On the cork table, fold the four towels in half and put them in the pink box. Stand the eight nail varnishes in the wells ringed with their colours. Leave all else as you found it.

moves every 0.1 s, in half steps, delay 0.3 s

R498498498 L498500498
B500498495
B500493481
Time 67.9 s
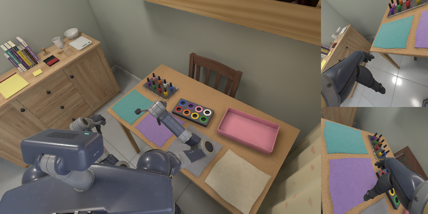C552 R467719407500600500496500600096t515488623i521606624m504606625r487607622l472604602e522713345 L378726398500600500504500400096t515512623i521394624m504394625r487393622l472396602e415723328

L502498498 B500486463
R506500497 B500480448
B500477440
B500477439
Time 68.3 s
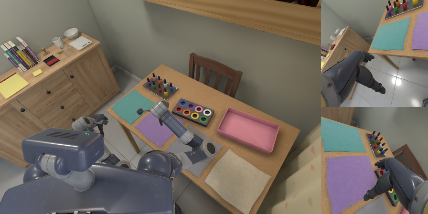C552 R473719406500600500500500600096t515488623i521606624m504606625r487607622l472604602e524713342 L384726400501600500500500400096t515512623i521394624m504394625r487393622l472396602e417724328

B500480445
B500484457
B500490474
hold
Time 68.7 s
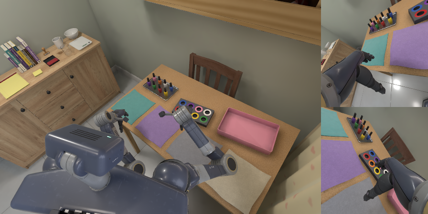C552 R505720394499600500518500598096t515488623i521606624m504606625r487607622l472604602e542713324 L416726404500600500483500402096t515512623i521394624m504394625r487393622l472396602e434723328

B500500499
B500500499
B500499496
B500498494
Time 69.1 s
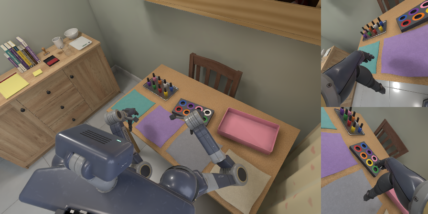C552 R515719388499600500524500597096t515488623i521606624m504606625r487607622l472604602e550713313 L427726404500600500476500403096t515512623i521394624m504394625r487393622l472396602e442723327

B500497493
B501496492
B501496490
B500496489
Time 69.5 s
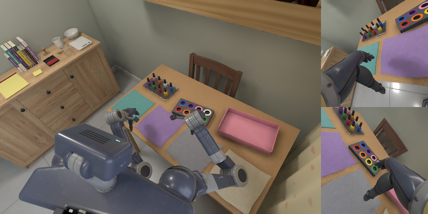C552 R517719387500600500525500597096t515488623i521606624m504606625r487607622l472604602e550713312 L429726404500600500475500403096t515512623i521394624m504394625r487393622l472396602e443724327

B500496488
B500495487
B500495486
B500494485
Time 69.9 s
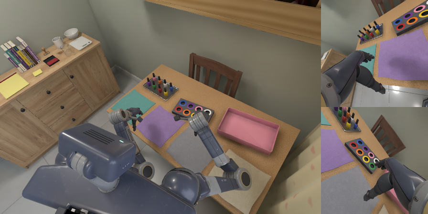C552 R522719385500600500528500596096t515488623i521606624m504606625r487607622l472604602e553713308 L435726404500600500472500404096t515512623i521394624m504394625r487393622l472396602e446723326

B500494484
B500494483
B500494483
B501493483
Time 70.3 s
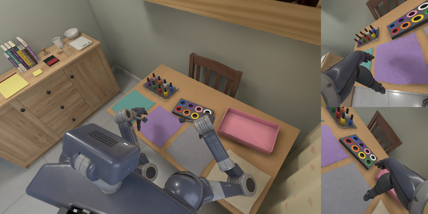C552 R528719380500600500532500595096t515488623i521606624m504606625r487607622l472604602e556713303 L442726404500600500468500405096t515512623i521394624m504394625r487393622l472396602e450723325

B501493483
B500494482
B500494482
B500493483
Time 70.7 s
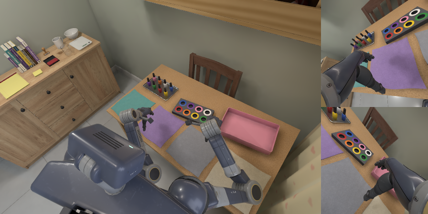C552 R536719374500600500537500593096t515488623i521606624m504606625r487607622l472604602e559713296 L451726402500600500463500407096t515512623i521394624m504394625r487393622l472396602e455723324

B500493484
B500494484
B500494484
B500494484
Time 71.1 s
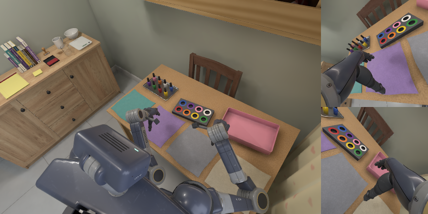C552 R544719368500600500542500591096t515488623i521606624m504606625r487607622l472604602e563713288 L460726401500600500458500409096t515512623i521394624m504394625r487393622l472396602e460723322

B501495485
B501495487
B500495488
B500496489
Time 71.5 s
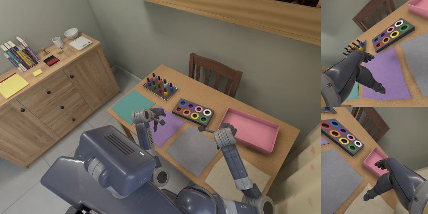C552 R550719362500600500547500588096t515488623i521606624m504606625r487607622l472604602e565713281 L469726399500600500454500411096t515512623i521394624m504394625r487393622l472396602e464723320

B500497490
B500497491
B500497492
B500498494
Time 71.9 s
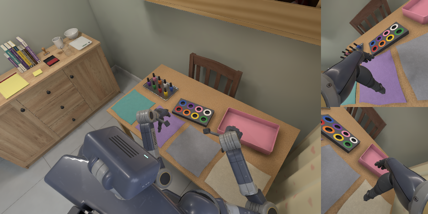C552 R555719358500600500550500587096t515488623i521606624m504606625r487607622l472604602e567713276 L475726397500600500450500413096t515512623i521394624m504394625r487393622l472396602e468723319

B500498496
B500499497
hold
hold
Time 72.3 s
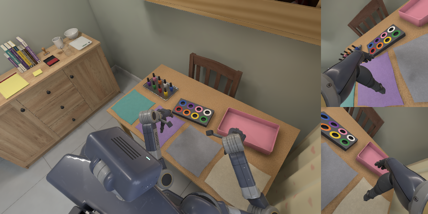C552 R558719355500600500552500586096t515488623i521606624m504606625r487607622l472604602e568713273 L478726396500600500449500414096t515512623i521394624m504394625r487393622l472396602e469723318

hold
hold
hold
hold
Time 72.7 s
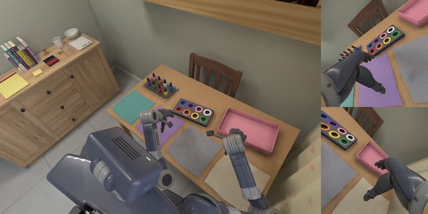C552 R558719354500600500552500585096t515488623i521606624m504606625r487607622l472604602e568713272 L479726396500600500448500414096t515512623i521394624m504394625r487393622l472396602e470723317

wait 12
B504501493
B512504478
B522508460
B529510448
B531511443
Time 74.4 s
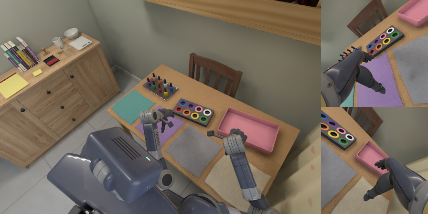C552 R559719353500600500553500585096t515488623i521606624m504606625r487607622l472604602e569713272 L481726396500600500447500415096t515512623i521394624m504394625r487393622l472396602e470724318

B529510447
B522508459
B512504476
hold
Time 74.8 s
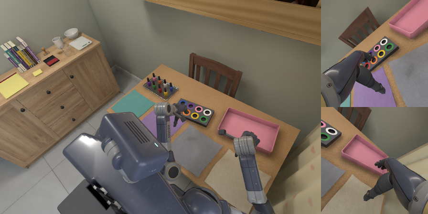C552 R573720349500600500566500575096t515488623i521606624m504606625r487607622l472604602e569713267 L502727404500600499434499425096t515512623i521394624m504394625r487393622l472396602e479723326

hold
hold
hold
hold
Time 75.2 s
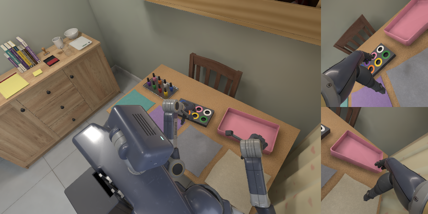C552 R578719346500600500570500571096t515488623i521606624m504606625r487607622l472604602e569713263 L511726404500600500430500429096t515512623i521394624m504394625r487393622l472396602e484724330

hold
hold
hold
Lm500501500
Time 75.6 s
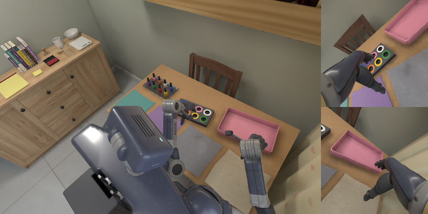C552 R578719346500600500570500571096t515488623i521606624m504606625r487607622l472604602e569713263 L511726405500600500430500429096t515512623i521394624m504394625r487393622l472396602e484724330

Li498500500m500515500r500508501l500501501
Li496500500m500547485r500538496l502520507
Li495500500m501554465r502562471l505552498
Lm502539454r502551451l507561471
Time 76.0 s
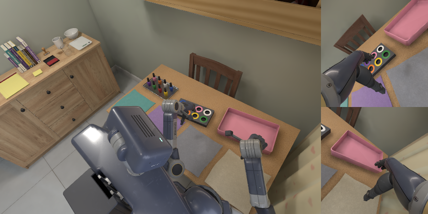C552 R578719346500600500570500571096t515488623i521606624m504606625r487607622l472604602e569713263 L510726404500600500430500429096t515512623i521394624m504395625r487393622l472396602e484723330

Li498500500m502516466r503523453l505538452
Ll502511465
Ll500499484
Lm500500499r500500498
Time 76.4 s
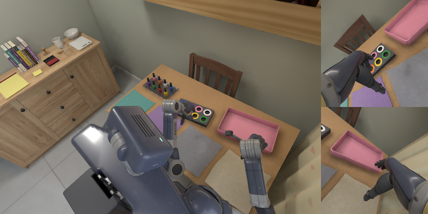C552 R578719346500600500570500571096t515488623i521606624m504606625r487607622l472604602e569713263 L510726404500600500430500429072t515512623i516396624m505454584r490459582l478459587e484723330

Rm500499500 Lr500500499
Ri498500500m500485500r500492501l500499501 Ll500500499
Ri496500500m500453485r500462496l502480507
Ri495500500m501446465r502438471l505448498
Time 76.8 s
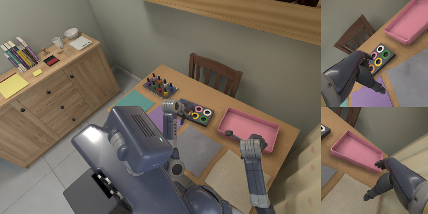C552 R578719346500600500570500571096t515488623i521606624m504606625r487607622l472604602e569713263 L510726404500600500430500429072t515512623i515394624m506457575r490460567l479461561e484724330

Rm502461454r502449450l507439471
Ri498500500m502484466r503477453l505462452
Rl502489465
Rl500501484
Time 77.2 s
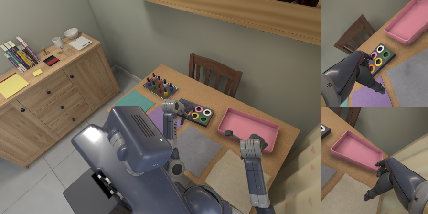C552 R578719346500600500570500571075t515488623i517605624m505552599r488551604l475562606e569713263 L510726404500600500430500429072t515512623i515394624m506457575r490460566l478461560e484723330

Rr500500498
R498496500r500500499 L498496500
R498484500l500500499e500486502 L498486500e500486502
R498470500e500470500 L498470500e500470500
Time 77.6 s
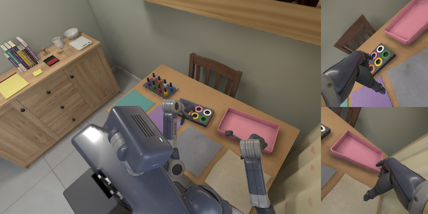C552 R578719346500600500570500571071t515488623i515605624m506543575r490540567l479539561e569713263 L510726404500600500430500429072t515512623i515394624m506457575r490460566l478461560e484723330

R496456501e500458502 L496456501e502458502
R496448499e505452505 L496448499e507452503
R496448499e505454503 L498450498e507454503
R498456500e500458502 L498458500e502458502
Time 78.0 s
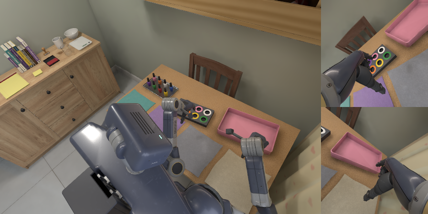C552 R578715346500600500570500571072t515488623i515606624m506543575r490540567l478539560e569709263 L511721405500600500430500429072t515512623i515394624m506457575r490460566l478461560e484720330

R498458500e500460502 L498458500e500458502
R496460501e500460500 L496460501e500460500
R496460501e500460500 L496462501e498462500
R498460500e500460500 L498460498e498460500
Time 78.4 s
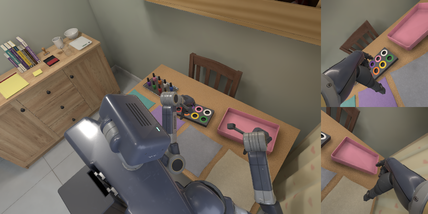C552 R578704346500600500570500571072t515488623i515606624m506543575r490540566l478539560e570699264 L511711405500600500430500429072t515512623i515394624m506457575r490460566l478461560e485710330

R498460500e498460500 L498460498e500460500
R498466498e496464499 L498466500e496464499
R496478499e493476497 L498480500e491474497
R496492501
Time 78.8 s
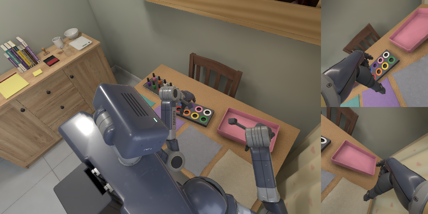C552 R578695346500600500570500571072t515488623i515606624m506543575r490540566l478539560e570690264 L511702404500600500430500429072t515512623i515394624m506457575r490460566l478461560e485701331

hold
hold
hold
hold
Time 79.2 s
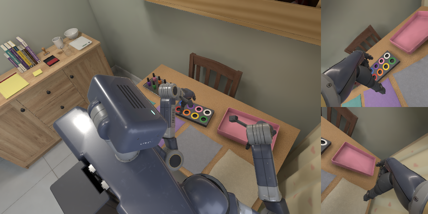C552 R578692346500600500570500571072t515488623i515606624m506543575r490540566l478539560e569685263 L511699404500600500430500429072t515512623i515394624m506457575r490460566l478461560e483696330

hold
L496496501
L499492504502500498500
L503486506504500497500e502502510
L505480507506500497500e500504514
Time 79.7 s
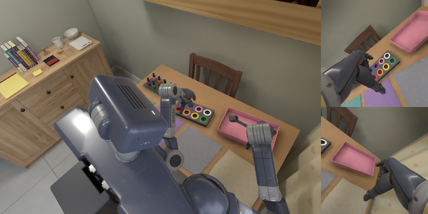C552 R578692346500600500570500571072t515488623i515606624m506543575r490540566l478539560e569685263 L511699404500600500430500429072t515512623i515394624m506457575r490460566l478461560e484696330

L506478509507500495500e501504516
L508472513509502494500e503504518
L510468513511502494500e504504522
L510462513511502492500e502504524
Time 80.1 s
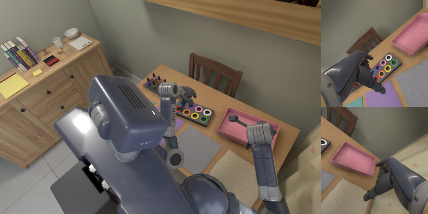C552 R578692346500600500570500571072t515488623i515606624m506543575r490540566l478539560e569685263 L512695406502600503430503429072t515512623i515394624m506457575r490460566l478461560e484696332

L512460514513502492500e501504528
L512456514515502491500e499506531
L514454512517504491500e498508535
L514450510517504491500e498506537
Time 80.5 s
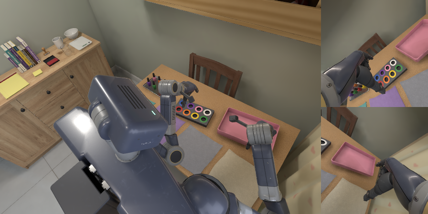C552 R578692346500600500570500571072t515488623i515606624m506543575r490540566l478539560e569685263 L515688409507599511429513430072t515512623i515394624m506457575r490460566l478461560e485697336

L513450508517504493500e496506539
L515450506519506493500e493506542
L517452503519506495500e491508544
L518454499519508495500e489508546
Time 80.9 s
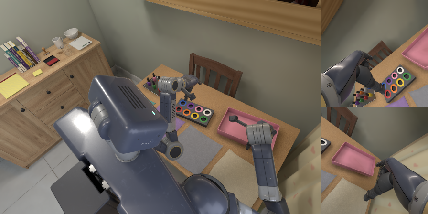C552 R578692346500600500570500571072t515488623i515606624m506543575r490540566l478539560e569685263 L519676413513596525428527435072t515512623i515394624m506457575r490460566l478461560e484698346

L517458495520510497500e485508547
L517462491520510499500e483508547
L518468487520510501500e482506550
L521474482520512501500e478506550
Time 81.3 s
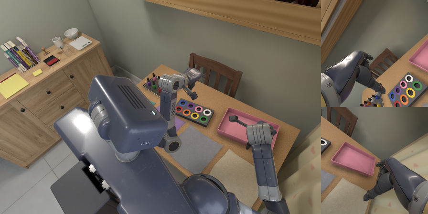C552 R578692346500600500570500571072t515488623i515606624m506543575r490540566l478539560e569685263 L524667413518591536426537443072t515512623i515394624m506457575r490460566l478461560e483700353

L525480478519516503500e476504551
L524488476517518505500e474502553
L524494474517518507500e473500555
L522502476515518508500e467498556
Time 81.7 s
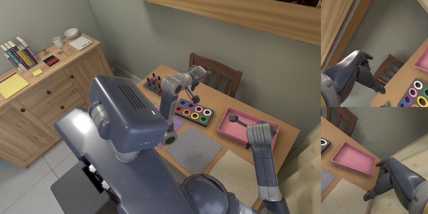C552 R578692346500600500570500571072t515488623i515606624m506543575r490540566l478539560e569685263 L529660410520585549422544456072t515512623i515394624m506457575r490460566l478461560e479701364

L517510481513516506500e461498557
L510518488511512504500e455498558
L502526498507506503500e449498557
L495534507504502501500e440498552
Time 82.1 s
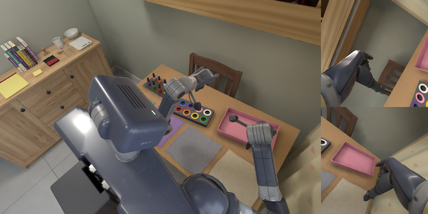C552 R578692346500600500570500571072t515488623i515606624m506543575r490540566l478539560e569685263 L535660405523579556414544473072t515512623i515394624m506457575r490460566l478461560e473700376

L488542514500498500500e431500548
L480548515496496499500e426500541
L476554514492496499500e422500533
L474562512490496500500e421500527
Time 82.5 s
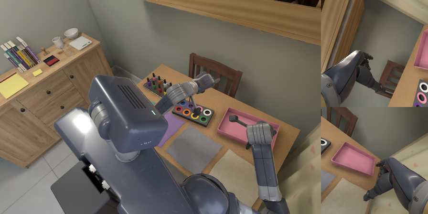C552 R578692346500600500570500571072t515488623i515606624m506543575r490540566l478539560e569685263 L535667406523577560412543478072t515512623i515394624m506457575r490460566l478461560e462700388

L471568509488494500500e422500521
L466572506484494501500e425500512
L464572500480494501500e426498506
L461574494478492502500e427498502
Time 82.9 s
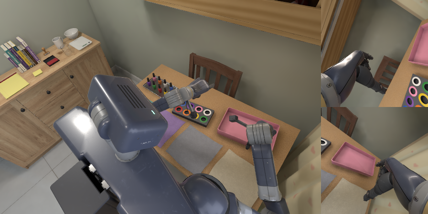C552 R578692346500600500570500571072t515488623i515606624m506543575r490540566l478539560e569685263 L530680409521580556414542472072t515512623i515394624m506457575r490460566l478461560e445700396

L460574488476492500500e430498495
L459572484476492500500e434498491
L458570481474492500500e439498488
L460568476472492501500e445498485
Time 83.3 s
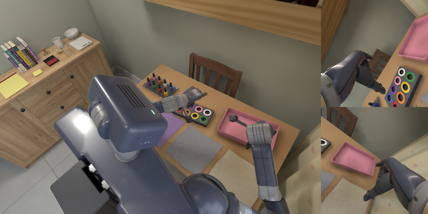C552 R578692346500600500570500571072t515488623i515606624m506543575r490540566l478539560e569685263 L522697408518588544415536462072t515512623i515394624m506457575r490460566l478461560e428700397

L459562472472490501500e448498482
L460556468472490501500e454498479
L464552465473490498500e458498477
L468546465473490498500e462500476
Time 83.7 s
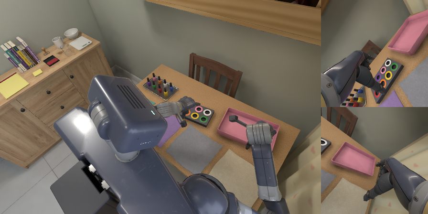C552 R578692346500600500570500571072t515488623i515606624m506543575r490540566l478539560e569685263 L513712403515595527418528450072t515512623i515394624m506457575r490460566l478461560e414700394

L470540464473490498500e468500477
L474534466475490498500e472500478
L476530467477490498500e476500478
L480526467480490499500e478500479
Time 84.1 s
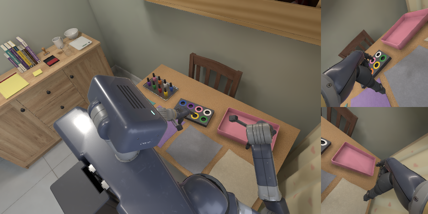C552 R578692346500600500570500571072t515488623i515606624m506543575r490540566l478539560e569685263 L506724395515598508423517439072t515512623i515394624m506457575r490460566l478461560e404700388

L483522470482492499500e483500481
L486516474484494499500
L488512476486494498500
L491510481489494498500
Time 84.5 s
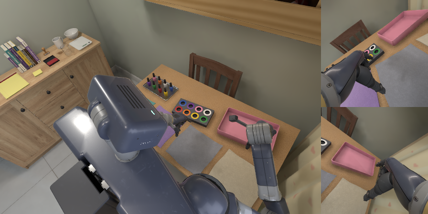C552 R578692346500600500570500571072t515488623i515606624m506543575r490540566l478539560e569685263 L501730387517598493428507431072t515512623i515394624m506457575r490460566l478461560e398700383

L491506485492496499500
L494504489494498499500
hold
hold
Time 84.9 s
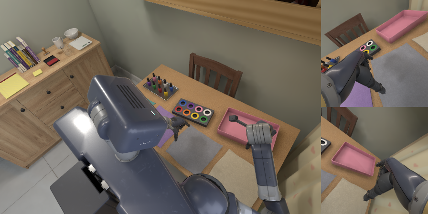C552 R578692346500600500570500571072t515488623i515606624m506543575r490540566l478539560e569685263 L499733383519597484431501427072t515512623i515394624m506457575r490460566l478461560e394700380

L498500498
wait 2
R497504496
R495518497498502500500
R493536495498504500500e490512487
R489552494498506502500e484516478
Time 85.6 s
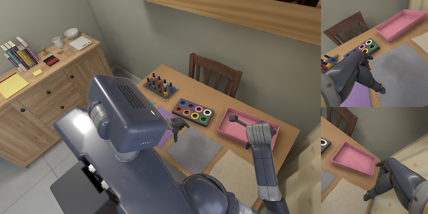C552 R578692346500600500570500571072t515488623i515606624m506543575r490540566l478539560e569685263 L499734382519597482432500427072t515512623i515394624m506457575r490460566l478461560e393699380

R482564491498506502500e476524476
R472574490498504502500e469530473
R460582492499504504500e463534472
R446582495501504506500e457536475
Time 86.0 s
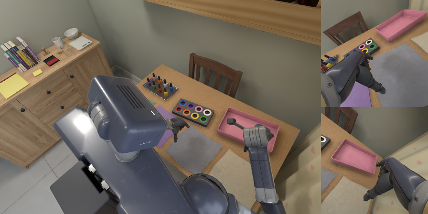C552 R577699345499600499572502569072t515488623i515606624m506543575r490540566l478539560e567688260 L499734382519597482432500427072t515512623i515394624m506457575r490460566l478461560e393700380

R435578499505500505500e453536475
R424572504507498507500e452536478
R416560510510496509500e453534483
R411546515513494508500
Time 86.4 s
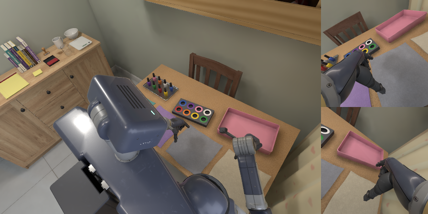C552 R568717344495600498574505567072t515488623i515606624m506543575r490540566l478539560e559695255 L499734382519597482432500427072t515512623i515394624m506457575r490460566l478461560e393699380

R412534519514494510500
R414522520514494510500e459524497
R424510521514494510500e463520498
R438502516513494508500e469516499
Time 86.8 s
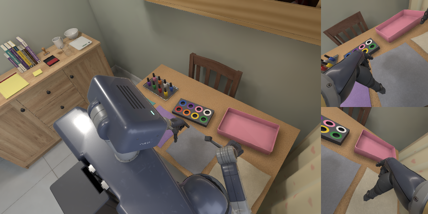C552 R550731346490599505572503569072t515488623i515606624m506543575r490540566l478539560e548703250 L499734382519597482432500427072t515512623i515394624m506457575r490460566l478461560e393700380

R453500512509496507500e480512499
R473498507507498503500e488508502 L500498498
R488498502e496502501
hold
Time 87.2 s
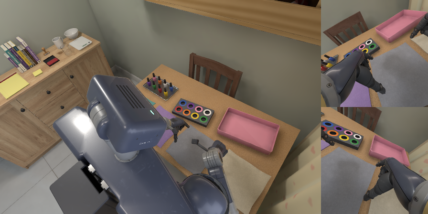C552 R534734351483597515569501573072t515488623i515606624m506543575r490540566l478539560e540707250 L499734382519597482432500427072t515512623i515394624m506457575r490460566l478461560e393699380

hold
hold
hold
hold
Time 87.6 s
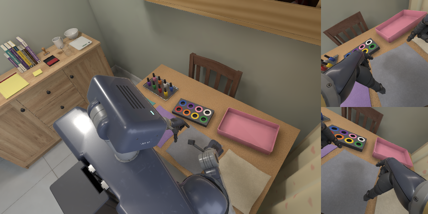C552 R530733352482597518568500573072t515488623i515606624m506543575r490540566l478539560e538708250 L499733382519597482432500427072t515512623i515394624m506457575r490460566l478461560e394700380

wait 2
R497502496t500506502i500494502 L498502498t500494502i500506502
R497506496t500512502i500489502 L498506498t500488502i500511502e500494510
R500510498t500511501i500488501 L500510498t500489501i500512501e499488518
R500512498t500511500i500489500 L500514500t500489500i500511500e499488516
R498516498t500509499i500490499 L498516500t500491499i500510499e497492509
R498520498500502502500t500510500i500489500 L498518498t500490500i500511500
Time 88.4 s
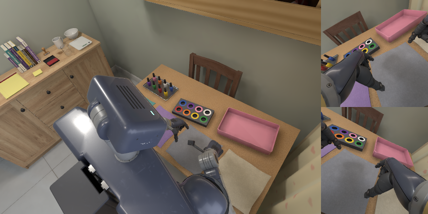C552 R530734352481597518568500573058t515497625i515596626m506543575r490540566l478539560e539708250 L499734381519597482432500427058t515503625i515404626m506457575r490460566l478461560e393699381

R497520496t500502500i500499500 L498518498t500498500i500501500
R495518497t500511500i500489500m500500498r500500498l501500499 L498518498500502500500t500489500i500511500m500500498r500500498l501500499
R498518498t500502500i500496500m500501500r500500499 L498520500t500498500i500504500m500500499r500500499
R498520498t500503500 L498520500t500497500
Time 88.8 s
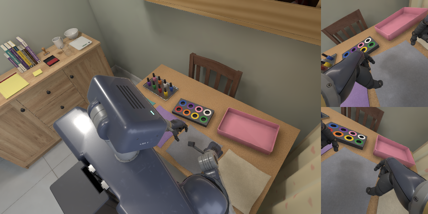C552 R530738352481597518569500573039t515509625i515583625m506543575r490540566l478539560e539707249 L499738382519597482432500427039t515491625i515417625m506457575r490460566l478461560e393697383

R498520498t500501500m500500501r500500501 L498520500t500499500m500500501r500500501
R498520498500502500500 L498518498e500492510
R498518498 L498518498e501488518
R496518499 L498518498500502500500e503490516
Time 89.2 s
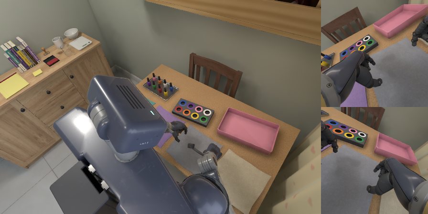C552 R529743352481597518569500573033t515513625i515578626m506544574r490540565l479539559e539707247 L498743382519597482431500428033t515487625i515422626m506457573r490460565l479461559e392697382

R498518498 L498516498e501494508
R500514498 L498514500
R498510498 L498512500
R498506498 L500506498
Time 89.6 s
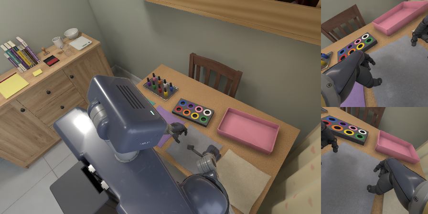C552 R529747352481597518569500572032t515514625i515579626m506544575r490540566l479539559e539706247 L498747382519597482430500428032t515486625i515421626m506457574r490460566l479461559e392695385

L500502498
R500500498
R500500498
hold
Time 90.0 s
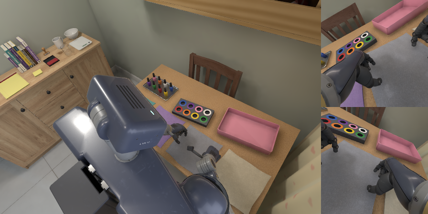C552 R529749352481597518569500572032t515514625i515579626m506544575r490540566l479539559e539706247 L498749382519597482431500428032t515486625i515421626m506457574r490460566l479461559e392695385

hold
hold
hold
L497498496
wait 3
R500502498 L500502500
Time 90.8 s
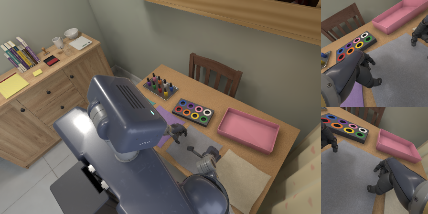C552 R529749352481597518569500572032t515514625i515579626m506544575r490540566l479539559e539706247 L498749382519597482430500428032t515486625i515421626m506456574r490460566l479461559e392695385

R500506500 L500506500
R500508500 L500510500
R498510500500502500500 L500512500
R500512500 L500512500
R500512500 L500512498
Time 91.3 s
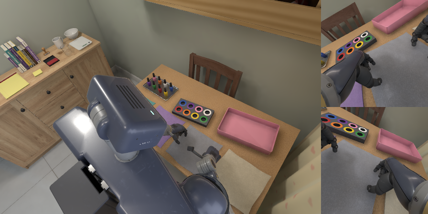C552 R529750352481597518569500572032t515514625i515579626m506544575r490540566l479539559e539706247 L498750382519597482430500428032t515486625i515421626m506457574r490460566l479461559e392695385

R500510498 L500510498
R500508498 L500508500
Ri499501500
Rt499500500
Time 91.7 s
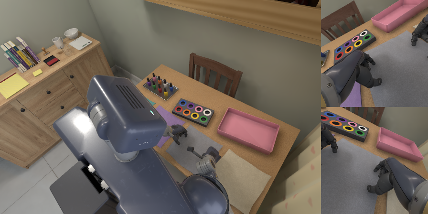C552 R529752352481597518570500571032t515514625i515578625m506544575r490540566l479539559e539706247 L498753382519597482431500428032t515486625i515421625m506457574r490460566l479461559e392696384

Li499499500
Lt499499500
Rt500504500i500496500 Lt499495500i499504500
Rt500505500i500495500 L500506500t500495500i500505500
R500506498 L500504500
Ri500495500 Lt500495500i500506500
Rt500505500i500495500 Lt500499500
R500506498t500506500i500494500 Li500506500
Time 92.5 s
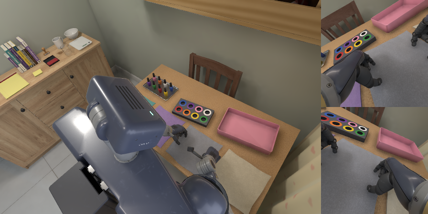C552 R529752352481596518570500572031t515515625i515578626m506544575r490540566l479539559e539706247 L498753382519597482430500428031t515486625i515423626m506457574r490460566l479461559e392696384

Ri500494500 Li500507500
Rt499506500i500493500 Li500507500
Rt499506499i500492499 Li500508499
Rt499506499i500497499 Lt500499500i500509499
Rt499506499 Li501509499
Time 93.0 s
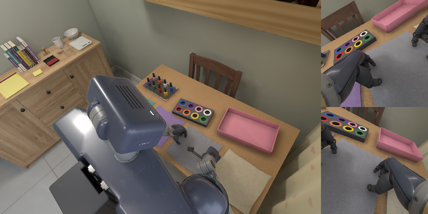C552 R529752352481596519570500572027t516517625i515576626m506543574r490540566l479539559e539706247 L498752382519597482430500428030t515486625i515426626m506457574r490460566l479461559e392696384

hold
Li501507500
Ri501500500
Rt499505500 Li500506500
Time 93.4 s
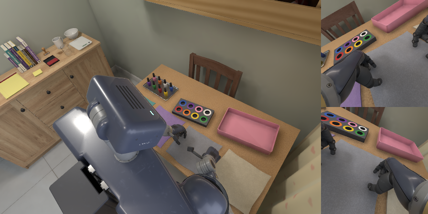C552 R529752352481596518570500571023t515520624i515574625m506543574r490540566l479539559e539707247 L498752382519597482430500428027t515486625i515433626m506457574r490460566l479461559e392696384

Rt499500500 Li501508499
Rt500508499i501492499m500500499r500500499 Li501509499
Rt501516496i502483497m500500497r500500497l500500498 Li501508499
Rt501523494i502478495 Li501507500
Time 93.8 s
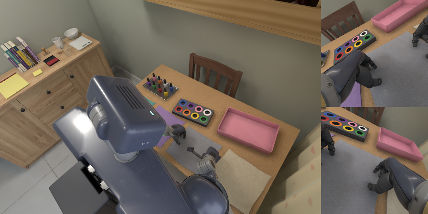C552 R529752352481596518570500571023t516521625i515574625m506543574r490540566l479539559e539706247 L498752382519597482430500428024t515486625i515437626m506457574r490460566l479461559e392696384

Rt501520494i502483495m500500497r500500497l501500497 Li501506500
Rt500513496i501489496m500500497r500500497 Li501507499
Ri501490497m500500497r500500497l501500498 Lt500495500i500504499
Rt500511497m500500497r500500497l500500498 Lt500487498i501510496m500500499r500500499
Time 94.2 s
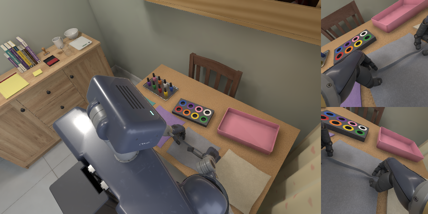C552 R529753352481597518570500571000t517536621i517558622m507543572r490540563l479539557e539707247 L498753382519597482431500428021t515486625i517445626m506457574r490460566l479461559e392696384

Rt500512496i502488496m500500497r500500497l500500498 Lt501479496i503517493m500500497r500500497l500500498
Rt500513496i502487496m500500497l500500498 Lt501474494i504520490
Rt500513496m500500497r499501498l500501498 Lm500500497r500500497l501500497
Rt500514495i502486495m500500497 Lt501480495i504517491m500500497r500500497
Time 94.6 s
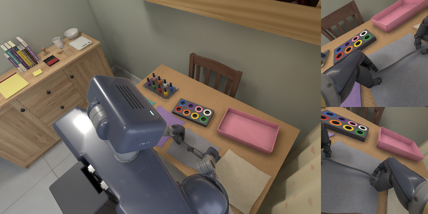C552 R529753352481597518570500571000t517538622i517558623m507544568r491540560l479539554e539707247 L498753382518597482430500428011t516482624i518454624m506456574r490460565l479461559e393696384

Rt500515495i502485495m500501498l500501499 Lm500500497l501500498
R500498498i502485494r500501499l500501499 L500498498m500500497r500500497l500500498
R500494498t500516495m500501499 L500494498t501478495m500500497l500500498
R498488500t500516494i502484494r500501499l500501499 L500488498m500500497r499500497l500500498
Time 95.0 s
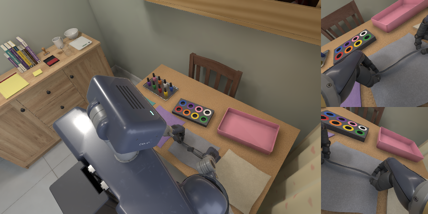C552 R529753352481597518570500571000t518538622i517557624m507544564r490540558l479540552e539707247 L498753382519597482430500428004t516475623i518457623m506456569r491460562l480461556e393696384

R498480500t500516494r500501499 L498480498t501478494m500500497l500499498
R498474498t500517493i502483493r500502499 L498476498t501478494r500499498
R500472498 L498472498m500499498l500499499
R500472498i503483493 L498472498r500499499l500499499
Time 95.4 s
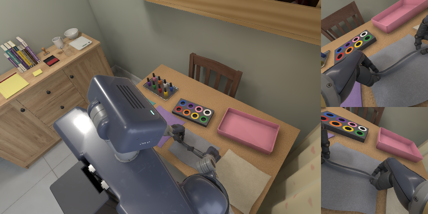C552 R529751352481597518570501571000t517539623i517557624m507545563r490541557l478541551e539707247 L498751382518597482431500428002t516474624i518456623m506456565r490460558l479461553e393696384

R500472498 L500472498i504518490m500499499r499499499
R498472498500498498500 L500472500l500499499
R498474498e493506505 L500472498r500498499
R500476500 L500476498
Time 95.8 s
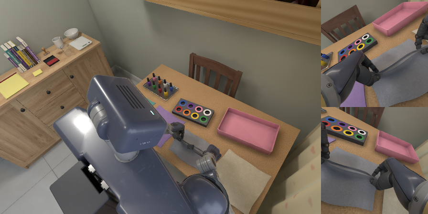C552 R529745352481597518570500571000t517538623i516557624m507545563r490543556l478542551e539707248 L498745382519597482431500428003t516473624i518456623m506455563r490459557l478459552e392695386

R500478498 L498480498
R500482498 L498484498
R500488500 L500488498
L500494500
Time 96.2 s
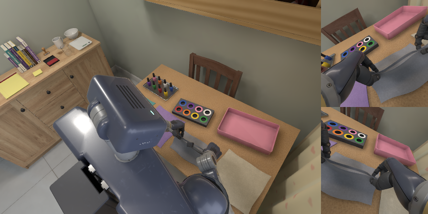C552 R529740352482597518569500572000t517538623i516557624m507545563r490543556l478542551e538708249 L498740382519597482431500428003t515473624i518455624m506455563r490457556l478458551e392694387

hold
hold
hold
R497494496 L497494496
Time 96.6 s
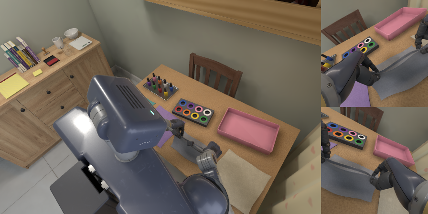C552 R529738352482597517569500572000t517538623i516557624m507545563r490543556l478542551e538708249 L498738382519597482431500428003t515472624i518455624m506455563r490457556l478458551e393694387

R495488493 L495488495
R492482491 L492482491
R492476489 L490476489
R490470487 L488472488500502500500
R488470486 L488468486
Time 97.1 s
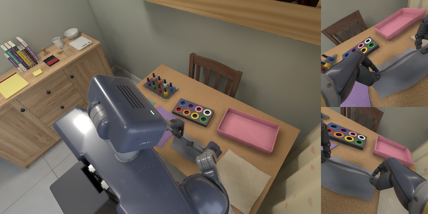C552 R528736352482597518569500572000t517538623i516557624m507545563r490543556l478542551e538708249 L498736382519597482431500428003t515472624i518455624m506455563r490457556l478458551e392693387

R488470486 L488470486
R490474487502502502500 L490474489
R492480491 L492480491
R495486493500500500500 L495486493
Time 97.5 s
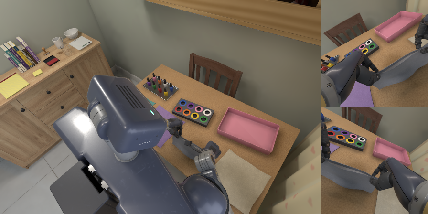C552 R526730349482597518570500572000t517538623i516557624m507545563r490543556l478542551e538708250 L495730379519597482430500429003t515472624i518455624m506455563r490457556l478458551e391692388

L497492496
hold
hold
R502504502 L502504502
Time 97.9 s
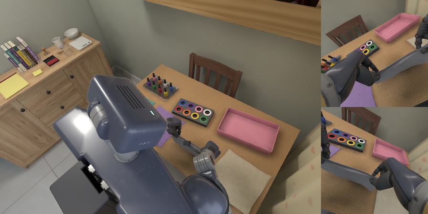C552 R525726348481596519570500571000t517538623i516557624m507545563r490543556l478542551e538708250 L494726378519597482430500429003t515472624i518455624m506455563r490457556l478458551e391691388

R507508507 L507508505
R510512513 L512512510
R515518516 L515518516
R519522519e487508506 L520522521
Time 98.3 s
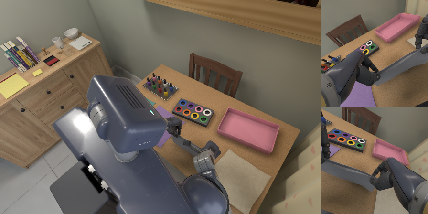C552 R525727348481597518570500571000t517538623i516557624m507545563r490543556l478542551e538708250 L495727378518597482430500429003t515472624i518455624m506455563r490457556l478458551e391691388

R522522523 L522522525
R524522524 L522522525
R525522526 L522520525502498500500
R525520526500500500500 L525520526
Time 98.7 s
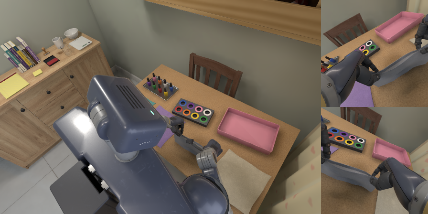C552 R529731352481597518570500571000t517538623i516557624m507545563r490543556l478542551e536710251 L499731382518597482430500429003t515472624i518455624m506455563r490457556l478458551e393693389

R524522524 L525522526
R524524524 L522524525
R522524523 L522524523
R522526521 L520526521
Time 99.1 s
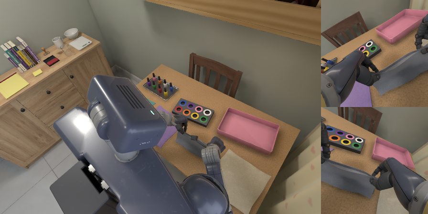C552 R535736358481597518570501572000t517538623i516557624m507545563r490543556l478542551e533712255 L504736388518597482430500428003t515472624i518455624m506455563r490457556l478458551e398695390

R522528521 L520528521
R519530519 L520530521
R517530519 L517530519
R515528516 L515528516
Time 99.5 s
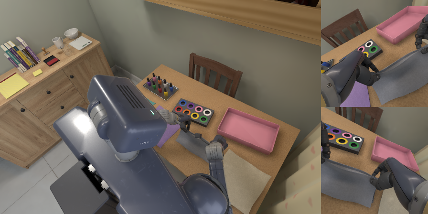C552 R540742364481597518570501572000t517538623i516557624m507545563r490543556l478542551e532713259 L509742394518597482430500428003t515472624i518455624m506455563r490457556l478458551e402697391

R512524512 L512524512
R510518509 L508518509
R507514505 L505514505
hold
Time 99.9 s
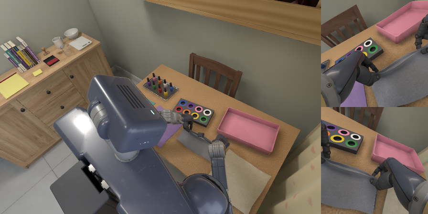C552 R544748368481597518570501572000t517538623i516557624m507545563r490543556l478542551e532714262 L513748398518597482430500428003t515472624i518455624m506455563r490457556l478458551e405698392

hold
R500500498500500498500
hold
hold
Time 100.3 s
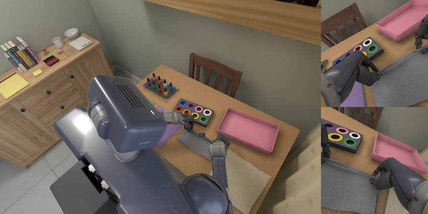C552 R545751369481597518570500572000t517538623i516557624m507545563r490543556l478542551e532714263 L514751399519597482430500428003t515473624i518455624m506455563r490457556l478458551e407699391

R497490496 L497492496
R497480492 L497480492e498490511
R494468489 L494468491e496488513
R491458485 L492458487
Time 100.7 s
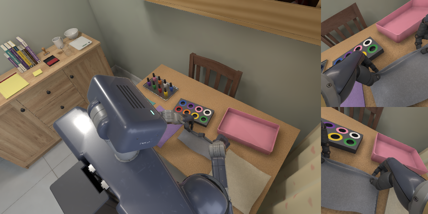C552 R545751369482597518570500572000t517538623i516557624m507545563r490543556l478542551e532714263 L514751399519597482430500428003t515472624i518455624m506455563r490457556l478458551e407699391

R491448483 L491450483
R495442481 L495444481498502500500
R505444479500498500500 L503444479498500500500
R513446478 L512446476
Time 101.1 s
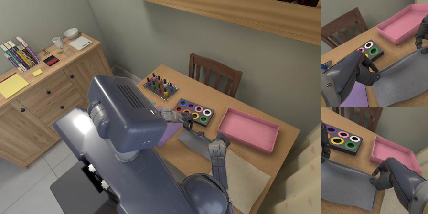C552 R543743367482597518570500572000t517538623i516557624m507545563r490543556l478542551e532714262 L513743397519597483431500428003t515472624i518455624m506455563r490457556l478458551e406697393

R522448476500498502500e531486493 L520448472
R526450473500496500500 L524450472500498500500
R530454475 L528454471e554500521
R535458476500498500500 L532458472500498500500e560496522
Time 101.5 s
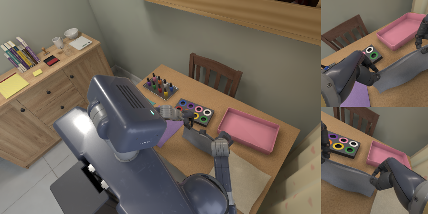C552 R545731363482597518569500572000t517538623i516557624m507545563r490543556l478542551e535713261 L514731392519597482431500428003t515472624i518455624m506455563r490457556l478458551e408697395

R543470481500496502500 L539470475500496500500e568498517
R552482483500494500500 L547482476500494500500e571500511
R558490484500492500500 L551490475500494500500e574498508
R560492484500492500500 L553492475500494500500e572496504
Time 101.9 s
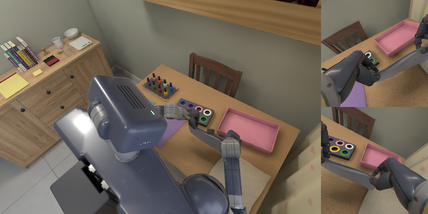C552 R554721357481597518567500574000t517538623i516557624m507545563r490543556l478542551e543708258 L522721386519597482432500426002t515472624i518455624m506455563r490457556l478458551e423697400

R560494484500494500500 L553494477500494500500e571494502
R558492484500494500500 L551492477502492500500e569490501
R559492486500494500500 L551492477502492498500e566488497
R561492486500494500500 L553494477500494498500e564486496
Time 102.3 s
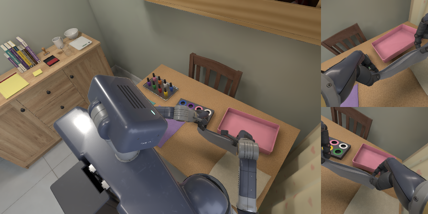C552 R565719354480597516563500577000t517538623i516557624m507545563r490543556l478542551e547705256 L533720382519597483436499424002t515472624i518455624m506455563r490457556l478458551e436697401

R560494484500494500500 L553494479500494500500
R559492486502494500500 L551492479500494500500
R559492486502494498500 L551492479500494498500
R557492489500494498500 L550494482500494498500
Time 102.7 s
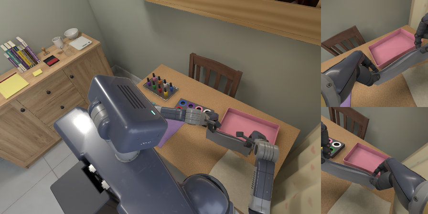C552 R579718351479597515560501580000t517538623i516557624m507545563r490543556l478542551e553700253 L545718377520597484440500420002t515472624i518455624m506455563r490457556l478458551e451694401

R551494502500496500500 L546494495500494500500
R545496517500496500500 L540496512
R540498534e533472529 L538498532502498498500e519480505
R534502545e532474537 L532502545e510482509
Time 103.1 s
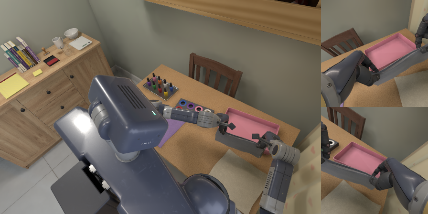C552 R592717349478597515556500583000t518538623i516557624m507545563r490543556l478542551e557696252 L556717373521597485443499418002t515472624i518455624m506455563r490457556l478458551e464691397

R528506548e527480540 L528506548e505488507
R523512543 L523512543e503494504
R517522528 L515524528
R509530515 L507532517
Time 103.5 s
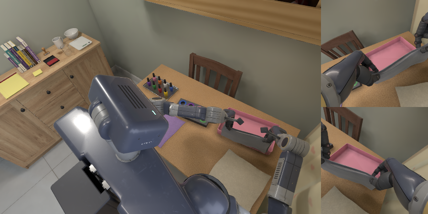C552 R601717357478596514555501584000t518538623i516557624m507545563r490543556l478542551e564690259 L565717380521597486445500417002t515472624i518455624m506455563r490457556l478458551e469686397

R501530508 L501530508
R499522504 L499522504
R498512500 L498512502500500500500
L498502500
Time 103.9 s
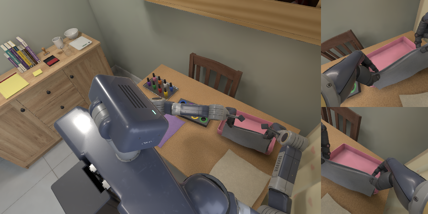C552 R605723362478596514555500584000t518538623i516557624m507545563r490543556l478542551e567689265 L569723386521597486445500417002t515472624i518455624m506455563r490457556l478458551e469687397

hold
hold
hold
hold
R496496501 L496498501
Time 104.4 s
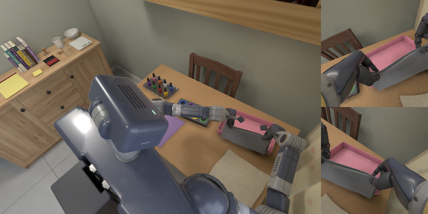C552 R605726363478597514555500584000t518538623i516557624m507545563r490543556l478542551e566690265 L569725386521597486445500417002t515472624i518455624m506455563r490457556l478458551e469688397

hold
R496496501 L496498501
L496498501
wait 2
R501502504 L499502504
R503508508 L501508508
R504512512 L504514512
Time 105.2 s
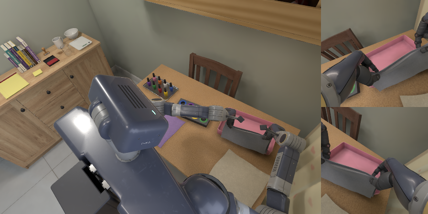C552 R604725363478597514555500584000t518538623i516557624m507545563r490543556l478542551e566690265 L569725386521597486445500417002t515472624i518455624m506455563r490457556l478458551e468688397

R506516513 L507516515
R509520517 L509520517
R511524518 L509524519
R511526520 L509526521e506496499
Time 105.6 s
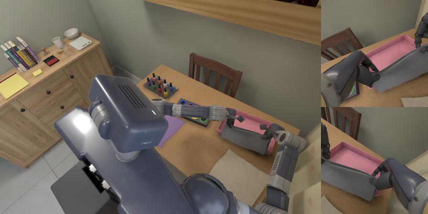C552 R606728365478597514555500584000t518538623i516557624m507545563r490543556l478542551e566690267 L570728388521597486445500417002t515472624i518455624m506455563r490457556l478458551e469688396

R511526520 L510526523e506496499
R511526518 L509526521e508498497
R511526518 L509526519
R511526518 L511526518
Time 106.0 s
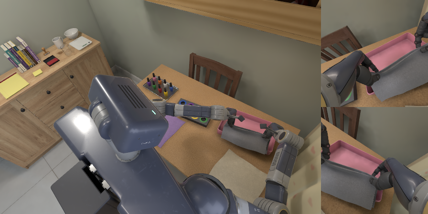C552 R609733369478596514555500584000t518538623i516557624m507545563r490543556l478542551e566690272 L573733392521597486444500417002t515472624i518455624m506455563r490457556l478458551e469688396

R509526519 L511526520
R509524521 L509526521
R511524520 L509524521
R511524520 L509524521
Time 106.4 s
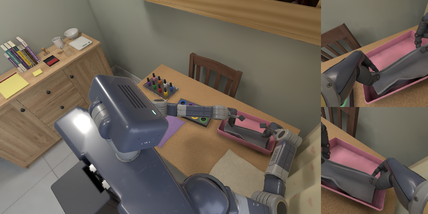C552 R612740373478596514555500584000t518538623i516557624m507545563r490543556l478542551e567690277 L576740397521597486444500417002t515472624i518455624m506455563r490457556l478458551e471688395

R512522522502502498500 L512522522
R514520522 L512520524
R514516524 L512518524
R514512522 L512514522
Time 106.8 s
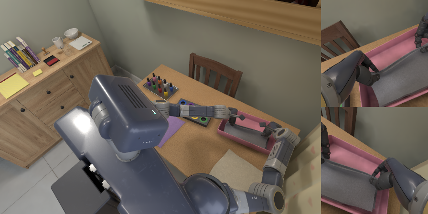C552 R615746378478596514555500584000t518538623i516557624m507545563r490543556l478542551e567688284 L579746402521597486444500417002t515472624i518455624m506455563r490457556l478458551e473688393

R511508520 L511510520
R509506515 L507506517
R504502510 L504504512
R501500504
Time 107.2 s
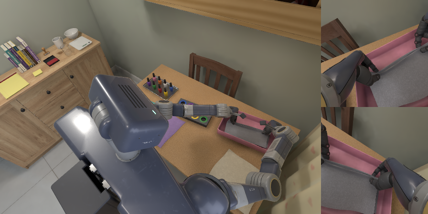C552 R618750383478597515555500583000t518538623i516557624m507545563r490543556l478542551e567686294 L582749407521597485444500417002t515472624i518455624m506455563r490457556l478458551e477686391

Rt499511496i502489496
Rt499512496
Rt499514495i502487495
Ri502486495
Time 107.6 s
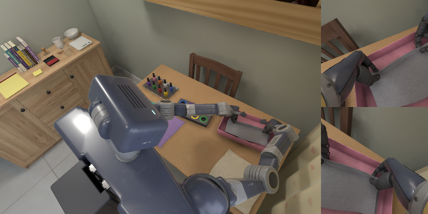C552 R619750385479597515555499583000t518538623i516557624m507545563r490543556l478542551e566683300 L584750409521597485444500417002t515472624i518455624m506455563r490457556l478458551e480685389

Rt499508497i502492497m500500502r500499502l500499501 Lt502485496i502509495m500501502r500501502l500501501
Rt498495500i500504500m500499507r500499504l501498506 Lt501496499i499490501m500500506r500501503l501502506
Rt497486501i499512501m500500507r500497507l501498505 Lt500504500i497476502m500501510r500502508l501502505
Rt497485501i498513501m499499508r500498507l500499504 Lt500506501i497477501m500501508r500501505l500501503
Rt498487501l500499503 Lt499507501i498483500m500501504l500500502
Rt499491500i500503500m500499503l500500504 Lt499506501i499495500m500500502r500500502
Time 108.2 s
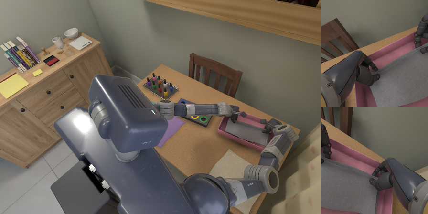C552 R619750385479597515555499583001t517536623i516560625m507544567r490542559l479540554e566683300 L584750409521597485445500417004t515471623i517448625m506456567r490458559l479460554e480685389

Rt499494500m500500502r500500502l500500504 Ll500500502
Rl500500504 Lt499504500i500502500r500500502
Rl500501504 Lt499503500r500500502l500500502
Rt500500501 L498500500
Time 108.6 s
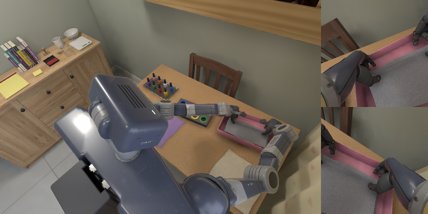C552 R620750386479597515555499583021t515521624i515571625m506543573r490540565l479539558e566683300 L583750409521597486445500417019t516477624i515428625m506457574r490459564l478461557e480685389

Rt500501501 Ll501500501
Rt500502500l499500501 Lt499501500
Rl499500500
R498498498t500502500 L498498498
R498492498t499502500 L498492498t499500500
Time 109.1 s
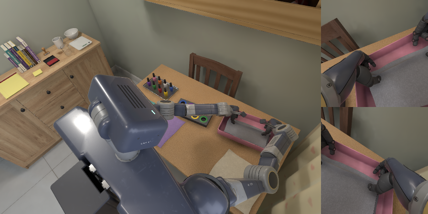C552 R619750385479597515555499583022t515520625i515571625m506543574r490540567l479539562e566683299 L584750409521597486444500417020t515478624i515429625m506457574r490459566l479461559e480685389

R495482497t499502500l500500499 L496484499500498498500
R493470495t499502500 L496472499t499499501
R493460493t500501500l500500498 L495462497t500499500e496488515
R490454491498498500500e515488477 L492454491
R488452486 L488454486
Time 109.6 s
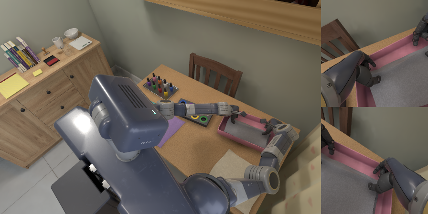C552 R620749385479597515556499583020t515522625i515571625m506543574r490540566l479539562e567683298 L584749409522597486445500417020t515478624i515429625m506457574r490459566l479461559e479685390

R482454479 L484456478t500499500
R479458473 L482458475
R480462475 L482464475
R482466479 L484468478
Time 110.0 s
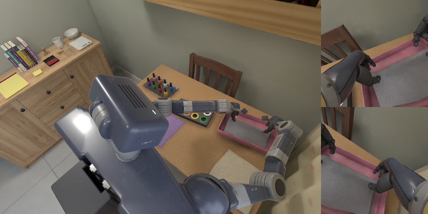C552 R618740383479597514555500584019t514523625i515571625m506543574r490540566l479539560e569682292 L582740407522596486445500416019t515477624i515429625m506457574r490459566l479461559e477683394

R487476484 L487476484
R490484489 L490484487
R493492495 L493492493
R495496497
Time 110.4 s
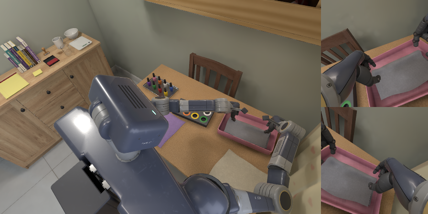C552 R615732378479597514555500584019t514523625i515571625m506543574r490540566l479539560e570684282 L579732402522596486445500416018t515476624i515429625m506457574r490459566l479461559e474684396

R498498498
hold
L498498498t500505500i500496500
L492498491t500509500i500491500
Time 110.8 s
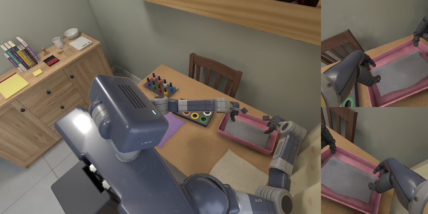C552 R614730377479597514555500584019t514523625i515571625m506543574r490540566l479539560e570684281 L578730401522596486445500416018t515476624i515429625m506457574r490459566l479461559e473684397

L489500480
L480502467500502498500i500496500e488508502
L476502455499504496500
L471504446497506496500
L468506440498506498500
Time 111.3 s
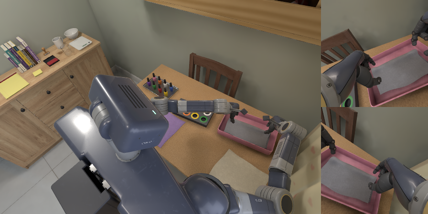C552 R614730377478597514555500584019t514523625i515571625m506543574r490540566l479539560e570684281 L577730398522596486445500416030t515484624i515422625m506456574r490459566l479461559e472685396

L468506438498506498500
L467504436497506496500e483520495
L468504438497506496500e483518495
L468506438496506499500e484520490
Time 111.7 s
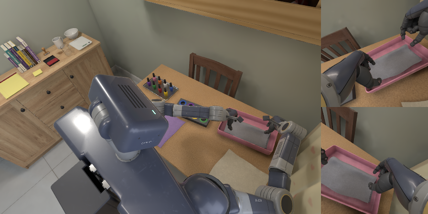C552 R614730377479597514555500584019t514523625i515571625m506543574r490540566l479539560e570684281 L571731387524596484442500418031t515485624i515421625m506456574r490459566l479461559e467689396

L467506436496506499500e486520486
L467506436497506496500e486520486
L468504438497506496500e488520486
L468504438498504498500e489518484
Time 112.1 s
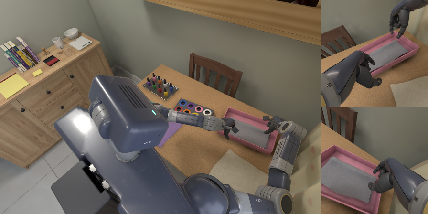C552 R614730377478597514555500584019t514523625i515571625m506543574r490540566l479539560e570684281 L565732373525595481439500421031t515485624i515421625m506456574r490459566l479461559e463694394

L468504438497504496500e489518484
L467506436497506496500e489518484
L467506436498506498500e491518483
L468506438498506498500e493516481
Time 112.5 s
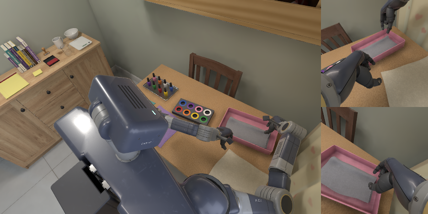C552 R614730377479597514555500584019t514523625i515571625m506543574r490540566l479539560e570684281 L558734360526594478436500423031t515485624i515421625m506456574r490459566l479461559e460699391

L471504444497506496500e493514483
L474504452e494510487
L480502463498504498500
L486502476
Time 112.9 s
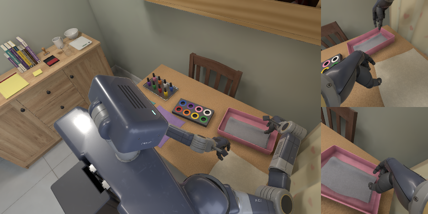C552 R614730377478597514555500584019t514523625i515571625m506543574r490540566l479539560e570684281 L551735346527593475432500426031t515485624i515421625m506456574r490459566l479461559e458703387

L492500487
hold
hold
hold
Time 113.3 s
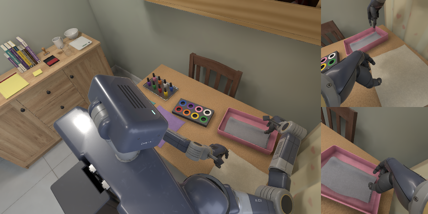C552 R614730377479597514555500584019t514523625i515571625m506543574r490540566l479539560e570684281 L547736337528592473430500428031t515485624i515421625m506456574r490459566l479461559e457705384

R496498499
R490498500502498502500
R478502500502496502500
R465504500502494502500e485524496
R455504499505490503500e475536496
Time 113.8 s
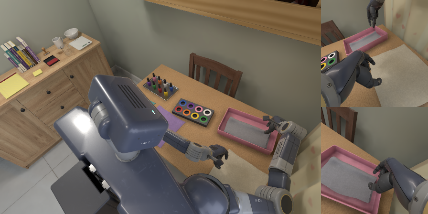C552 R613730377478597514555500584019t514523625i515571625m506543574r490540566l479539560e570684281 L547736337528592473430500428031t515485624i515421625m506456574r490459566l479461559e457705384

R448502494507488503500e466546493
R445498489508488501500e458552491
R446496482510490500500e447556488
R451494472510492498500e439556488
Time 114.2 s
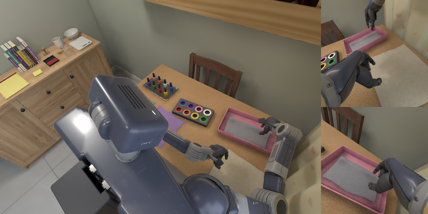C552 R606731377476596516550499587019t514523625i515571625m506543574r490540566l479539560e567689279 L547736337528592473430500428031t515485624i515421625m506456574r490459566l479461559e457705384

R457492458510496496500e431556487
R465492447509500494500e423556488
R473494434507504495500e417552489
R478496418503508493500e414544492
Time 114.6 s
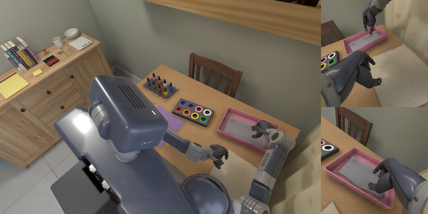C552 R595730372475595521544492590019t514523625i515571625m506543574r490540566l479539560e556701276 L547736337528592473430500428031t515485624i515421625m506456574r490459566l479461559e457705384

R483502408499512492500e410538493
R483508397495516493500e410530495
R482512389491518493500e412522496
R477514386487518496500e416514498
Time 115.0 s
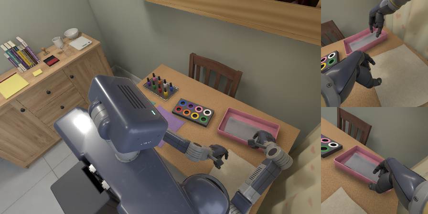C552 R590729356482595527547485587019t514523625i515571625m506543574r490540566l479539560e537713274 L547736337528592473430500428031t515485624i515421625m506456574r490459566l479461559e457705384

R474516389485518496500e423508500
R471514395484518499500
R468512406482516501500
R469510422484514501500
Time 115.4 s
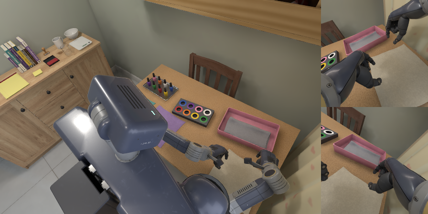C552 R586732332489597522559488580019t514523625i515571625m506543574r490540566l479539560e516718273 L547736337528592473430500428031t515485624i515421625m506456574r490459566l479461559e457705384

R472508440488510502500
R479506457490506502500
R488502476494504501500
hold
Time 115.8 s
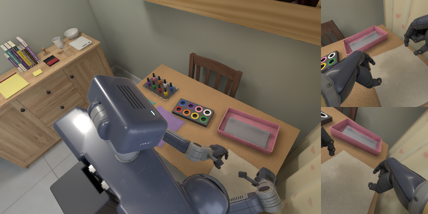C552 R580735312492599512568497573019t514523625i515571625m506543574r490540566l479539560e502719273 L547736337528592473430500428031t515485624i515421625m506456574r490459566l479461559e457705384

R498500498498500500500
hold
R498498500
Rt501496500i500504500 L498500500
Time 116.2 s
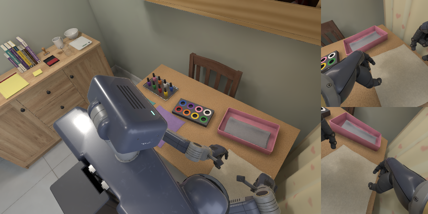C552 R578736307491599509570500571019t514523625i515571625m506543574r490540566l479539560e498718273 L547736337528592473430500428031t515485624i515421625m506456574r490459566l479461559e457705384

R498504500t501491500i500509500 L498506498
R498512498t500492500 L498514498
R498522498 L498522498
R498530498 L496528501
R498536500 L496536501
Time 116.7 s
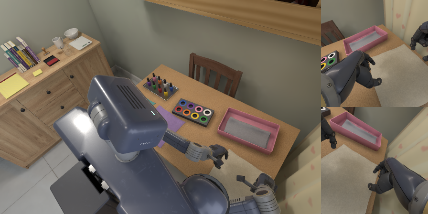C552 R578736307491599508570500572025t515519625i515575625m506543575r490540566l479539560e498718273 L547736337528592473430500428031t515485624i515421625m506456574r490459566l479461559e457705384

R498538500 L498540498e489506496
R496536499 L498538498e491504497
R498532498 L498532498e491506497
R498524498 L498524498e493504497
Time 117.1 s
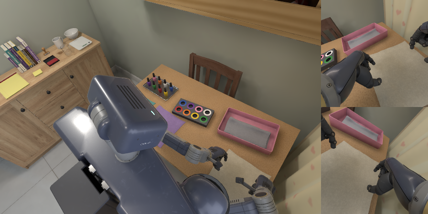C552 R578743307491599508570500572032t515515625i515580625m506543575r490540566l479539560e495718274 L547743337528592473430500428031t515485624i515421625m506456574r490459566l479461559e454707382

R498516498 L498516500e494502499
R498512498 L498510500e496502499
R498510500 L498510500e496502499
R498508500 L498508500e498502500
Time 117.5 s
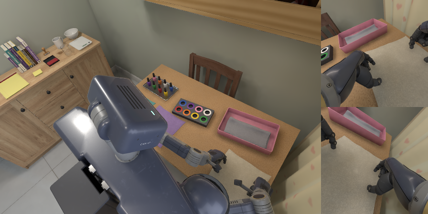C552 R577750307491599508570500572032t515514625i515580625m506543575r490540566l479539560e492718274 L547750337528592473430500428031t515485624i515421625m506456574r490459566l479461559e453708381

R498506500 L498508498e498502500
R498504500
hold
hold
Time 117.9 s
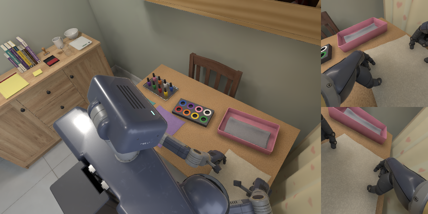C552 R577752307491599508570500572032t515514625i515580625m506543575r490540566l479539560e491717274 L547752337528592473430500428032t515485624i515421625m506456574r490459566l479461559e452708381

Rt501507500i500495500 Lt500494500i500505500
hold
L498504498
Rt500506500i500495500 Lt500495500i500505500
Ri500495500 Lt500495500i500505500
Rt500506500i500495500 Li500505500
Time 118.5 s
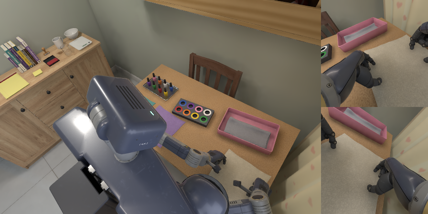C552 R577752307492599508570500572029t515516625i515578625m506543575r490540566l479539560e491717274 L547752337528592473430500428030t515484625i515422626m506456574r490459566l479461559e452708381

Rt500506500i500494500 Lt499495500i499506500
Rt500507500i500494500 Lt499495500
Rt500508499i500493499 Lt499494499i500507499
Rt500509499i500493499 Lt499494499i500503499
Ri500493500 Lt499494499
Lt499496500
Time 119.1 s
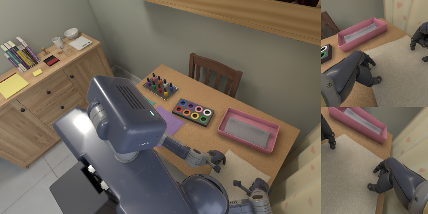C552 R577752307491599508570500572023t515520625i515574626m506543574r490540566l479539560e491717274 L547752337529592473430501428024t516480625i515424626m506456574r490459566l479461559e452708381

Rt499501500i500494500 Lt499496500i500501500
Ri501492499 Lt499496500i500500501
Rt500499499i501491499 Lt499495500i499500500
Ri501492499 Lt499494500
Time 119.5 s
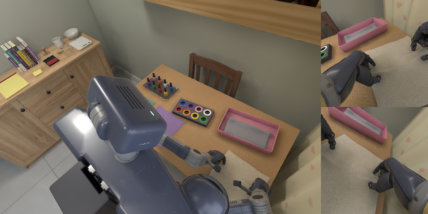C552 R577752307491599508570500572016t515526625i515569626m506543574r490540566l479539560e491717274 L547752337528592473430501428020t516476624i515426625m506456574r490459566l479461559e452708381

Ri501494500 Lt499494500
Ri501494500 Lt499493499i500501500
Rt500499500i501493499 Lt500494498i501505499
Rt500503500 L500506500500500500500t501486496i502513498m500500498r500500498l500500498
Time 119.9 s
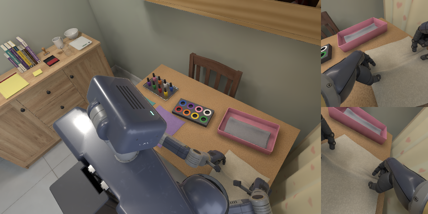C552 R578752307492599509570500572013t515525624i516563626m506543574r490540566l479539560e491717274 L547752337528592473430500428018t516474625i515425626m506456574r490459566l479461559e452708381

Rt501511498i502487495m500500498r500501498l500500498 Lt501480493i502521495m500500497r500500497
Rt501519495i503481492m500500497r500500497l501500497 L498504498t501481493i502520495m500500497l500500497
Rt501520494i503481492m500500497r500500497 Lt501487495m500500497r500500497
Rm500500497r500500497l501501497 Lm500500497r500500497l501499498
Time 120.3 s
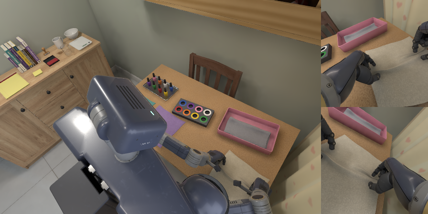C552 R578752307492599509570500572011t515525624i516558626m506543575r490540566l479539560e491717274 L547752337528592473430500428010t516468624i516429625m506456574r490459566l479461559e452708381

Rt501516495m500500497r500500497 Lt501488496i502511497m500500497l501499498
Rt501517495i503484493m500500497r499500497l500500498 Lt501488496m500500497r499500497l500499498
Rt501518495i503483493m500500497r499500497l500500498 Lt500487495i501513496m500500497l500500498
Rt501518494m500500497l500500498 Lt501486495m500500497r500499497l500500498
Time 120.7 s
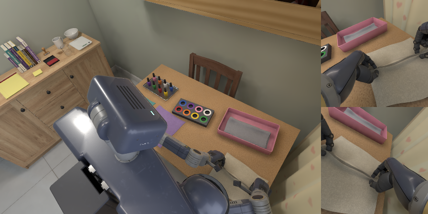C552 R577753307491599508570500572000t516532623i517551624m506543571r491540563l479539556e491717274 L547753337528592473430500428000t516459621i516439623m507456569r491459562l479460556e452708381

R500502498t501519494i503482492m500500497r500501497l500501498 Lm500500497l500499498
Ri504481492m500500497l500501498 Li502514496m500499498r500499498
Rt501520493 Lt501486494m500499498l500499499
Rt501521493i503481491m500501498r500501499l500501499 Lt501485494i502515495m500499499r499499499
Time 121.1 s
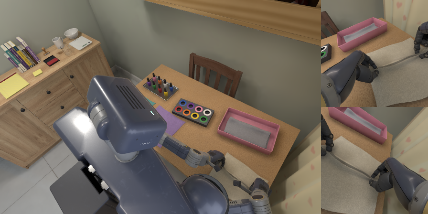C552 R577752307491599508570500572000t516532623i517550624m506544567r490540559l479540553e491717274 L547753337529592473430500428000t516458622i516439623m507456566r490459559l479460553e452708381

Rt502522493i504481491 Ll500500499
Rm500501499r500501499 Lr500499499
Ri504480491r500501499 Lr500499499
Rt502523492r500501499
hold
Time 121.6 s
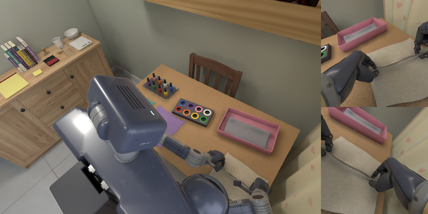C552 R578752307491599509570500572001t516531624i517549625m506545563r490542557l478542551e491717274 L547752337529592473430501428000t516458622i516439624m507455563r490458556l478458551e452708381

Lt502484494
Ri504480490
Li503515495
Li503516494
hold
Lt501484493
hold
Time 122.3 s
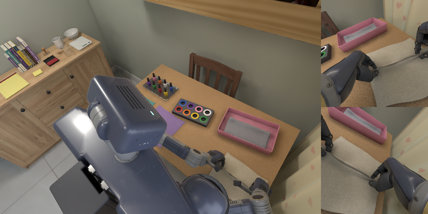C552 R578752307492599509570500572001t516530624i517549625m506545563r490543556l478542551e492717274 L547752337529592473430500429000t516457623i516439624m507455563r490457556l478458551e452708381

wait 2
R498498498 L498498498
R497492496 L498492498
R498484498 L498484500
R498474498 L498474500
R498466498 L498468500
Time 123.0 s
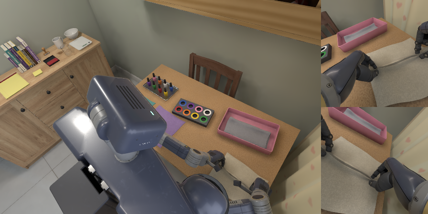C552 R578752307491599508570500572001t516530624i517549625m506545563r490543556l478542551e492718274 L547752337528592473430500428000t516457623i516439624m507455563r490457556l478458551e452708381

R498464498 L498464498500500500500
R498464498 L498464498e516488510
R498464498 L500462498
R497464496 L497464496500500502500
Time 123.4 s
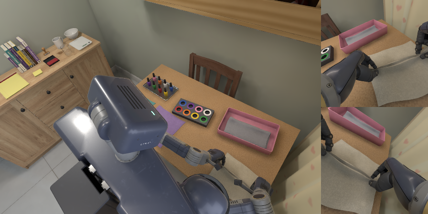C552 R577747307491599508570500572001t516530624i517549625m506545563r490543556l478542551e493718274 L547747337528592473430500428000t516457623i516439624m507455563r490457556l478458551e453708382

R495464495 L493464495
R490464491 L491464493
R490464489 L490466491
R490466489 L490466489
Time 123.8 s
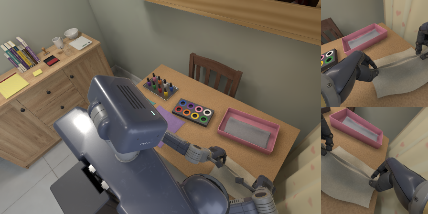C552 R577739306492599508570500572001t516530624i517549625m506545563r490543556l478542551e495718274 L547740336527592473430500428000t516457623i516439624m507455563r490457556l478458551e456706383

R490466489 L490466489
R490470491 L490470491e513492504
R491476493 L493476493e511492506
R498490500 L498490500
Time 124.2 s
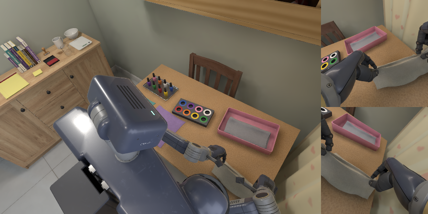C552 R576732304492599508570500572001t516530624i517549625m506545563r490543556l478542551e497718274 L545732335527592473430499428000t516457623i516439624m507455563r490457556l478458551e458705383

R505504507 L505504507
R510516514 L510516514
R515520518 L515522518
R517522519 L515522520
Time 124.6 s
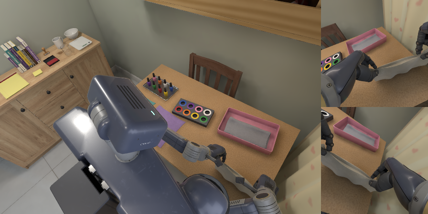C552 R575727303492599508570500572001t516530624i517549625m506545563r490543556l478542551e499719274 L544727333527592473430499428000t516457623i516439624m507455563r490457556l478458551e461704384

R518520521 L516520522
R518518521 L518518521
R518516523 L520518523e500494510
R518516523 L520516523e502494510
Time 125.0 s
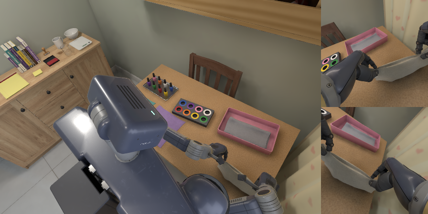C552 R578731307491599508570500572001t516530624i517549625m506545563r490543556l478542551e501719273 L547731337527592473430499428000t516457623i516439624m507455563r490457556l478458551e459704384

R520516521 L518516523e499496506
R518518521 L518518521e499498506
R518520521 L518520521e501496504
R517520519 L515522520e501498504
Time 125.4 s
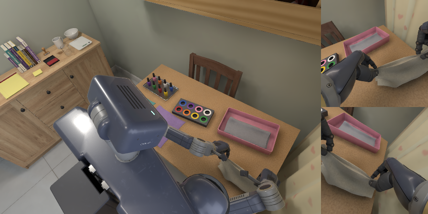C552 R583735312491599508570500572001t516530624i517549625m506545563r490543556l478542551e504719273 L552736342527592473430499428000t516457623i516439624m507455563r490457556l478458551e459703386

R515522518 L515522520e500498502
R515524518 L515524518e500500502
R515524518 L513524518e502498502
R513524518 L513526518
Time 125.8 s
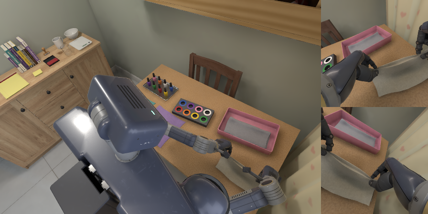C552 R587740317491599508570500572001t516530624i517549625m506545563r490543556l478542551e507719273 L556740347527592473430499428000t516457623i516439624m507455563r490457556l478458551e459702386

R513526516 L513526516
R510524513 L510524513
R508520511 L508520511
R506516509 L504516510
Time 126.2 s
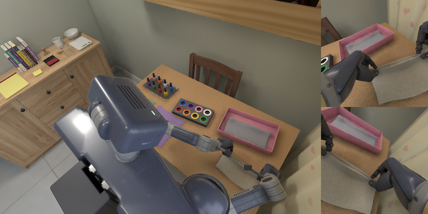C552 R591746321491599508570500572001t516530624i517549625m506545563r490543556l478542551e510719273 L560746351527592473430499428000t516457623i516439624m507455563r490457556l478458551e460702387

R503510506 L503512506
R500506502
hold
L498500502
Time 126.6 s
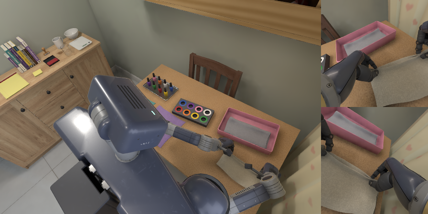C552 R593751324491599508570500572001t516530624i517549625m506545563r490543556l478542551e511719273 L562751353527592473430499428000t516457623i516439624m507455563r490457556l478458551e460702386

hold
hold
R498494500 L498494502
R496486503 L496486503500498498500
R497478507502498500500 L495478505
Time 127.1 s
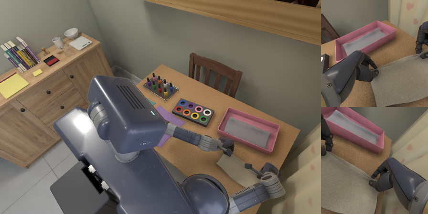C552 R593751324491599508570500572001t516530624i517549625m506545563r490543556l478542551e512719273 L563751354527592473430499428000t516457623i516439624m507455563r490457556l478458551e460702386

R497470509 L493470505e500492512
R495462509500498500500 L493462507500498500500
R496458511500498500500 L493460509
R494460515500496500500 L492460511500498498500
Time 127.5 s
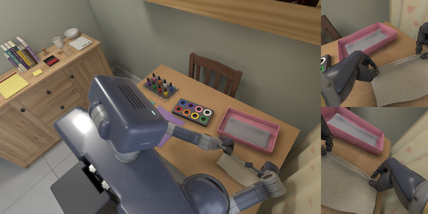C552 R593748325491599509569500572001t516530624i517549625m506545563r490543556l478542551e512719273 L562748355528592473431500428000t516457623i516439624m507455563r490457556l478458551e459702386

R495462521500496500500 L490462514500496498500
R496466527500494500500 L489468518500494500500
R495472531500490500500 L487472522500492500500
R495474533500490500500 L485476523500490500500e496494511
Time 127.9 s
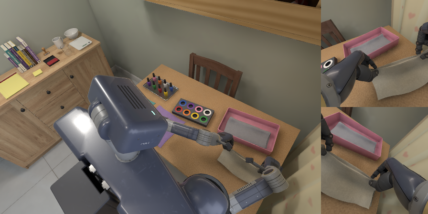C552 R593740328491599508568500574001t516530624i517549625m506545563r490543556l478542551e516719274 L561740357529592473432500426000t516457623i516439624m507455563r490457556l478458551e459701389

R494474535500490500500 L486476525500490500500
R494476537500490500500t501524492 L486476525500490500500
R496476537500490500500 L486476525500490500500
R498476535502490500500 L490476524500490500500
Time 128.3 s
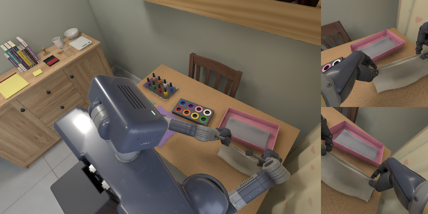C552 R592734335490599508563500578001t516530624i517549625m506545563r490543556l478542551e522718275 L559734362531592475437500422000t516457623i516439624m507455563r490457556l478458551e457700391

R500478536502492500500 L494478527500492500500
R506482536500494500500 L501482530500494500500
R512486535 L507488531
R518490536 L514492534
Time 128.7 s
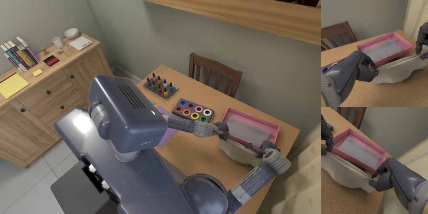C552 R592729343490599508557499582001t516531625i517549625m506545563r490543556l478542551e528716277 L557729368533592477443500418000t515457623i516439624m507455563r490457556l478458551e456700392

R520492535 L518492536e509482515
R522494535 L520494535e510480514
R522494535 L520496535e512484512
R520498533 L520500533e511486508
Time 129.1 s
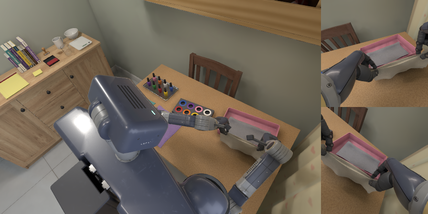C552 R595726351489599507555500584001t516531625i517549625m506545563r490543556l478542551e535713281 L559727375533592478445500417000t515457623i516439624m507455563r490457556l478458551e456698394

R520504533 L520502533
R519510531 L520510533
R519516531 L519516531
R519518531 L519518531
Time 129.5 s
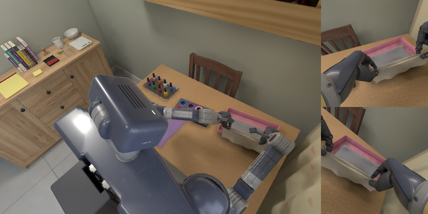C552 R600726359489599507555500584001t516531625i517549625m506545563r490543556l478542551e542710285 L564726383533592478445500417000t515457623i516439624m507455563r490457556l478458551e458694397

R519518529 L517518532
R517520530 L517520530
R517520530 L517522530
R517522528 L517524530
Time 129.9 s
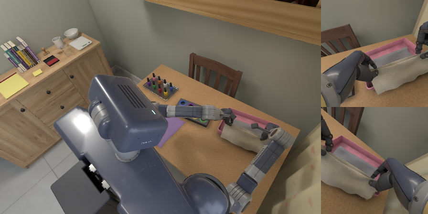C552 R605730366489599507555500584001t516531625i517549625m506545563r490543556l478542551e545707289 L569730390533592478445500417000t515457623i516439624m507455563r490457556l478458551e460693397

R517524528 L517524528e514490502
R517524528 L515524528e516488501
R517524528 L515522530e518490499
R519520529 L517522530
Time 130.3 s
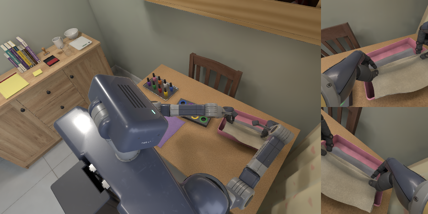C552 R609735373489599507555500584001t516531625i517549625m506545563r490543556l478542551e548704293 L573736397533592478445499417000t515457623i516439624m507455563r490457556l478458551e463692397

R519518529 L519518531
R519514531 L519514531
R519510531 L517512532
R517506530 L517508530
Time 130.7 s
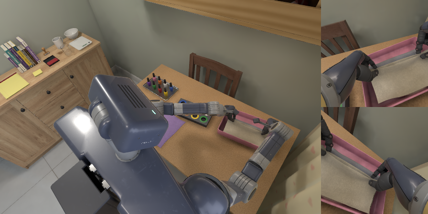C552 R614741379489599507555500584001t516531625i517549625m506545563r490543556l478542551e552700297 L578741403533592478445499417000t515457623i516439624m507455563r490457556l478458551e466690397

R514504526 L515502528
R509500521 L509500521502498500500
R506498513 L506500513
L501500506
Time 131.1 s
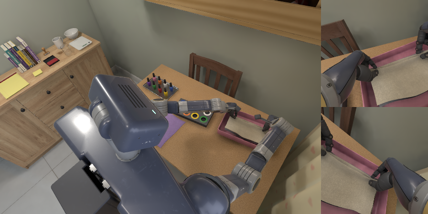C552 R618743386489599507555500584001t516531625i517549625m506545563r490543556l478542551e556693304 L582744410533592478445499417000t515457623i516439624m507455563r490457556l478458551e471687395

hold
R498498498
hold
hold
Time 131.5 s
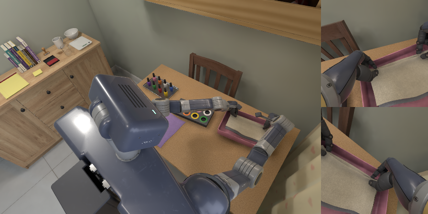C552 R620744389490599507555500584001t516531625i517549625m506545563r490543556l478542551e557689308 L584744413533592479445500416000t515457623i516439624m507455563r490457556l478458551e474685395

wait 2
Rt501521493i504483492m500500501r500500501 Lt502487495i502514495m500500501r500500501l500500501
Rt500511496i501496497m500499505r500500503l501499503 Lt501499498i501506498m500502503r500502503l501501503
Rt499500499i499512500m500499509r500498508l501498507 Lt500512501i499497500m500500506r500501505l501502507
Rt498495500i498517500m500501507r500499506l500498505 Lt499516502i498494501m500501506r500501505l500501505
Rt498493501i498516500m500501504r500499503 Lt499515502i498492502l500501502
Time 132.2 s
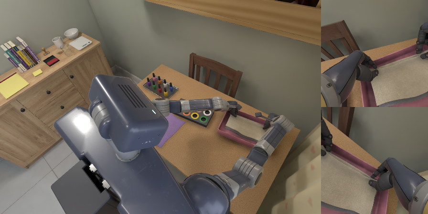C552 R620744389490599507555500583001t516531625i517550625m506545564r490542556l478542551e557688308 L584744413533592479445500416000t515457623i516439624m507455563r490457557l478458551e474686395

Rt499495501m500500502r500500502l500500502 Lt499508501i499496501m500500502r500500502l500500502
Ri500502500 Lt500502500m500500502r500500502
Rm500499501r500500502 Li500501500r500500502
Rm500499501r500500502l500500501 Lm499500502r500500502l501500501
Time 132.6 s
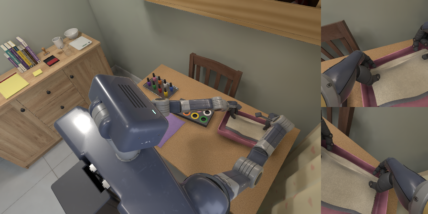C552 R620744389490599507555500583015t515526625i515568625m506545572r490541563l478539557e557688308 L584744413533592479445500416015t515474624i515432626m507457570r490459562l478461557e474686395

Rr500499501 Lm499500502
Rm500500501 Lm500500502r500501501
Lm500500502r500501501l500501501
hold
Lm500499501
R498492498 L498492498
R495484497 L498484498
R495474495 L497472496500502500500
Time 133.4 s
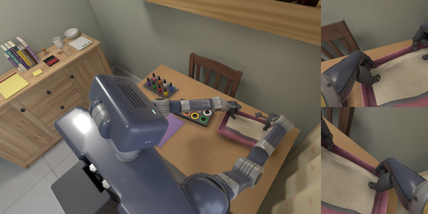C552 R620744389490599507555500583015t515526625i515568625m506544574r490540566l478540559e557688308 L584744413533592479445500416014t515474624i515432626m506457574r490460566l479461560e474686395

R492464491 L495462493
R486458486 L488458486e488490516
R476460478500500502500 L476460476500500502500
R468468467 L466466467
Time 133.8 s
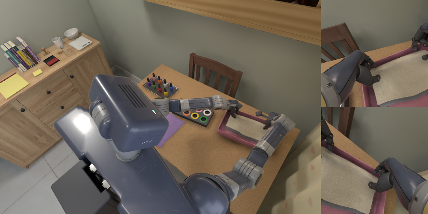C552 R620740388490599507555500583015t515526625i515568625m506544574r490540566l478540559e557689307 L584740412533592478445500417015t515474624i515433626m506456574r490460566l478461560e473685395

R461474460501500504500 L461474460502500502500
R456478457 L459478458503502504500
R455480459503500504500 L457480458501502504500
R451488463 L453486463501502504500e471512509
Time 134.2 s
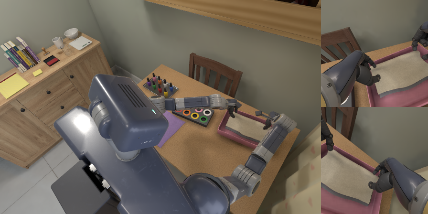C552 R614732383489599508555500583015t515526625i515568625m506544574r490540566l478540559e555694302 L578732407532592479445500417015t515474624i515433626m506456574r490460566l478461560e468685399

R446494468501502504500 L448494470e465512510
R443500473501504504500 L446500479500504502500
R441502475500504502500 L446502480500506502500
R439504476500504502500 L446504479503506504500
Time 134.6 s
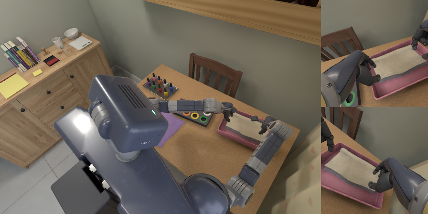C552 R604729374487599509556499583015t515526625i515568625m506544574r490540566l478540559e549703294 L569729399530593480444500417015t515474624i515433626m506456574r490460566l478461560e461689400

R441502475500504502500 L444504481
R441502475503504504500 L444504481500504502500e455516497
R441504475503504504500 L446502480500506502500e457514499
R439504476500504502500 L446502480503506504500e457514495
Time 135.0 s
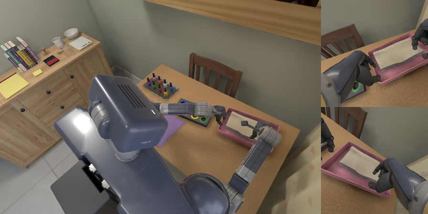C552 R592729369486598511559499581015t515526625i515568625m506544574r490540566l478540559e539710289 L557729394528594481441501419015t515474624i515433626m506456574r490460566l478461560e452693401

R439504476500504502500 L446504480e456516491
R441504475 L446504480500504502500e454514489
R441504475501504504500 L446504479500506502500e454514489
R441502475501504504500 L444502481503506504500e453512487
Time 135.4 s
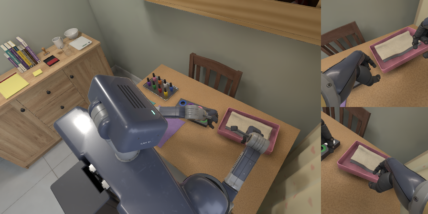C552 R579730364485598513562499579015t515526625i515568625m506544574r490540566l478540559e529715283 L545730390526595481439501421015t515474624i515433626m506456574r490460566l478461560e441697400

R441504475502504502500 L444502481e453510485
R441504475502504502500 L446502480500504502500e453506487
R441504475500504502500 L446504479500504502500e451504488
R441502475500504502500 L446504480501506504500
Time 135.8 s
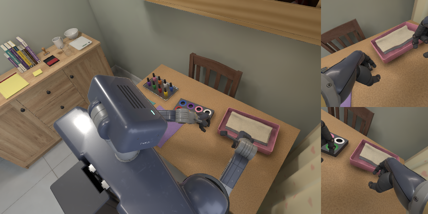C552 R566731359484598514564500577015t515526625i515568625m506544574r490540566l478540559e518718278 L533731386524595481436501423015t515474624i515433626m506456574r490460566l478461560e431701397

R441504475500504502500 L446504480503506504500
R441504473501504504500 L446504480
R441504473503504504500 L446502480500504502500
R443502477502504502500 L448502482501506504500
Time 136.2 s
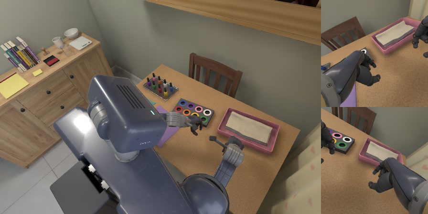C552 R553732354483597516566499575015t515526625i515568625m506544574r490540566l478540559e506719271 L521732382521596481433500425015t515474624i515433626m506456574r490460566l478461560e419702394

R450502480 L454504481
R463502482500502502500 L463502486500502502500
R471502486500502502500 L474500490502502502500
R482502491 L485500492
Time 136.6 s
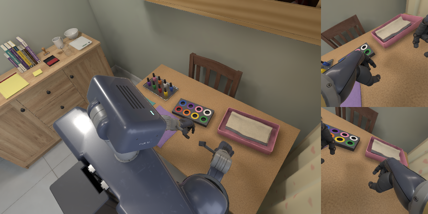C552 R540733349482597518569499573015t515526625i515568625m506544574r490540566l478540559e493717263 L509733378520596482431500428015t515474624i515433626m506456574r490460566l478461560e408699392

L493500495
hold
hold
hold
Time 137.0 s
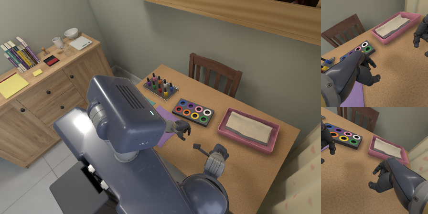C552 R535733346481597518570500572015t515526625i515568625m506544574r490540566l478540559e488715258 L504733376519597482430500428015t515474624i515433626m506456574r490460566l478461560e403697392

hold
R499502496 L502500498
hold
R500500498
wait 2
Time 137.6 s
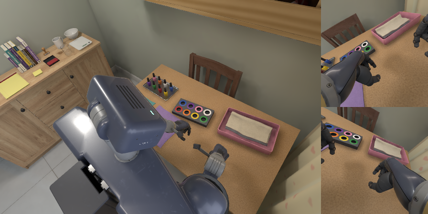C552 R535733346481597518570500572015t515526625i515568625m506544574r490540566l478540559e487715258 L504733376518597482430500428015t515474624i515433626m506456574r490460566l478461560e403697392

hold
B500506500
B499516500
B499527500
B499536500
B499546500
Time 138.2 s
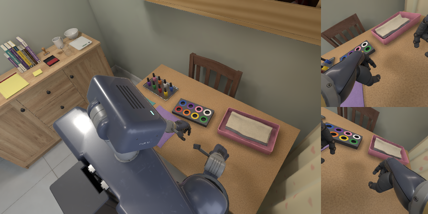C552 R535734346481597518570500572015t515526625i515568625m506544574r490540566l478540559e487715259 L504733377518597482430500428015t515474624i515433626m506456574r490460566l478461560e402697393

B498553499
B498558499
B498561500
B498563500
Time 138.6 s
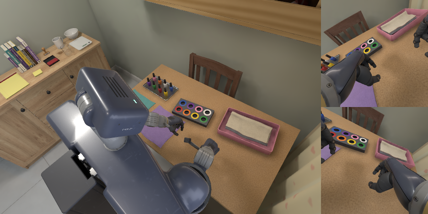C552 R524734357481597518570500572015t515526625i515568625m506544574r490540566l478540559e476715269 L493733387518597482430500428015t515474624i515433626m506456574r490460566l478461560e391697403

B498563500
B498560500
B498555500
B499549499
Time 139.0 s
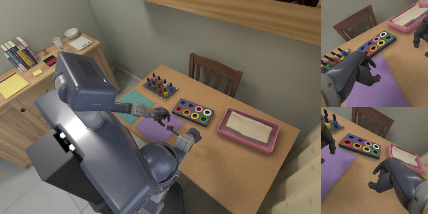C552 R504733375481597518570500572015t515526625i515568625m506544574r490540566l478540559e456715287 L474733405518597482430500428015t515474624i515433626m506456574r490460566l478461560e372697421

B499541499
B499531500
B499521500
B500510500
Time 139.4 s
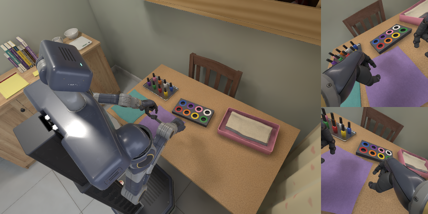C552 R486733392482597518570500572015t515526625i515568625m506544574r490540566l478540559e438715304 L455733422519597482430500428015t515474624i515433626m506456574r490460566l478461560e354697438

hold
hold
hold
hold
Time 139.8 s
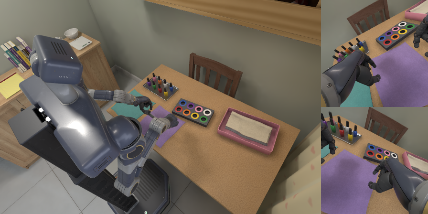C552 R479733399482597518570500572015t515526625i515568625m506544574r490540566l478540559e430715310 L448733429519597482430500428015t515474624i515433626m506456574r490460566l478461560e347697445

hold
hold
hold
hold
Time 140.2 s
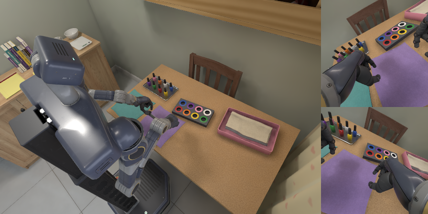C552 R479734398481597518570500572015t515526625i515568625m506544574r490540566l478540559e431715310 L449733429518597482430500428015t515474624i515433626m506456574r490460566l478461560e347697444

R500504498t500494500i499506501 L500504498t500505500i500494500
R498512498t500488500i499512501 L498512498t500512500i500488500
R498520498i500510500 L498520498
R498526498 L497526496
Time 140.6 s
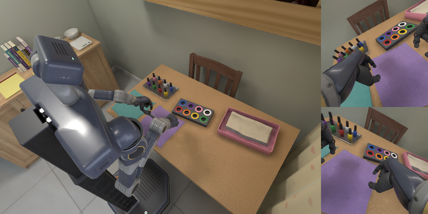C552 R479734398481597518570500572015t515526625i515568625m506544574r490540566l478540559e431715310 L449733429518597482430500428015t515474624i515433626m506456574r490460566l478461560e347697445

R498532498 L497532496
R498536498 L497534496
R498536498 L497536496
R497536496 L497536496
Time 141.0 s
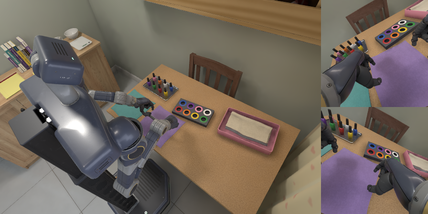C552 R479738398481597518570500572031t515515625i515579625m506544574r490540566l478540559e429714309 L448738429518597482430500428032t515485624i515421626m506456574r490460566l478461560e346697444

R497534496 L498534498
R498528498 L498528498
R498520498 L497520496
R498514498 L497514496
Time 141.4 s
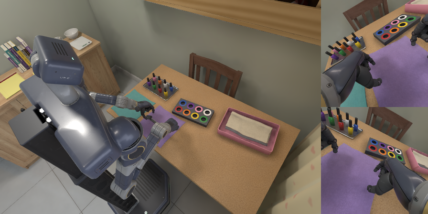C552 R478746398481597518570500572032t515514625i515579625m506544574r490540566l478540559e426713307 L448746428518597482430500428033t515486624i515421626m506456574r490460566l478461560e344697443

R498510498 L498510498
R500510498 L500510498
R500508498 L500508498
R500508498 L500506498
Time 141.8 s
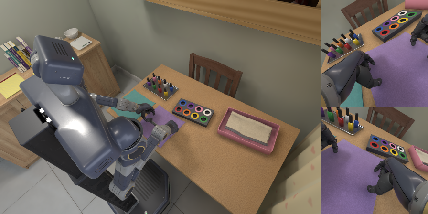C552 R478751398481597518570500572032t515514625i515579625m506544574r490540566l478540559e425712307 L448751428518597482430500428033t515486624i515421626m506456574r490460566l478461560e344698442

L500506498
Rt500501499 L500504498t500499500
hold
hold
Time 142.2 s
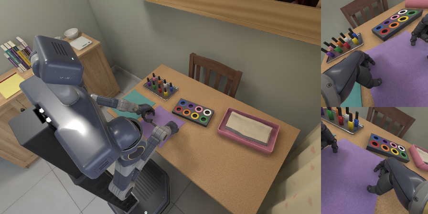C552 R478752398481597518570500572033t515514625i515579625m506544574r490540566l478540559e425712307 L447753428519597482430500428033t515486624i515421626m506456574r490460566l478461560e344698441

Rt500505500i500496500 Lt500495500i500505499
Ri500495500 Li500505500
Li500505500
Rt500505500i500495500 Li500505500
Ri500495500 Lt500495500i500506500
hold
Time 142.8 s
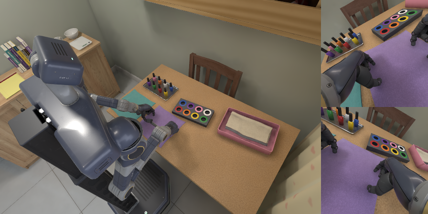C552 R478753398482597518570500572030t515515624i515578625m506544574r490540566l478540559e425712307 L447753428519597482430500429031t515485624i515423625m506456574r490460566l478461560e344698441

Rt500504500i500495500 Lt501500500i500506500
Rt500504500i500495500 Li500507500
Ri500494500 Li500507500
Rt500505500i500493500 Li500508499
Rt499505500i500493499 Lt500499500i501509499
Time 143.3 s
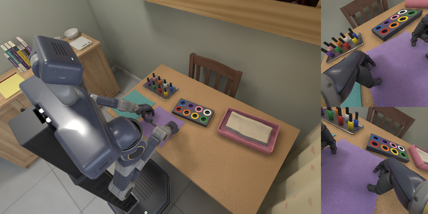C552 R478752398482597519570499572026t516518624i515575626m506544574r490540566l478540559e425712307 L448752428519597482430500429028t515485624i515428626m506456574r490460566l478461560e344698441

Rt499505500i500492499 Li501509499
Rt499505500i500492499
Rt499506500 Li500506500
Ri500494500 Li500505500
Rt499507499i500495500 Li501506500
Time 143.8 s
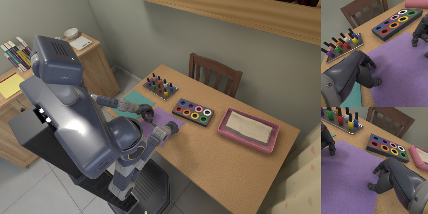C552 R478752398482597519570499572020t516521625i515570626m506544574r490540566l478540559e425712307 L448753428519597482430500429025t515485624i515435626m506456574r490460566l478461560e344698441

Rt499508499i500494500 Li501508499
Ri501492499 Li501508499
Rt500506499i501491499 Li501508499
Ri500497499 Li501507499
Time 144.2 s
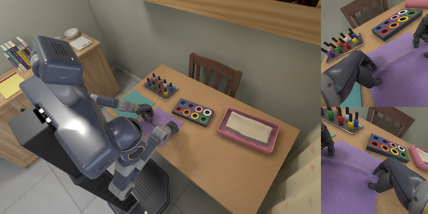C552 R478752398482597519570500572015t516524625i515566626m506544574r490540566l478540559e425712307 L448752428519597482430500428022t515485624i515439626m506456574r490460566l478461560e344698441

Rt500505500 Li501506499
Rt499504500 Li501506498
Rt499504500 Lt500496500i500502500
Rt499506500 Lt500487499i501508497m500500499r500500499l500499499
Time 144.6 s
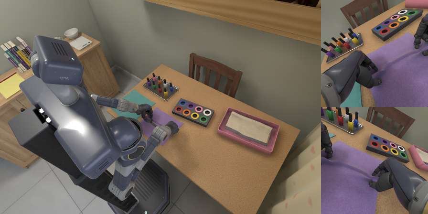C552 R478752398482597519570499572007t516530624i515561626m506544574r490540566l478540559e425712307 L448753428519597482430500428018t515485624i516447626m506456574r490460566l478461560e344698441

Lt501480497i502514494m500500497r500500497l501500497
Lt502475494i504519491l501499497
Rt500510497i501491498m500500499 Lt501480495i502515492m500500497r500500497
Rt501518493i503483494m500500497r500500497l501500498 Lt501481495m500500497r500500497l501500497
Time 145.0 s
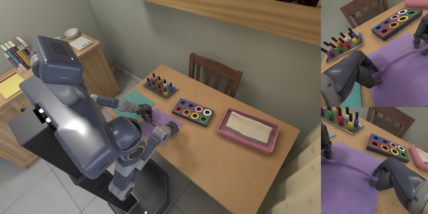C552 R478752398482597518570500572006t516532625i515562626m506544574r490540566l478540559e425712307 L447753428518597482430500429013t515483624i517452624m506456574r490460565l478461560e344698441

Rt502523491i504479492 Lt502478494i503515491m500500497l500500498
Rm500500497r500500497l501500497 Lm500500497r500500497l500500498
Rm500500497r500500497 Lt502477494m500500497r500499497l500500498
Rm500500497r500500497l500500498 Lm500500497l500499498
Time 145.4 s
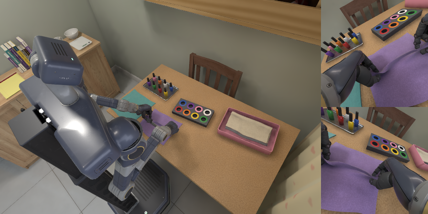C552 R478753398481597518570500572000t516537624i516558625m506544573r490540565l478540559e425712307 L447753428518597482430500429003t515475624i518458622m506456570r490460562l479460556e344698441

Rm500500497r500500497l500500498 Li503516491m500500497r500499498l500499498
Rm500500497r500500497l500501498 Lm500500497
Rm500500497l500501498 Lm500499498r500499499l500499499
Rm500500497r500501498l500501498 Ll500499499
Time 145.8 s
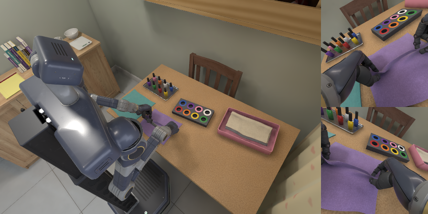C552 R478753398482597518570500572000t518538624i518557625m506544569r491540561l479540556e425712307 L447753428518597482430500429002t515474624i518457623m506456566r490459558l479460553e344698441

Rm500500497l500501498 Lr499499499
Rm500501498 Lr499499499
Rm500501498r499501499l500501499
hold
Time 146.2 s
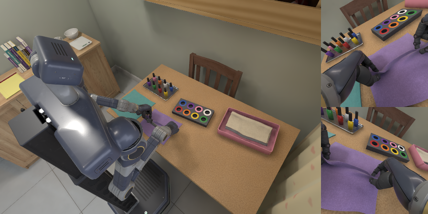C552 R478753398482597518570500572000t518538624i518557625m506544565r491540558l479541553e425712307 L447753428518597482430500429002t515473624i518457623m506455563r490458557l478459552e344698441

Rr499501499
Rr500502499
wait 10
R496498499 L498498502
R496492499 L498492500
R495482497 L496482499
R495472495 L495474497
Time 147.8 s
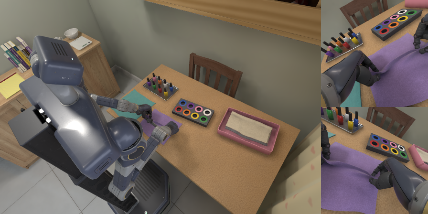C552 R478753398482597518570500572000t518538624i518557625m507545562r490543556l478542551e425712307 L447753428518597482430500429002t515473624i518457623m506455563r490458556l478458551e344698441

R493468493 L495468495
R495464493i502482492 L493464493
R493464493 L493462493
R490464491 L493464493
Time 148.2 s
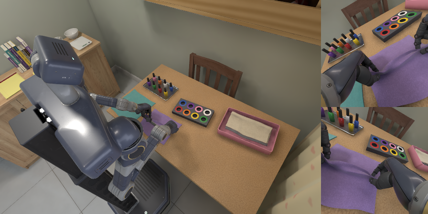C552 R477749398481597518570500572000t518538624i518557625m507545562r490543556l478542551e425712306 L447749428518597482430500428002t515473624i518456623m506455563r490458556l478458551e343697442

R490464489 L490466489
R490466486 L488466486
R487468484 L487466484
R485468484 L487466484
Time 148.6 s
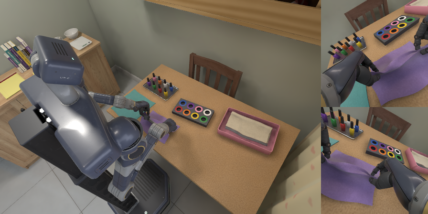C552 R476741396481597518570500572000t519539624i521557625m507545562r490543556l478542551e425711306 L446741427519597482430500428002t515473624i518456623m506455563r490458556l478458551e343696443

R488466486 L487468484
R488466486 L488468486
R490466489 L490466489
R495466493 L495466493
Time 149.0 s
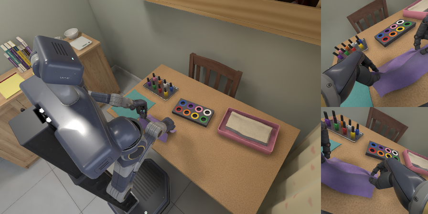C552 R473734393481597518570500571000t519539624i521557625m507545562r490543556l478542551e423710304 L443734424519597482430500428002t515473624i518456623m506455563r490458556l478458551e342695443

R502472500 L502472498
R507482507 L507482505
R514496514 L514496514
R519510519 L519508519
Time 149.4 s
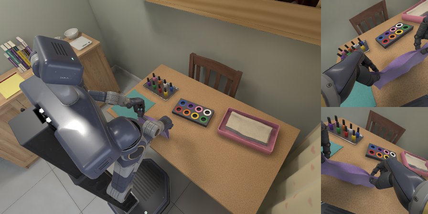C552 R471727391482597518570500571000t518539624i521557625m507545562r490543556l478542551e424711304 L441727422519597482430500428002t515473624i518456623m506455563r490458556l478458551e342695443

R520520521 L519518519
R519522519 L519522519
R517524517 L519524519
R517524517 L517524517
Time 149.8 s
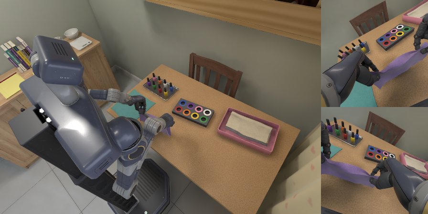C552 R474726394481597518570500572000t517539624i521557625m507545562r490543556l478542551e429714308 L444726425518597482430500428002t515473624i518456623m506455563r490458556l478458551e345697444

R519522519 L517522519
R520520521 L520520521
R520520521 L520520521
R520520521 L520520521
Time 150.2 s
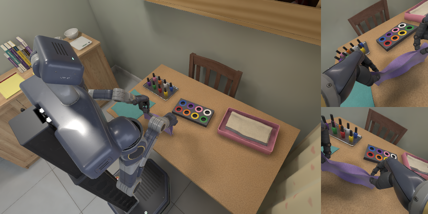C552 R479732400481597518570500572000t517539624i521557625m507545562r490543556l478542551e434716312 L448732430518597482430500429002t515473624i518456623m506455563r490458556l478458551e347698444

R522520521 L522520521
R521520519 L520520521
R519520519 L519522519
R517522517 L517522517
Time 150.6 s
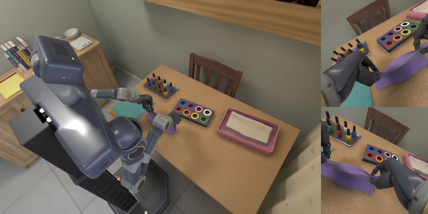C552 R483736404481597518570500572000t517539624i521557625m507545562r490543556l478542551e437717314 L453736434518597482430500429002t515473624i518456623m506455563r490458556l478458551e349698444

R517526517 L517524517
R517526517 L517524517
R517526517 L517526517
R515526516 L515526518
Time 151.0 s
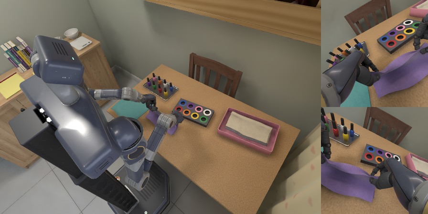C552 R487741409481597518570500572000t517539624i521557625m507545562r490543556l478542551e441718317 L457741439518597482430500428002t515473624i518456623m506455563r490458556l478458551e352699444

R514524514 L512524514
R512522510 L510522511
R507516507 L507516507
R505510503 L505510505
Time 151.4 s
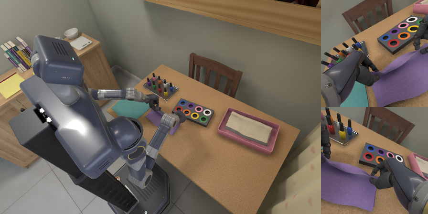C552 R491747413481597518570500572000t517539624i521557625m507545562r490543556l478542551e445719320 L461747443518597482430500429002t515473624i518456623m506455563r490458556l478458551e354700444

R502506502 L502504502
hold
hold
hold
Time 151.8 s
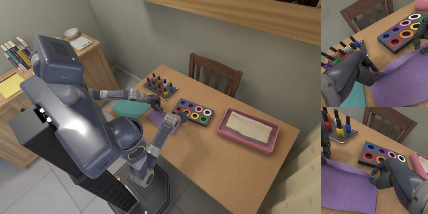C552 R493751415481597518570500572000t517539624i521557625m507545562r490543556l478542551e446719321 L463751445518597482430500429002t515473624i518456623m506455563r490458556l478458551e356701444

R497492496 L500492498
R495482493 L499482496e501494508
R492472491 L497472494e500492510
R492464489 L495464493e500492510
R490456487 L495456493e500492510
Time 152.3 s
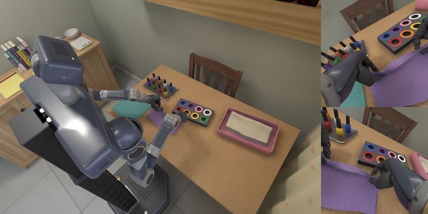C552 R493750415481597518570500572000t517539624i521557625m507545562r490543556l478542551e446719321 L463750445518597482430500428002t515473624i518456623m506455563r490458556l478458551e356701444

R490450486 L497450492e504490512
R491448485 L498448490e508492513
R498448486 L500448490500498500500e512494514
R504448487500498500500 L504450487e519494515
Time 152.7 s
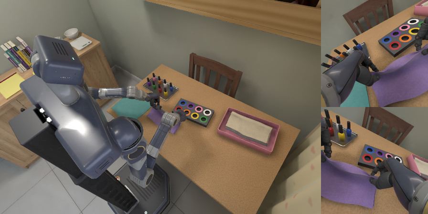C552 R492743413482597518570500571000t517539624i521557625m507545562r490543556l478542551e446719320 L462743444519597482430500428002t515473624i518456623m506455563r490458556l478458551e356700446

R510448488 L508448487e525494516
R512448488500498500500 L510448486500498500500e529494517
R511448490500498500500 L510450486
R511452490 L508454489
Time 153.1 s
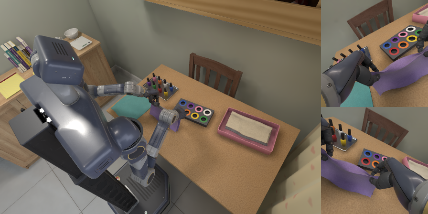C552 R491731410482597518570500572000t517539624i521557625m507545562r490543556l478542551e448719322 L462732442519597482431500428002t515473624i518456623m506455563r490458556l478458551e359698449

R509460490500498500500 L506460489
R505470493 L505468491500498500500
R503478495 L503478493
L501488496
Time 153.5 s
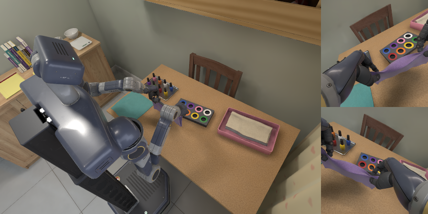C552 R494721408482597518569500572000t517539624i521557625m507545562r490543556l478542551e455719326 L465721440519597482432500427002t515473624i518456623m506455563r490458556l478458551e365696453

R500496498
hold
R500498498500498500500
hold
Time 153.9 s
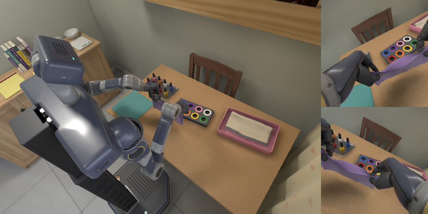C552 R495716407482597518568500573000t517539624i521557625m507545562r490543556l478542551e458719328 L466716439519597483432500426002t515473624i518456623m506455563r490458556l478458551e369695454

R500500498
hold
B500495500
B500485500
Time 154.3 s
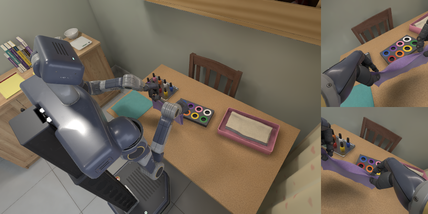C552 R495716407481597518568500573000t517539624i521557625m507545562r490543556l478542551e459719329 L466716439519597483432500427002t515473624i518456623m506455563r490458556l478458551e369695454

B501472500
B501461500
B501452500
B502445501
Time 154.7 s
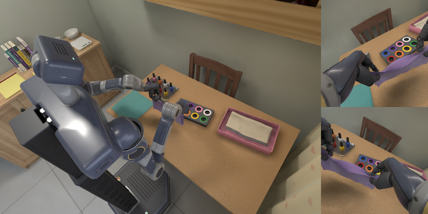C552 R496716406482597517568500573000t517539624i521557625m507545562r490543556l478542551e460719327 L467716438520596482432500426002t515473624i518456623m506455563r490458556l478458551e371695452

R498498498500500500500 B502440501
B502436501
B502435500
B502436500
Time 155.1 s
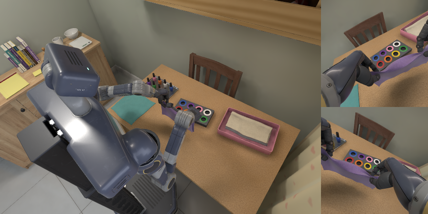C552 R512716392481597518568500573000t517539624i521557625m507545562r490543556l478542551e475719313 L482716423519597483432500426002t515473624i518456623m506455563r490458556l478458551e386695439

B501440500
B501446501
B501453501
B501462500
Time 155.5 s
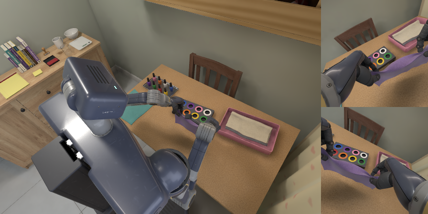C552 R532716373481597517568500573000t517539624i521557625m507545562r490543556l478542551e496719294 L503716404519597483432500426002t515473624i518456623m506455563r490458556l478458551e406695419

B501473500
B501485500
hold
hold
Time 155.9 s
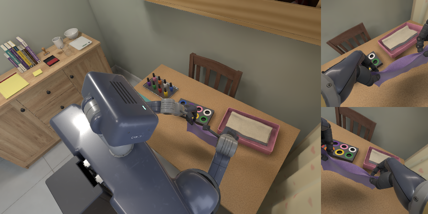C552 R548716358481597518568500574000t517539624i521557625m507545562r490543556l478542551e511719279 L518716389519597483432500426002t515473624i518456623m506455563r490458556l478458551e421695405

hold
hold
hold
hold
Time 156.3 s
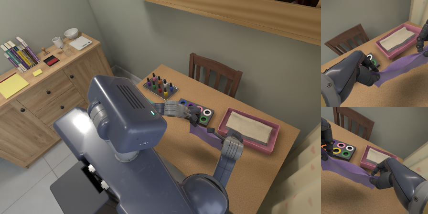C552 R550716356481597517568500574000t517539624i521557625m507545562r490543556l478542551e514719277 L521716387519597483433500426002t515473624i518456623m506455563r490458556l478458551e424695402

hold
hold
hold
R508498497 L505498495
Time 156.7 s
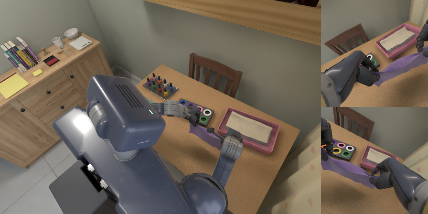C552 R550716356481597517568500574000t517539624i521557625m507545562r490543556l478542551e514719277 L521716387519597483432500426002t515473624i518456623m506455563r490458556l478458551e424695402

R517498495500498500500 L515498491500498500500
R527498493500496500500 L525498490
R535498490500496500500 L531496489500496500500
R543496489500496500500 L538496486500494500500
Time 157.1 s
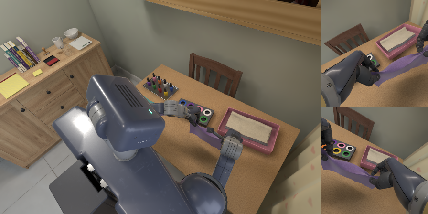C552 R551716356481597517568500574000t517539624i521557625m507545562r490543556l478542551e514719277 L521716387519597483432500426002t515473624i518456623m506455563r490458556l478458551e425695402

R549494488500494500500 L544496483
R551496488500494500500 L544496483502496500500
R551496490502496500500 L544494483502494500500e558486505
R551494490502496500500 L544494483500494500500e555484503
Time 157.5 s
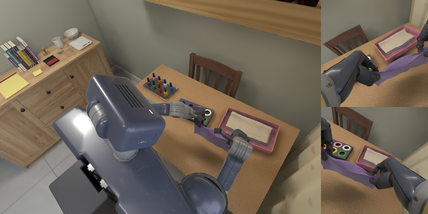C552 R558715354481597517566500575000t517539624i521557625m507545562r490543556l478542551e518718279 L528715385520597483435500424002t515473624i518456623m506455563r490458556l478458551e434695403

R549494490500494500500 L544496483500494498500e552486497
R549494488500494500500 L544496483500494498500
R549496488500494500500 L544496483
R551496490 L544494483500496500500
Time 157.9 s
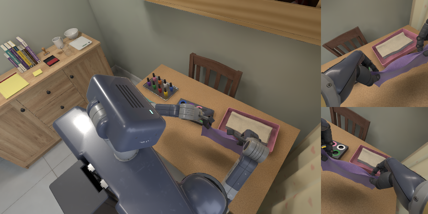C552 R570715352480597517563500578000t517539624i521557625m507545562r490543556l478542551e525717281 L538714381520597484438500422002t515473624i518456623m506455563r490458556l478458551e446693404

R551494490500496498500 L544494483500494500500
R549494490500494498500 L544496485500494500500
R547496492500494500500 L542496487500496500500
R544496499502496500500 L540496495500496498500
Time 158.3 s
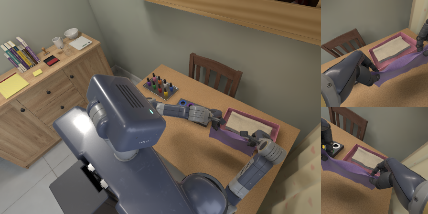C552 R581714350479597515560500580000t517539624i521557625m507545562r490543556l478542551e532714283 L549714377521597485440500420002t515473624i518456623m506455563r490458556l478458551e457690402

R542496509 L537496504502496498500
R534498523500498498500 L532498521e520482501
R530498536 L528498534e511482506
R527498542 L525500542e507486507
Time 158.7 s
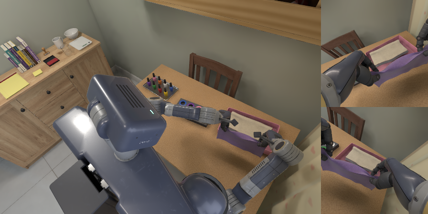C552 R592713348478597515556500583000t518539624i521556625m507545562r490543556l478542551e540711284 L559713375521597485444500417002t515473624i518456623m506455563r490458556l478458551e467687398

R525498542 L525500542e507486505
R523500539 L523500539
R520498533 L520498533
R512498524 L514498524
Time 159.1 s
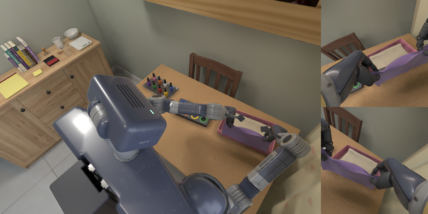C552 R600713355479597514555500583000t518539624i521556625m507545562r490543556l478542551e546706288 L566713381522597486444500417002t514473624i518456623m506455563r490458556l478458551e470683399

R509498515 L509498517
R503498508
L498498502
hold
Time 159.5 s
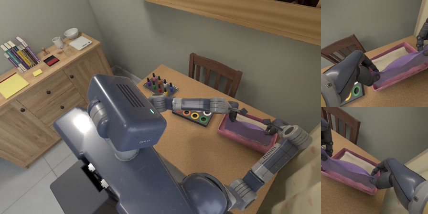C552 R605713363479597514555500583000t518539624i521556625m507545562r490543556l478542551e550703292 L571713389522597486444500417002t514473624i518456623m506455563r490458556l478458551e471681400

hold
hold
hold
R496498501 L496500501
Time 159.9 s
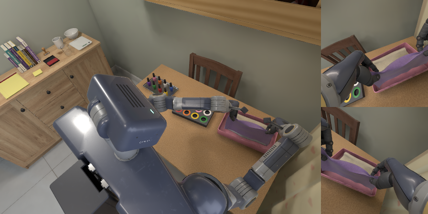C552 R605713364479597514555500583000t518539624i521556625m507545562r490543556l478542551e551702292 L572713390522597486444501417002t514473624i518456623m506455563r490458556l478458551e472681400

hold
L496498499
hold
hold
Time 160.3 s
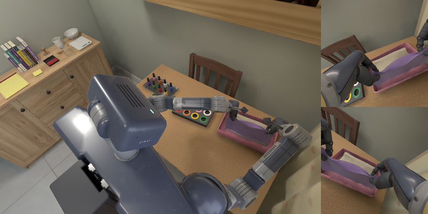C552 R605713364479597514556500583000t518539624i521556625m507545562r490543556l478542551e550702292 L571713390522597486444501417002t514473624i518456623m506455563r490458556l478458551e471681400

R495496493 L495496495
R490492487500500502500 L490494489
R487488482 L485490482498500500500
R484488474 L482488477
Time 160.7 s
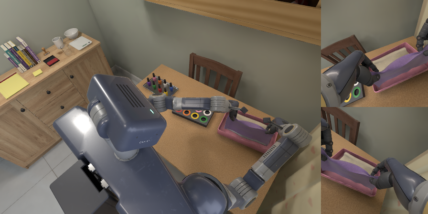C552 R605713364479597514555500583000t518539624i521556625m507545562r490543556l478542551e550702292 L571713390522597486444501417002t514473624i518456623m506455563r490458556l478458551e471681400

R479490469 L479490471
R476494467 L478494467
R476500465 L476500465e498504498
R476508465 L476508465e498506498
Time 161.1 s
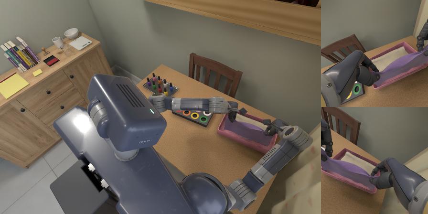C552 R603712360478596515556500583000t518539624i521556625m507545562r490543556l478542551e549704290 L569712387522596485444500417002t514473624i518456623m506455563r490458556l478458551e471682400

R479514469 L479516469
R482520477 L482520475
R490528487 L488528488
R495536497 L496536499
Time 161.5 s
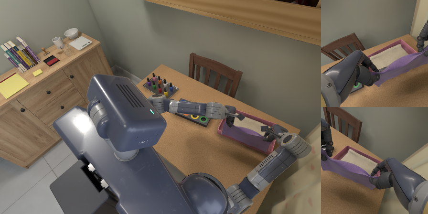C552 R598712353478597515556500583000t518539624i521556625m507545562r490543556l478542551e545707287 L564712379522596485445500417002t514473624i518456623m506455563r490458556l478458551e470684399

R501538506 L501538506
R506534511 L506536509
R511526520 L511528520
R515518528 L517518528e503492504
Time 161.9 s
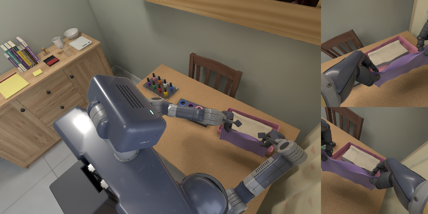C552 R596718350478596515556500583000t518539624i521556625m507545562r490543556l478542551e540711284 L562718376522597485444500417002t514473624i518456623m506455563r490458556l478458551e468688397

R517514532 L517514532500500500500
R520512533 L520512533
R520514533 L520514533
R520516533 L520516533
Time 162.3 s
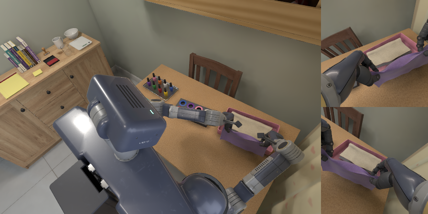C552 R599725354478596514555500583000t518539624i521556625m507545562r490543556l478542551e540710285 L565725380521597485444500417002t514473624i518456623m506455563r490458556l478458551e467688397

R518518534 L519518531
R517518532 L517518532
R519518529500500500500 L517520530
R517520530 L517520530
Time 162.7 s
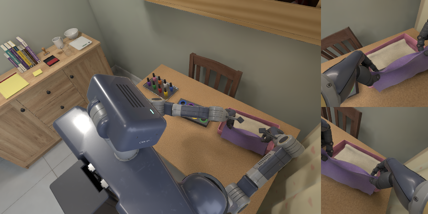C552 R604728361478596514555500583000t518539624i521556625m507545562r490543556l478542551e544707289 L570729388521597485444499417002t514473624i518456623m506455563r490458556l478458551e469687397

R517524528 L517524530e514490498
R516526526 L515526528
R514528526 L514528526
R514526526 L514528524
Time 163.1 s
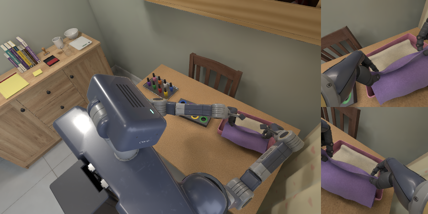C552 R608733368477596514555501583000t518539624i521556625m507545562r490543556l478542551e548704293 L574733394521597485444499417002t514473624i518456623m506455563r490458556l478458551e471687396

R514526526 L514526526
R517522528 L517524528
R516518526 L514520526
R512516522 L512514522
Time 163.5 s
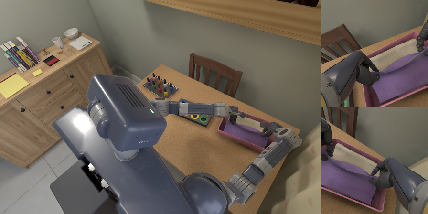C552 R612740374477596514555501583000t518539624i521556625m507545562r490543556l478542551e551700297 L578740401521597485444499417002t514473624i518456623m506455563r490458556l478458551e473685395

R509512517 L509510519
R506506511 L506506513
R501500506
hold
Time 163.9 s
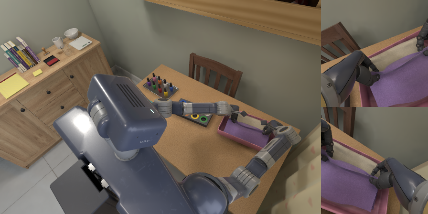C552 R616745380477596514555501583000t518539624i521556625m507545562r490543556l478542551e554695301 L582745406521597485444499417002t514473624i518456623m506455563r490458556l478458551e477684392

R498498498500500498500 L496500501
R498500498
hold
hold
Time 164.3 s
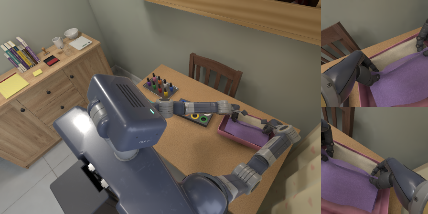C552 R617745382477596514555501583000t518539624i521556625m507545562r490543556l478542551e555693303 L583745408521597485444499417002t514473624i518456623m506455563r490458556l478458551e479683391

Rt500518493m500500501 Li503516492
Rt499509496i498490496m500499504r500499502l501499502 Lt502486496i501505497m500501503r500501502l500500501
Rt498495499i496502499m500499508r500499503l500499503 Lt501495500i498487502m500500506r500501504l501502506
Rt498488501i496510501m500501508r500499506l501498507 Lt501500500i497477502m500501510r500502508l501502507
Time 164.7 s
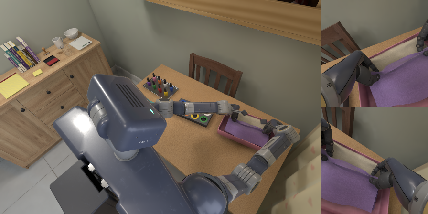C552 R617746382478597514555500583000t518539624i521556625m507545562r490543556l478542551e555693303 L583746408521597485444499417002t514473624i518456623m506455563r490458556l478458551e479683391

Rt499488501i496511501m500500506r500499505 Lt501502500i497478501
Rt498489501i497509501m500499504 Lt500504500m500501504r500501504l501501503
Rt499492500i499503500r500500502l500500502 Li499496500m500500501r500500502l500500502
Rr500500502l500499501 Lm500500501r500500502l500500501
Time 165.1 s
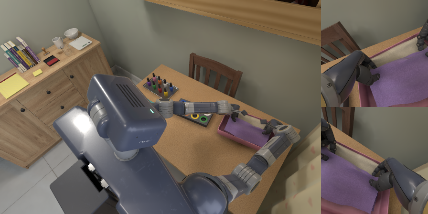C552 R617746382478597514555500583007t516532624i517563625m507545571r490541561l479540556e555693303 L583746408521597485445499417008t515471624i516440625m506456572r490460563l479460557e479683391

Rt499497500i500499500r500500502 Lt499497500i500501500
Lt500489498i501507498m500500498r500500499l501500498
Rt499499500r500499501 Lt501482496i502515496m500500497r500500497
Rt499500500r500499501 Lt501481494i502516495m500500497l501500497
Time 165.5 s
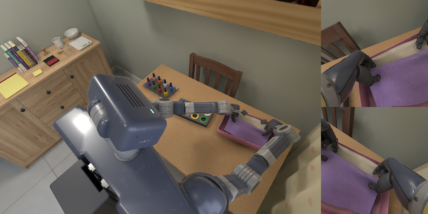C552 R617746382478597514555500583017t515523624i515568625m507543574r490541564l479539559e555693303 L583746408521597485444499417015t516474624i515432625m507457574r490460566l478461560e479683391

Rt499501500 Lt501489497i502509498m500500497r500500497
Lt500497500i501503500m500500497r500500497l501500497
R498494498t499502501 L498496498t500500501i500500501m500500497r500500497
R498486498 L498488498t499501501i499499501m500500497r500500497l500500498
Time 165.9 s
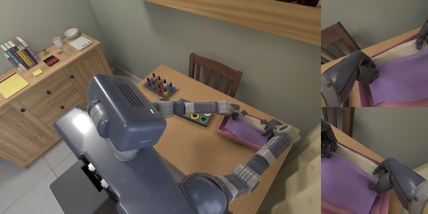C552 R617746382478597514555500583017t515523624i515567625m507543574r490540566l479539559e555693303 L583746408521597485444499417000t516460621i516442622m507457571r490460563l479461557e479683391

R498476500t499502500 L498476498t499501501i499499501m500500497r500499498l500499498
R498464500 L496464499t499501501m500499498l500499499
R493454497t500501500 L493456497i500499500m500499501r500498500l500499500
R487452492 L486452490m500500503r500499502l500500502e489490520
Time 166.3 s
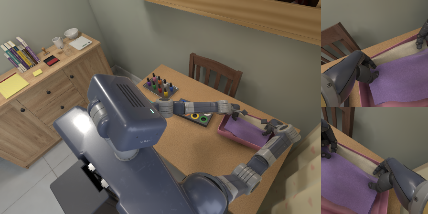C552 R617744381478597514555501583015t515525625i515567625m507543574r490540566l479539559e555693303 L583744408521597485445499417000t516462623i516440624m507457567r490460560l479461554e479683391

R477458485t501500500 L477456482m500501503r500500503
R468468477 L465466471t500501500m499500503l500501503
R463474472 L456476465r500500502
R459478470e481526473 L451480463m500500502r500500502
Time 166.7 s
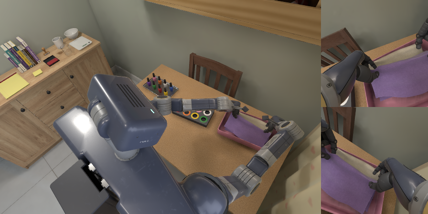C552 R616735380478597514555500583014t514526625i515567625m507543574r490540566l479539559e555694302 L582735406522597485445500417001t515463624i516438625m507456568r490459560l479460555e477682395

R455482473 L450484466m500500502l501500501
R450490478500502500500 L449488474500502500500m500500502e463516512
R445496485500504500500 L447496484500504500500i499500500r500500501e460516513
R441500487500504502500 L444502493500506500500l500500501e453518512
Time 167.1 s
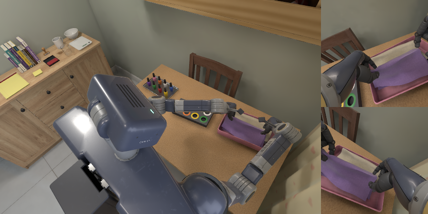C552 R608730375479597514556500583014t515526625i515567625m507543574r490540566l479539559e550701296 L572730399522597485445500417002t515464624i516438625m506456571r490459563l478461557e469685398

R438504490500506502500 L442504495500506502500m500500501
R436506490500506500500 L442504495500506500500
R436504490500506500500 L445504497500506500500
R437504488500506500500 L443506497500506500500t500504501i500499501m500500502r500500502l500500501
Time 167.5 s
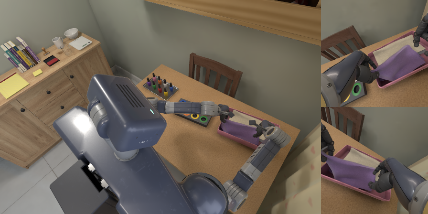C552 R596729371479596515558500581014t515526625i515567625m507543574r490540566l479539559e542708291 L561729396521597485442500418002t515464624i515438625m506456572r490459564l479461558e459689401

R437506488500506500500 L443506497500508500500t500509501i500495501
R438506490498506500500 L442506495498508502500t500509500e445512501
R438504490498506500500 L445504497498506502500e447510501
R438504490500504502500 L445504497500506500500e444512493
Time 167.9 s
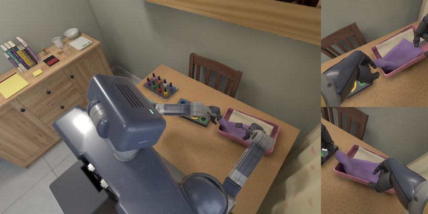C552 R582731369480597517562499578014t515526625i515567625m507543574r490540566l479539559e532713287 L548731396521597485439501421005t515466624i515437625m506457574r490459565l479461559e447695401

R438506490500504502500 L445506497500506500500e441512489
R437506488500506500500 L442506495500506500500e443510487
R439504488500506500500 L444504495500506500500
R446504491500506500500 L451502496500506500500
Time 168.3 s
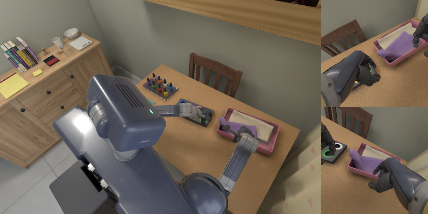C552 R567732367480596517566500575014t515526625i515567625m507543574r490540566l479539559e520718281 L535732395520597483434500425014t515474624i515433626m506456574r490459566l479461559e431698400

R454504493 L461502496500506502500
R465502494500502500500 L471504497
R479500495500502500500 L480502499
R489500498
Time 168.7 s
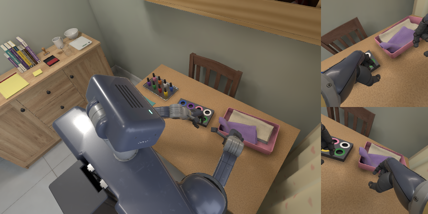C552 R556733365481597518569500572014t515526625i515567625m507543574r490540566l479539559e513719277 L525733394519597483431501427014t515474624i515433626m506456574r490459566l479461559e421700397

R498500498
hold
hold
hold
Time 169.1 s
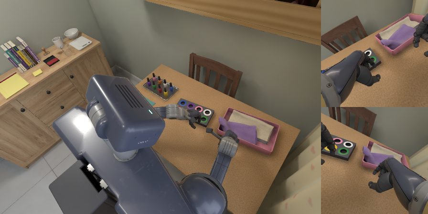C552 R552733365482597518570500572014t515526625i515567625m507543574r490540566l479539559e510719275 L521733394519597482431500428014t515474624i515433626m506456574r490459566l479461559e417700396

hold
hold
R502500498
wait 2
R498498498
B499502500
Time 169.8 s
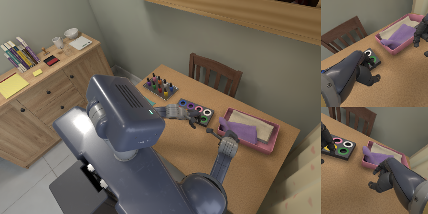C552 R553733365481597518570500572014t515526625i515567625m507543574r490540566l479539559e510719275 L521734394518597482431500428014t515474624i515433626m506456574r490459566l479461559e417700396

B498508500
B497516500
B496523500
L494500501 B494530500
B492536500
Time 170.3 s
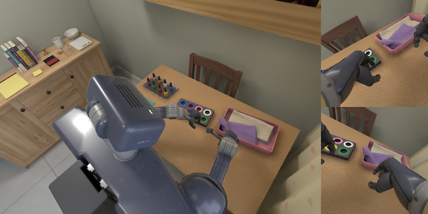C552 R552734365481596518570500572014t515526625i515567625m507543574r490540566l479539559e509719276 L521734395518597483431500428014t515474624i515433626m506456574r490459566l479461559e416700397

B491542501
R498498498 B490548501
L498498500 B489553500
B488558500
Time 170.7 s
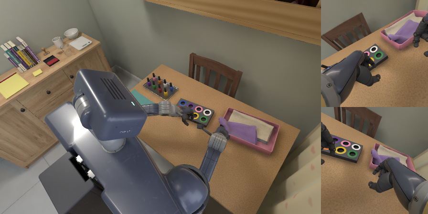C552 R541733372481596518570500572014t515526625i515567625m507543574r490540566l479539559e498719283 L510734402518597482431500428014t515474624i515433626m506456574r490459566l479461559e405700404

B488562501
B487564501
B486566500
B486568500
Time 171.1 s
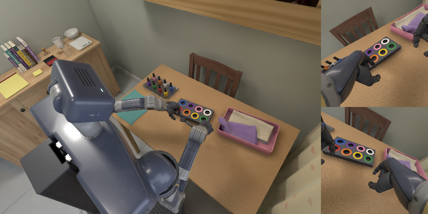C552 R521733385481596518570500572014t515526625i515567625m507543574r490540566l479539559e478719295 L490733414518597482431500428014t515474624i515433626m506456574r490459566l479461559e385700416

B486570501
B486569501
B486568500
B486567500
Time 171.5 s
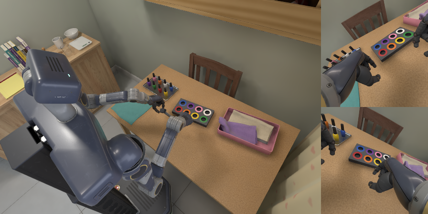C552 R496733401481597518570500572014t515526625i515567625m507543574r490540566l479539559e454719311 L465733431518597482431500428014t515474624i515433626m506456574r490459566l479461559e360700432

B486565501
B487561501
B488557500
B489553500
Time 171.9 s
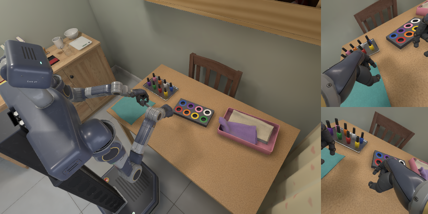C552 R470733418481597518569500572014t515526625i515567625m507543574r490540566l479539559e428719328 L439733448518597482431500428014t515474624i515433626m506456574r490459566l479461559e334700449

B490548500
B492542501
B493536501
B494529500
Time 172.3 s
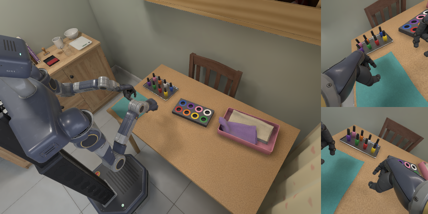C552 R447733432481597518569500572014t515526625i515567625m507543574r490540566l479539559e406719342 L416733462519597482431500428014t515474624i515433626m506456574r490459566l479461559e312700463

B495522500
B497516500
B498509500
hold
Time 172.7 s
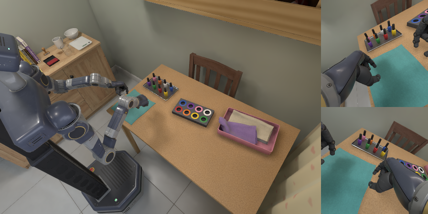C552 R433733442482597518569500572014t515526625i515567625m507543574r490540566l479539559e392719351 L402734471519597482431500427014t515474624i515433626m506456574r490459566l479461559e298700472

hold
hold
hold
hold
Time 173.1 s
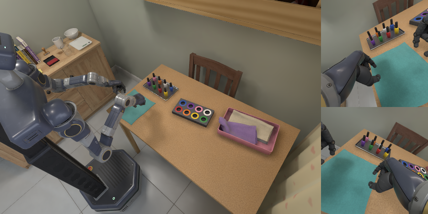C552 R429733444481597518569500572014t515526625i515567625m507543574r490540566l479539559e388719354 L398733474519597482431500427014t515474624i515433626m506456574r490459566l479461559e294700474

hold
B501496500
B502490500
B504482500
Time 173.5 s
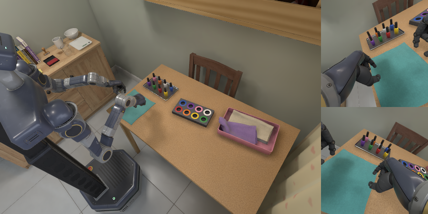C552 R430733444481597518569500572014t515526625i515567625m507543574r490540566l479539559e388719354 L399733473519597482431500427014t515474624i515433626m506456574r490459566l479461559e294700474

B505475499
B506467499
B508461499
B509455500
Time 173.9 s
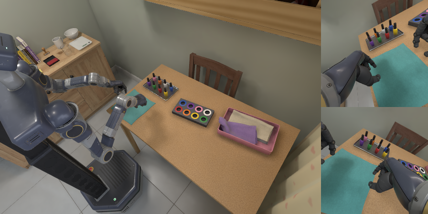C552 R433733442482597518569500572014t515526625i515567625m507543574r490540566l479539559e392719352 L402733471519597482431500427014t515474624i515433626m506456574r490459566l479461559e298700472

B510450499
B511445499
B512441499
B513437499
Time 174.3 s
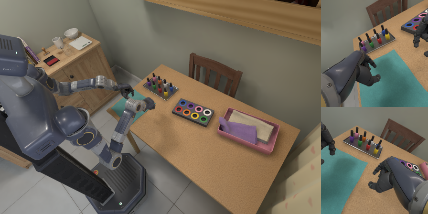C552 R447733432481597518569500572014t515526625i515567625m507543574r490540566l479539559e406719342 L416733462519597482431500428014t515474624i515433626m506456574r490459566l479461559e312700463

B513434499
B513432499
B514431499
B514430499
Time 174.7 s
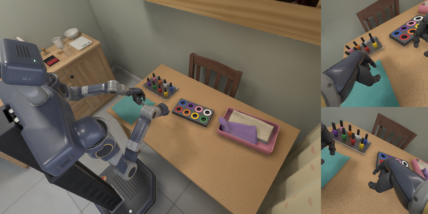C552 R470733418482597518570500572014t515526625i515567625m507543574r490540566l479539559e428719328 L439733447519597482431500428014t515474624i515433626m506456574r490459566l479461559e334700449

B514430499
B514432498
B513434498
B512436499
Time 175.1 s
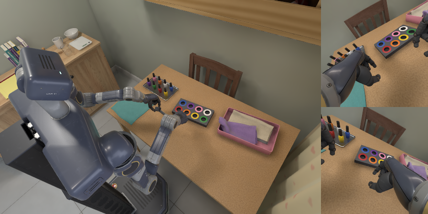C552 R496733400482597518570500572014t515526625i515567625m507543574r490540566l479539559e453719311 L465733430518597482431500428014t515474624i515433626m506456574r490459566l479461559e360700432

B512440499
B512444499
B510449499
B509454500
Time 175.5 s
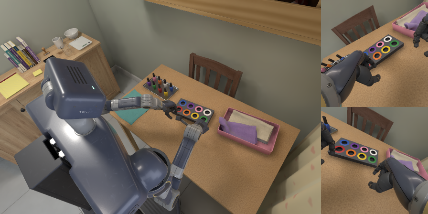C552 R521733383481597518570500571014t515526625i515567625m507543574r490540566l479539559e478719294 L491734413518597482430500428014t515474624i515433626m506456574r490459566l479461559e386700415

B508461500
B507467499
B505474499
B504481500
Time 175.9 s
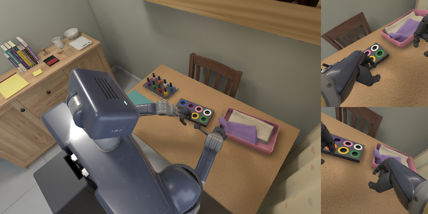C552 R541734370481596519570500571014t515526625i515567625m507543574r490540566l479539559e498719281 L511734400518597482430500428014t515474624i515433626m506456574r490459566l479461559e405700403

B502488500
hold
hold
hold
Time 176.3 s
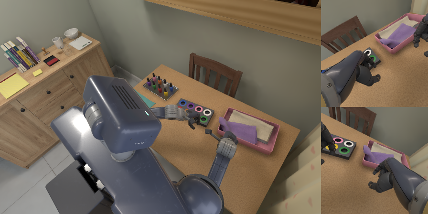C552 R551733363481596519570500571014t515526625i515567625m507543574r490540566l479539559e508719274 L521733393518597482430500429014t515474624i515433626m506456574r490459566l479461559e416700396

hold
hold
hold
hold
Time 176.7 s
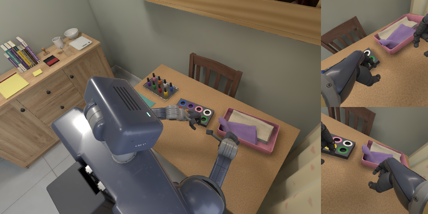C552 R552733363482597519570500571014t515526625i515567625m507543574r490540566l479539559e509719273 L521733393518597482430500429014t515474624i515433626m506456574r490459566l479461559e417700395

hold
hold
R507494495500498500500t500493500i500507500 L505494493500498500500t500507500i500493499
R516490489500496500500 L514490486500496500500
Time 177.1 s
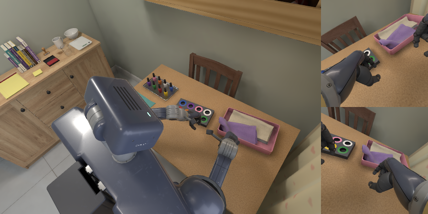C552 R552733363482597519570500571014t515526625i515567625m507543574r490540566l479539559e509719273 L521733393518597482430500429014t515474624i515433626m506456574r490459566l479461559e417700395

R528484485500494500500 L523484478500494500500
R537478480500492500500 L528478471500494500500
R545472476500492500500 L535472466500492500500
R550470473500490500500 L540470461500490500500
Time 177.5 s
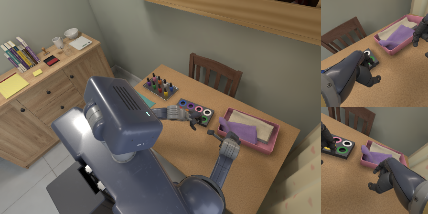C552 R554732362481597518569500572022t515521625i515573625m507543574r490540566l479539559e509719274 L523732391519597482431500428021t515479624i516428625m506456574r490459566l479461559e419701395

R552470473500490500500 L542470461500490500500e575490510
R552470473500490500500 L542470461500490500500e575486510
R551468475500490500500 L542470463500488500500e576484504
R551470479500490500500 L541470467500490500500e571484500
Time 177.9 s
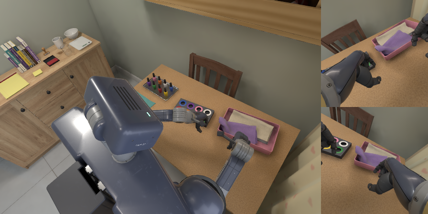C552 R563727357480597517565500576024t515519625i515574625m507543574r490540566l479539559e515718277 L530727384519597483436500424024t515481624i515426625m506456574r490459566l479461559e431701396

R548478494500492500500 L540478485500492498500e555482501
R543488513500494500500 L538488508
R540498534 L535498531502498500500
R536504547 L536504545
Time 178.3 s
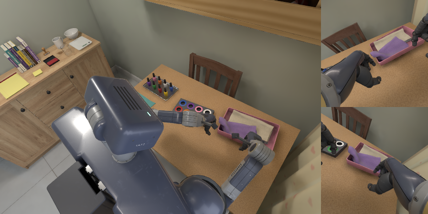C552 R575720352479597515558500581024t515519625i515574625m507543574r490540566l479539559e525716281 L540720377521597485442499419024t515481624i515426625m506456574r490459566l479461559e448698397

R535506553 L537506553
R535506553 L535506553
R537506551 L535506553500500498500e512480512
R537506551 L535506553e514478514
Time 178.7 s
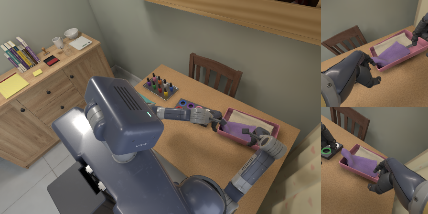C552 R584720358478596514556500583024t515519625i515574625m507543574r490540566l479539559e534712285 L549720382521597486444500417024t515481624i515426625m506456574r490459566l479461559e454694398

R535506553 L535506551
R533506553 L535506551
R532504545 L532504547
R527504538 L527504538
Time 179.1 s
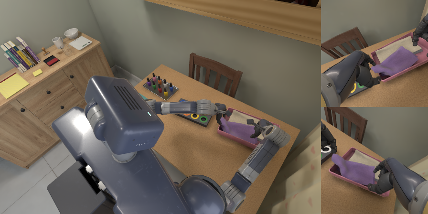C552 R593722370478597514556500583024t515519625i515574625m507543574r490540566l479539559e541707292 L557721394521597486444500417024t515481624i515426625m506456574r490459566l479461559e457690400

R521502529 L519502529
R513500520 L511502520
R506498509 L506500509
L500498502
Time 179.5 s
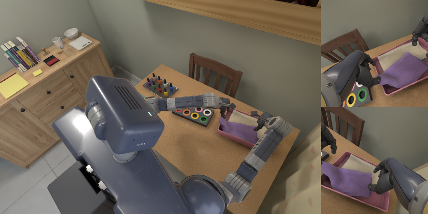C552 R600723380478597514556501583024t515519625i515574625m507543574r490540566l479539559e547701298 L565723404521597485444500417024t515481624i515426625m506456574r490459566l479461559e461687401

hold
hold
R496504501500498500500 L495500497500498500500
R495510505500494500500 L491502493500494500500
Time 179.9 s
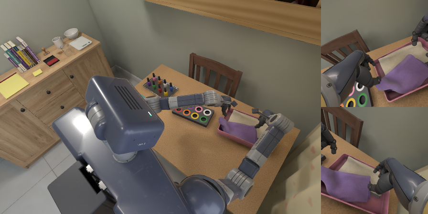C552 R602723383478597515556500583024t515519625i515574625m507543574r490540566l479539559e549699300 L567723407521597485444500417024t515481624i515426625m506456574r490459566l479461559e463686401

R493516509500492502500 L488504490500492498500
R494520511502490502500 L486506488500490498500e494506499
R492524513502488502500 L481508485498486498500
R490528516500486502500 L481508481498486498500
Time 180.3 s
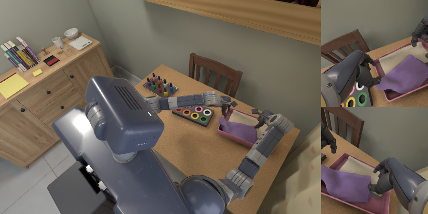C552 R602725384478597514554500584024t515519625i515574625m507543574r490540566l479539559e549698300 L566724407522597486446500416024t515481624i515426625m506456574r490459566l479461559e462687400

R488530516500484502500 L481510481500486498500
R488530514502484502500 L481510483500484498500
R492530511502488500500 L483514485500488498500
R493532509502492500500 L488518488500492500500
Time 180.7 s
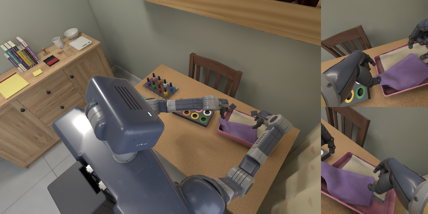C552 R601730387475596513547501588024t515519625i515574625m507543574r490540566l479539559e550697302 L563725404525596487454500411024t515481624i515426625m506456574r490459566l479461559e460689399

R495534505 L493526493
R496534501 L497530496
R496530499 L498530498
R496526499 L498524500
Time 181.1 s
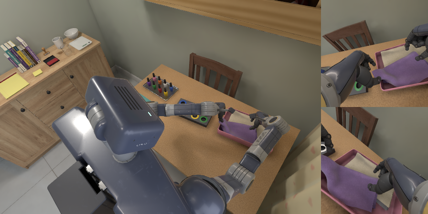C552 R599738390473596511538500593024t515519625i515574625m507543574r490540566l479539559e550695304 L560729401527596489462500408024t515481624i515426625m506456574r490459566l479461559e459693397

R498520498 L498518498e500500500
R498512498 L500512498
R498504498
R498502498
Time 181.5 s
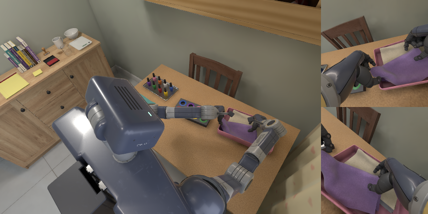C552 R599745390473596511538500593024t515519625i515574625m507543574r490540566l479539559e550695305 L560735401527596489462500407024t515481624i515426625m506456574r490459566l479461559e458695395

hold
hold
hold
hold
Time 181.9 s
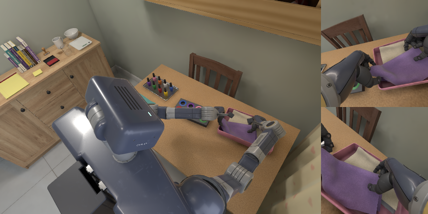C552 R599747390473596511538500593024t515519625i515574625m507543574r490540566l479539559e549695305 L560737400527596489462500407024t515481624i515426625m506456574r490459566l479461559e458695395

R496498499
Rt500500499
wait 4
R498502498t500503501i500495500 L498502500t500495500i500503500
R498506498
Rt500504501i500495500 L498502498
Rt500505500i500495500 Lt500497500i500503500
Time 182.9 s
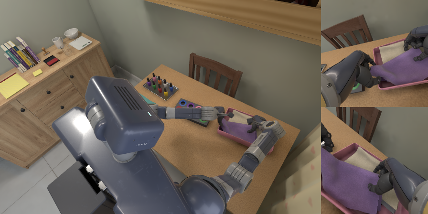C552 R599747390473596511538500593024t515519624i515574625m507543574r490540566l479539559e549696305 L560737400527596489462500407024t515480624i515426625m506456574r490459566l479461559e458695395

Rt500505500i500494500 Lt500497500
Rt500506500i500494500 Lt500497500i500503500
Rt500506500i501494500 Lt500497500
Rt500506500i501494500 Lt500497500i500503500
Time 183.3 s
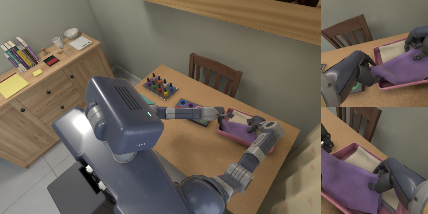C552 R598747390473596511538500593017t515523625i515568626m507543574r490540566l479539559e549695305 L560737400527596489462500407017t515475624i516430625m506457574r490459566l479461559e458695395

Rt500507500i501494500 Lt499497500
Rt499507499i500493499 Lt499497500i499503500
Rt499508499i500493500 Lt500497500
Rt499508499i500494500 Lt500497500i499503500
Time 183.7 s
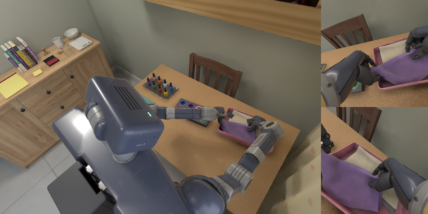C552 R598747390473596511538500593009t516528625i516561626m507543574r490540566l479539559e549695305 L560737400527596489462500407012t515472624i516433625m506457574r490459566l479461559e458695395

Ri501493499 Lt500497500i500503500
Rt500502499i502491498 Lt500496500i500504500
R498500500t500508498i501491498 Lt500496500i500504500
Rt501517495i503484494m500500498r500501498l500501498 Lt500496500i500504500
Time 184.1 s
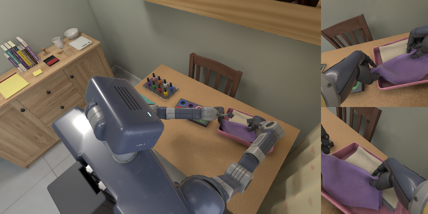C552 R598747390473596511538500593003t515532625i516556627m507543574r490540566l479539559e549695305 L560737400527596489462500407007t515468624i515435625m506457574r490459566l479461559e458695395

Rt502526491i504478490m500500497r500500497l501500497 Lt500496500i500504500
Rt502528490i504477489m500500497r500500497l501501497 Lt500496500i501505500
Rt502528490i504476489m500500497r500500497l501501497 Lt500495500i501505500
Rt502527490m500500497r500500497 Lt500494500i501506500
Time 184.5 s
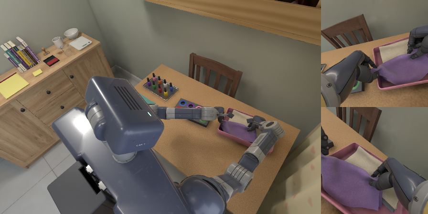C552 R599747390473596511538500593001t516531626i517551626m507543573r490541564l479539558e549695305 L560737400527596489462500407002t515464625i515439625m506457574r490459566l479461559e458695395

Rm500500497r500500497l500500498 Lt500493499i501507499
Rm500500497r500500497l500500498 Lt500491499i501509499
Rm500500497l500500498 Lt501488496i502512496m500500499r500500499
Rm500500497r500501498l500501498 Lt501479492i503521492m500500497r500500497l500500498
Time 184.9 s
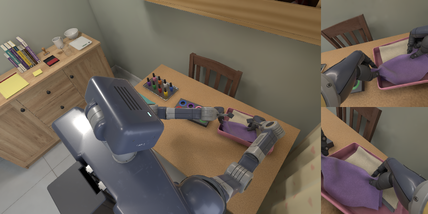C552 R598747390473596511538500593000t516533625i516552626m507543568r490540560l479540554e549695305 L560737400527596489462500407000t515463626i516441627m506457574r490459566l479461559e458695395

Lt502472488i505527488l501500497
Rm500501498r499501498l500501499 Lt502473489i505526489m500500497r500500497
Rr499501499l500501499 Lm500500497r500500497l501499498
R498496498m500501499 L498496500m500500497l500500498
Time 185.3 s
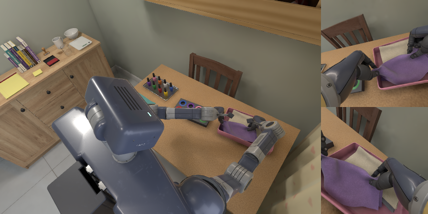C552 R598747390473596511538500593000t516533625i516552626m507543565r491541558l479541552e549695305 L560737400527596489462500407000t516461626i516443626m506456572r490459564l478461558e458695395

R499492496r500502499 L498492498m500500497r500500497l500500498
R499484494 L500488498m500500497l500500498
R501476494500502500500 L500482498500502498500m500500497r500500497l500499498
R503470491 L500478498m500500497l500499498
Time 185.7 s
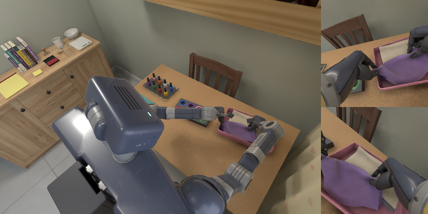C552 R598747390473596511538500593000t516533625i516552626m507545563r490542556l478542551e549695305 L560737400527596489462500407000t516461626i516443627m506456569r490459561l479460555e458695395

R503464491500502500500 L500474498498502500500m500500497r499499498l500499498
R500462490498502500500 L499472496m500499498
R500462490498502500500 L502472498500502500500m500499498r500499499l500499499
R502464488500504500500 L501474496500504500500r500499499
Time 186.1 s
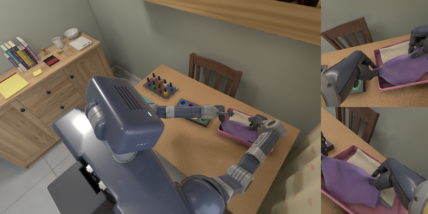C552 R599741389473596512539500592000t516533625i516552626m507545563r490543556l478542551e550696304 L560733400527596488461500408000t516461626i516443627m506456564r490459558l479459552e459694396

R504464485 L503476491500504500500
R501466482500504500500 L503476491500504500500r500499499
R500468478500506500500 L504476489500506500500e510484509
R500470476500506500500 L504476487500506500500
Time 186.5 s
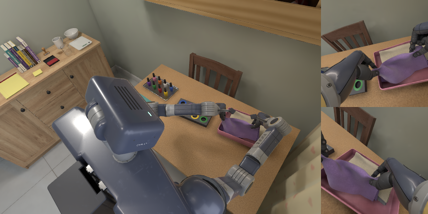C552 R600734386473596512541500591000t515533625i516552626m507545563r490543556l478542551e550697303 L561728399527596488459499409000t516461626i516443627m506455563r490458556l478458551e459693397

R502470475500504498500 L504478485502506500500
R502470475498504498500 L504478485500506500500
R500472476498506500500 L504476485500506502500
R500472476500506500500 L506478485500506502500
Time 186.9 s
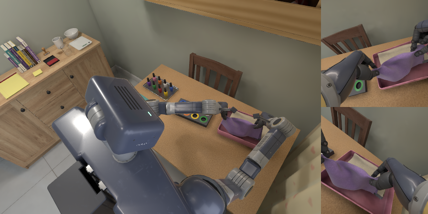C552 R601727382474596513545500589000t515533625i516552626m507545563r490543556l478542551e549698300 L562723397526596487456500410000t516461626i516443627m506455563r490457556l478458551e461690398

R502472473500506500500 L506478485500506500500
R501474471 L504480485500504500500
R499476472500504500500 L505482483500504500500
R501478469500506500500e506502485 L505484481500506500500
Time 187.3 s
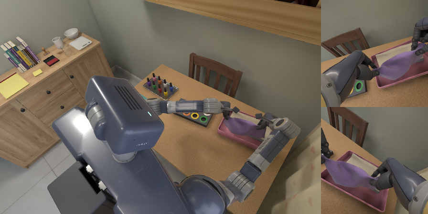C552 R601721377476596513549500587000t515533625i516552626m507545563r490543556l478542551e549699298 L564718394525596486452500413000t516461626i516443626m506455563r490457556l478458551e463688398

R501480467 L505486481500506500500
R501480467498504500500 L507488481500504500500
R499480468500504500500 L507488481500504500500
R499482470500504500500 L505488481500504500500
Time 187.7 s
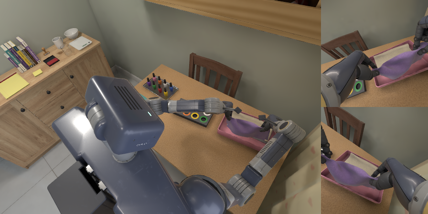C552 R602717370476596514552500585000t515533625i516552626m507545563r490543556l478542551e549701295 L565715390524596485448500414000t516461626i516444626m506455563r490457556l478458551e466687398

R499484472500504500500 L503490483500504500500
R500488478 L502492488500504500500
R499492484498502500500 L501494492
R498494490 L499496494500502498500
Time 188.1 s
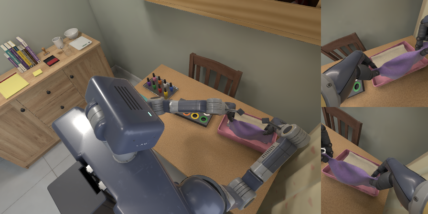C552 R602713363477596515555500584000t515533625i516552626m507545563r490543556l478542551e549702292 L567712386523596484446500416000t516461626i516444626m506455563r490457556l478458551e468685398

hold
hold
hold
hold
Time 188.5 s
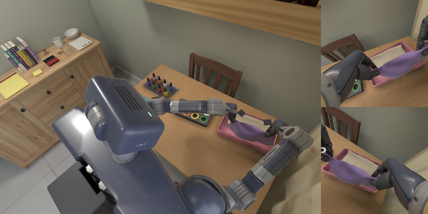C552 R603712360477596515556501583000t515533625i516552626m507545563r490543556l478542551e549702290 L568711384523596484444500417000t516461626i516444626m506455563r490457556l478458551e469685397

hold
hold
L496498501
hold
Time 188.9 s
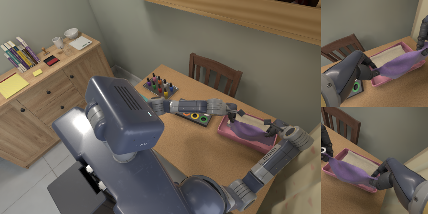C552 R603712360477596515556501583000t515533625i516552626m507545563r490543556l478542551e549702291 L567711384523596484444500417000t516461626i516444626m506455563r490457556l478458551e469685397

hold
hold
R493498493 L493498493e503494504
R490498486 L490498486
R484498478 L484498478
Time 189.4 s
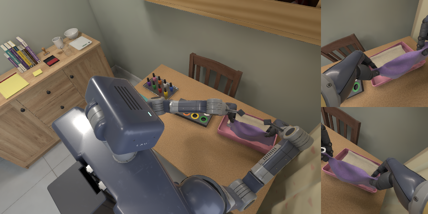C552 R603712360477596515556501583000t515533625i516552626m507545563r490543556l478542551e549702291 L567711384523596484444500417000t516461626i516444626m506455563r490457556l478458551e469685397

R481496471502500500500 L479498471500500502500
R478498463 L474498466
R475498460 L471500462
R473498460 L471500460
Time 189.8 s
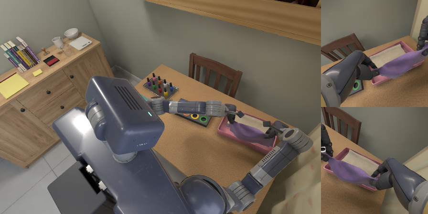C552 R601711358477596515556501583000t515533625i516552626m507545563r490543556l478542551e548704289 L566711382524596484444500417000t516461626i516444626m506455563r490457556l478458551e469685398

R473498460500502500500 L471498460
R471500460 L470500462e497506496
R471500462 L468500467502500500500e496504499
R465498473500500500500 L464498478502502500500
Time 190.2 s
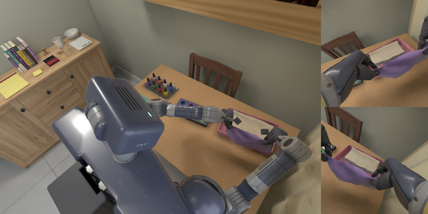C552 R596711349477596516556500583000t515533625i516552626m507545563r490543556l478542551e543708285 L560711374523596484444500417000t516461626i516444626m506455563r490457556l478458551e468688396

R459498484500502500500 L459500486500504502500
R454500491 L457500495
R451500496500504500500 L454500504500504500500
R449500498 L452500504
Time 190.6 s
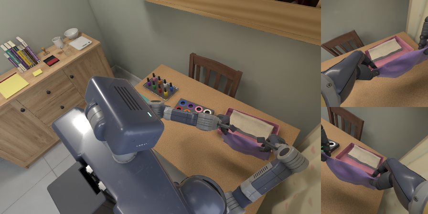C552 R590711342478596516557499582000t515533625i516552626m507545563r490543556l478542551e537711282 L553711367523596485444501417000t516461626i516444626m506455563r490457556l478458551e466690395

R449500498498504500500 L452500504500504500500
R451500498498504500500 L454502504500504502500e463510510
R451502496500504500500 L454502504500504502500e461508510
R451502496500504500500 L454500504500506502500
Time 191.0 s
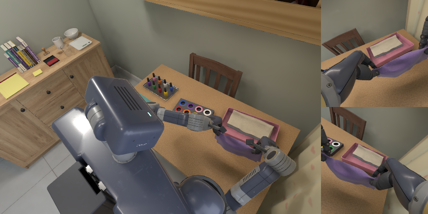C552 R580712341478596517559499581000t515533625i516552626m507545563r490543556l478542551e529715280 L544712367523596485442501419000t516461626i516444626m506455563r490457556l478458551e459694396

R451500498500504500500 L454500502
R451500498 L454500502500504500500
R451500496500504500500 L454500504500504500500
R451500496 L454500504500504500500
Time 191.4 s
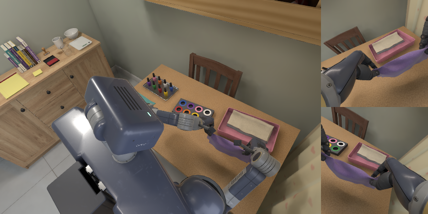C552 R569712340479596517562500579000t514534625i516552626m507545563r490543556l478542551e521717278 L534712368521596484439500421000t517461626i516444626m506455563r490457556l478458551e450696398

R451502498500504500500 L454500504500504502500e454504504
R451502498 L454502502500504502500e454502504
R451500496498504500500 L454502504500504500500
R451500496 L454500504500504500500
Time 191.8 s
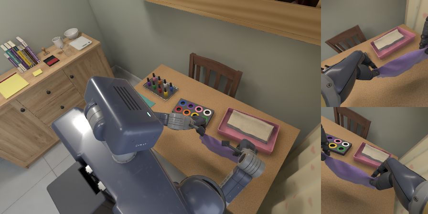C552 R559712340480596518564499577000t514534625i516552626m507545563r490543556l478542551e513719275 L524712368521596483437500423000t517461626i516444626m506455563r490457556l478458551e440699397

R451502496500504500500 L454500502500504502500
R451502496 L454500502500504502500
R451502496500504498500 L454502502500504502500
R453504496 L454504502500504500500
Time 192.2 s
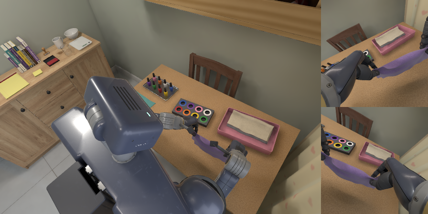C552 R548713339480596517566500575000t514534625i516552626m507545563r490543556l478542551e505719271 L514713369520596483434500425000t517461626i516444626m506455563r490457556l478458551e428700397

R455506495500504500500 L456506501500504500500
R454512493 L457512499
R456518493 L457518495
R460522492 L458520493e439468502
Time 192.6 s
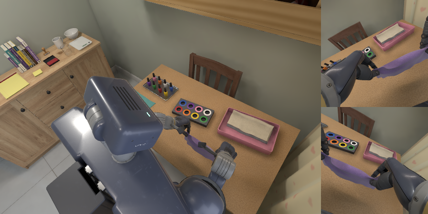C552 R538714339481597518568499573000t514534625i516552626m507545563r490543556l478542551e496718266 L504713370519597482432500427000t517461626i516444626m506455563r490457556l478458551e415699396

R462522492 L462522492
R473524498 L473526498
R487528504 L487528504
R504532512 L502532514
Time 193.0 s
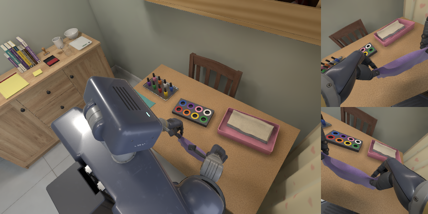C552 R528717338481597518569500572000t514534625i516552626m507545563r490543556l478542551e487715257 L495717369519597482431500427000t517461626i516444626m506455563r490457556l478458551e402694395

R517534517 L513534520
R522534523 L520534521
R524534522 L524532522
R524532522 L524530524
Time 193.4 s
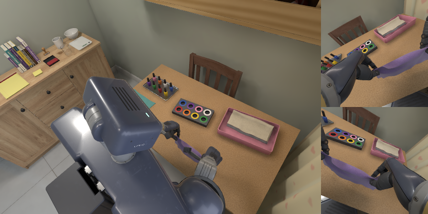C552 R525725340481597518569500572000t514534625i516552626m507545563r490543556l478542551e482713253 L492724371519597482431500427000t517461626i516444626m506455563r490457556l478458551e394689395

R524528524 L524528524
R527526526 L525526526
R529524526 L527526528
R527524526 L527526528
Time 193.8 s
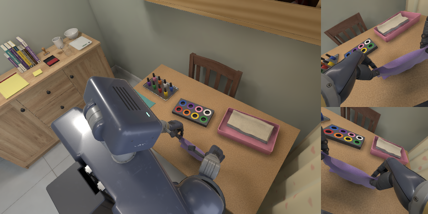C552 R530731344481597518569500572000t514534625i516552626m507545563r490543556l478542551e485714255 L497731376519597482431500427000t517461626i516444626m506455563r490457556l478458551e396690395

R527526526 L525526526
R524528524 L524526524
R524528524 L524528524
R524530524 L522530525
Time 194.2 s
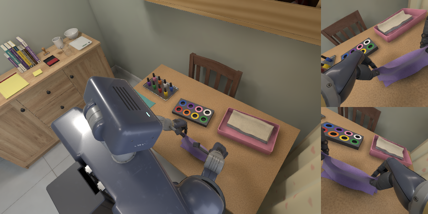C552 R536737351481597518569500572000t514534625i516552626m507545563r490543556l478542551e491717260 L502737382518597482431499427000t517461626i516444626m506455563r490457556l478458551e399692396

R524530522 L522530525
R521526519 L520528521e517502507
R517524515 L517524517
R514518512 L512516512
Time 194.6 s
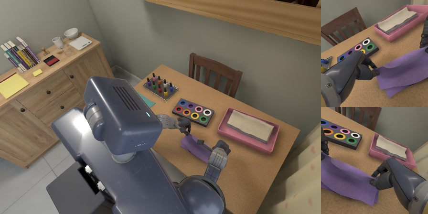C552 R542744357481597518569500572000t514534625i516552626m507545563r490543556l478542551e496718264 L508744388518597482431499427000t517461626i516444626m506455563r490457556l478458551e403693397

R510512509 L507512507
L503506504
hold
hold
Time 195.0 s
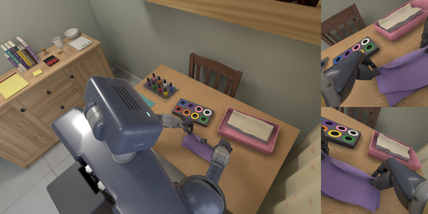C552 R546749361481597518569500572000t514534625i516552626m507545563r490543556l478542551e499719266 L512749392518597482431500427000t517461626i516444626m506455563r490457556l478458551e407694398

hold
hold
R500500498
R502500498 L502498498
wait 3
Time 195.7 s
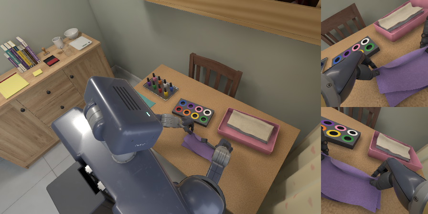C552 R546750361481597518569500572000t514534625i516552626m507545563r490543556l478542551e500719267 L512750393519597482431500427000t517461626i516444626m506455563r490457556l478458551e407695397

Rt503523492i504480491r500500501l500500501 Lt500478491i504521491m500500501r500500501
Rt502506497i501498498m500499505r500499502 Lt499496497i501504497m500499503r500500503l500500502
Rt501487499i499519500m500500506r500499505l500499504 Lt498517499i499484499m500501508r500502508l501503505
Rt501480499i499525499m500498508r500498505l501498505 Lt498524499i499478499m500502509r500501506l501503507
Rt501479500i499525499m500500502l500499504 Lt498525499i499477499m500501506r500501503
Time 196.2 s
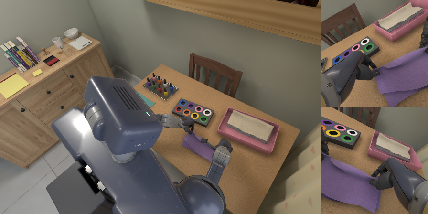C552 R547750361481597518569500572000t514534625i516553626m507545563r490543556l478542551e500719267 L513750393519597482431500427000t517461626i516443626m506455563r490458557l478458551e407695397

Rt500490500i499512499m500500502r500500502 Lt500512500i500490500m500501503r500500502l500500503
Ri500502500m500500504r500500502l500500502 Lt500503500m500500502
Rt500501500r500500502 Lr500500502l500500501
Rr500500502 Li500501500
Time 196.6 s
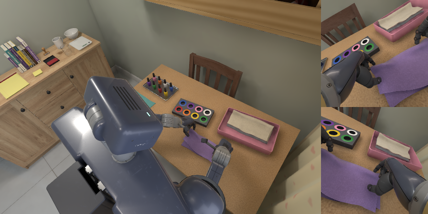C552 R547750361481597518569500572032t515514624i515580625m507543570r490541562l478540556e500719267 L513750393519597482431500427032t515485624i515420625m507457572r490459563l479461558e407695397

Rr500500502l501500501 Lr500501501
hold
Rr500499501l500499501
Rr500499501l500499501
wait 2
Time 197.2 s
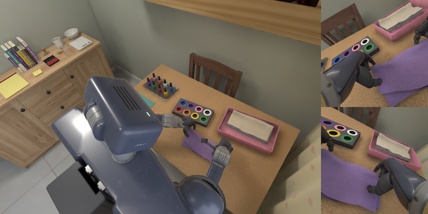C552 R547750361481597518569500572032t515514624i515579625m507543575r490540566l478539559e500719267 L513750393519597482431500427032t515486625i515420625m507457574r490460566l479461559e407695397

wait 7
R500496498 L500496498
R500492498 L500492498
R500484498 L498484498
R498478498 L498478498
R498472498 L500472500
R500468498 L500468498
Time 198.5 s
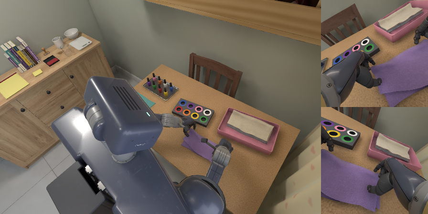C552 R547749361481597518569500572032t515514624i515579625m507543575r490540566l478539560e500719267 L513749393519597482431500427032t515486625i515420625m507457574r490460566l479461559e407694398

R500464500 L500464498
R500464500 L500464498
R500466498 L500466498
R497470496 L500470498e504488513
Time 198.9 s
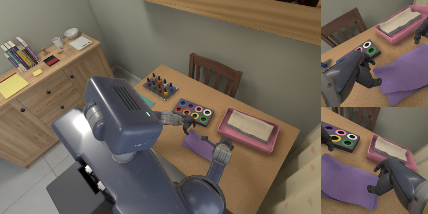C552 R547743361482597518569500572032t515514624i515579625m507543575r490540566l478539560e501719268 L513742393519597482431500427032t515486625i515420625m507457574r490460566l479461559e407693399

R498474498 L500476498e504488513
R500482498 L500482498
R500488498 L500488498
hold
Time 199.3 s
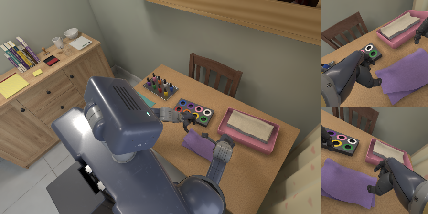C552 R546736361482597518569500572032t515514624i515579625m507543575r490540566l478539560e504719270 L513736393519597482431500427032t515486625i515420625m507457574r490460566l479461559e408691401

hold
hold
L493502493
L486504488
L479506481
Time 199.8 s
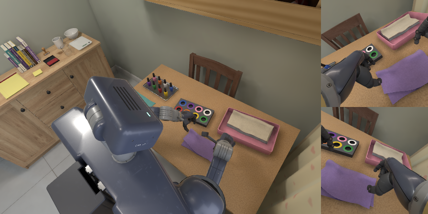C552 R546734361481597518569500572032t515514624i515579625m507543575r490540566l478539560e505719271 L513734393519597482431500427032t515486625i515420625m507457574r490460566l479461559e408690403

L471510474
L467514469
L462516468
L462518468
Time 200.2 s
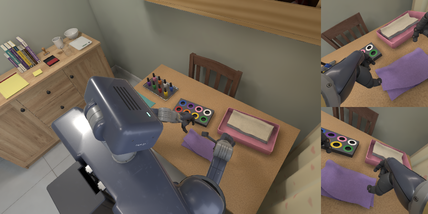C552 R546734361481597518569500572032t515514624i515579625m507543575r490540566l478539560e505719271 L510735391519597482431500427032t515486625i515420625m507457574r490460566l479461559e406690401

L464520467502502500500
L469526473
L476532478
L485538484
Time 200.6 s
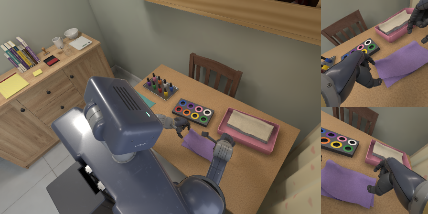C552 R546734361481597518569500572032t515514624i515579625m507543575r490540566l478539560e505719271 L502738384519597482431500427032t515486625i515420625m507457574r490460566l479461559e398691396

L490536489
L493528493
L495520495
hold
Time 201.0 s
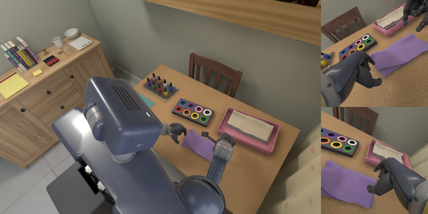C552 R546734361481597518569500572032t515514624i515579625m507543575r490540566l478539560e505719271 L497745380519597483431501428032t515486625i515420625m507457574r490460566l479461559e393692392

L500502498
hold
hold
L500504498
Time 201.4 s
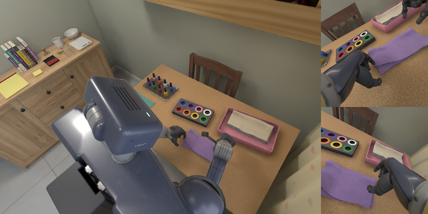C552 R546734361481597518569500572032t515514624i515579625m507543575r490540566l478539560e505719271 L496750379519597483431501428032t515486625i515420625m507457574r490460566l479461559e392692390

L500508498498498500500
L500512498
L500512498
hold
hold
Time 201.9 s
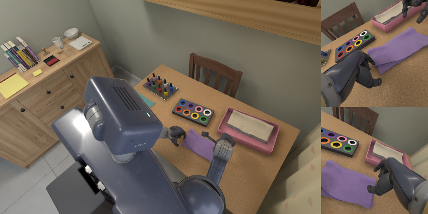C552 R546734361481597518569500572032t515514624i515579625m507543575r490540566l478539560e505719271 L496751379519597482431500427032t515486625i515420625m507457574r490460566l479461559e393693390

L497504496
L495504495
L492502491
L492502489
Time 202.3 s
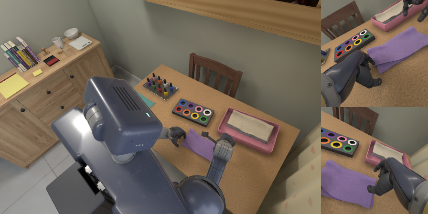C552 R546734361481597518569500572032t515514624i515579625m507543575r490540566l478539560e505719271 L496752379519596482431500427032t515486625i515421625m507457574r490460566l479461559e392693389

L491502485i500503500
L489502484i500504500
L489502484
L487504484i500505500
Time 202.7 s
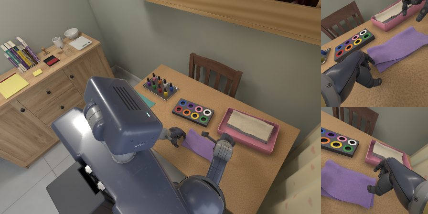C552 R546734361481597518569500572032t515514624i515579625m507543575r490540566l478539560e505719271 L495752378520597482431501427033t515486625i515418625m507457574r490460566l479461559e392693389

L489502484i500505500
L489502484i500506500e499494506
L489504484e508486525
L490504486i500506500e519476541
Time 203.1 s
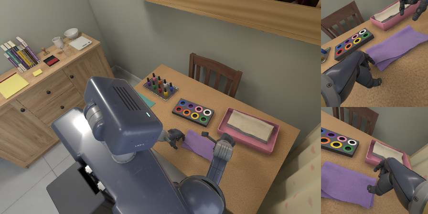C552 R546734361481597518569500572032t515514624i515579625m507543575r490540566l478539560e505719271 L494752375520596482432501427033t515486625i515418625m507457574r490460566l479461559e390693387

L490504487i501505500e529470556
Li501506500e538468559
L497502494
Le515492516
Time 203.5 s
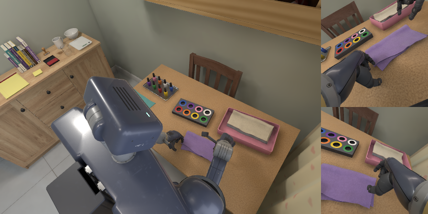C552 R546734361481597518569500572032t515514624i515579625m507543575r490540566l478539560e505719271 L492752372520596483432501427033t515486625i514419626m507457574r490460566l479461559e392690392

Li500506499
hold
hold
L497494496498502502500
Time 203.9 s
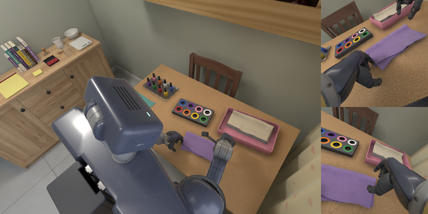C552 R546734361481597518569500572032t515514624i515579625m507543575r490540566l478539560e505719271 L491752372520596483432501427032t515486625i515420626m507457574r490460566l479461559e396686400

L497486496
L499480496i500501500
L500480498500500502500i500497501
L500486498i500496501
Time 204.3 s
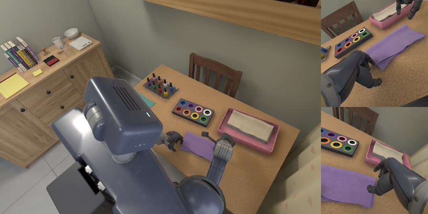C552 R546734361481597518569500572032t515514624i515579625m507543575r490540566l478539560e505719271 L491752371519597482431500427031t515486625i515424625m507457574r490460566l479461559e397685400

hold
Li500498500
hold
Lt500495500i500505500
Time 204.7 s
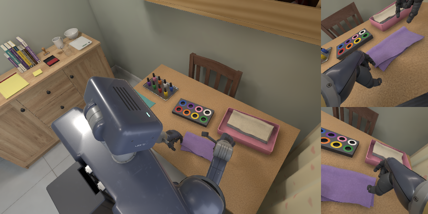C552 R546734361481597518569500572032t515514624i515579625m507543575r490540566l478539560e505719271 L491748371518597482431499428031t515486625i515423626m507457574r490460566l479461559e397684401

L500500502t500488500i500512500
L505500505502496498500t500491500i500509500
L510500511502494498500t501493499i501507499m500500499
L510500513502492498500t500498500i500503500m499500500
L513500516504490497500t500497499i500505499
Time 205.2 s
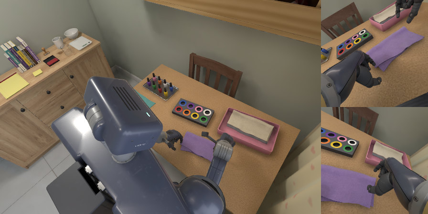C552 R546734361481597518569500572032t515514624i515579625m507543575r490540566l478539560e505719271 L491748371518597482431499428024t515481625i515427626m507457574r490460566l479461559e397684401

L517498519506488497500t501490498i501512497m500500498r500499498l500499498
L517498519506488497500t500498499i500503499m500500501r499500500l501500500
L515500518505488495500t501493498i501507498m500500499r500500499l500500499
L515500516503488495500t499504502i499493502m500500502r500500501l500500501
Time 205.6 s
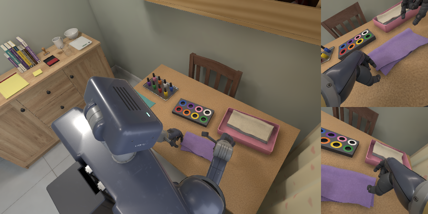C552 R546734361481597518569500572032t515514624i515579625m507543575r490540566l478539560e505719271 L494748375521597484436501424014t515474624i515434625m506457574r490460566l479461559e398687400

L512500514504490497500t499504502r500500501l500500501
L510500511504492497500
L507500507
hold
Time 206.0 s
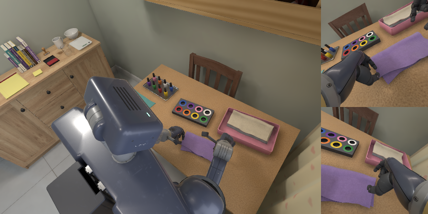C552 R546734361481597518569500572032t515514624i515579625m507543575r490540566l478539560e505719271 L498748379524596490443506418005t516468623i516440624m506457573r490460565l479461559e399691397

hold
hold
L498504498
L498508498500498500500
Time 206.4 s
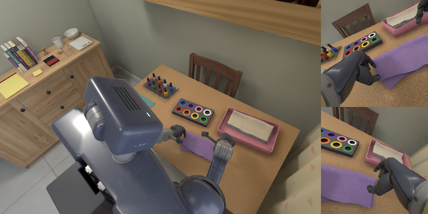C552 R546734361481597518569500572032t515514624i515579625m507543575r490540566l478539560e505719271 L499749381526596492446508416012t515473625i515434626m506457575r490460566l479461560e400693396

L497512496
L497512496
L499510496502500500500
L499510496
hold
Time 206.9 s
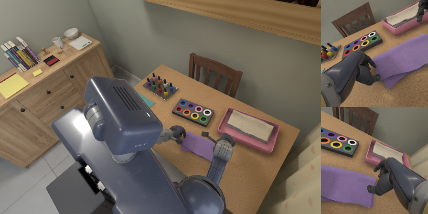C552 R546734361481597518569500572032t515514624i515579625m507543575r490540566l478539560e505719271 L499750381526596492447507416012t515473625i515434626m506457575r490460566l479461560e400693395

hold
Lt500501500
hold
Lt500496500i500505500
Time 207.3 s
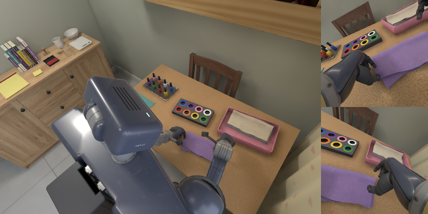C552 R546734361481597518569500572032t515514624i515579625m507543575r490540566l478539560e505719271 L499752381526596493447508416012t515472624i515433626m506457575r490460566l479461560e400694395

Li500506500
Lt500495500i500506500
Lt500494500i501507500
Li501507500
Lt500493499i501508499
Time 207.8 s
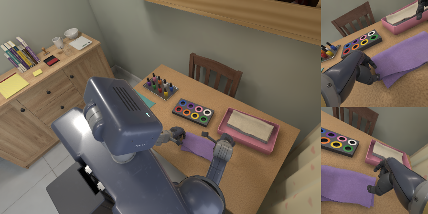C552 R546734361481597518569500572032t515514624i515579625m507543575r490540566l478539560e505719271 L499752381526596493447508416009t515471625i515437626m506457575r490460566l479461560e400694395

Lt500498499i501509499
Li501508498
Li501508498
Lt500495499i501507498
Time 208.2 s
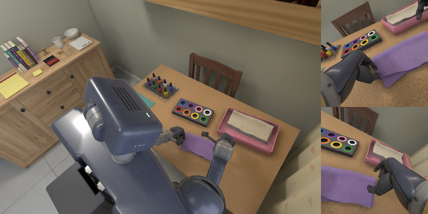C552 R546734361481597518569500572032t515514624i515579625m507543575r490540566l478539560e505719271 L499752381526596493447508416002t515467625i516443626m506457575r490460566l479461560e400694395

Lt500485496i502512495m500500497r500500498l500500498
Lt502478493i504519492r500500497l501500497
Lt502476491i504522489m500500497r500500497
Li504522490m500500497r500500497l501499497
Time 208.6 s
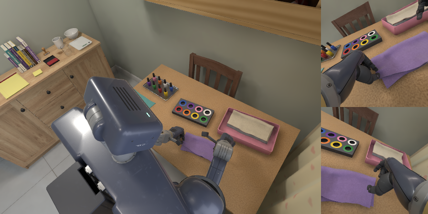C552 R546734361481597518569500572032t515514624i515579625m507543575r490540566l478539560e505719271 L499752381526596493447508416000t516468625i517449625m506457575r490460566l479461560e400694395

Lm500500497r500500497
Lm500500497r500500497l500500498
Lt502477491i504522489m500500497r500500497l500500498
Lm500500497l500500498
Lm500500497r500499498l500499498
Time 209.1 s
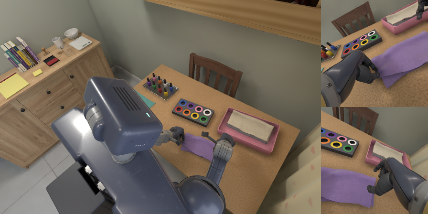C552 R546734361481597518569500572032t515514624i515579625m507543575r490540566l478539560e505719271 L499752381526596493447508416000t516465624i517451625m506457570r490460561l479460555e400694395

Lm500500497r500499498l500499498
Lm500499498
Lm500499498r500499499l500499499
Lm500499499
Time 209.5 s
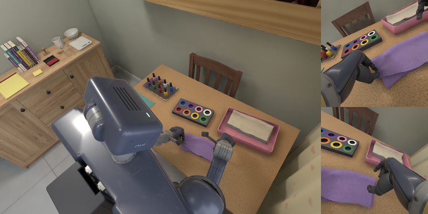C552 R546734361481597518569500572032t515514624i515579625m507543575r490540566l478539560e505719271 L499752381526596493447508416000t516465624i517450625m506457566r490460558l479460553e400694395

Lr499499499
Lr499499499
Lr500498499
hold
Lr500499500
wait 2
L500502500
L500498500
L500492500
L500486500t502477492
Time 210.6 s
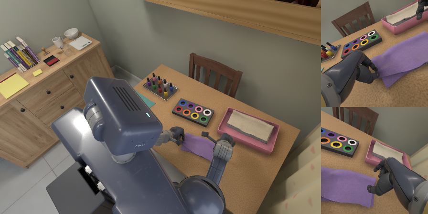C552 R546734361481597518569500572032t515514624i515579625m507543575r490540566l478539560e505719271 L499752381526596493447508416000t516465624i517450625m506455563r490457556l478458551e400694395

L500480500
L500476498
L500478498
L500482500
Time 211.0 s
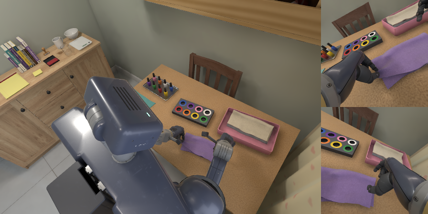C552 R546734361481597518569500572032t515514624i515579625m507543575r490540566l478539560e505719271 L499750381526596493447508416000t515464624i517450625m506455563r490457556l478458551e400694395

L502486500
L502490500
L500494498
hold
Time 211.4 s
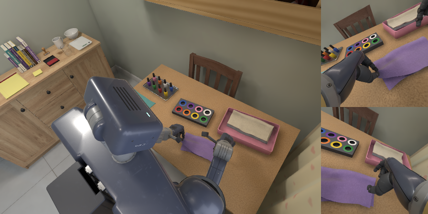C552 R546734361481597518569500572032t515514624i515579625m507543575r490540566l478539560e505719271 L499746381526596493447508416000t515464624i517449625m506455563r490457556l478458551e400693396

hold
hold
L500496500
L502492502
L505488503
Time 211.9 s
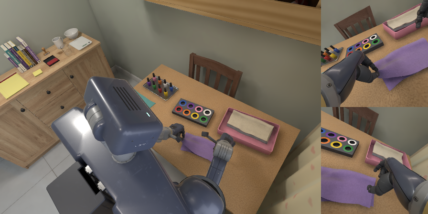C552 R546734361481597518569500572032t515514624i515579625m507543575r490540566l478539560e505719271 L499745381526596493447508416000t515464624i517449625m506455563r490457556l478458551e400693396

L505484505
L505482507
L508480509500502500500e508490513
L507478507
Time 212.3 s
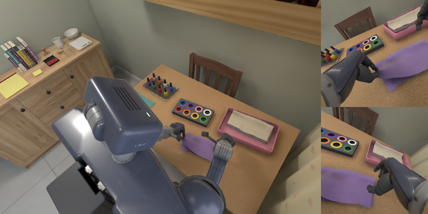C552 R546734361481597518569500572032t515514624i515579625m507543575r490540566l478539560e505719271 L500743382526596493447508416000t515464624i517449625m506455563r490457556l478458551e401693396

L507480505498500500500
L503488495496492503500
L498494488493484505500
L495500483491480506500
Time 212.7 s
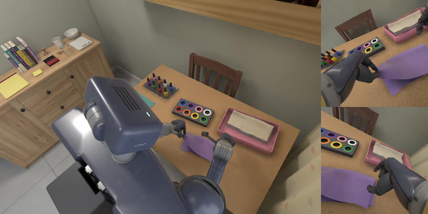C552 R546734361481597518569500572032t515514624i515579625m507543575r490540566l478539560e505719271 L502738384526596492446508416000t515464624i517449625m506455563r490457556l478458551e402691398

L495506481493480505500
L493512481496486503500
L491516485
L490518487
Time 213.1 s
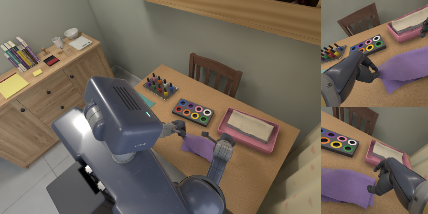C552 R546734361481597518569500572032t515514624i515579625m507543575r490540566l478539560e505719271 L501738382524597490456501410000t515464624i517450625m506455563r490457556l478458551e405696396

L490520487
L492522489
L493522493
L495522493
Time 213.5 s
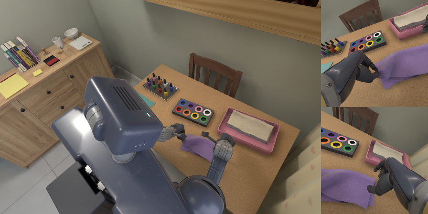C552 R546734361481597518569500572032t515514624i515579625m507543575r490540566l478539560e505719271 L500741379523597490460500408000t515464624i517450625m506455563r490457556l478458551e406698393

L495524495
L497522496
L497518496
L497512496
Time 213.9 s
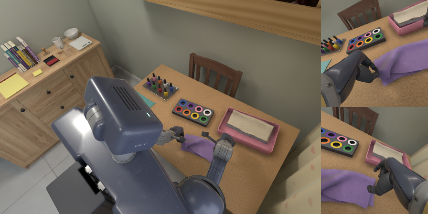C552 R546734361481597518569500572032t515514624i515579625m507543575r490540566l478539560e505719271 L498747378523597490460500408000t515464624i517450625m506455563r490457556l478458551e405698393

L497510496
hold
hold
hold
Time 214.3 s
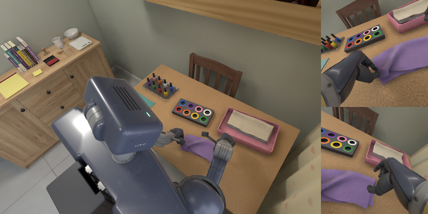C552 R546734361481597518569500572032t515514624i515579625m507543575r490540566l478539560e505719271 L498750377523597490460500408000t515464624i517450625m506455563r490457556l478458551e405698393

L500496502
L501490504
L499484506
L500480510
L500476514
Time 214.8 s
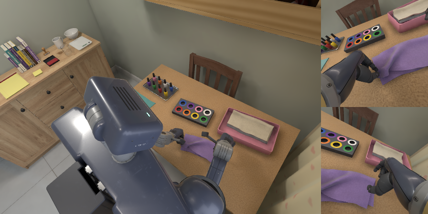C552 R546734361481597518569500572032t515514624i515579625m507543575r490540566l478539560e505719271 L498750378523597490460500408000t515464624i517450625m506455563r490457556l478458551e405698393

L500474514
L503476516
L505478517
L508486521
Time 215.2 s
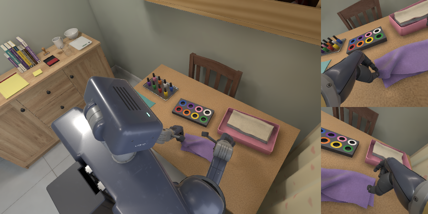C552 R546734361481597518569500572032t515514624i515579625m507543575r490540566l478539560e505719271 L498746380523597490460500408000t515464624i517450625m506455563r490457556l478458551e404697394

L510494525
L512498526
L512500526500500498500
L512506524
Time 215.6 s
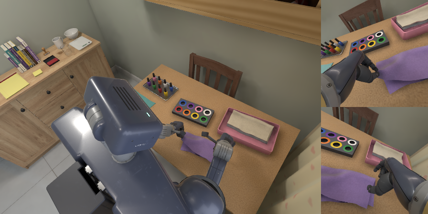C552 R546734361481597518569500572032t515514624i515579625m507543575r490540566l478539560e505719271 L500742385523597490460500408000t515464624i517450625m506455563r490457556l478458551e404696395

L511510520
L510514514
L508516509
L505514505
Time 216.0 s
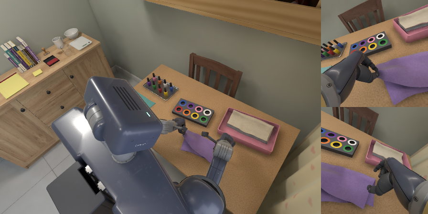C552 R546734361481597518569500572032t515514624i515579625m507543575r490540566l478539560e505719271 L502743391524597489460500408000t515464624i517450625m506455563r490457556l478458551e404695395

L503510504
hold
L500500500
hold
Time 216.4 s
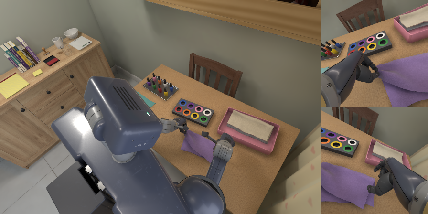C552 R546734361481597518569500572032t515514624i515579625m507543575r490540566l478539560e505719271 L504747393524597489460500408000t515464624i517450625m506455563r490457556l478458551e405696395

hold
Rt500504500i500496500
Rt500511500i500489500 Lt501486495i502514494m500500502r500501502l500501501
Rt500505500i500495500m500500499 Lt500500498i500496499m500501507r500501503l501502505
Rt500501500i500498500 Lt500510500i499484500m500501507r500502508
Rt500503500i500497500 Lt500511501i499482500r500502507l501501506
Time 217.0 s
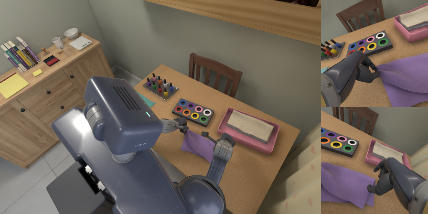C552 R546734361481597518569500572025t515519624i515574625m507543575r490540566l478539560e505719271 L504747393524596489460500408000t515464624i517449625m506455564r490457556l478459551e405696395

Rt500503500 Lt500510501i499486500m500500502
Rt500504500m500500501 Lt500504500i499495500m500500502r500500502l500501502
Rt500505499i500493499m500501500 Lt500501500m500500502r500500502l500500501
Rt501513497i502486496m500500498r500500497l501500498 Li500501500m500500502l500500501
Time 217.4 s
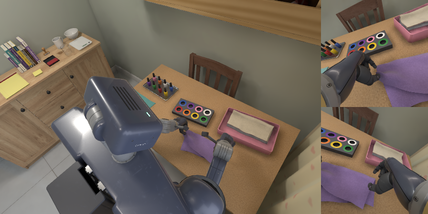C552 R546734361481597518569500572018t515523624i515570626m507543574r490540566l478539560e505719271 L504747393524596489460500408015t515474625i516432625m506456571r490460564l479461558e405696395

Rt500502500i500497500m499500500r499500500l501500500 Li500501500m500500502
Rt500496501i499506501r500500501l500500501 Lm500500502
Rl500500501
hold
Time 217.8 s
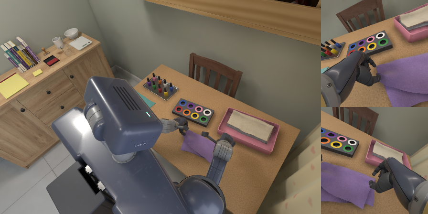C552 R546734361481597518569500572005t516532623i517559623m507543573r490540565l479539559e505719271 L504747393524596489460500408016t515475625i515431625m506457573r490460566l479461559e405696395

hold
L500498498
R499500496500498500500 L500492498
R498500490500498498500 L500486498
R499500484497496496500 L500478498e506492509
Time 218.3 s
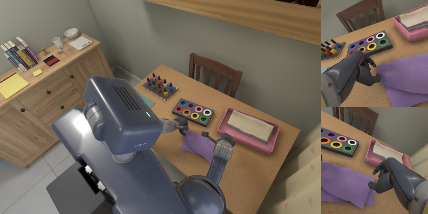C552 R546734361481597518569500572015t515525624i515568625m506543574r490540566l479539560e505719271 L504747393524596489460500408016t515475625i515431625m506457574r490460566l479461560e405696395

R499502480497494496500 L499470496
R498504478497494496500 L499466494500500502500
R498504476495492497500 L497466492
R498504476495492497500 L495474485
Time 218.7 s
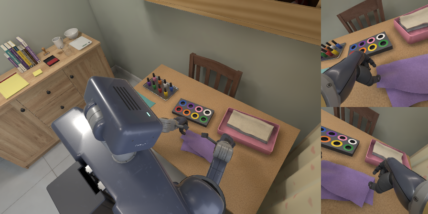C552 R546734360482597517568499574015t515525624i515568625m506543574r490540566l479539560e504719270 L504744393524596489460500408016t515475625i515431625m506457574r490460566l479461560e405695396

R498506478497494496500 L494484479
R499506480497496496500 L493494469502500502500
R499506482498496498500 L492500463503500504500
R499508484498496498500 L491504457
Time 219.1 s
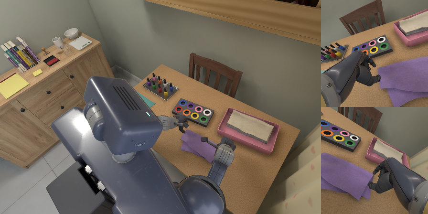C552 R546735355484598513564500577015t515525624i515568625m506543574r490540566l479539560e501719268 L504738392523597489460500408016t515475625i515431625m506457574r490460566l479461560e406695397

R499508484497494496500 L491506457500500502500
R499508484497494496500 L491506457501500504500
R500506486497496496500 L489506459
R498506486499496496500 L490506463500500502500
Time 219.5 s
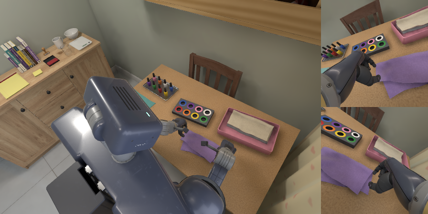C552 R546737351486598511561500579015t515525624i515568625m506543574r490540566l479539560e498719266 L502737384522597491460500408016t515475625i515431625m506457574r490460566l479461560e408697396

R498506486500496498500 L493506469502500502500
R498504490 L494504475500500502500
R499502494498498498500 L495502483500500502500
R499502496 L498500490
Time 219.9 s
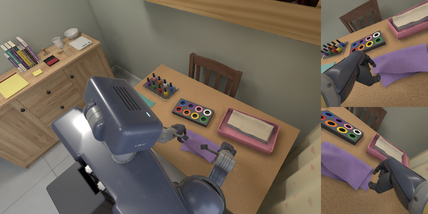C552 R546739348488599509558500582015t515525624i515568625m506543574r490540566l479539560e495718264 L500739376520598491460500408016t515475625i515431625m506457574r490460566l479461560e411700393

L499500496
hold
hold
R500502498 L498504498t500498500
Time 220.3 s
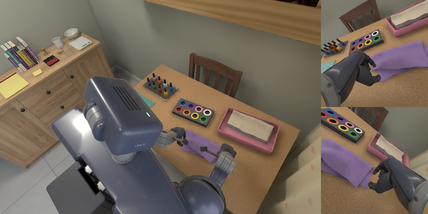C552 R546740347489599507557500582015t515525624i515568625m506543574r490540566l479539560e494718264 L499739372519598492460500408016t515475625i515431625m506457574r490460566l479461560e413701392

R500508500 L498508498t501492499i501506499m500500499r500500499l500500499
R498516500502498500500 L497514496t500496500i500503500m500499500l501500500
R498520500502496500500 L497520496t500495499i500504499m500499500
R500524502500496500500 L497524496t500489497i501511497m500500498r500500498l500500498
R500526502500496500500 L497528494t500498500i500502500m500501500r500500501l499500500
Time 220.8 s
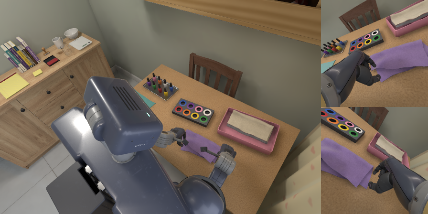C552 R546741347489599507557500582015t515525624i515568625m506543574r490540566l479539560e494718264 L499740372519598492460500408013t515472624i516433625m506457574r490460566l479461559e412701392

R500528502500496500500 L497530494t501493498i501506499m500500499r500500499l500500499
R500528502500496500500 L497528496t500508502i499494502m500500502r500500501l500500501
R498524500 L498524498
R498520498 L500520500
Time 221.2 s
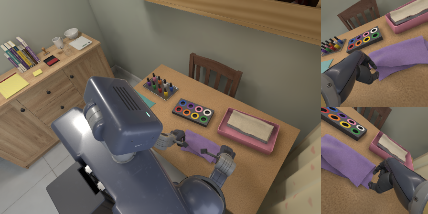C552 R546746347488599508554500584015t515525624i515568625m506543574r490540566l479539560e493718263 L499746371519598492460500408000t515464623i516441623m506457573r490460565l478461558e412701393

R498516498 L500516502
R500512498 L500510500
R500506498 L500506500
Lt499500500
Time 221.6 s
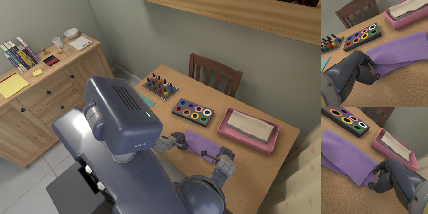C552 R546751348488599507552500585015t515525624i515568625m506543574r490540566l479539560e492717263 L498752371519598492460500408009t515471625i516436625m506456575r490460566l478461559e412701393

Rt499500500
Ri499501501
Rt499504501i499498501 Lt500495500i500502501
Rt500504500i500496500 Lt500494500i500503501
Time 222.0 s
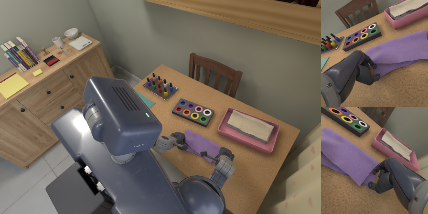C552 R546753348488599508552500585015t515525624i515568625m506543574r490540566l479539560e492717263 L499752372519598492460500408010t515471625i516436625m506456575r490460566l478461559e411701393

Rt500505500i501494500 Lt500494500i500505500
Rt500507500i501493500 Lt500493499i501508499
Ri501493500 Lt500493499i501508499
Rt500507499i501491499 Lt499493499i500502499
Rt500508499i501490499 Lt500494498i501506498m500500499
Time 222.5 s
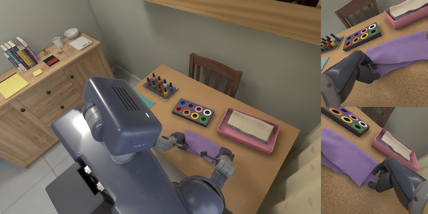C552 R546752348488599508553499585012t515527625i515566626m506543574r490540566l479539560e492717263 L499752372519598492460500408005t516468625i515438626m506456575r490460566l478461559e411701393

Ri501491499 Lt500486495i502514495m500500497r500500498l501500498
Rt500506500i501492499 Lt502479492i504521492r500500497
Rt500506500i500497499 Lt502478491i504521491m500500497r500500497l501499497
Rt500507499 Lt502484493i502514493m500500497r500500497
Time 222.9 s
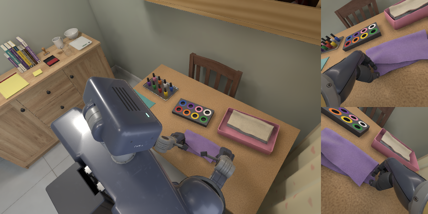C552 R546752348489599508553499585002t515534625i516558627m506543574r490540566l479539560e492717263 L499752371519598492460500408000t516465625i516443625m507456574r490460566l478461559e412701393

Rt500510496i501488496r500500499l500500499 Lm500500497r500500497l501500498
Rt501518493i503479493m501500497r500500497l500500497 L498502500m500500497r500500497l500500498
Rt502522490i505473489l501500497 Lm500500497r500500497l500500498
Rt502523491m500500497r500500497 Lm500500497l500500498
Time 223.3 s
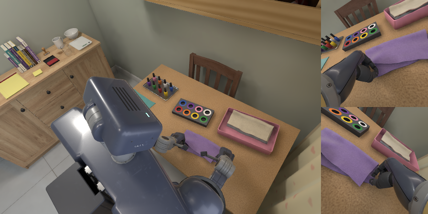C552 R546752348488599508553500585000t515537625i516557626m506543574r490540566l479539560e492717263 L499753371519598492460500408000t515458622i517450623m507456570r490460562l479460556e412701393

Rm500500497r500500497l501501497 Lm500500497r500499497l500499498
Rm500500497r500500497 Lm500500497l500499498
Rm500500497r500500497l500500498
Rm500500497r500500497l500500498 Lm500499498r499499499l500499499
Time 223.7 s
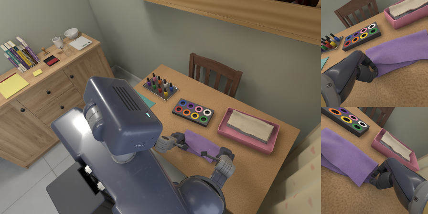C552 R547752348488599508553499585000t516537625i516553626m506543571r490540562l479539556e492717263 L499753372519598491460500408000t515458623i517450623m507456566r490460559l479460553e412701393

Rm500500497l500500498
Rm500500497r500501498l500501498 Lr499498499
hold
Rm500501498l500501499
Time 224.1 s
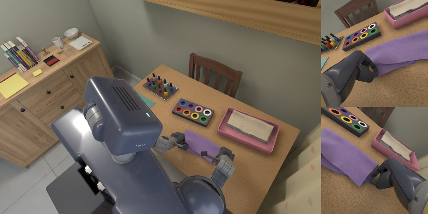C552 R547752348488599508553499585000t516537625i516553626m506543566r491540559l479540553e492717263 L499753372519598491460500408000t515458623i517450623m507455563r490458556l478459551e412701393

Rr499501499l500501499
Rm500501499
Rr499501499
Rr500502499
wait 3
R495500497 L498496500
R495496497 L498490500
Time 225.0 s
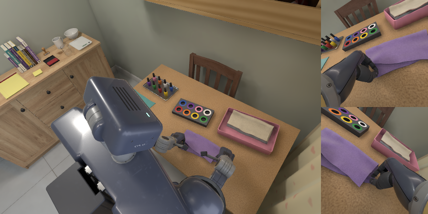C552 R547752348488599508553499585000t516537625i516553626m506545563r490543556l478542551e492717263 L499753372519598491460500408000t515458622i517450623m507455563r490457556l478458551e412701393

R495486497 L500482500t503484494
R495476495 L500476500e505496505
R497470494 L502470500i503515493
R497468496 L502466502t501501502i499497502m500501511r501503510l501503509
R497470496 L502468502t501499502i499499502
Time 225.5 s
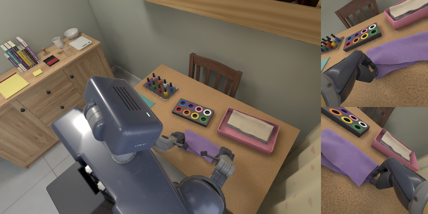C552 R546751348488599507553500585000t516537625i516552626m506545563r490543556l478542551e492717263 L499751372519598492460500408000t514458623i517450623m507455563r490457556l478458551e411701393

R497474496 L500474500t501498501i500501501
R497480496 L500480500t502491497i501509497r500500501l500500501
R497486496 L500486500t503486495i503514495m500500497r500500497l501500497
Lt502494498i501505498
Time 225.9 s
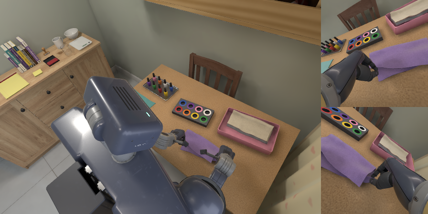C552 R545745347488599507553500585000t516537625i516552626m506545563r490543556l478542551e493717263 L499744372519598492460500408000t514459625i516447626m507457572r490460564l479461558e412700393

L500498498t501495499m500500497r500500497
Lt501496498m500500497l500500498
L500500498500504500500t501500499i500501500m500500499l500500499
R500498498 L499500496502508500500t501510500i499491501m500500502r499500502l500500501
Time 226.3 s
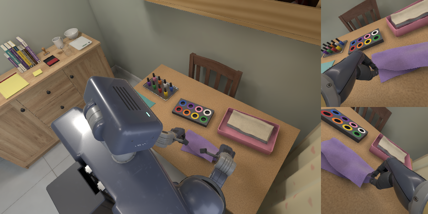C552 R545741347488599507553500585000t516537625i516552626m506545563r490543556l478542551e493718263 L499741373519598492460500408000t514458624i518448626m507456571r491460563l479461557e413701393

L499500496502516502500t501517500i499482501m500500505r499499504
L501502496502522502500t500516500i498483499l500500502
L503502495504526501500i499490499r500500502l500500502
L503502493504530501500t500504500r500500501
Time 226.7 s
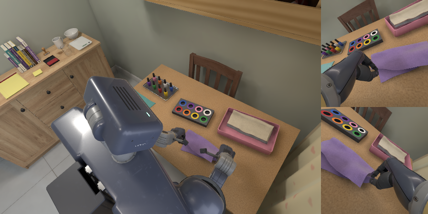C552 R545741347488599507553500585000t516537625i516552626m506545563r490543556l478542551e493718263 L499741372519598492457500410000t515461624i517446626m507456570r490460562l479461556e412700394

L503502493504532501500l500500501
L503502493504532501500
L503502493504532501500
L503502493504532499500
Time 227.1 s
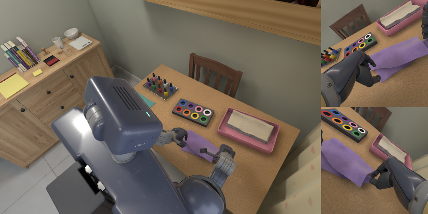C552 R545741347488599507553500585000t516537625i516552626m506545563r490543556l478542551e493718263 L500742372515598491441502420019t515477624i515430626m507456574r490460566l479461559e411694399

L501502494504532501500
L503502493504532501500
L503502493504532501500e513458530
L503502493504530501500
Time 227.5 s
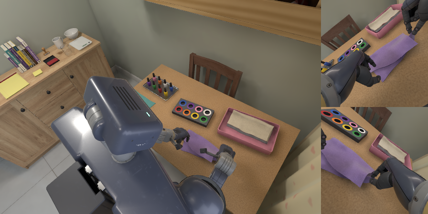C552 R545741347488599507553500585000t516537625i516552626m506545563r490543556l478542551e493718263 L501742370512599491423504437019t515477624i515430626m507456574r490460566l479461559e411687406

L503502493504532501500
L503502493504532501500
L503502493504532501500
L503502493504532501500
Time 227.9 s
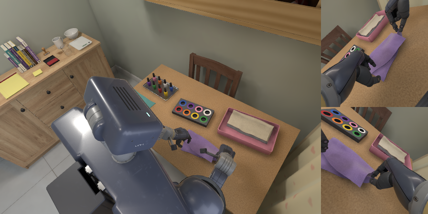C552 R545741347488599507553500585000t516537625i516552626m506545563r490543556l478542551e493718263 L501743369508599492410504457019t515477624i515430626m507456574r490460566l479461559e413678412

L503502493504532501500
L503502491504532501500e534452521
L503502491504532501500e538448520
L503502493504532501500
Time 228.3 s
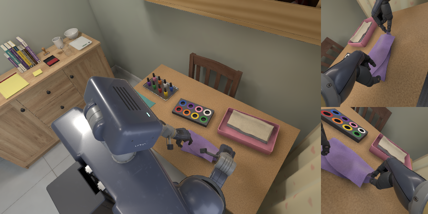C552 R545741347488599507553500585000t516537625i516552626m506545563r490543556l478542551e493718263 L502744368505600493402504481019t515477624i515430626m507456574r490460566l479461559e418669417

L503502493504530501500
L503502493504530501500
L503502491504532501500
L503504493504532501500
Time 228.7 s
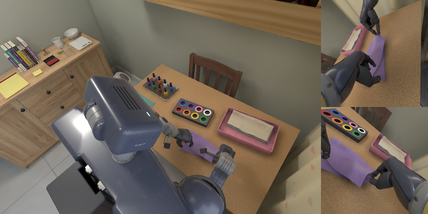C552 R545741347488599507553500585000t516537625i516552626m506545563r490543556l478542551e493718263 L503745367503600496400503505019t515477624i515430626m507456574r490460566l479461559e426659421

L503508493502528502500
L501514494502524502500
L499522496502514500500
L498530498
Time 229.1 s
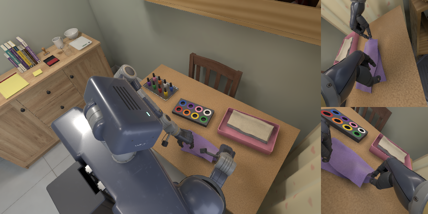C552 R545741347488599507553500585000t516537625i516552626m506545563r490543556l478542551e493718263 L504745366501600499404501529019t515477624i515430626m507456574r490460566l479461559e435649422

L498528498500500500500
L500520498
L500510498
Lt500499500
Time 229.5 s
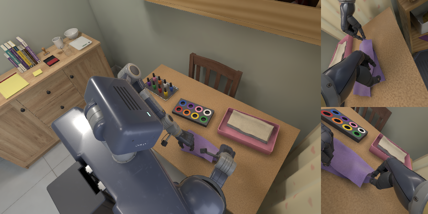C552 R545741346488599507553500585000t516537625i516552626m506545563r490543556l478542551e493718263 L504750366500600500408500540019t515477624i515430626m507456574r490460566l479461559e440650422

hold
Lt501498500
Lt501496500i500502500
Lt500494500i500505500
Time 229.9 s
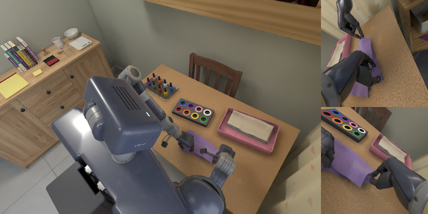C552 R545741346488599507553500585000t516537625i516552626m506545563r490543556l478542551e493718263 L504752366500600500408500540020t515478624i515430625m507456574r490460566l479461559e440652421

hold
Lt500494500i500506500
Lt501493500i501507500
Li501503499
Lt501492499
Lt500492499i500502499
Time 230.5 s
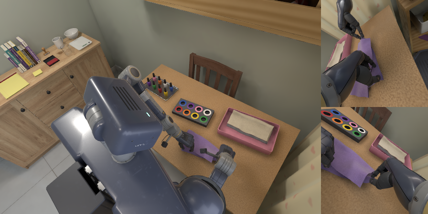C552 R545741346488599507553500585000t516537625i516552626m506545563r490543556l478542551e493718263 L504752365500600500408500540016t514475625i514432626m507456574r490460566l479461559e440652421

Lt501494498i501505499
Lt502487496i502513497m500500498r500500498l500499499
Lt502481493i503521494m500500497r500500497l501500497
Lt502482493i503520493m500500497r500500497l501499497
Lm500500497r500500497
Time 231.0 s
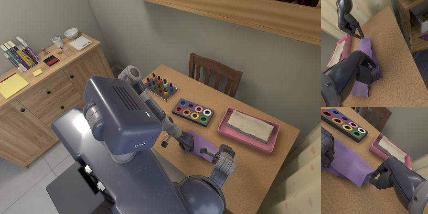C552 R545741346488599507553500585000t516537625i516552626m506545563r490543556l478542551e493718263 L504752366500600500408500540009t515469624i515433625m507456574r490460566l479461559e440652421

Lt501488496m500500497r500500497l501499498
Lm500500497l500500498
Lt501487495i502513495m500500497r500500497l500500498
Li502514495m500500497l500500498
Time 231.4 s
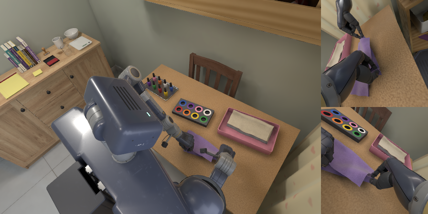C552 R545741347488599507553500585000t516537625i516552626m506545563r490543556l478542551e493718263 L504753366500600500408500540000t516460621i517443623m507456570r490460562l479460556e440652421

Lm500500497r500499497l500499498
Lm500500497l500499498
Lt502486495r500499498
Li503514494m500499498r500499499l500499499
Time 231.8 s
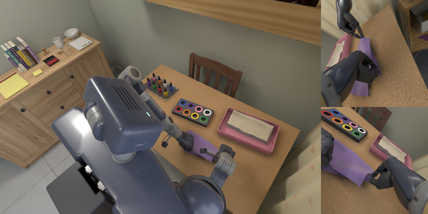C552 R545741346488599507553500585000t516537625i516552626m506545563r490543556l478542551e493718263 L504753366500600500408500540000t516460622i516443623m507456566r490460559l479460553e440652421

Li503515494
Lr500499499
Lr499499499
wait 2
Lr500499500
hold
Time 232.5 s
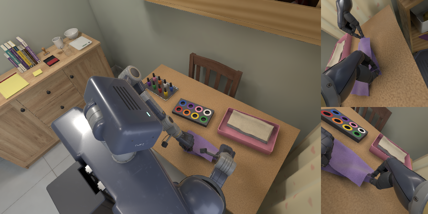C552 R545741347488599507553500585000t516537625i516552626m506545563r490543556l478542551e493718263 L504753366500600500408500539000t516459622i517443624m507455562r490457556l478458551e440652421

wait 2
L500498498
L500492498
L500484500
L500478500t501485495
L500472502500502500500
L500470502t501485494i502516493
L500472502i502517493
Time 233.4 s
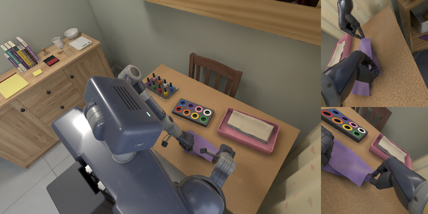C552 R545741347488599507553500585000t516537625i516552626m506545563r490543556l478542551e493718263 L504751366500600500408500540000t516459622i518443624m507455562r490457556l478458551e440650421

L500476502500500502500
L498482500
L500488500
L500492500
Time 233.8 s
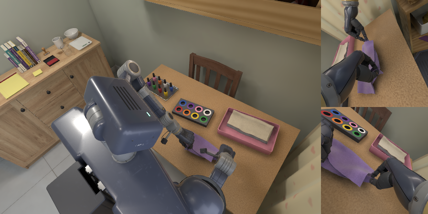C552 R545741346488599507553500585000t516537625i516552626m506545563r490543556l478542551e493718263 L504745367500600500408500540000t517459623i518443624m507455562r490457556l478458551e441643422

hold
hold
hold
hold
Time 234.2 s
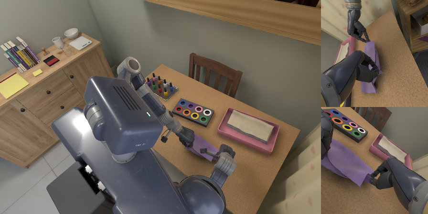C552 R545741346488599507553500585000t516537625i516552626m506545563r490543556l478542551e493718263 L504742367499600500409499540000t517459623i518443624m507455562r490457556l478458551e442639421

Le486514502
Le472526505
Le472528503
Le472528503
Le472532501
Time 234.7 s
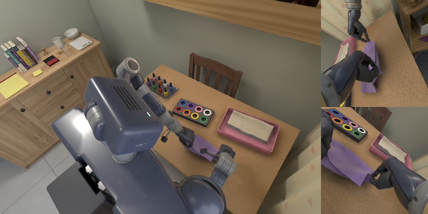C552 R545741346488599507553500585000t516537625i516552626m506545563r490543556l478542551e493718263 L504742367499600500408499540000t517459623i518443624m507455562r490457556l478458551e441640422

Le465538500
Le463544496
L500498498e461546494
Le458556489
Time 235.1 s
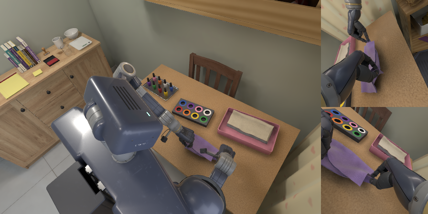C552 R545742346488599507553500585000t516537625i516552626m506545563r490543556l478542551e493718263 L504742367499600500409499540000t517459623i518443624m507455562r490457556l478458551e434647422

Le453562483
Le452566478
Le453572471
Le455576463
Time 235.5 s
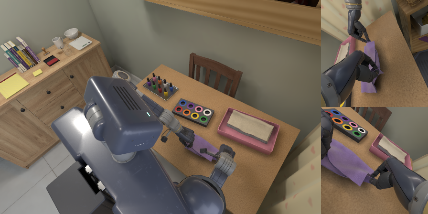C552 R545741347488599507553500585000t516537625i516552626m506545563r490543556l478542551e493718263 L504742367499600500409499540000t517459623i518443624m507455562r490457556l478458551e425658421

R498496500 L500496502e467556469
R494492503500502500500 L499490506502498500500e482520487
R491486506500506500500 L496484511502494500500e488494500
R487478508500508500500 L495478517500492500500
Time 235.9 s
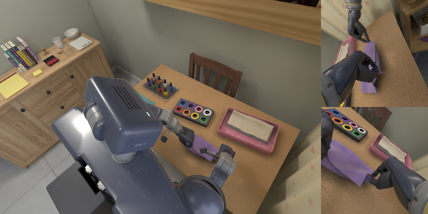C552 R545741347488599507553500585000t516537625i516552626m506545563r490543556l478542551e493718263 L504742367499600500409499540000t517459623i518443624m507455562r490457556l478458551e414673414

R483474509500510500500 L494474523500492498500
R482470511500512500500 L492468526500490500500
R482468513502512500500 L490466528500490500500
R482468513500512500500 L492466528500490500500
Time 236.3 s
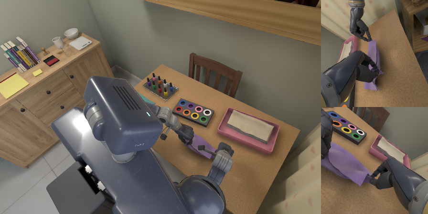C552 R543738348488599508556500583000t515537625i516552626m506545563r490543556l478542551e494718264 L503738371500600500407500536000t516459623i518443624m507455562r490457556l478458551e411674413

R482466513500512500500 L492466528500490500500
R482466513500512500500 L494464527502490500500
R488466512502510500500 L496464527502490498500
R496464513504506497500 L502464522502490498500
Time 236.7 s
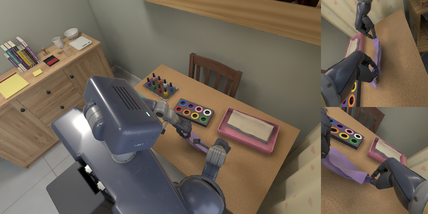C552 R539731352489599509564500577000t515537625i516552626m506545563r490543556l478542551e498718265 L502731377500600500404500529000t516459623i518443624m507455562r490457556l478458551e406670413

R504464513503502495500 L507462519504490497500
R510462514503500495500 L513462516505490495500
R515460516505500495500 L514462514505490493500
R515460516507500495500 L514460514505490493500i501517493e505488505
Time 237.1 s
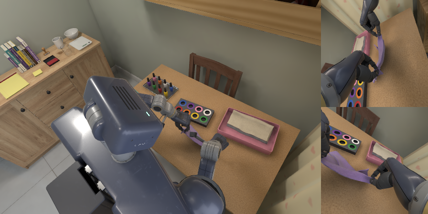C552 R537723355491599511569498573000t515537625i516552626m506545563r490543556l478542551e504719269 L502723383501600501402501522000t516459623i518443624m507455562r490457556l478458551e402666413

R514460514507500495500 L515460516507490495500
R514460514505500495500 L516460514507490495500t502485494
R516460514505500495500 L516460514505490493500
R516462514505500495500 L514460514505490493500
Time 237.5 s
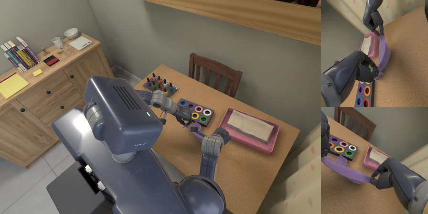C552 R541715359495599515569492572000t515537625i516552626m506545563r490543556l478542551e511719275 L505715387506600505401505514000t515459623i516443624m507455562r490457556l478458551e402664414

R514460514507500495500 L514460514505490493500
R512460512507500493500 L514460512507492493500
R512460512507500493500 L514460512507494493500
R514458512509500492500 L512460512507494493500e507482507
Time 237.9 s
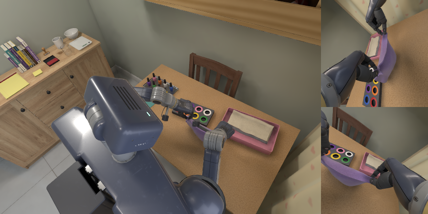C552 R544706363499598519568487572000t515537625i516552626m506545563r490543556l478542551e518718281 L509706391510599510401509507000t514459623i516443624m507455562r490457556l478458551e404662415

R514462512509500492500 L512462512507492493500
R512466510507500495500 L512466510507494493500
R509474507505500495500 L507472507505496493500
R507480505 L505480505503496495500
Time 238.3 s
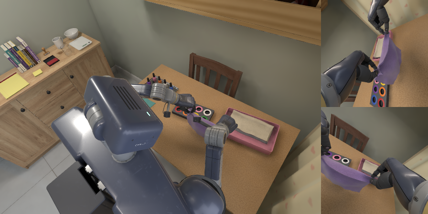C552 R548698366505597525567479571000t515537625i516553626m506545563r490543556l478542551e523716287 L512698394515598515401514502000t514459623i516443624m507455562r490457556l478458551e406659416

R502488502504500497500 L502488502
R500494498502500500500
hold
R500498498
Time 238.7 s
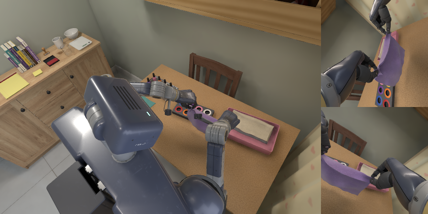C552 R550692368508596528566474570000t515537625i516553626m506545563r490543556l478542551e526714290 L514692396518597519402518499000t514459623i516443624m507455562r490457556l478458551e407658417

hold
R499502496 L500500498
R499506494 L497506496
R496510490498500500500 L495512493498500500500
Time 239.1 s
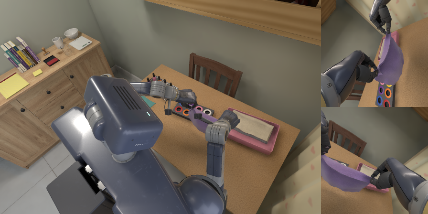C552 R550692368507596528566474570000t515537625i516553626m506545563r490543556l478542551e526714290 L514692396518597519402518499000t514459623i516443624m507455562r490457556l478458551e407657417

R494518487496500503500 L490518489496500503500
R491526483497500505500 L488524488497500505500
R489530480497500505500 L485528484497500505500
R486530478494500503500 L483532481495500505500
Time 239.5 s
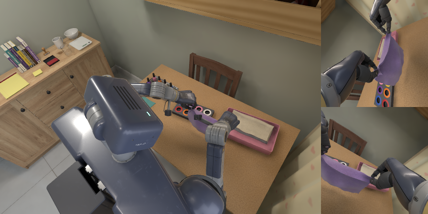C552 R549694367507596527567475570000t515537625i516553626m506545563r490543556l478542551e525714289 L513694396517597518402518499000t514459623i516443624m507455562r490457556l478458551e407659417

R484530476494500503500 L480530479495502505500e489512492
R482530477495500505500 L480528479495502505500e487506494
R480528477495500505500 L478528477497502505500
R480528475497500505500 L478528475497502505500
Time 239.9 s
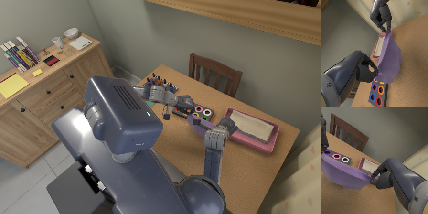C552 R546701363504597524567480571000t515537625i516553626m506545563r490543556l478542551e520717284 L510701392514598514401514499000t514459623i516443624m507455562r490457556l478458551e405662415

R480528475497500505500 L480526475497504505500
R480528475495500505500 L480526475495504505500
R480526475494500503500 L478528475495502505500
R478526475494500503500 L478528477497502505500
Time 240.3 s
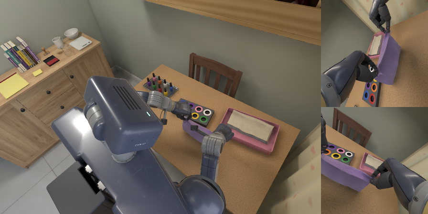C552 R542707358500598521568484572000t515537625i516553626m506545563r490543556l478542551e514718277 L505707387511599511401511500000t514459623i516443624m507455562r490457556l478458551e402664413

R478528475495500505500 L480528477497502505500
R480530477497500505500 L480528477497504505500
R482530477497500505500 L480528477497504505500
R480530477496500503500 L480530477497504505500
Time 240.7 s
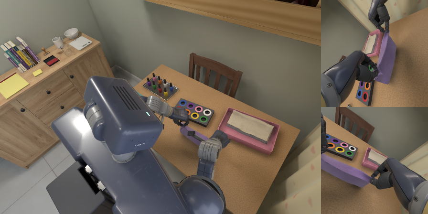C552 R537714353497599517568489572000t515537625i516552626m506545563r490543556l478542551e507719271 L500714383508599508400508502000t514459623i516443624m507455562r490457556l478458551e399668411

R480530479496500503500 L480530477496504503500
R482530479496500503500 L480530479496504503500
R482532479496500503500 L480530479497502505500
R482532477496500503500 L482532479497502505500
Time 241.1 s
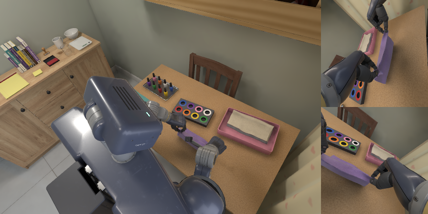C552 R533720348495599514569493572000t515537625i516552626m506545563r490543556l478542551e498718263 L496720378505600505400504505000t514459623i516443624m507455562r490457556l478458551e396670408

R482532477497500505500 L482532479496504503500
R480532479 L480532479496504503500
R481532481498500502500 L481532481499504504500
R482534479496500503500 L483532481498504502500
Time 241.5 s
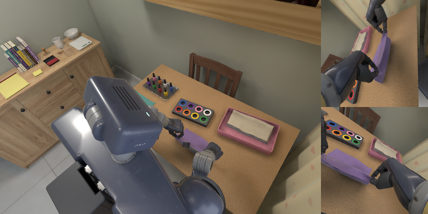C552 R529727344492599511569497573000t515537625i516552626m506545563r490543556l478542551e491716256 L492728373502600502400502507000t514459623i516443624m507455562r490457556l478458551e393673405

R484534478e463478472 L485532480
R485534480 L485534480500504500500
R485534482 L483534481
R483536483 L483534483500504500500
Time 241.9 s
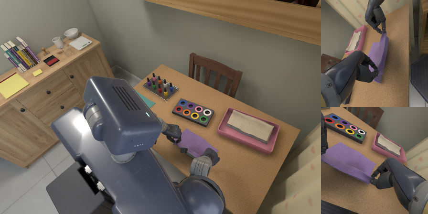C552 R524735340490599509569500573000t515537625i516552626m506545563r490543556l478542551e484712249 L488735369500600500400500510000t515459623i516443624m507455562r490457556l478458551e390674403

R483536481 L485536482
R485534482 L485534484500502500500
R487532484 L488530486500502500500
R490526486 L490526486500502500500
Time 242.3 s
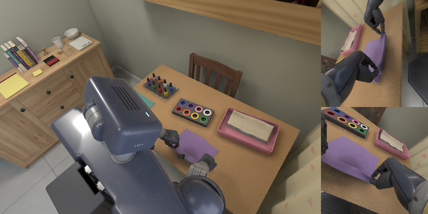C552 R521743336490599509569500573000t515537625i516552626m506545563r490543556l478542551e477707243 L484743366500600500401500513000t515459623i516443624m507455562r490457556l478458551e387677399

R492520489 L492520489500502502500
R495512493 L493512493
L497504496500502500500
L500500498
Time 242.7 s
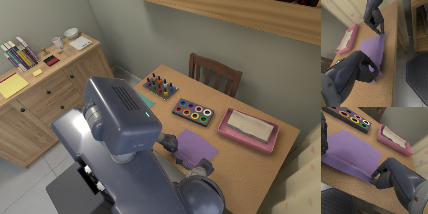C552 R518749333490599509569500573000t515537625i516552626m506545563r490543556l478542551e473703238 L482749362500600500401500514000t515459623i516443624m507455562r490457556l478458551e385680395

R500500498
hold
Rt502522491i504478490 Lt502486494
Rt501509496i502492496m500500503r500498502l500499501 Lt501498498i501505498m499500502r500502502l501501502
Rt500489499i499514500m500498507r500499504l501498506 Lt500516502i499488501m499501507r501504505l500501504
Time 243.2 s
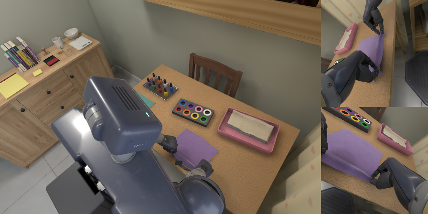C552 R518750333490599509569500573000t515537625i516552626m506545563r490543556l478542551e472702237 L481750362500600500401500515000t515459623i516443624m507455562r490457556l478458551e385680395

Rt500478500i498526500m500499507r500498509l501498505 Lt500526502i499478501m500503509r500502508l501502505
Rt500476500i498528499l500499503 Lt500525501i499478501m500501508l500501503
Rt500486500i499515499m500500502l500500502 Lt500513500i499488500m500500505r500500504l500500502
Ri500504500m500500504r500500502 Li500497500r500500502l500500502
Rl500500502
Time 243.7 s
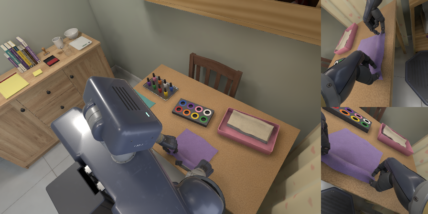C552 R518750333490599509569500573011t515527624i516565626m506543569r490541561l479539555e472702237 L481750362500600500401500515013t515473624i515432625m506457569r490460561l478460555e385680395

Rt500501500l500500502 Lm500500501r500500501l500500502
hold
Rl501500501 Ll501500501
hold
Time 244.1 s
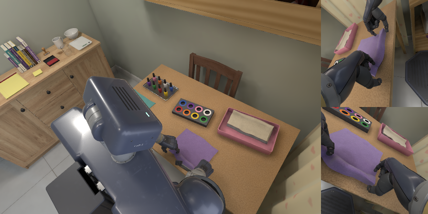C552 R518750333490599509569500573033t515513624i515580625m506543574r490540566l478539558e472702237 L481750362500600500401500515032t515486624i515421625m506457574r490460565l478460558e385680395

Ll501501501
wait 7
R500498498 L500498500
R500490498 L500490498
R500480498 L497480496
R497470496 L497468496
R497460496 L497460496
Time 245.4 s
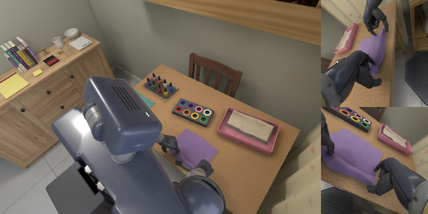C552 R518750332490599509569500573032t515514624i515580626m506543574r490540566l479539559e472702237 L481750362500600500401500515032t515486624i515421625m506457574r490460566l479461560e385680395

R497454496 L499456496
R500456500 L502456500500496500500
R505466505502500502500 L507466507496486499500
R510478511 L512478514494478499500
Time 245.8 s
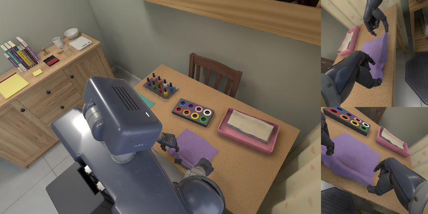C552 R517743332490599509569500573032t515515624i515580626m506543574r490540566l479539559e472701237 L481743362500600500401500515032t515486624i515421625m506457574r490460566l479461560e385677396

R513488516503500504500 L517488517493472497500
R515494518503500504500 L521494519491470497500
R517496519503500504500 L522496521491468497500
R517496519503500504500 L522496521491468497500
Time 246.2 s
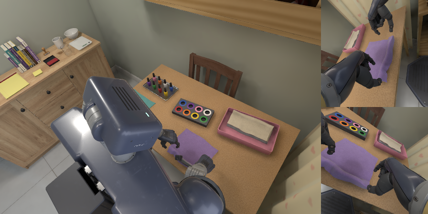C552 R519736334489599511569500573032t515515624i515580626m506543574r490540566l479539559e474704240 L482736364501600497400501503032t515486624i515421625m506457574r490460566l479461560e383677395

R515496520 L522496521491468497500e509530480
R515496518504502501500 L520496521493468497500e513520496
R515496520505502503500 L520496521493468497500e516518499
R515496520503500504500 L522496521491468497500e517522495
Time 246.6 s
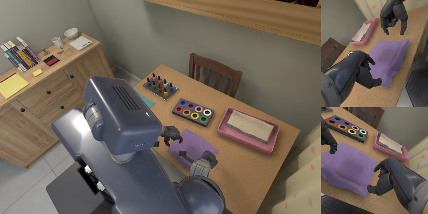C552 R522735339487598512569500573032t515515624i515580626m506543574r490540566l479539559e478709245 L487735368505599490402503479032t515486624i515421625m506457574r490460566l479461560e383685388

R515496518503500504500 L522496521491470497500e518530485
R517496517505500503500 L522496521491470497500e519536479
R517496519 L519496519493468497500e522530486
R515496518502500502500 L519494517493470497500e526524496
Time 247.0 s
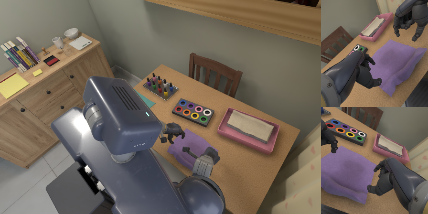C552 R525735344484598515569500572032t515515624i515580626m506543574r490540566l479539559e483712251 L492735373510598486410503456032t515486624i515421625m506457574r490460566l479461560e386690387

R511496516503500504500 L519496517493472497500e525526490
R510496514 L515496516494476499500
R508496509502500502500 L510498511496482499500
R505498505 L507498505498490498500
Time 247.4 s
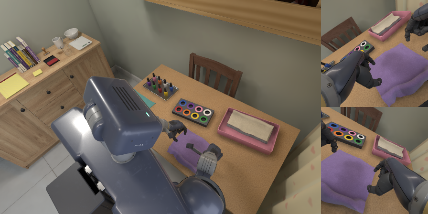C552 R529734348482597517569500572032t515515624i515580626m506543574r490540566l479539559e487715255 L497734378516597483423501436032t515486624i515421625m506457574r490460566l479461560e391696384

hold
L500498498500498500500
hold
hold
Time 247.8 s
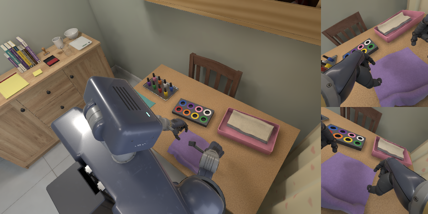C552 R531733350481597518569500572032t515515624i515580626m506543574r490540566l479539559e490716258 L499733380519597482431500428032t515486624i515421625m506457574r490460566l479461560e395701381

R495504497t500501500i500499500 L498506498t500498500i500501500
R493512495t500507500i500493499m500500499r500500499 L493512495502502500500t501493500i501507500m500500499r500500499l500500499
R489520492t500502500i500497500m499500500r500499500 L489518494t500498500i500502500m500499500r500499500l500500499
R486524490502502500500t500508499i501493499m500500499r500500499 L489524492t500492499i500507499m500500499r500500499e484480513
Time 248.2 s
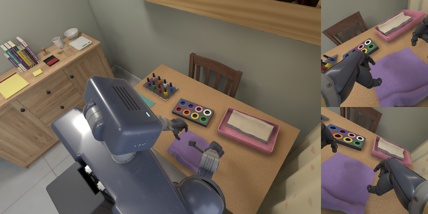C552 R531734350481597518569500572032t515515624i515579626m506543574r490540566l479539559e490716258 L499734380519597482432499427032t515486624i515421625m506457574r490460566l479461560e395701381

R482532489t500498500i500502500m500500501r500500501 L486532490500502500500t500502500i500498500m500500501r500500501l500500501e484472525
R482536489500502500500 L484536490i500498500e484468529
R480538489 L482538491500502500500e486472525
R480536489500502500500 L482536491e486480512
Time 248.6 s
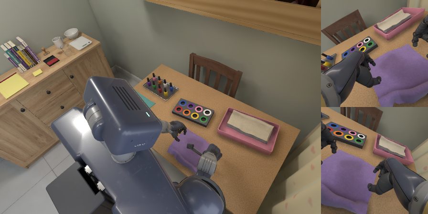C552 R528738349481596519570500572022t516521624i516573625m506543573r490540566l479539559e486714255 L497738379519597482431500428023t515479624i515427625m506456574r490460566l479461559e392698382

R484532488 L484534490500502500500r500500499e488490502
R486528490 L486528490e493488505
R489522492 L491520493502502500500e498488512
R493516493 L493514497e500490512
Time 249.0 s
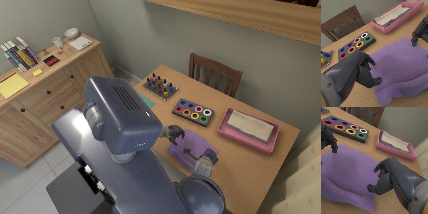C552 R524747347481597518571500571028t515517624i515577625m506543575r490540567l479539559e481711250 L493747377518597482430500429028t515483624i515424625m506456575r490460567l479461560e389693386

R495512495500502500500 L495512497e501496506
R498508498 L499510496
R500508498 L500508498
R502508498 L500506498
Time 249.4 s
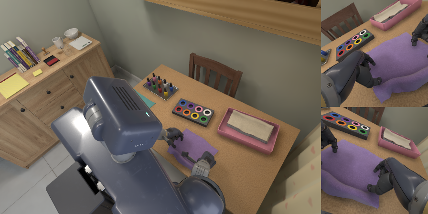C552 R522751345482597518571500571028t515517624i515577625m506543575r490540567l479539559e478709247 L492751376518597482429501430028t515484624i515424625m506456575r490460566l479461560e388690388

L500506498
R500504498t499500500
hold
L500504498500500500500
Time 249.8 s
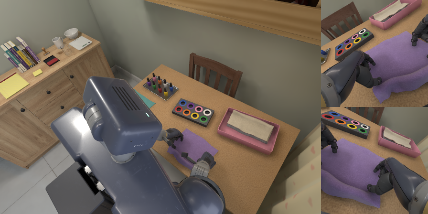C552 R522753346482596519571500570028t516517624i515577625m506543575r490540567l479539559e478709247 L492753376518597482429501430028t515483624i515424625m506456575r490460566l479461560e388690388

Rt499504500i499497500 Lt500496500i500503500
Rt499505500i499496500 Lt500495500i500504500
Ri500496500
Rt500505500i500495500 L502504500i500504500
Lt500495500i500504500
Rt499505500i500495500 Lt500499500i500504500
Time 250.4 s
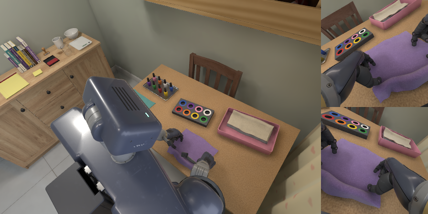C552 R522752346482596519571500570026t515518624i515576625m506543575r490540567l479539559e478709247 L491753376518597482429500430026t515482624i515425625m506457575r490460566l479461560e388690388

Ri500495500 Li500504500
Rt499505500i500494500 Lt500499500i499505500
Rt499505500i500494500 Lt500499500
Rt499506500i500493500 Li500506500
R500506498i500492499 Li500506500
Rt500507499i501491499 Li500507500
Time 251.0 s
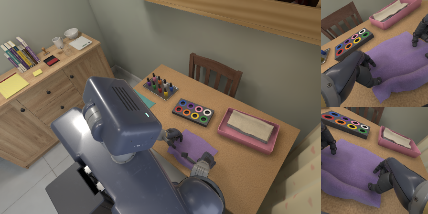C552 R522752346482596519571499570021t515522625i515572626m506543574r490540567l479539559e478709247 L492752376518597482429500430025t515483624i515430626m506457575r490460566l479461560e388690388

Rt500507499i501492499 Li501508500
Ri501493500 Li501509499
Rt499506500i500494500 Li501510499
Ri500493500 L500506498i501509499
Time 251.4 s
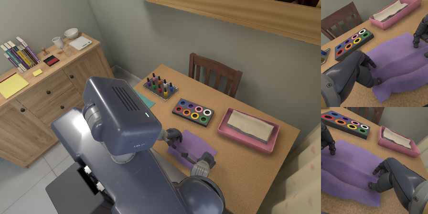C552 R522752346482596519571500570015t515525625i515566626m506543574r490540567l479539559e478709247 L492752376519597482429501430023t515483625i515434626m506457575r490460566l479461560e388690388

Rt499505499i500492499 Li501507500
Rt499507499i500496499 Li501507499
Li501508498
Rt500505500 Li501508498
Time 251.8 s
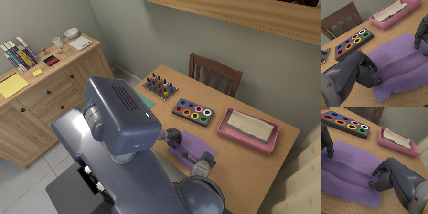C552 R522752346482596519571499570008t515529625i515562627m506543575r490540567l479539559e478709247 L492752376519597482429501430019t515483625i516442626m506457575r490460566l479461560e388690388

Rt500506499
Rt500507499
Rt500503499i501496499 Lt501492499i501504499m500500499l500500499
Rt500510497i502488497m500500498r500500498l500500499 Lt501482497i502512495m500500497r500499498l500500498
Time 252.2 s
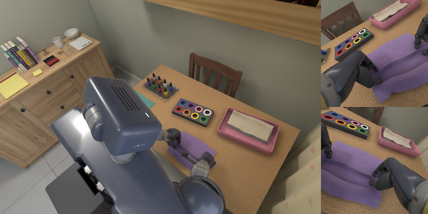C552 R522752346482596519571499570004t515533625i515561626m506544575r490540567l479539559e478709247 L492753376518597482429500430015t515483624i517450625m506457575r490460566l479461560e388690388

Rt501518494i503481493m500500497r500500497l500500497 Lt502474495i504519491r500500497l501500497
Rt502523491i504478491m500500497r500500497 Lt502475494i504517491m500500497r500500497
Rm500500497r500500497l501500497 Lt501477494m500500497r500500497l501499497
Rm500500497r500500497 Lt501477494i503516491m500500497r500500497
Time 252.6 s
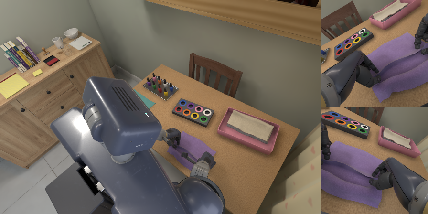C552 R522752345482596519571499570000t516536624i516557625m506544573r490540565l479539559e478709247 L491753376518597482429500430004t516476624i518457623m506456573r490459565l479461559e388690388

Rm500500497r500500497l500501498 Lt501477493m500500497r500500497l500500498
Rm500500497r500500497l500500498 Lt501476493m500500497r500500497l500500498
Rm500500497r500500497l500500498 Lm500500497l500500498
Rm500500497l500501498 Lm500500497r500499497l500499498
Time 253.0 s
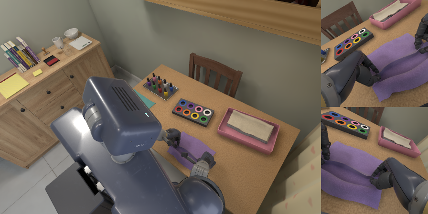C552 R522752346482596519571499570000t517539624i516556625m506544570r490540561l479539555e478709247 L491753376518597482429500430002t516474624i518458623m506456569r490460561l479460555e388690388

Rm500500497r499501498 Lm500500497l500499498
Rm500500497l500501499 Lm500499498
Rr500501499l500501499 Lm500499498r499499499l500499499
Rm500501498r500501499
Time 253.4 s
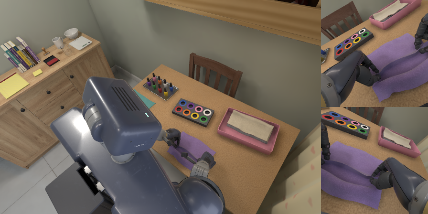C552 R522752346482596519571499570000t517539624i516556625m506544566r491540558l479540552e478709247 L491753376518597482429500430002t516474624i518457623m506456565r491459557l479460552e388690388

Lr499498499
Rr500501499
Rr500501499
Rr500501499
Rr499501499
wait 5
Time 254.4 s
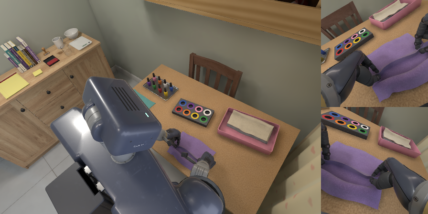C552 R522752346482596519571499570000t517539624i516556625m506545563r489543556l478542551e478709247 L491753376518597482429500430003t516474624i518457623m506455563r490457556l478458551e388690388

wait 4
R500502498 L502500502
R502494498 L502492502
R502486498 L502484502
R500476498 L500476500
R500468498 L500468498
R499466496 L500462498
R499464496500498500500 L498462498t501477493
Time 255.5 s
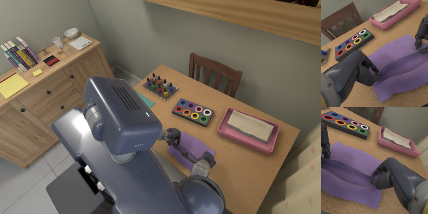C552 R522751346482597519571500570000t517539624i516556625m506545563r489543556l478542551e478709247 L492751376518597482429500430002t516473624i518457623m506455563r490457556l478458551e388690389

R500464498 L498464498
R499464496 L499464496
R497464494498500500500 L497464496
R497462494 L495464495
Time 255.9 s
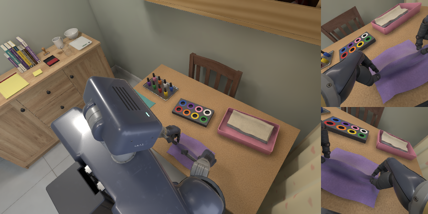C552 R522744345482597519571500571000t517539624i516556625m506545563r489543556l478542551e479710248 L492743376519597482429501430002t516473624i518457623m506455563r490457556l478458551e388688390

R497462496 L497464494
R497464494 L497464494
R497464494 L497464496
R497466496 L498464498
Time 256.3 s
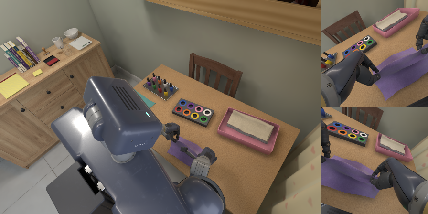C552 R521736345482597518571500571000t517539624i516556625m506545563r489543556l478542551e481711249 L491736376519597482429501430002t516472624i518456623m506455563r490457556l478458551e388686392

R500468500 L500468498
R507478505 L505478503
R514490510 L512490510
R517506515 L517504517
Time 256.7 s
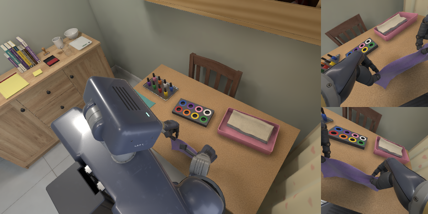C552 R521728344482597518571500571000t517539624i516556625m506545563r489543556l478542551e484713252 L491728375519597482429501430002t516472624i518456623m506455563r490457556l478458551e388685393

R519516519 L519514519
R519520519 L519520519
R519522517 L517522517
R517524517 L517522517
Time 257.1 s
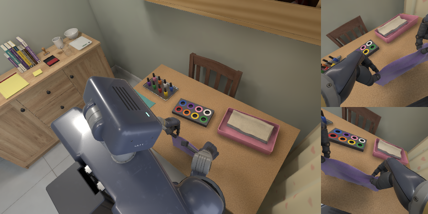C552 R523726347481597518571501571000t517539624i516556625m506545563r489543556l478542551e489715256 L493725378518597482429500430001t516472624i518456623m506455563r490457556l478458551e391686395

R519522517 L519522519
R519520519 L519522519500500500500
R519520519 L519520519
R521520519 L520518521
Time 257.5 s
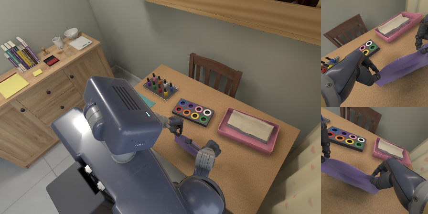C552 R527731351481597517571501571000t517539624i516556625m506545563r489543556l478542551e492717259 L497730382518597482429500430002t516472624i518456623m506455563r490457556l478458551e393687396

R519520519 L520518521
R519518519 L519518519
R521520519 L519520519
R519522519 L519522519
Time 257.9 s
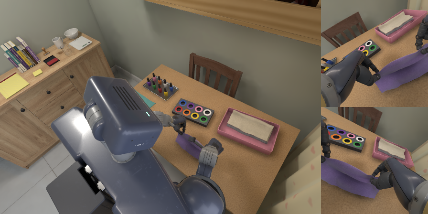C552 R532735356481597517571501571000t517539624i516556625m506545563r489543556l478542551e495718262 L502735387518597482429500430002t516472624i518456623m506455563r490457556l478458551e397689397

R517522517 L517524517e515502508
R517524515 L517524517
R517524515 L515524518
R517524515 L515524516
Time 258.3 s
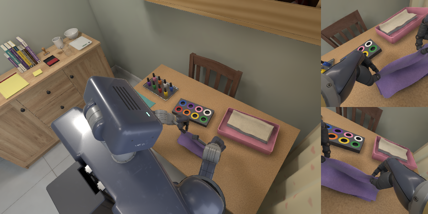C552 R536740361481597517571501571000t517539624i516556625m506545563r489543556l478542551e499718265 L506740391518597482429500430002t516472624i518456623m506455563r490457556l478458551e400690398

R516526514 L515524516
R514524512 L512524512
R512520510 L510522511
R507516507 L507516507
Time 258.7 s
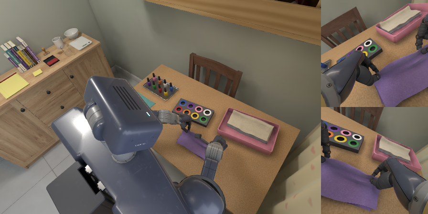C552 R540746365481597517571501571000t517539624i516556625m506545563r489543556l478542551e502719267 L510745396518597482429500430002t516472624i518456623m506455563r490457556l478458551e404691399

R505512503 L505508505
R502504502 L502504502
hold
hold
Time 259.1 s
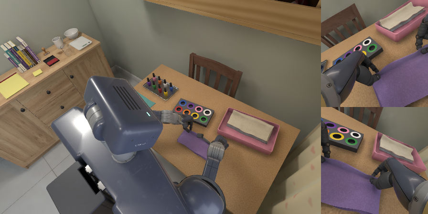C552 R543751367481597517571501571000t517539624i516556625m506545563r489543556l478542551e504719269 L513750398518597482429500430002t516472624i518456623m506455563r490457556l478458551e406693399

hold
R499494496 L500492498
R497484492 L499484496
R496474490 L499474494
R496464488 L499464492
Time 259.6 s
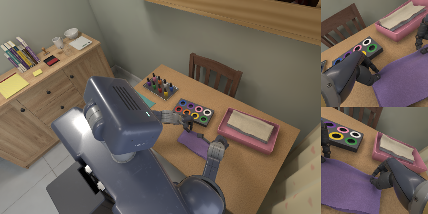C552 R543751368481597518571501571000t517539624i516556625m506545563r489543556l478542551e504719269 L513751399518597482429500430002t516472624i518456623m506455563r490457556l478458551e407693399

R495458485502500500500 L498456490500498500500e504486513
R495454483 L500454488
R499452482 L504454485
R505454481500498500500 L508454485
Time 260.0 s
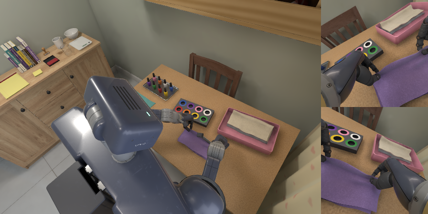C552 R542746366482597518571501571000t517539624i516556625m506545563r489543556l478542551e504719269 L513746398518597482429500430002t516472624i518456623m506455563r490457556l478458551e406692400

R515458479 L515458479500498500500
R522460476500496498500 L520462474
R526462475500496500500 L524464472500496500500
R528464473500496500500 L526464471e547500513
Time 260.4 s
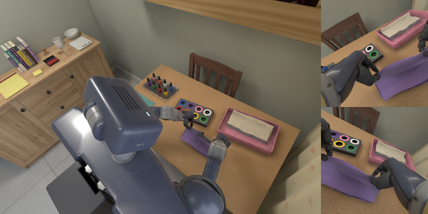C552 R542736363482597519571500571000t517539624i516556625m506545563r489543556l478542551e504719269 L514736395519597482430500429002t516472624i518456623m506455563r490457556l478458551e408690402

R528466475500496500500 L526466471500498500500e549498514
R531470477 L526468471500496500500e551500512
R537478480500496500500 L530478475500496500500
R543486481500494500500 L537486478500496500500
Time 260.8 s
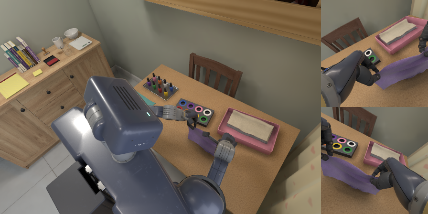C552 R548728358482597518569499573000t517539624i516556625m506545563r489543556l478542551e506719271 L519728390519597482431500427001t516472624i518456623m506455563r490457556l478458551e417691404

R546494484500494500500 L541494479500494500500
R548498484500496500500 L543498479500494500500
R548498486500496500500 L543498479500496500500
R548498486500494500500 L541498479500496500500t502477493e556494497
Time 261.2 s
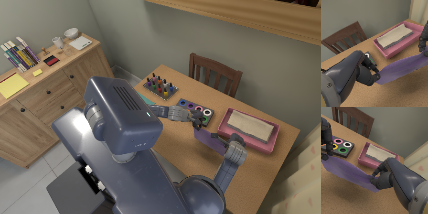C552 R556723353481597518566499575000t517539624i516556625m506545563r489543556l478542551e511719274 L526723384519597483434500425001t515472624i518456623m506455563r490457556l478458551e428691406

R548498486500494500500 L541498481502494500500e556492495
R548498486500494500500 L543498481502494500500e555494491
R548498486 L543498481500494498500e553494489
R548498486500496498500 L541498479500494498500e551492490
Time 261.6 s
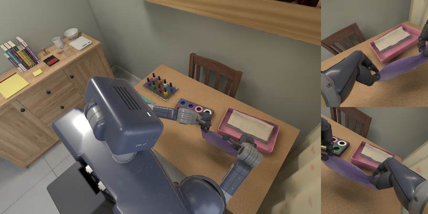C552 R567723350480597517563500577000t517539624i516556625m506545563r489543556l478542551e517718276 L536723380520597483437499423001t515472624i518456623m506455563r490457556l478458551e441691405

R548498486500494498500 L541498479500496500500
R548496486500494500500 L541498481500496500500
R547498488500494500500 L542498483500494500500
R545500493 L540500487502494498500
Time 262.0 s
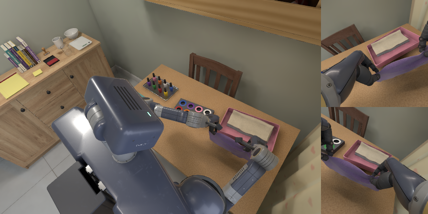C552 R578723348480597516560500580000t517539624i516556625m506545563r489543556l478542551e523717278 L546722376521597485440500420001t515472624i518456623m506455563r490457556l478458551e453690402

R539502506500498498500e537486502 L535504502
R533504519500498498500 L530506519
R530508532 L528508532500500500500
R527510540 L525510539e507488505
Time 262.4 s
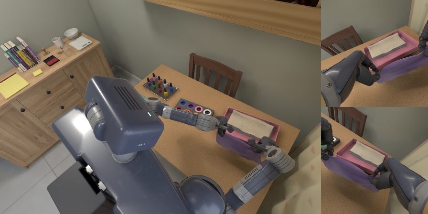C552 R588723345479597515557500582000t517539624i516556625m506545563r489543556l478542551e531714280 L555723372521597486444500417001t515472624i518456623m506455563r490457556l478458551e463688399

R525512540 L523512541e505488507
R525512539 L523512543e505492503
R525514539 L525514540e506492501
R525516539 L525516539
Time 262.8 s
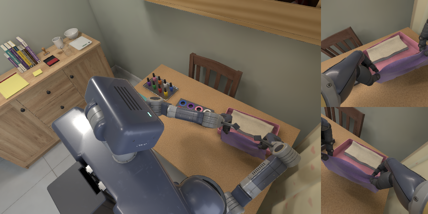C552 R596725352479597514556500583000t517539624i516556625m506545563r489543556l478542551e538711282 L562725378521597486444500417001t515472624i518456623m506455563r490457556l478458551e466686399

R522520537 L522520537
R522522535 L520522537
R522522535 L520524537
R522524535 L520526535
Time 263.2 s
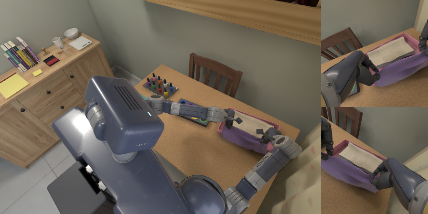C552 R602728360479597514556500583000t517539624i516556625m506545563r489543556l478542551e543707286 L568728387521597486444500417001t515472624i518456623m506455563r490457556l478458551e467684399

R520528533 L519530531
R519532529 L517532532
R519532529 L517532532
R519530529 L517532530
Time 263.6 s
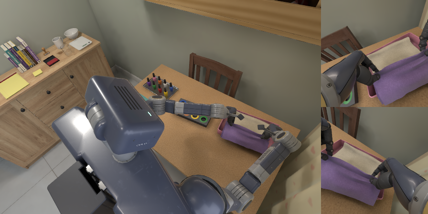C552 R607734368479597514556500583000t517539624i516556625m506545563r489543556l478542551e547704290 L573734395521597486444500417001t515472624i518456623m506455563r490457556l478458551e470684398

R517526528 L517528528
R514522524 L514522526e523488490
R511516518 L509516519
R508510511 L504510513
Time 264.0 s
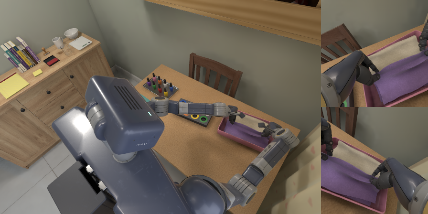C552 R612741375479597514556500583000t517539624i516556625m506545563r489543556l478542551e551699295 L578741402521597486444500417001t515472624i518456623m506455563r490457556l478458551e473684395

R503502506 L501504508
hold
L496500501
hold
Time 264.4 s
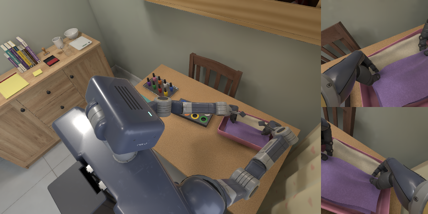C552 R615746380479597514556500583000t517539624i516556625m506545563r489543556l478542551e553695299 L581745406521597486444500417001t515472624i518456623m506455563r490457556l478458551e477682393

Li503517491
Rt500509496i502490495m500500502r500499502l500500501 Lt501486496i501506497m500500503r500501502l500500501
Rt498490500i499509500m500499505r501498506l501497503 Lt500501499i498483502m500501506r500501504l501502505
Rt498477501i499522500m500497508l501498507 Lt500512500i497469502m500501510r501503507
Rt498475501i499524501m500499508 Lt499516501i497467501m500501508r500502507l501502506
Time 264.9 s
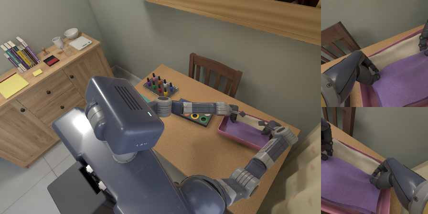C552 R615746380479597515556500583000t517539624i516556625m506545563r489543556l478542551e553695300 L581746407521597486444500417001t515472624i518456623m506455563r490457556l478458551e477682393

Rt498479500i499515500r500500502l500500504 Lt499516501m500501504
Rt499486499i500504500m500501503r500500502 Lt499510500i499492500m500500502r500500502l500500502
Rt499492499l500500501 Lt499506499i500499500r500500502l500500501
Rt500501500r500500502l500500501 Ll500500501
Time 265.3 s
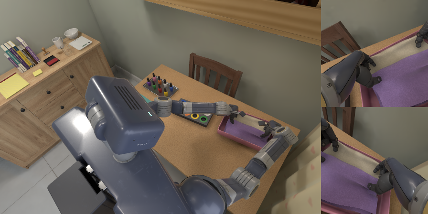C552 R615746380479597515556500583029t516517624i515578625m506543572r490541562l479539558e553695300 L581746407521597486444500417028t515483625i515424625m506457573r490460564l479461558e477682393

Rt500506501r500500502
Rt500506501 Lt501500500
Rr500500501 Lt500499500
Rt500502500 Lt500498500
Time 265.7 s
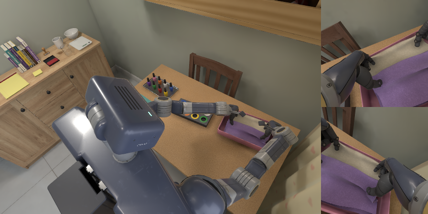C552 R615746380479597515556500583037t515509624i515579625m506544574r490540564l478539559e553695300 L581746407521597486444500417037t515490624i515421625m506457574r490460566l479461559e477682393

Lt500497500
Lt500497501
Lt500497501
hold
Lt500498500
hold
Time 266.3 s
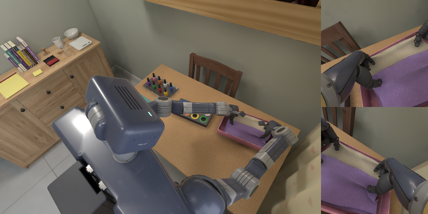C552 R615746380479597515556500583032t515514624i515579625m506544574r490540566l478539560e553695299 L581746407521597486444500417034t515488624i515421625m506457574r490460566l479461560e477682393

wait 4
R498494498 L498494498
R496488499 L498488498
R496482499 L498482498
R495478497 L496478499
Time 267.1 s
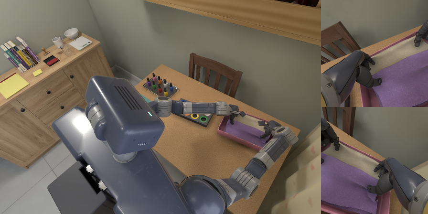C552 R615746380479597515556500583032t515514624i515579625m506544574r490540566l478539560e553695300 L581746407521597486444500417032t515486625i515421625m506457574r490460566l479461560e477682393

R497474496 L495472497
R495470497 L495470495
R495468497 L495470495
R495468495500500502500 L495470497
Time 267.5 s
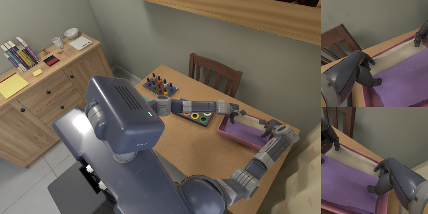C552 R615742380479597515556499583032t515514624i515579625m506544574r490540566l478539560e553695299 L581742407521597486444500417032t515486625i515421625m506457574r490460566l479461560e476682394

R497472496 L496472499
R497474496 L495474497
R495480497 L497480496
R496486499 L498486498
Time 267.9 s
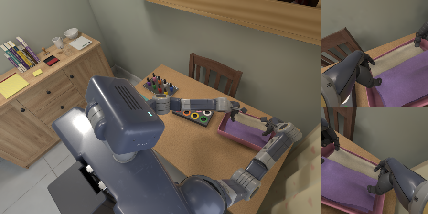C552 R614735379479597515556500583032t515514624i515579625m506544574r490540566l478539560e553695298 L581735406521597486444500417032t515485625i515420625m506457574r490460566l479461560e475680396

hold
hold
hold
hold
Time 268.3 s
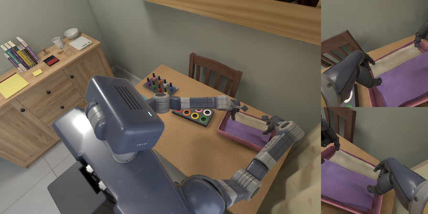C552 R614732379479597515556500583032t515514624i515579625m506544574r490540566l478539560e554695298 L580732406521597486444500417032t515485625i515420625m506457574r490460566l479461560e475679397

hold
R496496501 L496498499
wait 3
R490496491 L490496491
R483494485 L481494483
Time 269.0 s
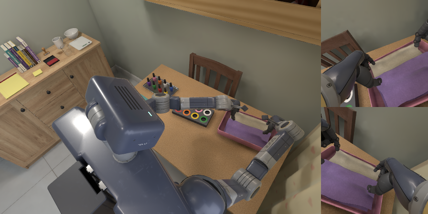C552 R614732379479597515556500583032t515514624i515579625m506544574r490540566l478539560e554695298 L580732406521597486444500417032t515485625i515420625m506457574r490460566l479461560e475679397

R476492476 L471492472e482506511
R469490471 L464490463e478508512
R462488464 L456488457498498500500e473514510
R455488463 L452488453e471518507
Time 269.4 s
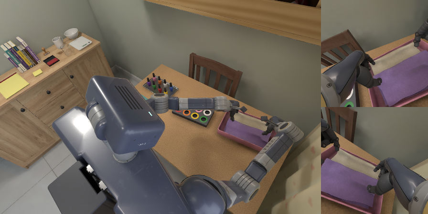C552 R612731377479597515556500583032t515514624i515579625m506544574r490540566l478539560e553697297 L578731403521597486444500417032t515485625i515420625m506457574r490460566l479461560e473680398

R450492466 L449490460500502500500e465518508
R445496473498502500500 L444496471500504500500e459518511
R436500482498504500500 L439500486498506500500
R432504491500506500500 L437504496498506500500
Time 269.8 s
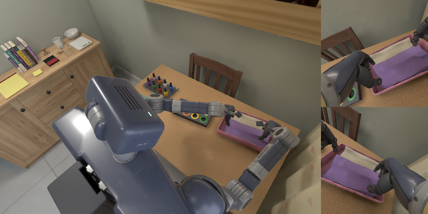C552 R604729369479597515556499583032t515514624i515579625m506544574r490540566l478539560e547704291 L569729394522597486444500417032t515485625i515420625m506457574r490460566l479461560e467683400

R428506494500506500500 L435506501500508500500
R426506494500506500500 L435506501500508502500
R428506494500508502500 L436506502500508502500e438514508
R428506494500508502500 L436506502500508500500e436512504
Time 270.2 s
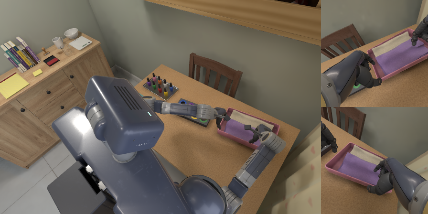C552 R590730366480597516560499580032t515514624i515579625m506544574r490540566l478539560e537711286 L556729391522596484441500419032t515485625i515420625m506457574r490460566l479461560e455688403

R428506494500506500500 L438506502500508500500e433512501
R428506494500506500500 L437506500500508500500e435510497
R428506494498508500500 L435506501500508500500e433506497
R430506491498508500500 L437506500498506500500
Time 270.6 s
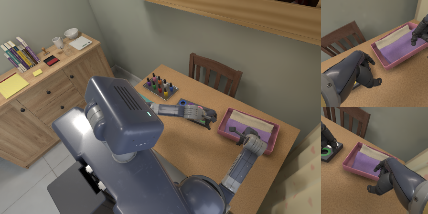C552 R574731365481597517564499577032t515514624i515579625m506544574r490540566l478539560e525716282 L541731392520597484436500423032t515485625i515420625m506457574r490460566l479461560e441692404

R436506492500506500500 L443506501498506500500
R446506495500504500500 L451504500500506502500
R459504495500504502500 L464502500500504502500
R471502497 L476502500500504500500
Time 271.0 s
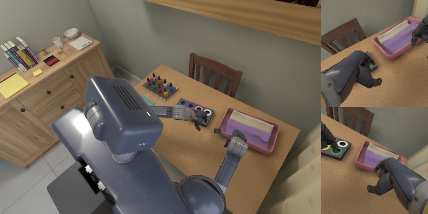C552 R559732363482597518568500573032t515514624i515579625m506544574r490540566l478539560e515718277 L528733392520596482432500426032t515485625i515420625m506457574r490460566l479461560e425694403

R486502498 L486502500
hold
R500498498 L500498498
hold
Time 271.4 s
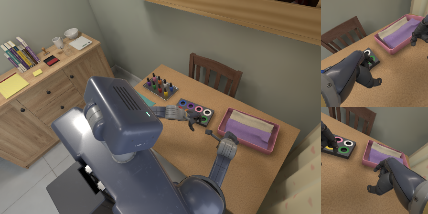C552 R551733363482597518570500571032t515514624i515579625m506544574r490540566l478539560e509719273 L520733393519596482430500429032t515485625i515420625m506457574r490460566l479461560e416694401

hold
hold
R500500498
R502502498 L502500498
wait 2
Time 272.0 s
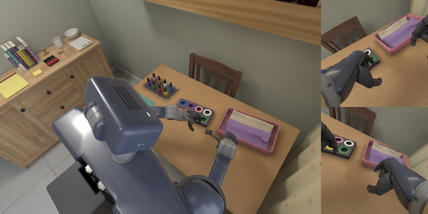C552 R551733363482597518570500571032t515514624i515579625m506544574r490540566l478539560e509719273 L520733393519596481430500429032t515485625i515420625m506457574r490460566l479461560e415694401

hold
L498498498 B500502500
B499506500
R498498498 B497513500
B496521500
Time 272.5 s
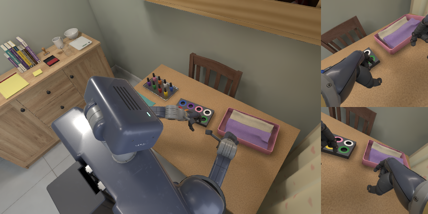C552 R551734363481597518570500571032t515514624i515579625m506544574r490540566l478539560e508719273 L521733393519596481430500429032t515485625i515420625m506457574r490460566l479461560e416694401

B494529499
B493535499
B492541499
B491546500
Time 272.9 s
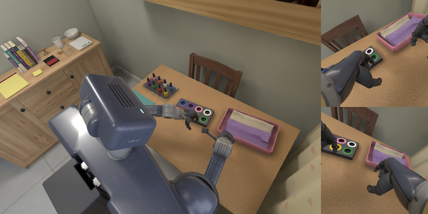C552 R546734366481596518570500571032t515514624i515579625m506544574r490540566l478539560e504719276 L515733396518597482430500429032t515485625i515420625m506457574r490460566l479461560e411694404

B490552499
B489556499
B489560499
B488563499
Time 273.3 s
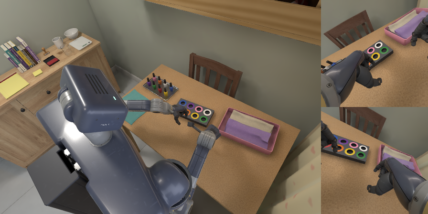C552 R527734378481597518570500571032t515514624i515579625m506544574r490540566l478539560e484719289 L497733409518597482430500429032t515485625i515420625m506457574r490460566l479461560e392694418

B487566499
B487568499
B487569499
B486569499
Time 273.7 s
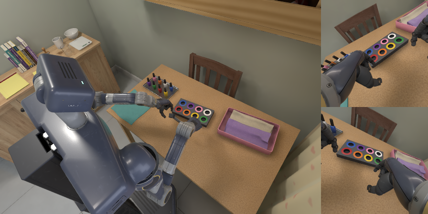C552 R507734392482597518571500571032t515514624i515579625m506544574r490540566l478539560e467719301 L477733422519596481429500429032t515485625i515420625m506457574r490460566l479461560e375694429

B486569499
B487567499
B488565499
B488562499
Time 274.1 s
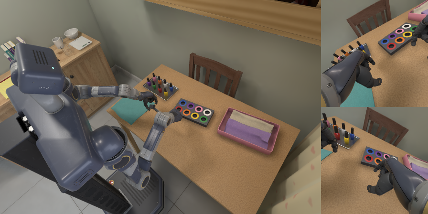C552 R482734409482597518571500571032t515514624i515579625m506544574r490540566l478539560e442719318 L452733440519596481429500429032t515485625i515420625m506457574r490460566l479461560e350694447

B488559499
B489555499
B491550499
B492545499
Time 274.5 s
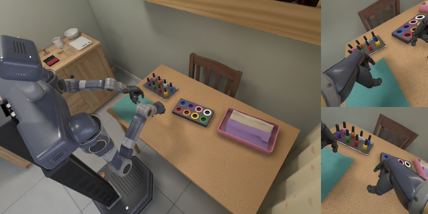C552 R458734426482597518571500570032t515514624i515579625m506544574r490540566l478539560e417719334 L428733456519596481429500430032t515485625i515420625m506457574r490460566l479461560e326694464

B492539499
B493532500
B495525500
B497519500
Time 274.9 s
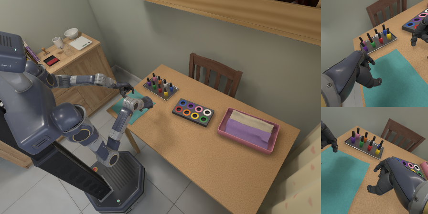C552 R440734438482597518571500570032t515514624i515579625m506544574r490540566l478539560e399719347 L411733468519596481429500430032t515485625i515420625m506457574r490460566l479461560e308694477

B498512499
hold
hold
hold
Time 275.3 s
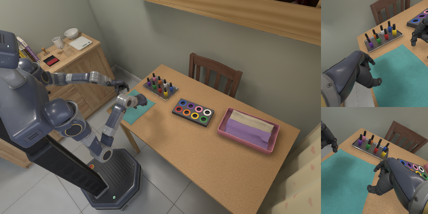C552 R432734444482597518571500570032t515514624i515579625m506544574r490540566l478539560e389719354 L402733474519596481429500430032t515485625i515420625m506457574r490460566l479461560e298694484

R498504498t500503500i500497500 L497504496t500497500i500503500
R494512501t500508499i500492499m500500499r500500499l501500498 L494512499t500492499i501508499m500500498r500499498l500500498
R492520499t500501500i499500500m500500501r500500501l501500500 L494520501t500500499i500501500m500499500r500499500l501500500
R494526499t500498500i500503500m500500501 L492524499500498500500t500503500
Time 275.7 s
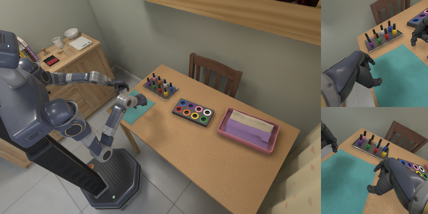C552 R432734443482597519571500570032t515514624i515579625m506544574r490540566l478539560e388719355 L402734474518596481429500430032t515485625i515421625m506457574r490460566l479461560e297694485

R494530499500498500500l500500501 L491530497m500500501r500500501l500500501
R492534499i500501500 L491536497
R492538499t500499500 L489538498i500499500
R492536501502498500500 L490536500502498500500
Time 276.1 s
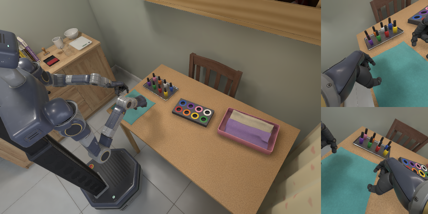C552 R431739444482597518571500570029t515517624i515578625m506544574r491540566l479539559e386719353 L401738474518596481429500429030t515484624i515423625m506456574r490459566l479461559e296696483

R492532499 L492532499e492506491
R494528499 L491528497
R496522499 L494522499
R496514499 L495514497
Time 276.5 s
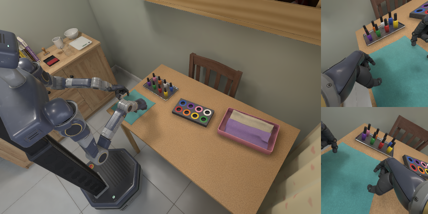C552 R429747444481597518570500571030t515516624i515578625m506544574r490540566l479539560e383719351 L399747474519597482430500429031t515485624i515422625m506456574r490459566l478461560e293698479

R496510499 L498510498
R498508500 L498508498
R500508500 L500508498
R500506498 L500508498
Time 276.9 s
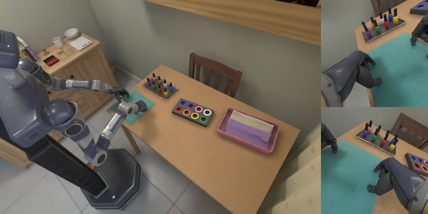C552 R428751444481596519570500571030t515515624i515578625m506544574r490540566l479539560e381719350 L398751474519597482430500429031t515485624i515422625m506456574r490459566l478461560e291699478

R500504498 Lt500499500
R500504498
hold
hold
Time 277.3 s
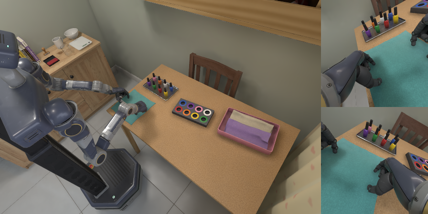C552 R428752444482596519570499571030t515515624i515578625m506544574r490540566l479539560e381719350 L398753474519597482430500429031t515485624i515422625m506456574r490459566l478461560e291699477

Rt500505500i500495500 Lt500495500i500505500
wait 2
Rt500505500i500495500 Lt500495500i500505500
Ri500495500 Li500505500
Rt500505500i500495500 Lt500499500i500505500
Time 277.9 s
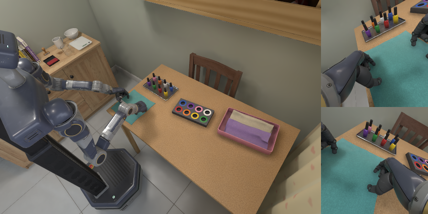C552 R428752444482596519570499571028t515517624i515575625m506544574r490540566l479539560e381719350 L398752474519597482430500429029t515484624i515424625m506456574r490459566l478461560e291699477

Ri500494500 Li500506500
Rt499505500i500494500 Li500506500
Rt499505500i500493500 Lt500499500i500506500
Rt499505500i500492500 Li500507500
Rt500506499i501491499 Li500508500
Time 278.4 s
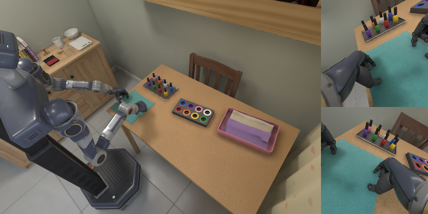C552 R428752445482596519570499571024t516519625i515573626m506544574r490540566l479539560e381719350 L398752474519597482430500429027t515485625i515428626m506457574r490459566l478461560e291699477

Rt500506500i501490499 L498504498500498502500i501509499
Rt500506500i501491499 Li501510499
Rt499505500i500493500 Li501510499
Rt499507499i500493499
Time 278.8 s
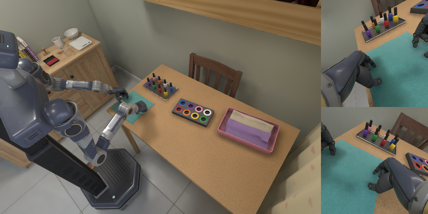C552 R428752445482596519570499571018t516523625i515567626m507544574r490540566l479539560e381719350 L398752474519597482430501429026t515485625i515432627m506457574r490459566l478461560e291699477

Rt499508499i501492499 L500504498i501508500
Ri501492499 Li501507500
Rt499506500i501493500 Li502509498
Rt499501500i501493499 Lt500496500i501506499
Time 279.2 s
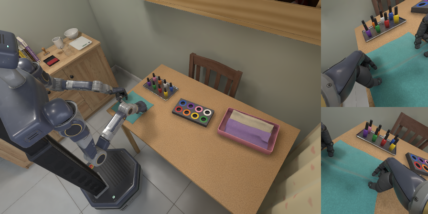C552 R428752445482596519570499571011t516526625i515560626m507544574r490540566l479539560e381719350 L398752474519597482430500428021t515485625i516441626m506457574r490459566l478461560e292700477

Rt500507498i501493498r500500499 Lt500488498i501511496m500500499r500500499l500500499
Rt501516495i503484494m500500497r500500497l500500498 Lt501480497i503517493m500500497r500500497l501500497
Rt502524492i504478490 Lt501473494i504522489
Rt502524492i504479490m500500497r500500497l501500497 Lt501477494m500500497r500500497l501499497
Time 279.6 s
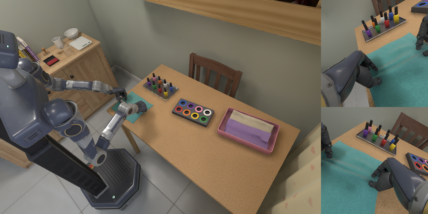C552 R428752445482596519570499571005t516529625i516555627m506544574r490540566l479539560e381719350 L398752474518597482430500428018t515485625i517448626m506457574r490459566l478461560e292700477

Rm500500497r499500497 Lt501477494m500500497r500500497l501499497
Rt501522492m500500497l501500498 Lt501477494m500500497r500500497
Rm500500497r500500497l500500498 Lt501477494m500500497r500500497l500500498
Rm500500497l500500498 Lt501476494m500500497r500500497l500500498
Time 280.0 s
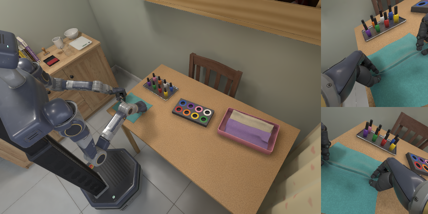C552 R428752445482596519570499571000t516533624i517550625m507544571r491540563l479539557e381719350 L398753474518597482430500428004t516477624i518459622m506456571r490460563l479461557e292700477

Rm500500497r500501497l500500498 Li503516491m500500497l500500498
Rt501522492m500500497r500501497l500501498 Lm500500497r500499498l500499498
Rm500500497l500501498 Lr500499498
Rr500501498 Lm500499498
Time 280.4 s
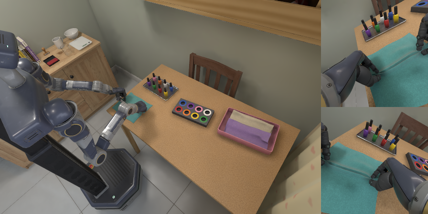C552 R428752445481596519570499571000t516533624i517550625m507544568r490540560l479539555e381719350 L398753474518597482430500428003t516475624i518457623m506456567r490460559l479460553e292700477

Rm500501498l500501499 Lt501477493r499499499l500499499
Rr499501499l500501499 Lm500499499
Rr499501499l500501499 Lr500499499
Lr500499499
hold
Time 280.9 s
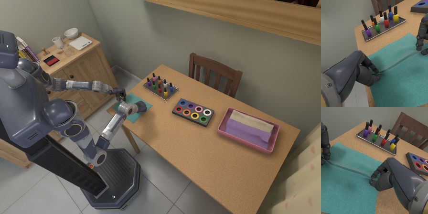C552 R428752445481596519570499571000t516533624i517550625m507545563r490542556l478541552e381719350 L398753474518597482430500428003t516474624i518457623m506455563r490458557l478459551e292700477

Rr500501500
Lr500499500
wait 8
R499500496 L498498500
R499492496 L498490500
R497484494 L496482499
R495474495 L495474495
R495468493498500500500 L493466495
R495464493 L493462495
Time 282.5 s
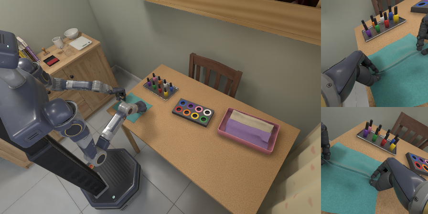C552 R428752444481596519570500571000t516533624i517550625m507545563r490543556l478542551e381719350 L397752474518597482430500428003t516474624i518456623m506455563r490457556l478458551e292700477

R495464493 L493464493500502498500e494486513
R492464491t502522492 L491464493
R490464489 L489464492
R490466487 L488466488
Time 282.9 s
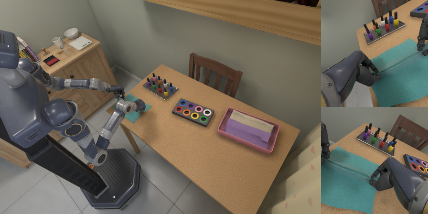C552 R427745443481597518570500571000t516533624i517550625m507545563r490543556l478542551e381719350 L396745473518597482431500428003t516474624i518456623m506455563r490457556l478458551e291698478

R490466486 L488466486
R490466486 L490466486
R488466486 L490466487
R490466487 L488466488
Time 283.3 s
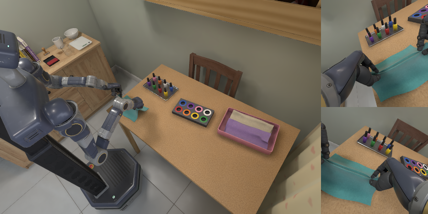C552 R425738442481597518570500571000t516534624i517550625m507545563r490543556l478542551e382719350 L394738472519596482430500429003t516474624i518456623m506455563r490457556l478458551e289696480

R492466491 L490466491
R495466495i504479490 L495466495
R502472502 L502474500
R510482509 L509484507
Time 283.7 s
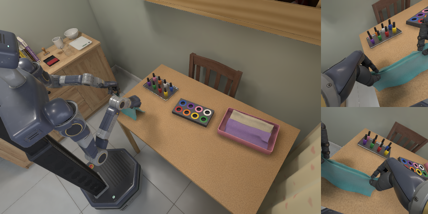C552 R423730439481597518570500571000t515534624i517550625m507545563r490543556l478542551e382719351 L392730469519596482430500429003t516474624i518456623m506455563r490457556l478458551e288695481

R514498514 L514498514e514492514
R519512517t502522492 L519510519e514494512
R519520519 L520518521e513498504
R519522519 L519522517
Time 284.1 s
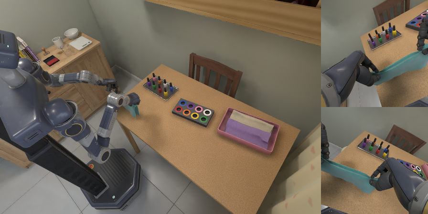C552 R423725439481597518570500571000t515534624i517550625m507545563r490543556l478542551e386719354 L392725470519596482430500429003t516474624i518456623m506455563r490457556l478458551e290694482

R519522517 L517524517
R519524517 L517524517502500500500
R519524519 L519520519
R519522519 L522520521
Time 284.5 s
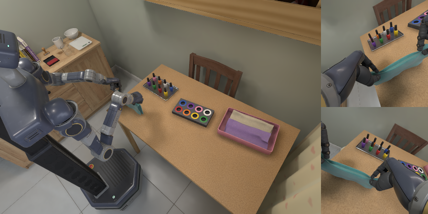C552 R428728444481597517570501571000t515534624i517550625m507545563r490543556l478542551e389719356 L397728474519597482430500429003t516474624i518456623m506455563r490457556l478458551e293694484

R520520521 L520520521
R522518521 L519518519
R521518519 L519518519
R519520519 L519520519e518496509
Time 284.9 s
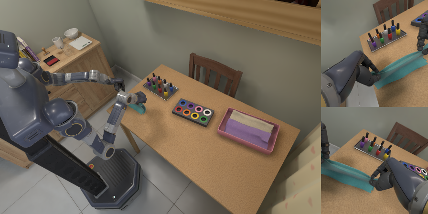C552 R432734448481597518570501571000t515534624i517550625m507545563r490543556l478542551e392719358 L401734479518597482430500429003t516474624i518456623m506455563r490457556l478458551e296694484

R517522519 L519520519
R517524517 L519522519
R519524517 L517524517
R517524515 L517526517
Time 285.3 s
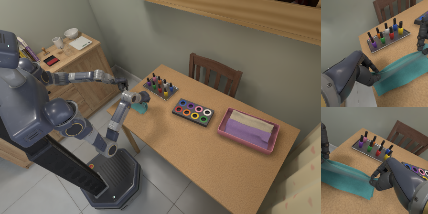C552 R437738453481597518570501571000t515534624i517550625m507545563r490543556l478542551e395718361 L406738483519597482430500429003t516474624i518456623m506455563r490457556l478458551e299694485

R517524515 L517526517
R517526515 L515524516
R514526512 L512524512
R510522511 L510522511
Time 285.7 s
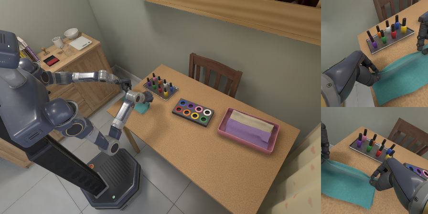C552 R441744458481597517570501571000t515534624i517550625m507545563r490543556l478542551e398718363 L410744488519597482430500429003t516474624i518456623m506455563r490457556l478458551e303694486

R507514507 L507516507
R505510503 L505510503
R502506502 L502504502
hold
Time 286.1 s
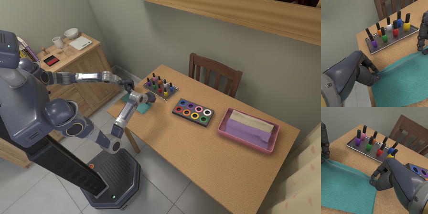C552 R444750461481597518570501571000t515534624i517550625m507545563r490543556l478542551e400717365 L413749491519597482430500429003t516474624i518456623m506455563r490457556l478458551e306695485

hold
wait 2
R497494496 L498492498e501492506
R495486493 L495484495e497490507
R492478489i504479490 L492476491
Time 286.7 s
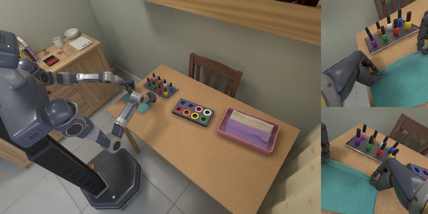C552 R445751462481597518570501571000t515534624i517550625m507545563r490543556l478542551e401717365 L414751492519597482430501429003t516474624i518456623m506455563r490457556l478458551e307696485

R488470488500498498500 L490470489
R485462484 L488462488
R483458483 L488458486
R485454480 L487456484
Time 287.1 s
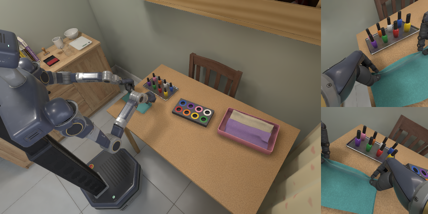C552 R444748461481597518570501571000t515534624i517550625m507545563r490543556l478542551e400717365 L413748491519597482430501429003t516474624i518456623m506455563r490457556l478458551e306694486

R485456480 L487458482498498502500e498486512
R486460478 L489460480e500486512
R488462476 L490462475e499492508
R489462471 L489462471e499494504
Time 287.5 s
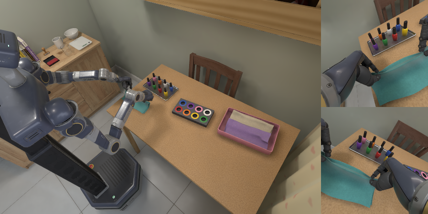C552 R441740457482597518570500572000t515534624i517550625m507545563r490543556l478542551e399717363 L411739488519597483430501429003t516474624i518456623m506455563r490457556l478458551e304693487

R489462469 L489462469e501494504
R489462469500498500500 L489462469e503494506
R489464469 L489464469500500500500e505496507
R492466473 L491466471e507496507
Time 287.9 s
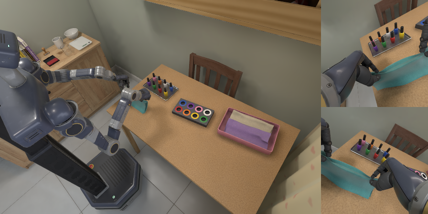C552 R438731452482597518570500572000t515534624i517550625m507545563r490543556l478542551e397718362 L408731484518597482431500428003t516474624i518456623m506455563r490457556l478458551e303691488

R494470477 L492470475e509494505
R495478481 L495478481
R494486487 L496484487
R497492492 L497492492
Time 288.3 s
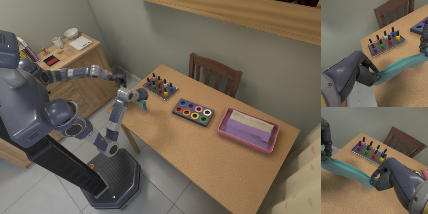C552 R436723446482597518569500572000t515534624i517550625m507545563r490543556l478542551e397718361 L406723477519597482431500428003t516474624i518456623m506455563r490457556l478458551e304690489

hold
hold
hold
hold
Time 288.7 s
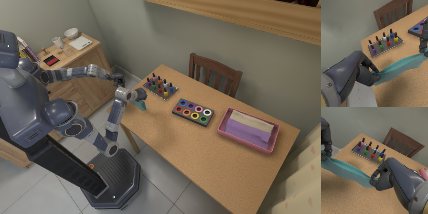C552 R435720443482597517569500572000t515534624i517550625m507545563r490543556l478542551e396718361 L405720475518597482431500428003t516474624i518456623m506455563r490457556l478458551e305690490

hold
R498498500
hold
hold
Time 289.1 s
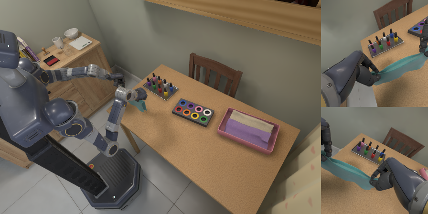C552 R435720443482597517569500572000t515534624i517550625m507545563r490543556l478542551e397718361 L405720475518597482431500428003t516474624i518456623m506455563r490457556l478458551e305690490

hold
hold
B501495500
B503487500
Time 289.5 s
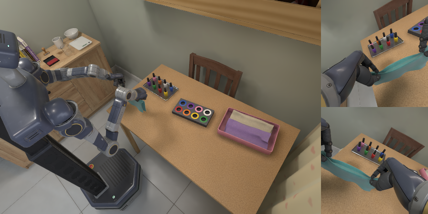C552 R435720444482597517569500572000t515534624i517550625m507545563r490543556l478542551e397718361 L405720475518597482431500428003t516474624i518456623m506455563r490457556l478458551e305690490

R501500496 B505479500
B506472500
B507465501
B508459501
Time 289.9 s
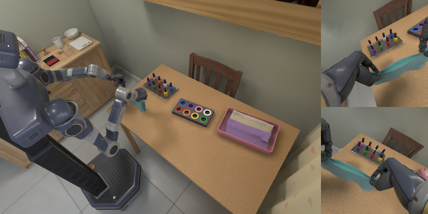C552 R436720443482597517569500572000t515534624i517550625m507545563r490543556l478542551e399718360 L407720474519597482431500428003t516474624i518456623m506455563r490457556l478458551e307690488

B510453501
B511448500
B512443501
B512439501
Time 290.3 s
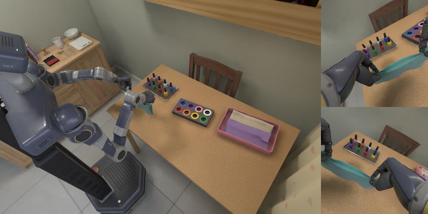C552 R449720434482597517569500572000t515534624i517550625m507545563r490543556l478542551e411718351 L420720465519597482431500428003t516474624i518456623m506455563r490457556l478458551e319690480

B513436501
B514434501
B515432501
B514430501
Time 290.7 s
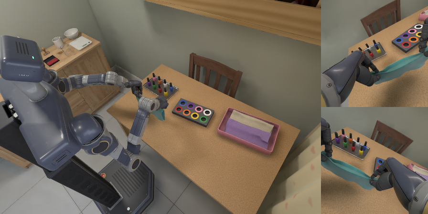C552 R470720420482597517569500573000t515534624i517550625m507545563r490543556l478542551e432718337 L440720451519597482431500428003t516474624i518456623m506455563r490457556l478458551e340690466

B514430501
B515431501
B515432500
B513434500
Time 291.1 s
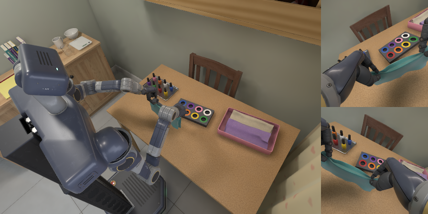C552 R495720403482597517568500573000t515534624i517550625m507545563r490543556l478542551e457718320 L465720434519597482431500427003t516474624i518456623m506455563r490457556l478458551e365690448

B513438501
B512442501
B511445501
B510450501
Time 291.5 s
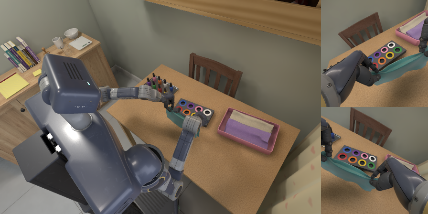C552 R520720386482597517568500573000t515534624i517550625m507545563r490543556l478542551e483718303 L491720417518597482431500427003t516474624i518456623m506455563r490457556l478458551e390690431

B510456501
B508462500
B507468500
B505475500
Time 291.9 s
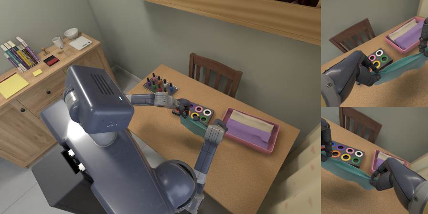C552 R541720372481597517568500573000t515534624i517550625m507545563r490543556l478542551e503718290 L511720403518597482432500427003t516474624i518456623m506455563r490457556l478458551e410690417

B504482501
B502490500
hold
hold
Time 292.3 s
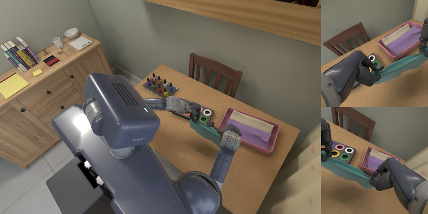C552 R553720364481597517568500573000t515534624i517550625m507545563r490543556l478542551e516718282 L524720395518597482432500427003t516474624i518456623m506455563r490457556l478458551e422690409

hold
hold
hold
hold
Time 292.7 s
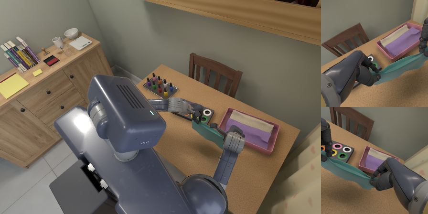C552 R555720363481597517568500573000t515534624i517550625m507545563r490543556l478542551e518718280 L525720394519597482432500427003t516474624i518456623m506455563r490457556l478458551e425690408

hold
hold
hold
hold
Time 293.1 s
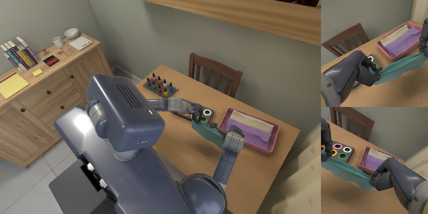C552 R555720363482597517568500573000t515534624i517550625m507545563r490543556l478542551e518718280 L525720394519597482432500427003t516474624i518456623m506455563r490457556l478458551e424690408

hold
hold
hold
hold
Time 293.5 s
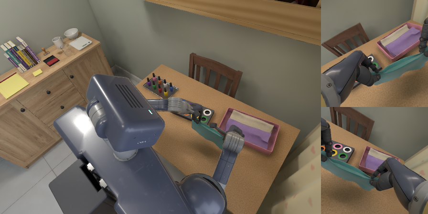C552 R555720363482597517568500573000t515534624i517550625m507545563r490543556l478542551e518718280 L525720394519597482432500427003t516474624i518456623m506455563r490457556l478458551e424690408

hold
hold
hold
hold
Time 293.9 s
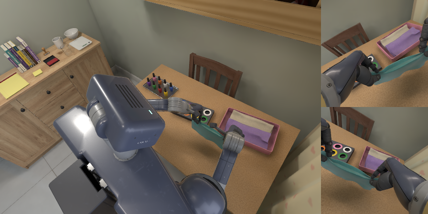C552 R555720363482597517568500573000t515534624i517550625m507545563r490543556l478542551e518718280 L525720394519597482432500427003t516474624i518456623m506455563r490457556l478458551e425690408

hold
R505500495 L505498493
R513500490500498500500 L512500488500498500500
R524500486 L519500483500496500500
R531500481500496500500 L527500477500496500500
R539500477500494500500 L532500472500496500500
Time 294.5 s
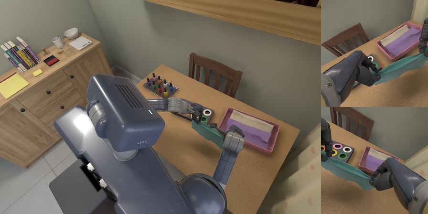C552 R555720363482597517568500573000t515534624i517550625m507545563r490543556l478542551e518718280 L526720394519597482432500427003t516473624i518456623m506455563r490457556l478458551e425690408

R542500475 L535500468502494500500
R544500474500496500500 L537502468502494500500e557498499
R546498474502494500500t502522492 L539500467500496500500e556494497
R546500474502494500500 L540500469500496500500e554496493
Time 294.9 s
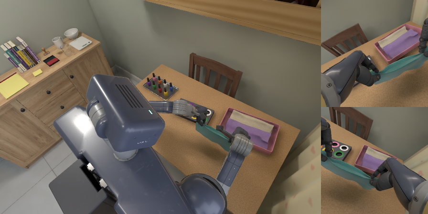C552 R562720359481597516566500575000t515534624i517550625m507545563r490543556l478542551e519718280 L531720389519597482434499425003t516473624i518456623m506455563r490457556l478458551e433691407

R546500474500496500500 L537500468500494500500e553498489
R542500475500496500500 L537500468500494498500e553498487
R542500475500494500500 L537500468500494498500e552496485
R542500475500494500500 L536502470500494500500e552494483
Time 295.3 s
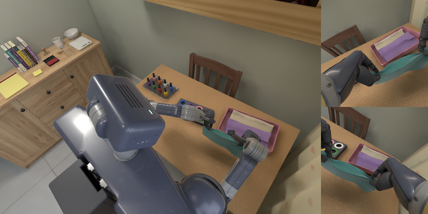C552 R572720354480597516563500578000t515534624i517550625m507545563r490543556l478542551e523717281 L540720382519597484437500423003t515473624i518456623m506455563r490457556l478458551e446690406

R542500475500494500500 L536500470502494500500e550492482
R541500479500496500500 L536500474e548492482
R542500485500496500500 L535502480500496500500e542492483
R537504502 L532506499e529492489
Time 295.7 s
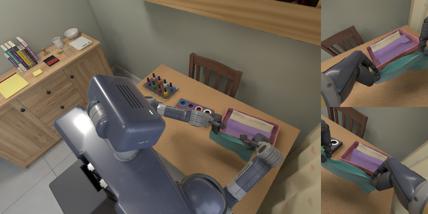C552 R582721349479597515560500580000t515534624i517550625m507545563r490543556l478542551e528716281 L549721375520597484440499420003t515473624i518456623m506455563r490457556l478458551e457689403

R532508519 L529508517500498498500e514492498
R526510532 L526508532
R525508539 L525508539
R525508540 L525510540
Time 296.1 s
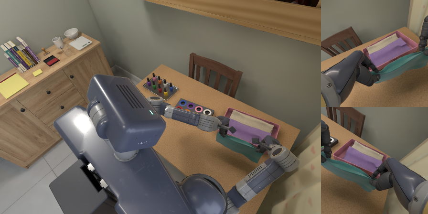C552 R591722346478596515557500582000t515534624i517550625m507545563r490543556l478542551e534713282 L557722372520597485443500418003t515473624i518456623m506455563r490457556l478458551e466688400

R527510540 L525512539
R525512539 L525512539
R525514539 L525512540e509488503
R525516539 L525514539e511488502
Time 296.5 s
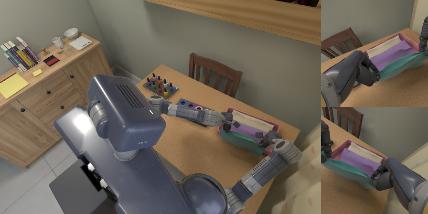C552 R598724354478596514557501582000t515534624i517550625m507545563r490543556l478542551e539710286 L563724380521597485443500418003t515473624i518456623m506455563r490457556l478458551e467686400

R525516539 L524518537e512492498
R524518537 L522520537e512494496
R522520537 L523520539
R522522535 L522520537
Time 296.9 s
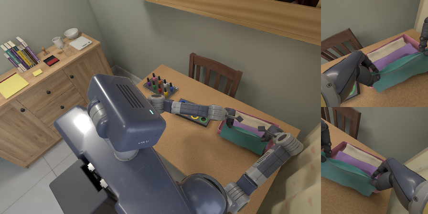C552 R604728363478596514557501582000t515534624i517550625m507545563r490543556l478542551e544707290 L569727388521597485443500418003t515473624i518456623m506455563r490457556l478458551e469684400

R522522535 L522522535
R522522535 L522524535
R522524535 L522526535
R522522535 L522522535
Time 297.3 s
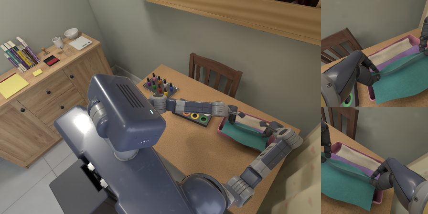C552 R609732371478596514557501582000t515534624i517550625m507545563r490543556l478542551e548702295 L575732397521597485443500418003t515473624i518456623m506455563r490457556l478458551e471683399

R524520535 L522520537
R520516533 L520518533
R517514528 L515516528
R511512520 L509512521
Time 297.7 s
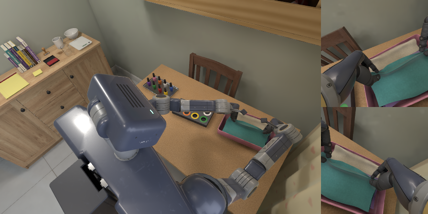C552 R615738379478596514557501582000t515534624i517550625m507545563r490543556l478542551e553696300 L581738405521597485443500418003t515473624i518456623m506455563r490457556l478458551e475682397

R508508513 L506508513
L503502506
R498500500 L498500502
hold
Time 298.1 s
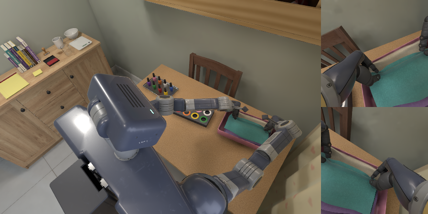C552 R619742385478596514557501582000t515534624i517550625m507545563r490543556l478542551e557688306 L585742411521597485443500418003t515473624i518456623m506455563r490457556l478458551e480680393

hold
hold
hold
hold
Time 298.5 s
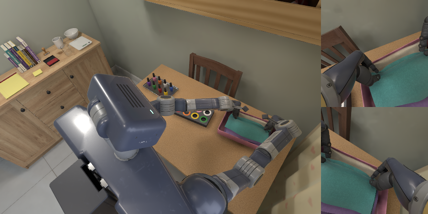C552 R620743386478597515557500582000t515534624i517550625m507545563r490543556l478542551e558687307 L586743412521597485443500418003t515473624i518456623m506455563r490457556l478458551e481680393

L496498501
hold
hold
L496498499
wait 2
Rt501515494i502487494m500500502r500499501l500500501 Lt502483495i502509495m500500502r500501501l500500501
Rt500498499i499508500m500499506r500498504l500500503 Lt501498499i499487502m500501506r500502503l501502505
Rt500483500i498527501m500497508r500499506l500499505 Lt500510501i498471503m500501510r500503507l501503506
Rt500480501i499526500m500499509r500498508l501498506 Lt500514500i498468501m500501508r500502508l501502506
Rt499480500i499521499l501498505 Lt499513501i498476500m500501504
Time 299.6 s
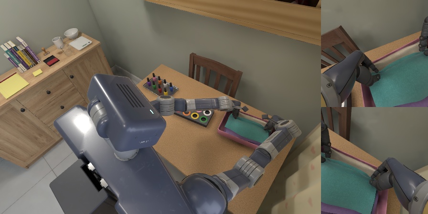C552 R620743386478597515557500582000t515534624i517551625m507545564r490542557l478542552e558687307 L585742412521597485443500418003t515473624i518454624m506455564r490457557l478458551e481680393

Rt499486499i500508499m500500502 Li499490499m500500502r500500502l500500503
Rm500501501r500500501 Lt500503500i500495500r500500501
Li500497500r500500501
Rl500500501 Li500497500
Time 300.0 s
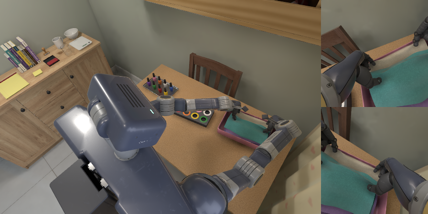C552 R620743386478597515557500582032t515514624i515578625m507543574r490540565l478539558e558687307 L585743412521597485443500418031t515485624i515422625m507457573r490460565l479461558e481680393

Rt500500501
Rt500502501
Rt500503501
Rt500504500
Rt500504500
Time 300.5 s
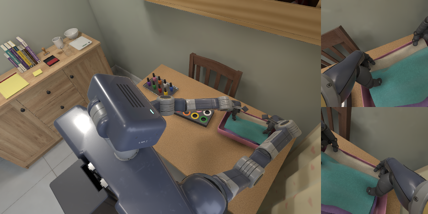C552 R620743386478597515557500582038t515508624i515579625m507544574r490540566l478539560e558687307 L585743412521597485443500418032t515486624i515421625m507456574r490460566l479461560e481680393

R496494499t500504500 L496496499i499498500
R495492497t500503500 L496494499
R495492495 L495492497
R495490497 L495490497
R495490497 L495492497t500499500
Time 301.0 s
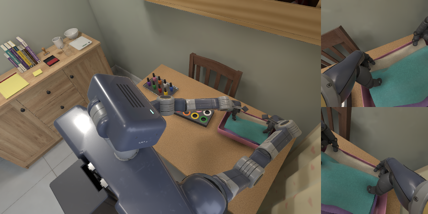C552 R620742386478597515557500582034t515513624i515580625m507544574r490540566l478539560e557687307 L585742412521597485443500418033t515486624i515420625m507456574r490460566l479461560e480680393

R495490497 L495492497t500499500i501501500
R495492495i500499500 L495492497
R495492495 L495492497
R495490497 L495490495i500501500e503492506
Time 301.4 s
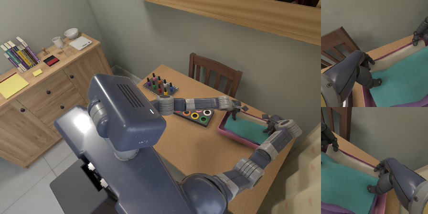C552 R619741386478597515557500582032t515515624i515580625m507544574r490540566l478539560e557688306 L585741411521597485443500418034t515486624i514419625m507456574r490460566l479461560e480680394

R495488495 L495490495
R493486493 L493486495
R493482493 L493482493
R490478491 L493480493
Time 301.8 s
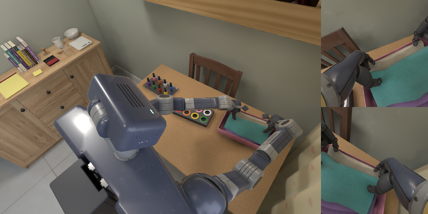C552 R619739385478597515557500582032t515515624i515579625m507544574r490540566l478539560e557689306 L585739411521597485443500418032t515486624i515420625m507456574r490460566l479461560e479680395

R490476491 L492478491
R490476489 L490476489
R492476489 L490474489
R492478491 L492476491
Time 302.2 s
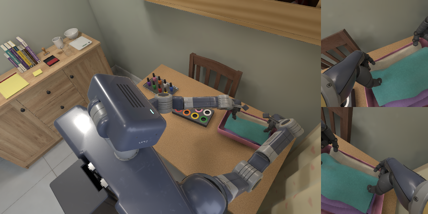C552 R618736384479597515557500582032t515515624i515579625m507544574r490540566l478539560e556691304 L584736410521597486443500418032t515486624i515421625m507456574r490460566l479461560e478679396

R493478493 L493480493
R493484495 L493484495
R495488495 L495488495
hold
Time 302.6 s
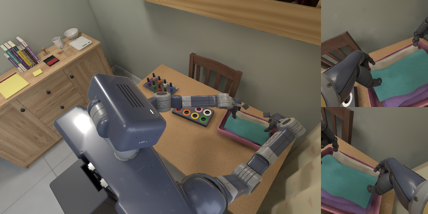C552 R617731382479597515557500582032t515515624i515579625m507544574r490540566l478539560e555693303 L582731408522597485443500418032t515486624i515421625m507456574r490460566l479461560e477679398

R498496498
hold
hold
hold
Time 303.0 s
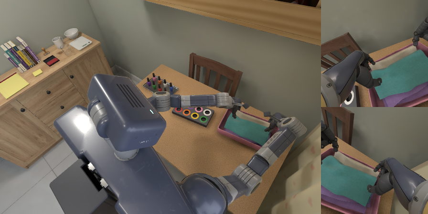C552 R616729381479597515557500582032t515515624i515579625m507544574r490540566l478539560e555693302 L582729407521597485443500418032t515486624i515421625m507456574r490460566l479461560e476678399

hold
Rt509505501i500508500m499499503r500500501
Rt537524496i502524497m499503522r500498510l500500502
Rt552546481i506547486m497541549r498518543l498504524
Rt541562463i508551475m498594533r493567551l489534543
Rt505565455i509532480m499598502r493599519l486572529
Rt487544467i506513489m502560480r495578490l484572502
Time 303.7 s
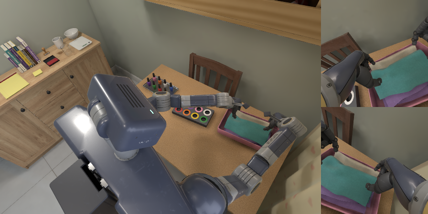C552 R616729381478597515557500582029t530522625i515590625m506543582r490539569l478539560e555693302 L582729407521597485443500418032t515486624i515421625m507456574r490460566l479461560e476678399

Rt490518486i503506494m501518488l490538489
Rt495503499i498497504m500504497r500510492
Rt498489509i492470522m499473515r501489508l499499500
Rt489475513i491436529m500420511r503439516l503470511
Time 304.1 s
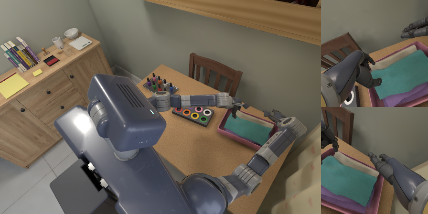C552 R616729381478597515557500582029t565597578i526639602m504645610r483631609l464605600e555693302 L582729407521597485443500418032t515486624i515421625m507456574r490460566l479461560e476678399

Rt478462509i494423517m502403472r506407487l512434497
Rt467457496i499441502m503434451r506424453l515433469
Rt476470493m502478461r503467451l506461460
Rl505491472
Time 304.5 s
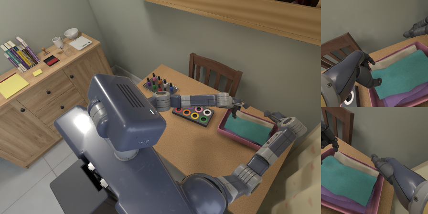C552 R616729381478597515557500582005t556589586i518609623m503610625r484616617l462605598e555693302 L582729407521597485443500418032t515486624i515421625m507456574r490460566l479461560e476678399

Rt493496497i500499500m500499496r501500493l503499492
Rt500504502r500500497l502500496
Rt504507504m500500499
Rt505507504
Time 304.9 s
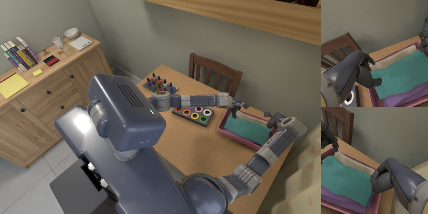C552 R616729381478597515557500582000t526546583i517550625m506544576r490540569l476539564e555693302 L582729407521597485443500418032t515486624i515421625m507456574r490460566l479461560e476678399

Rt505503506
Rt505491510
Rt505489510
Rt506490509
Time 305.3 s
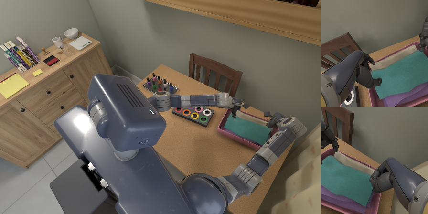C552 R616729381478597515557500582000t528550586i517552626m506543574r490540566l478539560e555693302 L582729407521597485443500418032t515486624i515421625m507456574r490460566l479461560e476678399

Rt506489508
Rt507489507
Rt507489506
Rt507491505
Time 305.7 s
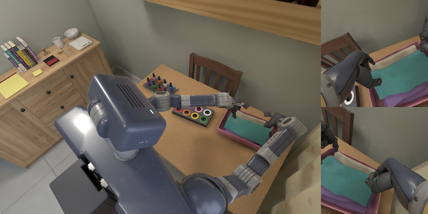C552 R616729381478597515557500582000t534541598i517549625m506543574r490540566l478539560e555693302 L582729407521597485443500418032t515486624i515421625m507456574r490460566l479461560e476678399

Rt507492504
Rt505492504
Rt506492504
R497498494500500498500t506492503 L492494499500504500500
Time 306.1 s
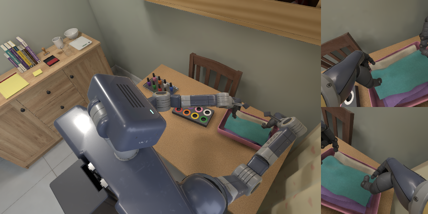C552 R616729381478597515557500582003t543527606i517549625m506543574r490540566l478539560e555693302 L582729407521597485443500418032t515486624i515421625m507456574r490460566l479461560e476678399

R496498490499500496500t505491503 L484490501500508500500
R493500485497500494500t505491502 L474488502500512500500
R493500481495500493500t505491502 L464486506500516500500
R494500475492500491500t505490501 L459482507500520502500e458500529
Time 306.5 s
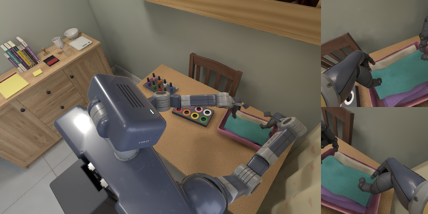C552 R616729381479597515557500582013t551517611i517549625m506543574r490540566l478539560e555693302 L581729407521597485442500418032t515486624i515421625m507456574r490460566l479461560e475679399

R495502470492498489500t504490500 L452478506500524502500
R495502470494498489500t504490500 L450476506502524500500
R493502471494500489500t504489499 L450478506500524500500
R493506473492500489500t503489498 L451482500500524502500
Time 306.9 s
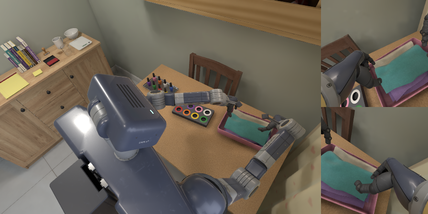C552 R616729376484598511557500582026t558505614i517549625m506543574r490540566l478539560e553697299 L575726408519597483433500426032t515486624i515421625m507456574r490460566l479461560e468680404

R496510476490500489500t503489497 L451484496500522502500
R496514478490500487500t502489496 L449488488500518502500
R495514483491500485500t502489496 L447492484500516502500e455504509
R493516485491500485500t502491495 L448494482502514502500e455504507
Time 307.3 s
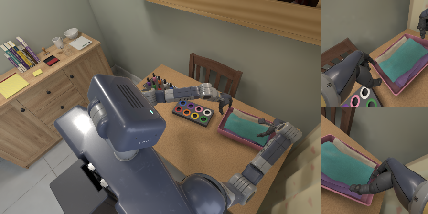C552 R615730370492600506557499582040t563491613i517549625m506543574r490540566l478539560e550701295 L564721409515597481421500439032t515486624i515421625m507456574r490460566l479461560e456681409

R495518485490500487500t503493495 L448494482502514500500e456506505
R497520484490500487500t505494494 L448496480500516502500
R495518485491500485500t505497495 L448494480500516502500
R496516487492500487500t507498494 L452494481500514502500
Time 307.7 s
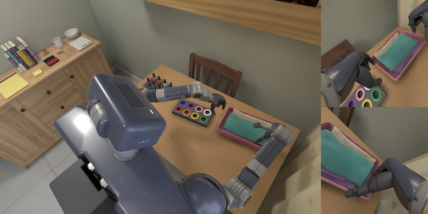C552 R615734366503600499557499582052t566479609i517549625m506543574r490540566l478539560e547704292 L553719406512597481414500449032t515486624i515421625m507456574r490460566l479461560e446682412

R496514487492500489500t507498494 L459494484500512502500
R496510490494500491500 L467496487502508502500
R497508492497500494500t506500495 L476498490500506500500
R499502496497500496500t507500493 L487498494500504500500
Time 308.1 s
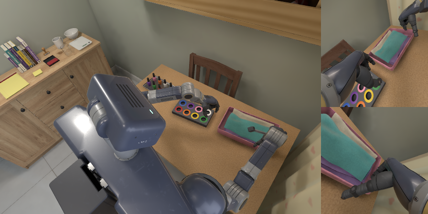C552 R615738362512599492557500582056t573475602i517549625m506543574r490540566l478539560e543707290 L542719402509598480409500459032t515486624i515421625m507456574r490460566l479461560e436684412

Rt507500494
Rt503500498
Rt502500498
R498498498t506499494
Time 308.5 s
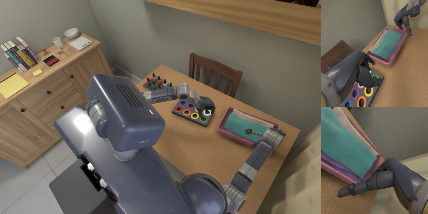C552 R615740361517598489557500582055t582476596i517549625m506543574r490540566l478539560e541708289 L537718400508598481407500464032t515486624i515421625m507456574r490460566l479461560e432685411

hold
hold
Rt505498493 L500498498
Rt506499492
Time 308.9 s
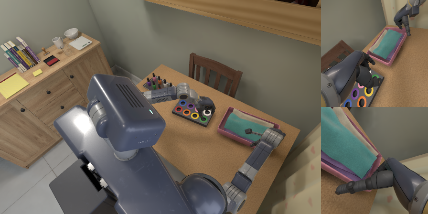C552 R615740361517598488557500582051t588479593i517549625m506543574r490540566l478539560e541708289 L537718400507598481407500464032t515486624i515421625m507456574r490460566l479461560e432685411

Rt506500491
Rt506501492
hold
R500500498t502500498
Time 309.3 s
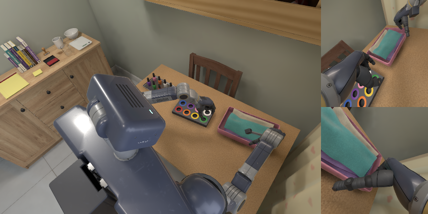C552 R615740361517598488557500582049t595482586i517549625m506543574r490540566l478539560e541708289 L537718400507598481407500464032t515486624i515421625m507456574r490460566l479461560e432685411

R500504498t502501497
R498510498t503501495
R498514498t503500495
R498520498
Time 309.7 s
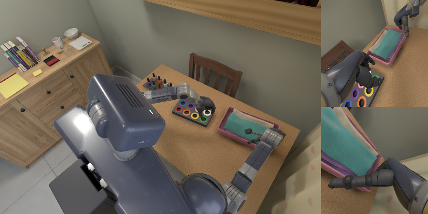C552 R615740361517598488557500582047t601483579i517549625m506543574r490540566l478539560e541708289 L537718400507598481407500464032t515486624i515421625m507456574r490460566l479461560e432685411

R500524498t502501498
R498526498t504502494
R498524498t505503493
R498524498t504503493
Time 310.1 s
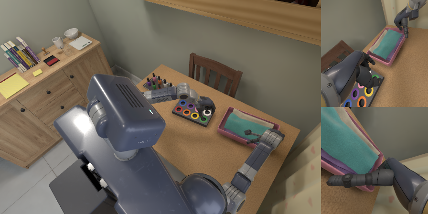C552 R615743361517598488557500582046t605484574i517549625m506543574r490540566l478539560e541709289 L537718400507598481407500464032t515486624i515421625m507456574r490460566l479461560e432685411

R500522498t504502493
R500518498t503501494
R498512500t502501496
R498508498t503502492
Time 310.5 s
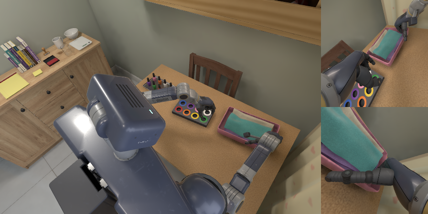C552 R615749361517598488557500582042t610489567i517549625m506543574r490540566l478539560e540709289 L537718400507598481407500464032t515486624i515421625m507456574r490460566l479461560e432685411

R498506498t503503492
hold
Rt502502498 L500500500
Rt502502499
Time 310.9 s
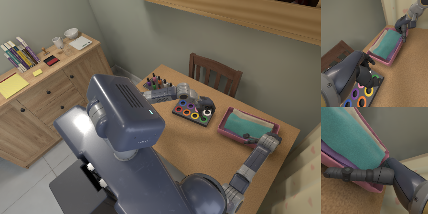C552 R615752361518598488557499582039t614491560i517547624m506543574r490540566l478539560e539710289 L537718400507598481407500464032t515486624i515421625m507456574r490460566l479461560e432685411

R495506497t501500496
R493506493t502498490
R490506489
R490506489
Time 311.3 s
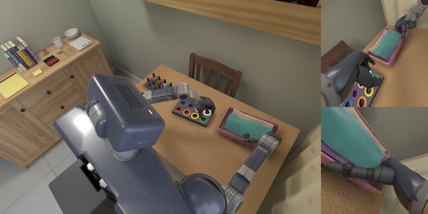C552 R615752361518598489557499582031t617499557i517547624m506543574r490540566l478539560e539710289 L537718400507598481407500464032t515486624i515421625m507456574r490460566l479461560e432685411

R490506487
R490506487
R490506487
R490506487
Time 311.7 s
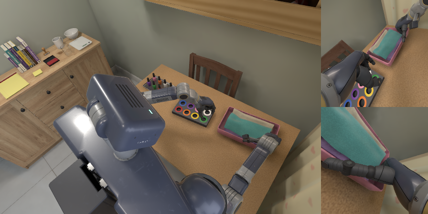C552 R614752360518598489557499582033t619497547i517548625m506543574r490540566l478539560e538710288 L537718400507598481407500464032t515486624i515421625m507456574r490460566l479461560e432685411

R492506487
R492506487
R492506489
hold
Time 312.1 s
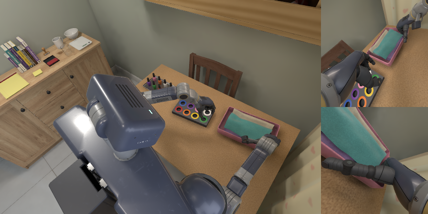C552 R612752358518598489557499582034t619497547i517549625m506543574r490540566l478539560e536711286 L537718400507598481407500464032t515486624i515421625m507456574r490460566l479461560e432685411

hold
R497500494
R497490496
R500474500
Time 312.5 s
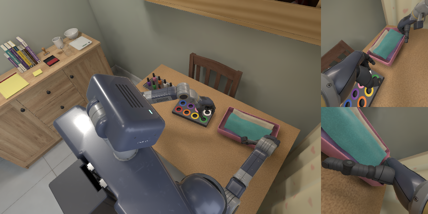C552 R611752357518598489557499582034t619497547i517549625m506543574r490540566l478539560e535712286 L537718400507598481407500464032t515486624i515421625m507456574r490460566l479461560e432685411

R503460506e519492503
R503456508
R505456507
R505458507
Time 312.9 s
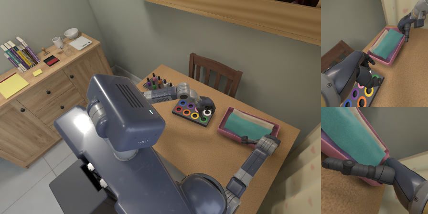C552 R611749357517598488557500582034t619497547i517549625m506543574r490540566l478539560e536712286 L537718400507598481407500464032t515486624i515421625m507456574r490460566l479461560e432685411

R503458506
R503458506
R503462506
R500480502
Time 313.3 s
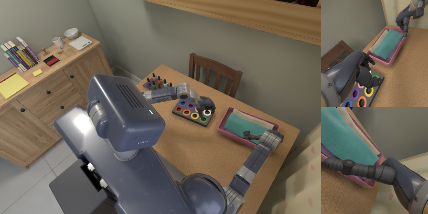C552 R613740359517598488557500582033t619497547i517549625m506543574r490540566l478539560e540710287 L537718400507598481407500464032t515486624i515421625m507456574r490460566l479461560e432685411

hold
hold
R495492495
R490484489
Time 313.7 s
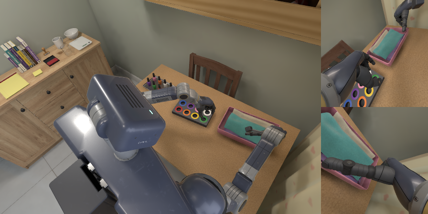C552 R613733360517598488557500582033t619497547i517549625m506543574r490540566l478539560e542708289 L537718400507598481407500464032t515486624i515421625m507456574r490460566l479461560e432685411

R485476484
R480470479
R473466474
R469464471
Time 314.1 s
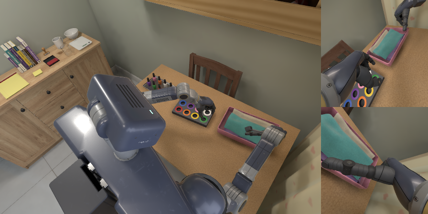C552 R612732359517598488557500582033t619497547i517549625m506543574r490540566l478539560e542708289 L537718400507598481407500464032t515486624i515421625m507456574r490460566l479461560e432685411

R466468467500500502500
R462476466503500504500
R460482464503500506500
R457488462503500508500
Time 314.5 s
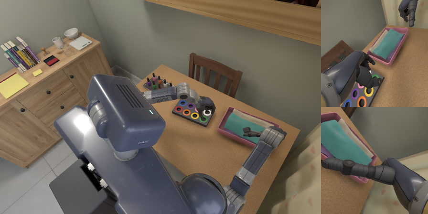C552 R607725354517598489557499582034t619497547i517548625m506543574r490540566l478539560e540710286 L537718400507598481407500464032t515486624i515421625m507456574r490460566l479461560e432685411

R455492461504500510500
R455494461505500507500
R455494461505500507500
R453496461503500508500
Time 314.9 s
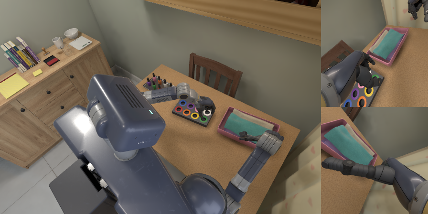C552 R598721347514599491557499582034t619497547i517548625m506543574r490540566l478539560e534713283 L537718400507598481407500464032t515486624i515421625m507456574r490460566l479461560e432685411

R453496461503500508500
R455496461503500508500
R455496461503500508500
R453498461503500508500
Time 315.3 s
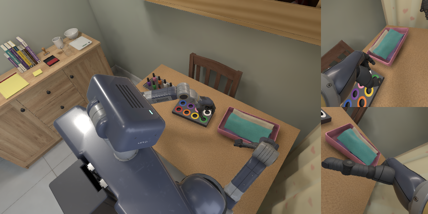C552 R588720338509599495557499582034t619497547i517548625m506543574r490540566l478539560e526716279 L537718400507598481407500464032t515486624i515421625m507456574r490460566l479461560e432685411

R458498464503500508500
R465496469503498506500
R474498476503498504500
R481498483503500504500
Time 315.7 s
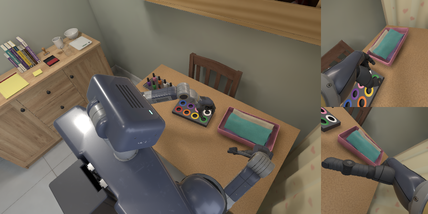C552 R578719330504600498557500582034t619497547i517548625m506543574r490540566l478539560e517718275 L537718400507598481407500464032t515486624i515421625m507456574r490460566l479461560e432685411

R490498491
hold
R498500498
hold
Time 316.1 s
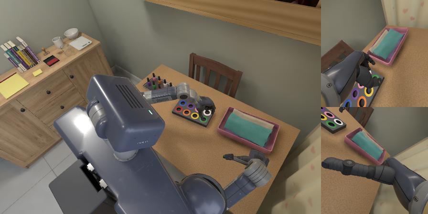C552 R572719325500600500556499583034t619497547i517548625m506543574r490540566l478539560e511719274 L537718400507598481407500464032t515486624i515421625m507456574r490460566l479461560e432685411

hold
Rt495495513i499509502m500500504r500499501
Rt476487541i499527504m499505522r500497512l500499504
Rt448485559i500545502m498528543r498512541l500500525
Rt421493555i503541498m498551542r498544553l497524545
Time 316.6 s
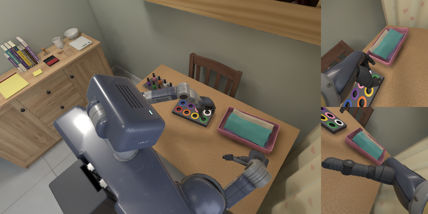C552 R571718325500600500556500583034t619497548i517549625m506543575r490540566l478539560e510719274 L537718400507598481407500464032t515486624i515421625m507456574r490460566l479461560e432685411

Rt425503533i505529495m499550524r498561539l492558538
Rm500534506r500548513l495558515
Rm500517500r500524500l498539494
Rt492502501r500512498l501513495
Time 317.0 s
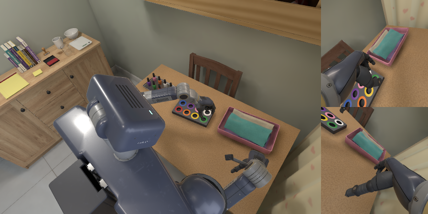C552 R571719325500600500556500583092t550482616i518596627m504582623r487566618l475550601e510719274 L537718400507598481407500464032t515486624i515421625m507456574r490460566l479461560e432685411

Rm500503500l500505497
Rl500503499 B500507501
B501519502
Rt499500500 B503534503
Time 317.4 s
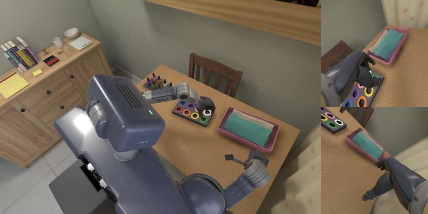C552 R571718325500600500556500583096t517487623i521605624m504606625r488605622l472602603e510719274 L537718400507598481407500464032t515486624i515421625m507456574r490460566l479461560e432685411

B504545504
B504554505
B503558506
B503557506
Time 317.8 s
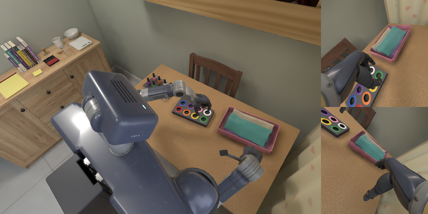C552 R565719333500600501556499583096t515488623i521605624m504607625r488607622l472604602e506719280 L530718408507598482407500464032t515486624i515421625m507456574r490460566l479461560e426685417

B504552505
B503544504
B502533503
B501520502
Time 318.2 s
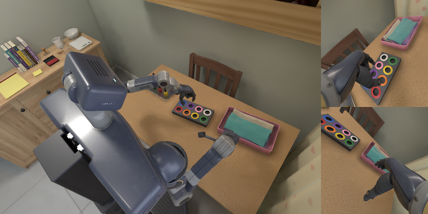C552 R547718355500600500554500584096t515488623i521605624m504607625r488607622l472604602e490719299 L511718429508598481408500462032t515486624i515421625m507456574r490460566l479461560e408685435

hold
hold
hold
hold
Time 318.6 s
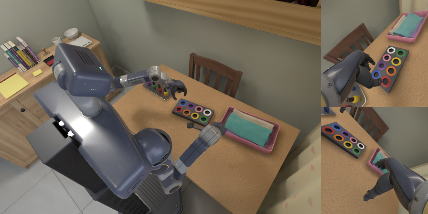C552 R538718365500600500553500584096t515488623i521605624m504607625r488607622l472604602e480719311 L501718439508598481408500461032t515486624i515421625m507456574r490460566l479461560e397685446

hold
hold
hold
hold
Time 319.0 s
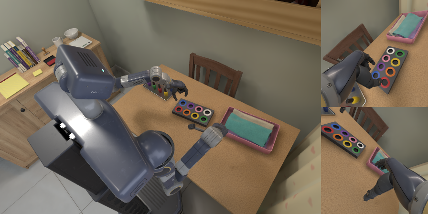C552 R539719364500600500554500584096t515488623i521605624m504607625r488607622l472604602e480719311 L502718438508598481408500461032t515486624i515421625m507456574r490460566l479461560e397685446

hold
hold
Li500499500
Lt500505501i501494501m499500508
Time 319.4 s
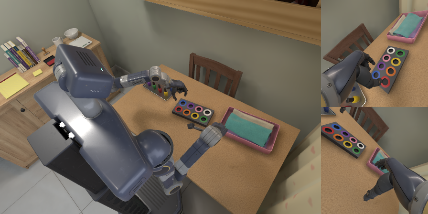C552 R539718364500600500554500584096t515488623i521605624m504607625r488607622l472604602e480719311 L502718438508598481408500461032t515486624i515421625m507456574r490460566l479461560e397685446

Lt500514501i504485501m498492528
Lt500521500i507479500m499465546
Lt500520498i506481498m500444539
Li505490498m502449519
Lm502473502
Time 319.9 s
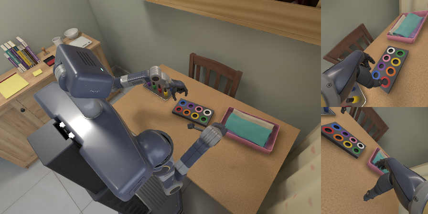C552 R539718364500600500554500584096t515488623i521605624m504607625r488607622l472604602e480719311 L502718438508598481408500461042t515492625i517413626m506456587r490460566l479461560e397685446

Lm501489499
hold
L496498501t500494501i500507501m500508500
L493500507t500489501i500512501m500512500
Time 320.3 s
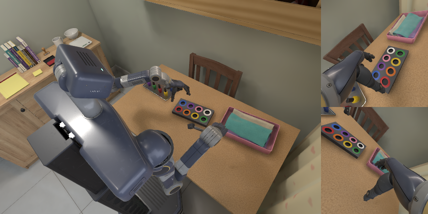C552 R539718364500600500554500584096t515488623i521605624m504607625r488607622l472604602e480719311 L502718438508598481408500461096t515511623i524395624m506398626r490460566l479461560e397685446

L486500514502498502500t500486501i500513500m500512500
L480502524t500488500i500511500m500512500
L475502531504498501500t500489500i500511500m500512500
L470502537504496501500t500488500i500512500m500512500
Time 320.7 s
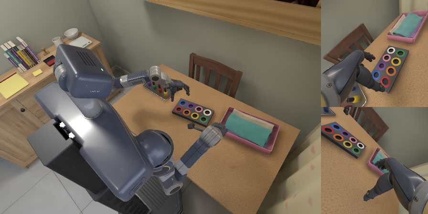C552 R539719364500600500554500584096t515488623i521605624m504607625r488607622l472604602e480719311 L501718439508598481408500461088t515505624i524403626m506403625r490460566l479461560e396685446

L468502540505496503500t500488500i500511500m500512500
L469502544507496503500t500490500i500505500m500505500e474490502
L467502544507496503500t500498500i500505500m500505500e474490502
L466504542505496503500t500498500e473494498
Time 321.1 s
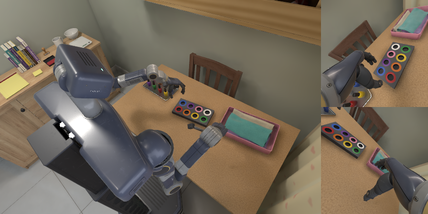C552 R539718364500600500554500584096t515488623i521605624m504607625r488607622l472604602e480719311 L496719446507598484409500459057t515490625i524418626m506418625r490460566l479461560e392685446

L466504542505496503500t500498500e475496498
L468502542506496501500t500499500e477496498
L466502542507496503500t500495499i500503499m500503499l500500499
L466502542505496503500t500499500i500501500m500501500l500499500
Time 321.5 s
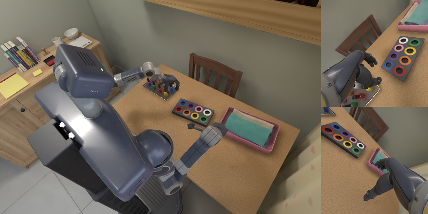C552 R539718364500600500554500584096t515488623i521605624m504607625r488607622l472604602e480719311 L489720456505599488410499456041t515482625i524426626m506426625r490460566l479461560e386684446

L468504542505496503500i500499500m500499500
L468504542505496503500
L468504542504496501500m500499500
L468504542506496501500l500501500e482492499
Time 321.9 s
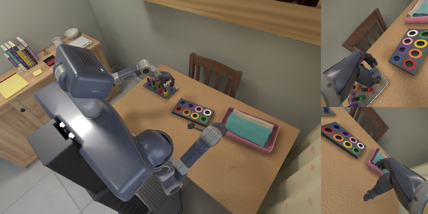C552 R539718364500600500554500584096t515488623i521605624m504607625r488607622l472604602e480719311 L482721466504600492411499454035t515478624i524428625m506428625r490460566l479461559e381683445

L468506540507498503500
L468508538505496503500
L473512533504496501500
L475520531504498501500
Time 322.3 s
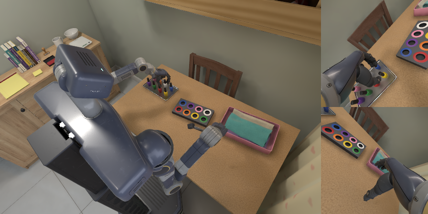C552 R539719364500600500554500584096t515488623i521605624m504607625r488607622l472604602e480719311 L475722476502600496413500451038t515480625i524426625m506426625r490460566l478461560e377682444

L478524526504498501500
L483526519502498502500
L488524512
L489520508
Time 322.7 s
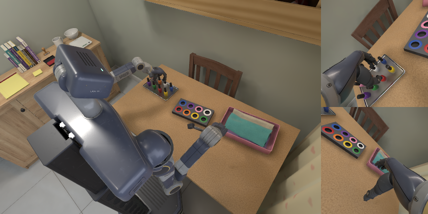C552 R539718364500600500554500584096t515488623i521605624m504607625r488607622l472604602e480719311 L469725484501600499414500449038t515480625i524426625m506426625r490460566l478461560e374683443

L493512505
hold
L500500498
hold
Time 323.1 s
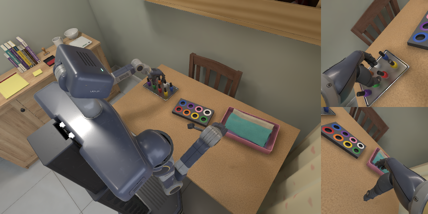C552 R539718364500600500554500584096t515488623i521605624m504607625r488607622l472604602e480719311 L466731488500600500414500449038t515480625i524426625m506426625r490460566l478461560e373685441

hold
hold
hold
L501498496
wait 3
L500502498
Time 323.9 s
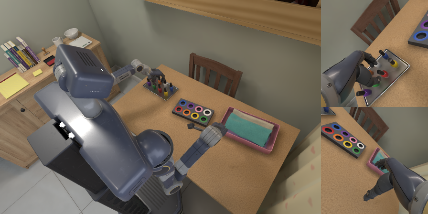C552 R539718364500600500554500584096t515488623i521605624m504607625r488607622l472604602e480719311 L466731488500600500414500449038t515480625i524426625m506426625r490460566l478461560e373685441

L500506498e500496502
L498510498
L498514498
L497518496
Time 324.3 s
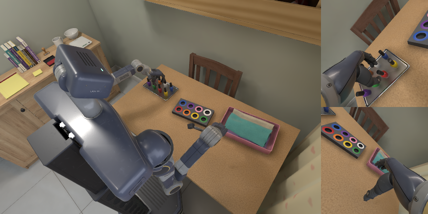C552 R539718364500600500554500584096t515488623i521605624m504607625r488607622l472604602e480719311 L466732488500600500414500449038t515480625i524426625m506426625r490460566l478461560e373685441

L498520498
L498518498
L500516498
L500512498
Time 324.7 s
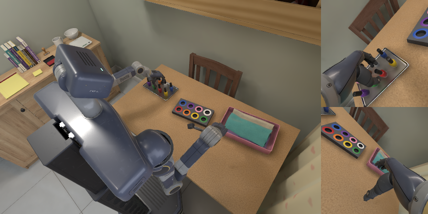C552 R539718364500600500554500584096t515488623i521605624m504607625r488607622l472604602e480719311 L465736488500600500414500449038t515480625i524426625m506426625r490460566l478461560e373686440

L500508498
hold
hold
hold
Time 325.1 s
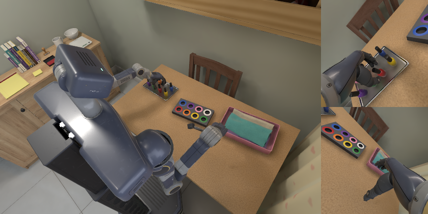C552 R539718364500600500554500584096t515488623i521605624m504607625r488607622l472604602e480719311 L465739488500600500414500449038t515480625i524426625m506426625r490460566l478461560e373687439

Lt500494500i500505500m500505500
hold
Lt500495500i500505500m500505500
Lt500495500i500505500m500505500
Lt500495500i500505500m500505500
Lt500495500i500505500m500505500
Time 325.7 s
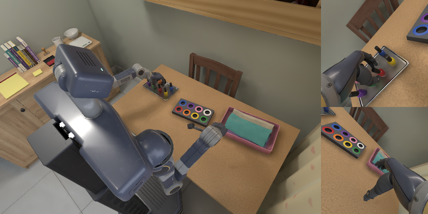C552 R539718364500600500554500584096t515488623i521605624m504607625r488607622l472604602e480719311 L465739488500600500414500449030t515475625i524430625m506430625r490460566l478461560e373688439

Lt500495500i500505500m500505500
Lt500495500i500505500m500505500
Lt500495500i500505500m500505500
Lt500497500i500505500m500505500
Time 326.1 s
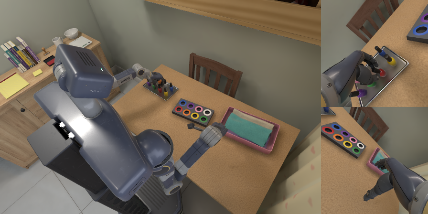C552 R539718364500600500554500584096t515488623i521605624m504607625r488607622l472604602e480719311 L465739488500600500414500449018t515470625i524436625m506436625r490460566l478461560e373688439

Li499501500m500501500
Lt501492498i499503499m500502499r500500499l501500499
Lt501486496i499505498m500504498r500500497l501500497
Lt502484494i499508497m499506497
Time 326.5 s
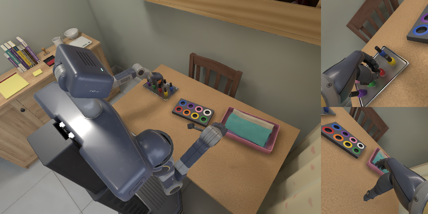C552 R539718364500600500554500584096t515488623i521605624m504607625r488607622l472604602e480719311 L465739488500600500414500449010t515467625i524441626m506442626r490460566l478461560e374688439

Lr500500497l501500497
Lt501485495i498509497m500508497r500500497l501499497
Li498510497r500500497
Lm500507497r500500497l500500498
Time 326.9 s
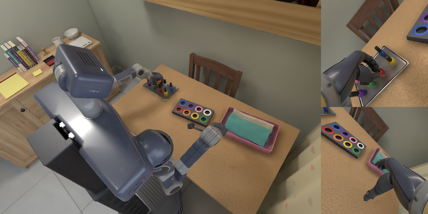C552 R539718364500600500554500584096t515488623i521605624m504607625r488607622l472604602e480719311 L465739488500600500414500449008t515464625i524441626m506442625r490460564l479461557e373688439

Lr500500497l500500498
L500494498t502486496i498508498m499505498l500500498
L500488498r500499498l500499498
L500476498i498508497
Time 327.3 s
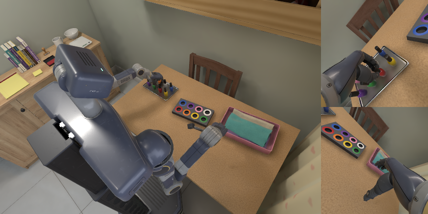C552 R539718364500600500554500584096t515488623i521605624m504607625r488607622l472604602e480719311 L465739488500600500414500449007t515465624i525441626m506443625r490460560l479460554e373688439

L500464498m500506497r499499499l500499499
L500454498
L499450496e494476515
L501448494t502486495i497509497r500498499l500499499e494474515
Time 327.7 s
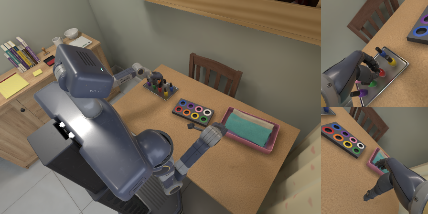C552 R539718364500600500554500584096t515488623i521605624m504607625r488607622l472604602e480719311 L465737488500600500414500449007t515464625i525441626m506443625r491460557l479460552e373687439

L503450491t502485495e498478512
L506456487m500506497e502484510
L509462482i498510496e504488510
L514470475e506490509
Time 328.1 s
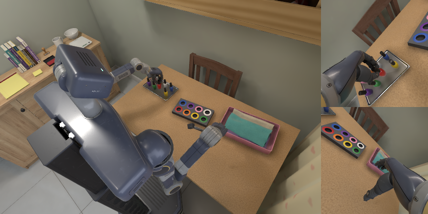C552 R539718364500600500554500584096t515488623i521605624m504607625r488607622l472604602e480719311 L465727487500600500414500449007t515464625i525441626m506443625r490459557l478459551e372682442

L519478468e507494507
L520484464e509496507
L524490460e513500506
L527494455e515504504
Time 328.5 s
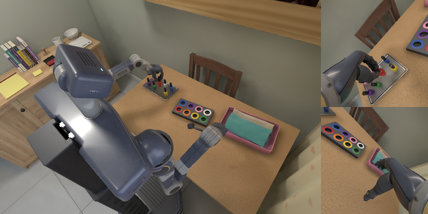C552 R539719364500600500554500584096t515488623i521605624m504607625r488607622l472604602e480719311 L468719484500600500414500449007t515464625i524441626m506443625r490458556l478458551e372680444

L529498453e517506503
L527498453e519508503
L528498451e521506505
L528498451e525504506
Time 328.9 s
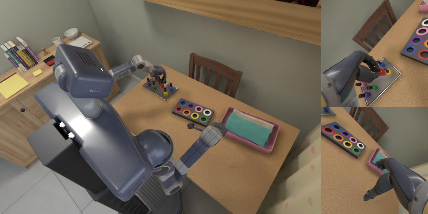C552 R539718364500600500554500584096t515488623i521605624m504607625r488607622l472604602e480719311 L473716476500600500414500449007t515464625i524441626m506443625r490458556l478458551e375680445

L528498451e525506504
L528498451e527508504
L529500453e529504505
L528500451e529504505
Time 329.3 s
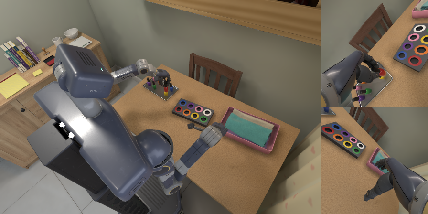C552 R539718364500600500554500584096t515488623i521605624m504607625r488607622l472604602e480719311 L479716465500600500414500448007t515464625i524441626m506443625r490458556l478458551e380681446

L528498451e531504505
L527500453e533504505
L527500455
L525502455
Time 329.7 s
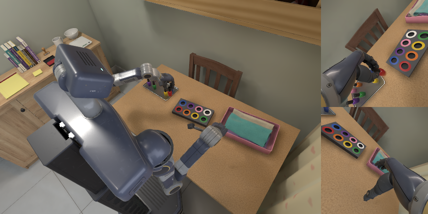C552 R539718364500600500554500584096t515488623i521605624m504607625r488607622l472604602e480719311 L486717455500600500414500448007t515464625i524441626m506443625r490458556l478458551e386682447

L523506458
L520514464
L517520471
L512526476
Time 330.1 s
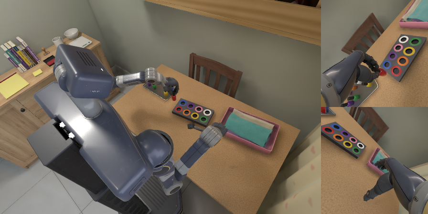C552 R539718364500600500554500584096t515488623i521605624m504607625r488607622l472604602e480719311 L492717445500600500414500448007t515464625i524441626m506443625r490458556l478458551e393683447

L507534483
L504538489e501512492
L503538493
L499532496
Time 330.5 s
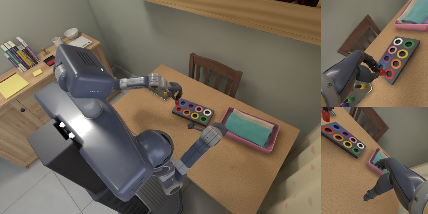C552 R539718364500600500554500584096t515488623i521605624m504607625r488607622l472604602e480719311 L496721439500600500414500448007t515464625i524441626m506443625r490458556l478458551e398686446

L500524498
L500514498
hold
L498500498
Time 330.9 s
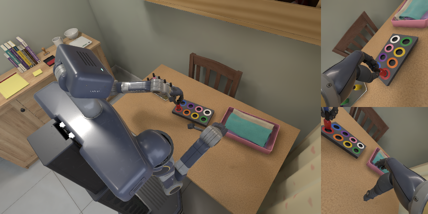C552 R539718364500600500554500584096t515488623i521605624m504607625r488607622l472604602e480719311 L497730437500600500414500448007t515464625i524441626m506443625r490458556l478458551e398689443

hold
hold
hold
L500500500t503485495
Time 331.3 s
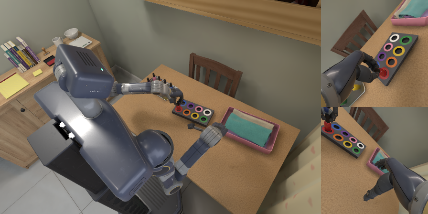C552 R539719364500600500554500584096t515488623i521605624m504607625r488607622l472604602e480719311 L497732437500600500414500448007t515464625i524441626m506443625r490458556l478458551e398690443

hold
L500500502
L500502502
L500502500
L498502498
L498504498
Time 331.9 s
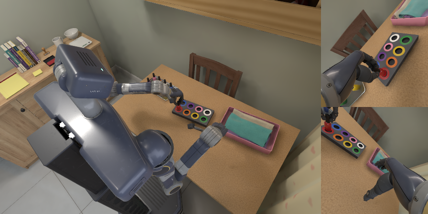C552 R539718364500600500554500584096t515488623i521605624m504607625r488607622l472604602e480719311 L497732438500600500414500449007t515464625i524441626m506443625r490458556l478458551e398690443

L500508498
L500510498
L500508498
L498508500
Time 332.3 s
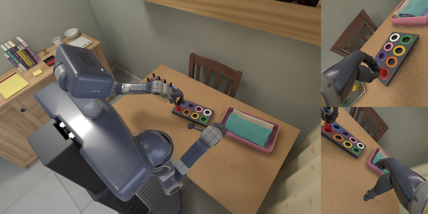C552 R539718364500600500554500584096t515488623i521605624m504607625r488607622l472604602e480719311 L497733438500600500414500449007t515464625i524441626m506443625r490458556l478458551e398691442

L498510500
L498510498
L498508498
L500504498
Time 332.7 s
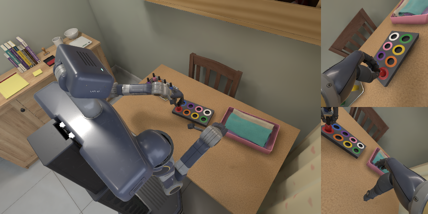C552 R539719364500600500554500584096t515488623i521605624m504607625r488607622l472604602e480719311 L497735438500600500414500449007t515464625i524441626m506443625r490458556l478458551e397691442

L500502498
hold
hold
L498502500t501492498i499505499m500503499
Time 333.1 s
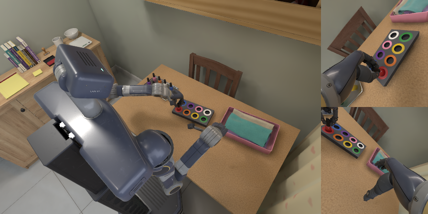C552 R539718364500600500554500584096t515488623i521605624m504607625r488607622l472604602e480719311 L497737438500600500414500449007t515464625i524441626m506443625r490458556l478458551e397692441

Lt500499500i500500501m500501500
Lt500501500i500499500m500498500
Lt500502500i500497500m500497500
Lt500503500i500496499m500496500
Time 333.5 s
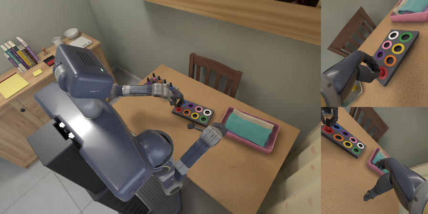C552 R539718364500600500554500584096t515488623i521605624m504607625r488607622l472604602e480719311 L497737438500600500414500449007t515464625i524441626m506443625r490458556l478458551e397692441

L500500498t500508499i500492499m500492500r500501502l500501501
Lt500513499i499488499m500487500r500503503l501502505
Li499491500r500501506l500501504
Lt500506500r500501504l501502504
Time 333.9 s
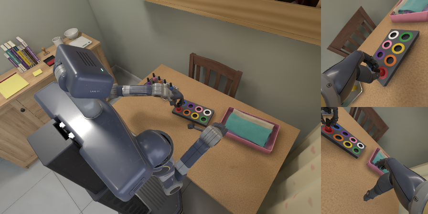C552 R539719364500600500554500584096t515488623i521605624m504607625r488607622l472604602e480719311 L497738438500600500414500449014t515467625i524438626m506440625r490458556l478458551e397693441

Ll500501504
Lr500500502l501501504
Lr500500502
Lr500500502
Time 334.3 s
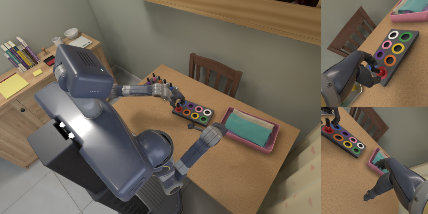C552 R539718364500600500554500584096t515488623i521605624m504607625r488607622l472604602e480719311 L497738438500600500414500449037t514480624i524427625m506427625r490460561l478460555e397693441

Lr500500502
Lr500500502
hold
hold
hold
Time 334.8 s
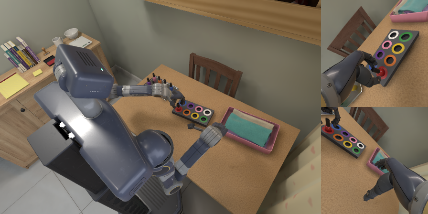C552 R539718364500600500554500584096t515488623i521605624m504607625r488607622l472604602e480719311 L497738438500600500414500449038t514480624i524427625m506427625r490460565l479461559e397693441

hold
hold
L498498500
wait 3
L498492498
L498482498e502488510
L498472500
L498466500
L497462507
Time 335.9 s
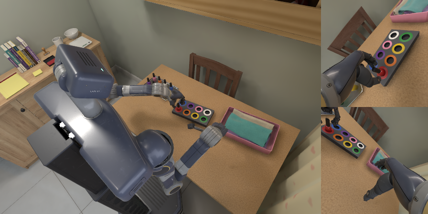C552 R539718364500600500554500584096t515488623i521605624m504607625r488607622l472604602e480719311 L497737438500600500414500449038t514480624i524427625m506427625r490460566l479461559e397692441

L496462511
L493470521
L493480532
L491488542
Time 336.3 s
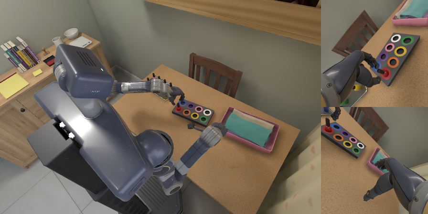C552 R539719364500600500554500584096t515488623i521605624m504607625r488607622l472604602e480719311 L496729439500600500414500448038t514480624i524427625m506427625r490460566l479461559e397689443

L487494547e481484509
L488498549e481484509
L488500551
L488500551
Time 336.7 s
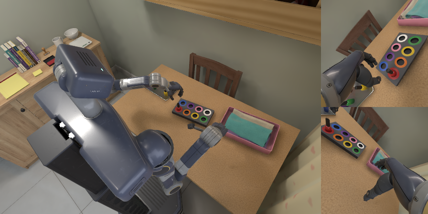C552 R539718364500600500554500584096t515488623i521605624m504607625r488607622l472604602e480719311 L495725447500600500414500449038t514480624i524427625m506427625r490460566l479461559e396686445

L488498551
L488498551
L488500551
L488500551e491488508
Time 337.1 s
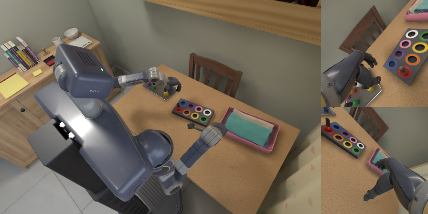C552 R539719364500600500554500584096t515488623i521605624m504607625r488607622l472604602e480719311 L492726458500600500414500449038t514480624i524427625m506427625r490460566l479461559e392684447

L488500551e491486508
L488500551e495488505
L488500549e497490505
L487500547
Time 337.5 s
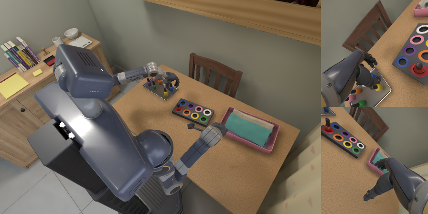C552 R539719364500600500554500584096t515488623i521605624m504607625r488607622l472604602e480719311 L490726470500600500414500449038t514480624i524427625m506427625r490460566l479461559e390682448

L489502546
L490510540
L491518532
L493528519
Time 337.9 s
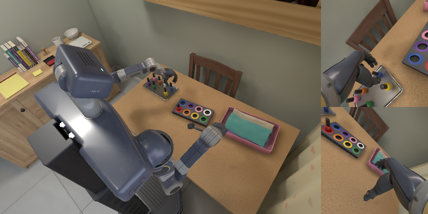C552 R539718364500600500554500584096t515488623i521605624m504607625r488607622l472604602e480719311 L488726481500600500414500449038t514480624i524427625m506427625r490460566l479461559e389679449

L498536511
L499540504
L500538500e505510493
L500528498
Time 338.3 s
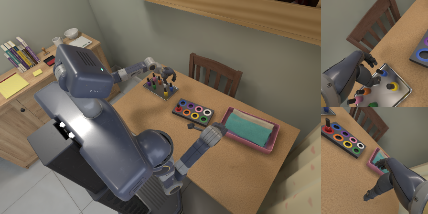C552 R539718364500600500554500584096t515488623i521605624m504607625r488607622l472604602e480719311 L486731487500600500414500449038t514480624i524427625m506427625r490460566l479461559e390680449

L498518498
L498510498
hold
hold
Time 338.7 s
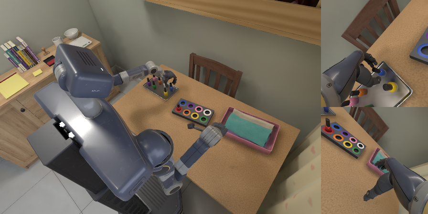C552 R539718364500600500554500584096t515488623i521605624m504607625r488607622l472604602e480719311 L486739488500600500414500449038t514480624i524427625m506427625r490460566l479461559e391682447

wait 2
Lt501496500i500504500m500504500
Lt501495500i500505500m500505500
Lt500495500i500505500m500505500
Lt500496500i500505500m500505500
Lt500496500i500505500m501505500
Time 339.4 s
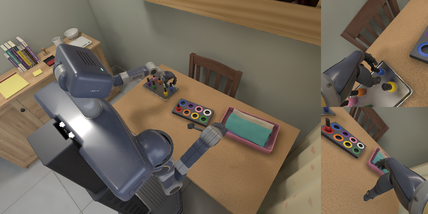C552 R539718364500600500554500584096t515488623i521605624m504607625r488607622l472604602e479719311 L486740488500600500414500449036t515479624i524428625m506428625r490460566l479461559e391683447

Lt500496500i500505500m501505500
Lt500496500i500505500m500505500
Lt500496500i500505500m500505500
Lt500496500i500505500m500505500
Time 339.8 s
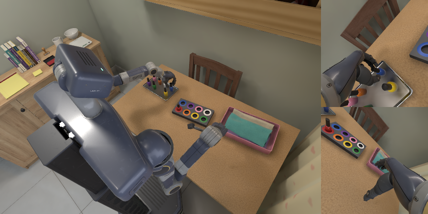C552 R539718364500600500554500584096t515488623i521605624m504607625r488607622l472604602e479719311 L486740488500600500414500449024t515473624i524435625m506435625r490460566l479461559e391683447

Lt500495500i500506500m500505500
Lt500498500i500506500m500505500
Lt500497499i500502499m500502499
Lt501490497i499503498m499503498r500500498l500499499
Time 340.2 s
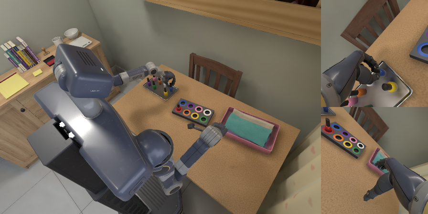C552 R539718364500600500554500584096t515488623i521605624m504607625r488607622l472604602e479719311 L486740488500600500414500449013t515469624i524441626m507441625r490460566l479461559e391683447

Lt501484495i499505497m499505497r500500497l500500497
Lr500500497l501500497
Lt501485496i498508498m500507497r500500497l501500497
Lt501486496r500500497
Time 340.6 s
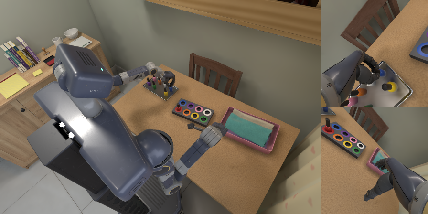C552 R539718364500600500554500584096t515488623i521605624m504607625r488607622l472604602e479719311 L486740488500600500414500449010t515468625i524443626m506443625r490460565l479461559e391683447

Lr500500497l500500498
Lr500500497l500500498
hold
L500490498r500499498l500499498
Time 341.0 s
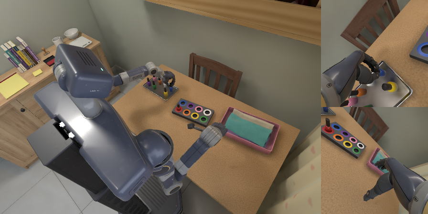C552 R539718364500600500554500584096t515488623i521605624m504607625r488607622l472604602e479719311 L486740488500600500414500449008t515466624i524443626m506443625r490460561l479461555e391683447

L500480498
L500468500
L498460498r499499499l500499499
L499452496
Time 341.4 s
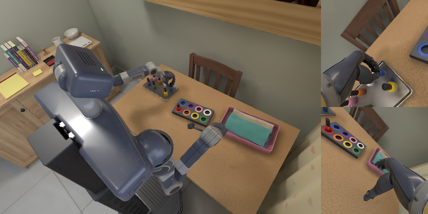C552 R539718364500600500554500584096t515488623i521605624m504607625r488607622l472604602e479719311 L486739488500600500414500449008t515466624i524443626m506443625r491460558l479461553e391683447

L501448496e496476513
L503448493i498508497r500499499l500499499e498474514
L502452489e500478512
L506458485
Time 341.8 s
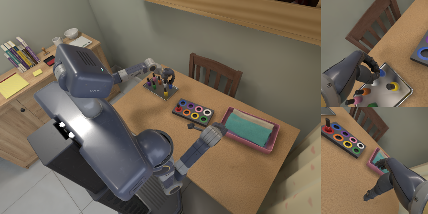C552 R539718364500600500554500584096t515488623i521605624m504607625r488607622l472604602e479719311 L486731488500600500414500448008t515466624i524443626m506443625r490459557l478459552e390680448

L509464478
L513472469
L518482463
L521490456
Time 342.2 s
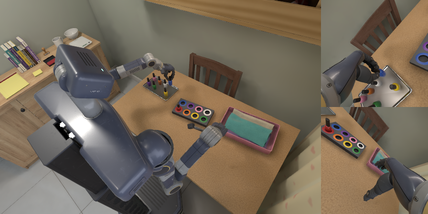C552 R539718364500600500554500584096t515488623i521605624m504607625r488607622l472604602e480719311 L487721486500600500414500448008t515466624i523443626m506443625r490458556l478458551e389676451

L521494454
L522496450e514498502
L524496449
L524496449
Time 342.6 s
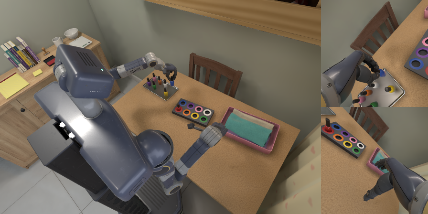C552 R539718364500600500554500584096t515488623i521605624m504607625r488607622l472604602e480719311 L491717479500600500414500448008t515466624i523443626m506443625r490458556l478458551e391675452

L524500447
L522500450
L522502452
L521504454e522502498
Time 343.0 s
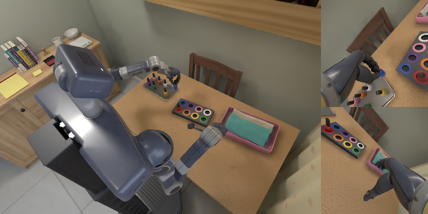C552 R539718364500600500554500584096t515488623i521605624m504607625r488607622l472604602e480719311 L496716468500600500414500448008t515466624i523443626m506443625r490458556l478458551e395675452

L519510458e522502498
L517516465e518508497
L511524470e513514494
L509530478e509516490
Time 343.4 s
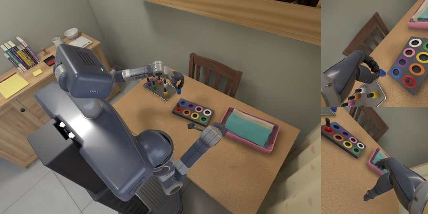C552 R539718364500600500554500584096t515488623i521605624m504607625r488607622l472604602e480719311 L501717458500600500414500448008t515466624i523443626m506443625r490458556l478458551e400677451

L506536485e504518489
L503540491e502518489
L501538494
L499528496
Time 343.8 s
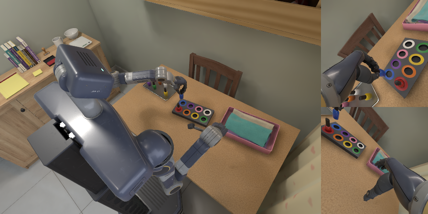C552 R539718364500600500554500584096t515488623i521605624m504607625r488607622l472604602e480719311 L504722452500600500414500449008t515466624i523443626m506443625r490458556l478458551e404679450

L500518498
L498510498
L498502498
hold
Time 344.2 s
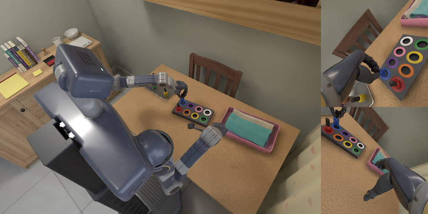C552 R539719364500600500554500584096t515488623i521605624m504607625r488607622l472604602e480719311 L505730450500600500414500449008t515466624i523443626m506443625r490458556l478458551e404683447

hold
L502498500
L504500499
L504502497
L502502498
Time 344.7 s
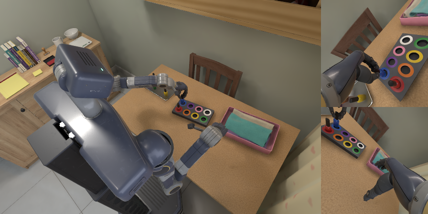C552 R539719364500600500554500584096t515488623i521605624m504607625r488607622l472604602e480719311 L505732450500600500414500449008t515466624i523443626m506443625r490458556l478458551e404683447

hold
L500502500
L500504498
L498506498
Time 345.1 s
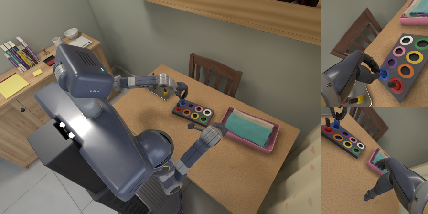C552 R539719364500600500554500584096t515488623i521605624m504607625r488607622l472604602e480719311 L506732450500600500414500449008t515466624i523443626m506443625r490458556l478458551e405684447

L498508498
L498510498
L500510498
L500510500
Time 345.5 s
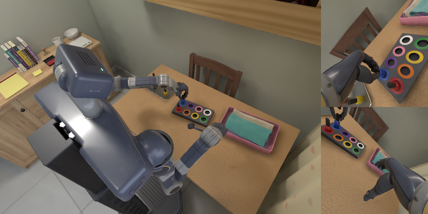C552 R539718364500600500554500584096t515488623i521605624m504607625r488607622l472604602e480719311 L506733450500600500414500449008t515466624i523443626m506443625r490458556l478458551e405684447

L500508498
L498506498
L498504498
L498504500
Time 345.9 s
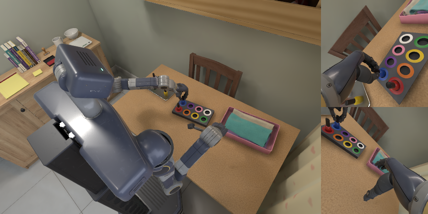C552 R539718364500600500554500584096t515488623i521605624m504607625r488607622l472604602e480719311 L506736451500600500414500449008t515466624i523443626m506443625r490458556l478458551e405685446

hold
hold
hold
Lt501493498i499504498m500504498
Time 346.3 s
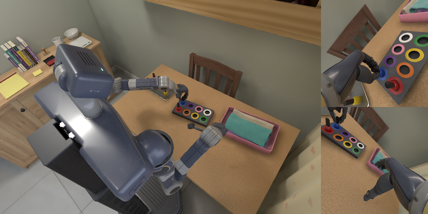C552 R539718364500600500554500584096t515488623i521605624m504607625r488607622l472604602e480719311 L506738450500600500414500449008t515466624i523443626m506443625r490458556l478458551e404686445

Lt500499500i500501500m500501500
Lt500501500i500499500m500498500
Lt500502500i500497500m500497500
Lt500503500i500496500m500496500
Lt500507500i500490500m500491500r500501502l500501501
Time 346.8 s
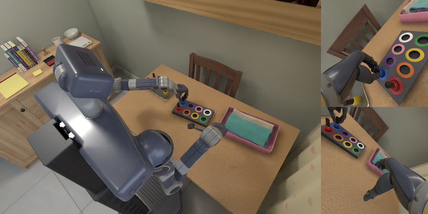C552 R539719364500600500554500584096t515488623i521605624m504607625r488607622l472604602e480719311 L506738451500600500414500449010t515468625i524443626m506443626r490458556l478458551e404686445

Lt500512500i500486500m500486500r500503503l501503503
Lt500508500m500489500r500501506l500501504
Lr500500504l500501503
Lr500500503l501500505
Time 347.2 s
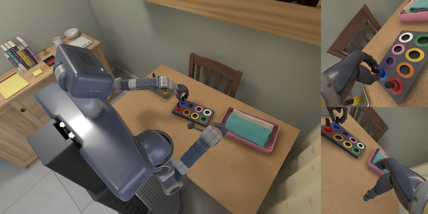C552 R539719364500600500554500584096t515488623i521605624m504607625r488607622l472604602e480719311 L506738451500600500414500449023t515473625i524435626m506435626r490459557l478459551e404686445

Lr500500502l501501504
Lr500500502l501500504
Li500501500r500500502l500500502
Lr500500502
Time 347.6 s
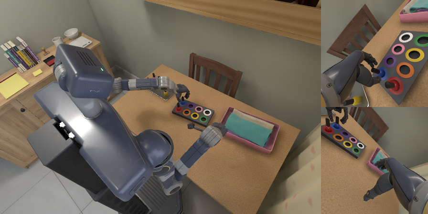C552 R539718364500600500554500584096t515488623i521605624m504607625r488607622l472604602e480719311 L506738451500600500414500449038t515479625i524426626m506426626r490460562l479461557e404686445

Lr500500502
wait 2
L500490498
L500482498
L498472498e500484510
L496466501e498480512
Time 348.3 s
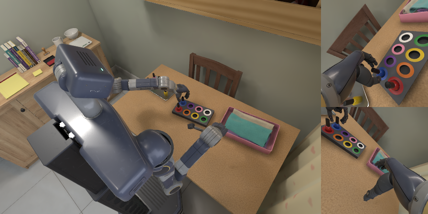C552 R539718364500600500554500584096t515488623i521605624m504607625r488607622l472604602e480719311 L506738451500600500414500449038t515480625i524427626m506426626r490460566l479461560e404686445

L495462505
L491462510500502500500
L486470516
L480478526
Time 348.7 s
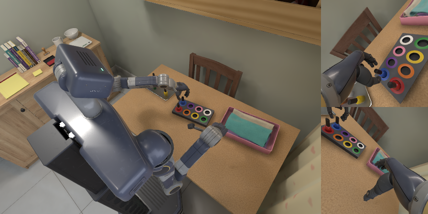C552 R539718364500600500554500584096t515488623i521605624m504607625r488607622l472604602e479719311 L506732451500600500414500449038t515480625i524427626m506426626r490460566l479461560e404683447

L475488532
L471494535
L470498539e470492505
L470498539e472492505
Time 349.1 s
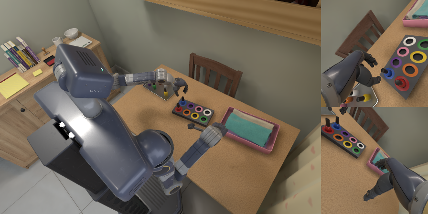C552 R539719364500600500554500584096t515488623i521605624m504607625r488607622l472604602e479719311 L503726455500600500414500449038t515480625i524427626m506426626r490460566l479461560e402681449

L470500541e474494502
L470498541e474496500
L468500542e476496500
L468500540e476494500
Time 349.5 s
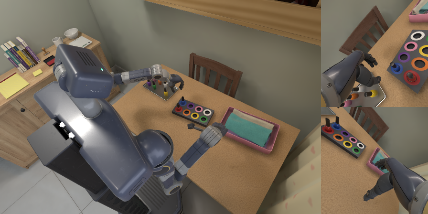C552 R539719364500600500554500584096t515488623i521605624m504607625r488607622l472604602e480719311 L497725463500600500414500449038t515480625i524427626m506426626r490460566l479461560e395679450

L470498539
L470500539
L470500541
L470498541
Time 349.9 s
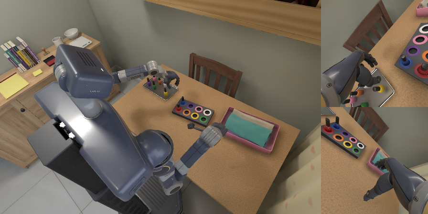C552 R539718364500600500554500584096t515488623i521605624m504607625r488607622l472604602e480719311 L490725473500600500414500449038t515480625i524427626m506426626r490460566l479461560e389678450

L468498542
L468498540e484492501
L470500539e486490502
L470500539e490494500
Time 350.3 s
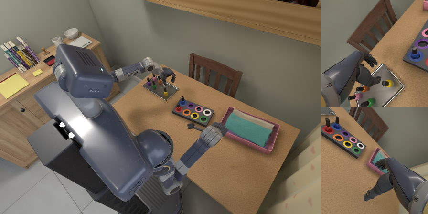C552 R539718364500600500554500584096t515488623i521605624m504607625r488607622l472604602e480719311 L484726482500600500414500449038t515480625i524427626m506426626r490460566l479461560e385678449

L470500541e492496499
L470500541e492496499
L470498539e494496501
L470498539e496496501
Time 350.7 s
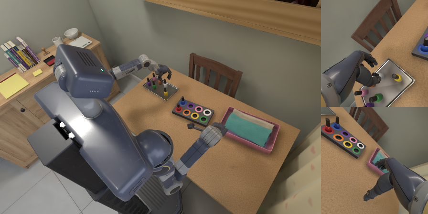C552 R539718364500600500554500584096t515488623i521605624m504607625r488607622l472604602e480719311 L477726491500600500414500449038t515480625i524427626m506426626r490460566l479461560e382676449

L472500537e498496500
L473504535e500498500
L477510530
L482518525
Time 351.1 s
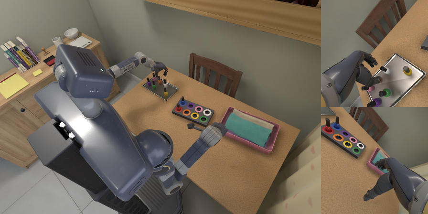C552 R539718364500600500554500584096t515488623i521605624m504607625r488607622l472604602e480719311 L471726501500600500414500449038t515480625i524427626m506426626r490460566l479461560e381675449

L488530516
L493536507
L496538501
L498534500
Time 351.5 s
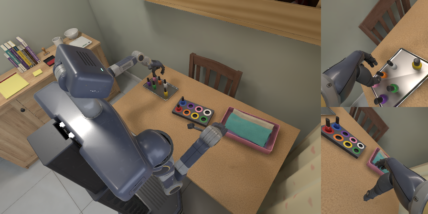C552 R539718364500600500554500584096t515488623i521605624m504607625r488607622l472604602e480719311 L466729508500600500414500449038t515480625i524427626m506426626r490460566l479461560e381676449

L498528498
L500518498
L500508498
hold
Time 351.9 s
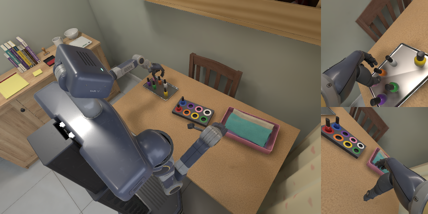C552 R539718364500600500554500584096t515488623i521605624m504607625r488607622l472604602e480719311 L465737509500600500414500449038t515480625i524427626m506426626r490460566l479461560e383680448

hold
hold
hold
hold
hold
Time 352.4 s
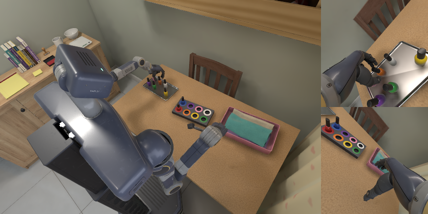C552 R539718364500600500554500584096t515488623i521605624m504607625r488607622l472604602e480719311 L465740509500600500414500449038t515480625i524427626m506426626r490460566l479461560e383681447

hold
Lt500494500i500507500m500506500
hold
Lt500494500i500507500m500506500
Lt500494500i500507500m500506500
Lt500494500i500507500m500506500
Lt500495500i500507500m500506500
Lt500494499i500507499m500506499
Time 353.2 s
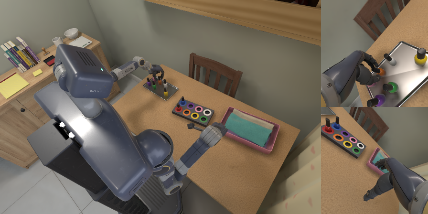C552 R539718364500600500554500584096t515488623i521605624m504607625r488607622l472604602e480719311 L465740509500600500414500449024t515473625i524435626m506433626r490460566l479461560e383681447

Lt500494499m500506499
Lt500499499i500502499m500505499
Lm500504500
Lt501495499i499504499m500500499
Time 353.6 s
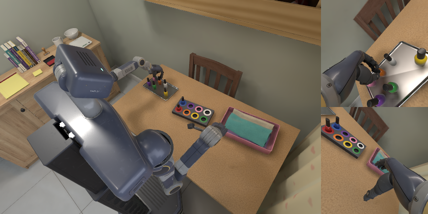C552 R539718364500600500554500584096t515488623i521605624m504607625r488607622l472604602e480719311 L465740509500600500414500449011t514468625i524442626m506441625r490460566l479461560e383681447

Lt502488497i499506498m500501499r500500498l500500498
Lt502484496i498508498m500503498r500500497l501500497
Lm500505498r500500497
Li498509497r500500497l501499497
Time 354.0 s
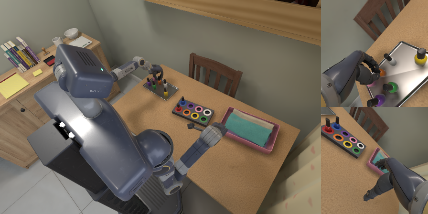C552 R539718364500600500554500584096t515488623i521605624m504607625r488607622l472604602e480719311 L465740509500600500414500449010t514468625i524443626m506443625r490460566l479461560e383681447

Lr500500497
Lr500500497l500500498
Lm499505498r500500497l500500498
Lt502486496l500500498
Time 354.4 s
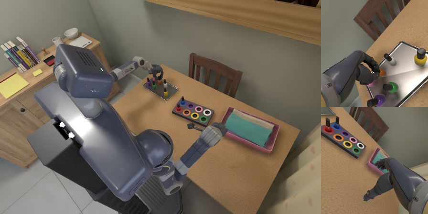C552 R539718364500600500554500584096t515488623i521605624m504607625r488607622l472604602e480719311 L465740509500600500414500449008t514466624i525443626m507443625r490460562l479460556e383681447

L499494496t503485495r500499498l500499498
L499486496i497509496r500499498l500499498
L500474498e495484507
L500462498500498498500e491478510
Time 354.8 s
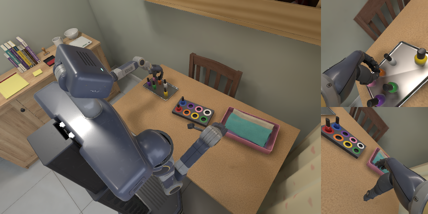C552 R539718364500600500554500584096t515488623i521605624m504607625r488607622l472604602e480719311 L465740509500600500414500449007t514466624i525443626m506444625r490460559l479460553e383681447

L500452498i498511497r499499499l500499499
L499446496500500500500
L501444496
L503446493t502486496i497511496r500498499
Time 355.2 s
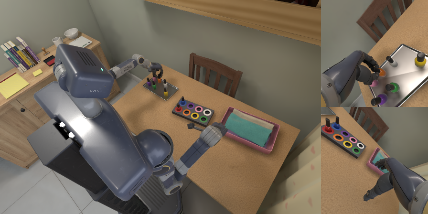C552 R539718364500600500554500584096t515488623i521605624m504607625r488607622l472604602e480719311 L465734509501600500414500449007t514465624i524442626m506444625r490459557l479459552e382678448

L506450489
L507458483
L512466476
L517474469e497486505
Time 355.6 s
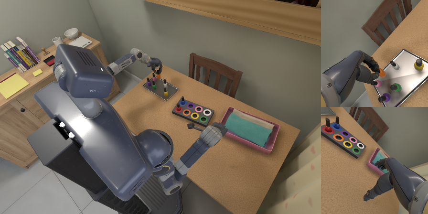C552 R539718364500600500554500584096t515488623i521605624m504607625r488607622l472604602e480719311 L465722508501600500414500449007t514465624i524442626m506444625r490457556l478458551e380674450

L520482462
L523490456
L526494451
L528496449
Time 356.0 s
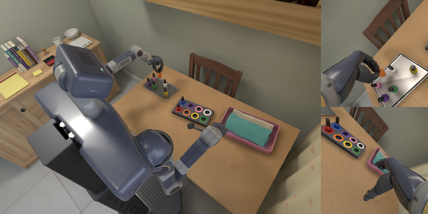C552 R539718364500600500554500584096t515488623i521605624m504607625r488607622l472604602e480719311 L468716503500600500414500449007t514466624i524442626m506444625r490457556l478458551e379671451

L528498449
L528498449e509498503
L528498449e511496504
L526496449
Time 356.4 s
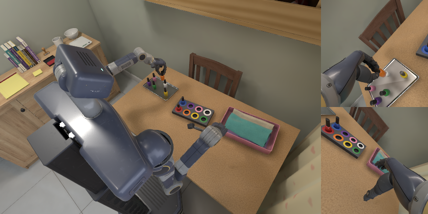C552 R539718364500600500554500584096t515488623i521605624m504607625r488607622l472604602e480719311 L474715493500600500414500449007t514466624i524442626m506444625r490457556l478458551e379671451

L528498447
L528498447
L528498449
L528498449e523500504
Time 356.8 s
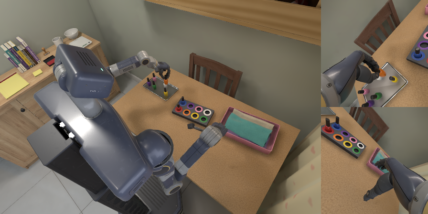C552 R539718364500600500554500584096t515488623i521605624m504607625r488607622l472604602e480719311 L480715482501600500414501449007t514466624i524442626m506444625r490457556l478458551e381671451

L526500447e523496506
L526498449
L528498449
L528498449
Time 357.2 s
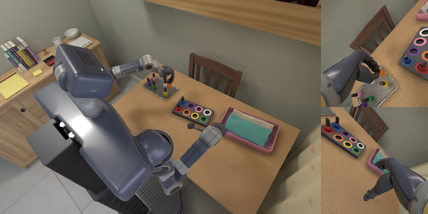C552 R539718364500600500554500584096t515488623i521605624m504607625r488607622l472604602e480719311 L487715471500600500414500449007t514466624i524442626m506444625r490457556l478458551e385672451

L528498449
L526498449
L526498447e537500502
L526498449e539498502
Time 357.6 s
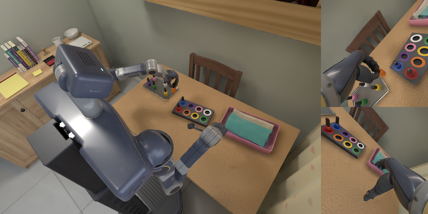C552 R539718364500600500554500584096t515488623i521605624m504607625r488607622l472604602e480719311 L493715460501600500414501449007t514466624i524442626m506444625r490457556l478458551e391673452

L528498449e540500499
L528500449e542504497
L526500449e542502497
L524500451e542502495
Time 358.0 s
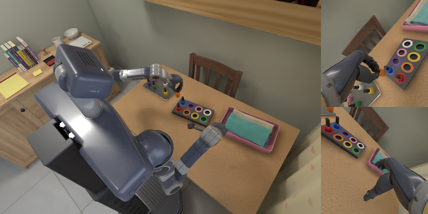C552 R539718364500600500554500584096t515488623i521605624m504607625r488607622l472604602e480719311 L499715449501600500414501449007t513466624i524442626m506444625r490457556l478458551e398674452

L523504456e539502494
L521510458
L518516465
L516522471
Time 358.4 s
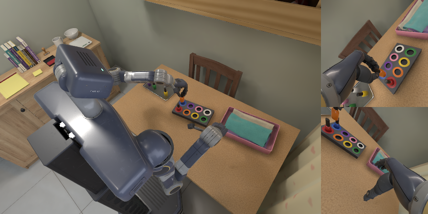C552 R539718364500600500554500584096t515488623i521605624m504607625r488607622l472604602e480719311 L505715439501600500414501449007t513466624i524442626m506444625r490457556l478458551e407674452

L511530478
L505540483
L503542491e505516491
L501540494e499512494
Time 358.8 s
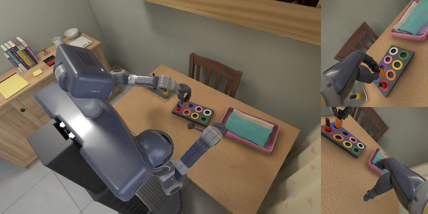C552 R539719364500600500554500584096t515488623i521605624m504607625r488607622l472604602e480719311 L509719432501600500414500449007t513466624i524442626m506444625r490457556l478458551e413676450

L499534496
L500526498
L498516498
hold
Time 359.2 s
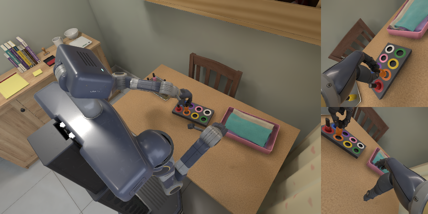C552 R539718364500600500554500584096t515488623i521605624m504607625r488607622l472604602e480719311 L510729430501600500414501449007t513466624i524442626m506444625r490457556l478458551e414680448

hold
Lt504486495i498511495m500504498
hold
hold
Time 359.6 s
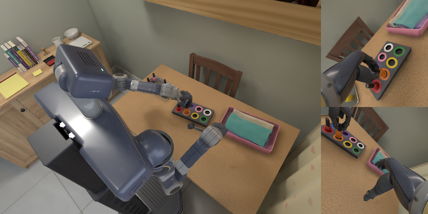C552 R539719364500600500554500584096t515488623i521605624m504607625r488607622l472604602e480719311 L510732430501600500414501449007t513466624i524442626m506444625r490457556l478458551e414682446

hold
L498500500
hold
hold
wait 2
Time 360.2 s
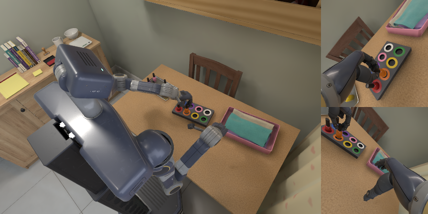C552 R539719364500600500554500584096t515488623i521605624m504607625r488607622l472604602e480719311 L510732430501600500414501449007t514466624i525443626m506444624r490457556l478458551e413682446

L498500500
L498502500
L498502500
L498502500
L498502500
L498504500
L498506498
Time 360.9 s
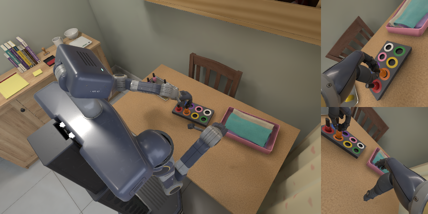C552 R539719364500600500554500584096t515488623i521605624m504607625r488607622l472604602e480719311 L510732430501600500414501449007t514466624i525443626m506444624r490457556l478458551e413682446

L500508498
L500510498500498500500
L498510498
L498510498500500500500
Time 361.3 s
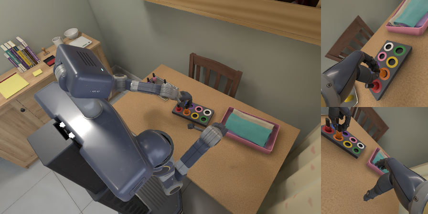C552 R539719364500600500554500584096t515488623i521605624m504607625r488607622l472604602e480719311 L510734430501600500414501449007t514466624i525443626m506444624r490457556l478458551e413683446

L498508500
L500508500
L500506498
hold
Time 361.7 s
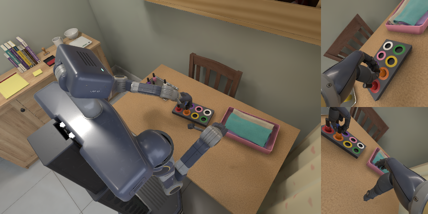C552 R539719364500600500554500584096t515488623i521605624m504607625r488607622l472604602e480719311 L510736430500600500414500448007t514466624i525443626m506444624r490457556l478458551e413684445

L498500498
hold
hold
hold
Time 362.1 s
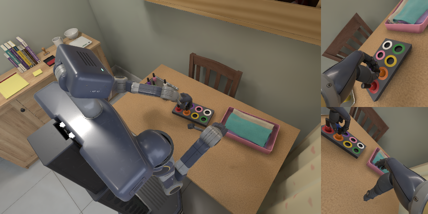C552 R539719364500600500554500584096t515488623i521605624m504607625r488607622l472604602e480719311 L510738430500600500414500448007t514466624i525443626m506444624r490457556l478458551e413685445

Lt502493498i498506498m500502499
Lt500501500i500501500m500501500
Lt500501500i500498500m500498500
Lt500502500i500497500m500497500
Lt500503500i500496500m500495500
Lt501507500i500491500m500491501r500501502l500501501
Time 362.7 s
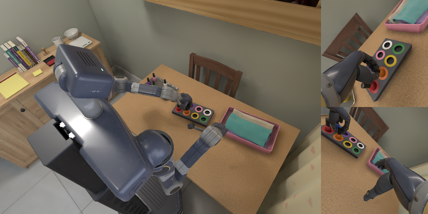C552 R539719364500600500554500584096t515488623i521605624m504607625r488607622l472604602e480719311 L510738430500600500414500448009t514467624i525442626m506444625r490457556l478458551e413685445

Lt501512500i499487500m500486501r500504503l501503503
Lt501509500r500501505l500501504
Lr500501504l500501503
Lr500499505l500499504
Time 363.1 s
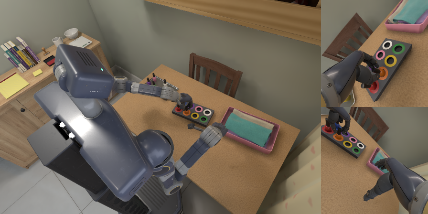C552 R539719364500600500554500584096t515488623i521605624m504607625r488607622l472604602e480719311 L510738430500600500414500448019t514471624i525437626m506438625r490457556l478458551e413685445

Ll501501504
Lr500500503l501501504
Lr500500502
hold
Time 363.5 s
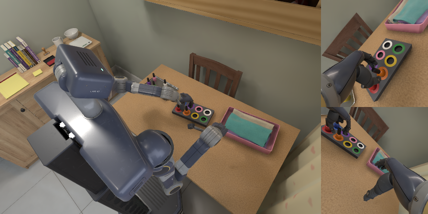C552 R539719364500600500554500584096t515488623i521605624m504607625r488607622l472604602e480719311 L510738430500600500414500448038t515480624i524426626m506427626r490459562l478460556e413685445

Lr500501501
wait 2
L498490500
L498482500
L498472500
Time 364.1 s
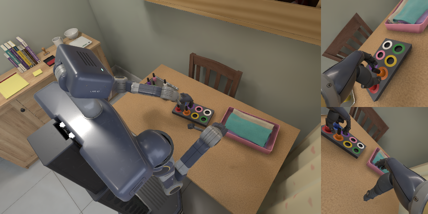C552 R539719364500600500554500584096t515488623i521605624m504607625r488607622l472604602e480719311 L510738430500600500414500448038t515480624i524426626m506427626r490460566l479461560e413685445

L498466500e506480511
L494462503
L489462508500502502500
L483470517
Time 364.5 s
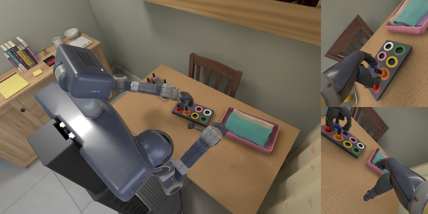C552 R539719364500600500554500584096t515488623i521605624m504607625r488607622l472604602e480719311 L510733430501600500414500448038t515480624i524426626m506427626r490460566l479461560e413684446

L476480524500500500500
L471488531
L469492535e461492508
L466498538e459490509
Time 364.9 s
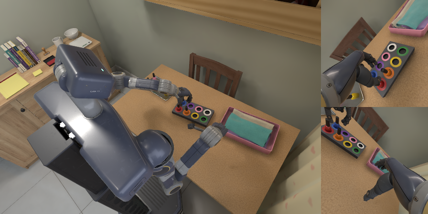C552 R539719364500600500554500584096t515488623i521605624m504607625r488607622l472604602e480719311 L507726433500600500414500449038t515480624i524426626m506427626r490460566l479461560e411680448

L464500538
L466498538
L466498538
L464500538
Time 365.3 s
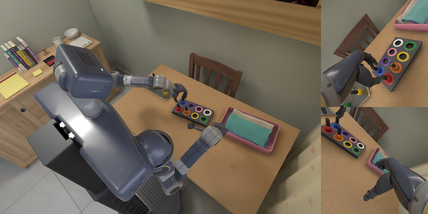C552 R539719364500600500554500584096t515488623i521605624m504607625r488607622l472604602e480719311 L500725442500600500414500449038t515480624i524426626m506427626r490460566l479461560e403678450

L464500538e460492501
L466500538e462488500
L466500538
L464498538
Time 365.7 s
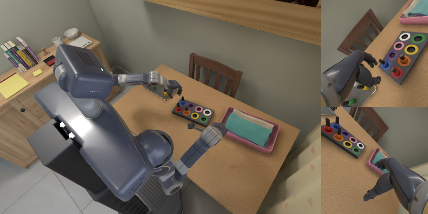C552 R539718364500600500554500584096t515488623i521605624m504607625r488607622l472604602e480719311 L493725450500600500414500449038t515480624i524426626m506427626r490460566l479461560e393678450

L464498540
L466498540
L466500538e469490497
L466500538e469488497
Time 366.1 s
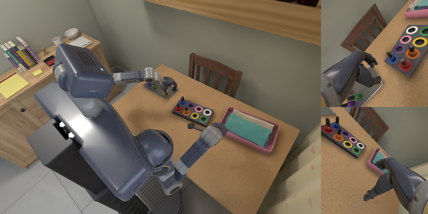C552 R539719364500600500554500584096t515488623i521605624m504607625r488607622l472604602e479719311 L485725459500600500414500449038t515480624i524426626m506427626r490460566l479461560e385676450

L464498538e471490495
L464498538e473490494
L466498538e475492494
L466500538e475492494
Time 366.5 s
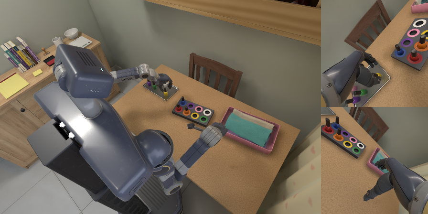C552 R539718364500600500554500584096t515488623i521605624m504607625r488607622l472604602e480719311 L478726468500600500414500449038t515480624i524426626m506427626r490460566l479461560e377675449

L466500538
L466498538
L466498538
L464498538
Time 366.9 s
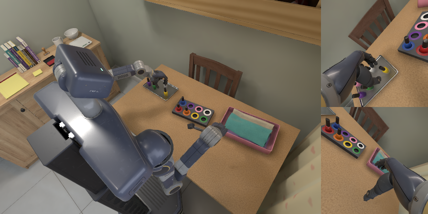C552 R539719364500600500554500584096t515488623i521605624m504607625r488607622l472604602e480719311 L470726477500600500414500449038t515480624i524426626m506427626r490460566l479461560e371673447

L465498536e483492495
L466500538e485492496
L466500538e489496496
L466498538e491498495
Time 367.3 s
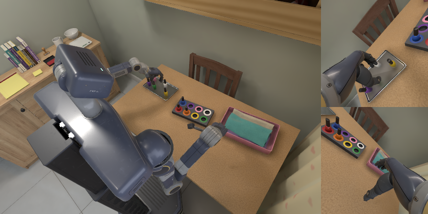C552 R539718364500600500554500584096t515488623i521605624m504607625r488607622l472604602e480719311 L462726486500600500414500449038t515480624i524426626m506427626r490460566l479461560e367672446

L466498538e491496497
L466500538e493498497
L465500536e495500497
L465500536e498500498
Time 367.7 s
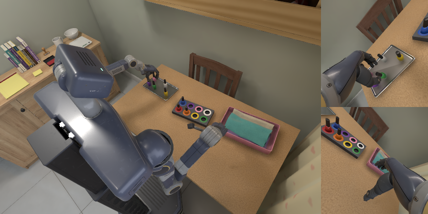C552 R539718364500600500554500584096t515488623i521605624m504607625r488607622l472604602e480719311 L455726495500600500414500449038t515480624i524426626m506427626r490460566l479461560e364670445

L467502534e500502500
L472510529e502506498
L480518524e506510499
L486528514e508514499
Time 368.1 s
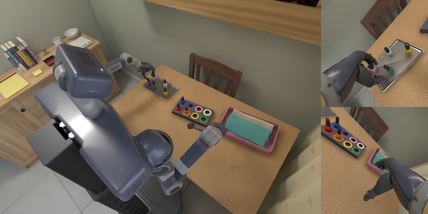C552 R539719364500600500554500584096t515488623i521605624m504607625r488607622l472604602e480719311 L448726503500600500414500449038t515480624i524426626m506427626r490460566l479461560e363670444

L491536508e507518495
L496538503e510518496
L498536500e510518496
L500528498e508514497
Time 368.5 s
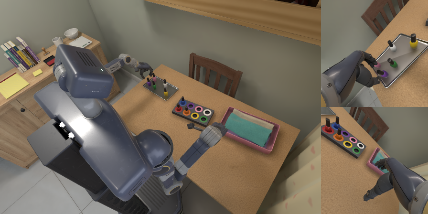C552 R539718364500600500554500584096t515488623i521605624m504607625r488607622l472604602e480719311 L443731508500600499414499449038t515480624i524426626m506427626r490460566l479461560e364672444

L500518498
L501508496
L499502496
hold
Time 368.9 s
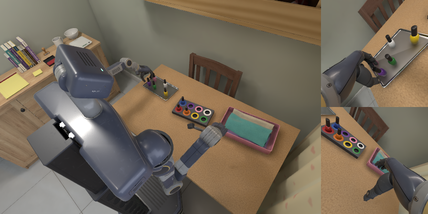C552 R539718364500600500554500584096t515488623i521605624m504607625r488607622l472604602e480719311 L443739509500600500414500449038t515480624i524426626m506427626r490460566l479461560e366676443

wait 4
L502496498
hold
hold
hold
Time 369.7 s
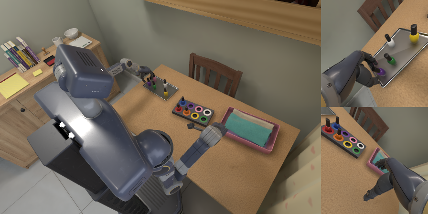C552 R539718364500600500554500584096t515488623i521605624m504607625r488607622l472604602e480719311 L443740509500600500414500449038t515480624i524426626m506427626r490460566l479461560e366677443

Lt500495500i500507500m500505500
hold
Lt500495500i500507500m500505500
Lt500496500i500507500m500506500
Lt500496500i500507500m500505500
Lt500496500i500507500m500506500
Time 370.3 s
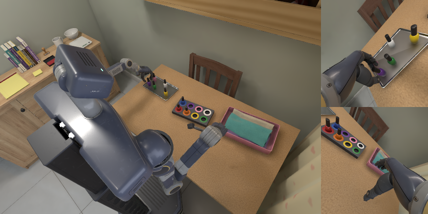C552 R539718364500600500554500584096t515488623i521605624m504607625r488607622l472604602e480719311 L443739509500600500414500449030t515477624i524432626m506431626r490460566l479461560e366677443

Lt500495500i500507500m500506500
Lt500495500i500507499m500506500
Lt500495500i500508499m500506500
Lt500500499i499502499m500506500
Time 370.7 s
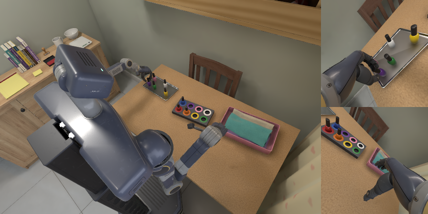C552 R539718364500600500554500584096t515488623i521605624m504607625r488607622l472604602e480719311 L443739509500600500414500449018t515472624i524440626m506437626r490460566l479461560e366677443

Lt500500499m500506499
Lt501493499i499505499m500501499
Lt501486497i499507498m500501498r500499498l500499498
Lt501485497i499508498m500502498r500500497l501500497
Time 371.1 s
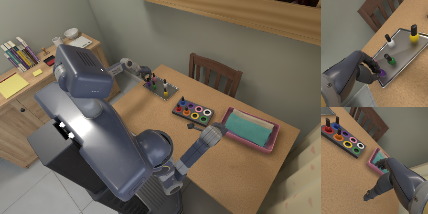C552 R539718364500600500554500584096t515488623i521605624m504607625r488607622l472604602e480719311 L443739509500600500414500449010t514470625i525445626m506445626r490460566l479461560e366677443

Li498508497m500504498r500500497l501500497
Lt503488497r500500497l501500497
Lt503489497r500500497
hold
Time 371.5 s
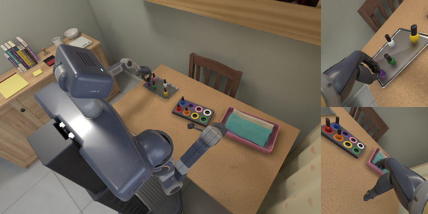C552 R539718364500600500554500584096t515488623i521605624m504607625r488607622l472604602e480719311 L443739509500600500414500449008t514468625i525445626m506445625r490460564l479461558e366677443

Lr500500497l500500498
L500494498
L500486498
L500474498r500499498l500499498
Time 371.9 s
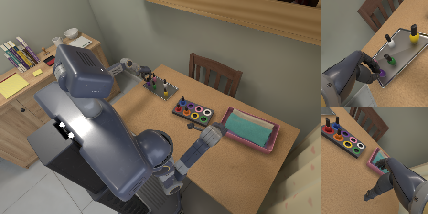C552 R539718364500600500554500584096t515488623i521605624m504607625r488607622l472604602e480719311 L443739509500600500414500449008t514468625i525445626m506445625r490460560l479461555e366677443

L499462496
L501452496
L501446496t504488497r499499499l500499499
L503444495e491470508
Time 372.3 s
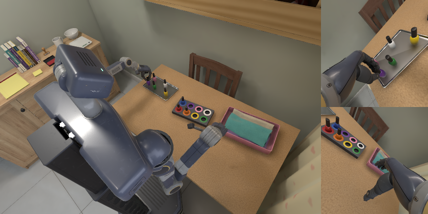C552 R539718364500600500554500584096t515488623i521605624m504607625r488607622l472604602e480719311 L443736509500600500414500449008t514468625i525445626m506445625r491459558l479460552e365676443

L505446495e493468509
L509452490i497509497r500498499l500499500e495474507
L514458484e497480505
L519466481e499484504
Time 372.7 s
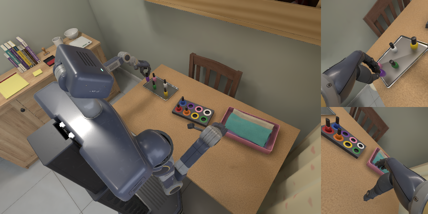C552 R539718364500600500554500584096t515488623i521605624m504607625r488607622l472604602e480719311 L444725508500600500414500449008t514468625i525445626m506445625r490458556l478459551e363670444

L526476475e503488506
L533484468e507492507
L539490463e509494507
L540494461e513498508
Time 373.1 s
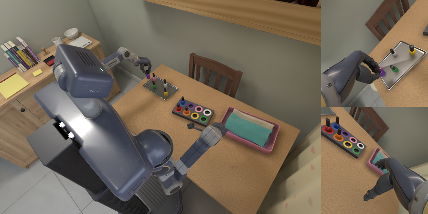C552 R539718364500600500554500584096t515488623i521605624m504607625r488607622l472604602e480719311 L448716504500600500414500449008t515468625i525445627m506445625r490457556l478458551e363665446

L542496461e513496508
L542498461e516496510
L542498461e520498511
L544498458e522502511
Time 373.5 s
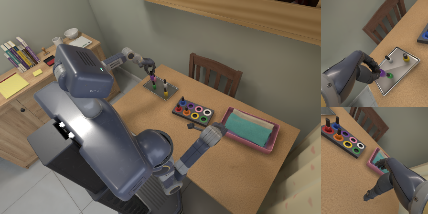C552 R539718364500600500554500584096t515488623i521605624m504607625r488607622l472604602e480719311 L455715498500600500414500449008t515468625i525445627m506445625r490457556l478458551e364664447

L544498458e522500511
L544498460e524498512
L542498461e526498512
L542498461e528500512
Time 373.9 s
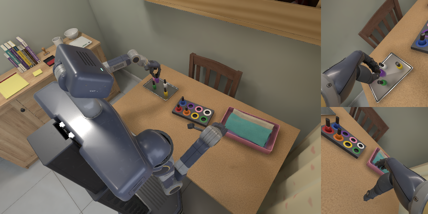C552 R539718364500600500554500584096t515488623i521605624m504607625r488607622l472604602e480719311 L465715489500600500414500449008t515468625i525445627m506445625r490457556l478458551e368664449

L542498459e532500511
L542498459e534502511
L544498458e536502510
L544498460e538502510
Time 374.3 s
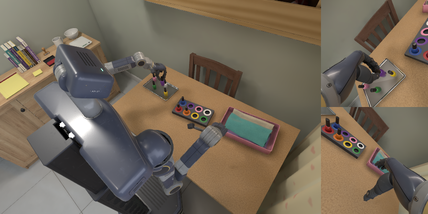C552 R539718364500600500554500584096t515488623i521605624m504607625r488607622l472604602e480719311 L475715481500600500414500449008t515468625i525445627m506445625r490457556l478458551e374664452

L542498461e540500510
L542500459e540504508
L542498461e542502507
L542498461e546500507
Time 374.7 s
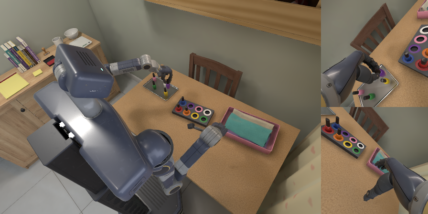C552 R539718364500600500554500584096t515488623i521605624m504607625r488607622l472604602e480719311 L484715472500600500414500449008t515468625i525445627m506445625r490457556l478458551e382664454

L542498461m500503499e545502505
L542498461e547502502
L542498459e547504500
L542498459e549502500
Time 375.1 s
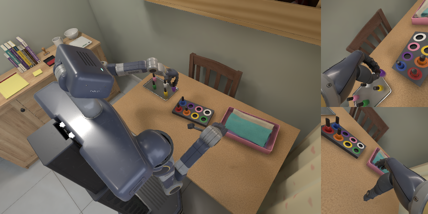C552 R539718364500600500554500584096t515488623i521605624m504607625r488607622l472604602e480719311 L494715464500600500414500449008t515468625i525445627m506445625r490457556l478458551e391664455

L542500461e548502498
L541500463e548502496
L540500461e548502494
L539504463e546498495
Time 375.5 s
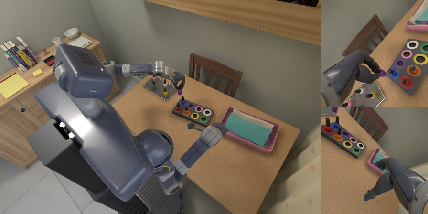C552 R539719364500600500554500584096t515488623i521605624m504607625r488607622l472604602e480719311 L503715455500600500414500449008t515468625i525445627m506445625r490457556l478458551e401665456

L535508466
L530514471
L522522476
L517530483
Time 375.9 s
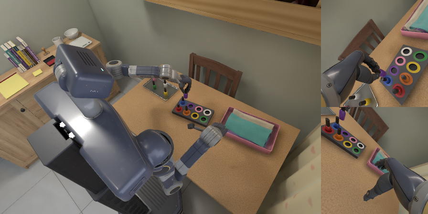C552 R539719364500600500554500584096t515488623i521605624m504607625r488607622l472604602e480719311 L512716448500600500414500449008t515468625i525445627m506445625r490457556l478458551e412664454

L512538488
L505542491
L501540494
L500534498e503514493
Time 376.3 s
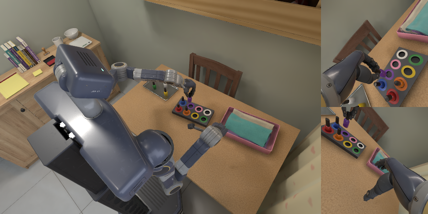C552 R539718364500600500554500584096t515488623i521605624m504607625r488607622l472604602e480719311 L517722443500600500414500449008t515468625i525445627m506445625r490457556l478458551e418667452

L500526498e503508495
L498516498e502504498
hold
hold
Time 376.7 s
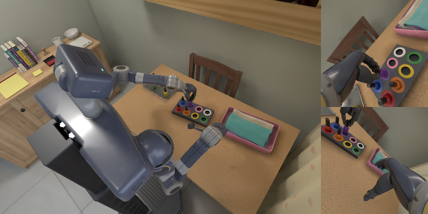C552 R539718364500600500554500584096t515488623i521605624m504607625r488607622l472604602e480719311 L518730442500600500414500449008t515468625i525445627m506445625r490457556l478458551e419672450

hold
hold
hold
L498498500
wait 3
L500500500
L500502500
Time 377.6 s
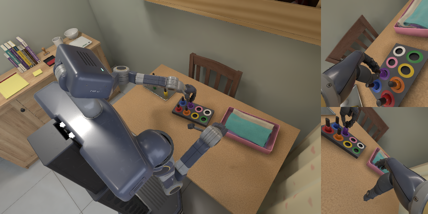C552 R539719364500600500554500584096t515488623i521605624m504607625r488607622l472604602e480719311 L518732442500600500414500449008t515468625i525445627m506445625r490457556l478458551e419672450

L500502500
L500502500
L500502498
L500502498
L500504498
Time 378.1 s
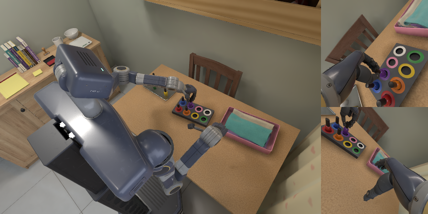C552 R539719364500600500554500584096t515488623i521605624m504607625r488607622l472604602e480719311 L518732443500600500414500449008t515468625i525445627m506445625r490457556l478458551e419672450

L498506498
L498508498
L498508498
L498508498
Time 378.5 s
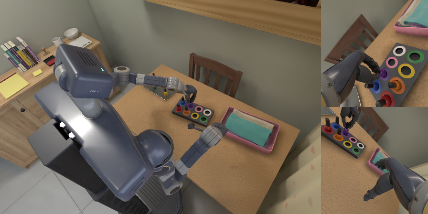C552 R539719364500600500554500584096t515488623i521605624m504607625r488607622l472604602e480719311 L519734443500600500414500449008t515468625i525445627m506445625r490457556l478458551e420673450

L498508500
L498508500
L500506498
L500504498
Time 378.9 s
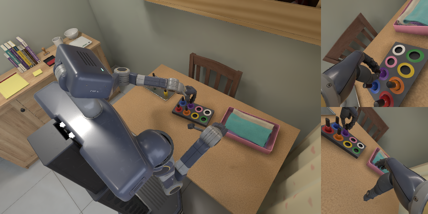C552 R539719364500600500554500584096t515488623i521605624m504607625r488607622l472604602e480719311 L518736443500600500414500449008t515468625i525445627m506445625r490457556l478458551e419674449

L498502498
hold
L498500498
hold
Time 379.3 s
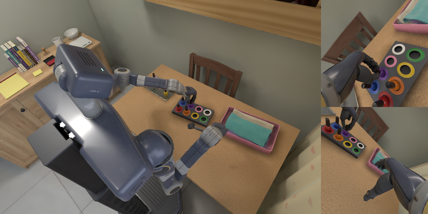C552 R539719364500600500554500584096t515488623i521605624m504607625r488607622l472604602e480719311 L519737443500600500414500449008t515468625i525445627m506445625r490457556l478458551e420675449

hold
Lt502494498i499505498m500502499
Lt501500500i500500501m500501500
Lt500501500i500498500m500498500
Lt500502500i499497500m500497500
Lt500503500i500496500m500495500
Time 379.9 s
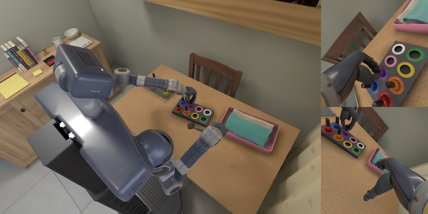C552 R539719364500600500554500584096t515488623i521605624m504607625r488607622l472604602e480719311 L518737443500600500414500449008t515468625i525444627m506445625r490457556l478458551e419675449

Lt500507500i500488500m500490500r500501502l500501501
Lt500513500i499483499m500484500r500504503l501502505
Lt500508500i499488499r500501505l500501503
Lt501503500m500493500r500501503l501501505
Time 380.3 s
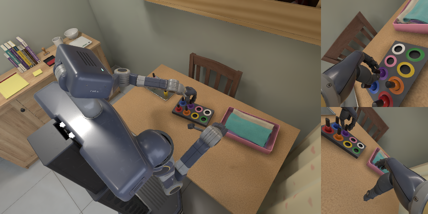C552 R539719364500600500554500584096t515488623i521605624m504607625r488607622l472604602e480719311 L518737443500600500414500449016t514472625i525440627m506441625r490457556l478458551e419675449

Lr500499505
Li500501500l501501503
Ll500501502
Lr500500502
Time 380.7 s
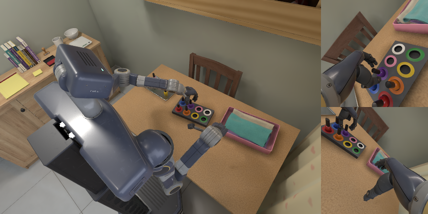C552 R539718364500600500554500584096t515488623i521605624m504607625r488607622l472604602e480719311 L518737443500600500414500449039t515481625i524426626m506427626r490459561l479460556e419675449

Ll500500501
Lr500501501
Lr500501501
hold
L500496498
L500488498
L498478498
L496468501
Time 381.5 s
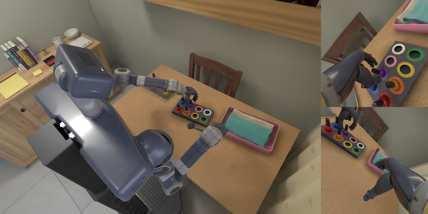C552 R539719364500600500554500584096t515488623i521605624m504607625r488607622l472604602e480719311 L518737443500600500414500449038t515480625i524427626m506426626r490460566l479461559e419675449

L494464503
L491462506e494478511
L484466511e488478512
L477476518
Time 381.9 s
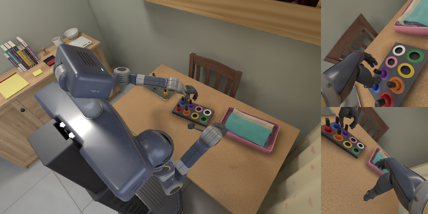C552 R539719364500600500554500584096t515488623i521605624m504607625r488607622l472604602e480719311 L518733443500600500414500449038t515480625i524427626m506426626r490460566l479461559e419673449

L471484521
L464490526
L460496531
L459500531e459498507
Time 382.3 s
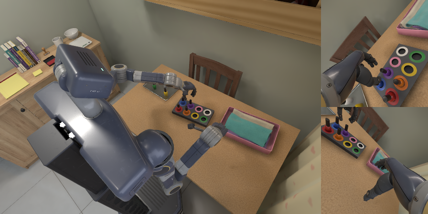C552 R539718364500600500554500584096t515488623i521605624m504607625r488607622l472604602e480719311 L515726445500600500414500449038t515480625i524427626m506426626r490460566l479461559e416670452

L459500531e459494507
L460498531e458494505
L460500529e460498503
L458500529e460498501
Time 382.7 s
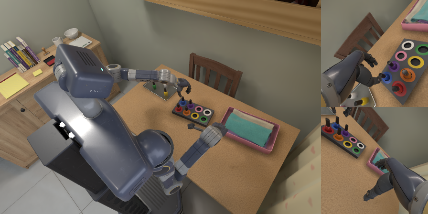C552 R539719364500600500554500584096t515488623i521605624m504607625r488607622l472604602e480719311 L507725452500600500414500449038t515480625i524427626m506426626r490460566l479461559e407669454

L459500531e460496501
L459498531e461496498
L460498531e461496498
L460500531e463498496
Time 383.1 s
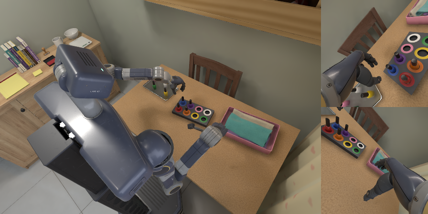C552 R539719364500600500554500584096t515488623i521605624m504607625r488607622l472604602e480719311 L498726459500600500414500449038t515480625i524427626m506426626r490460566l479461559e397669454

L459500531e463496496
L460500529e465494496
L460500529e467492495
L462502529
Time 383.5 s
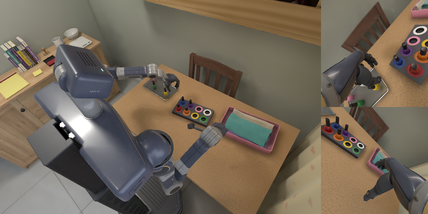C552 R539719364500600500554500584096t515488623i521605624m504607625r488607622l472604602e480719311 L490726466500600500414500449038t515480625i524427626m506426626r490460566l479461559e388668454

L466508526
L471516521
L478524516
L487532508
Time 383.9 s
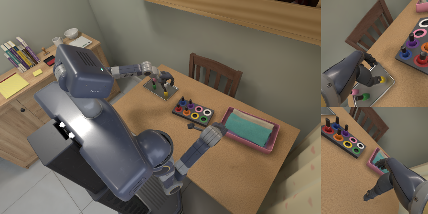C552 R539718364500600500554500584096t515488623i521605624m504607625r488607622l472604602e480719311 L481726473500600500414500449038t515480625i524427626m506426626r490460566l479461559e380667453

L492538503
L496538501e503516495
L498532500e506512497
L500522498e506510497
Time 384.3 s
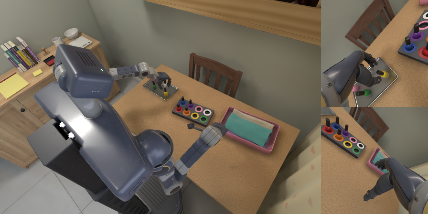C552 R539718364500600500554500584096t515488623i521605624m504607625r488607622l472604602e480719311 L476733477500600500414500449038t515480625i524427626m506426626r490460566l479461559e377671450

L500512498e504508497
Le502502500
L500500498
hold
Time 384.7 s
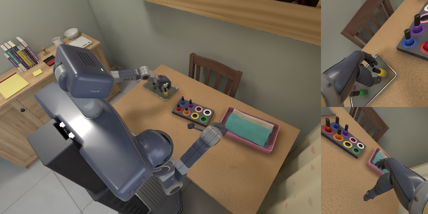C552 R539718364500600500554500584096t515488623i521605624m504607625r488607622l472604602e480719311 L476739477500600500414500449038t515480625i524427626m506426626r490460566l479461559e378672450

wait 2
Lt500494500i500506500m500505500
Lt500493500i500507500
Lt500493499i500508499m500506499
Lt500493499i500508499m500506499
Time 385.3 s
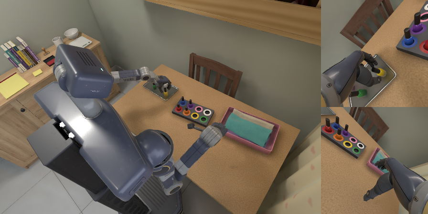C552 R539718364500600500554500584096t515488623i521605624m504607625r488607622l472604602e480719311 L476740477500600500414500449038t515480625i524427626m506426626r490460566l479461559e378673450

Li500506500m500505500
Li500505500m500504500
Lt500497500i500505500m500504500
Lt500497500i500506500m500505500
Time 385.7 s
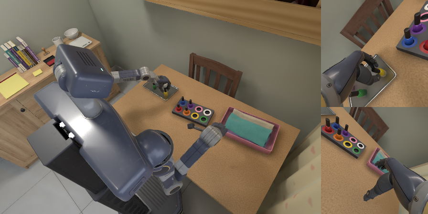C552 R539718364500600500554500584096t515488623i521605624m504607625r488607622l472604602e480719311 L476739477500600500414500449022t515472624i524437625m506434625r490460566l479461559e378673450

Lt500499500i500504500
Lt500501500i500500499m500504500
Lm500505500
Lm500505500
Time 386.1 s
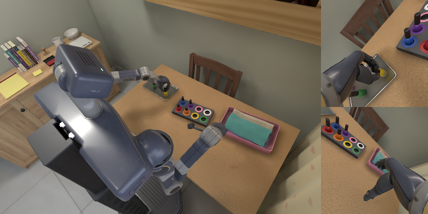C552 R539718364500600500554500584096t515488623i521605624m504607625r488607622l472604602e480719311 L476739477500600500414500449013t515468624i524442626m506439625r490460566l479461559e378673450

Lt500499500m499500500
Lt500493499i499502500m500500499r500500499
Lt500491498i499503500m500501499r500500497l500500497
Lt500493498i499503499m500503498l501500497
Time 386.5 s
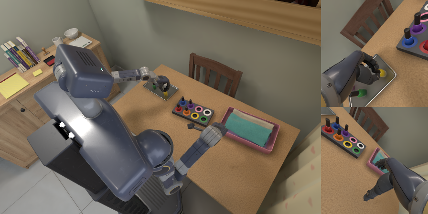C552 R539718364500600500554500584096t515488623i521605624m504607625r488607622l472604602e480719311 L476739477500600500414500449012t515470625i524442625m506444626r490460566l479461559e378673450

Lt500493498i499504498m500504498r500500497
Lt501492498i499505498m500505498r500500497l501499498
Lt501491497r500500497l500500498
Lr500500497l500500498
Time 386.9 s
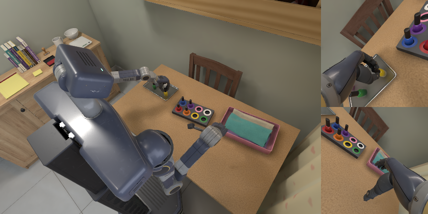C552 R539718364500600500554500584096t515488623i521605624m504607625r488607622l472604602e480719311 L476739477500600500414500449010t515467624i524442626m506443625r490460563l479461557e378673450

Lt501490497r500500497l500500498
Ll500499498
Li499505498r500499498l500499498
L500494498t501490497i499506498m499505497l500499498
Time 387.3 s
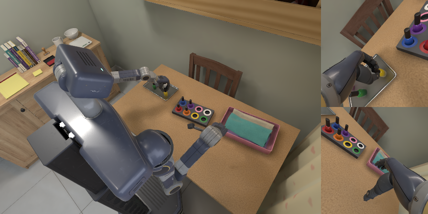C552 R539718364500600500554500584096t515488623i521605624m504607625r488607622l472604602e480719311 L476740477500600500414500449009t515467624i524443625m507444625r490460560l479460555e378673450

L500486498
L500474498t501489497r499499499l500499499
L497464496m500505498
L499454496r500499499
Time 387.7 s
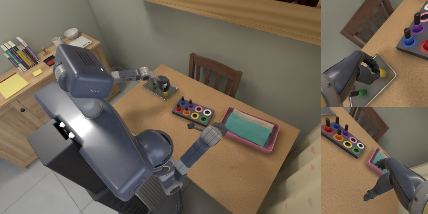C552 R539718364500600500554500584096t515488623i521605624m504607625r488607622l472604602e480719311 L476739477500600500414500449009t515467624i524443625m506444625r491459557l478459552e378673450

L499446496t501488497r500498499e495472509
L501444496502500500500e500470510
L503448493i499506498e499474508
L506454489t501488496m500506497e503478508
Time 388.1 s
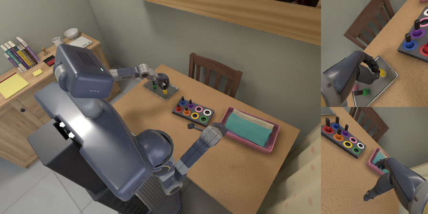C552 R539718364500600500554500584096t515488623i521605624m504607625r488607622l472604602e480719311 L476732477500600500414500449008t515467624i524443625m506444625r490458556l478458551e377670450

L512458486i498507497e508480509
L517466479e511486508
L522474472e515492508
L525484466e524494508
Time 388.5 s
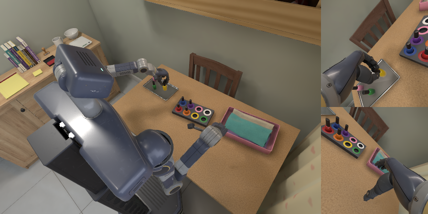C552 R539718364500600500554500584096t515488623i521605624m504607625r488607622l472604602e480719311 L477721476500600501414501449008t515467624i524443625m506444625r490457556l478458551e376664452

L530490461e530496509
L534494460e534500509
L535496456e538502508
L535498454e539506506
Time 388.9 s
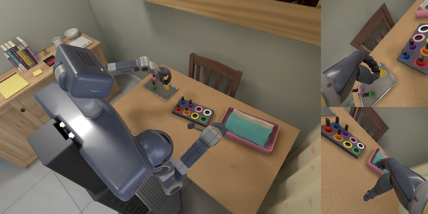C552 R539718364500600500554500584096t515488623i521605624m504607625r488607622l472604602e480719311 L481716471500600501414500449008t515467624i523443625m507444625r490457556l478458551e380661454

L535498456e541504505
L535498456e545502505
L535500454e545506503
L537498453e545508501
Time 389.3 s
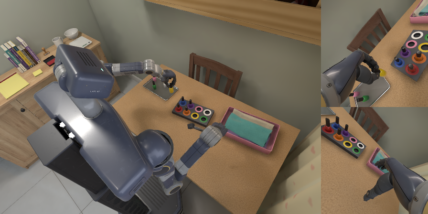C552 R539718364500600500554500584096t515488623i521605624m504607625r488607622l472604602e480719311 L489715462500600501414500449008t515467624i523443625m507444625r490457556l478458551e387662455

L537498453e547504500
L535498456e547500500
L535498456e548502498
L535498456e550500496
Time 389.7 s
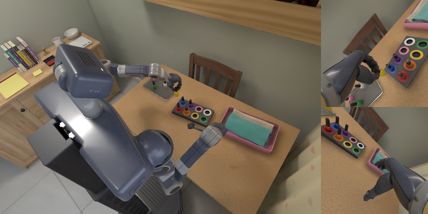C552 R539718364500600500554500584096t515488623i521605624m504607625r488607622l472604602e480719311 L497715452500600501414500449008t515467624i523443625m507444625r490457556l478458551e397663456

L535500456
L535500456
L535498454
L533498456
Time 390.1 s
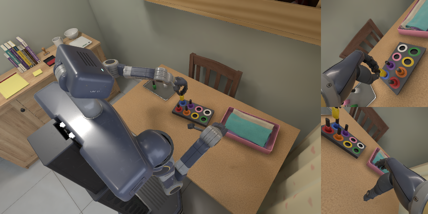C552 R539718364500600500554500584096t515488623i521605624m504607625r488607622l472604602e480719311 L505715442500600501414500449008t515467624i523443625m507444625r490457556l478458551e408663456

L534502458e545498489
L532504460e544498487
L528508463e538504486
L523514468e534508484
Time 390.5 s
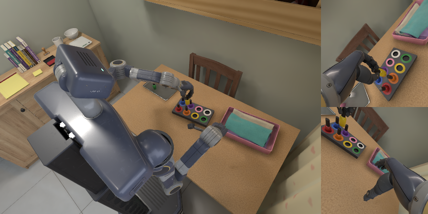C552 R539718364500600500554500584096t515488623i521605624m504607625r488607622l472604602e480719311 L513715433500600501414500449008t515467624i523443625m507444625r490457556l478458551e419664453

L518522475e526512486
L513532480e518516487
L508540487e512518488
L505542491
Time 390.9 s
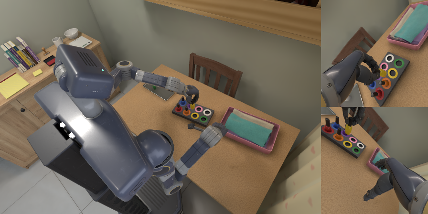C552 R539719364500600500554500584096t515488623i521605624m504607625r488607622l472604602e480719311 L520717425500600501414501449008t515467624i523443625m507444625r490457556l478458551e428664450

L501540496
L500534498
L500526498
L500514498
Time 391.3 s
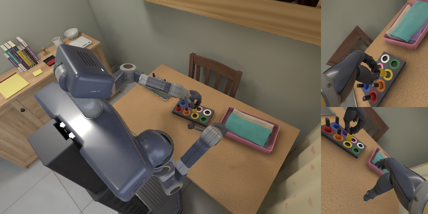C552 R539718364500600500554500584096t515488623i521605624m504607625r488607622l472604602e480719311 L522726422500600501414500449008t515467624i523443625m507444625r490457556l478458551e431668447

L498506498
hold
hold
hold
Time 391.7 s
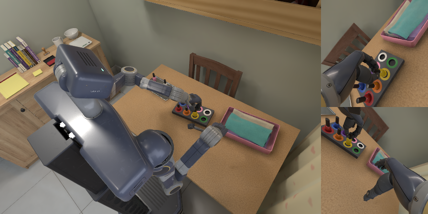C552 R539719364500600500554500584096t515488623i521605624m504607625r488607622l472604602e480719311 L523732422500600501414501449008t515467624i523443625m507444625r490457556l478458551e431672446

L498498500i499506498
L498500502
hold
L498502500
L498502500
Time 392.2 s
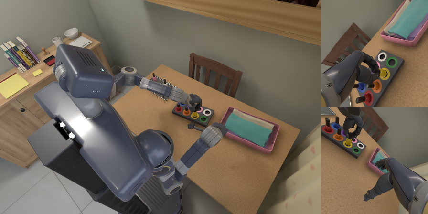C552 R539719364500600500554500584096t515488623i521605624m504607625r488607622l472604602e480719311 L523732422500600501414501449008t515467624i524443625m507444625r490457556l478458551e430672446

L498502500
L498504498
L498506498
L500508498
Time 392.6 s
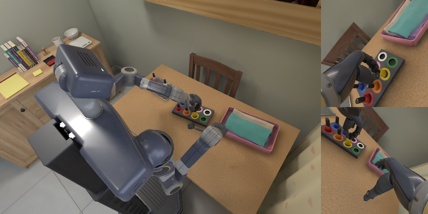C552 R539719364500600500554500584096t515488623i521605624m504607625r488607622l472604602e480719311 L523733422500600501414501449008t515467624i524443625m507444625r490457556l478458551e430672446

L500508498
L498508498
L498510500
L498508500
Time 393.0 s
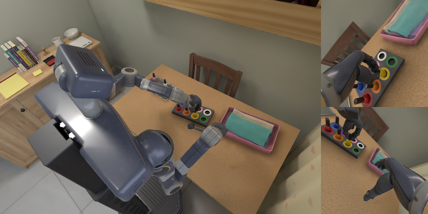C552 R539719364500600500554500584096t515488623i521605624m504607625r488607622l472604602e480719311 L523734422500600501414501449008t515467624i524443625m507444625r490457556l478458551e430673445

L498506498
L498504498e502498500
L498502500e502496502
L498500500e500500500
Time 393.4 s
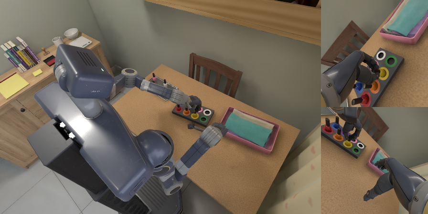C552 R539719364500600500554500584096t515488623i521605624m504607625r488607622l472604602e480719311 L523737422500600501414501449008t515467624i524443625m507444625r490457556l478458551e430674445

hold
hold
hold
Lt500494498i500503499m499503499
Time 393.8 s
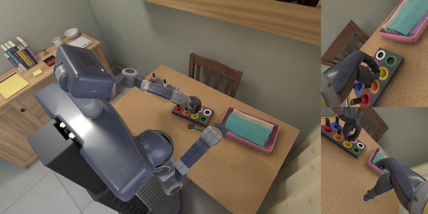C552 R539718364500600500554500584096t515488623i521605624m504607625r488607622l472604602e480719311 L523737422500600501414501449008t515467624i524443625m507444625r490457556l478458551e430674445

Lt500499500i500501500m500501500
Lt500501500i500498500m500498500
Lt500502500i500497500m501497500
Lt500503500i500496500m500496500
Lt500508500i500491500m500490500r500501502l500501501
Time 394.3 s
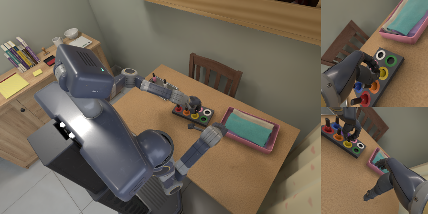C552 R539719364500600500554500584096t515488623i521605624m504607625r488607622l472604602e480719311 L523737422500600501414501449010t515468624i524443625m506444625r490457556l478458551e430674445

Lt500510500i500487500m500486500r500503503l501503503
Lm500489500r500501505l500501504
Lr500501503l500501503
Lr500500502l500499504
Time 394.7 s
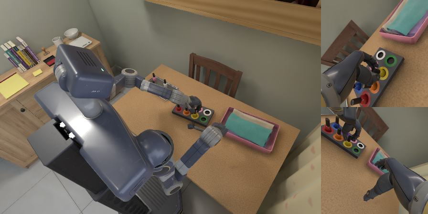C552 R539719364500600500554500584096t515488623i521605624m504607625r488607622l472604602e480719311 L523737422500600501414501449024t515474624i524435625m507435625r490458557l478459552e430674445

Lr500500502
Lr500500502
Lr500500502l500500501
Lr500500502
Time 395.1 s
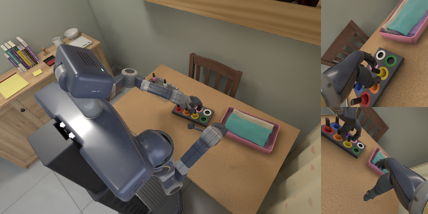C552 R539719364500600500554500584096t515488623i521605624m504607625r488607622l472604602e480719311 L523737422500600501414501449038t515480624i524427625m507427625r490459561l478460557e430674445

Lr500500502l500501501
Lr500500502
Ll501500501
L498494498r500501501l501500501
L498488498
L498478500
L498468502498500500500
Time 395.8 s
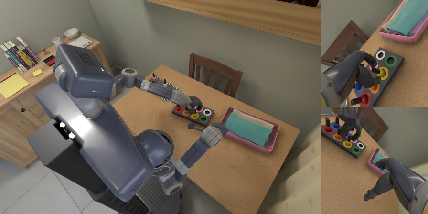C552 R539719364500600500554500584096t515488623i521605624m504607625r488607622l472604602e480719311 L523737422500600501414501449038t515480624i524427625m507427625r490459565l478460559e430674445

L497464505e498478511
L493462507
L486466514
L480476524
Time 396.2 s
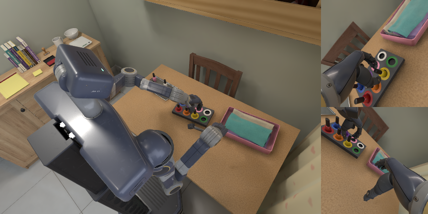C552 R539719364500600500554500584096t515488623i521605624m504607625r488607622l472604602e480719311 L523733423500600500414500449038t515480624i524427625m507427625r490460566l479460559e430673446

L477484530
L473492535
L470496539e462494516
L468500542e462494514
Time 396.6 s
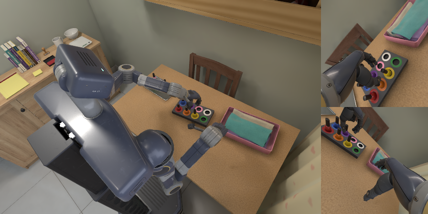C552 R539719364500600500554500584096t515488623i521605624m504607625r488607622l472604602e480719311 L520726426500600500414500449038t515480624i524427625m507427625r490460566l479460559e427669448

L468498542e460494513
L468498542e459496511
L468500542e459494511
L468500542
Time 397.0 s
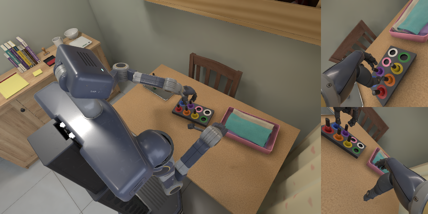C552 R539719364500600500554500584096t515488623i521605624m504607625r488607622l472604602e480719311 L514725434500600500414500449038t515480624i524427625m507427625r490460566l479460559e418668452

L468498542
L468500542
L468500540
L468500540
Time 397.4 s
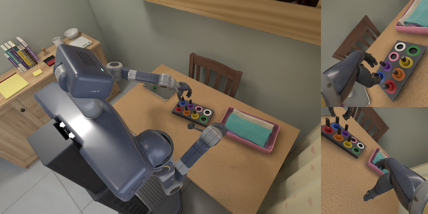C552 R539719364500600500554500584096t515488623i521605624m504607625r488607622l472604602e480719311 L508725444500600500414500449038t515480624i524427625m507427625r490460566l479460559e409667454

L468498542e466490504
L468498542e466488504
L468500542e468492501
L468500542e469496499
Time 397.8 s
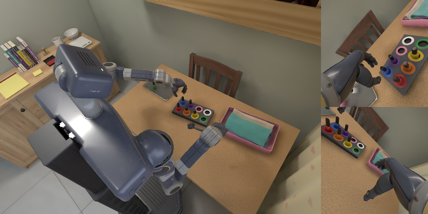C552 R539718364500600500554500584096t515488623i521605624m504607625r488607622l472604602e480719311 L501726453500600500414500449038t515480624i524427625m507427625r490460566l479460559e401667455

L468498542e469492499
L468498542e471492499
L470500541e473494498
L470500539e475494498
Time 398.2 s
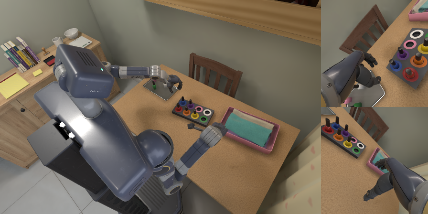C552 R539718364500600500554500584096t515488623i521605624m504607625r488607622l472604602e480719311 L494726463500600500414500449038t515480624i524427625m507427625r490460566l479460559e393665455

L470498539e475494498
L468498542e479496497
L468498542e481496497
L468498542e481494497
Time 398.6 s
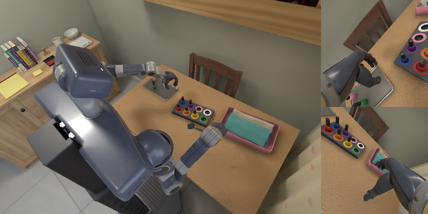C552 R539719364500600500554500584096t515488623i521605624m504607625r488607622l472604602e480719311 L487726472500600500414500449038t515480624i524427625m507427625r490460566l479460559e387663455

L468500540
L470500539
L470498539
L470498539
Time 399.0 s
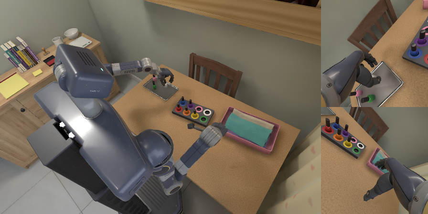C552 R539718364500600500554500584096t515488623i521605624m504607625r488607622l472604602e480719311 L481726482500600500414500449038t515480624i524427625m507427625r490460566l479460559e382662454

L468500542e491500497
L468500542e491498497
L468498542e493504497
L470498539e495508497
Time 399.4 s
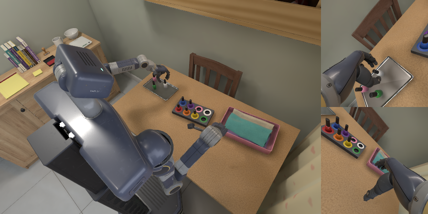C552 R539718364500600500554500584096t515488623i521605624m504607625r488607622l472604602e480719311 L474726491500600500414500449038t515480624i524427625m507427625r490460566l479460559e378662453

L470500539e498504498
L470498539e498502498
L468498540e500506498
L468500540e504506499
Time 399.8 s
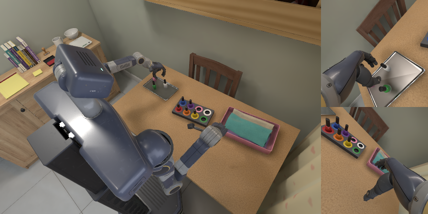C552 R539719364500600500554500584096t515488623i521605624m504607625r488607622l472604602e480719311 L467726500500600500414500449038t515480624i524427625m507427625r490460566l479460559e376663452

L470500539e506506501
L474502537e508506501
L475506532
L478514528
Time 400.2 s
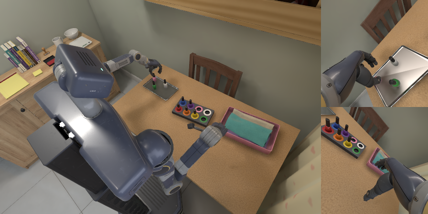C552 R539718364500600500554500584096t515488623i521605624m504607625r488607622l472604602e480719311 L461726510500600499414500449038t515480624i524427625m507427625r490460566l479460559e376664452

L483524521500498500500
L490532512
L495536505
L498538500
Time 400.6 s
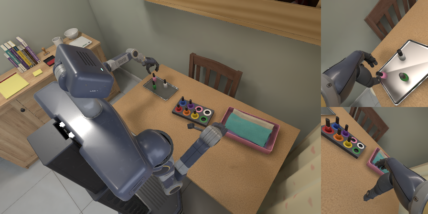C552 R539718364500600500554500584096t515488623i521605624m504607625r488607622l472604602e480719311 L455728518500600499414500449038t515480624i524427625m507427625r490460566l479460559e378666452

L498532498
L500522498
L502512498
hold
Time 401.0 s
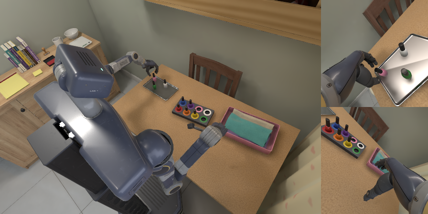C552 R539718364500600500554500584096t515488623i521605624m504607625r488607622l472604602e480719311 L454736520500600499414500448038t515480624i524427625m507427625r490460566l479460559e380671451

hold
hold
hold
hold
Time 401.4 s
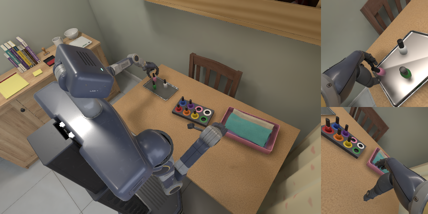C552 R539718364500600500554500584096t515488623i521605624m504607625r488607622l472604602e480719311 L454740520500600499414499448038t515480624i524427625m507427625r490460566l479460559e381673451

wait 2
Lt500495500i500504500m500505500
hold
Lt500496500i500504500m500505500
Lt500496500i500504500m500505500
Li500504500m500505500
Lt500496500i500504500m500505500
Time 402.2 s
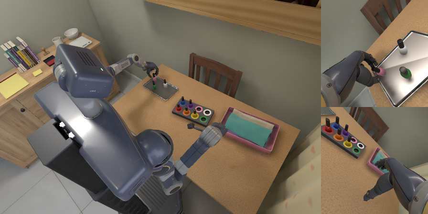C552 R539718364500600500554500584096t515488623i521605624m504607625r488607622l472604602e480719311 L454740520500600499414500448030t515476624i524430625m507431625r490460566l479460559e381673451

Lt500496500i500504500m500505500
Lt500496500i500504500m500505500
Lt500496500i500504500m500505500
Lt500496500i500504500m500505500
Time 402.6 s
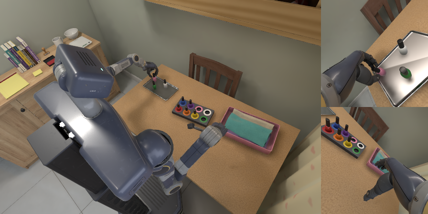C552 R539718364500600500554500584096t515488623i521605624m504607625r488607622l472604602e480719311 L454740520500600499414500448020t515472624i524435625m507437625r490460566l479460559e381673451

Lt500496500i500504500m500505500
Lt500501500i499505500m500503500
Lt500496499i499501500m499501499
L499498496t501490497i499502499m499503498r500499498l500500498
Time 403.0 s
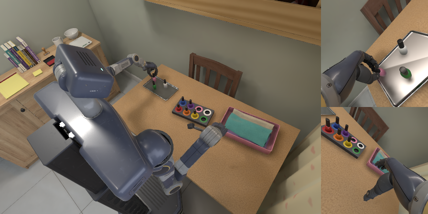C552 R539718364500600500554500584096t515488623i521605624m504607625r488607622l472604602e480719311 L454740520500600499414500448011t515468624i524440625m507443626r490460566l479460559e381673451

Lt501485495i499503498m499504497r500500497
Lt501490497m500504498r500500497l501500497
Li499507498r500500497
Lr500500497l501499498
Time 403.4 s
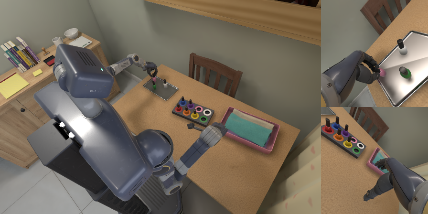C552 R539718364500600500554500584096t515488623i521605624m504607625r488607622l472604602e480719311 L454740520500600499414500448008t515466624i524440626m506445625r490460565l479460558e381673451

Lr500500497l500500498
hold
Lr500499497l500500498
L500494498
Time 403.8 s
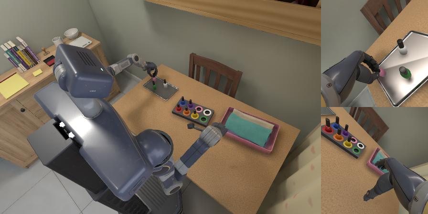C552 R539718364500600500554500584096t515488623i521605624m504607625r488607622l472604602e480719311 L454740520500600499414500448007t515465624i524440626m506445625r490460561l479460555e381673451

L500486498m500503499r500499498l500499498e499488504
L500474498e495482505
L499462496t500492498r499499498l500499498e491480506
L501452496e491478506
L500446498e491476506
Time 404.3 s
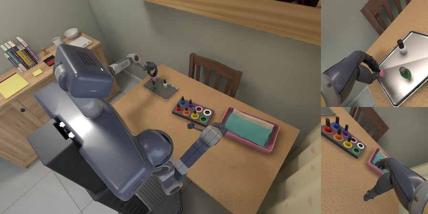C552 R539718364500600500554500584096t515488623i521605624m504607625r488607622l472604602e480719311 L454739520500600499415500448007t515465624i524440626m506445625r490459558l479460553e381671451

L501444496502502500500r500498500e491474506
L503446493e490476504
L507450491e495476505
L510458486e495474505
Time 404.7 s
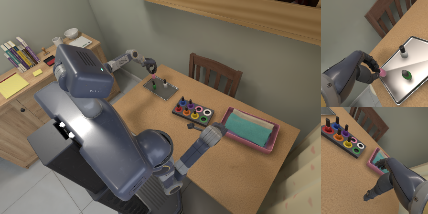C552 R539718364500600500554500584096t515488623i521605624m504607625r488607622l472604602e480719311 L454729520500600499415500448008t515466624i524441626m506445625r490458556l478459551e378667452

L517466479e496482503
L522474472e498486502
L527482467e500488502
L530488463e503488504
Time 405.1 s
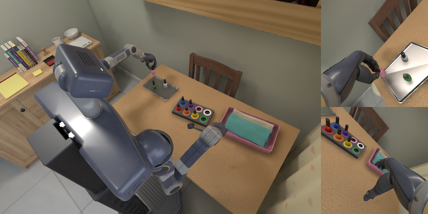C552 R539718364500600500554500584096t515488623i521605624m504607625r488607622l472604602e480719311 L455719518500600500414500449008t515466624i524441626m506445625r490457556l478459551e376661453

L536490460
L538494457
L537496455
L537498455
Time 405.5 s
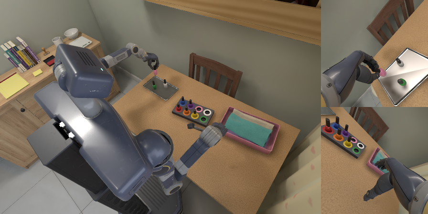C552 R539719364500600500554500584096t515488623i521605624m504607625r488607622l472604602e480719311 L461715512500600500414500449008t515466624i524441626m506445625r490457556l478459551e375658453

L537498455e517490507
L537498455e517488507
L539496455e519492507
L539498455e521494507
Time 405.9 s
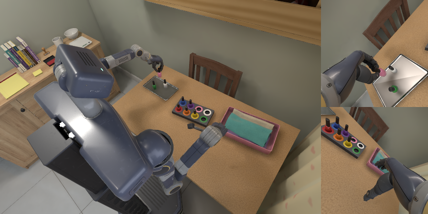C552 R539718364500600500554500584096t515488623i521605624m504607625r488607622l472604602e480719311 L469715503500600500414500449008t515466624i524441626m506445625r490457556l478459551e377657454

L538498457e523494506
L537498455e525498506
L537498455e525496506
L537498455e527498506
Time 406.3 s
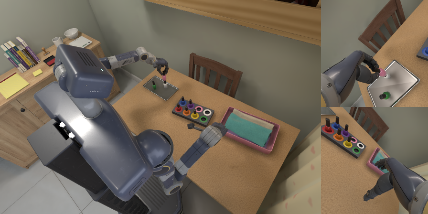C552 R539718364500600500554500584096t515488623i521605624m504607625r488607622l472604602e480719311 L477715493500600500414500449008t515466624i524441626m506445625r490457556l478459551e381655455

L538498457e529496505
L537498455e531496505
L537498455e533498505
L535498456e537500504
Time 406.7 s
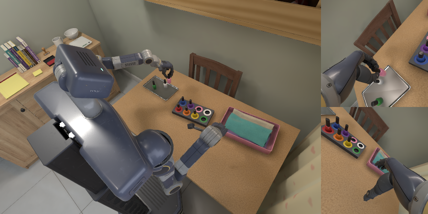C552 R539718364500600500554500584096t515488623i521605624m504607625r488607622l472604602e480719311 L486715484500600500414500449008t515466624i524441626m506445625r490457556l478459551e386654457

L535498456e535502502
L538498457e537498502
L538498457t501491497i498507497m500502499
L537498455
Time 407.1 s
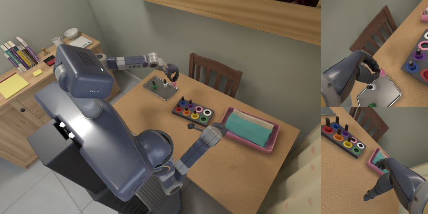C552 R539719364500600500554500584096t515488623i521605624m504607625r488607622l472604602e480719311 L494715475500600500414500449008t515466624i524441626m506445625r490457556l478459551e393653458

L537498455
L537498455
L538498457e546496496
L536498458
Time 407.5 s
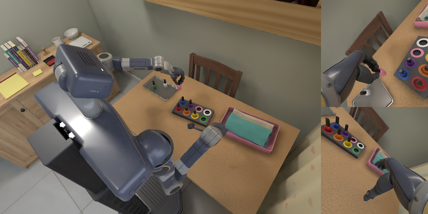C552 R539719364500600500554500584096t515488623i521605624m504607625r488607622l472604602e480719311 L503715466500600500414500449008t515466624i524441625m506445625r490457556l478459551e401653458

L536498458
L537498455
L537500455
L536500458e546502486
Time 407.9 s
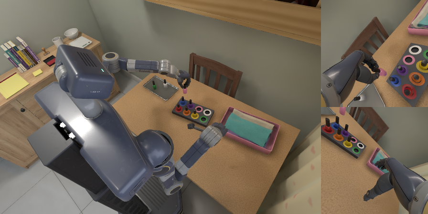C552 R539719364500600500554500584096t515488623i521605624m504607625r488607622l472604602e480720311 L511715457500600501414500449008t515466624i524441625m506445625r490457556l478459551e411653457

L534500460e544496487
L534500458e546500484
L532504460e544508483
L531508465e538506484
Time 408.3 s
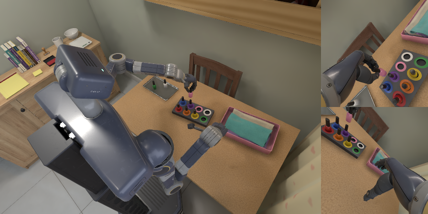C552 R539718364500600500554500584096t515488623i521605624m504607625r488607622l472604602e480719311 L519715447500600500414500449008t515466624i524441625m506445625r490457556l478459551e420654455

L523516470e532508485
L518524477e524514486
L513532482e520518487
L508540487e514524488
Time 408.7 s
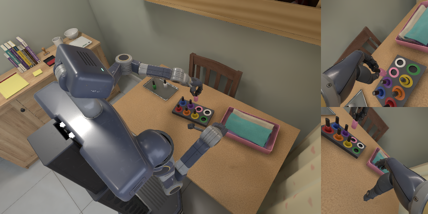C552 R539719364500600500554500584096t515488623i521605624m504607625r488607622l472604602e480719311 L527716439500600500414500449008t515466624i524441625m506445625r490457556l478459551e430655451

L503542493e509524490
L501540496e507522491
L500534498e505518493
L498526498
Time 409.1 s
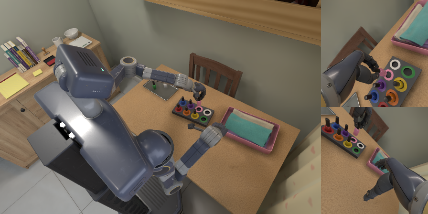C552 R539718364500600500554500584096t515488623i521605624m504607625r488607622l472604602e480719311 L530723435500600500414500449008t515466624i524441625m506445625r490457556l478459551e434658448

L498516498
hold
hold
hold
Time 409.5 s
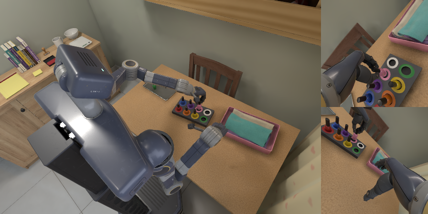C552 R539719364500600500554500584096t515488623i521605624m504607625r488607622l472604602e480719311 L531731434500600500414500449008t515466624i524441625m506445625r490457556l478459551e435662447

hold
hold
L498498500
hold
L496498501
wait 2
L498500500
L498502500
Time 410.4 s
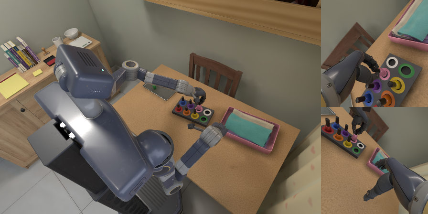C552 R539719364500600500554500584096t515488623i521605624m504607625r488607622l472604602e480719311 L531732435500600500414500449008t515466624i524441625m506445625r490457556l478459551e435663447

L498502500
L498502500
hold
L498502498
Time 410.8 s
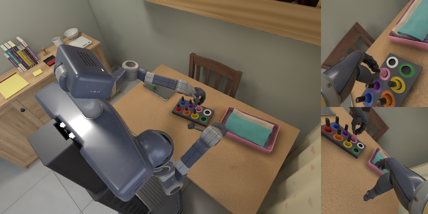C552 R539719364500600500554500584096t515488623i521605624m504607625r488607622l472604602e480719311 L531732435500600500414500449008t515466624i524441625m506445625r490457556l478459551e435663447

L498504498
L498506498
L498508498
L498510498
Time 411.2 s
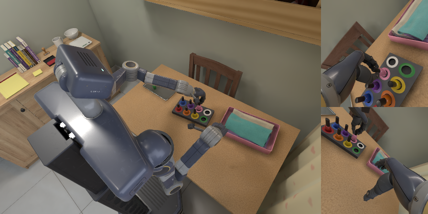C552 R539719364500600500554500584096t515488623i521605624m504607625r488607622l472604602e480719311 L531733435500600501414500449008t515466624i524441625m506445625r490457556l478459551e435664447

L498510498
L498510500
L498508500t500492498m500501500
L498508500
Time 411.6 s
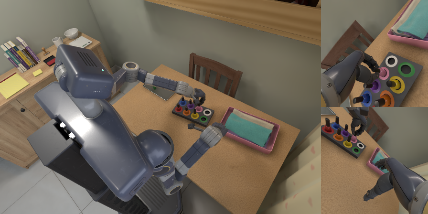C552 R539719364500600500554500584096t515488623i521605624m504607625r488607622l472604602e480719311 L531735435500600500414500449008t515466624i524441625m506445625r490457556l478459551e435665446

L498506498
hold
L498500498
hold
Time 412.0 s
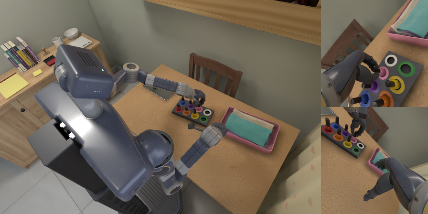C552 R539719364500600500554500584096t515488623i521605624m504607625r488607622l472604602e480719311 L530738435500600501414500449008t514466624i524441625m506445625r490457556l478459551e435666446

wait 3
L498500498
L498502498
hold
Lt502491497m500502499
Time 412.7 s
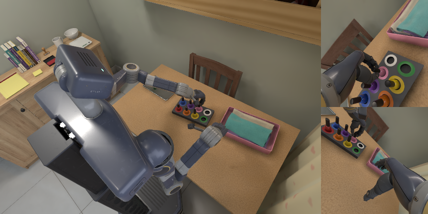C552 R539719364500600500554500584096t515488623i521605624m504607625r488607622l472604602e480719311 L530738435500600501414501449008t514466624i523441625m506445625r490457556l478459551e435666446

Lt502489497i499508498m500503499
Lt502491497i499506498m500502499
Lt500497499i499502499m500501500
Lt500501500i500499500m500499500
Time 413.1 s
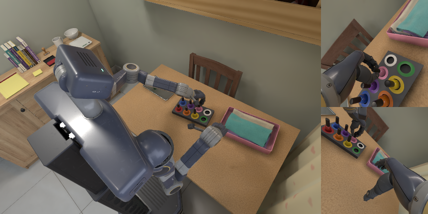C552 R539719364500600500554500584096t515488623i521605624m504607625r488607622l472604602e480719311 L530738435500600501414501449008t514466624i524441625m506445625r490457556l478459551e435667446

Lt500502500i500498500m500497500
Lt500503500i500497500m500496500
Lt500504500i500496500m500495500
Lt500511500i500488500m500485500r500502503l500500503
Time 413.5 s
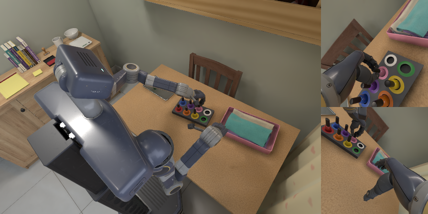C552 R539719364500600500554500584096t515488623i521605624m504607625r488607622l472604602e480719311 L530738435500600501414501449010t514467624i524440625m506445625r490457556l478459551e435667446

Li500490500m500486500r500501503l500501503
Lt501507500r500502506l501502506
Lr500501504
Lr500500503l500500503
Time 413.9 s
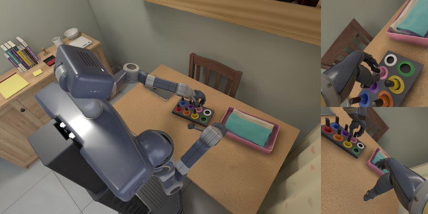C552 R539719364500600500554500584096t515488623i521605624m504607625r488607622l472604602e480719311 L530738435500600500414500449028t514475624i524431625m506433625r490458558l478459553e435667446

Lr500500502l500500502
Lr500500502l500500502
hold
Lr500500502
Lr500501501
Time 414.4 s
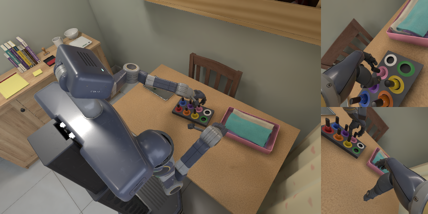C552 R539719364500600500554500584096t515488623i521605624m504607625r488607622l472604602e480719311 L530738435500600500414500449037t515480624i524427625m506427625r490459564l478461559e435667446

Lr500501501
hold
L498490498
L498480498
L498470500e501480506
L496464503
L493460505498500500500
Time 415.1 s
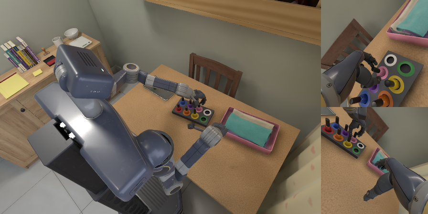C552 R539719364500600500554500584096t515488623i521605624m504607625r488607622l472604602e480719311 L530738435500600500414500449037t515480624i524427625m506427625r490460566l478461559e435666446

L489460508
L482468513
L473478519
L466486526e466488518
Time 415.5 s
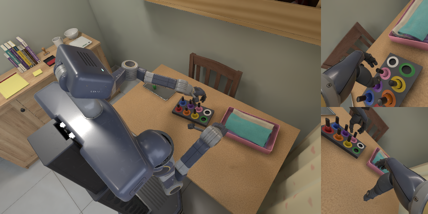C552 R539719364500600500554500584096t515488623i521605624m504607625r488607622l472604602e480719311 L530731435500600500414500449037t515480624i524427625m506427625r490460566l478461559e434662448

L460492531e461488519
L459498533
L457500533
L457500531
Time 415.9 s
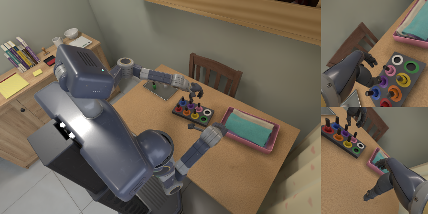C552 R539718364500600500554500584096t515488623i521605624m504607625r488607622l472604602e480719311 L525725440500600500414500449037t515480624i524427625m506427625r490460566l478461559e428660451

L457500533e457498511
L457500533e457492511
L459498533
L457500533
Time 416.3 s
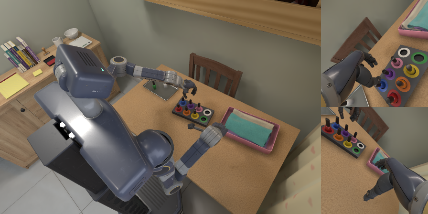C552 R539719364500600500554500584096t515488623i521605624m504607625r488607622l472604602e480719311 L515725448500600499414500449037t515480624i524427625m506427625r490460566l478461559e415659455

L457498533
L457500531e460492505
L459500533
L459498533
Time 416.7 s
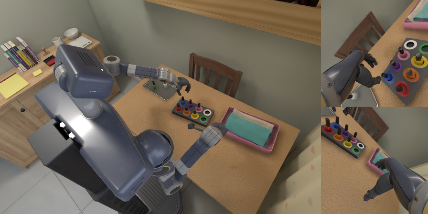C552 R539719364500600500554500584096t515488623i521605624m504607625r488607622l472604602e480719311 L507725455500600500414500449037t515480624i524427625m506427625r490460566l478461559e407658457

L457500533
L459500531
L459500531e461490498
L459498533e463486498
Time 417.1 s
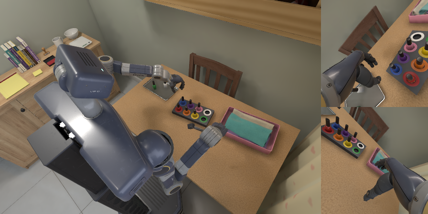C552 R539718364500600500554500584096t515488623i521605624m504607625r488607622l472604602e480719311 L497725463500600500414500449037t515480624i524427625m506427625r490460566l478461559e398657457

L459498533e463492496
L457500533e467494495
L457500533
L459498533
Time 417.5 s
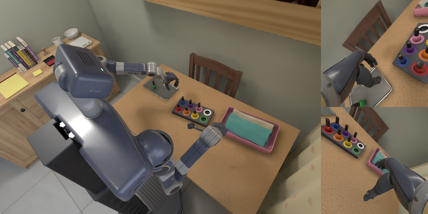C552 R539718364500600500554500584096t515488623i521605624m504607625r488607622l472604602e480719311 L488726470500600499414500449037t515480624i524427625m506427625r490460566l478461559e389656457

L459498533
L459498533e470494493
L459500531e472494492
L457500531e470494491
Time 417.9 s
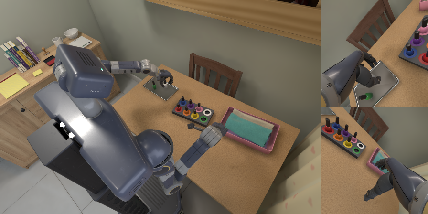C552 R539718364500600500554500584096t515488623i521605624m504607625r488607622l472604602e480719311 L479726478500600499414500449037t515480624i524427625m506427625r490460566l478461559e381655456

L457498533
L459498533
L460500531
L460502531
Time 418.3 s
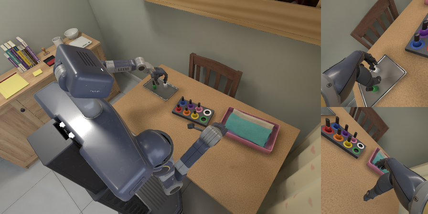C552 R539718364500600500554500584096t515488623i521605624m504607625r488607622l472604602e480719311 L469726486500600499414500449037t515480624i524427625m506427625r490460566l478461559e373653453

L460504529e482506491
L465510524e487508492
L473516521e491512493
L482528513
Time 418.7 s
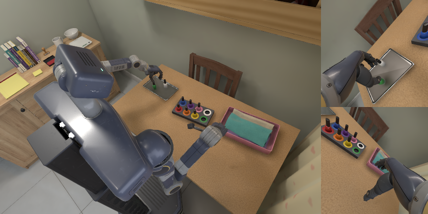C552 R539718364500600500554500584096t515488623i521605624m504607625r488607622l472604602e480719311 L461726493500600499414499449037t515480624i524427625m506427625r490460566l478461559e369655451

L487536508
L494538501
L498536498
L500528498502500500500
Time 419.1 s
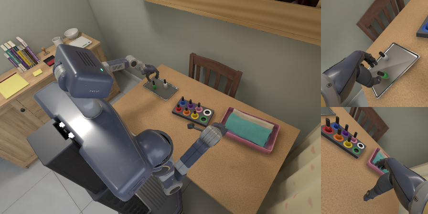C552 R539718364500600500554500584096t515488623i521605624m504607625r488607622l472604602e480719311 L455730498500600499414500449037t515480624i524427625m506427625r490460566l478461559e367658450

L500520498
L500508498
hold
L502498498
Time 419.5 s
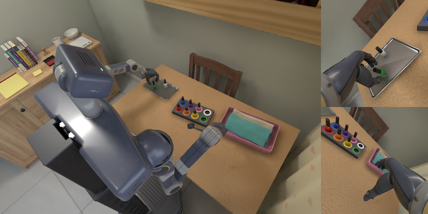C552 R539718364500600500554500584096t515488623i521605624m504607625r488607622l472604602e480719311 L454738498500600499414500449037t515480624i524427625m506427625r490460566l478461559e367663449

hold
L500498498t500496500i500503500m500504500
Li500504500
Lt500496500i500504500m500504500
Lt500497500i500504500m500504500
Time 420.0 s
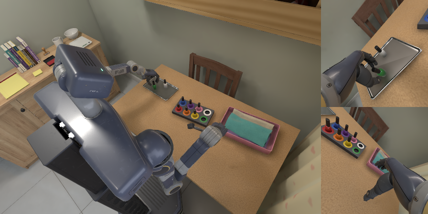C552 R539718364500600500554500584096t515488623i521605624m504607625r488607622l472604602e480719311 L454740499500600500414500449037t515480624i524427625m506427625r490460566l478461559e368664449

Lt500497500i500504500m500504500
Lt500497500i500504500m500504500
Lt500497500i500504500m500504500
Lt500496500i500504500m500504500
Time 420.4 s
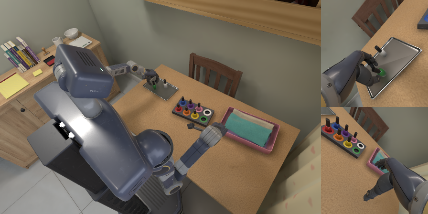C552 R539718364500600500554500584096t515488623i521605624m504607625r488607622l472604602e480719311 L454740499500600500414500449028t515475624i524432625m506432625r490460566l478461559e368664449

Li500504500m500504500
Lt500496500i500504500m500504500
Lt500496500i500505500m500504500
Lt500496500i500505500m500505500
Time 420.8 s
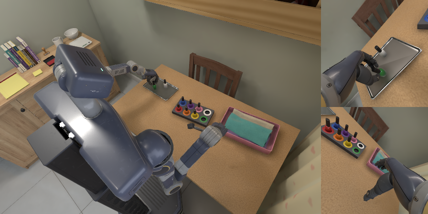C552 R539718364500600500554500584096t515488623i521605624m504607625r488607622l472604602e480719311 L454740499500600500414500449019t515471624i524437625m506438625r490460566l478461559e368664449

Lt500501500i499500500m500505500
Li499499500m500505500
Lt500497500i500502500m500500499
Lt500490498i500506499m500501499r500500499l501500499
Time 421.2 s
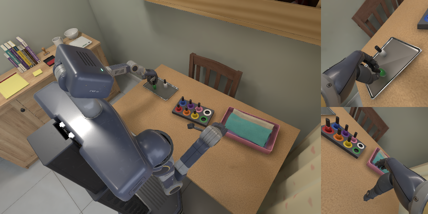C552 R539718364500600500554500584096t515488623i521605624m504607625r488607622l472604602e480719311 L454740499500600500414500449011t515468624i524441626m506443625r490460566l478461559e368664449

Lt501486496i499507498m500502498r500500497l501500497
Lt501489496m500504498
Lt502489497i498508497m499505498r500500497l501500497
Lr500500497
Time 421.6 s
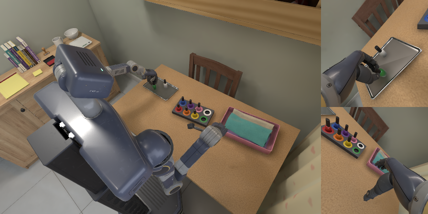C552 R539718364500600500554500584096t515488623i521605624m504607625r488607622l472604602e480719311 L454740499500600500414500449010t515468625i524442626m506445625r490460566l479461559e368664449

Lr500500497l500500498
hold
Lm500502499r500500497l500500498
hold
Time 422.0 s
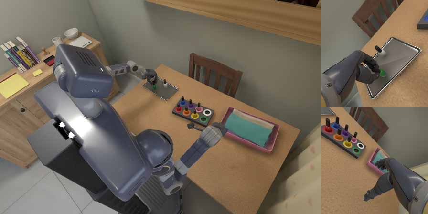C552 R539718364500600500554500584096t515488623i521605624m504607625r488607622l472604602e480719311 L454740499500600500414500449007t515467624i524442626m506446624r490460562l479461555e368664449

Lr500499498l500499498
L502498498
hold
L501496496r499499499l500499499
hold
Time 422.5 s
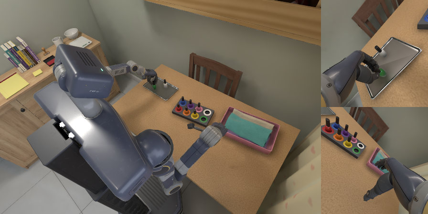C552 R539718364500600500554500584096t515488623i521605624m504607625r488607622l472604602e480719311 L454740499500600500414500449007t515467624i524442626m506446624r490460558l479460552e368664449

L500498498
Lr500499499
L500494498
L500484498e501486504
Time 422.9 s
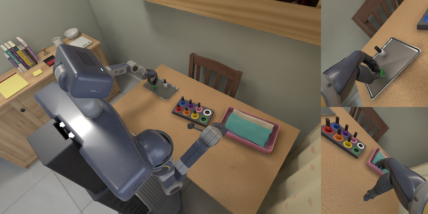C552 R539718364500600500554500584096t515488623i521605624m504607625r488607622l472604602e480719311 L454740498500600500414500449007t515467624i524442626m506446624r490459557l478459551e368664449

L500474498
L499464496
L499452496
L500446498
L501446496e495464505
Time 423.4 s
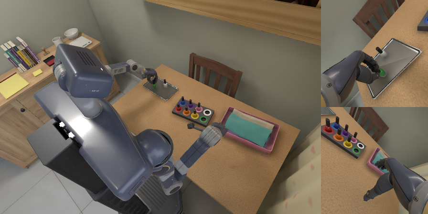C552 R539718364500600500554500584096t515488623i521605624m504607625r488607622l472604602e480719311 L454736498500600500414500449007t515467624i524442626m506446624r490458556l478459551e367660449

L503446493500498500500i498509497m500501500r500499499e497466505
L509452490e501472504
L512458486
L519466479
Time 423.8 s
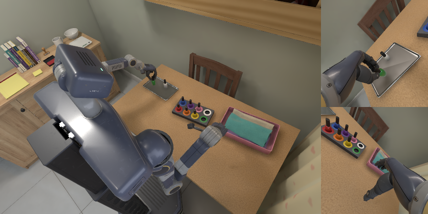C552 R539719364500600500554500584096t515488623i521605624m504607625r488607622l472604602e480719311 L455726498500600500414500449007t515467624i524442626m506446624r490458556l478459551e365655450

L524474472
L529482467
L533490464e518486509
L536494460e524484512
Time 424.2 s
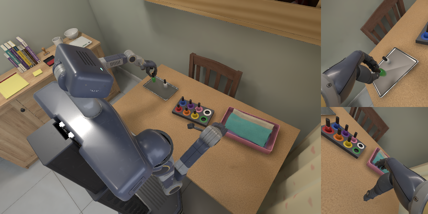C552 R539718364500600500554500584096t515488623i521605624m504607625r488607622l472604602e479719311 L457717496500600500415500448007t515466624i524442626m506446625r490457556l478459551e365650450

L538496457e526486512
L540498457
L540496457
L539498455
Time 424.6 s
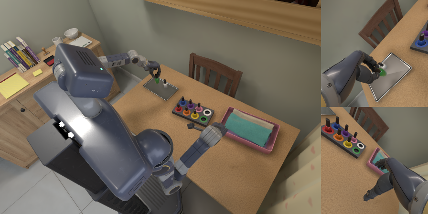C552 R539719364500600500554500584096t515488623i521605624m504607625r488607622l472604602e480719311 L464715488500600500415500448007t515466624i524442626m506446625r490457556l478459551e369646452

L540498457
L540498457e534500511
L538498457e536498510
L537498455e540498510
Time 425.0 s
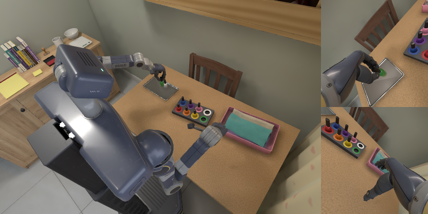C552 R539718364500600500554500584096t515488623i521605624m504607625r488607622l472604602e480719311 L473715479500600500415500448007t515466624i524442626m506446625r490457556l478459551e375646454

L539498455
L540498457
L540498457
L538498457
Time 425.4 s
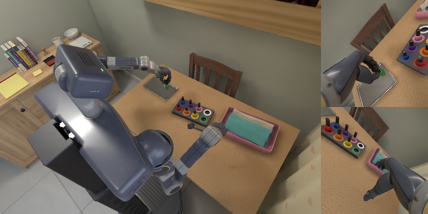C552 R539719364500600500554500584096t515488623i521605624m504607625r488607622l472604602e480719311 L482715470500600500415500448007t515466624i524442626m506446625r490457556l478459551e382645457

L538498457e545502505
L538500457e545502503
Re500498500 L538500457e549504502
L538498457e549506500
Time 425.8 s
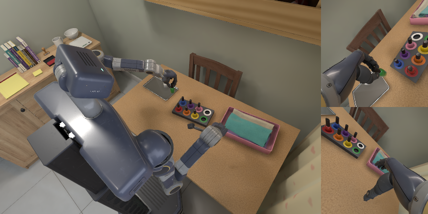C552 R539718364500600500554500584096t515488623i521605624m504607625r488607622l472604602e480719311 L490715461500600500415500448007t515466624i524442626m506446625r490457556l478459551e391647458

L538498457e550508498
L540496457e552506496
L540500457e554506493
Re504504501 L538498457e552504494
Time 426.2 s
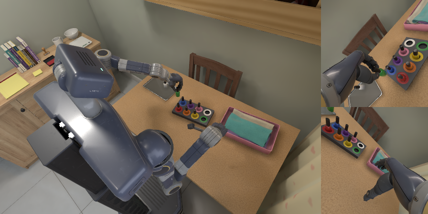C552 R539719364500600500554500584096t515488623i521605624m504607625r488607622l472604602e479719311 L499715452500600500415500448007t515466624i524442626m506446625r490457556l478459551e401648458

L538498457e549502492
L538498457
L538498457
L538498457
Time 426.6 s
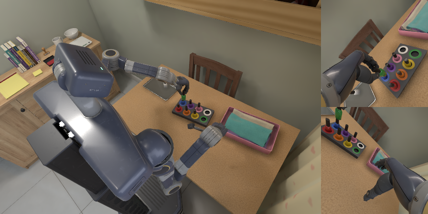C552 R539719364500600500554500584096t515488623i521605624m504607625r488607622l472604602e479719311 L508715443500600500415500448007t515466624i524442626m506446625r490457556l478459551e412649457

L538498457
L538498457e551502479
L538500457e551500477
L536500460e551498475
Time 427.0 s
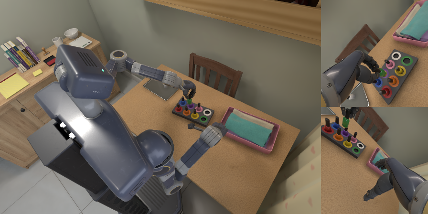C552 R539718364500600500554500584096t515488623i521605624m504607625r488607622l472604602e480719311 L517715434500600500415500448007t515466624i524442626m506446625r490457556l478459551e423650454

L534502460
L532504462
L531508465
L528514471
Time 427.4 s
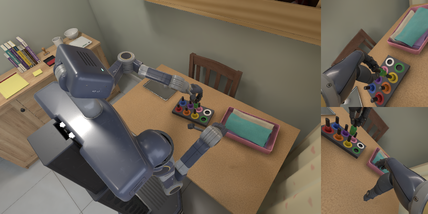C552 R539719364500600500554500584096t515488623i521605624m504607625r488607622l472604602e480719311 L525715425500600500415500448007t515466624i524442626m506446625r490457556l478459551e434650449

L520522476
L513530482e521514482
L508538489e516516485
L505542493e508522489
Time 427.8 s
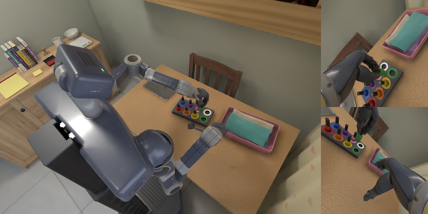C552 R539719364500600500554500584096t515488623i521605624m504607625r488607622l472604602e480719311 L533717417500600500415500448007t515466624i524442626m506446625r490457556l478459551e442653444

L501542496e508524489
L500534498
L498524498t503490497i498510496
L498514498
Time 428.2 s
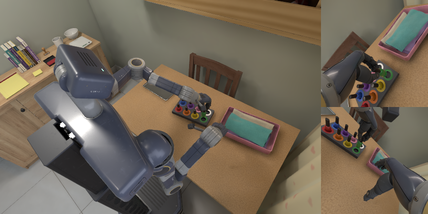C552 R539718364500600500554500584096t515488623i521605624m504607625r488607622l472604602e480719311 L535725414500600500415500448007t515466624i524442626m506446625r490457556l478459551e446657441

hold
L498500500
hold
hold
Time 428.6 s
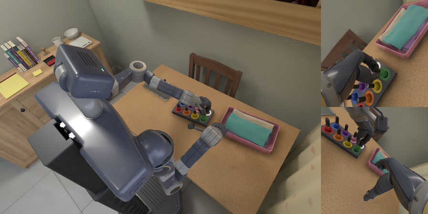C552 R539719364500600500554500584096t515488623i521605624m504607625r488607622l472604602e480719311 L536731414500600500415500448007t515467624i524442626m506446625r490457556l478459551e446660439

hold
hold
L496498501
hold
L496498501
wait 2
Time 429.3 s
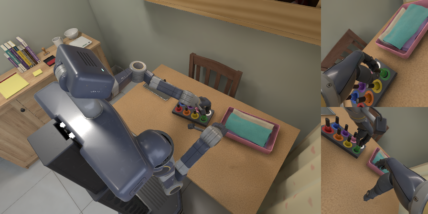C552 R539719364500600500554500584096t515488623i521605624m504607625r488607622l472604602e480719311 L535732414500600500415500448007t515467624i524442626m506446625r490457556l478459551e446660439

hold
L498500500
L498502500
hold
L498502498
L498502498
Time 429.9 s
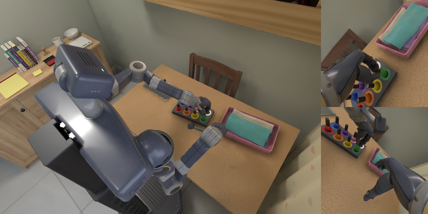C552 R539719364500600500554500584096t515488623i521605624m504607625r488607622l472604602e480719311 L535732414500600500415500448007t515467624i524442626m506446625r490457556l478459551e446660440

L498504498
L498506500
L496510501
L496510501
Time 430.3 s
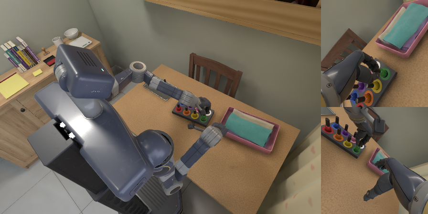C552 R539719364500600500554500584096t515488623i521605624m504607625r488607622l472604602e480719311 L535733414500600500415500448007t515467624i524442626m506446625r490457556l478459551e446661439

L498510500
L498510498
L498508498
L498506500
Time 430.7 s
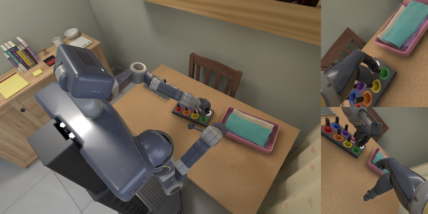C552 R539719364500600500554500584096t515488623i521605624m504607625r488607622l472604602e480719311 L535735415500600500415500448007t515467624i524442626m506446625r490457556l478459551e446662439

L498504500
L498504498
hold
hold
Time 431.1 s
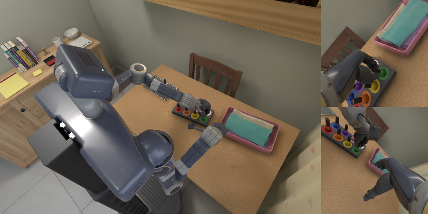C552 R539719364500600500554500584096t515488623i521605624m504607625r488607622l472604602e480719311 L535737415500600500415500448007t515467624i524442626m506446625r490457556l478459551e446663439

hold
Lt501495499i499505499m500501500
Lt501500500i500501500m500501500
Lt500502500i500499500m500498500
Lt500502500i500497500m500497500
Lt500503500i500496500m500495500
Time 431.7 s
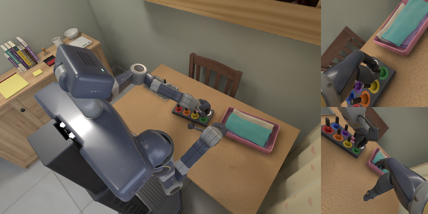C552 R539719364500600500554500584096t515488623i521605624m504607625r488607622l472604602e480719311 L535738414500600500415500448008t515467625i524442626m506446625r490457556l478459551e446664438

Lt500507499i500492499m500489500r500501502l500501502
Lt500511499i500488499m500484500r500503503l501503503
Lt500508500r500502506l501502505
Lr500501504
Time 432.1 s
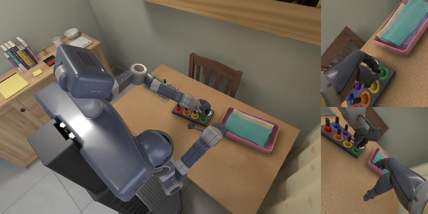C552 R539719364500600500554500584096t515488623i521605624m504607625r488607622l472604602e480719311 L535738414500600500415500448016t515471625i524438626m506442625r490457556l478459551e446664438

Ll500500502
Lr500500502l500500502
Lr500500502
Lm501499500r500500502
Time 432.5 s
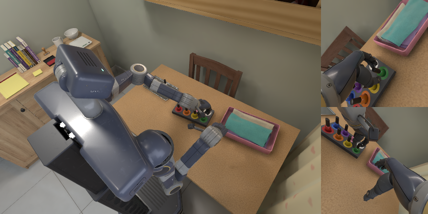C552 R539719364500600500554500584096t515488623i521605624m504607625r488607622l472604602e480719311 L535738414500600500415500448038t515480624i524427625m506427625r490460562l478461557e446664438

Lr500500502l501500502
Lr500500502
Lr500500502l500500501
hold
L498494500
L498486500
L498476500e503482504
L496468501500502500500
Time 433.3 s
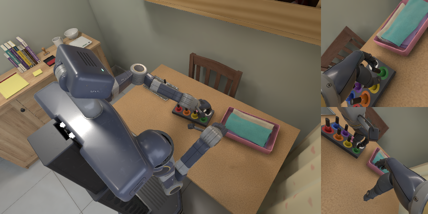C552 R539719364500600500554500584096t515488623i521605624m504607625r488607622l472604602e480719311 L535738414500600500415500448038t515480624i524427625m507426625r490460566l479461559e446664438

L495462505
L491462508
L488466514
L482474523500500502500
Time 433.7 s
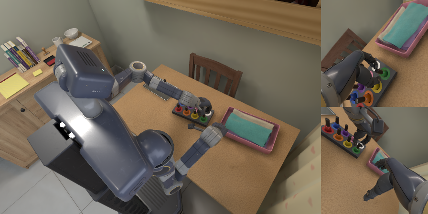C552 R539719364500600500554500584096t515488623i521605624m504607625r488607622l472604602e480719311 L535732415500600500414500449038t515480624i524427625m507426625r490460566l479461559e446661440

L477484530e477486520
L472492537e469488523
L470496539e463494524
L468498542e463498522
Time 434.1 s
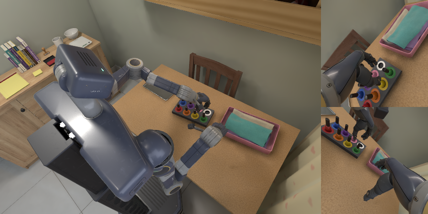C552 R539719364500600500554500584096t515488623i521605624m504607625r488607622l472604602e480719311 L532726419500600500414500449038t515480624i524427625m507426625r490460566l479461559e443657443

L466498542e459496523
L468498542e459496521
L468500542e461498519
L468500542e462498516
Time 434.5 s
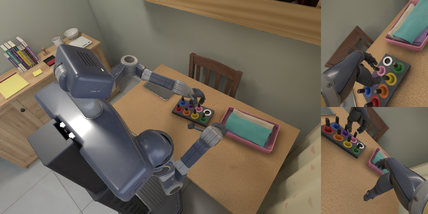C552 R539719364500600500554500584096t515488623i521605624m504607625r488607622l472604602e480719311 L526725428500600500414500449038t515480624i524427625m507426625r490460566l479461559e435656448

L469498544e458494517
L468498542e460496515
L468500542e460498513
L468500542e463498510
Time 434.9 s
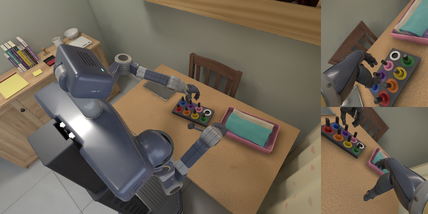C552 R539718364500600500554500584096t515488623i521605624m504607625r488607622l472604602e480719311 L519725437500600500414500449038t515480624i524427625m507426625r490460566l479461559e426655452

L468500542e461496510
L466500542e463498508
L468500542e463494508
L468498542e463494506
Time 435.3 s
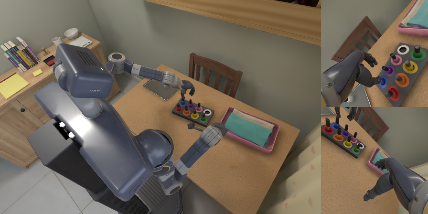C552 R539718364500600500554500584096t515488623i521605624m504607625r488607622l472604602e479719311 L513725447500600500414500449038t515480624i524427625m507426625r490460566l479461559e418654455

L468498542e464492506
L470498541
L468500542
L468498542
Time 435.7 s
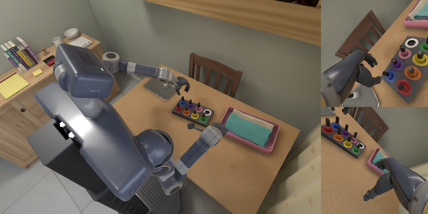C552 R539718364500600500554500584096t515488623i521605624m504607625r488607622l472604602e479719311 L506725456500600500414500449038t515480624i524427625m507426625r490460566l479461559e409653457

L468500542
L468500542e470492501
L468500542e474492500
L470498541e476492500
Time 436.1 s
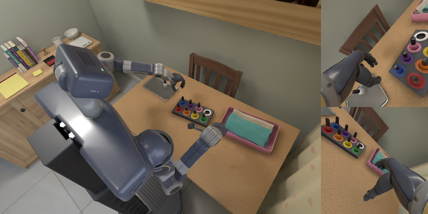C552 R539718364500600500554500584096t515488623i521605624m504607625r488607622l472604602e480719311 L499726466499600500414499449038t515480624i524427625m507426625r490460566l479461559e402652458

L468498542
L468498542
L468498542500500498500
L470500541
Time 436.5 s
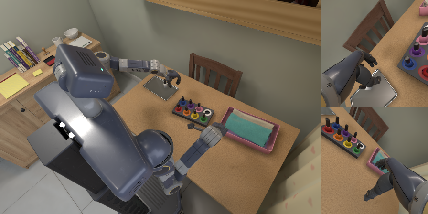C552 R539719364500600500554500584096t515488623i521605624m504607625r488607622l472604602e480719311 L492726476499600500414499449038t515480624i524427625m507426625r490460566l479461559e396651458

L470500541e486500498
L468500542
L470498539
L472500537
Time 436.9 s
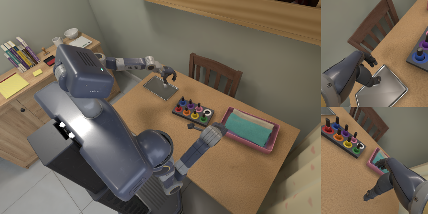C552 R539718364500600500554500584096t515488623i521605624m504607625r488607622l472604602e480719311 L486726485500600500414500449038t515480624i524427625m507426625r490460566l479461559e390652458

L473508535
L477514530
L483522521
L490532512e508520499
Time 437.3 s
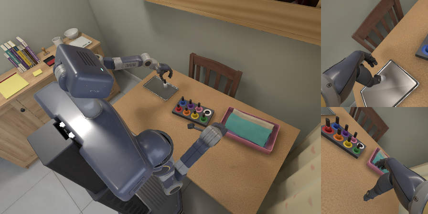C552 R539718364500600500554500584096t515488623i521605624m504607625r488607622l472604602e480719311 L479726494500600500414500449038t515480624i524427625m507426625r490460566l479461559e386653457

L495538505e510518498
L496540501
L498532500
L498524498
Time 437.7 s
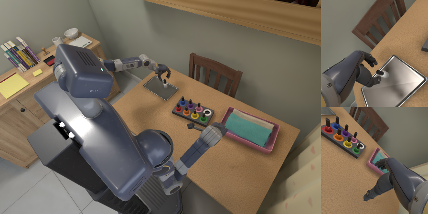C552 R539718364500600500554500584096t515488623i521605624m504607625r488607622l472604602e480719311 L476732499500600500414500449038t515480624i524427625m507426625r490460566l479461559e385657456

L500512498
L499504496
hold
L500498498
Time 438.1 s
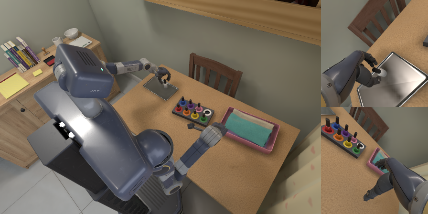C552 R539718364500600500554500584096t515488623i521605624m504607625r488607622l472604602e479719311 L476739499500600500414500449038t515480624i524427625m507426625r490460566l479461559e386661455

hold
Lt500495500i500504500m500505500
hold
Lt500495500i500504500m500505500
Lt500496500i500504500m500505500
Lt500496500i500504500m500505500
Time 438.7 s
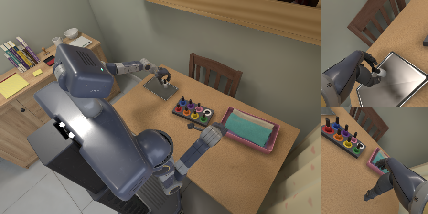C552 R539718364500600500554500584096t515488623i521605624m504607625r488607622l472604602e479719311 L476740499500600500414500449033t515477624i524429625m507429625r490460566l479461559e387662455

Lt500496500i500504500m500505500
Lt500496500i500504500m500505500
Lt500496500i500504500m500505500
Lt500496500i500504500m500505500
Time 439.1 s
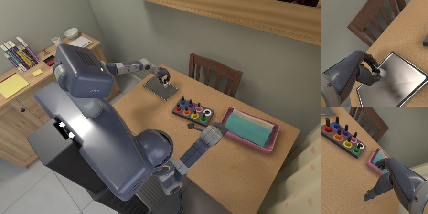C552 R539718364500600500554500584096t515488623i521605624m504607625r488607622l472604602e479719311 L476740499500600500414500449022t515472624i524434625m507435625r490460566l479461559e387662455

Lt500495500i500504500m500505500
Lt500495500i500504500m500505500
Lt499500500i500505500m499500500
Lt500495499i499501500m499502499
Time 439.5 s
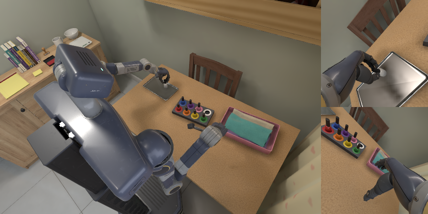C552 R539718364500600500554500584096t515488623i521605624m504607625r488607622l472604602e479719311 L476740499500600500414500449012t515468625i524439625m507442625r490460566l479461559e387662455

Lt501489497i499503499m499504498r500500498l500499498
Lt501487496i499503498m500505498r500500497l501500497
Li499505498r500500497l501499497
Li499507498m500506498r500500497l501499497
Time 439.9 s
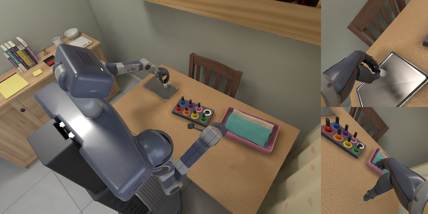C552 R539718364500600500554500584096t515488623i521605624m504607625r488607622l472604602e479719311 L476739499500600500414500449010t515467625i524441626m506443625r490460566l478461559e387662455

Lr500500497
Lr500500497l500500498
hold
Lt501489497r500499497l500500498
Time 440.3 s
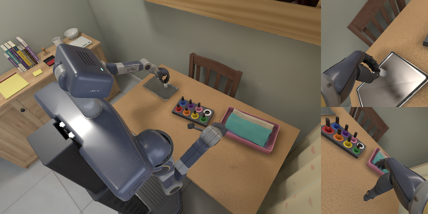C552 R539718364500600500554500584096t515488623i521605624m504607625r488607622l472604602e479719311 L476740499500600500414500449008t515465624i524440626m506444625r490460562l479460555e387662455

hold
hold
L501498496t501488496r499499498l500499499
Ll500499499
Lr500499499l500499499
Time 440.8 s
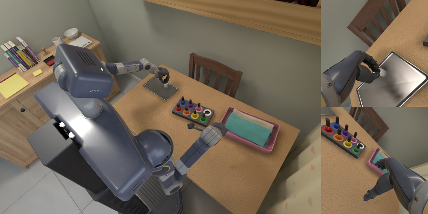C552 R539718364500600500554500584096t515488623i521605624m504607625r488607622l472604602e479719311 L476740499500600500414500449008t515465625i524441626m506445625r490459558l479460553e387662455

Li498507498r500498499l500499499
hold
hold
L500490498
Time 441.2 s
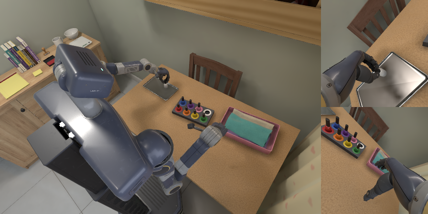C552 R539718364500600500554500584096t515488623i521605624m504607625r488607622l472604602e479719311 L476739499500600500414500449007t515465624i524441626m506444625r490458556l478459551e387662455

L500480498
L500468498
L500458498
L499448496e497466507
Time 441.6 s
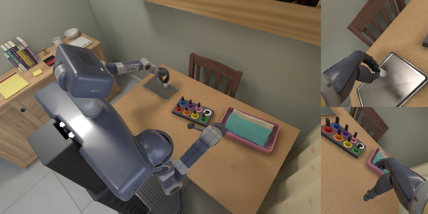C552 R539718364500600500554500584096t515488623i521605624m504607625r488607622l472604602e479719311 L476738499500600500414500449007t515465624i524440626m506444625r490457556l478458551e387661455

L499446496
L503446493
L507448491
L510454488500498502500
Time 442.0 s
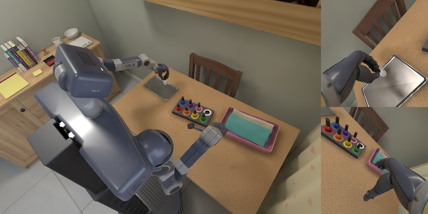C552 R539718364500600500554500584096t515488623i521605624m504607625r488607622l472604602e479719311 L476729499500600500414500449007t515465624i524440626m506444626r490457556l478458551e385656456

L514462484
L520472474e513476504
L527480467e519480505
Re502500502 L531488465e521486505
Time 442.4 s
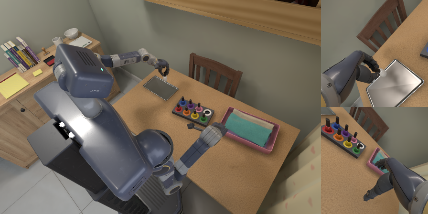C552 R539718364500600500554500584096t515488623i521605624m504607625r488607622l472604602e479719311 L478719497499600500414500448007t515465624i524440626m506444626r490457556l478458551e384650457

L534492462e525490504
L538494457e529488505
L537498455e531494505
L537498455e531496503
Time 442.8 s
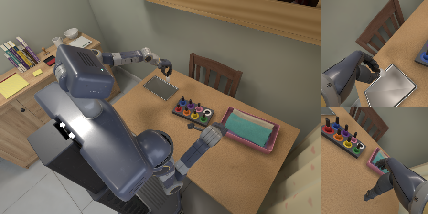C552 R539718364500600500554500584096t515488623i521605624m504607625r488607622l472604602e480720311 L484715491499600500415499448007t515465624i524440626m506444626r490457556l478458551e387646458

L537498455e533498503
L538498457e539494502
L540498457t501489497i499508497
L539498455
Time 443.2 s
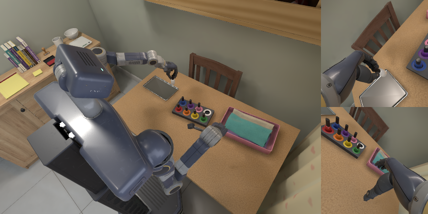C552 R539719364500600500554500584096t515488623i521605624m504607625r488607622l472604602e480719311 L492715481499600500415499448007t515465624i524440626m506444626r490457556l478458551e394644458

L539498455
L538498457
L538498457e542500497
Re502500500 L537500455e544496495
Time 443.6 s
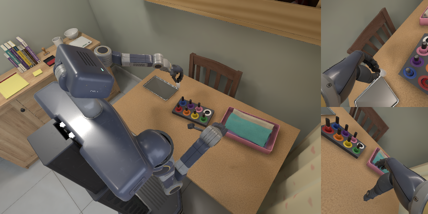C552 R539719364500600500554500584096t515488623i521605624m504607625r488607622l472604602e480719311 L501715472499600500414499448007t515466625i524441625m506445625r490457556l478458551e401643458

L537500455e544502495
L538498457t501489497m500503499e543506493
L538498457e543504491
L538498457e545502489
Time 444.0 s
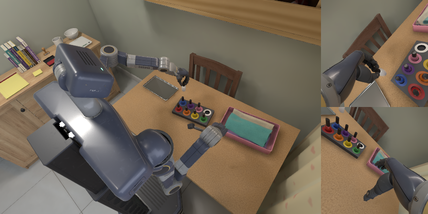C552 R539719364500600500554500584096t515488623i521605624m504607625r488607622l472604602e479719311 L510715463499600500414499448007t515466625i524441625m506445625r490457556l478458551e410643458

L538498457e545504489
L538498457e544504487
L537498455e546502484
L538498457e546502482
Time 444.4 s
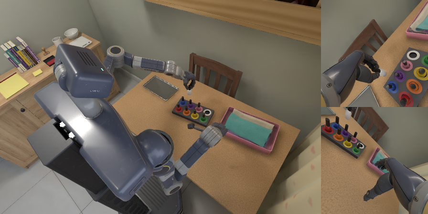C552 R539719364500600500554500584096t515488623i521605624m504607625r488607622l472604602e479719311 L518715454499600500415499448008t515466625i524441625m506444626r490457556l478458551e420644456

L538500457e543504479
L537500455e541506479
L536498458e545506476
L536500458e544506474
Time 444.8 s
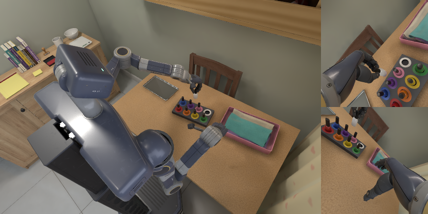C552 R539719364500600500554500584096t515488623i521605624m504607625r488607622l472604602e480719311 L527715444499600500414500448008t515466625i524441625m506444626r490457556l478458551e429644452

L534502460e539510475
L530508463e535510476
Re500498500 L529512467e534510474
L524518472e529516477
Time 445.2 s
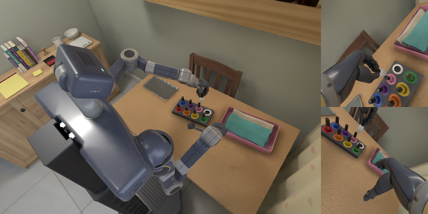C552 R539719364500600500554500584096t515488623i521605624m504607625r488607622l472604602e480719311 L536715435499600500414500448008t515465625i524441625m506444626r490457556l478458551e439645447

L517526479e523518480
L510536486e519522483
L507540491e514526486
L503542493e508526489
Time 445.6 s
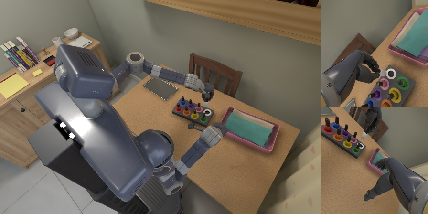C552 R539719364500600500554500584096t515488623i521605624m504607625r488607622l472604602e480719311 L542719428499600500415499448008t515466625i524441625m506444626r490457556l478458551e446647442

L499538496e507522491
L498530498
L498520498
L498508500
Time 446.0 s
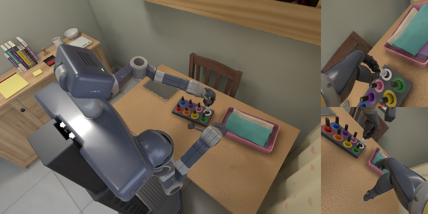C552 R539718364500600500554500584096t515488623i521605624m504607625r488607622l472604602e480719311 L544728427499600500415499448008t515465625i524441625m506444626r490457556l478458551e449652438

L498502498
L498498498
hold
Lt502489497m500504498
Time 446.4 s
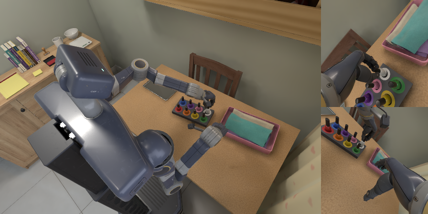C552 R539719364500600500554500584096t515488623i521605624m504607625r488607622l472604602e480719311 L544732427499600500414500448008t515465625i524441625m506444626r490457556l478458551e450655437

hold
hold
L496498501
hold
hold
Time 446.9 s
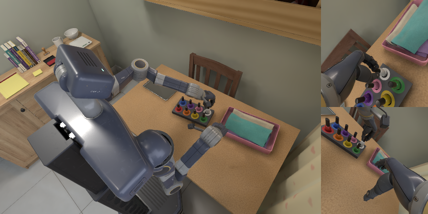C552 R539719364500600500554500584096t515488623i521605624m504607625r488607622l472604602e480719311 L544732427500600500414500448008t516466625i524441625m506445626r490457556l478458551e450655437

L498498500
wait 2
L496500499
hold
L496502499
hold
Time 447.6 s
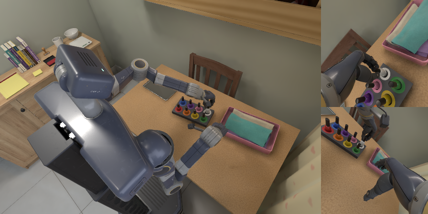C552 R539719364500600500554500584096t515488623i521605624m504607625r488607622l472604602e480719311 L543732427500600500414500448008t516466625i524441625m506445626r490457556l478458551e450655438

L498502500
L498502500
L498504498
L498506498
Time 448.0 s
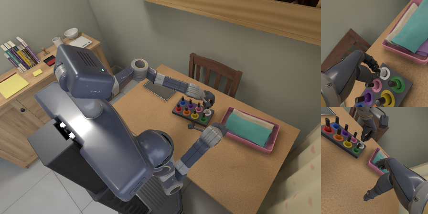C552 R539719364500600500554500584096t515488623i521605624m504607625r488607622l472604602e480719311 L543733427500600500414500448008t516466625i524441625m506445626r490457556l478458551e450656438

L498508498
L496508499
L496508501
L498508500
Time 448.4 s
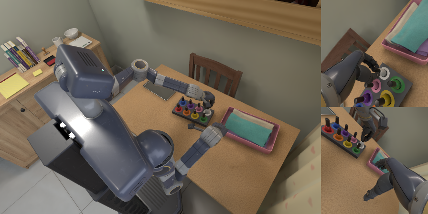C552 R539719364500600500554500584096t515488623i521605624m504607625r488607622l472604602e480719311 L543734427500600500414500448008t516466625i524441625m506445626r490457556l478458551e450656437

L498506500
L498504500
L498502500
L498502498
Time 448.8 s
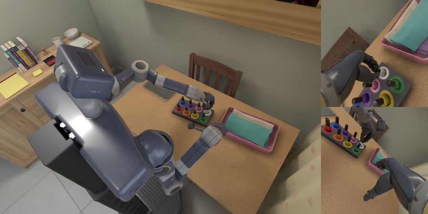C552 R539719364500600500554500584096t515488623i521605624m504607625r488607622l472604602e480719311 L543736427500600500414500448008t516466625i524441625m506445626r490457556l478458551e450658437

hold
hold
hold
hold
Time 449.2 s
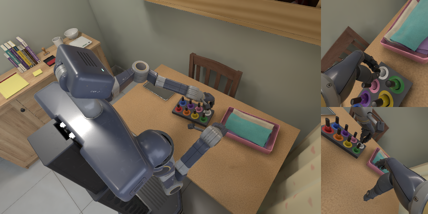C552 R539719364500600500554500584096t515488623i521605624m504607625r488607622l472604602e480719311 L543737427500600500414500448008t516466625i524441625m506445625r490457556l478458551e450659437

hold
hold
L498500498
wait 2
Lt501494499i499504499m500502500
Lt500501500i500501500m500501500
Lt500501500i500498500m500498500
Lt500502500i500497500m500497500
Lt500503500i500496500m500495500
Lt500507500i500493500m500489500r500501502l500501501
Lt500512500i499488500m500485500r500502505l501503503
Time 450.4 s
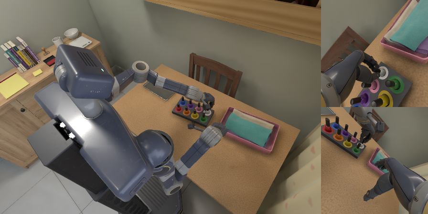C552 R539719364500600500554500584096t515488623i521605624m504607625r488607622l472604602e480719311 L543737427500600500414500448010t515468625i525440626m506444626r490457556l478458551e450659437

Li499491500r500501504l500501504
Lt500505499r500502506l500501503
Ll500499504
Lr500501504l501501504
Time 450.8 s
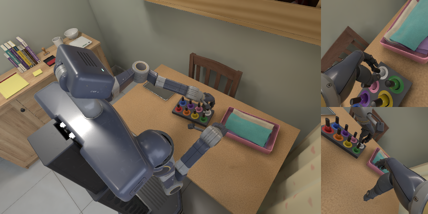C552 R539719364500600500554500584096t515488623i521605624m504607625r488607622l472604602e480719311 L543738427500600500414500448028t515475625i524432626m506432626r490458558l478460552e450659437

Ll501501504
Lr500500502
hold
hold
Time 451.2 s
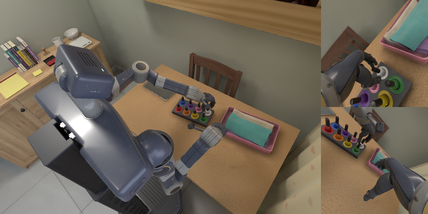C552 R539719364500600500554500584096t515488623i521605624m504607625r488607622l472604602e480719311 L543738427500600500414500448038t515479624i524427626m506427626r490460564l478460557e450659437

L496492501
L496484501
L498476500e499482504
L498468498
L498460498
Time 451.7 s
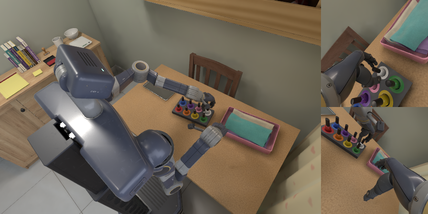C552 R539719364500600500554500584096t515488623i521605624m504607625r488607622l472604602e480719311 L543737427500600500414500448038t515479624i524427626m506427626r490460566l479461560e450658437

L498458498
L498460498500502500500
L498464500
L498472500
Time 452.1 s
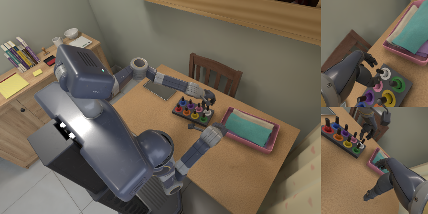C552 R539719364500600500554500584096t515488623i521605624m504607625r488607622l472604602e480719311 L543729427500600500414500448038t515479624i524427626m506426626r490460566l479461560e449654438

L498482498e502486500
L498490500
hold
hold
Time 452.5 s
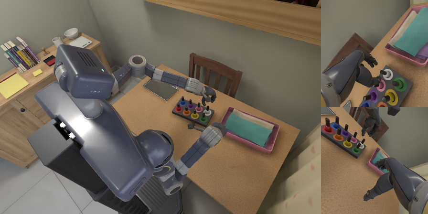C552 R539719364500600500554500584096t515488623i521605624m504607625r488607622l472604602e480719311 L543723427500600500414500449038t515479624i524427626m506426626r490460566l479461560e448651440

hold
L490498500t500508500i500492499m500492499
L480496499t500517500i500483499m500484499
L470494501t500523500i500477500m500477500
L462492502t500523499i500479500m500475500
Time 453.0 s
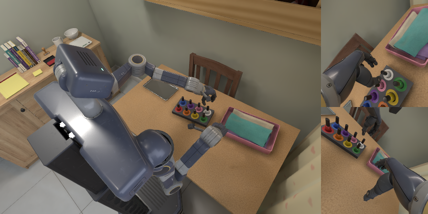C552 R539719364500600500554500584096t515488623i521605624m504607625r488607622l472604602e479719311 L543722427500600500414500449038t515479624i524427626m506426626r490460566l479461560e448649440

L451492500t500517499
L445492501i500494499
L445492501i500496499e463488524
L446492503e460484525
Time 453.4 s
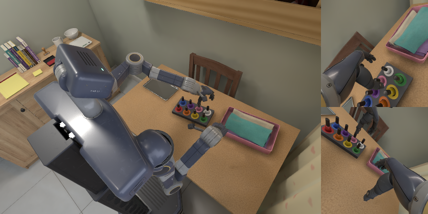C552 R539719364500600500554500584096t515488623i521605624m504607625r488607622l472604602e479719311 L537721427500600500414500449087t515504624i524402626m506401626r490460566l479461560e444648443

L445492501e457484523
L445490501500500500500e459488521
L445490501e459492521
L445494501e460492517
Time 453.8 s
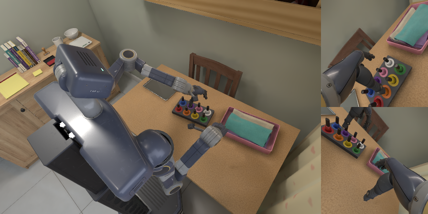C552 R539719364500600500554500584096t515488623i521605624m504607625r488607622l472604602e480719311 L526720428500600500414500449096t515512623i524394624m506393625r490460566l479461560e435646449

L446492503e460488515
L446492503e456486515
L445492501
L445492501
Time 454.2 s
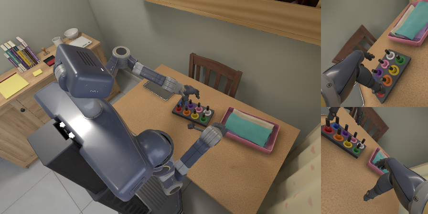C552 R539718364500600500554500584096t515488623i521605624m504607625r488607622l472604602e479719311 L514718428500600500414501449096t515512623i524394624m506393625r490460566l479461560e426643453

L445492501
L445490501
L445490501e454488505
L447492501e452484506
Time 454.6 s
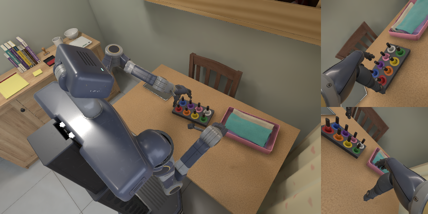C552 R539718364500600500554500584096t515488623i521605624m504607625r488607622l472604602e480719311 L502717429500600500414500449096t515512623i524394624m506393625r490460566l479461560e416641456

L447492501e450486504
L445492501500498500500e448488503
L445492501e447486501
L445492501e449488496
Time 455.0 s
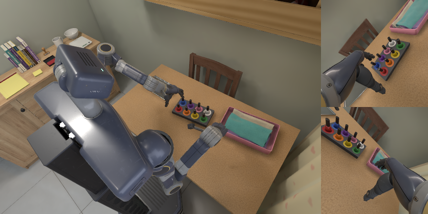C552 R539719364500600500554500584096t515488623i521605624m504607625r488607622l472604602e480719311 L491715429500600500414500449096t515512623i524394624m506393625r490460566l479461560e406639458

L447492501e443486497
L447492501e444486493
L451492500e450486490
L460494501e452486492
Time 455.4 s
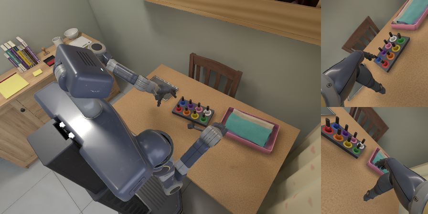C552 R539718364500600500554500584096t515488623i521605624m504607625r488607622l472604602e480719311 L479713430501600500415501448096t515512623i524394624m506393625r490460566l479461560e394636458

L470496501e466488491
L478498500500500500500
hold
L498498498
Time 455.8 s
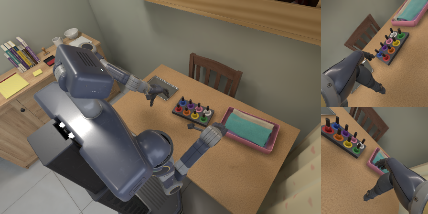C552 R539718364500600500554500584096t515488623i521605624m504607625r488607622l472604602e480719311 L469712430501600500414501448096t515512623i524394624m506393625r490460566l479461560e382633456

L500498498
hold
hold
hold
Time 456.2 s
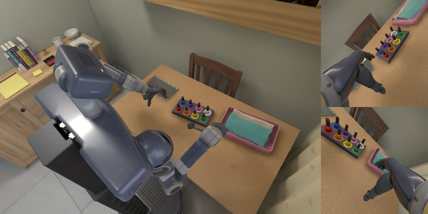C552 R539718364500600500554500584096t515488623i521605624m504607625r488607622l472604602e480720311 L466711430501600500414501448096t515512623i524394624m506393625r490460566l479461560e379633455

hold
hold
hold
hold
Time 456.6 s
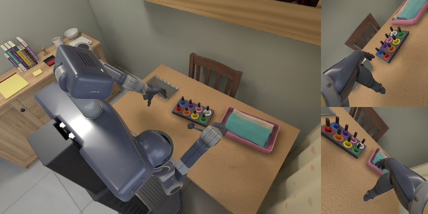C552 R539718364500600500554500584096t515488623i521605624m504607625r488607622l472604602e480720311 L466711430501600500414501448096t515512623i524394624m506393625r490460566l479461560e379632455

hold
hold
hold
hold
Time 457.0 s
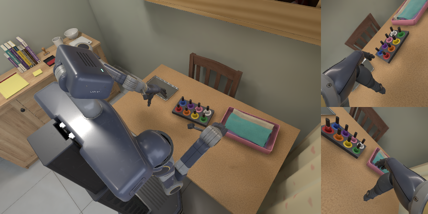C552 R539718364500600500554500584096t515488623i521605624m504607625r488607622l472604602e480720311 L466711430501600500414501448096t515512623i524394624m506393625r490460566l479461560e379632455

done
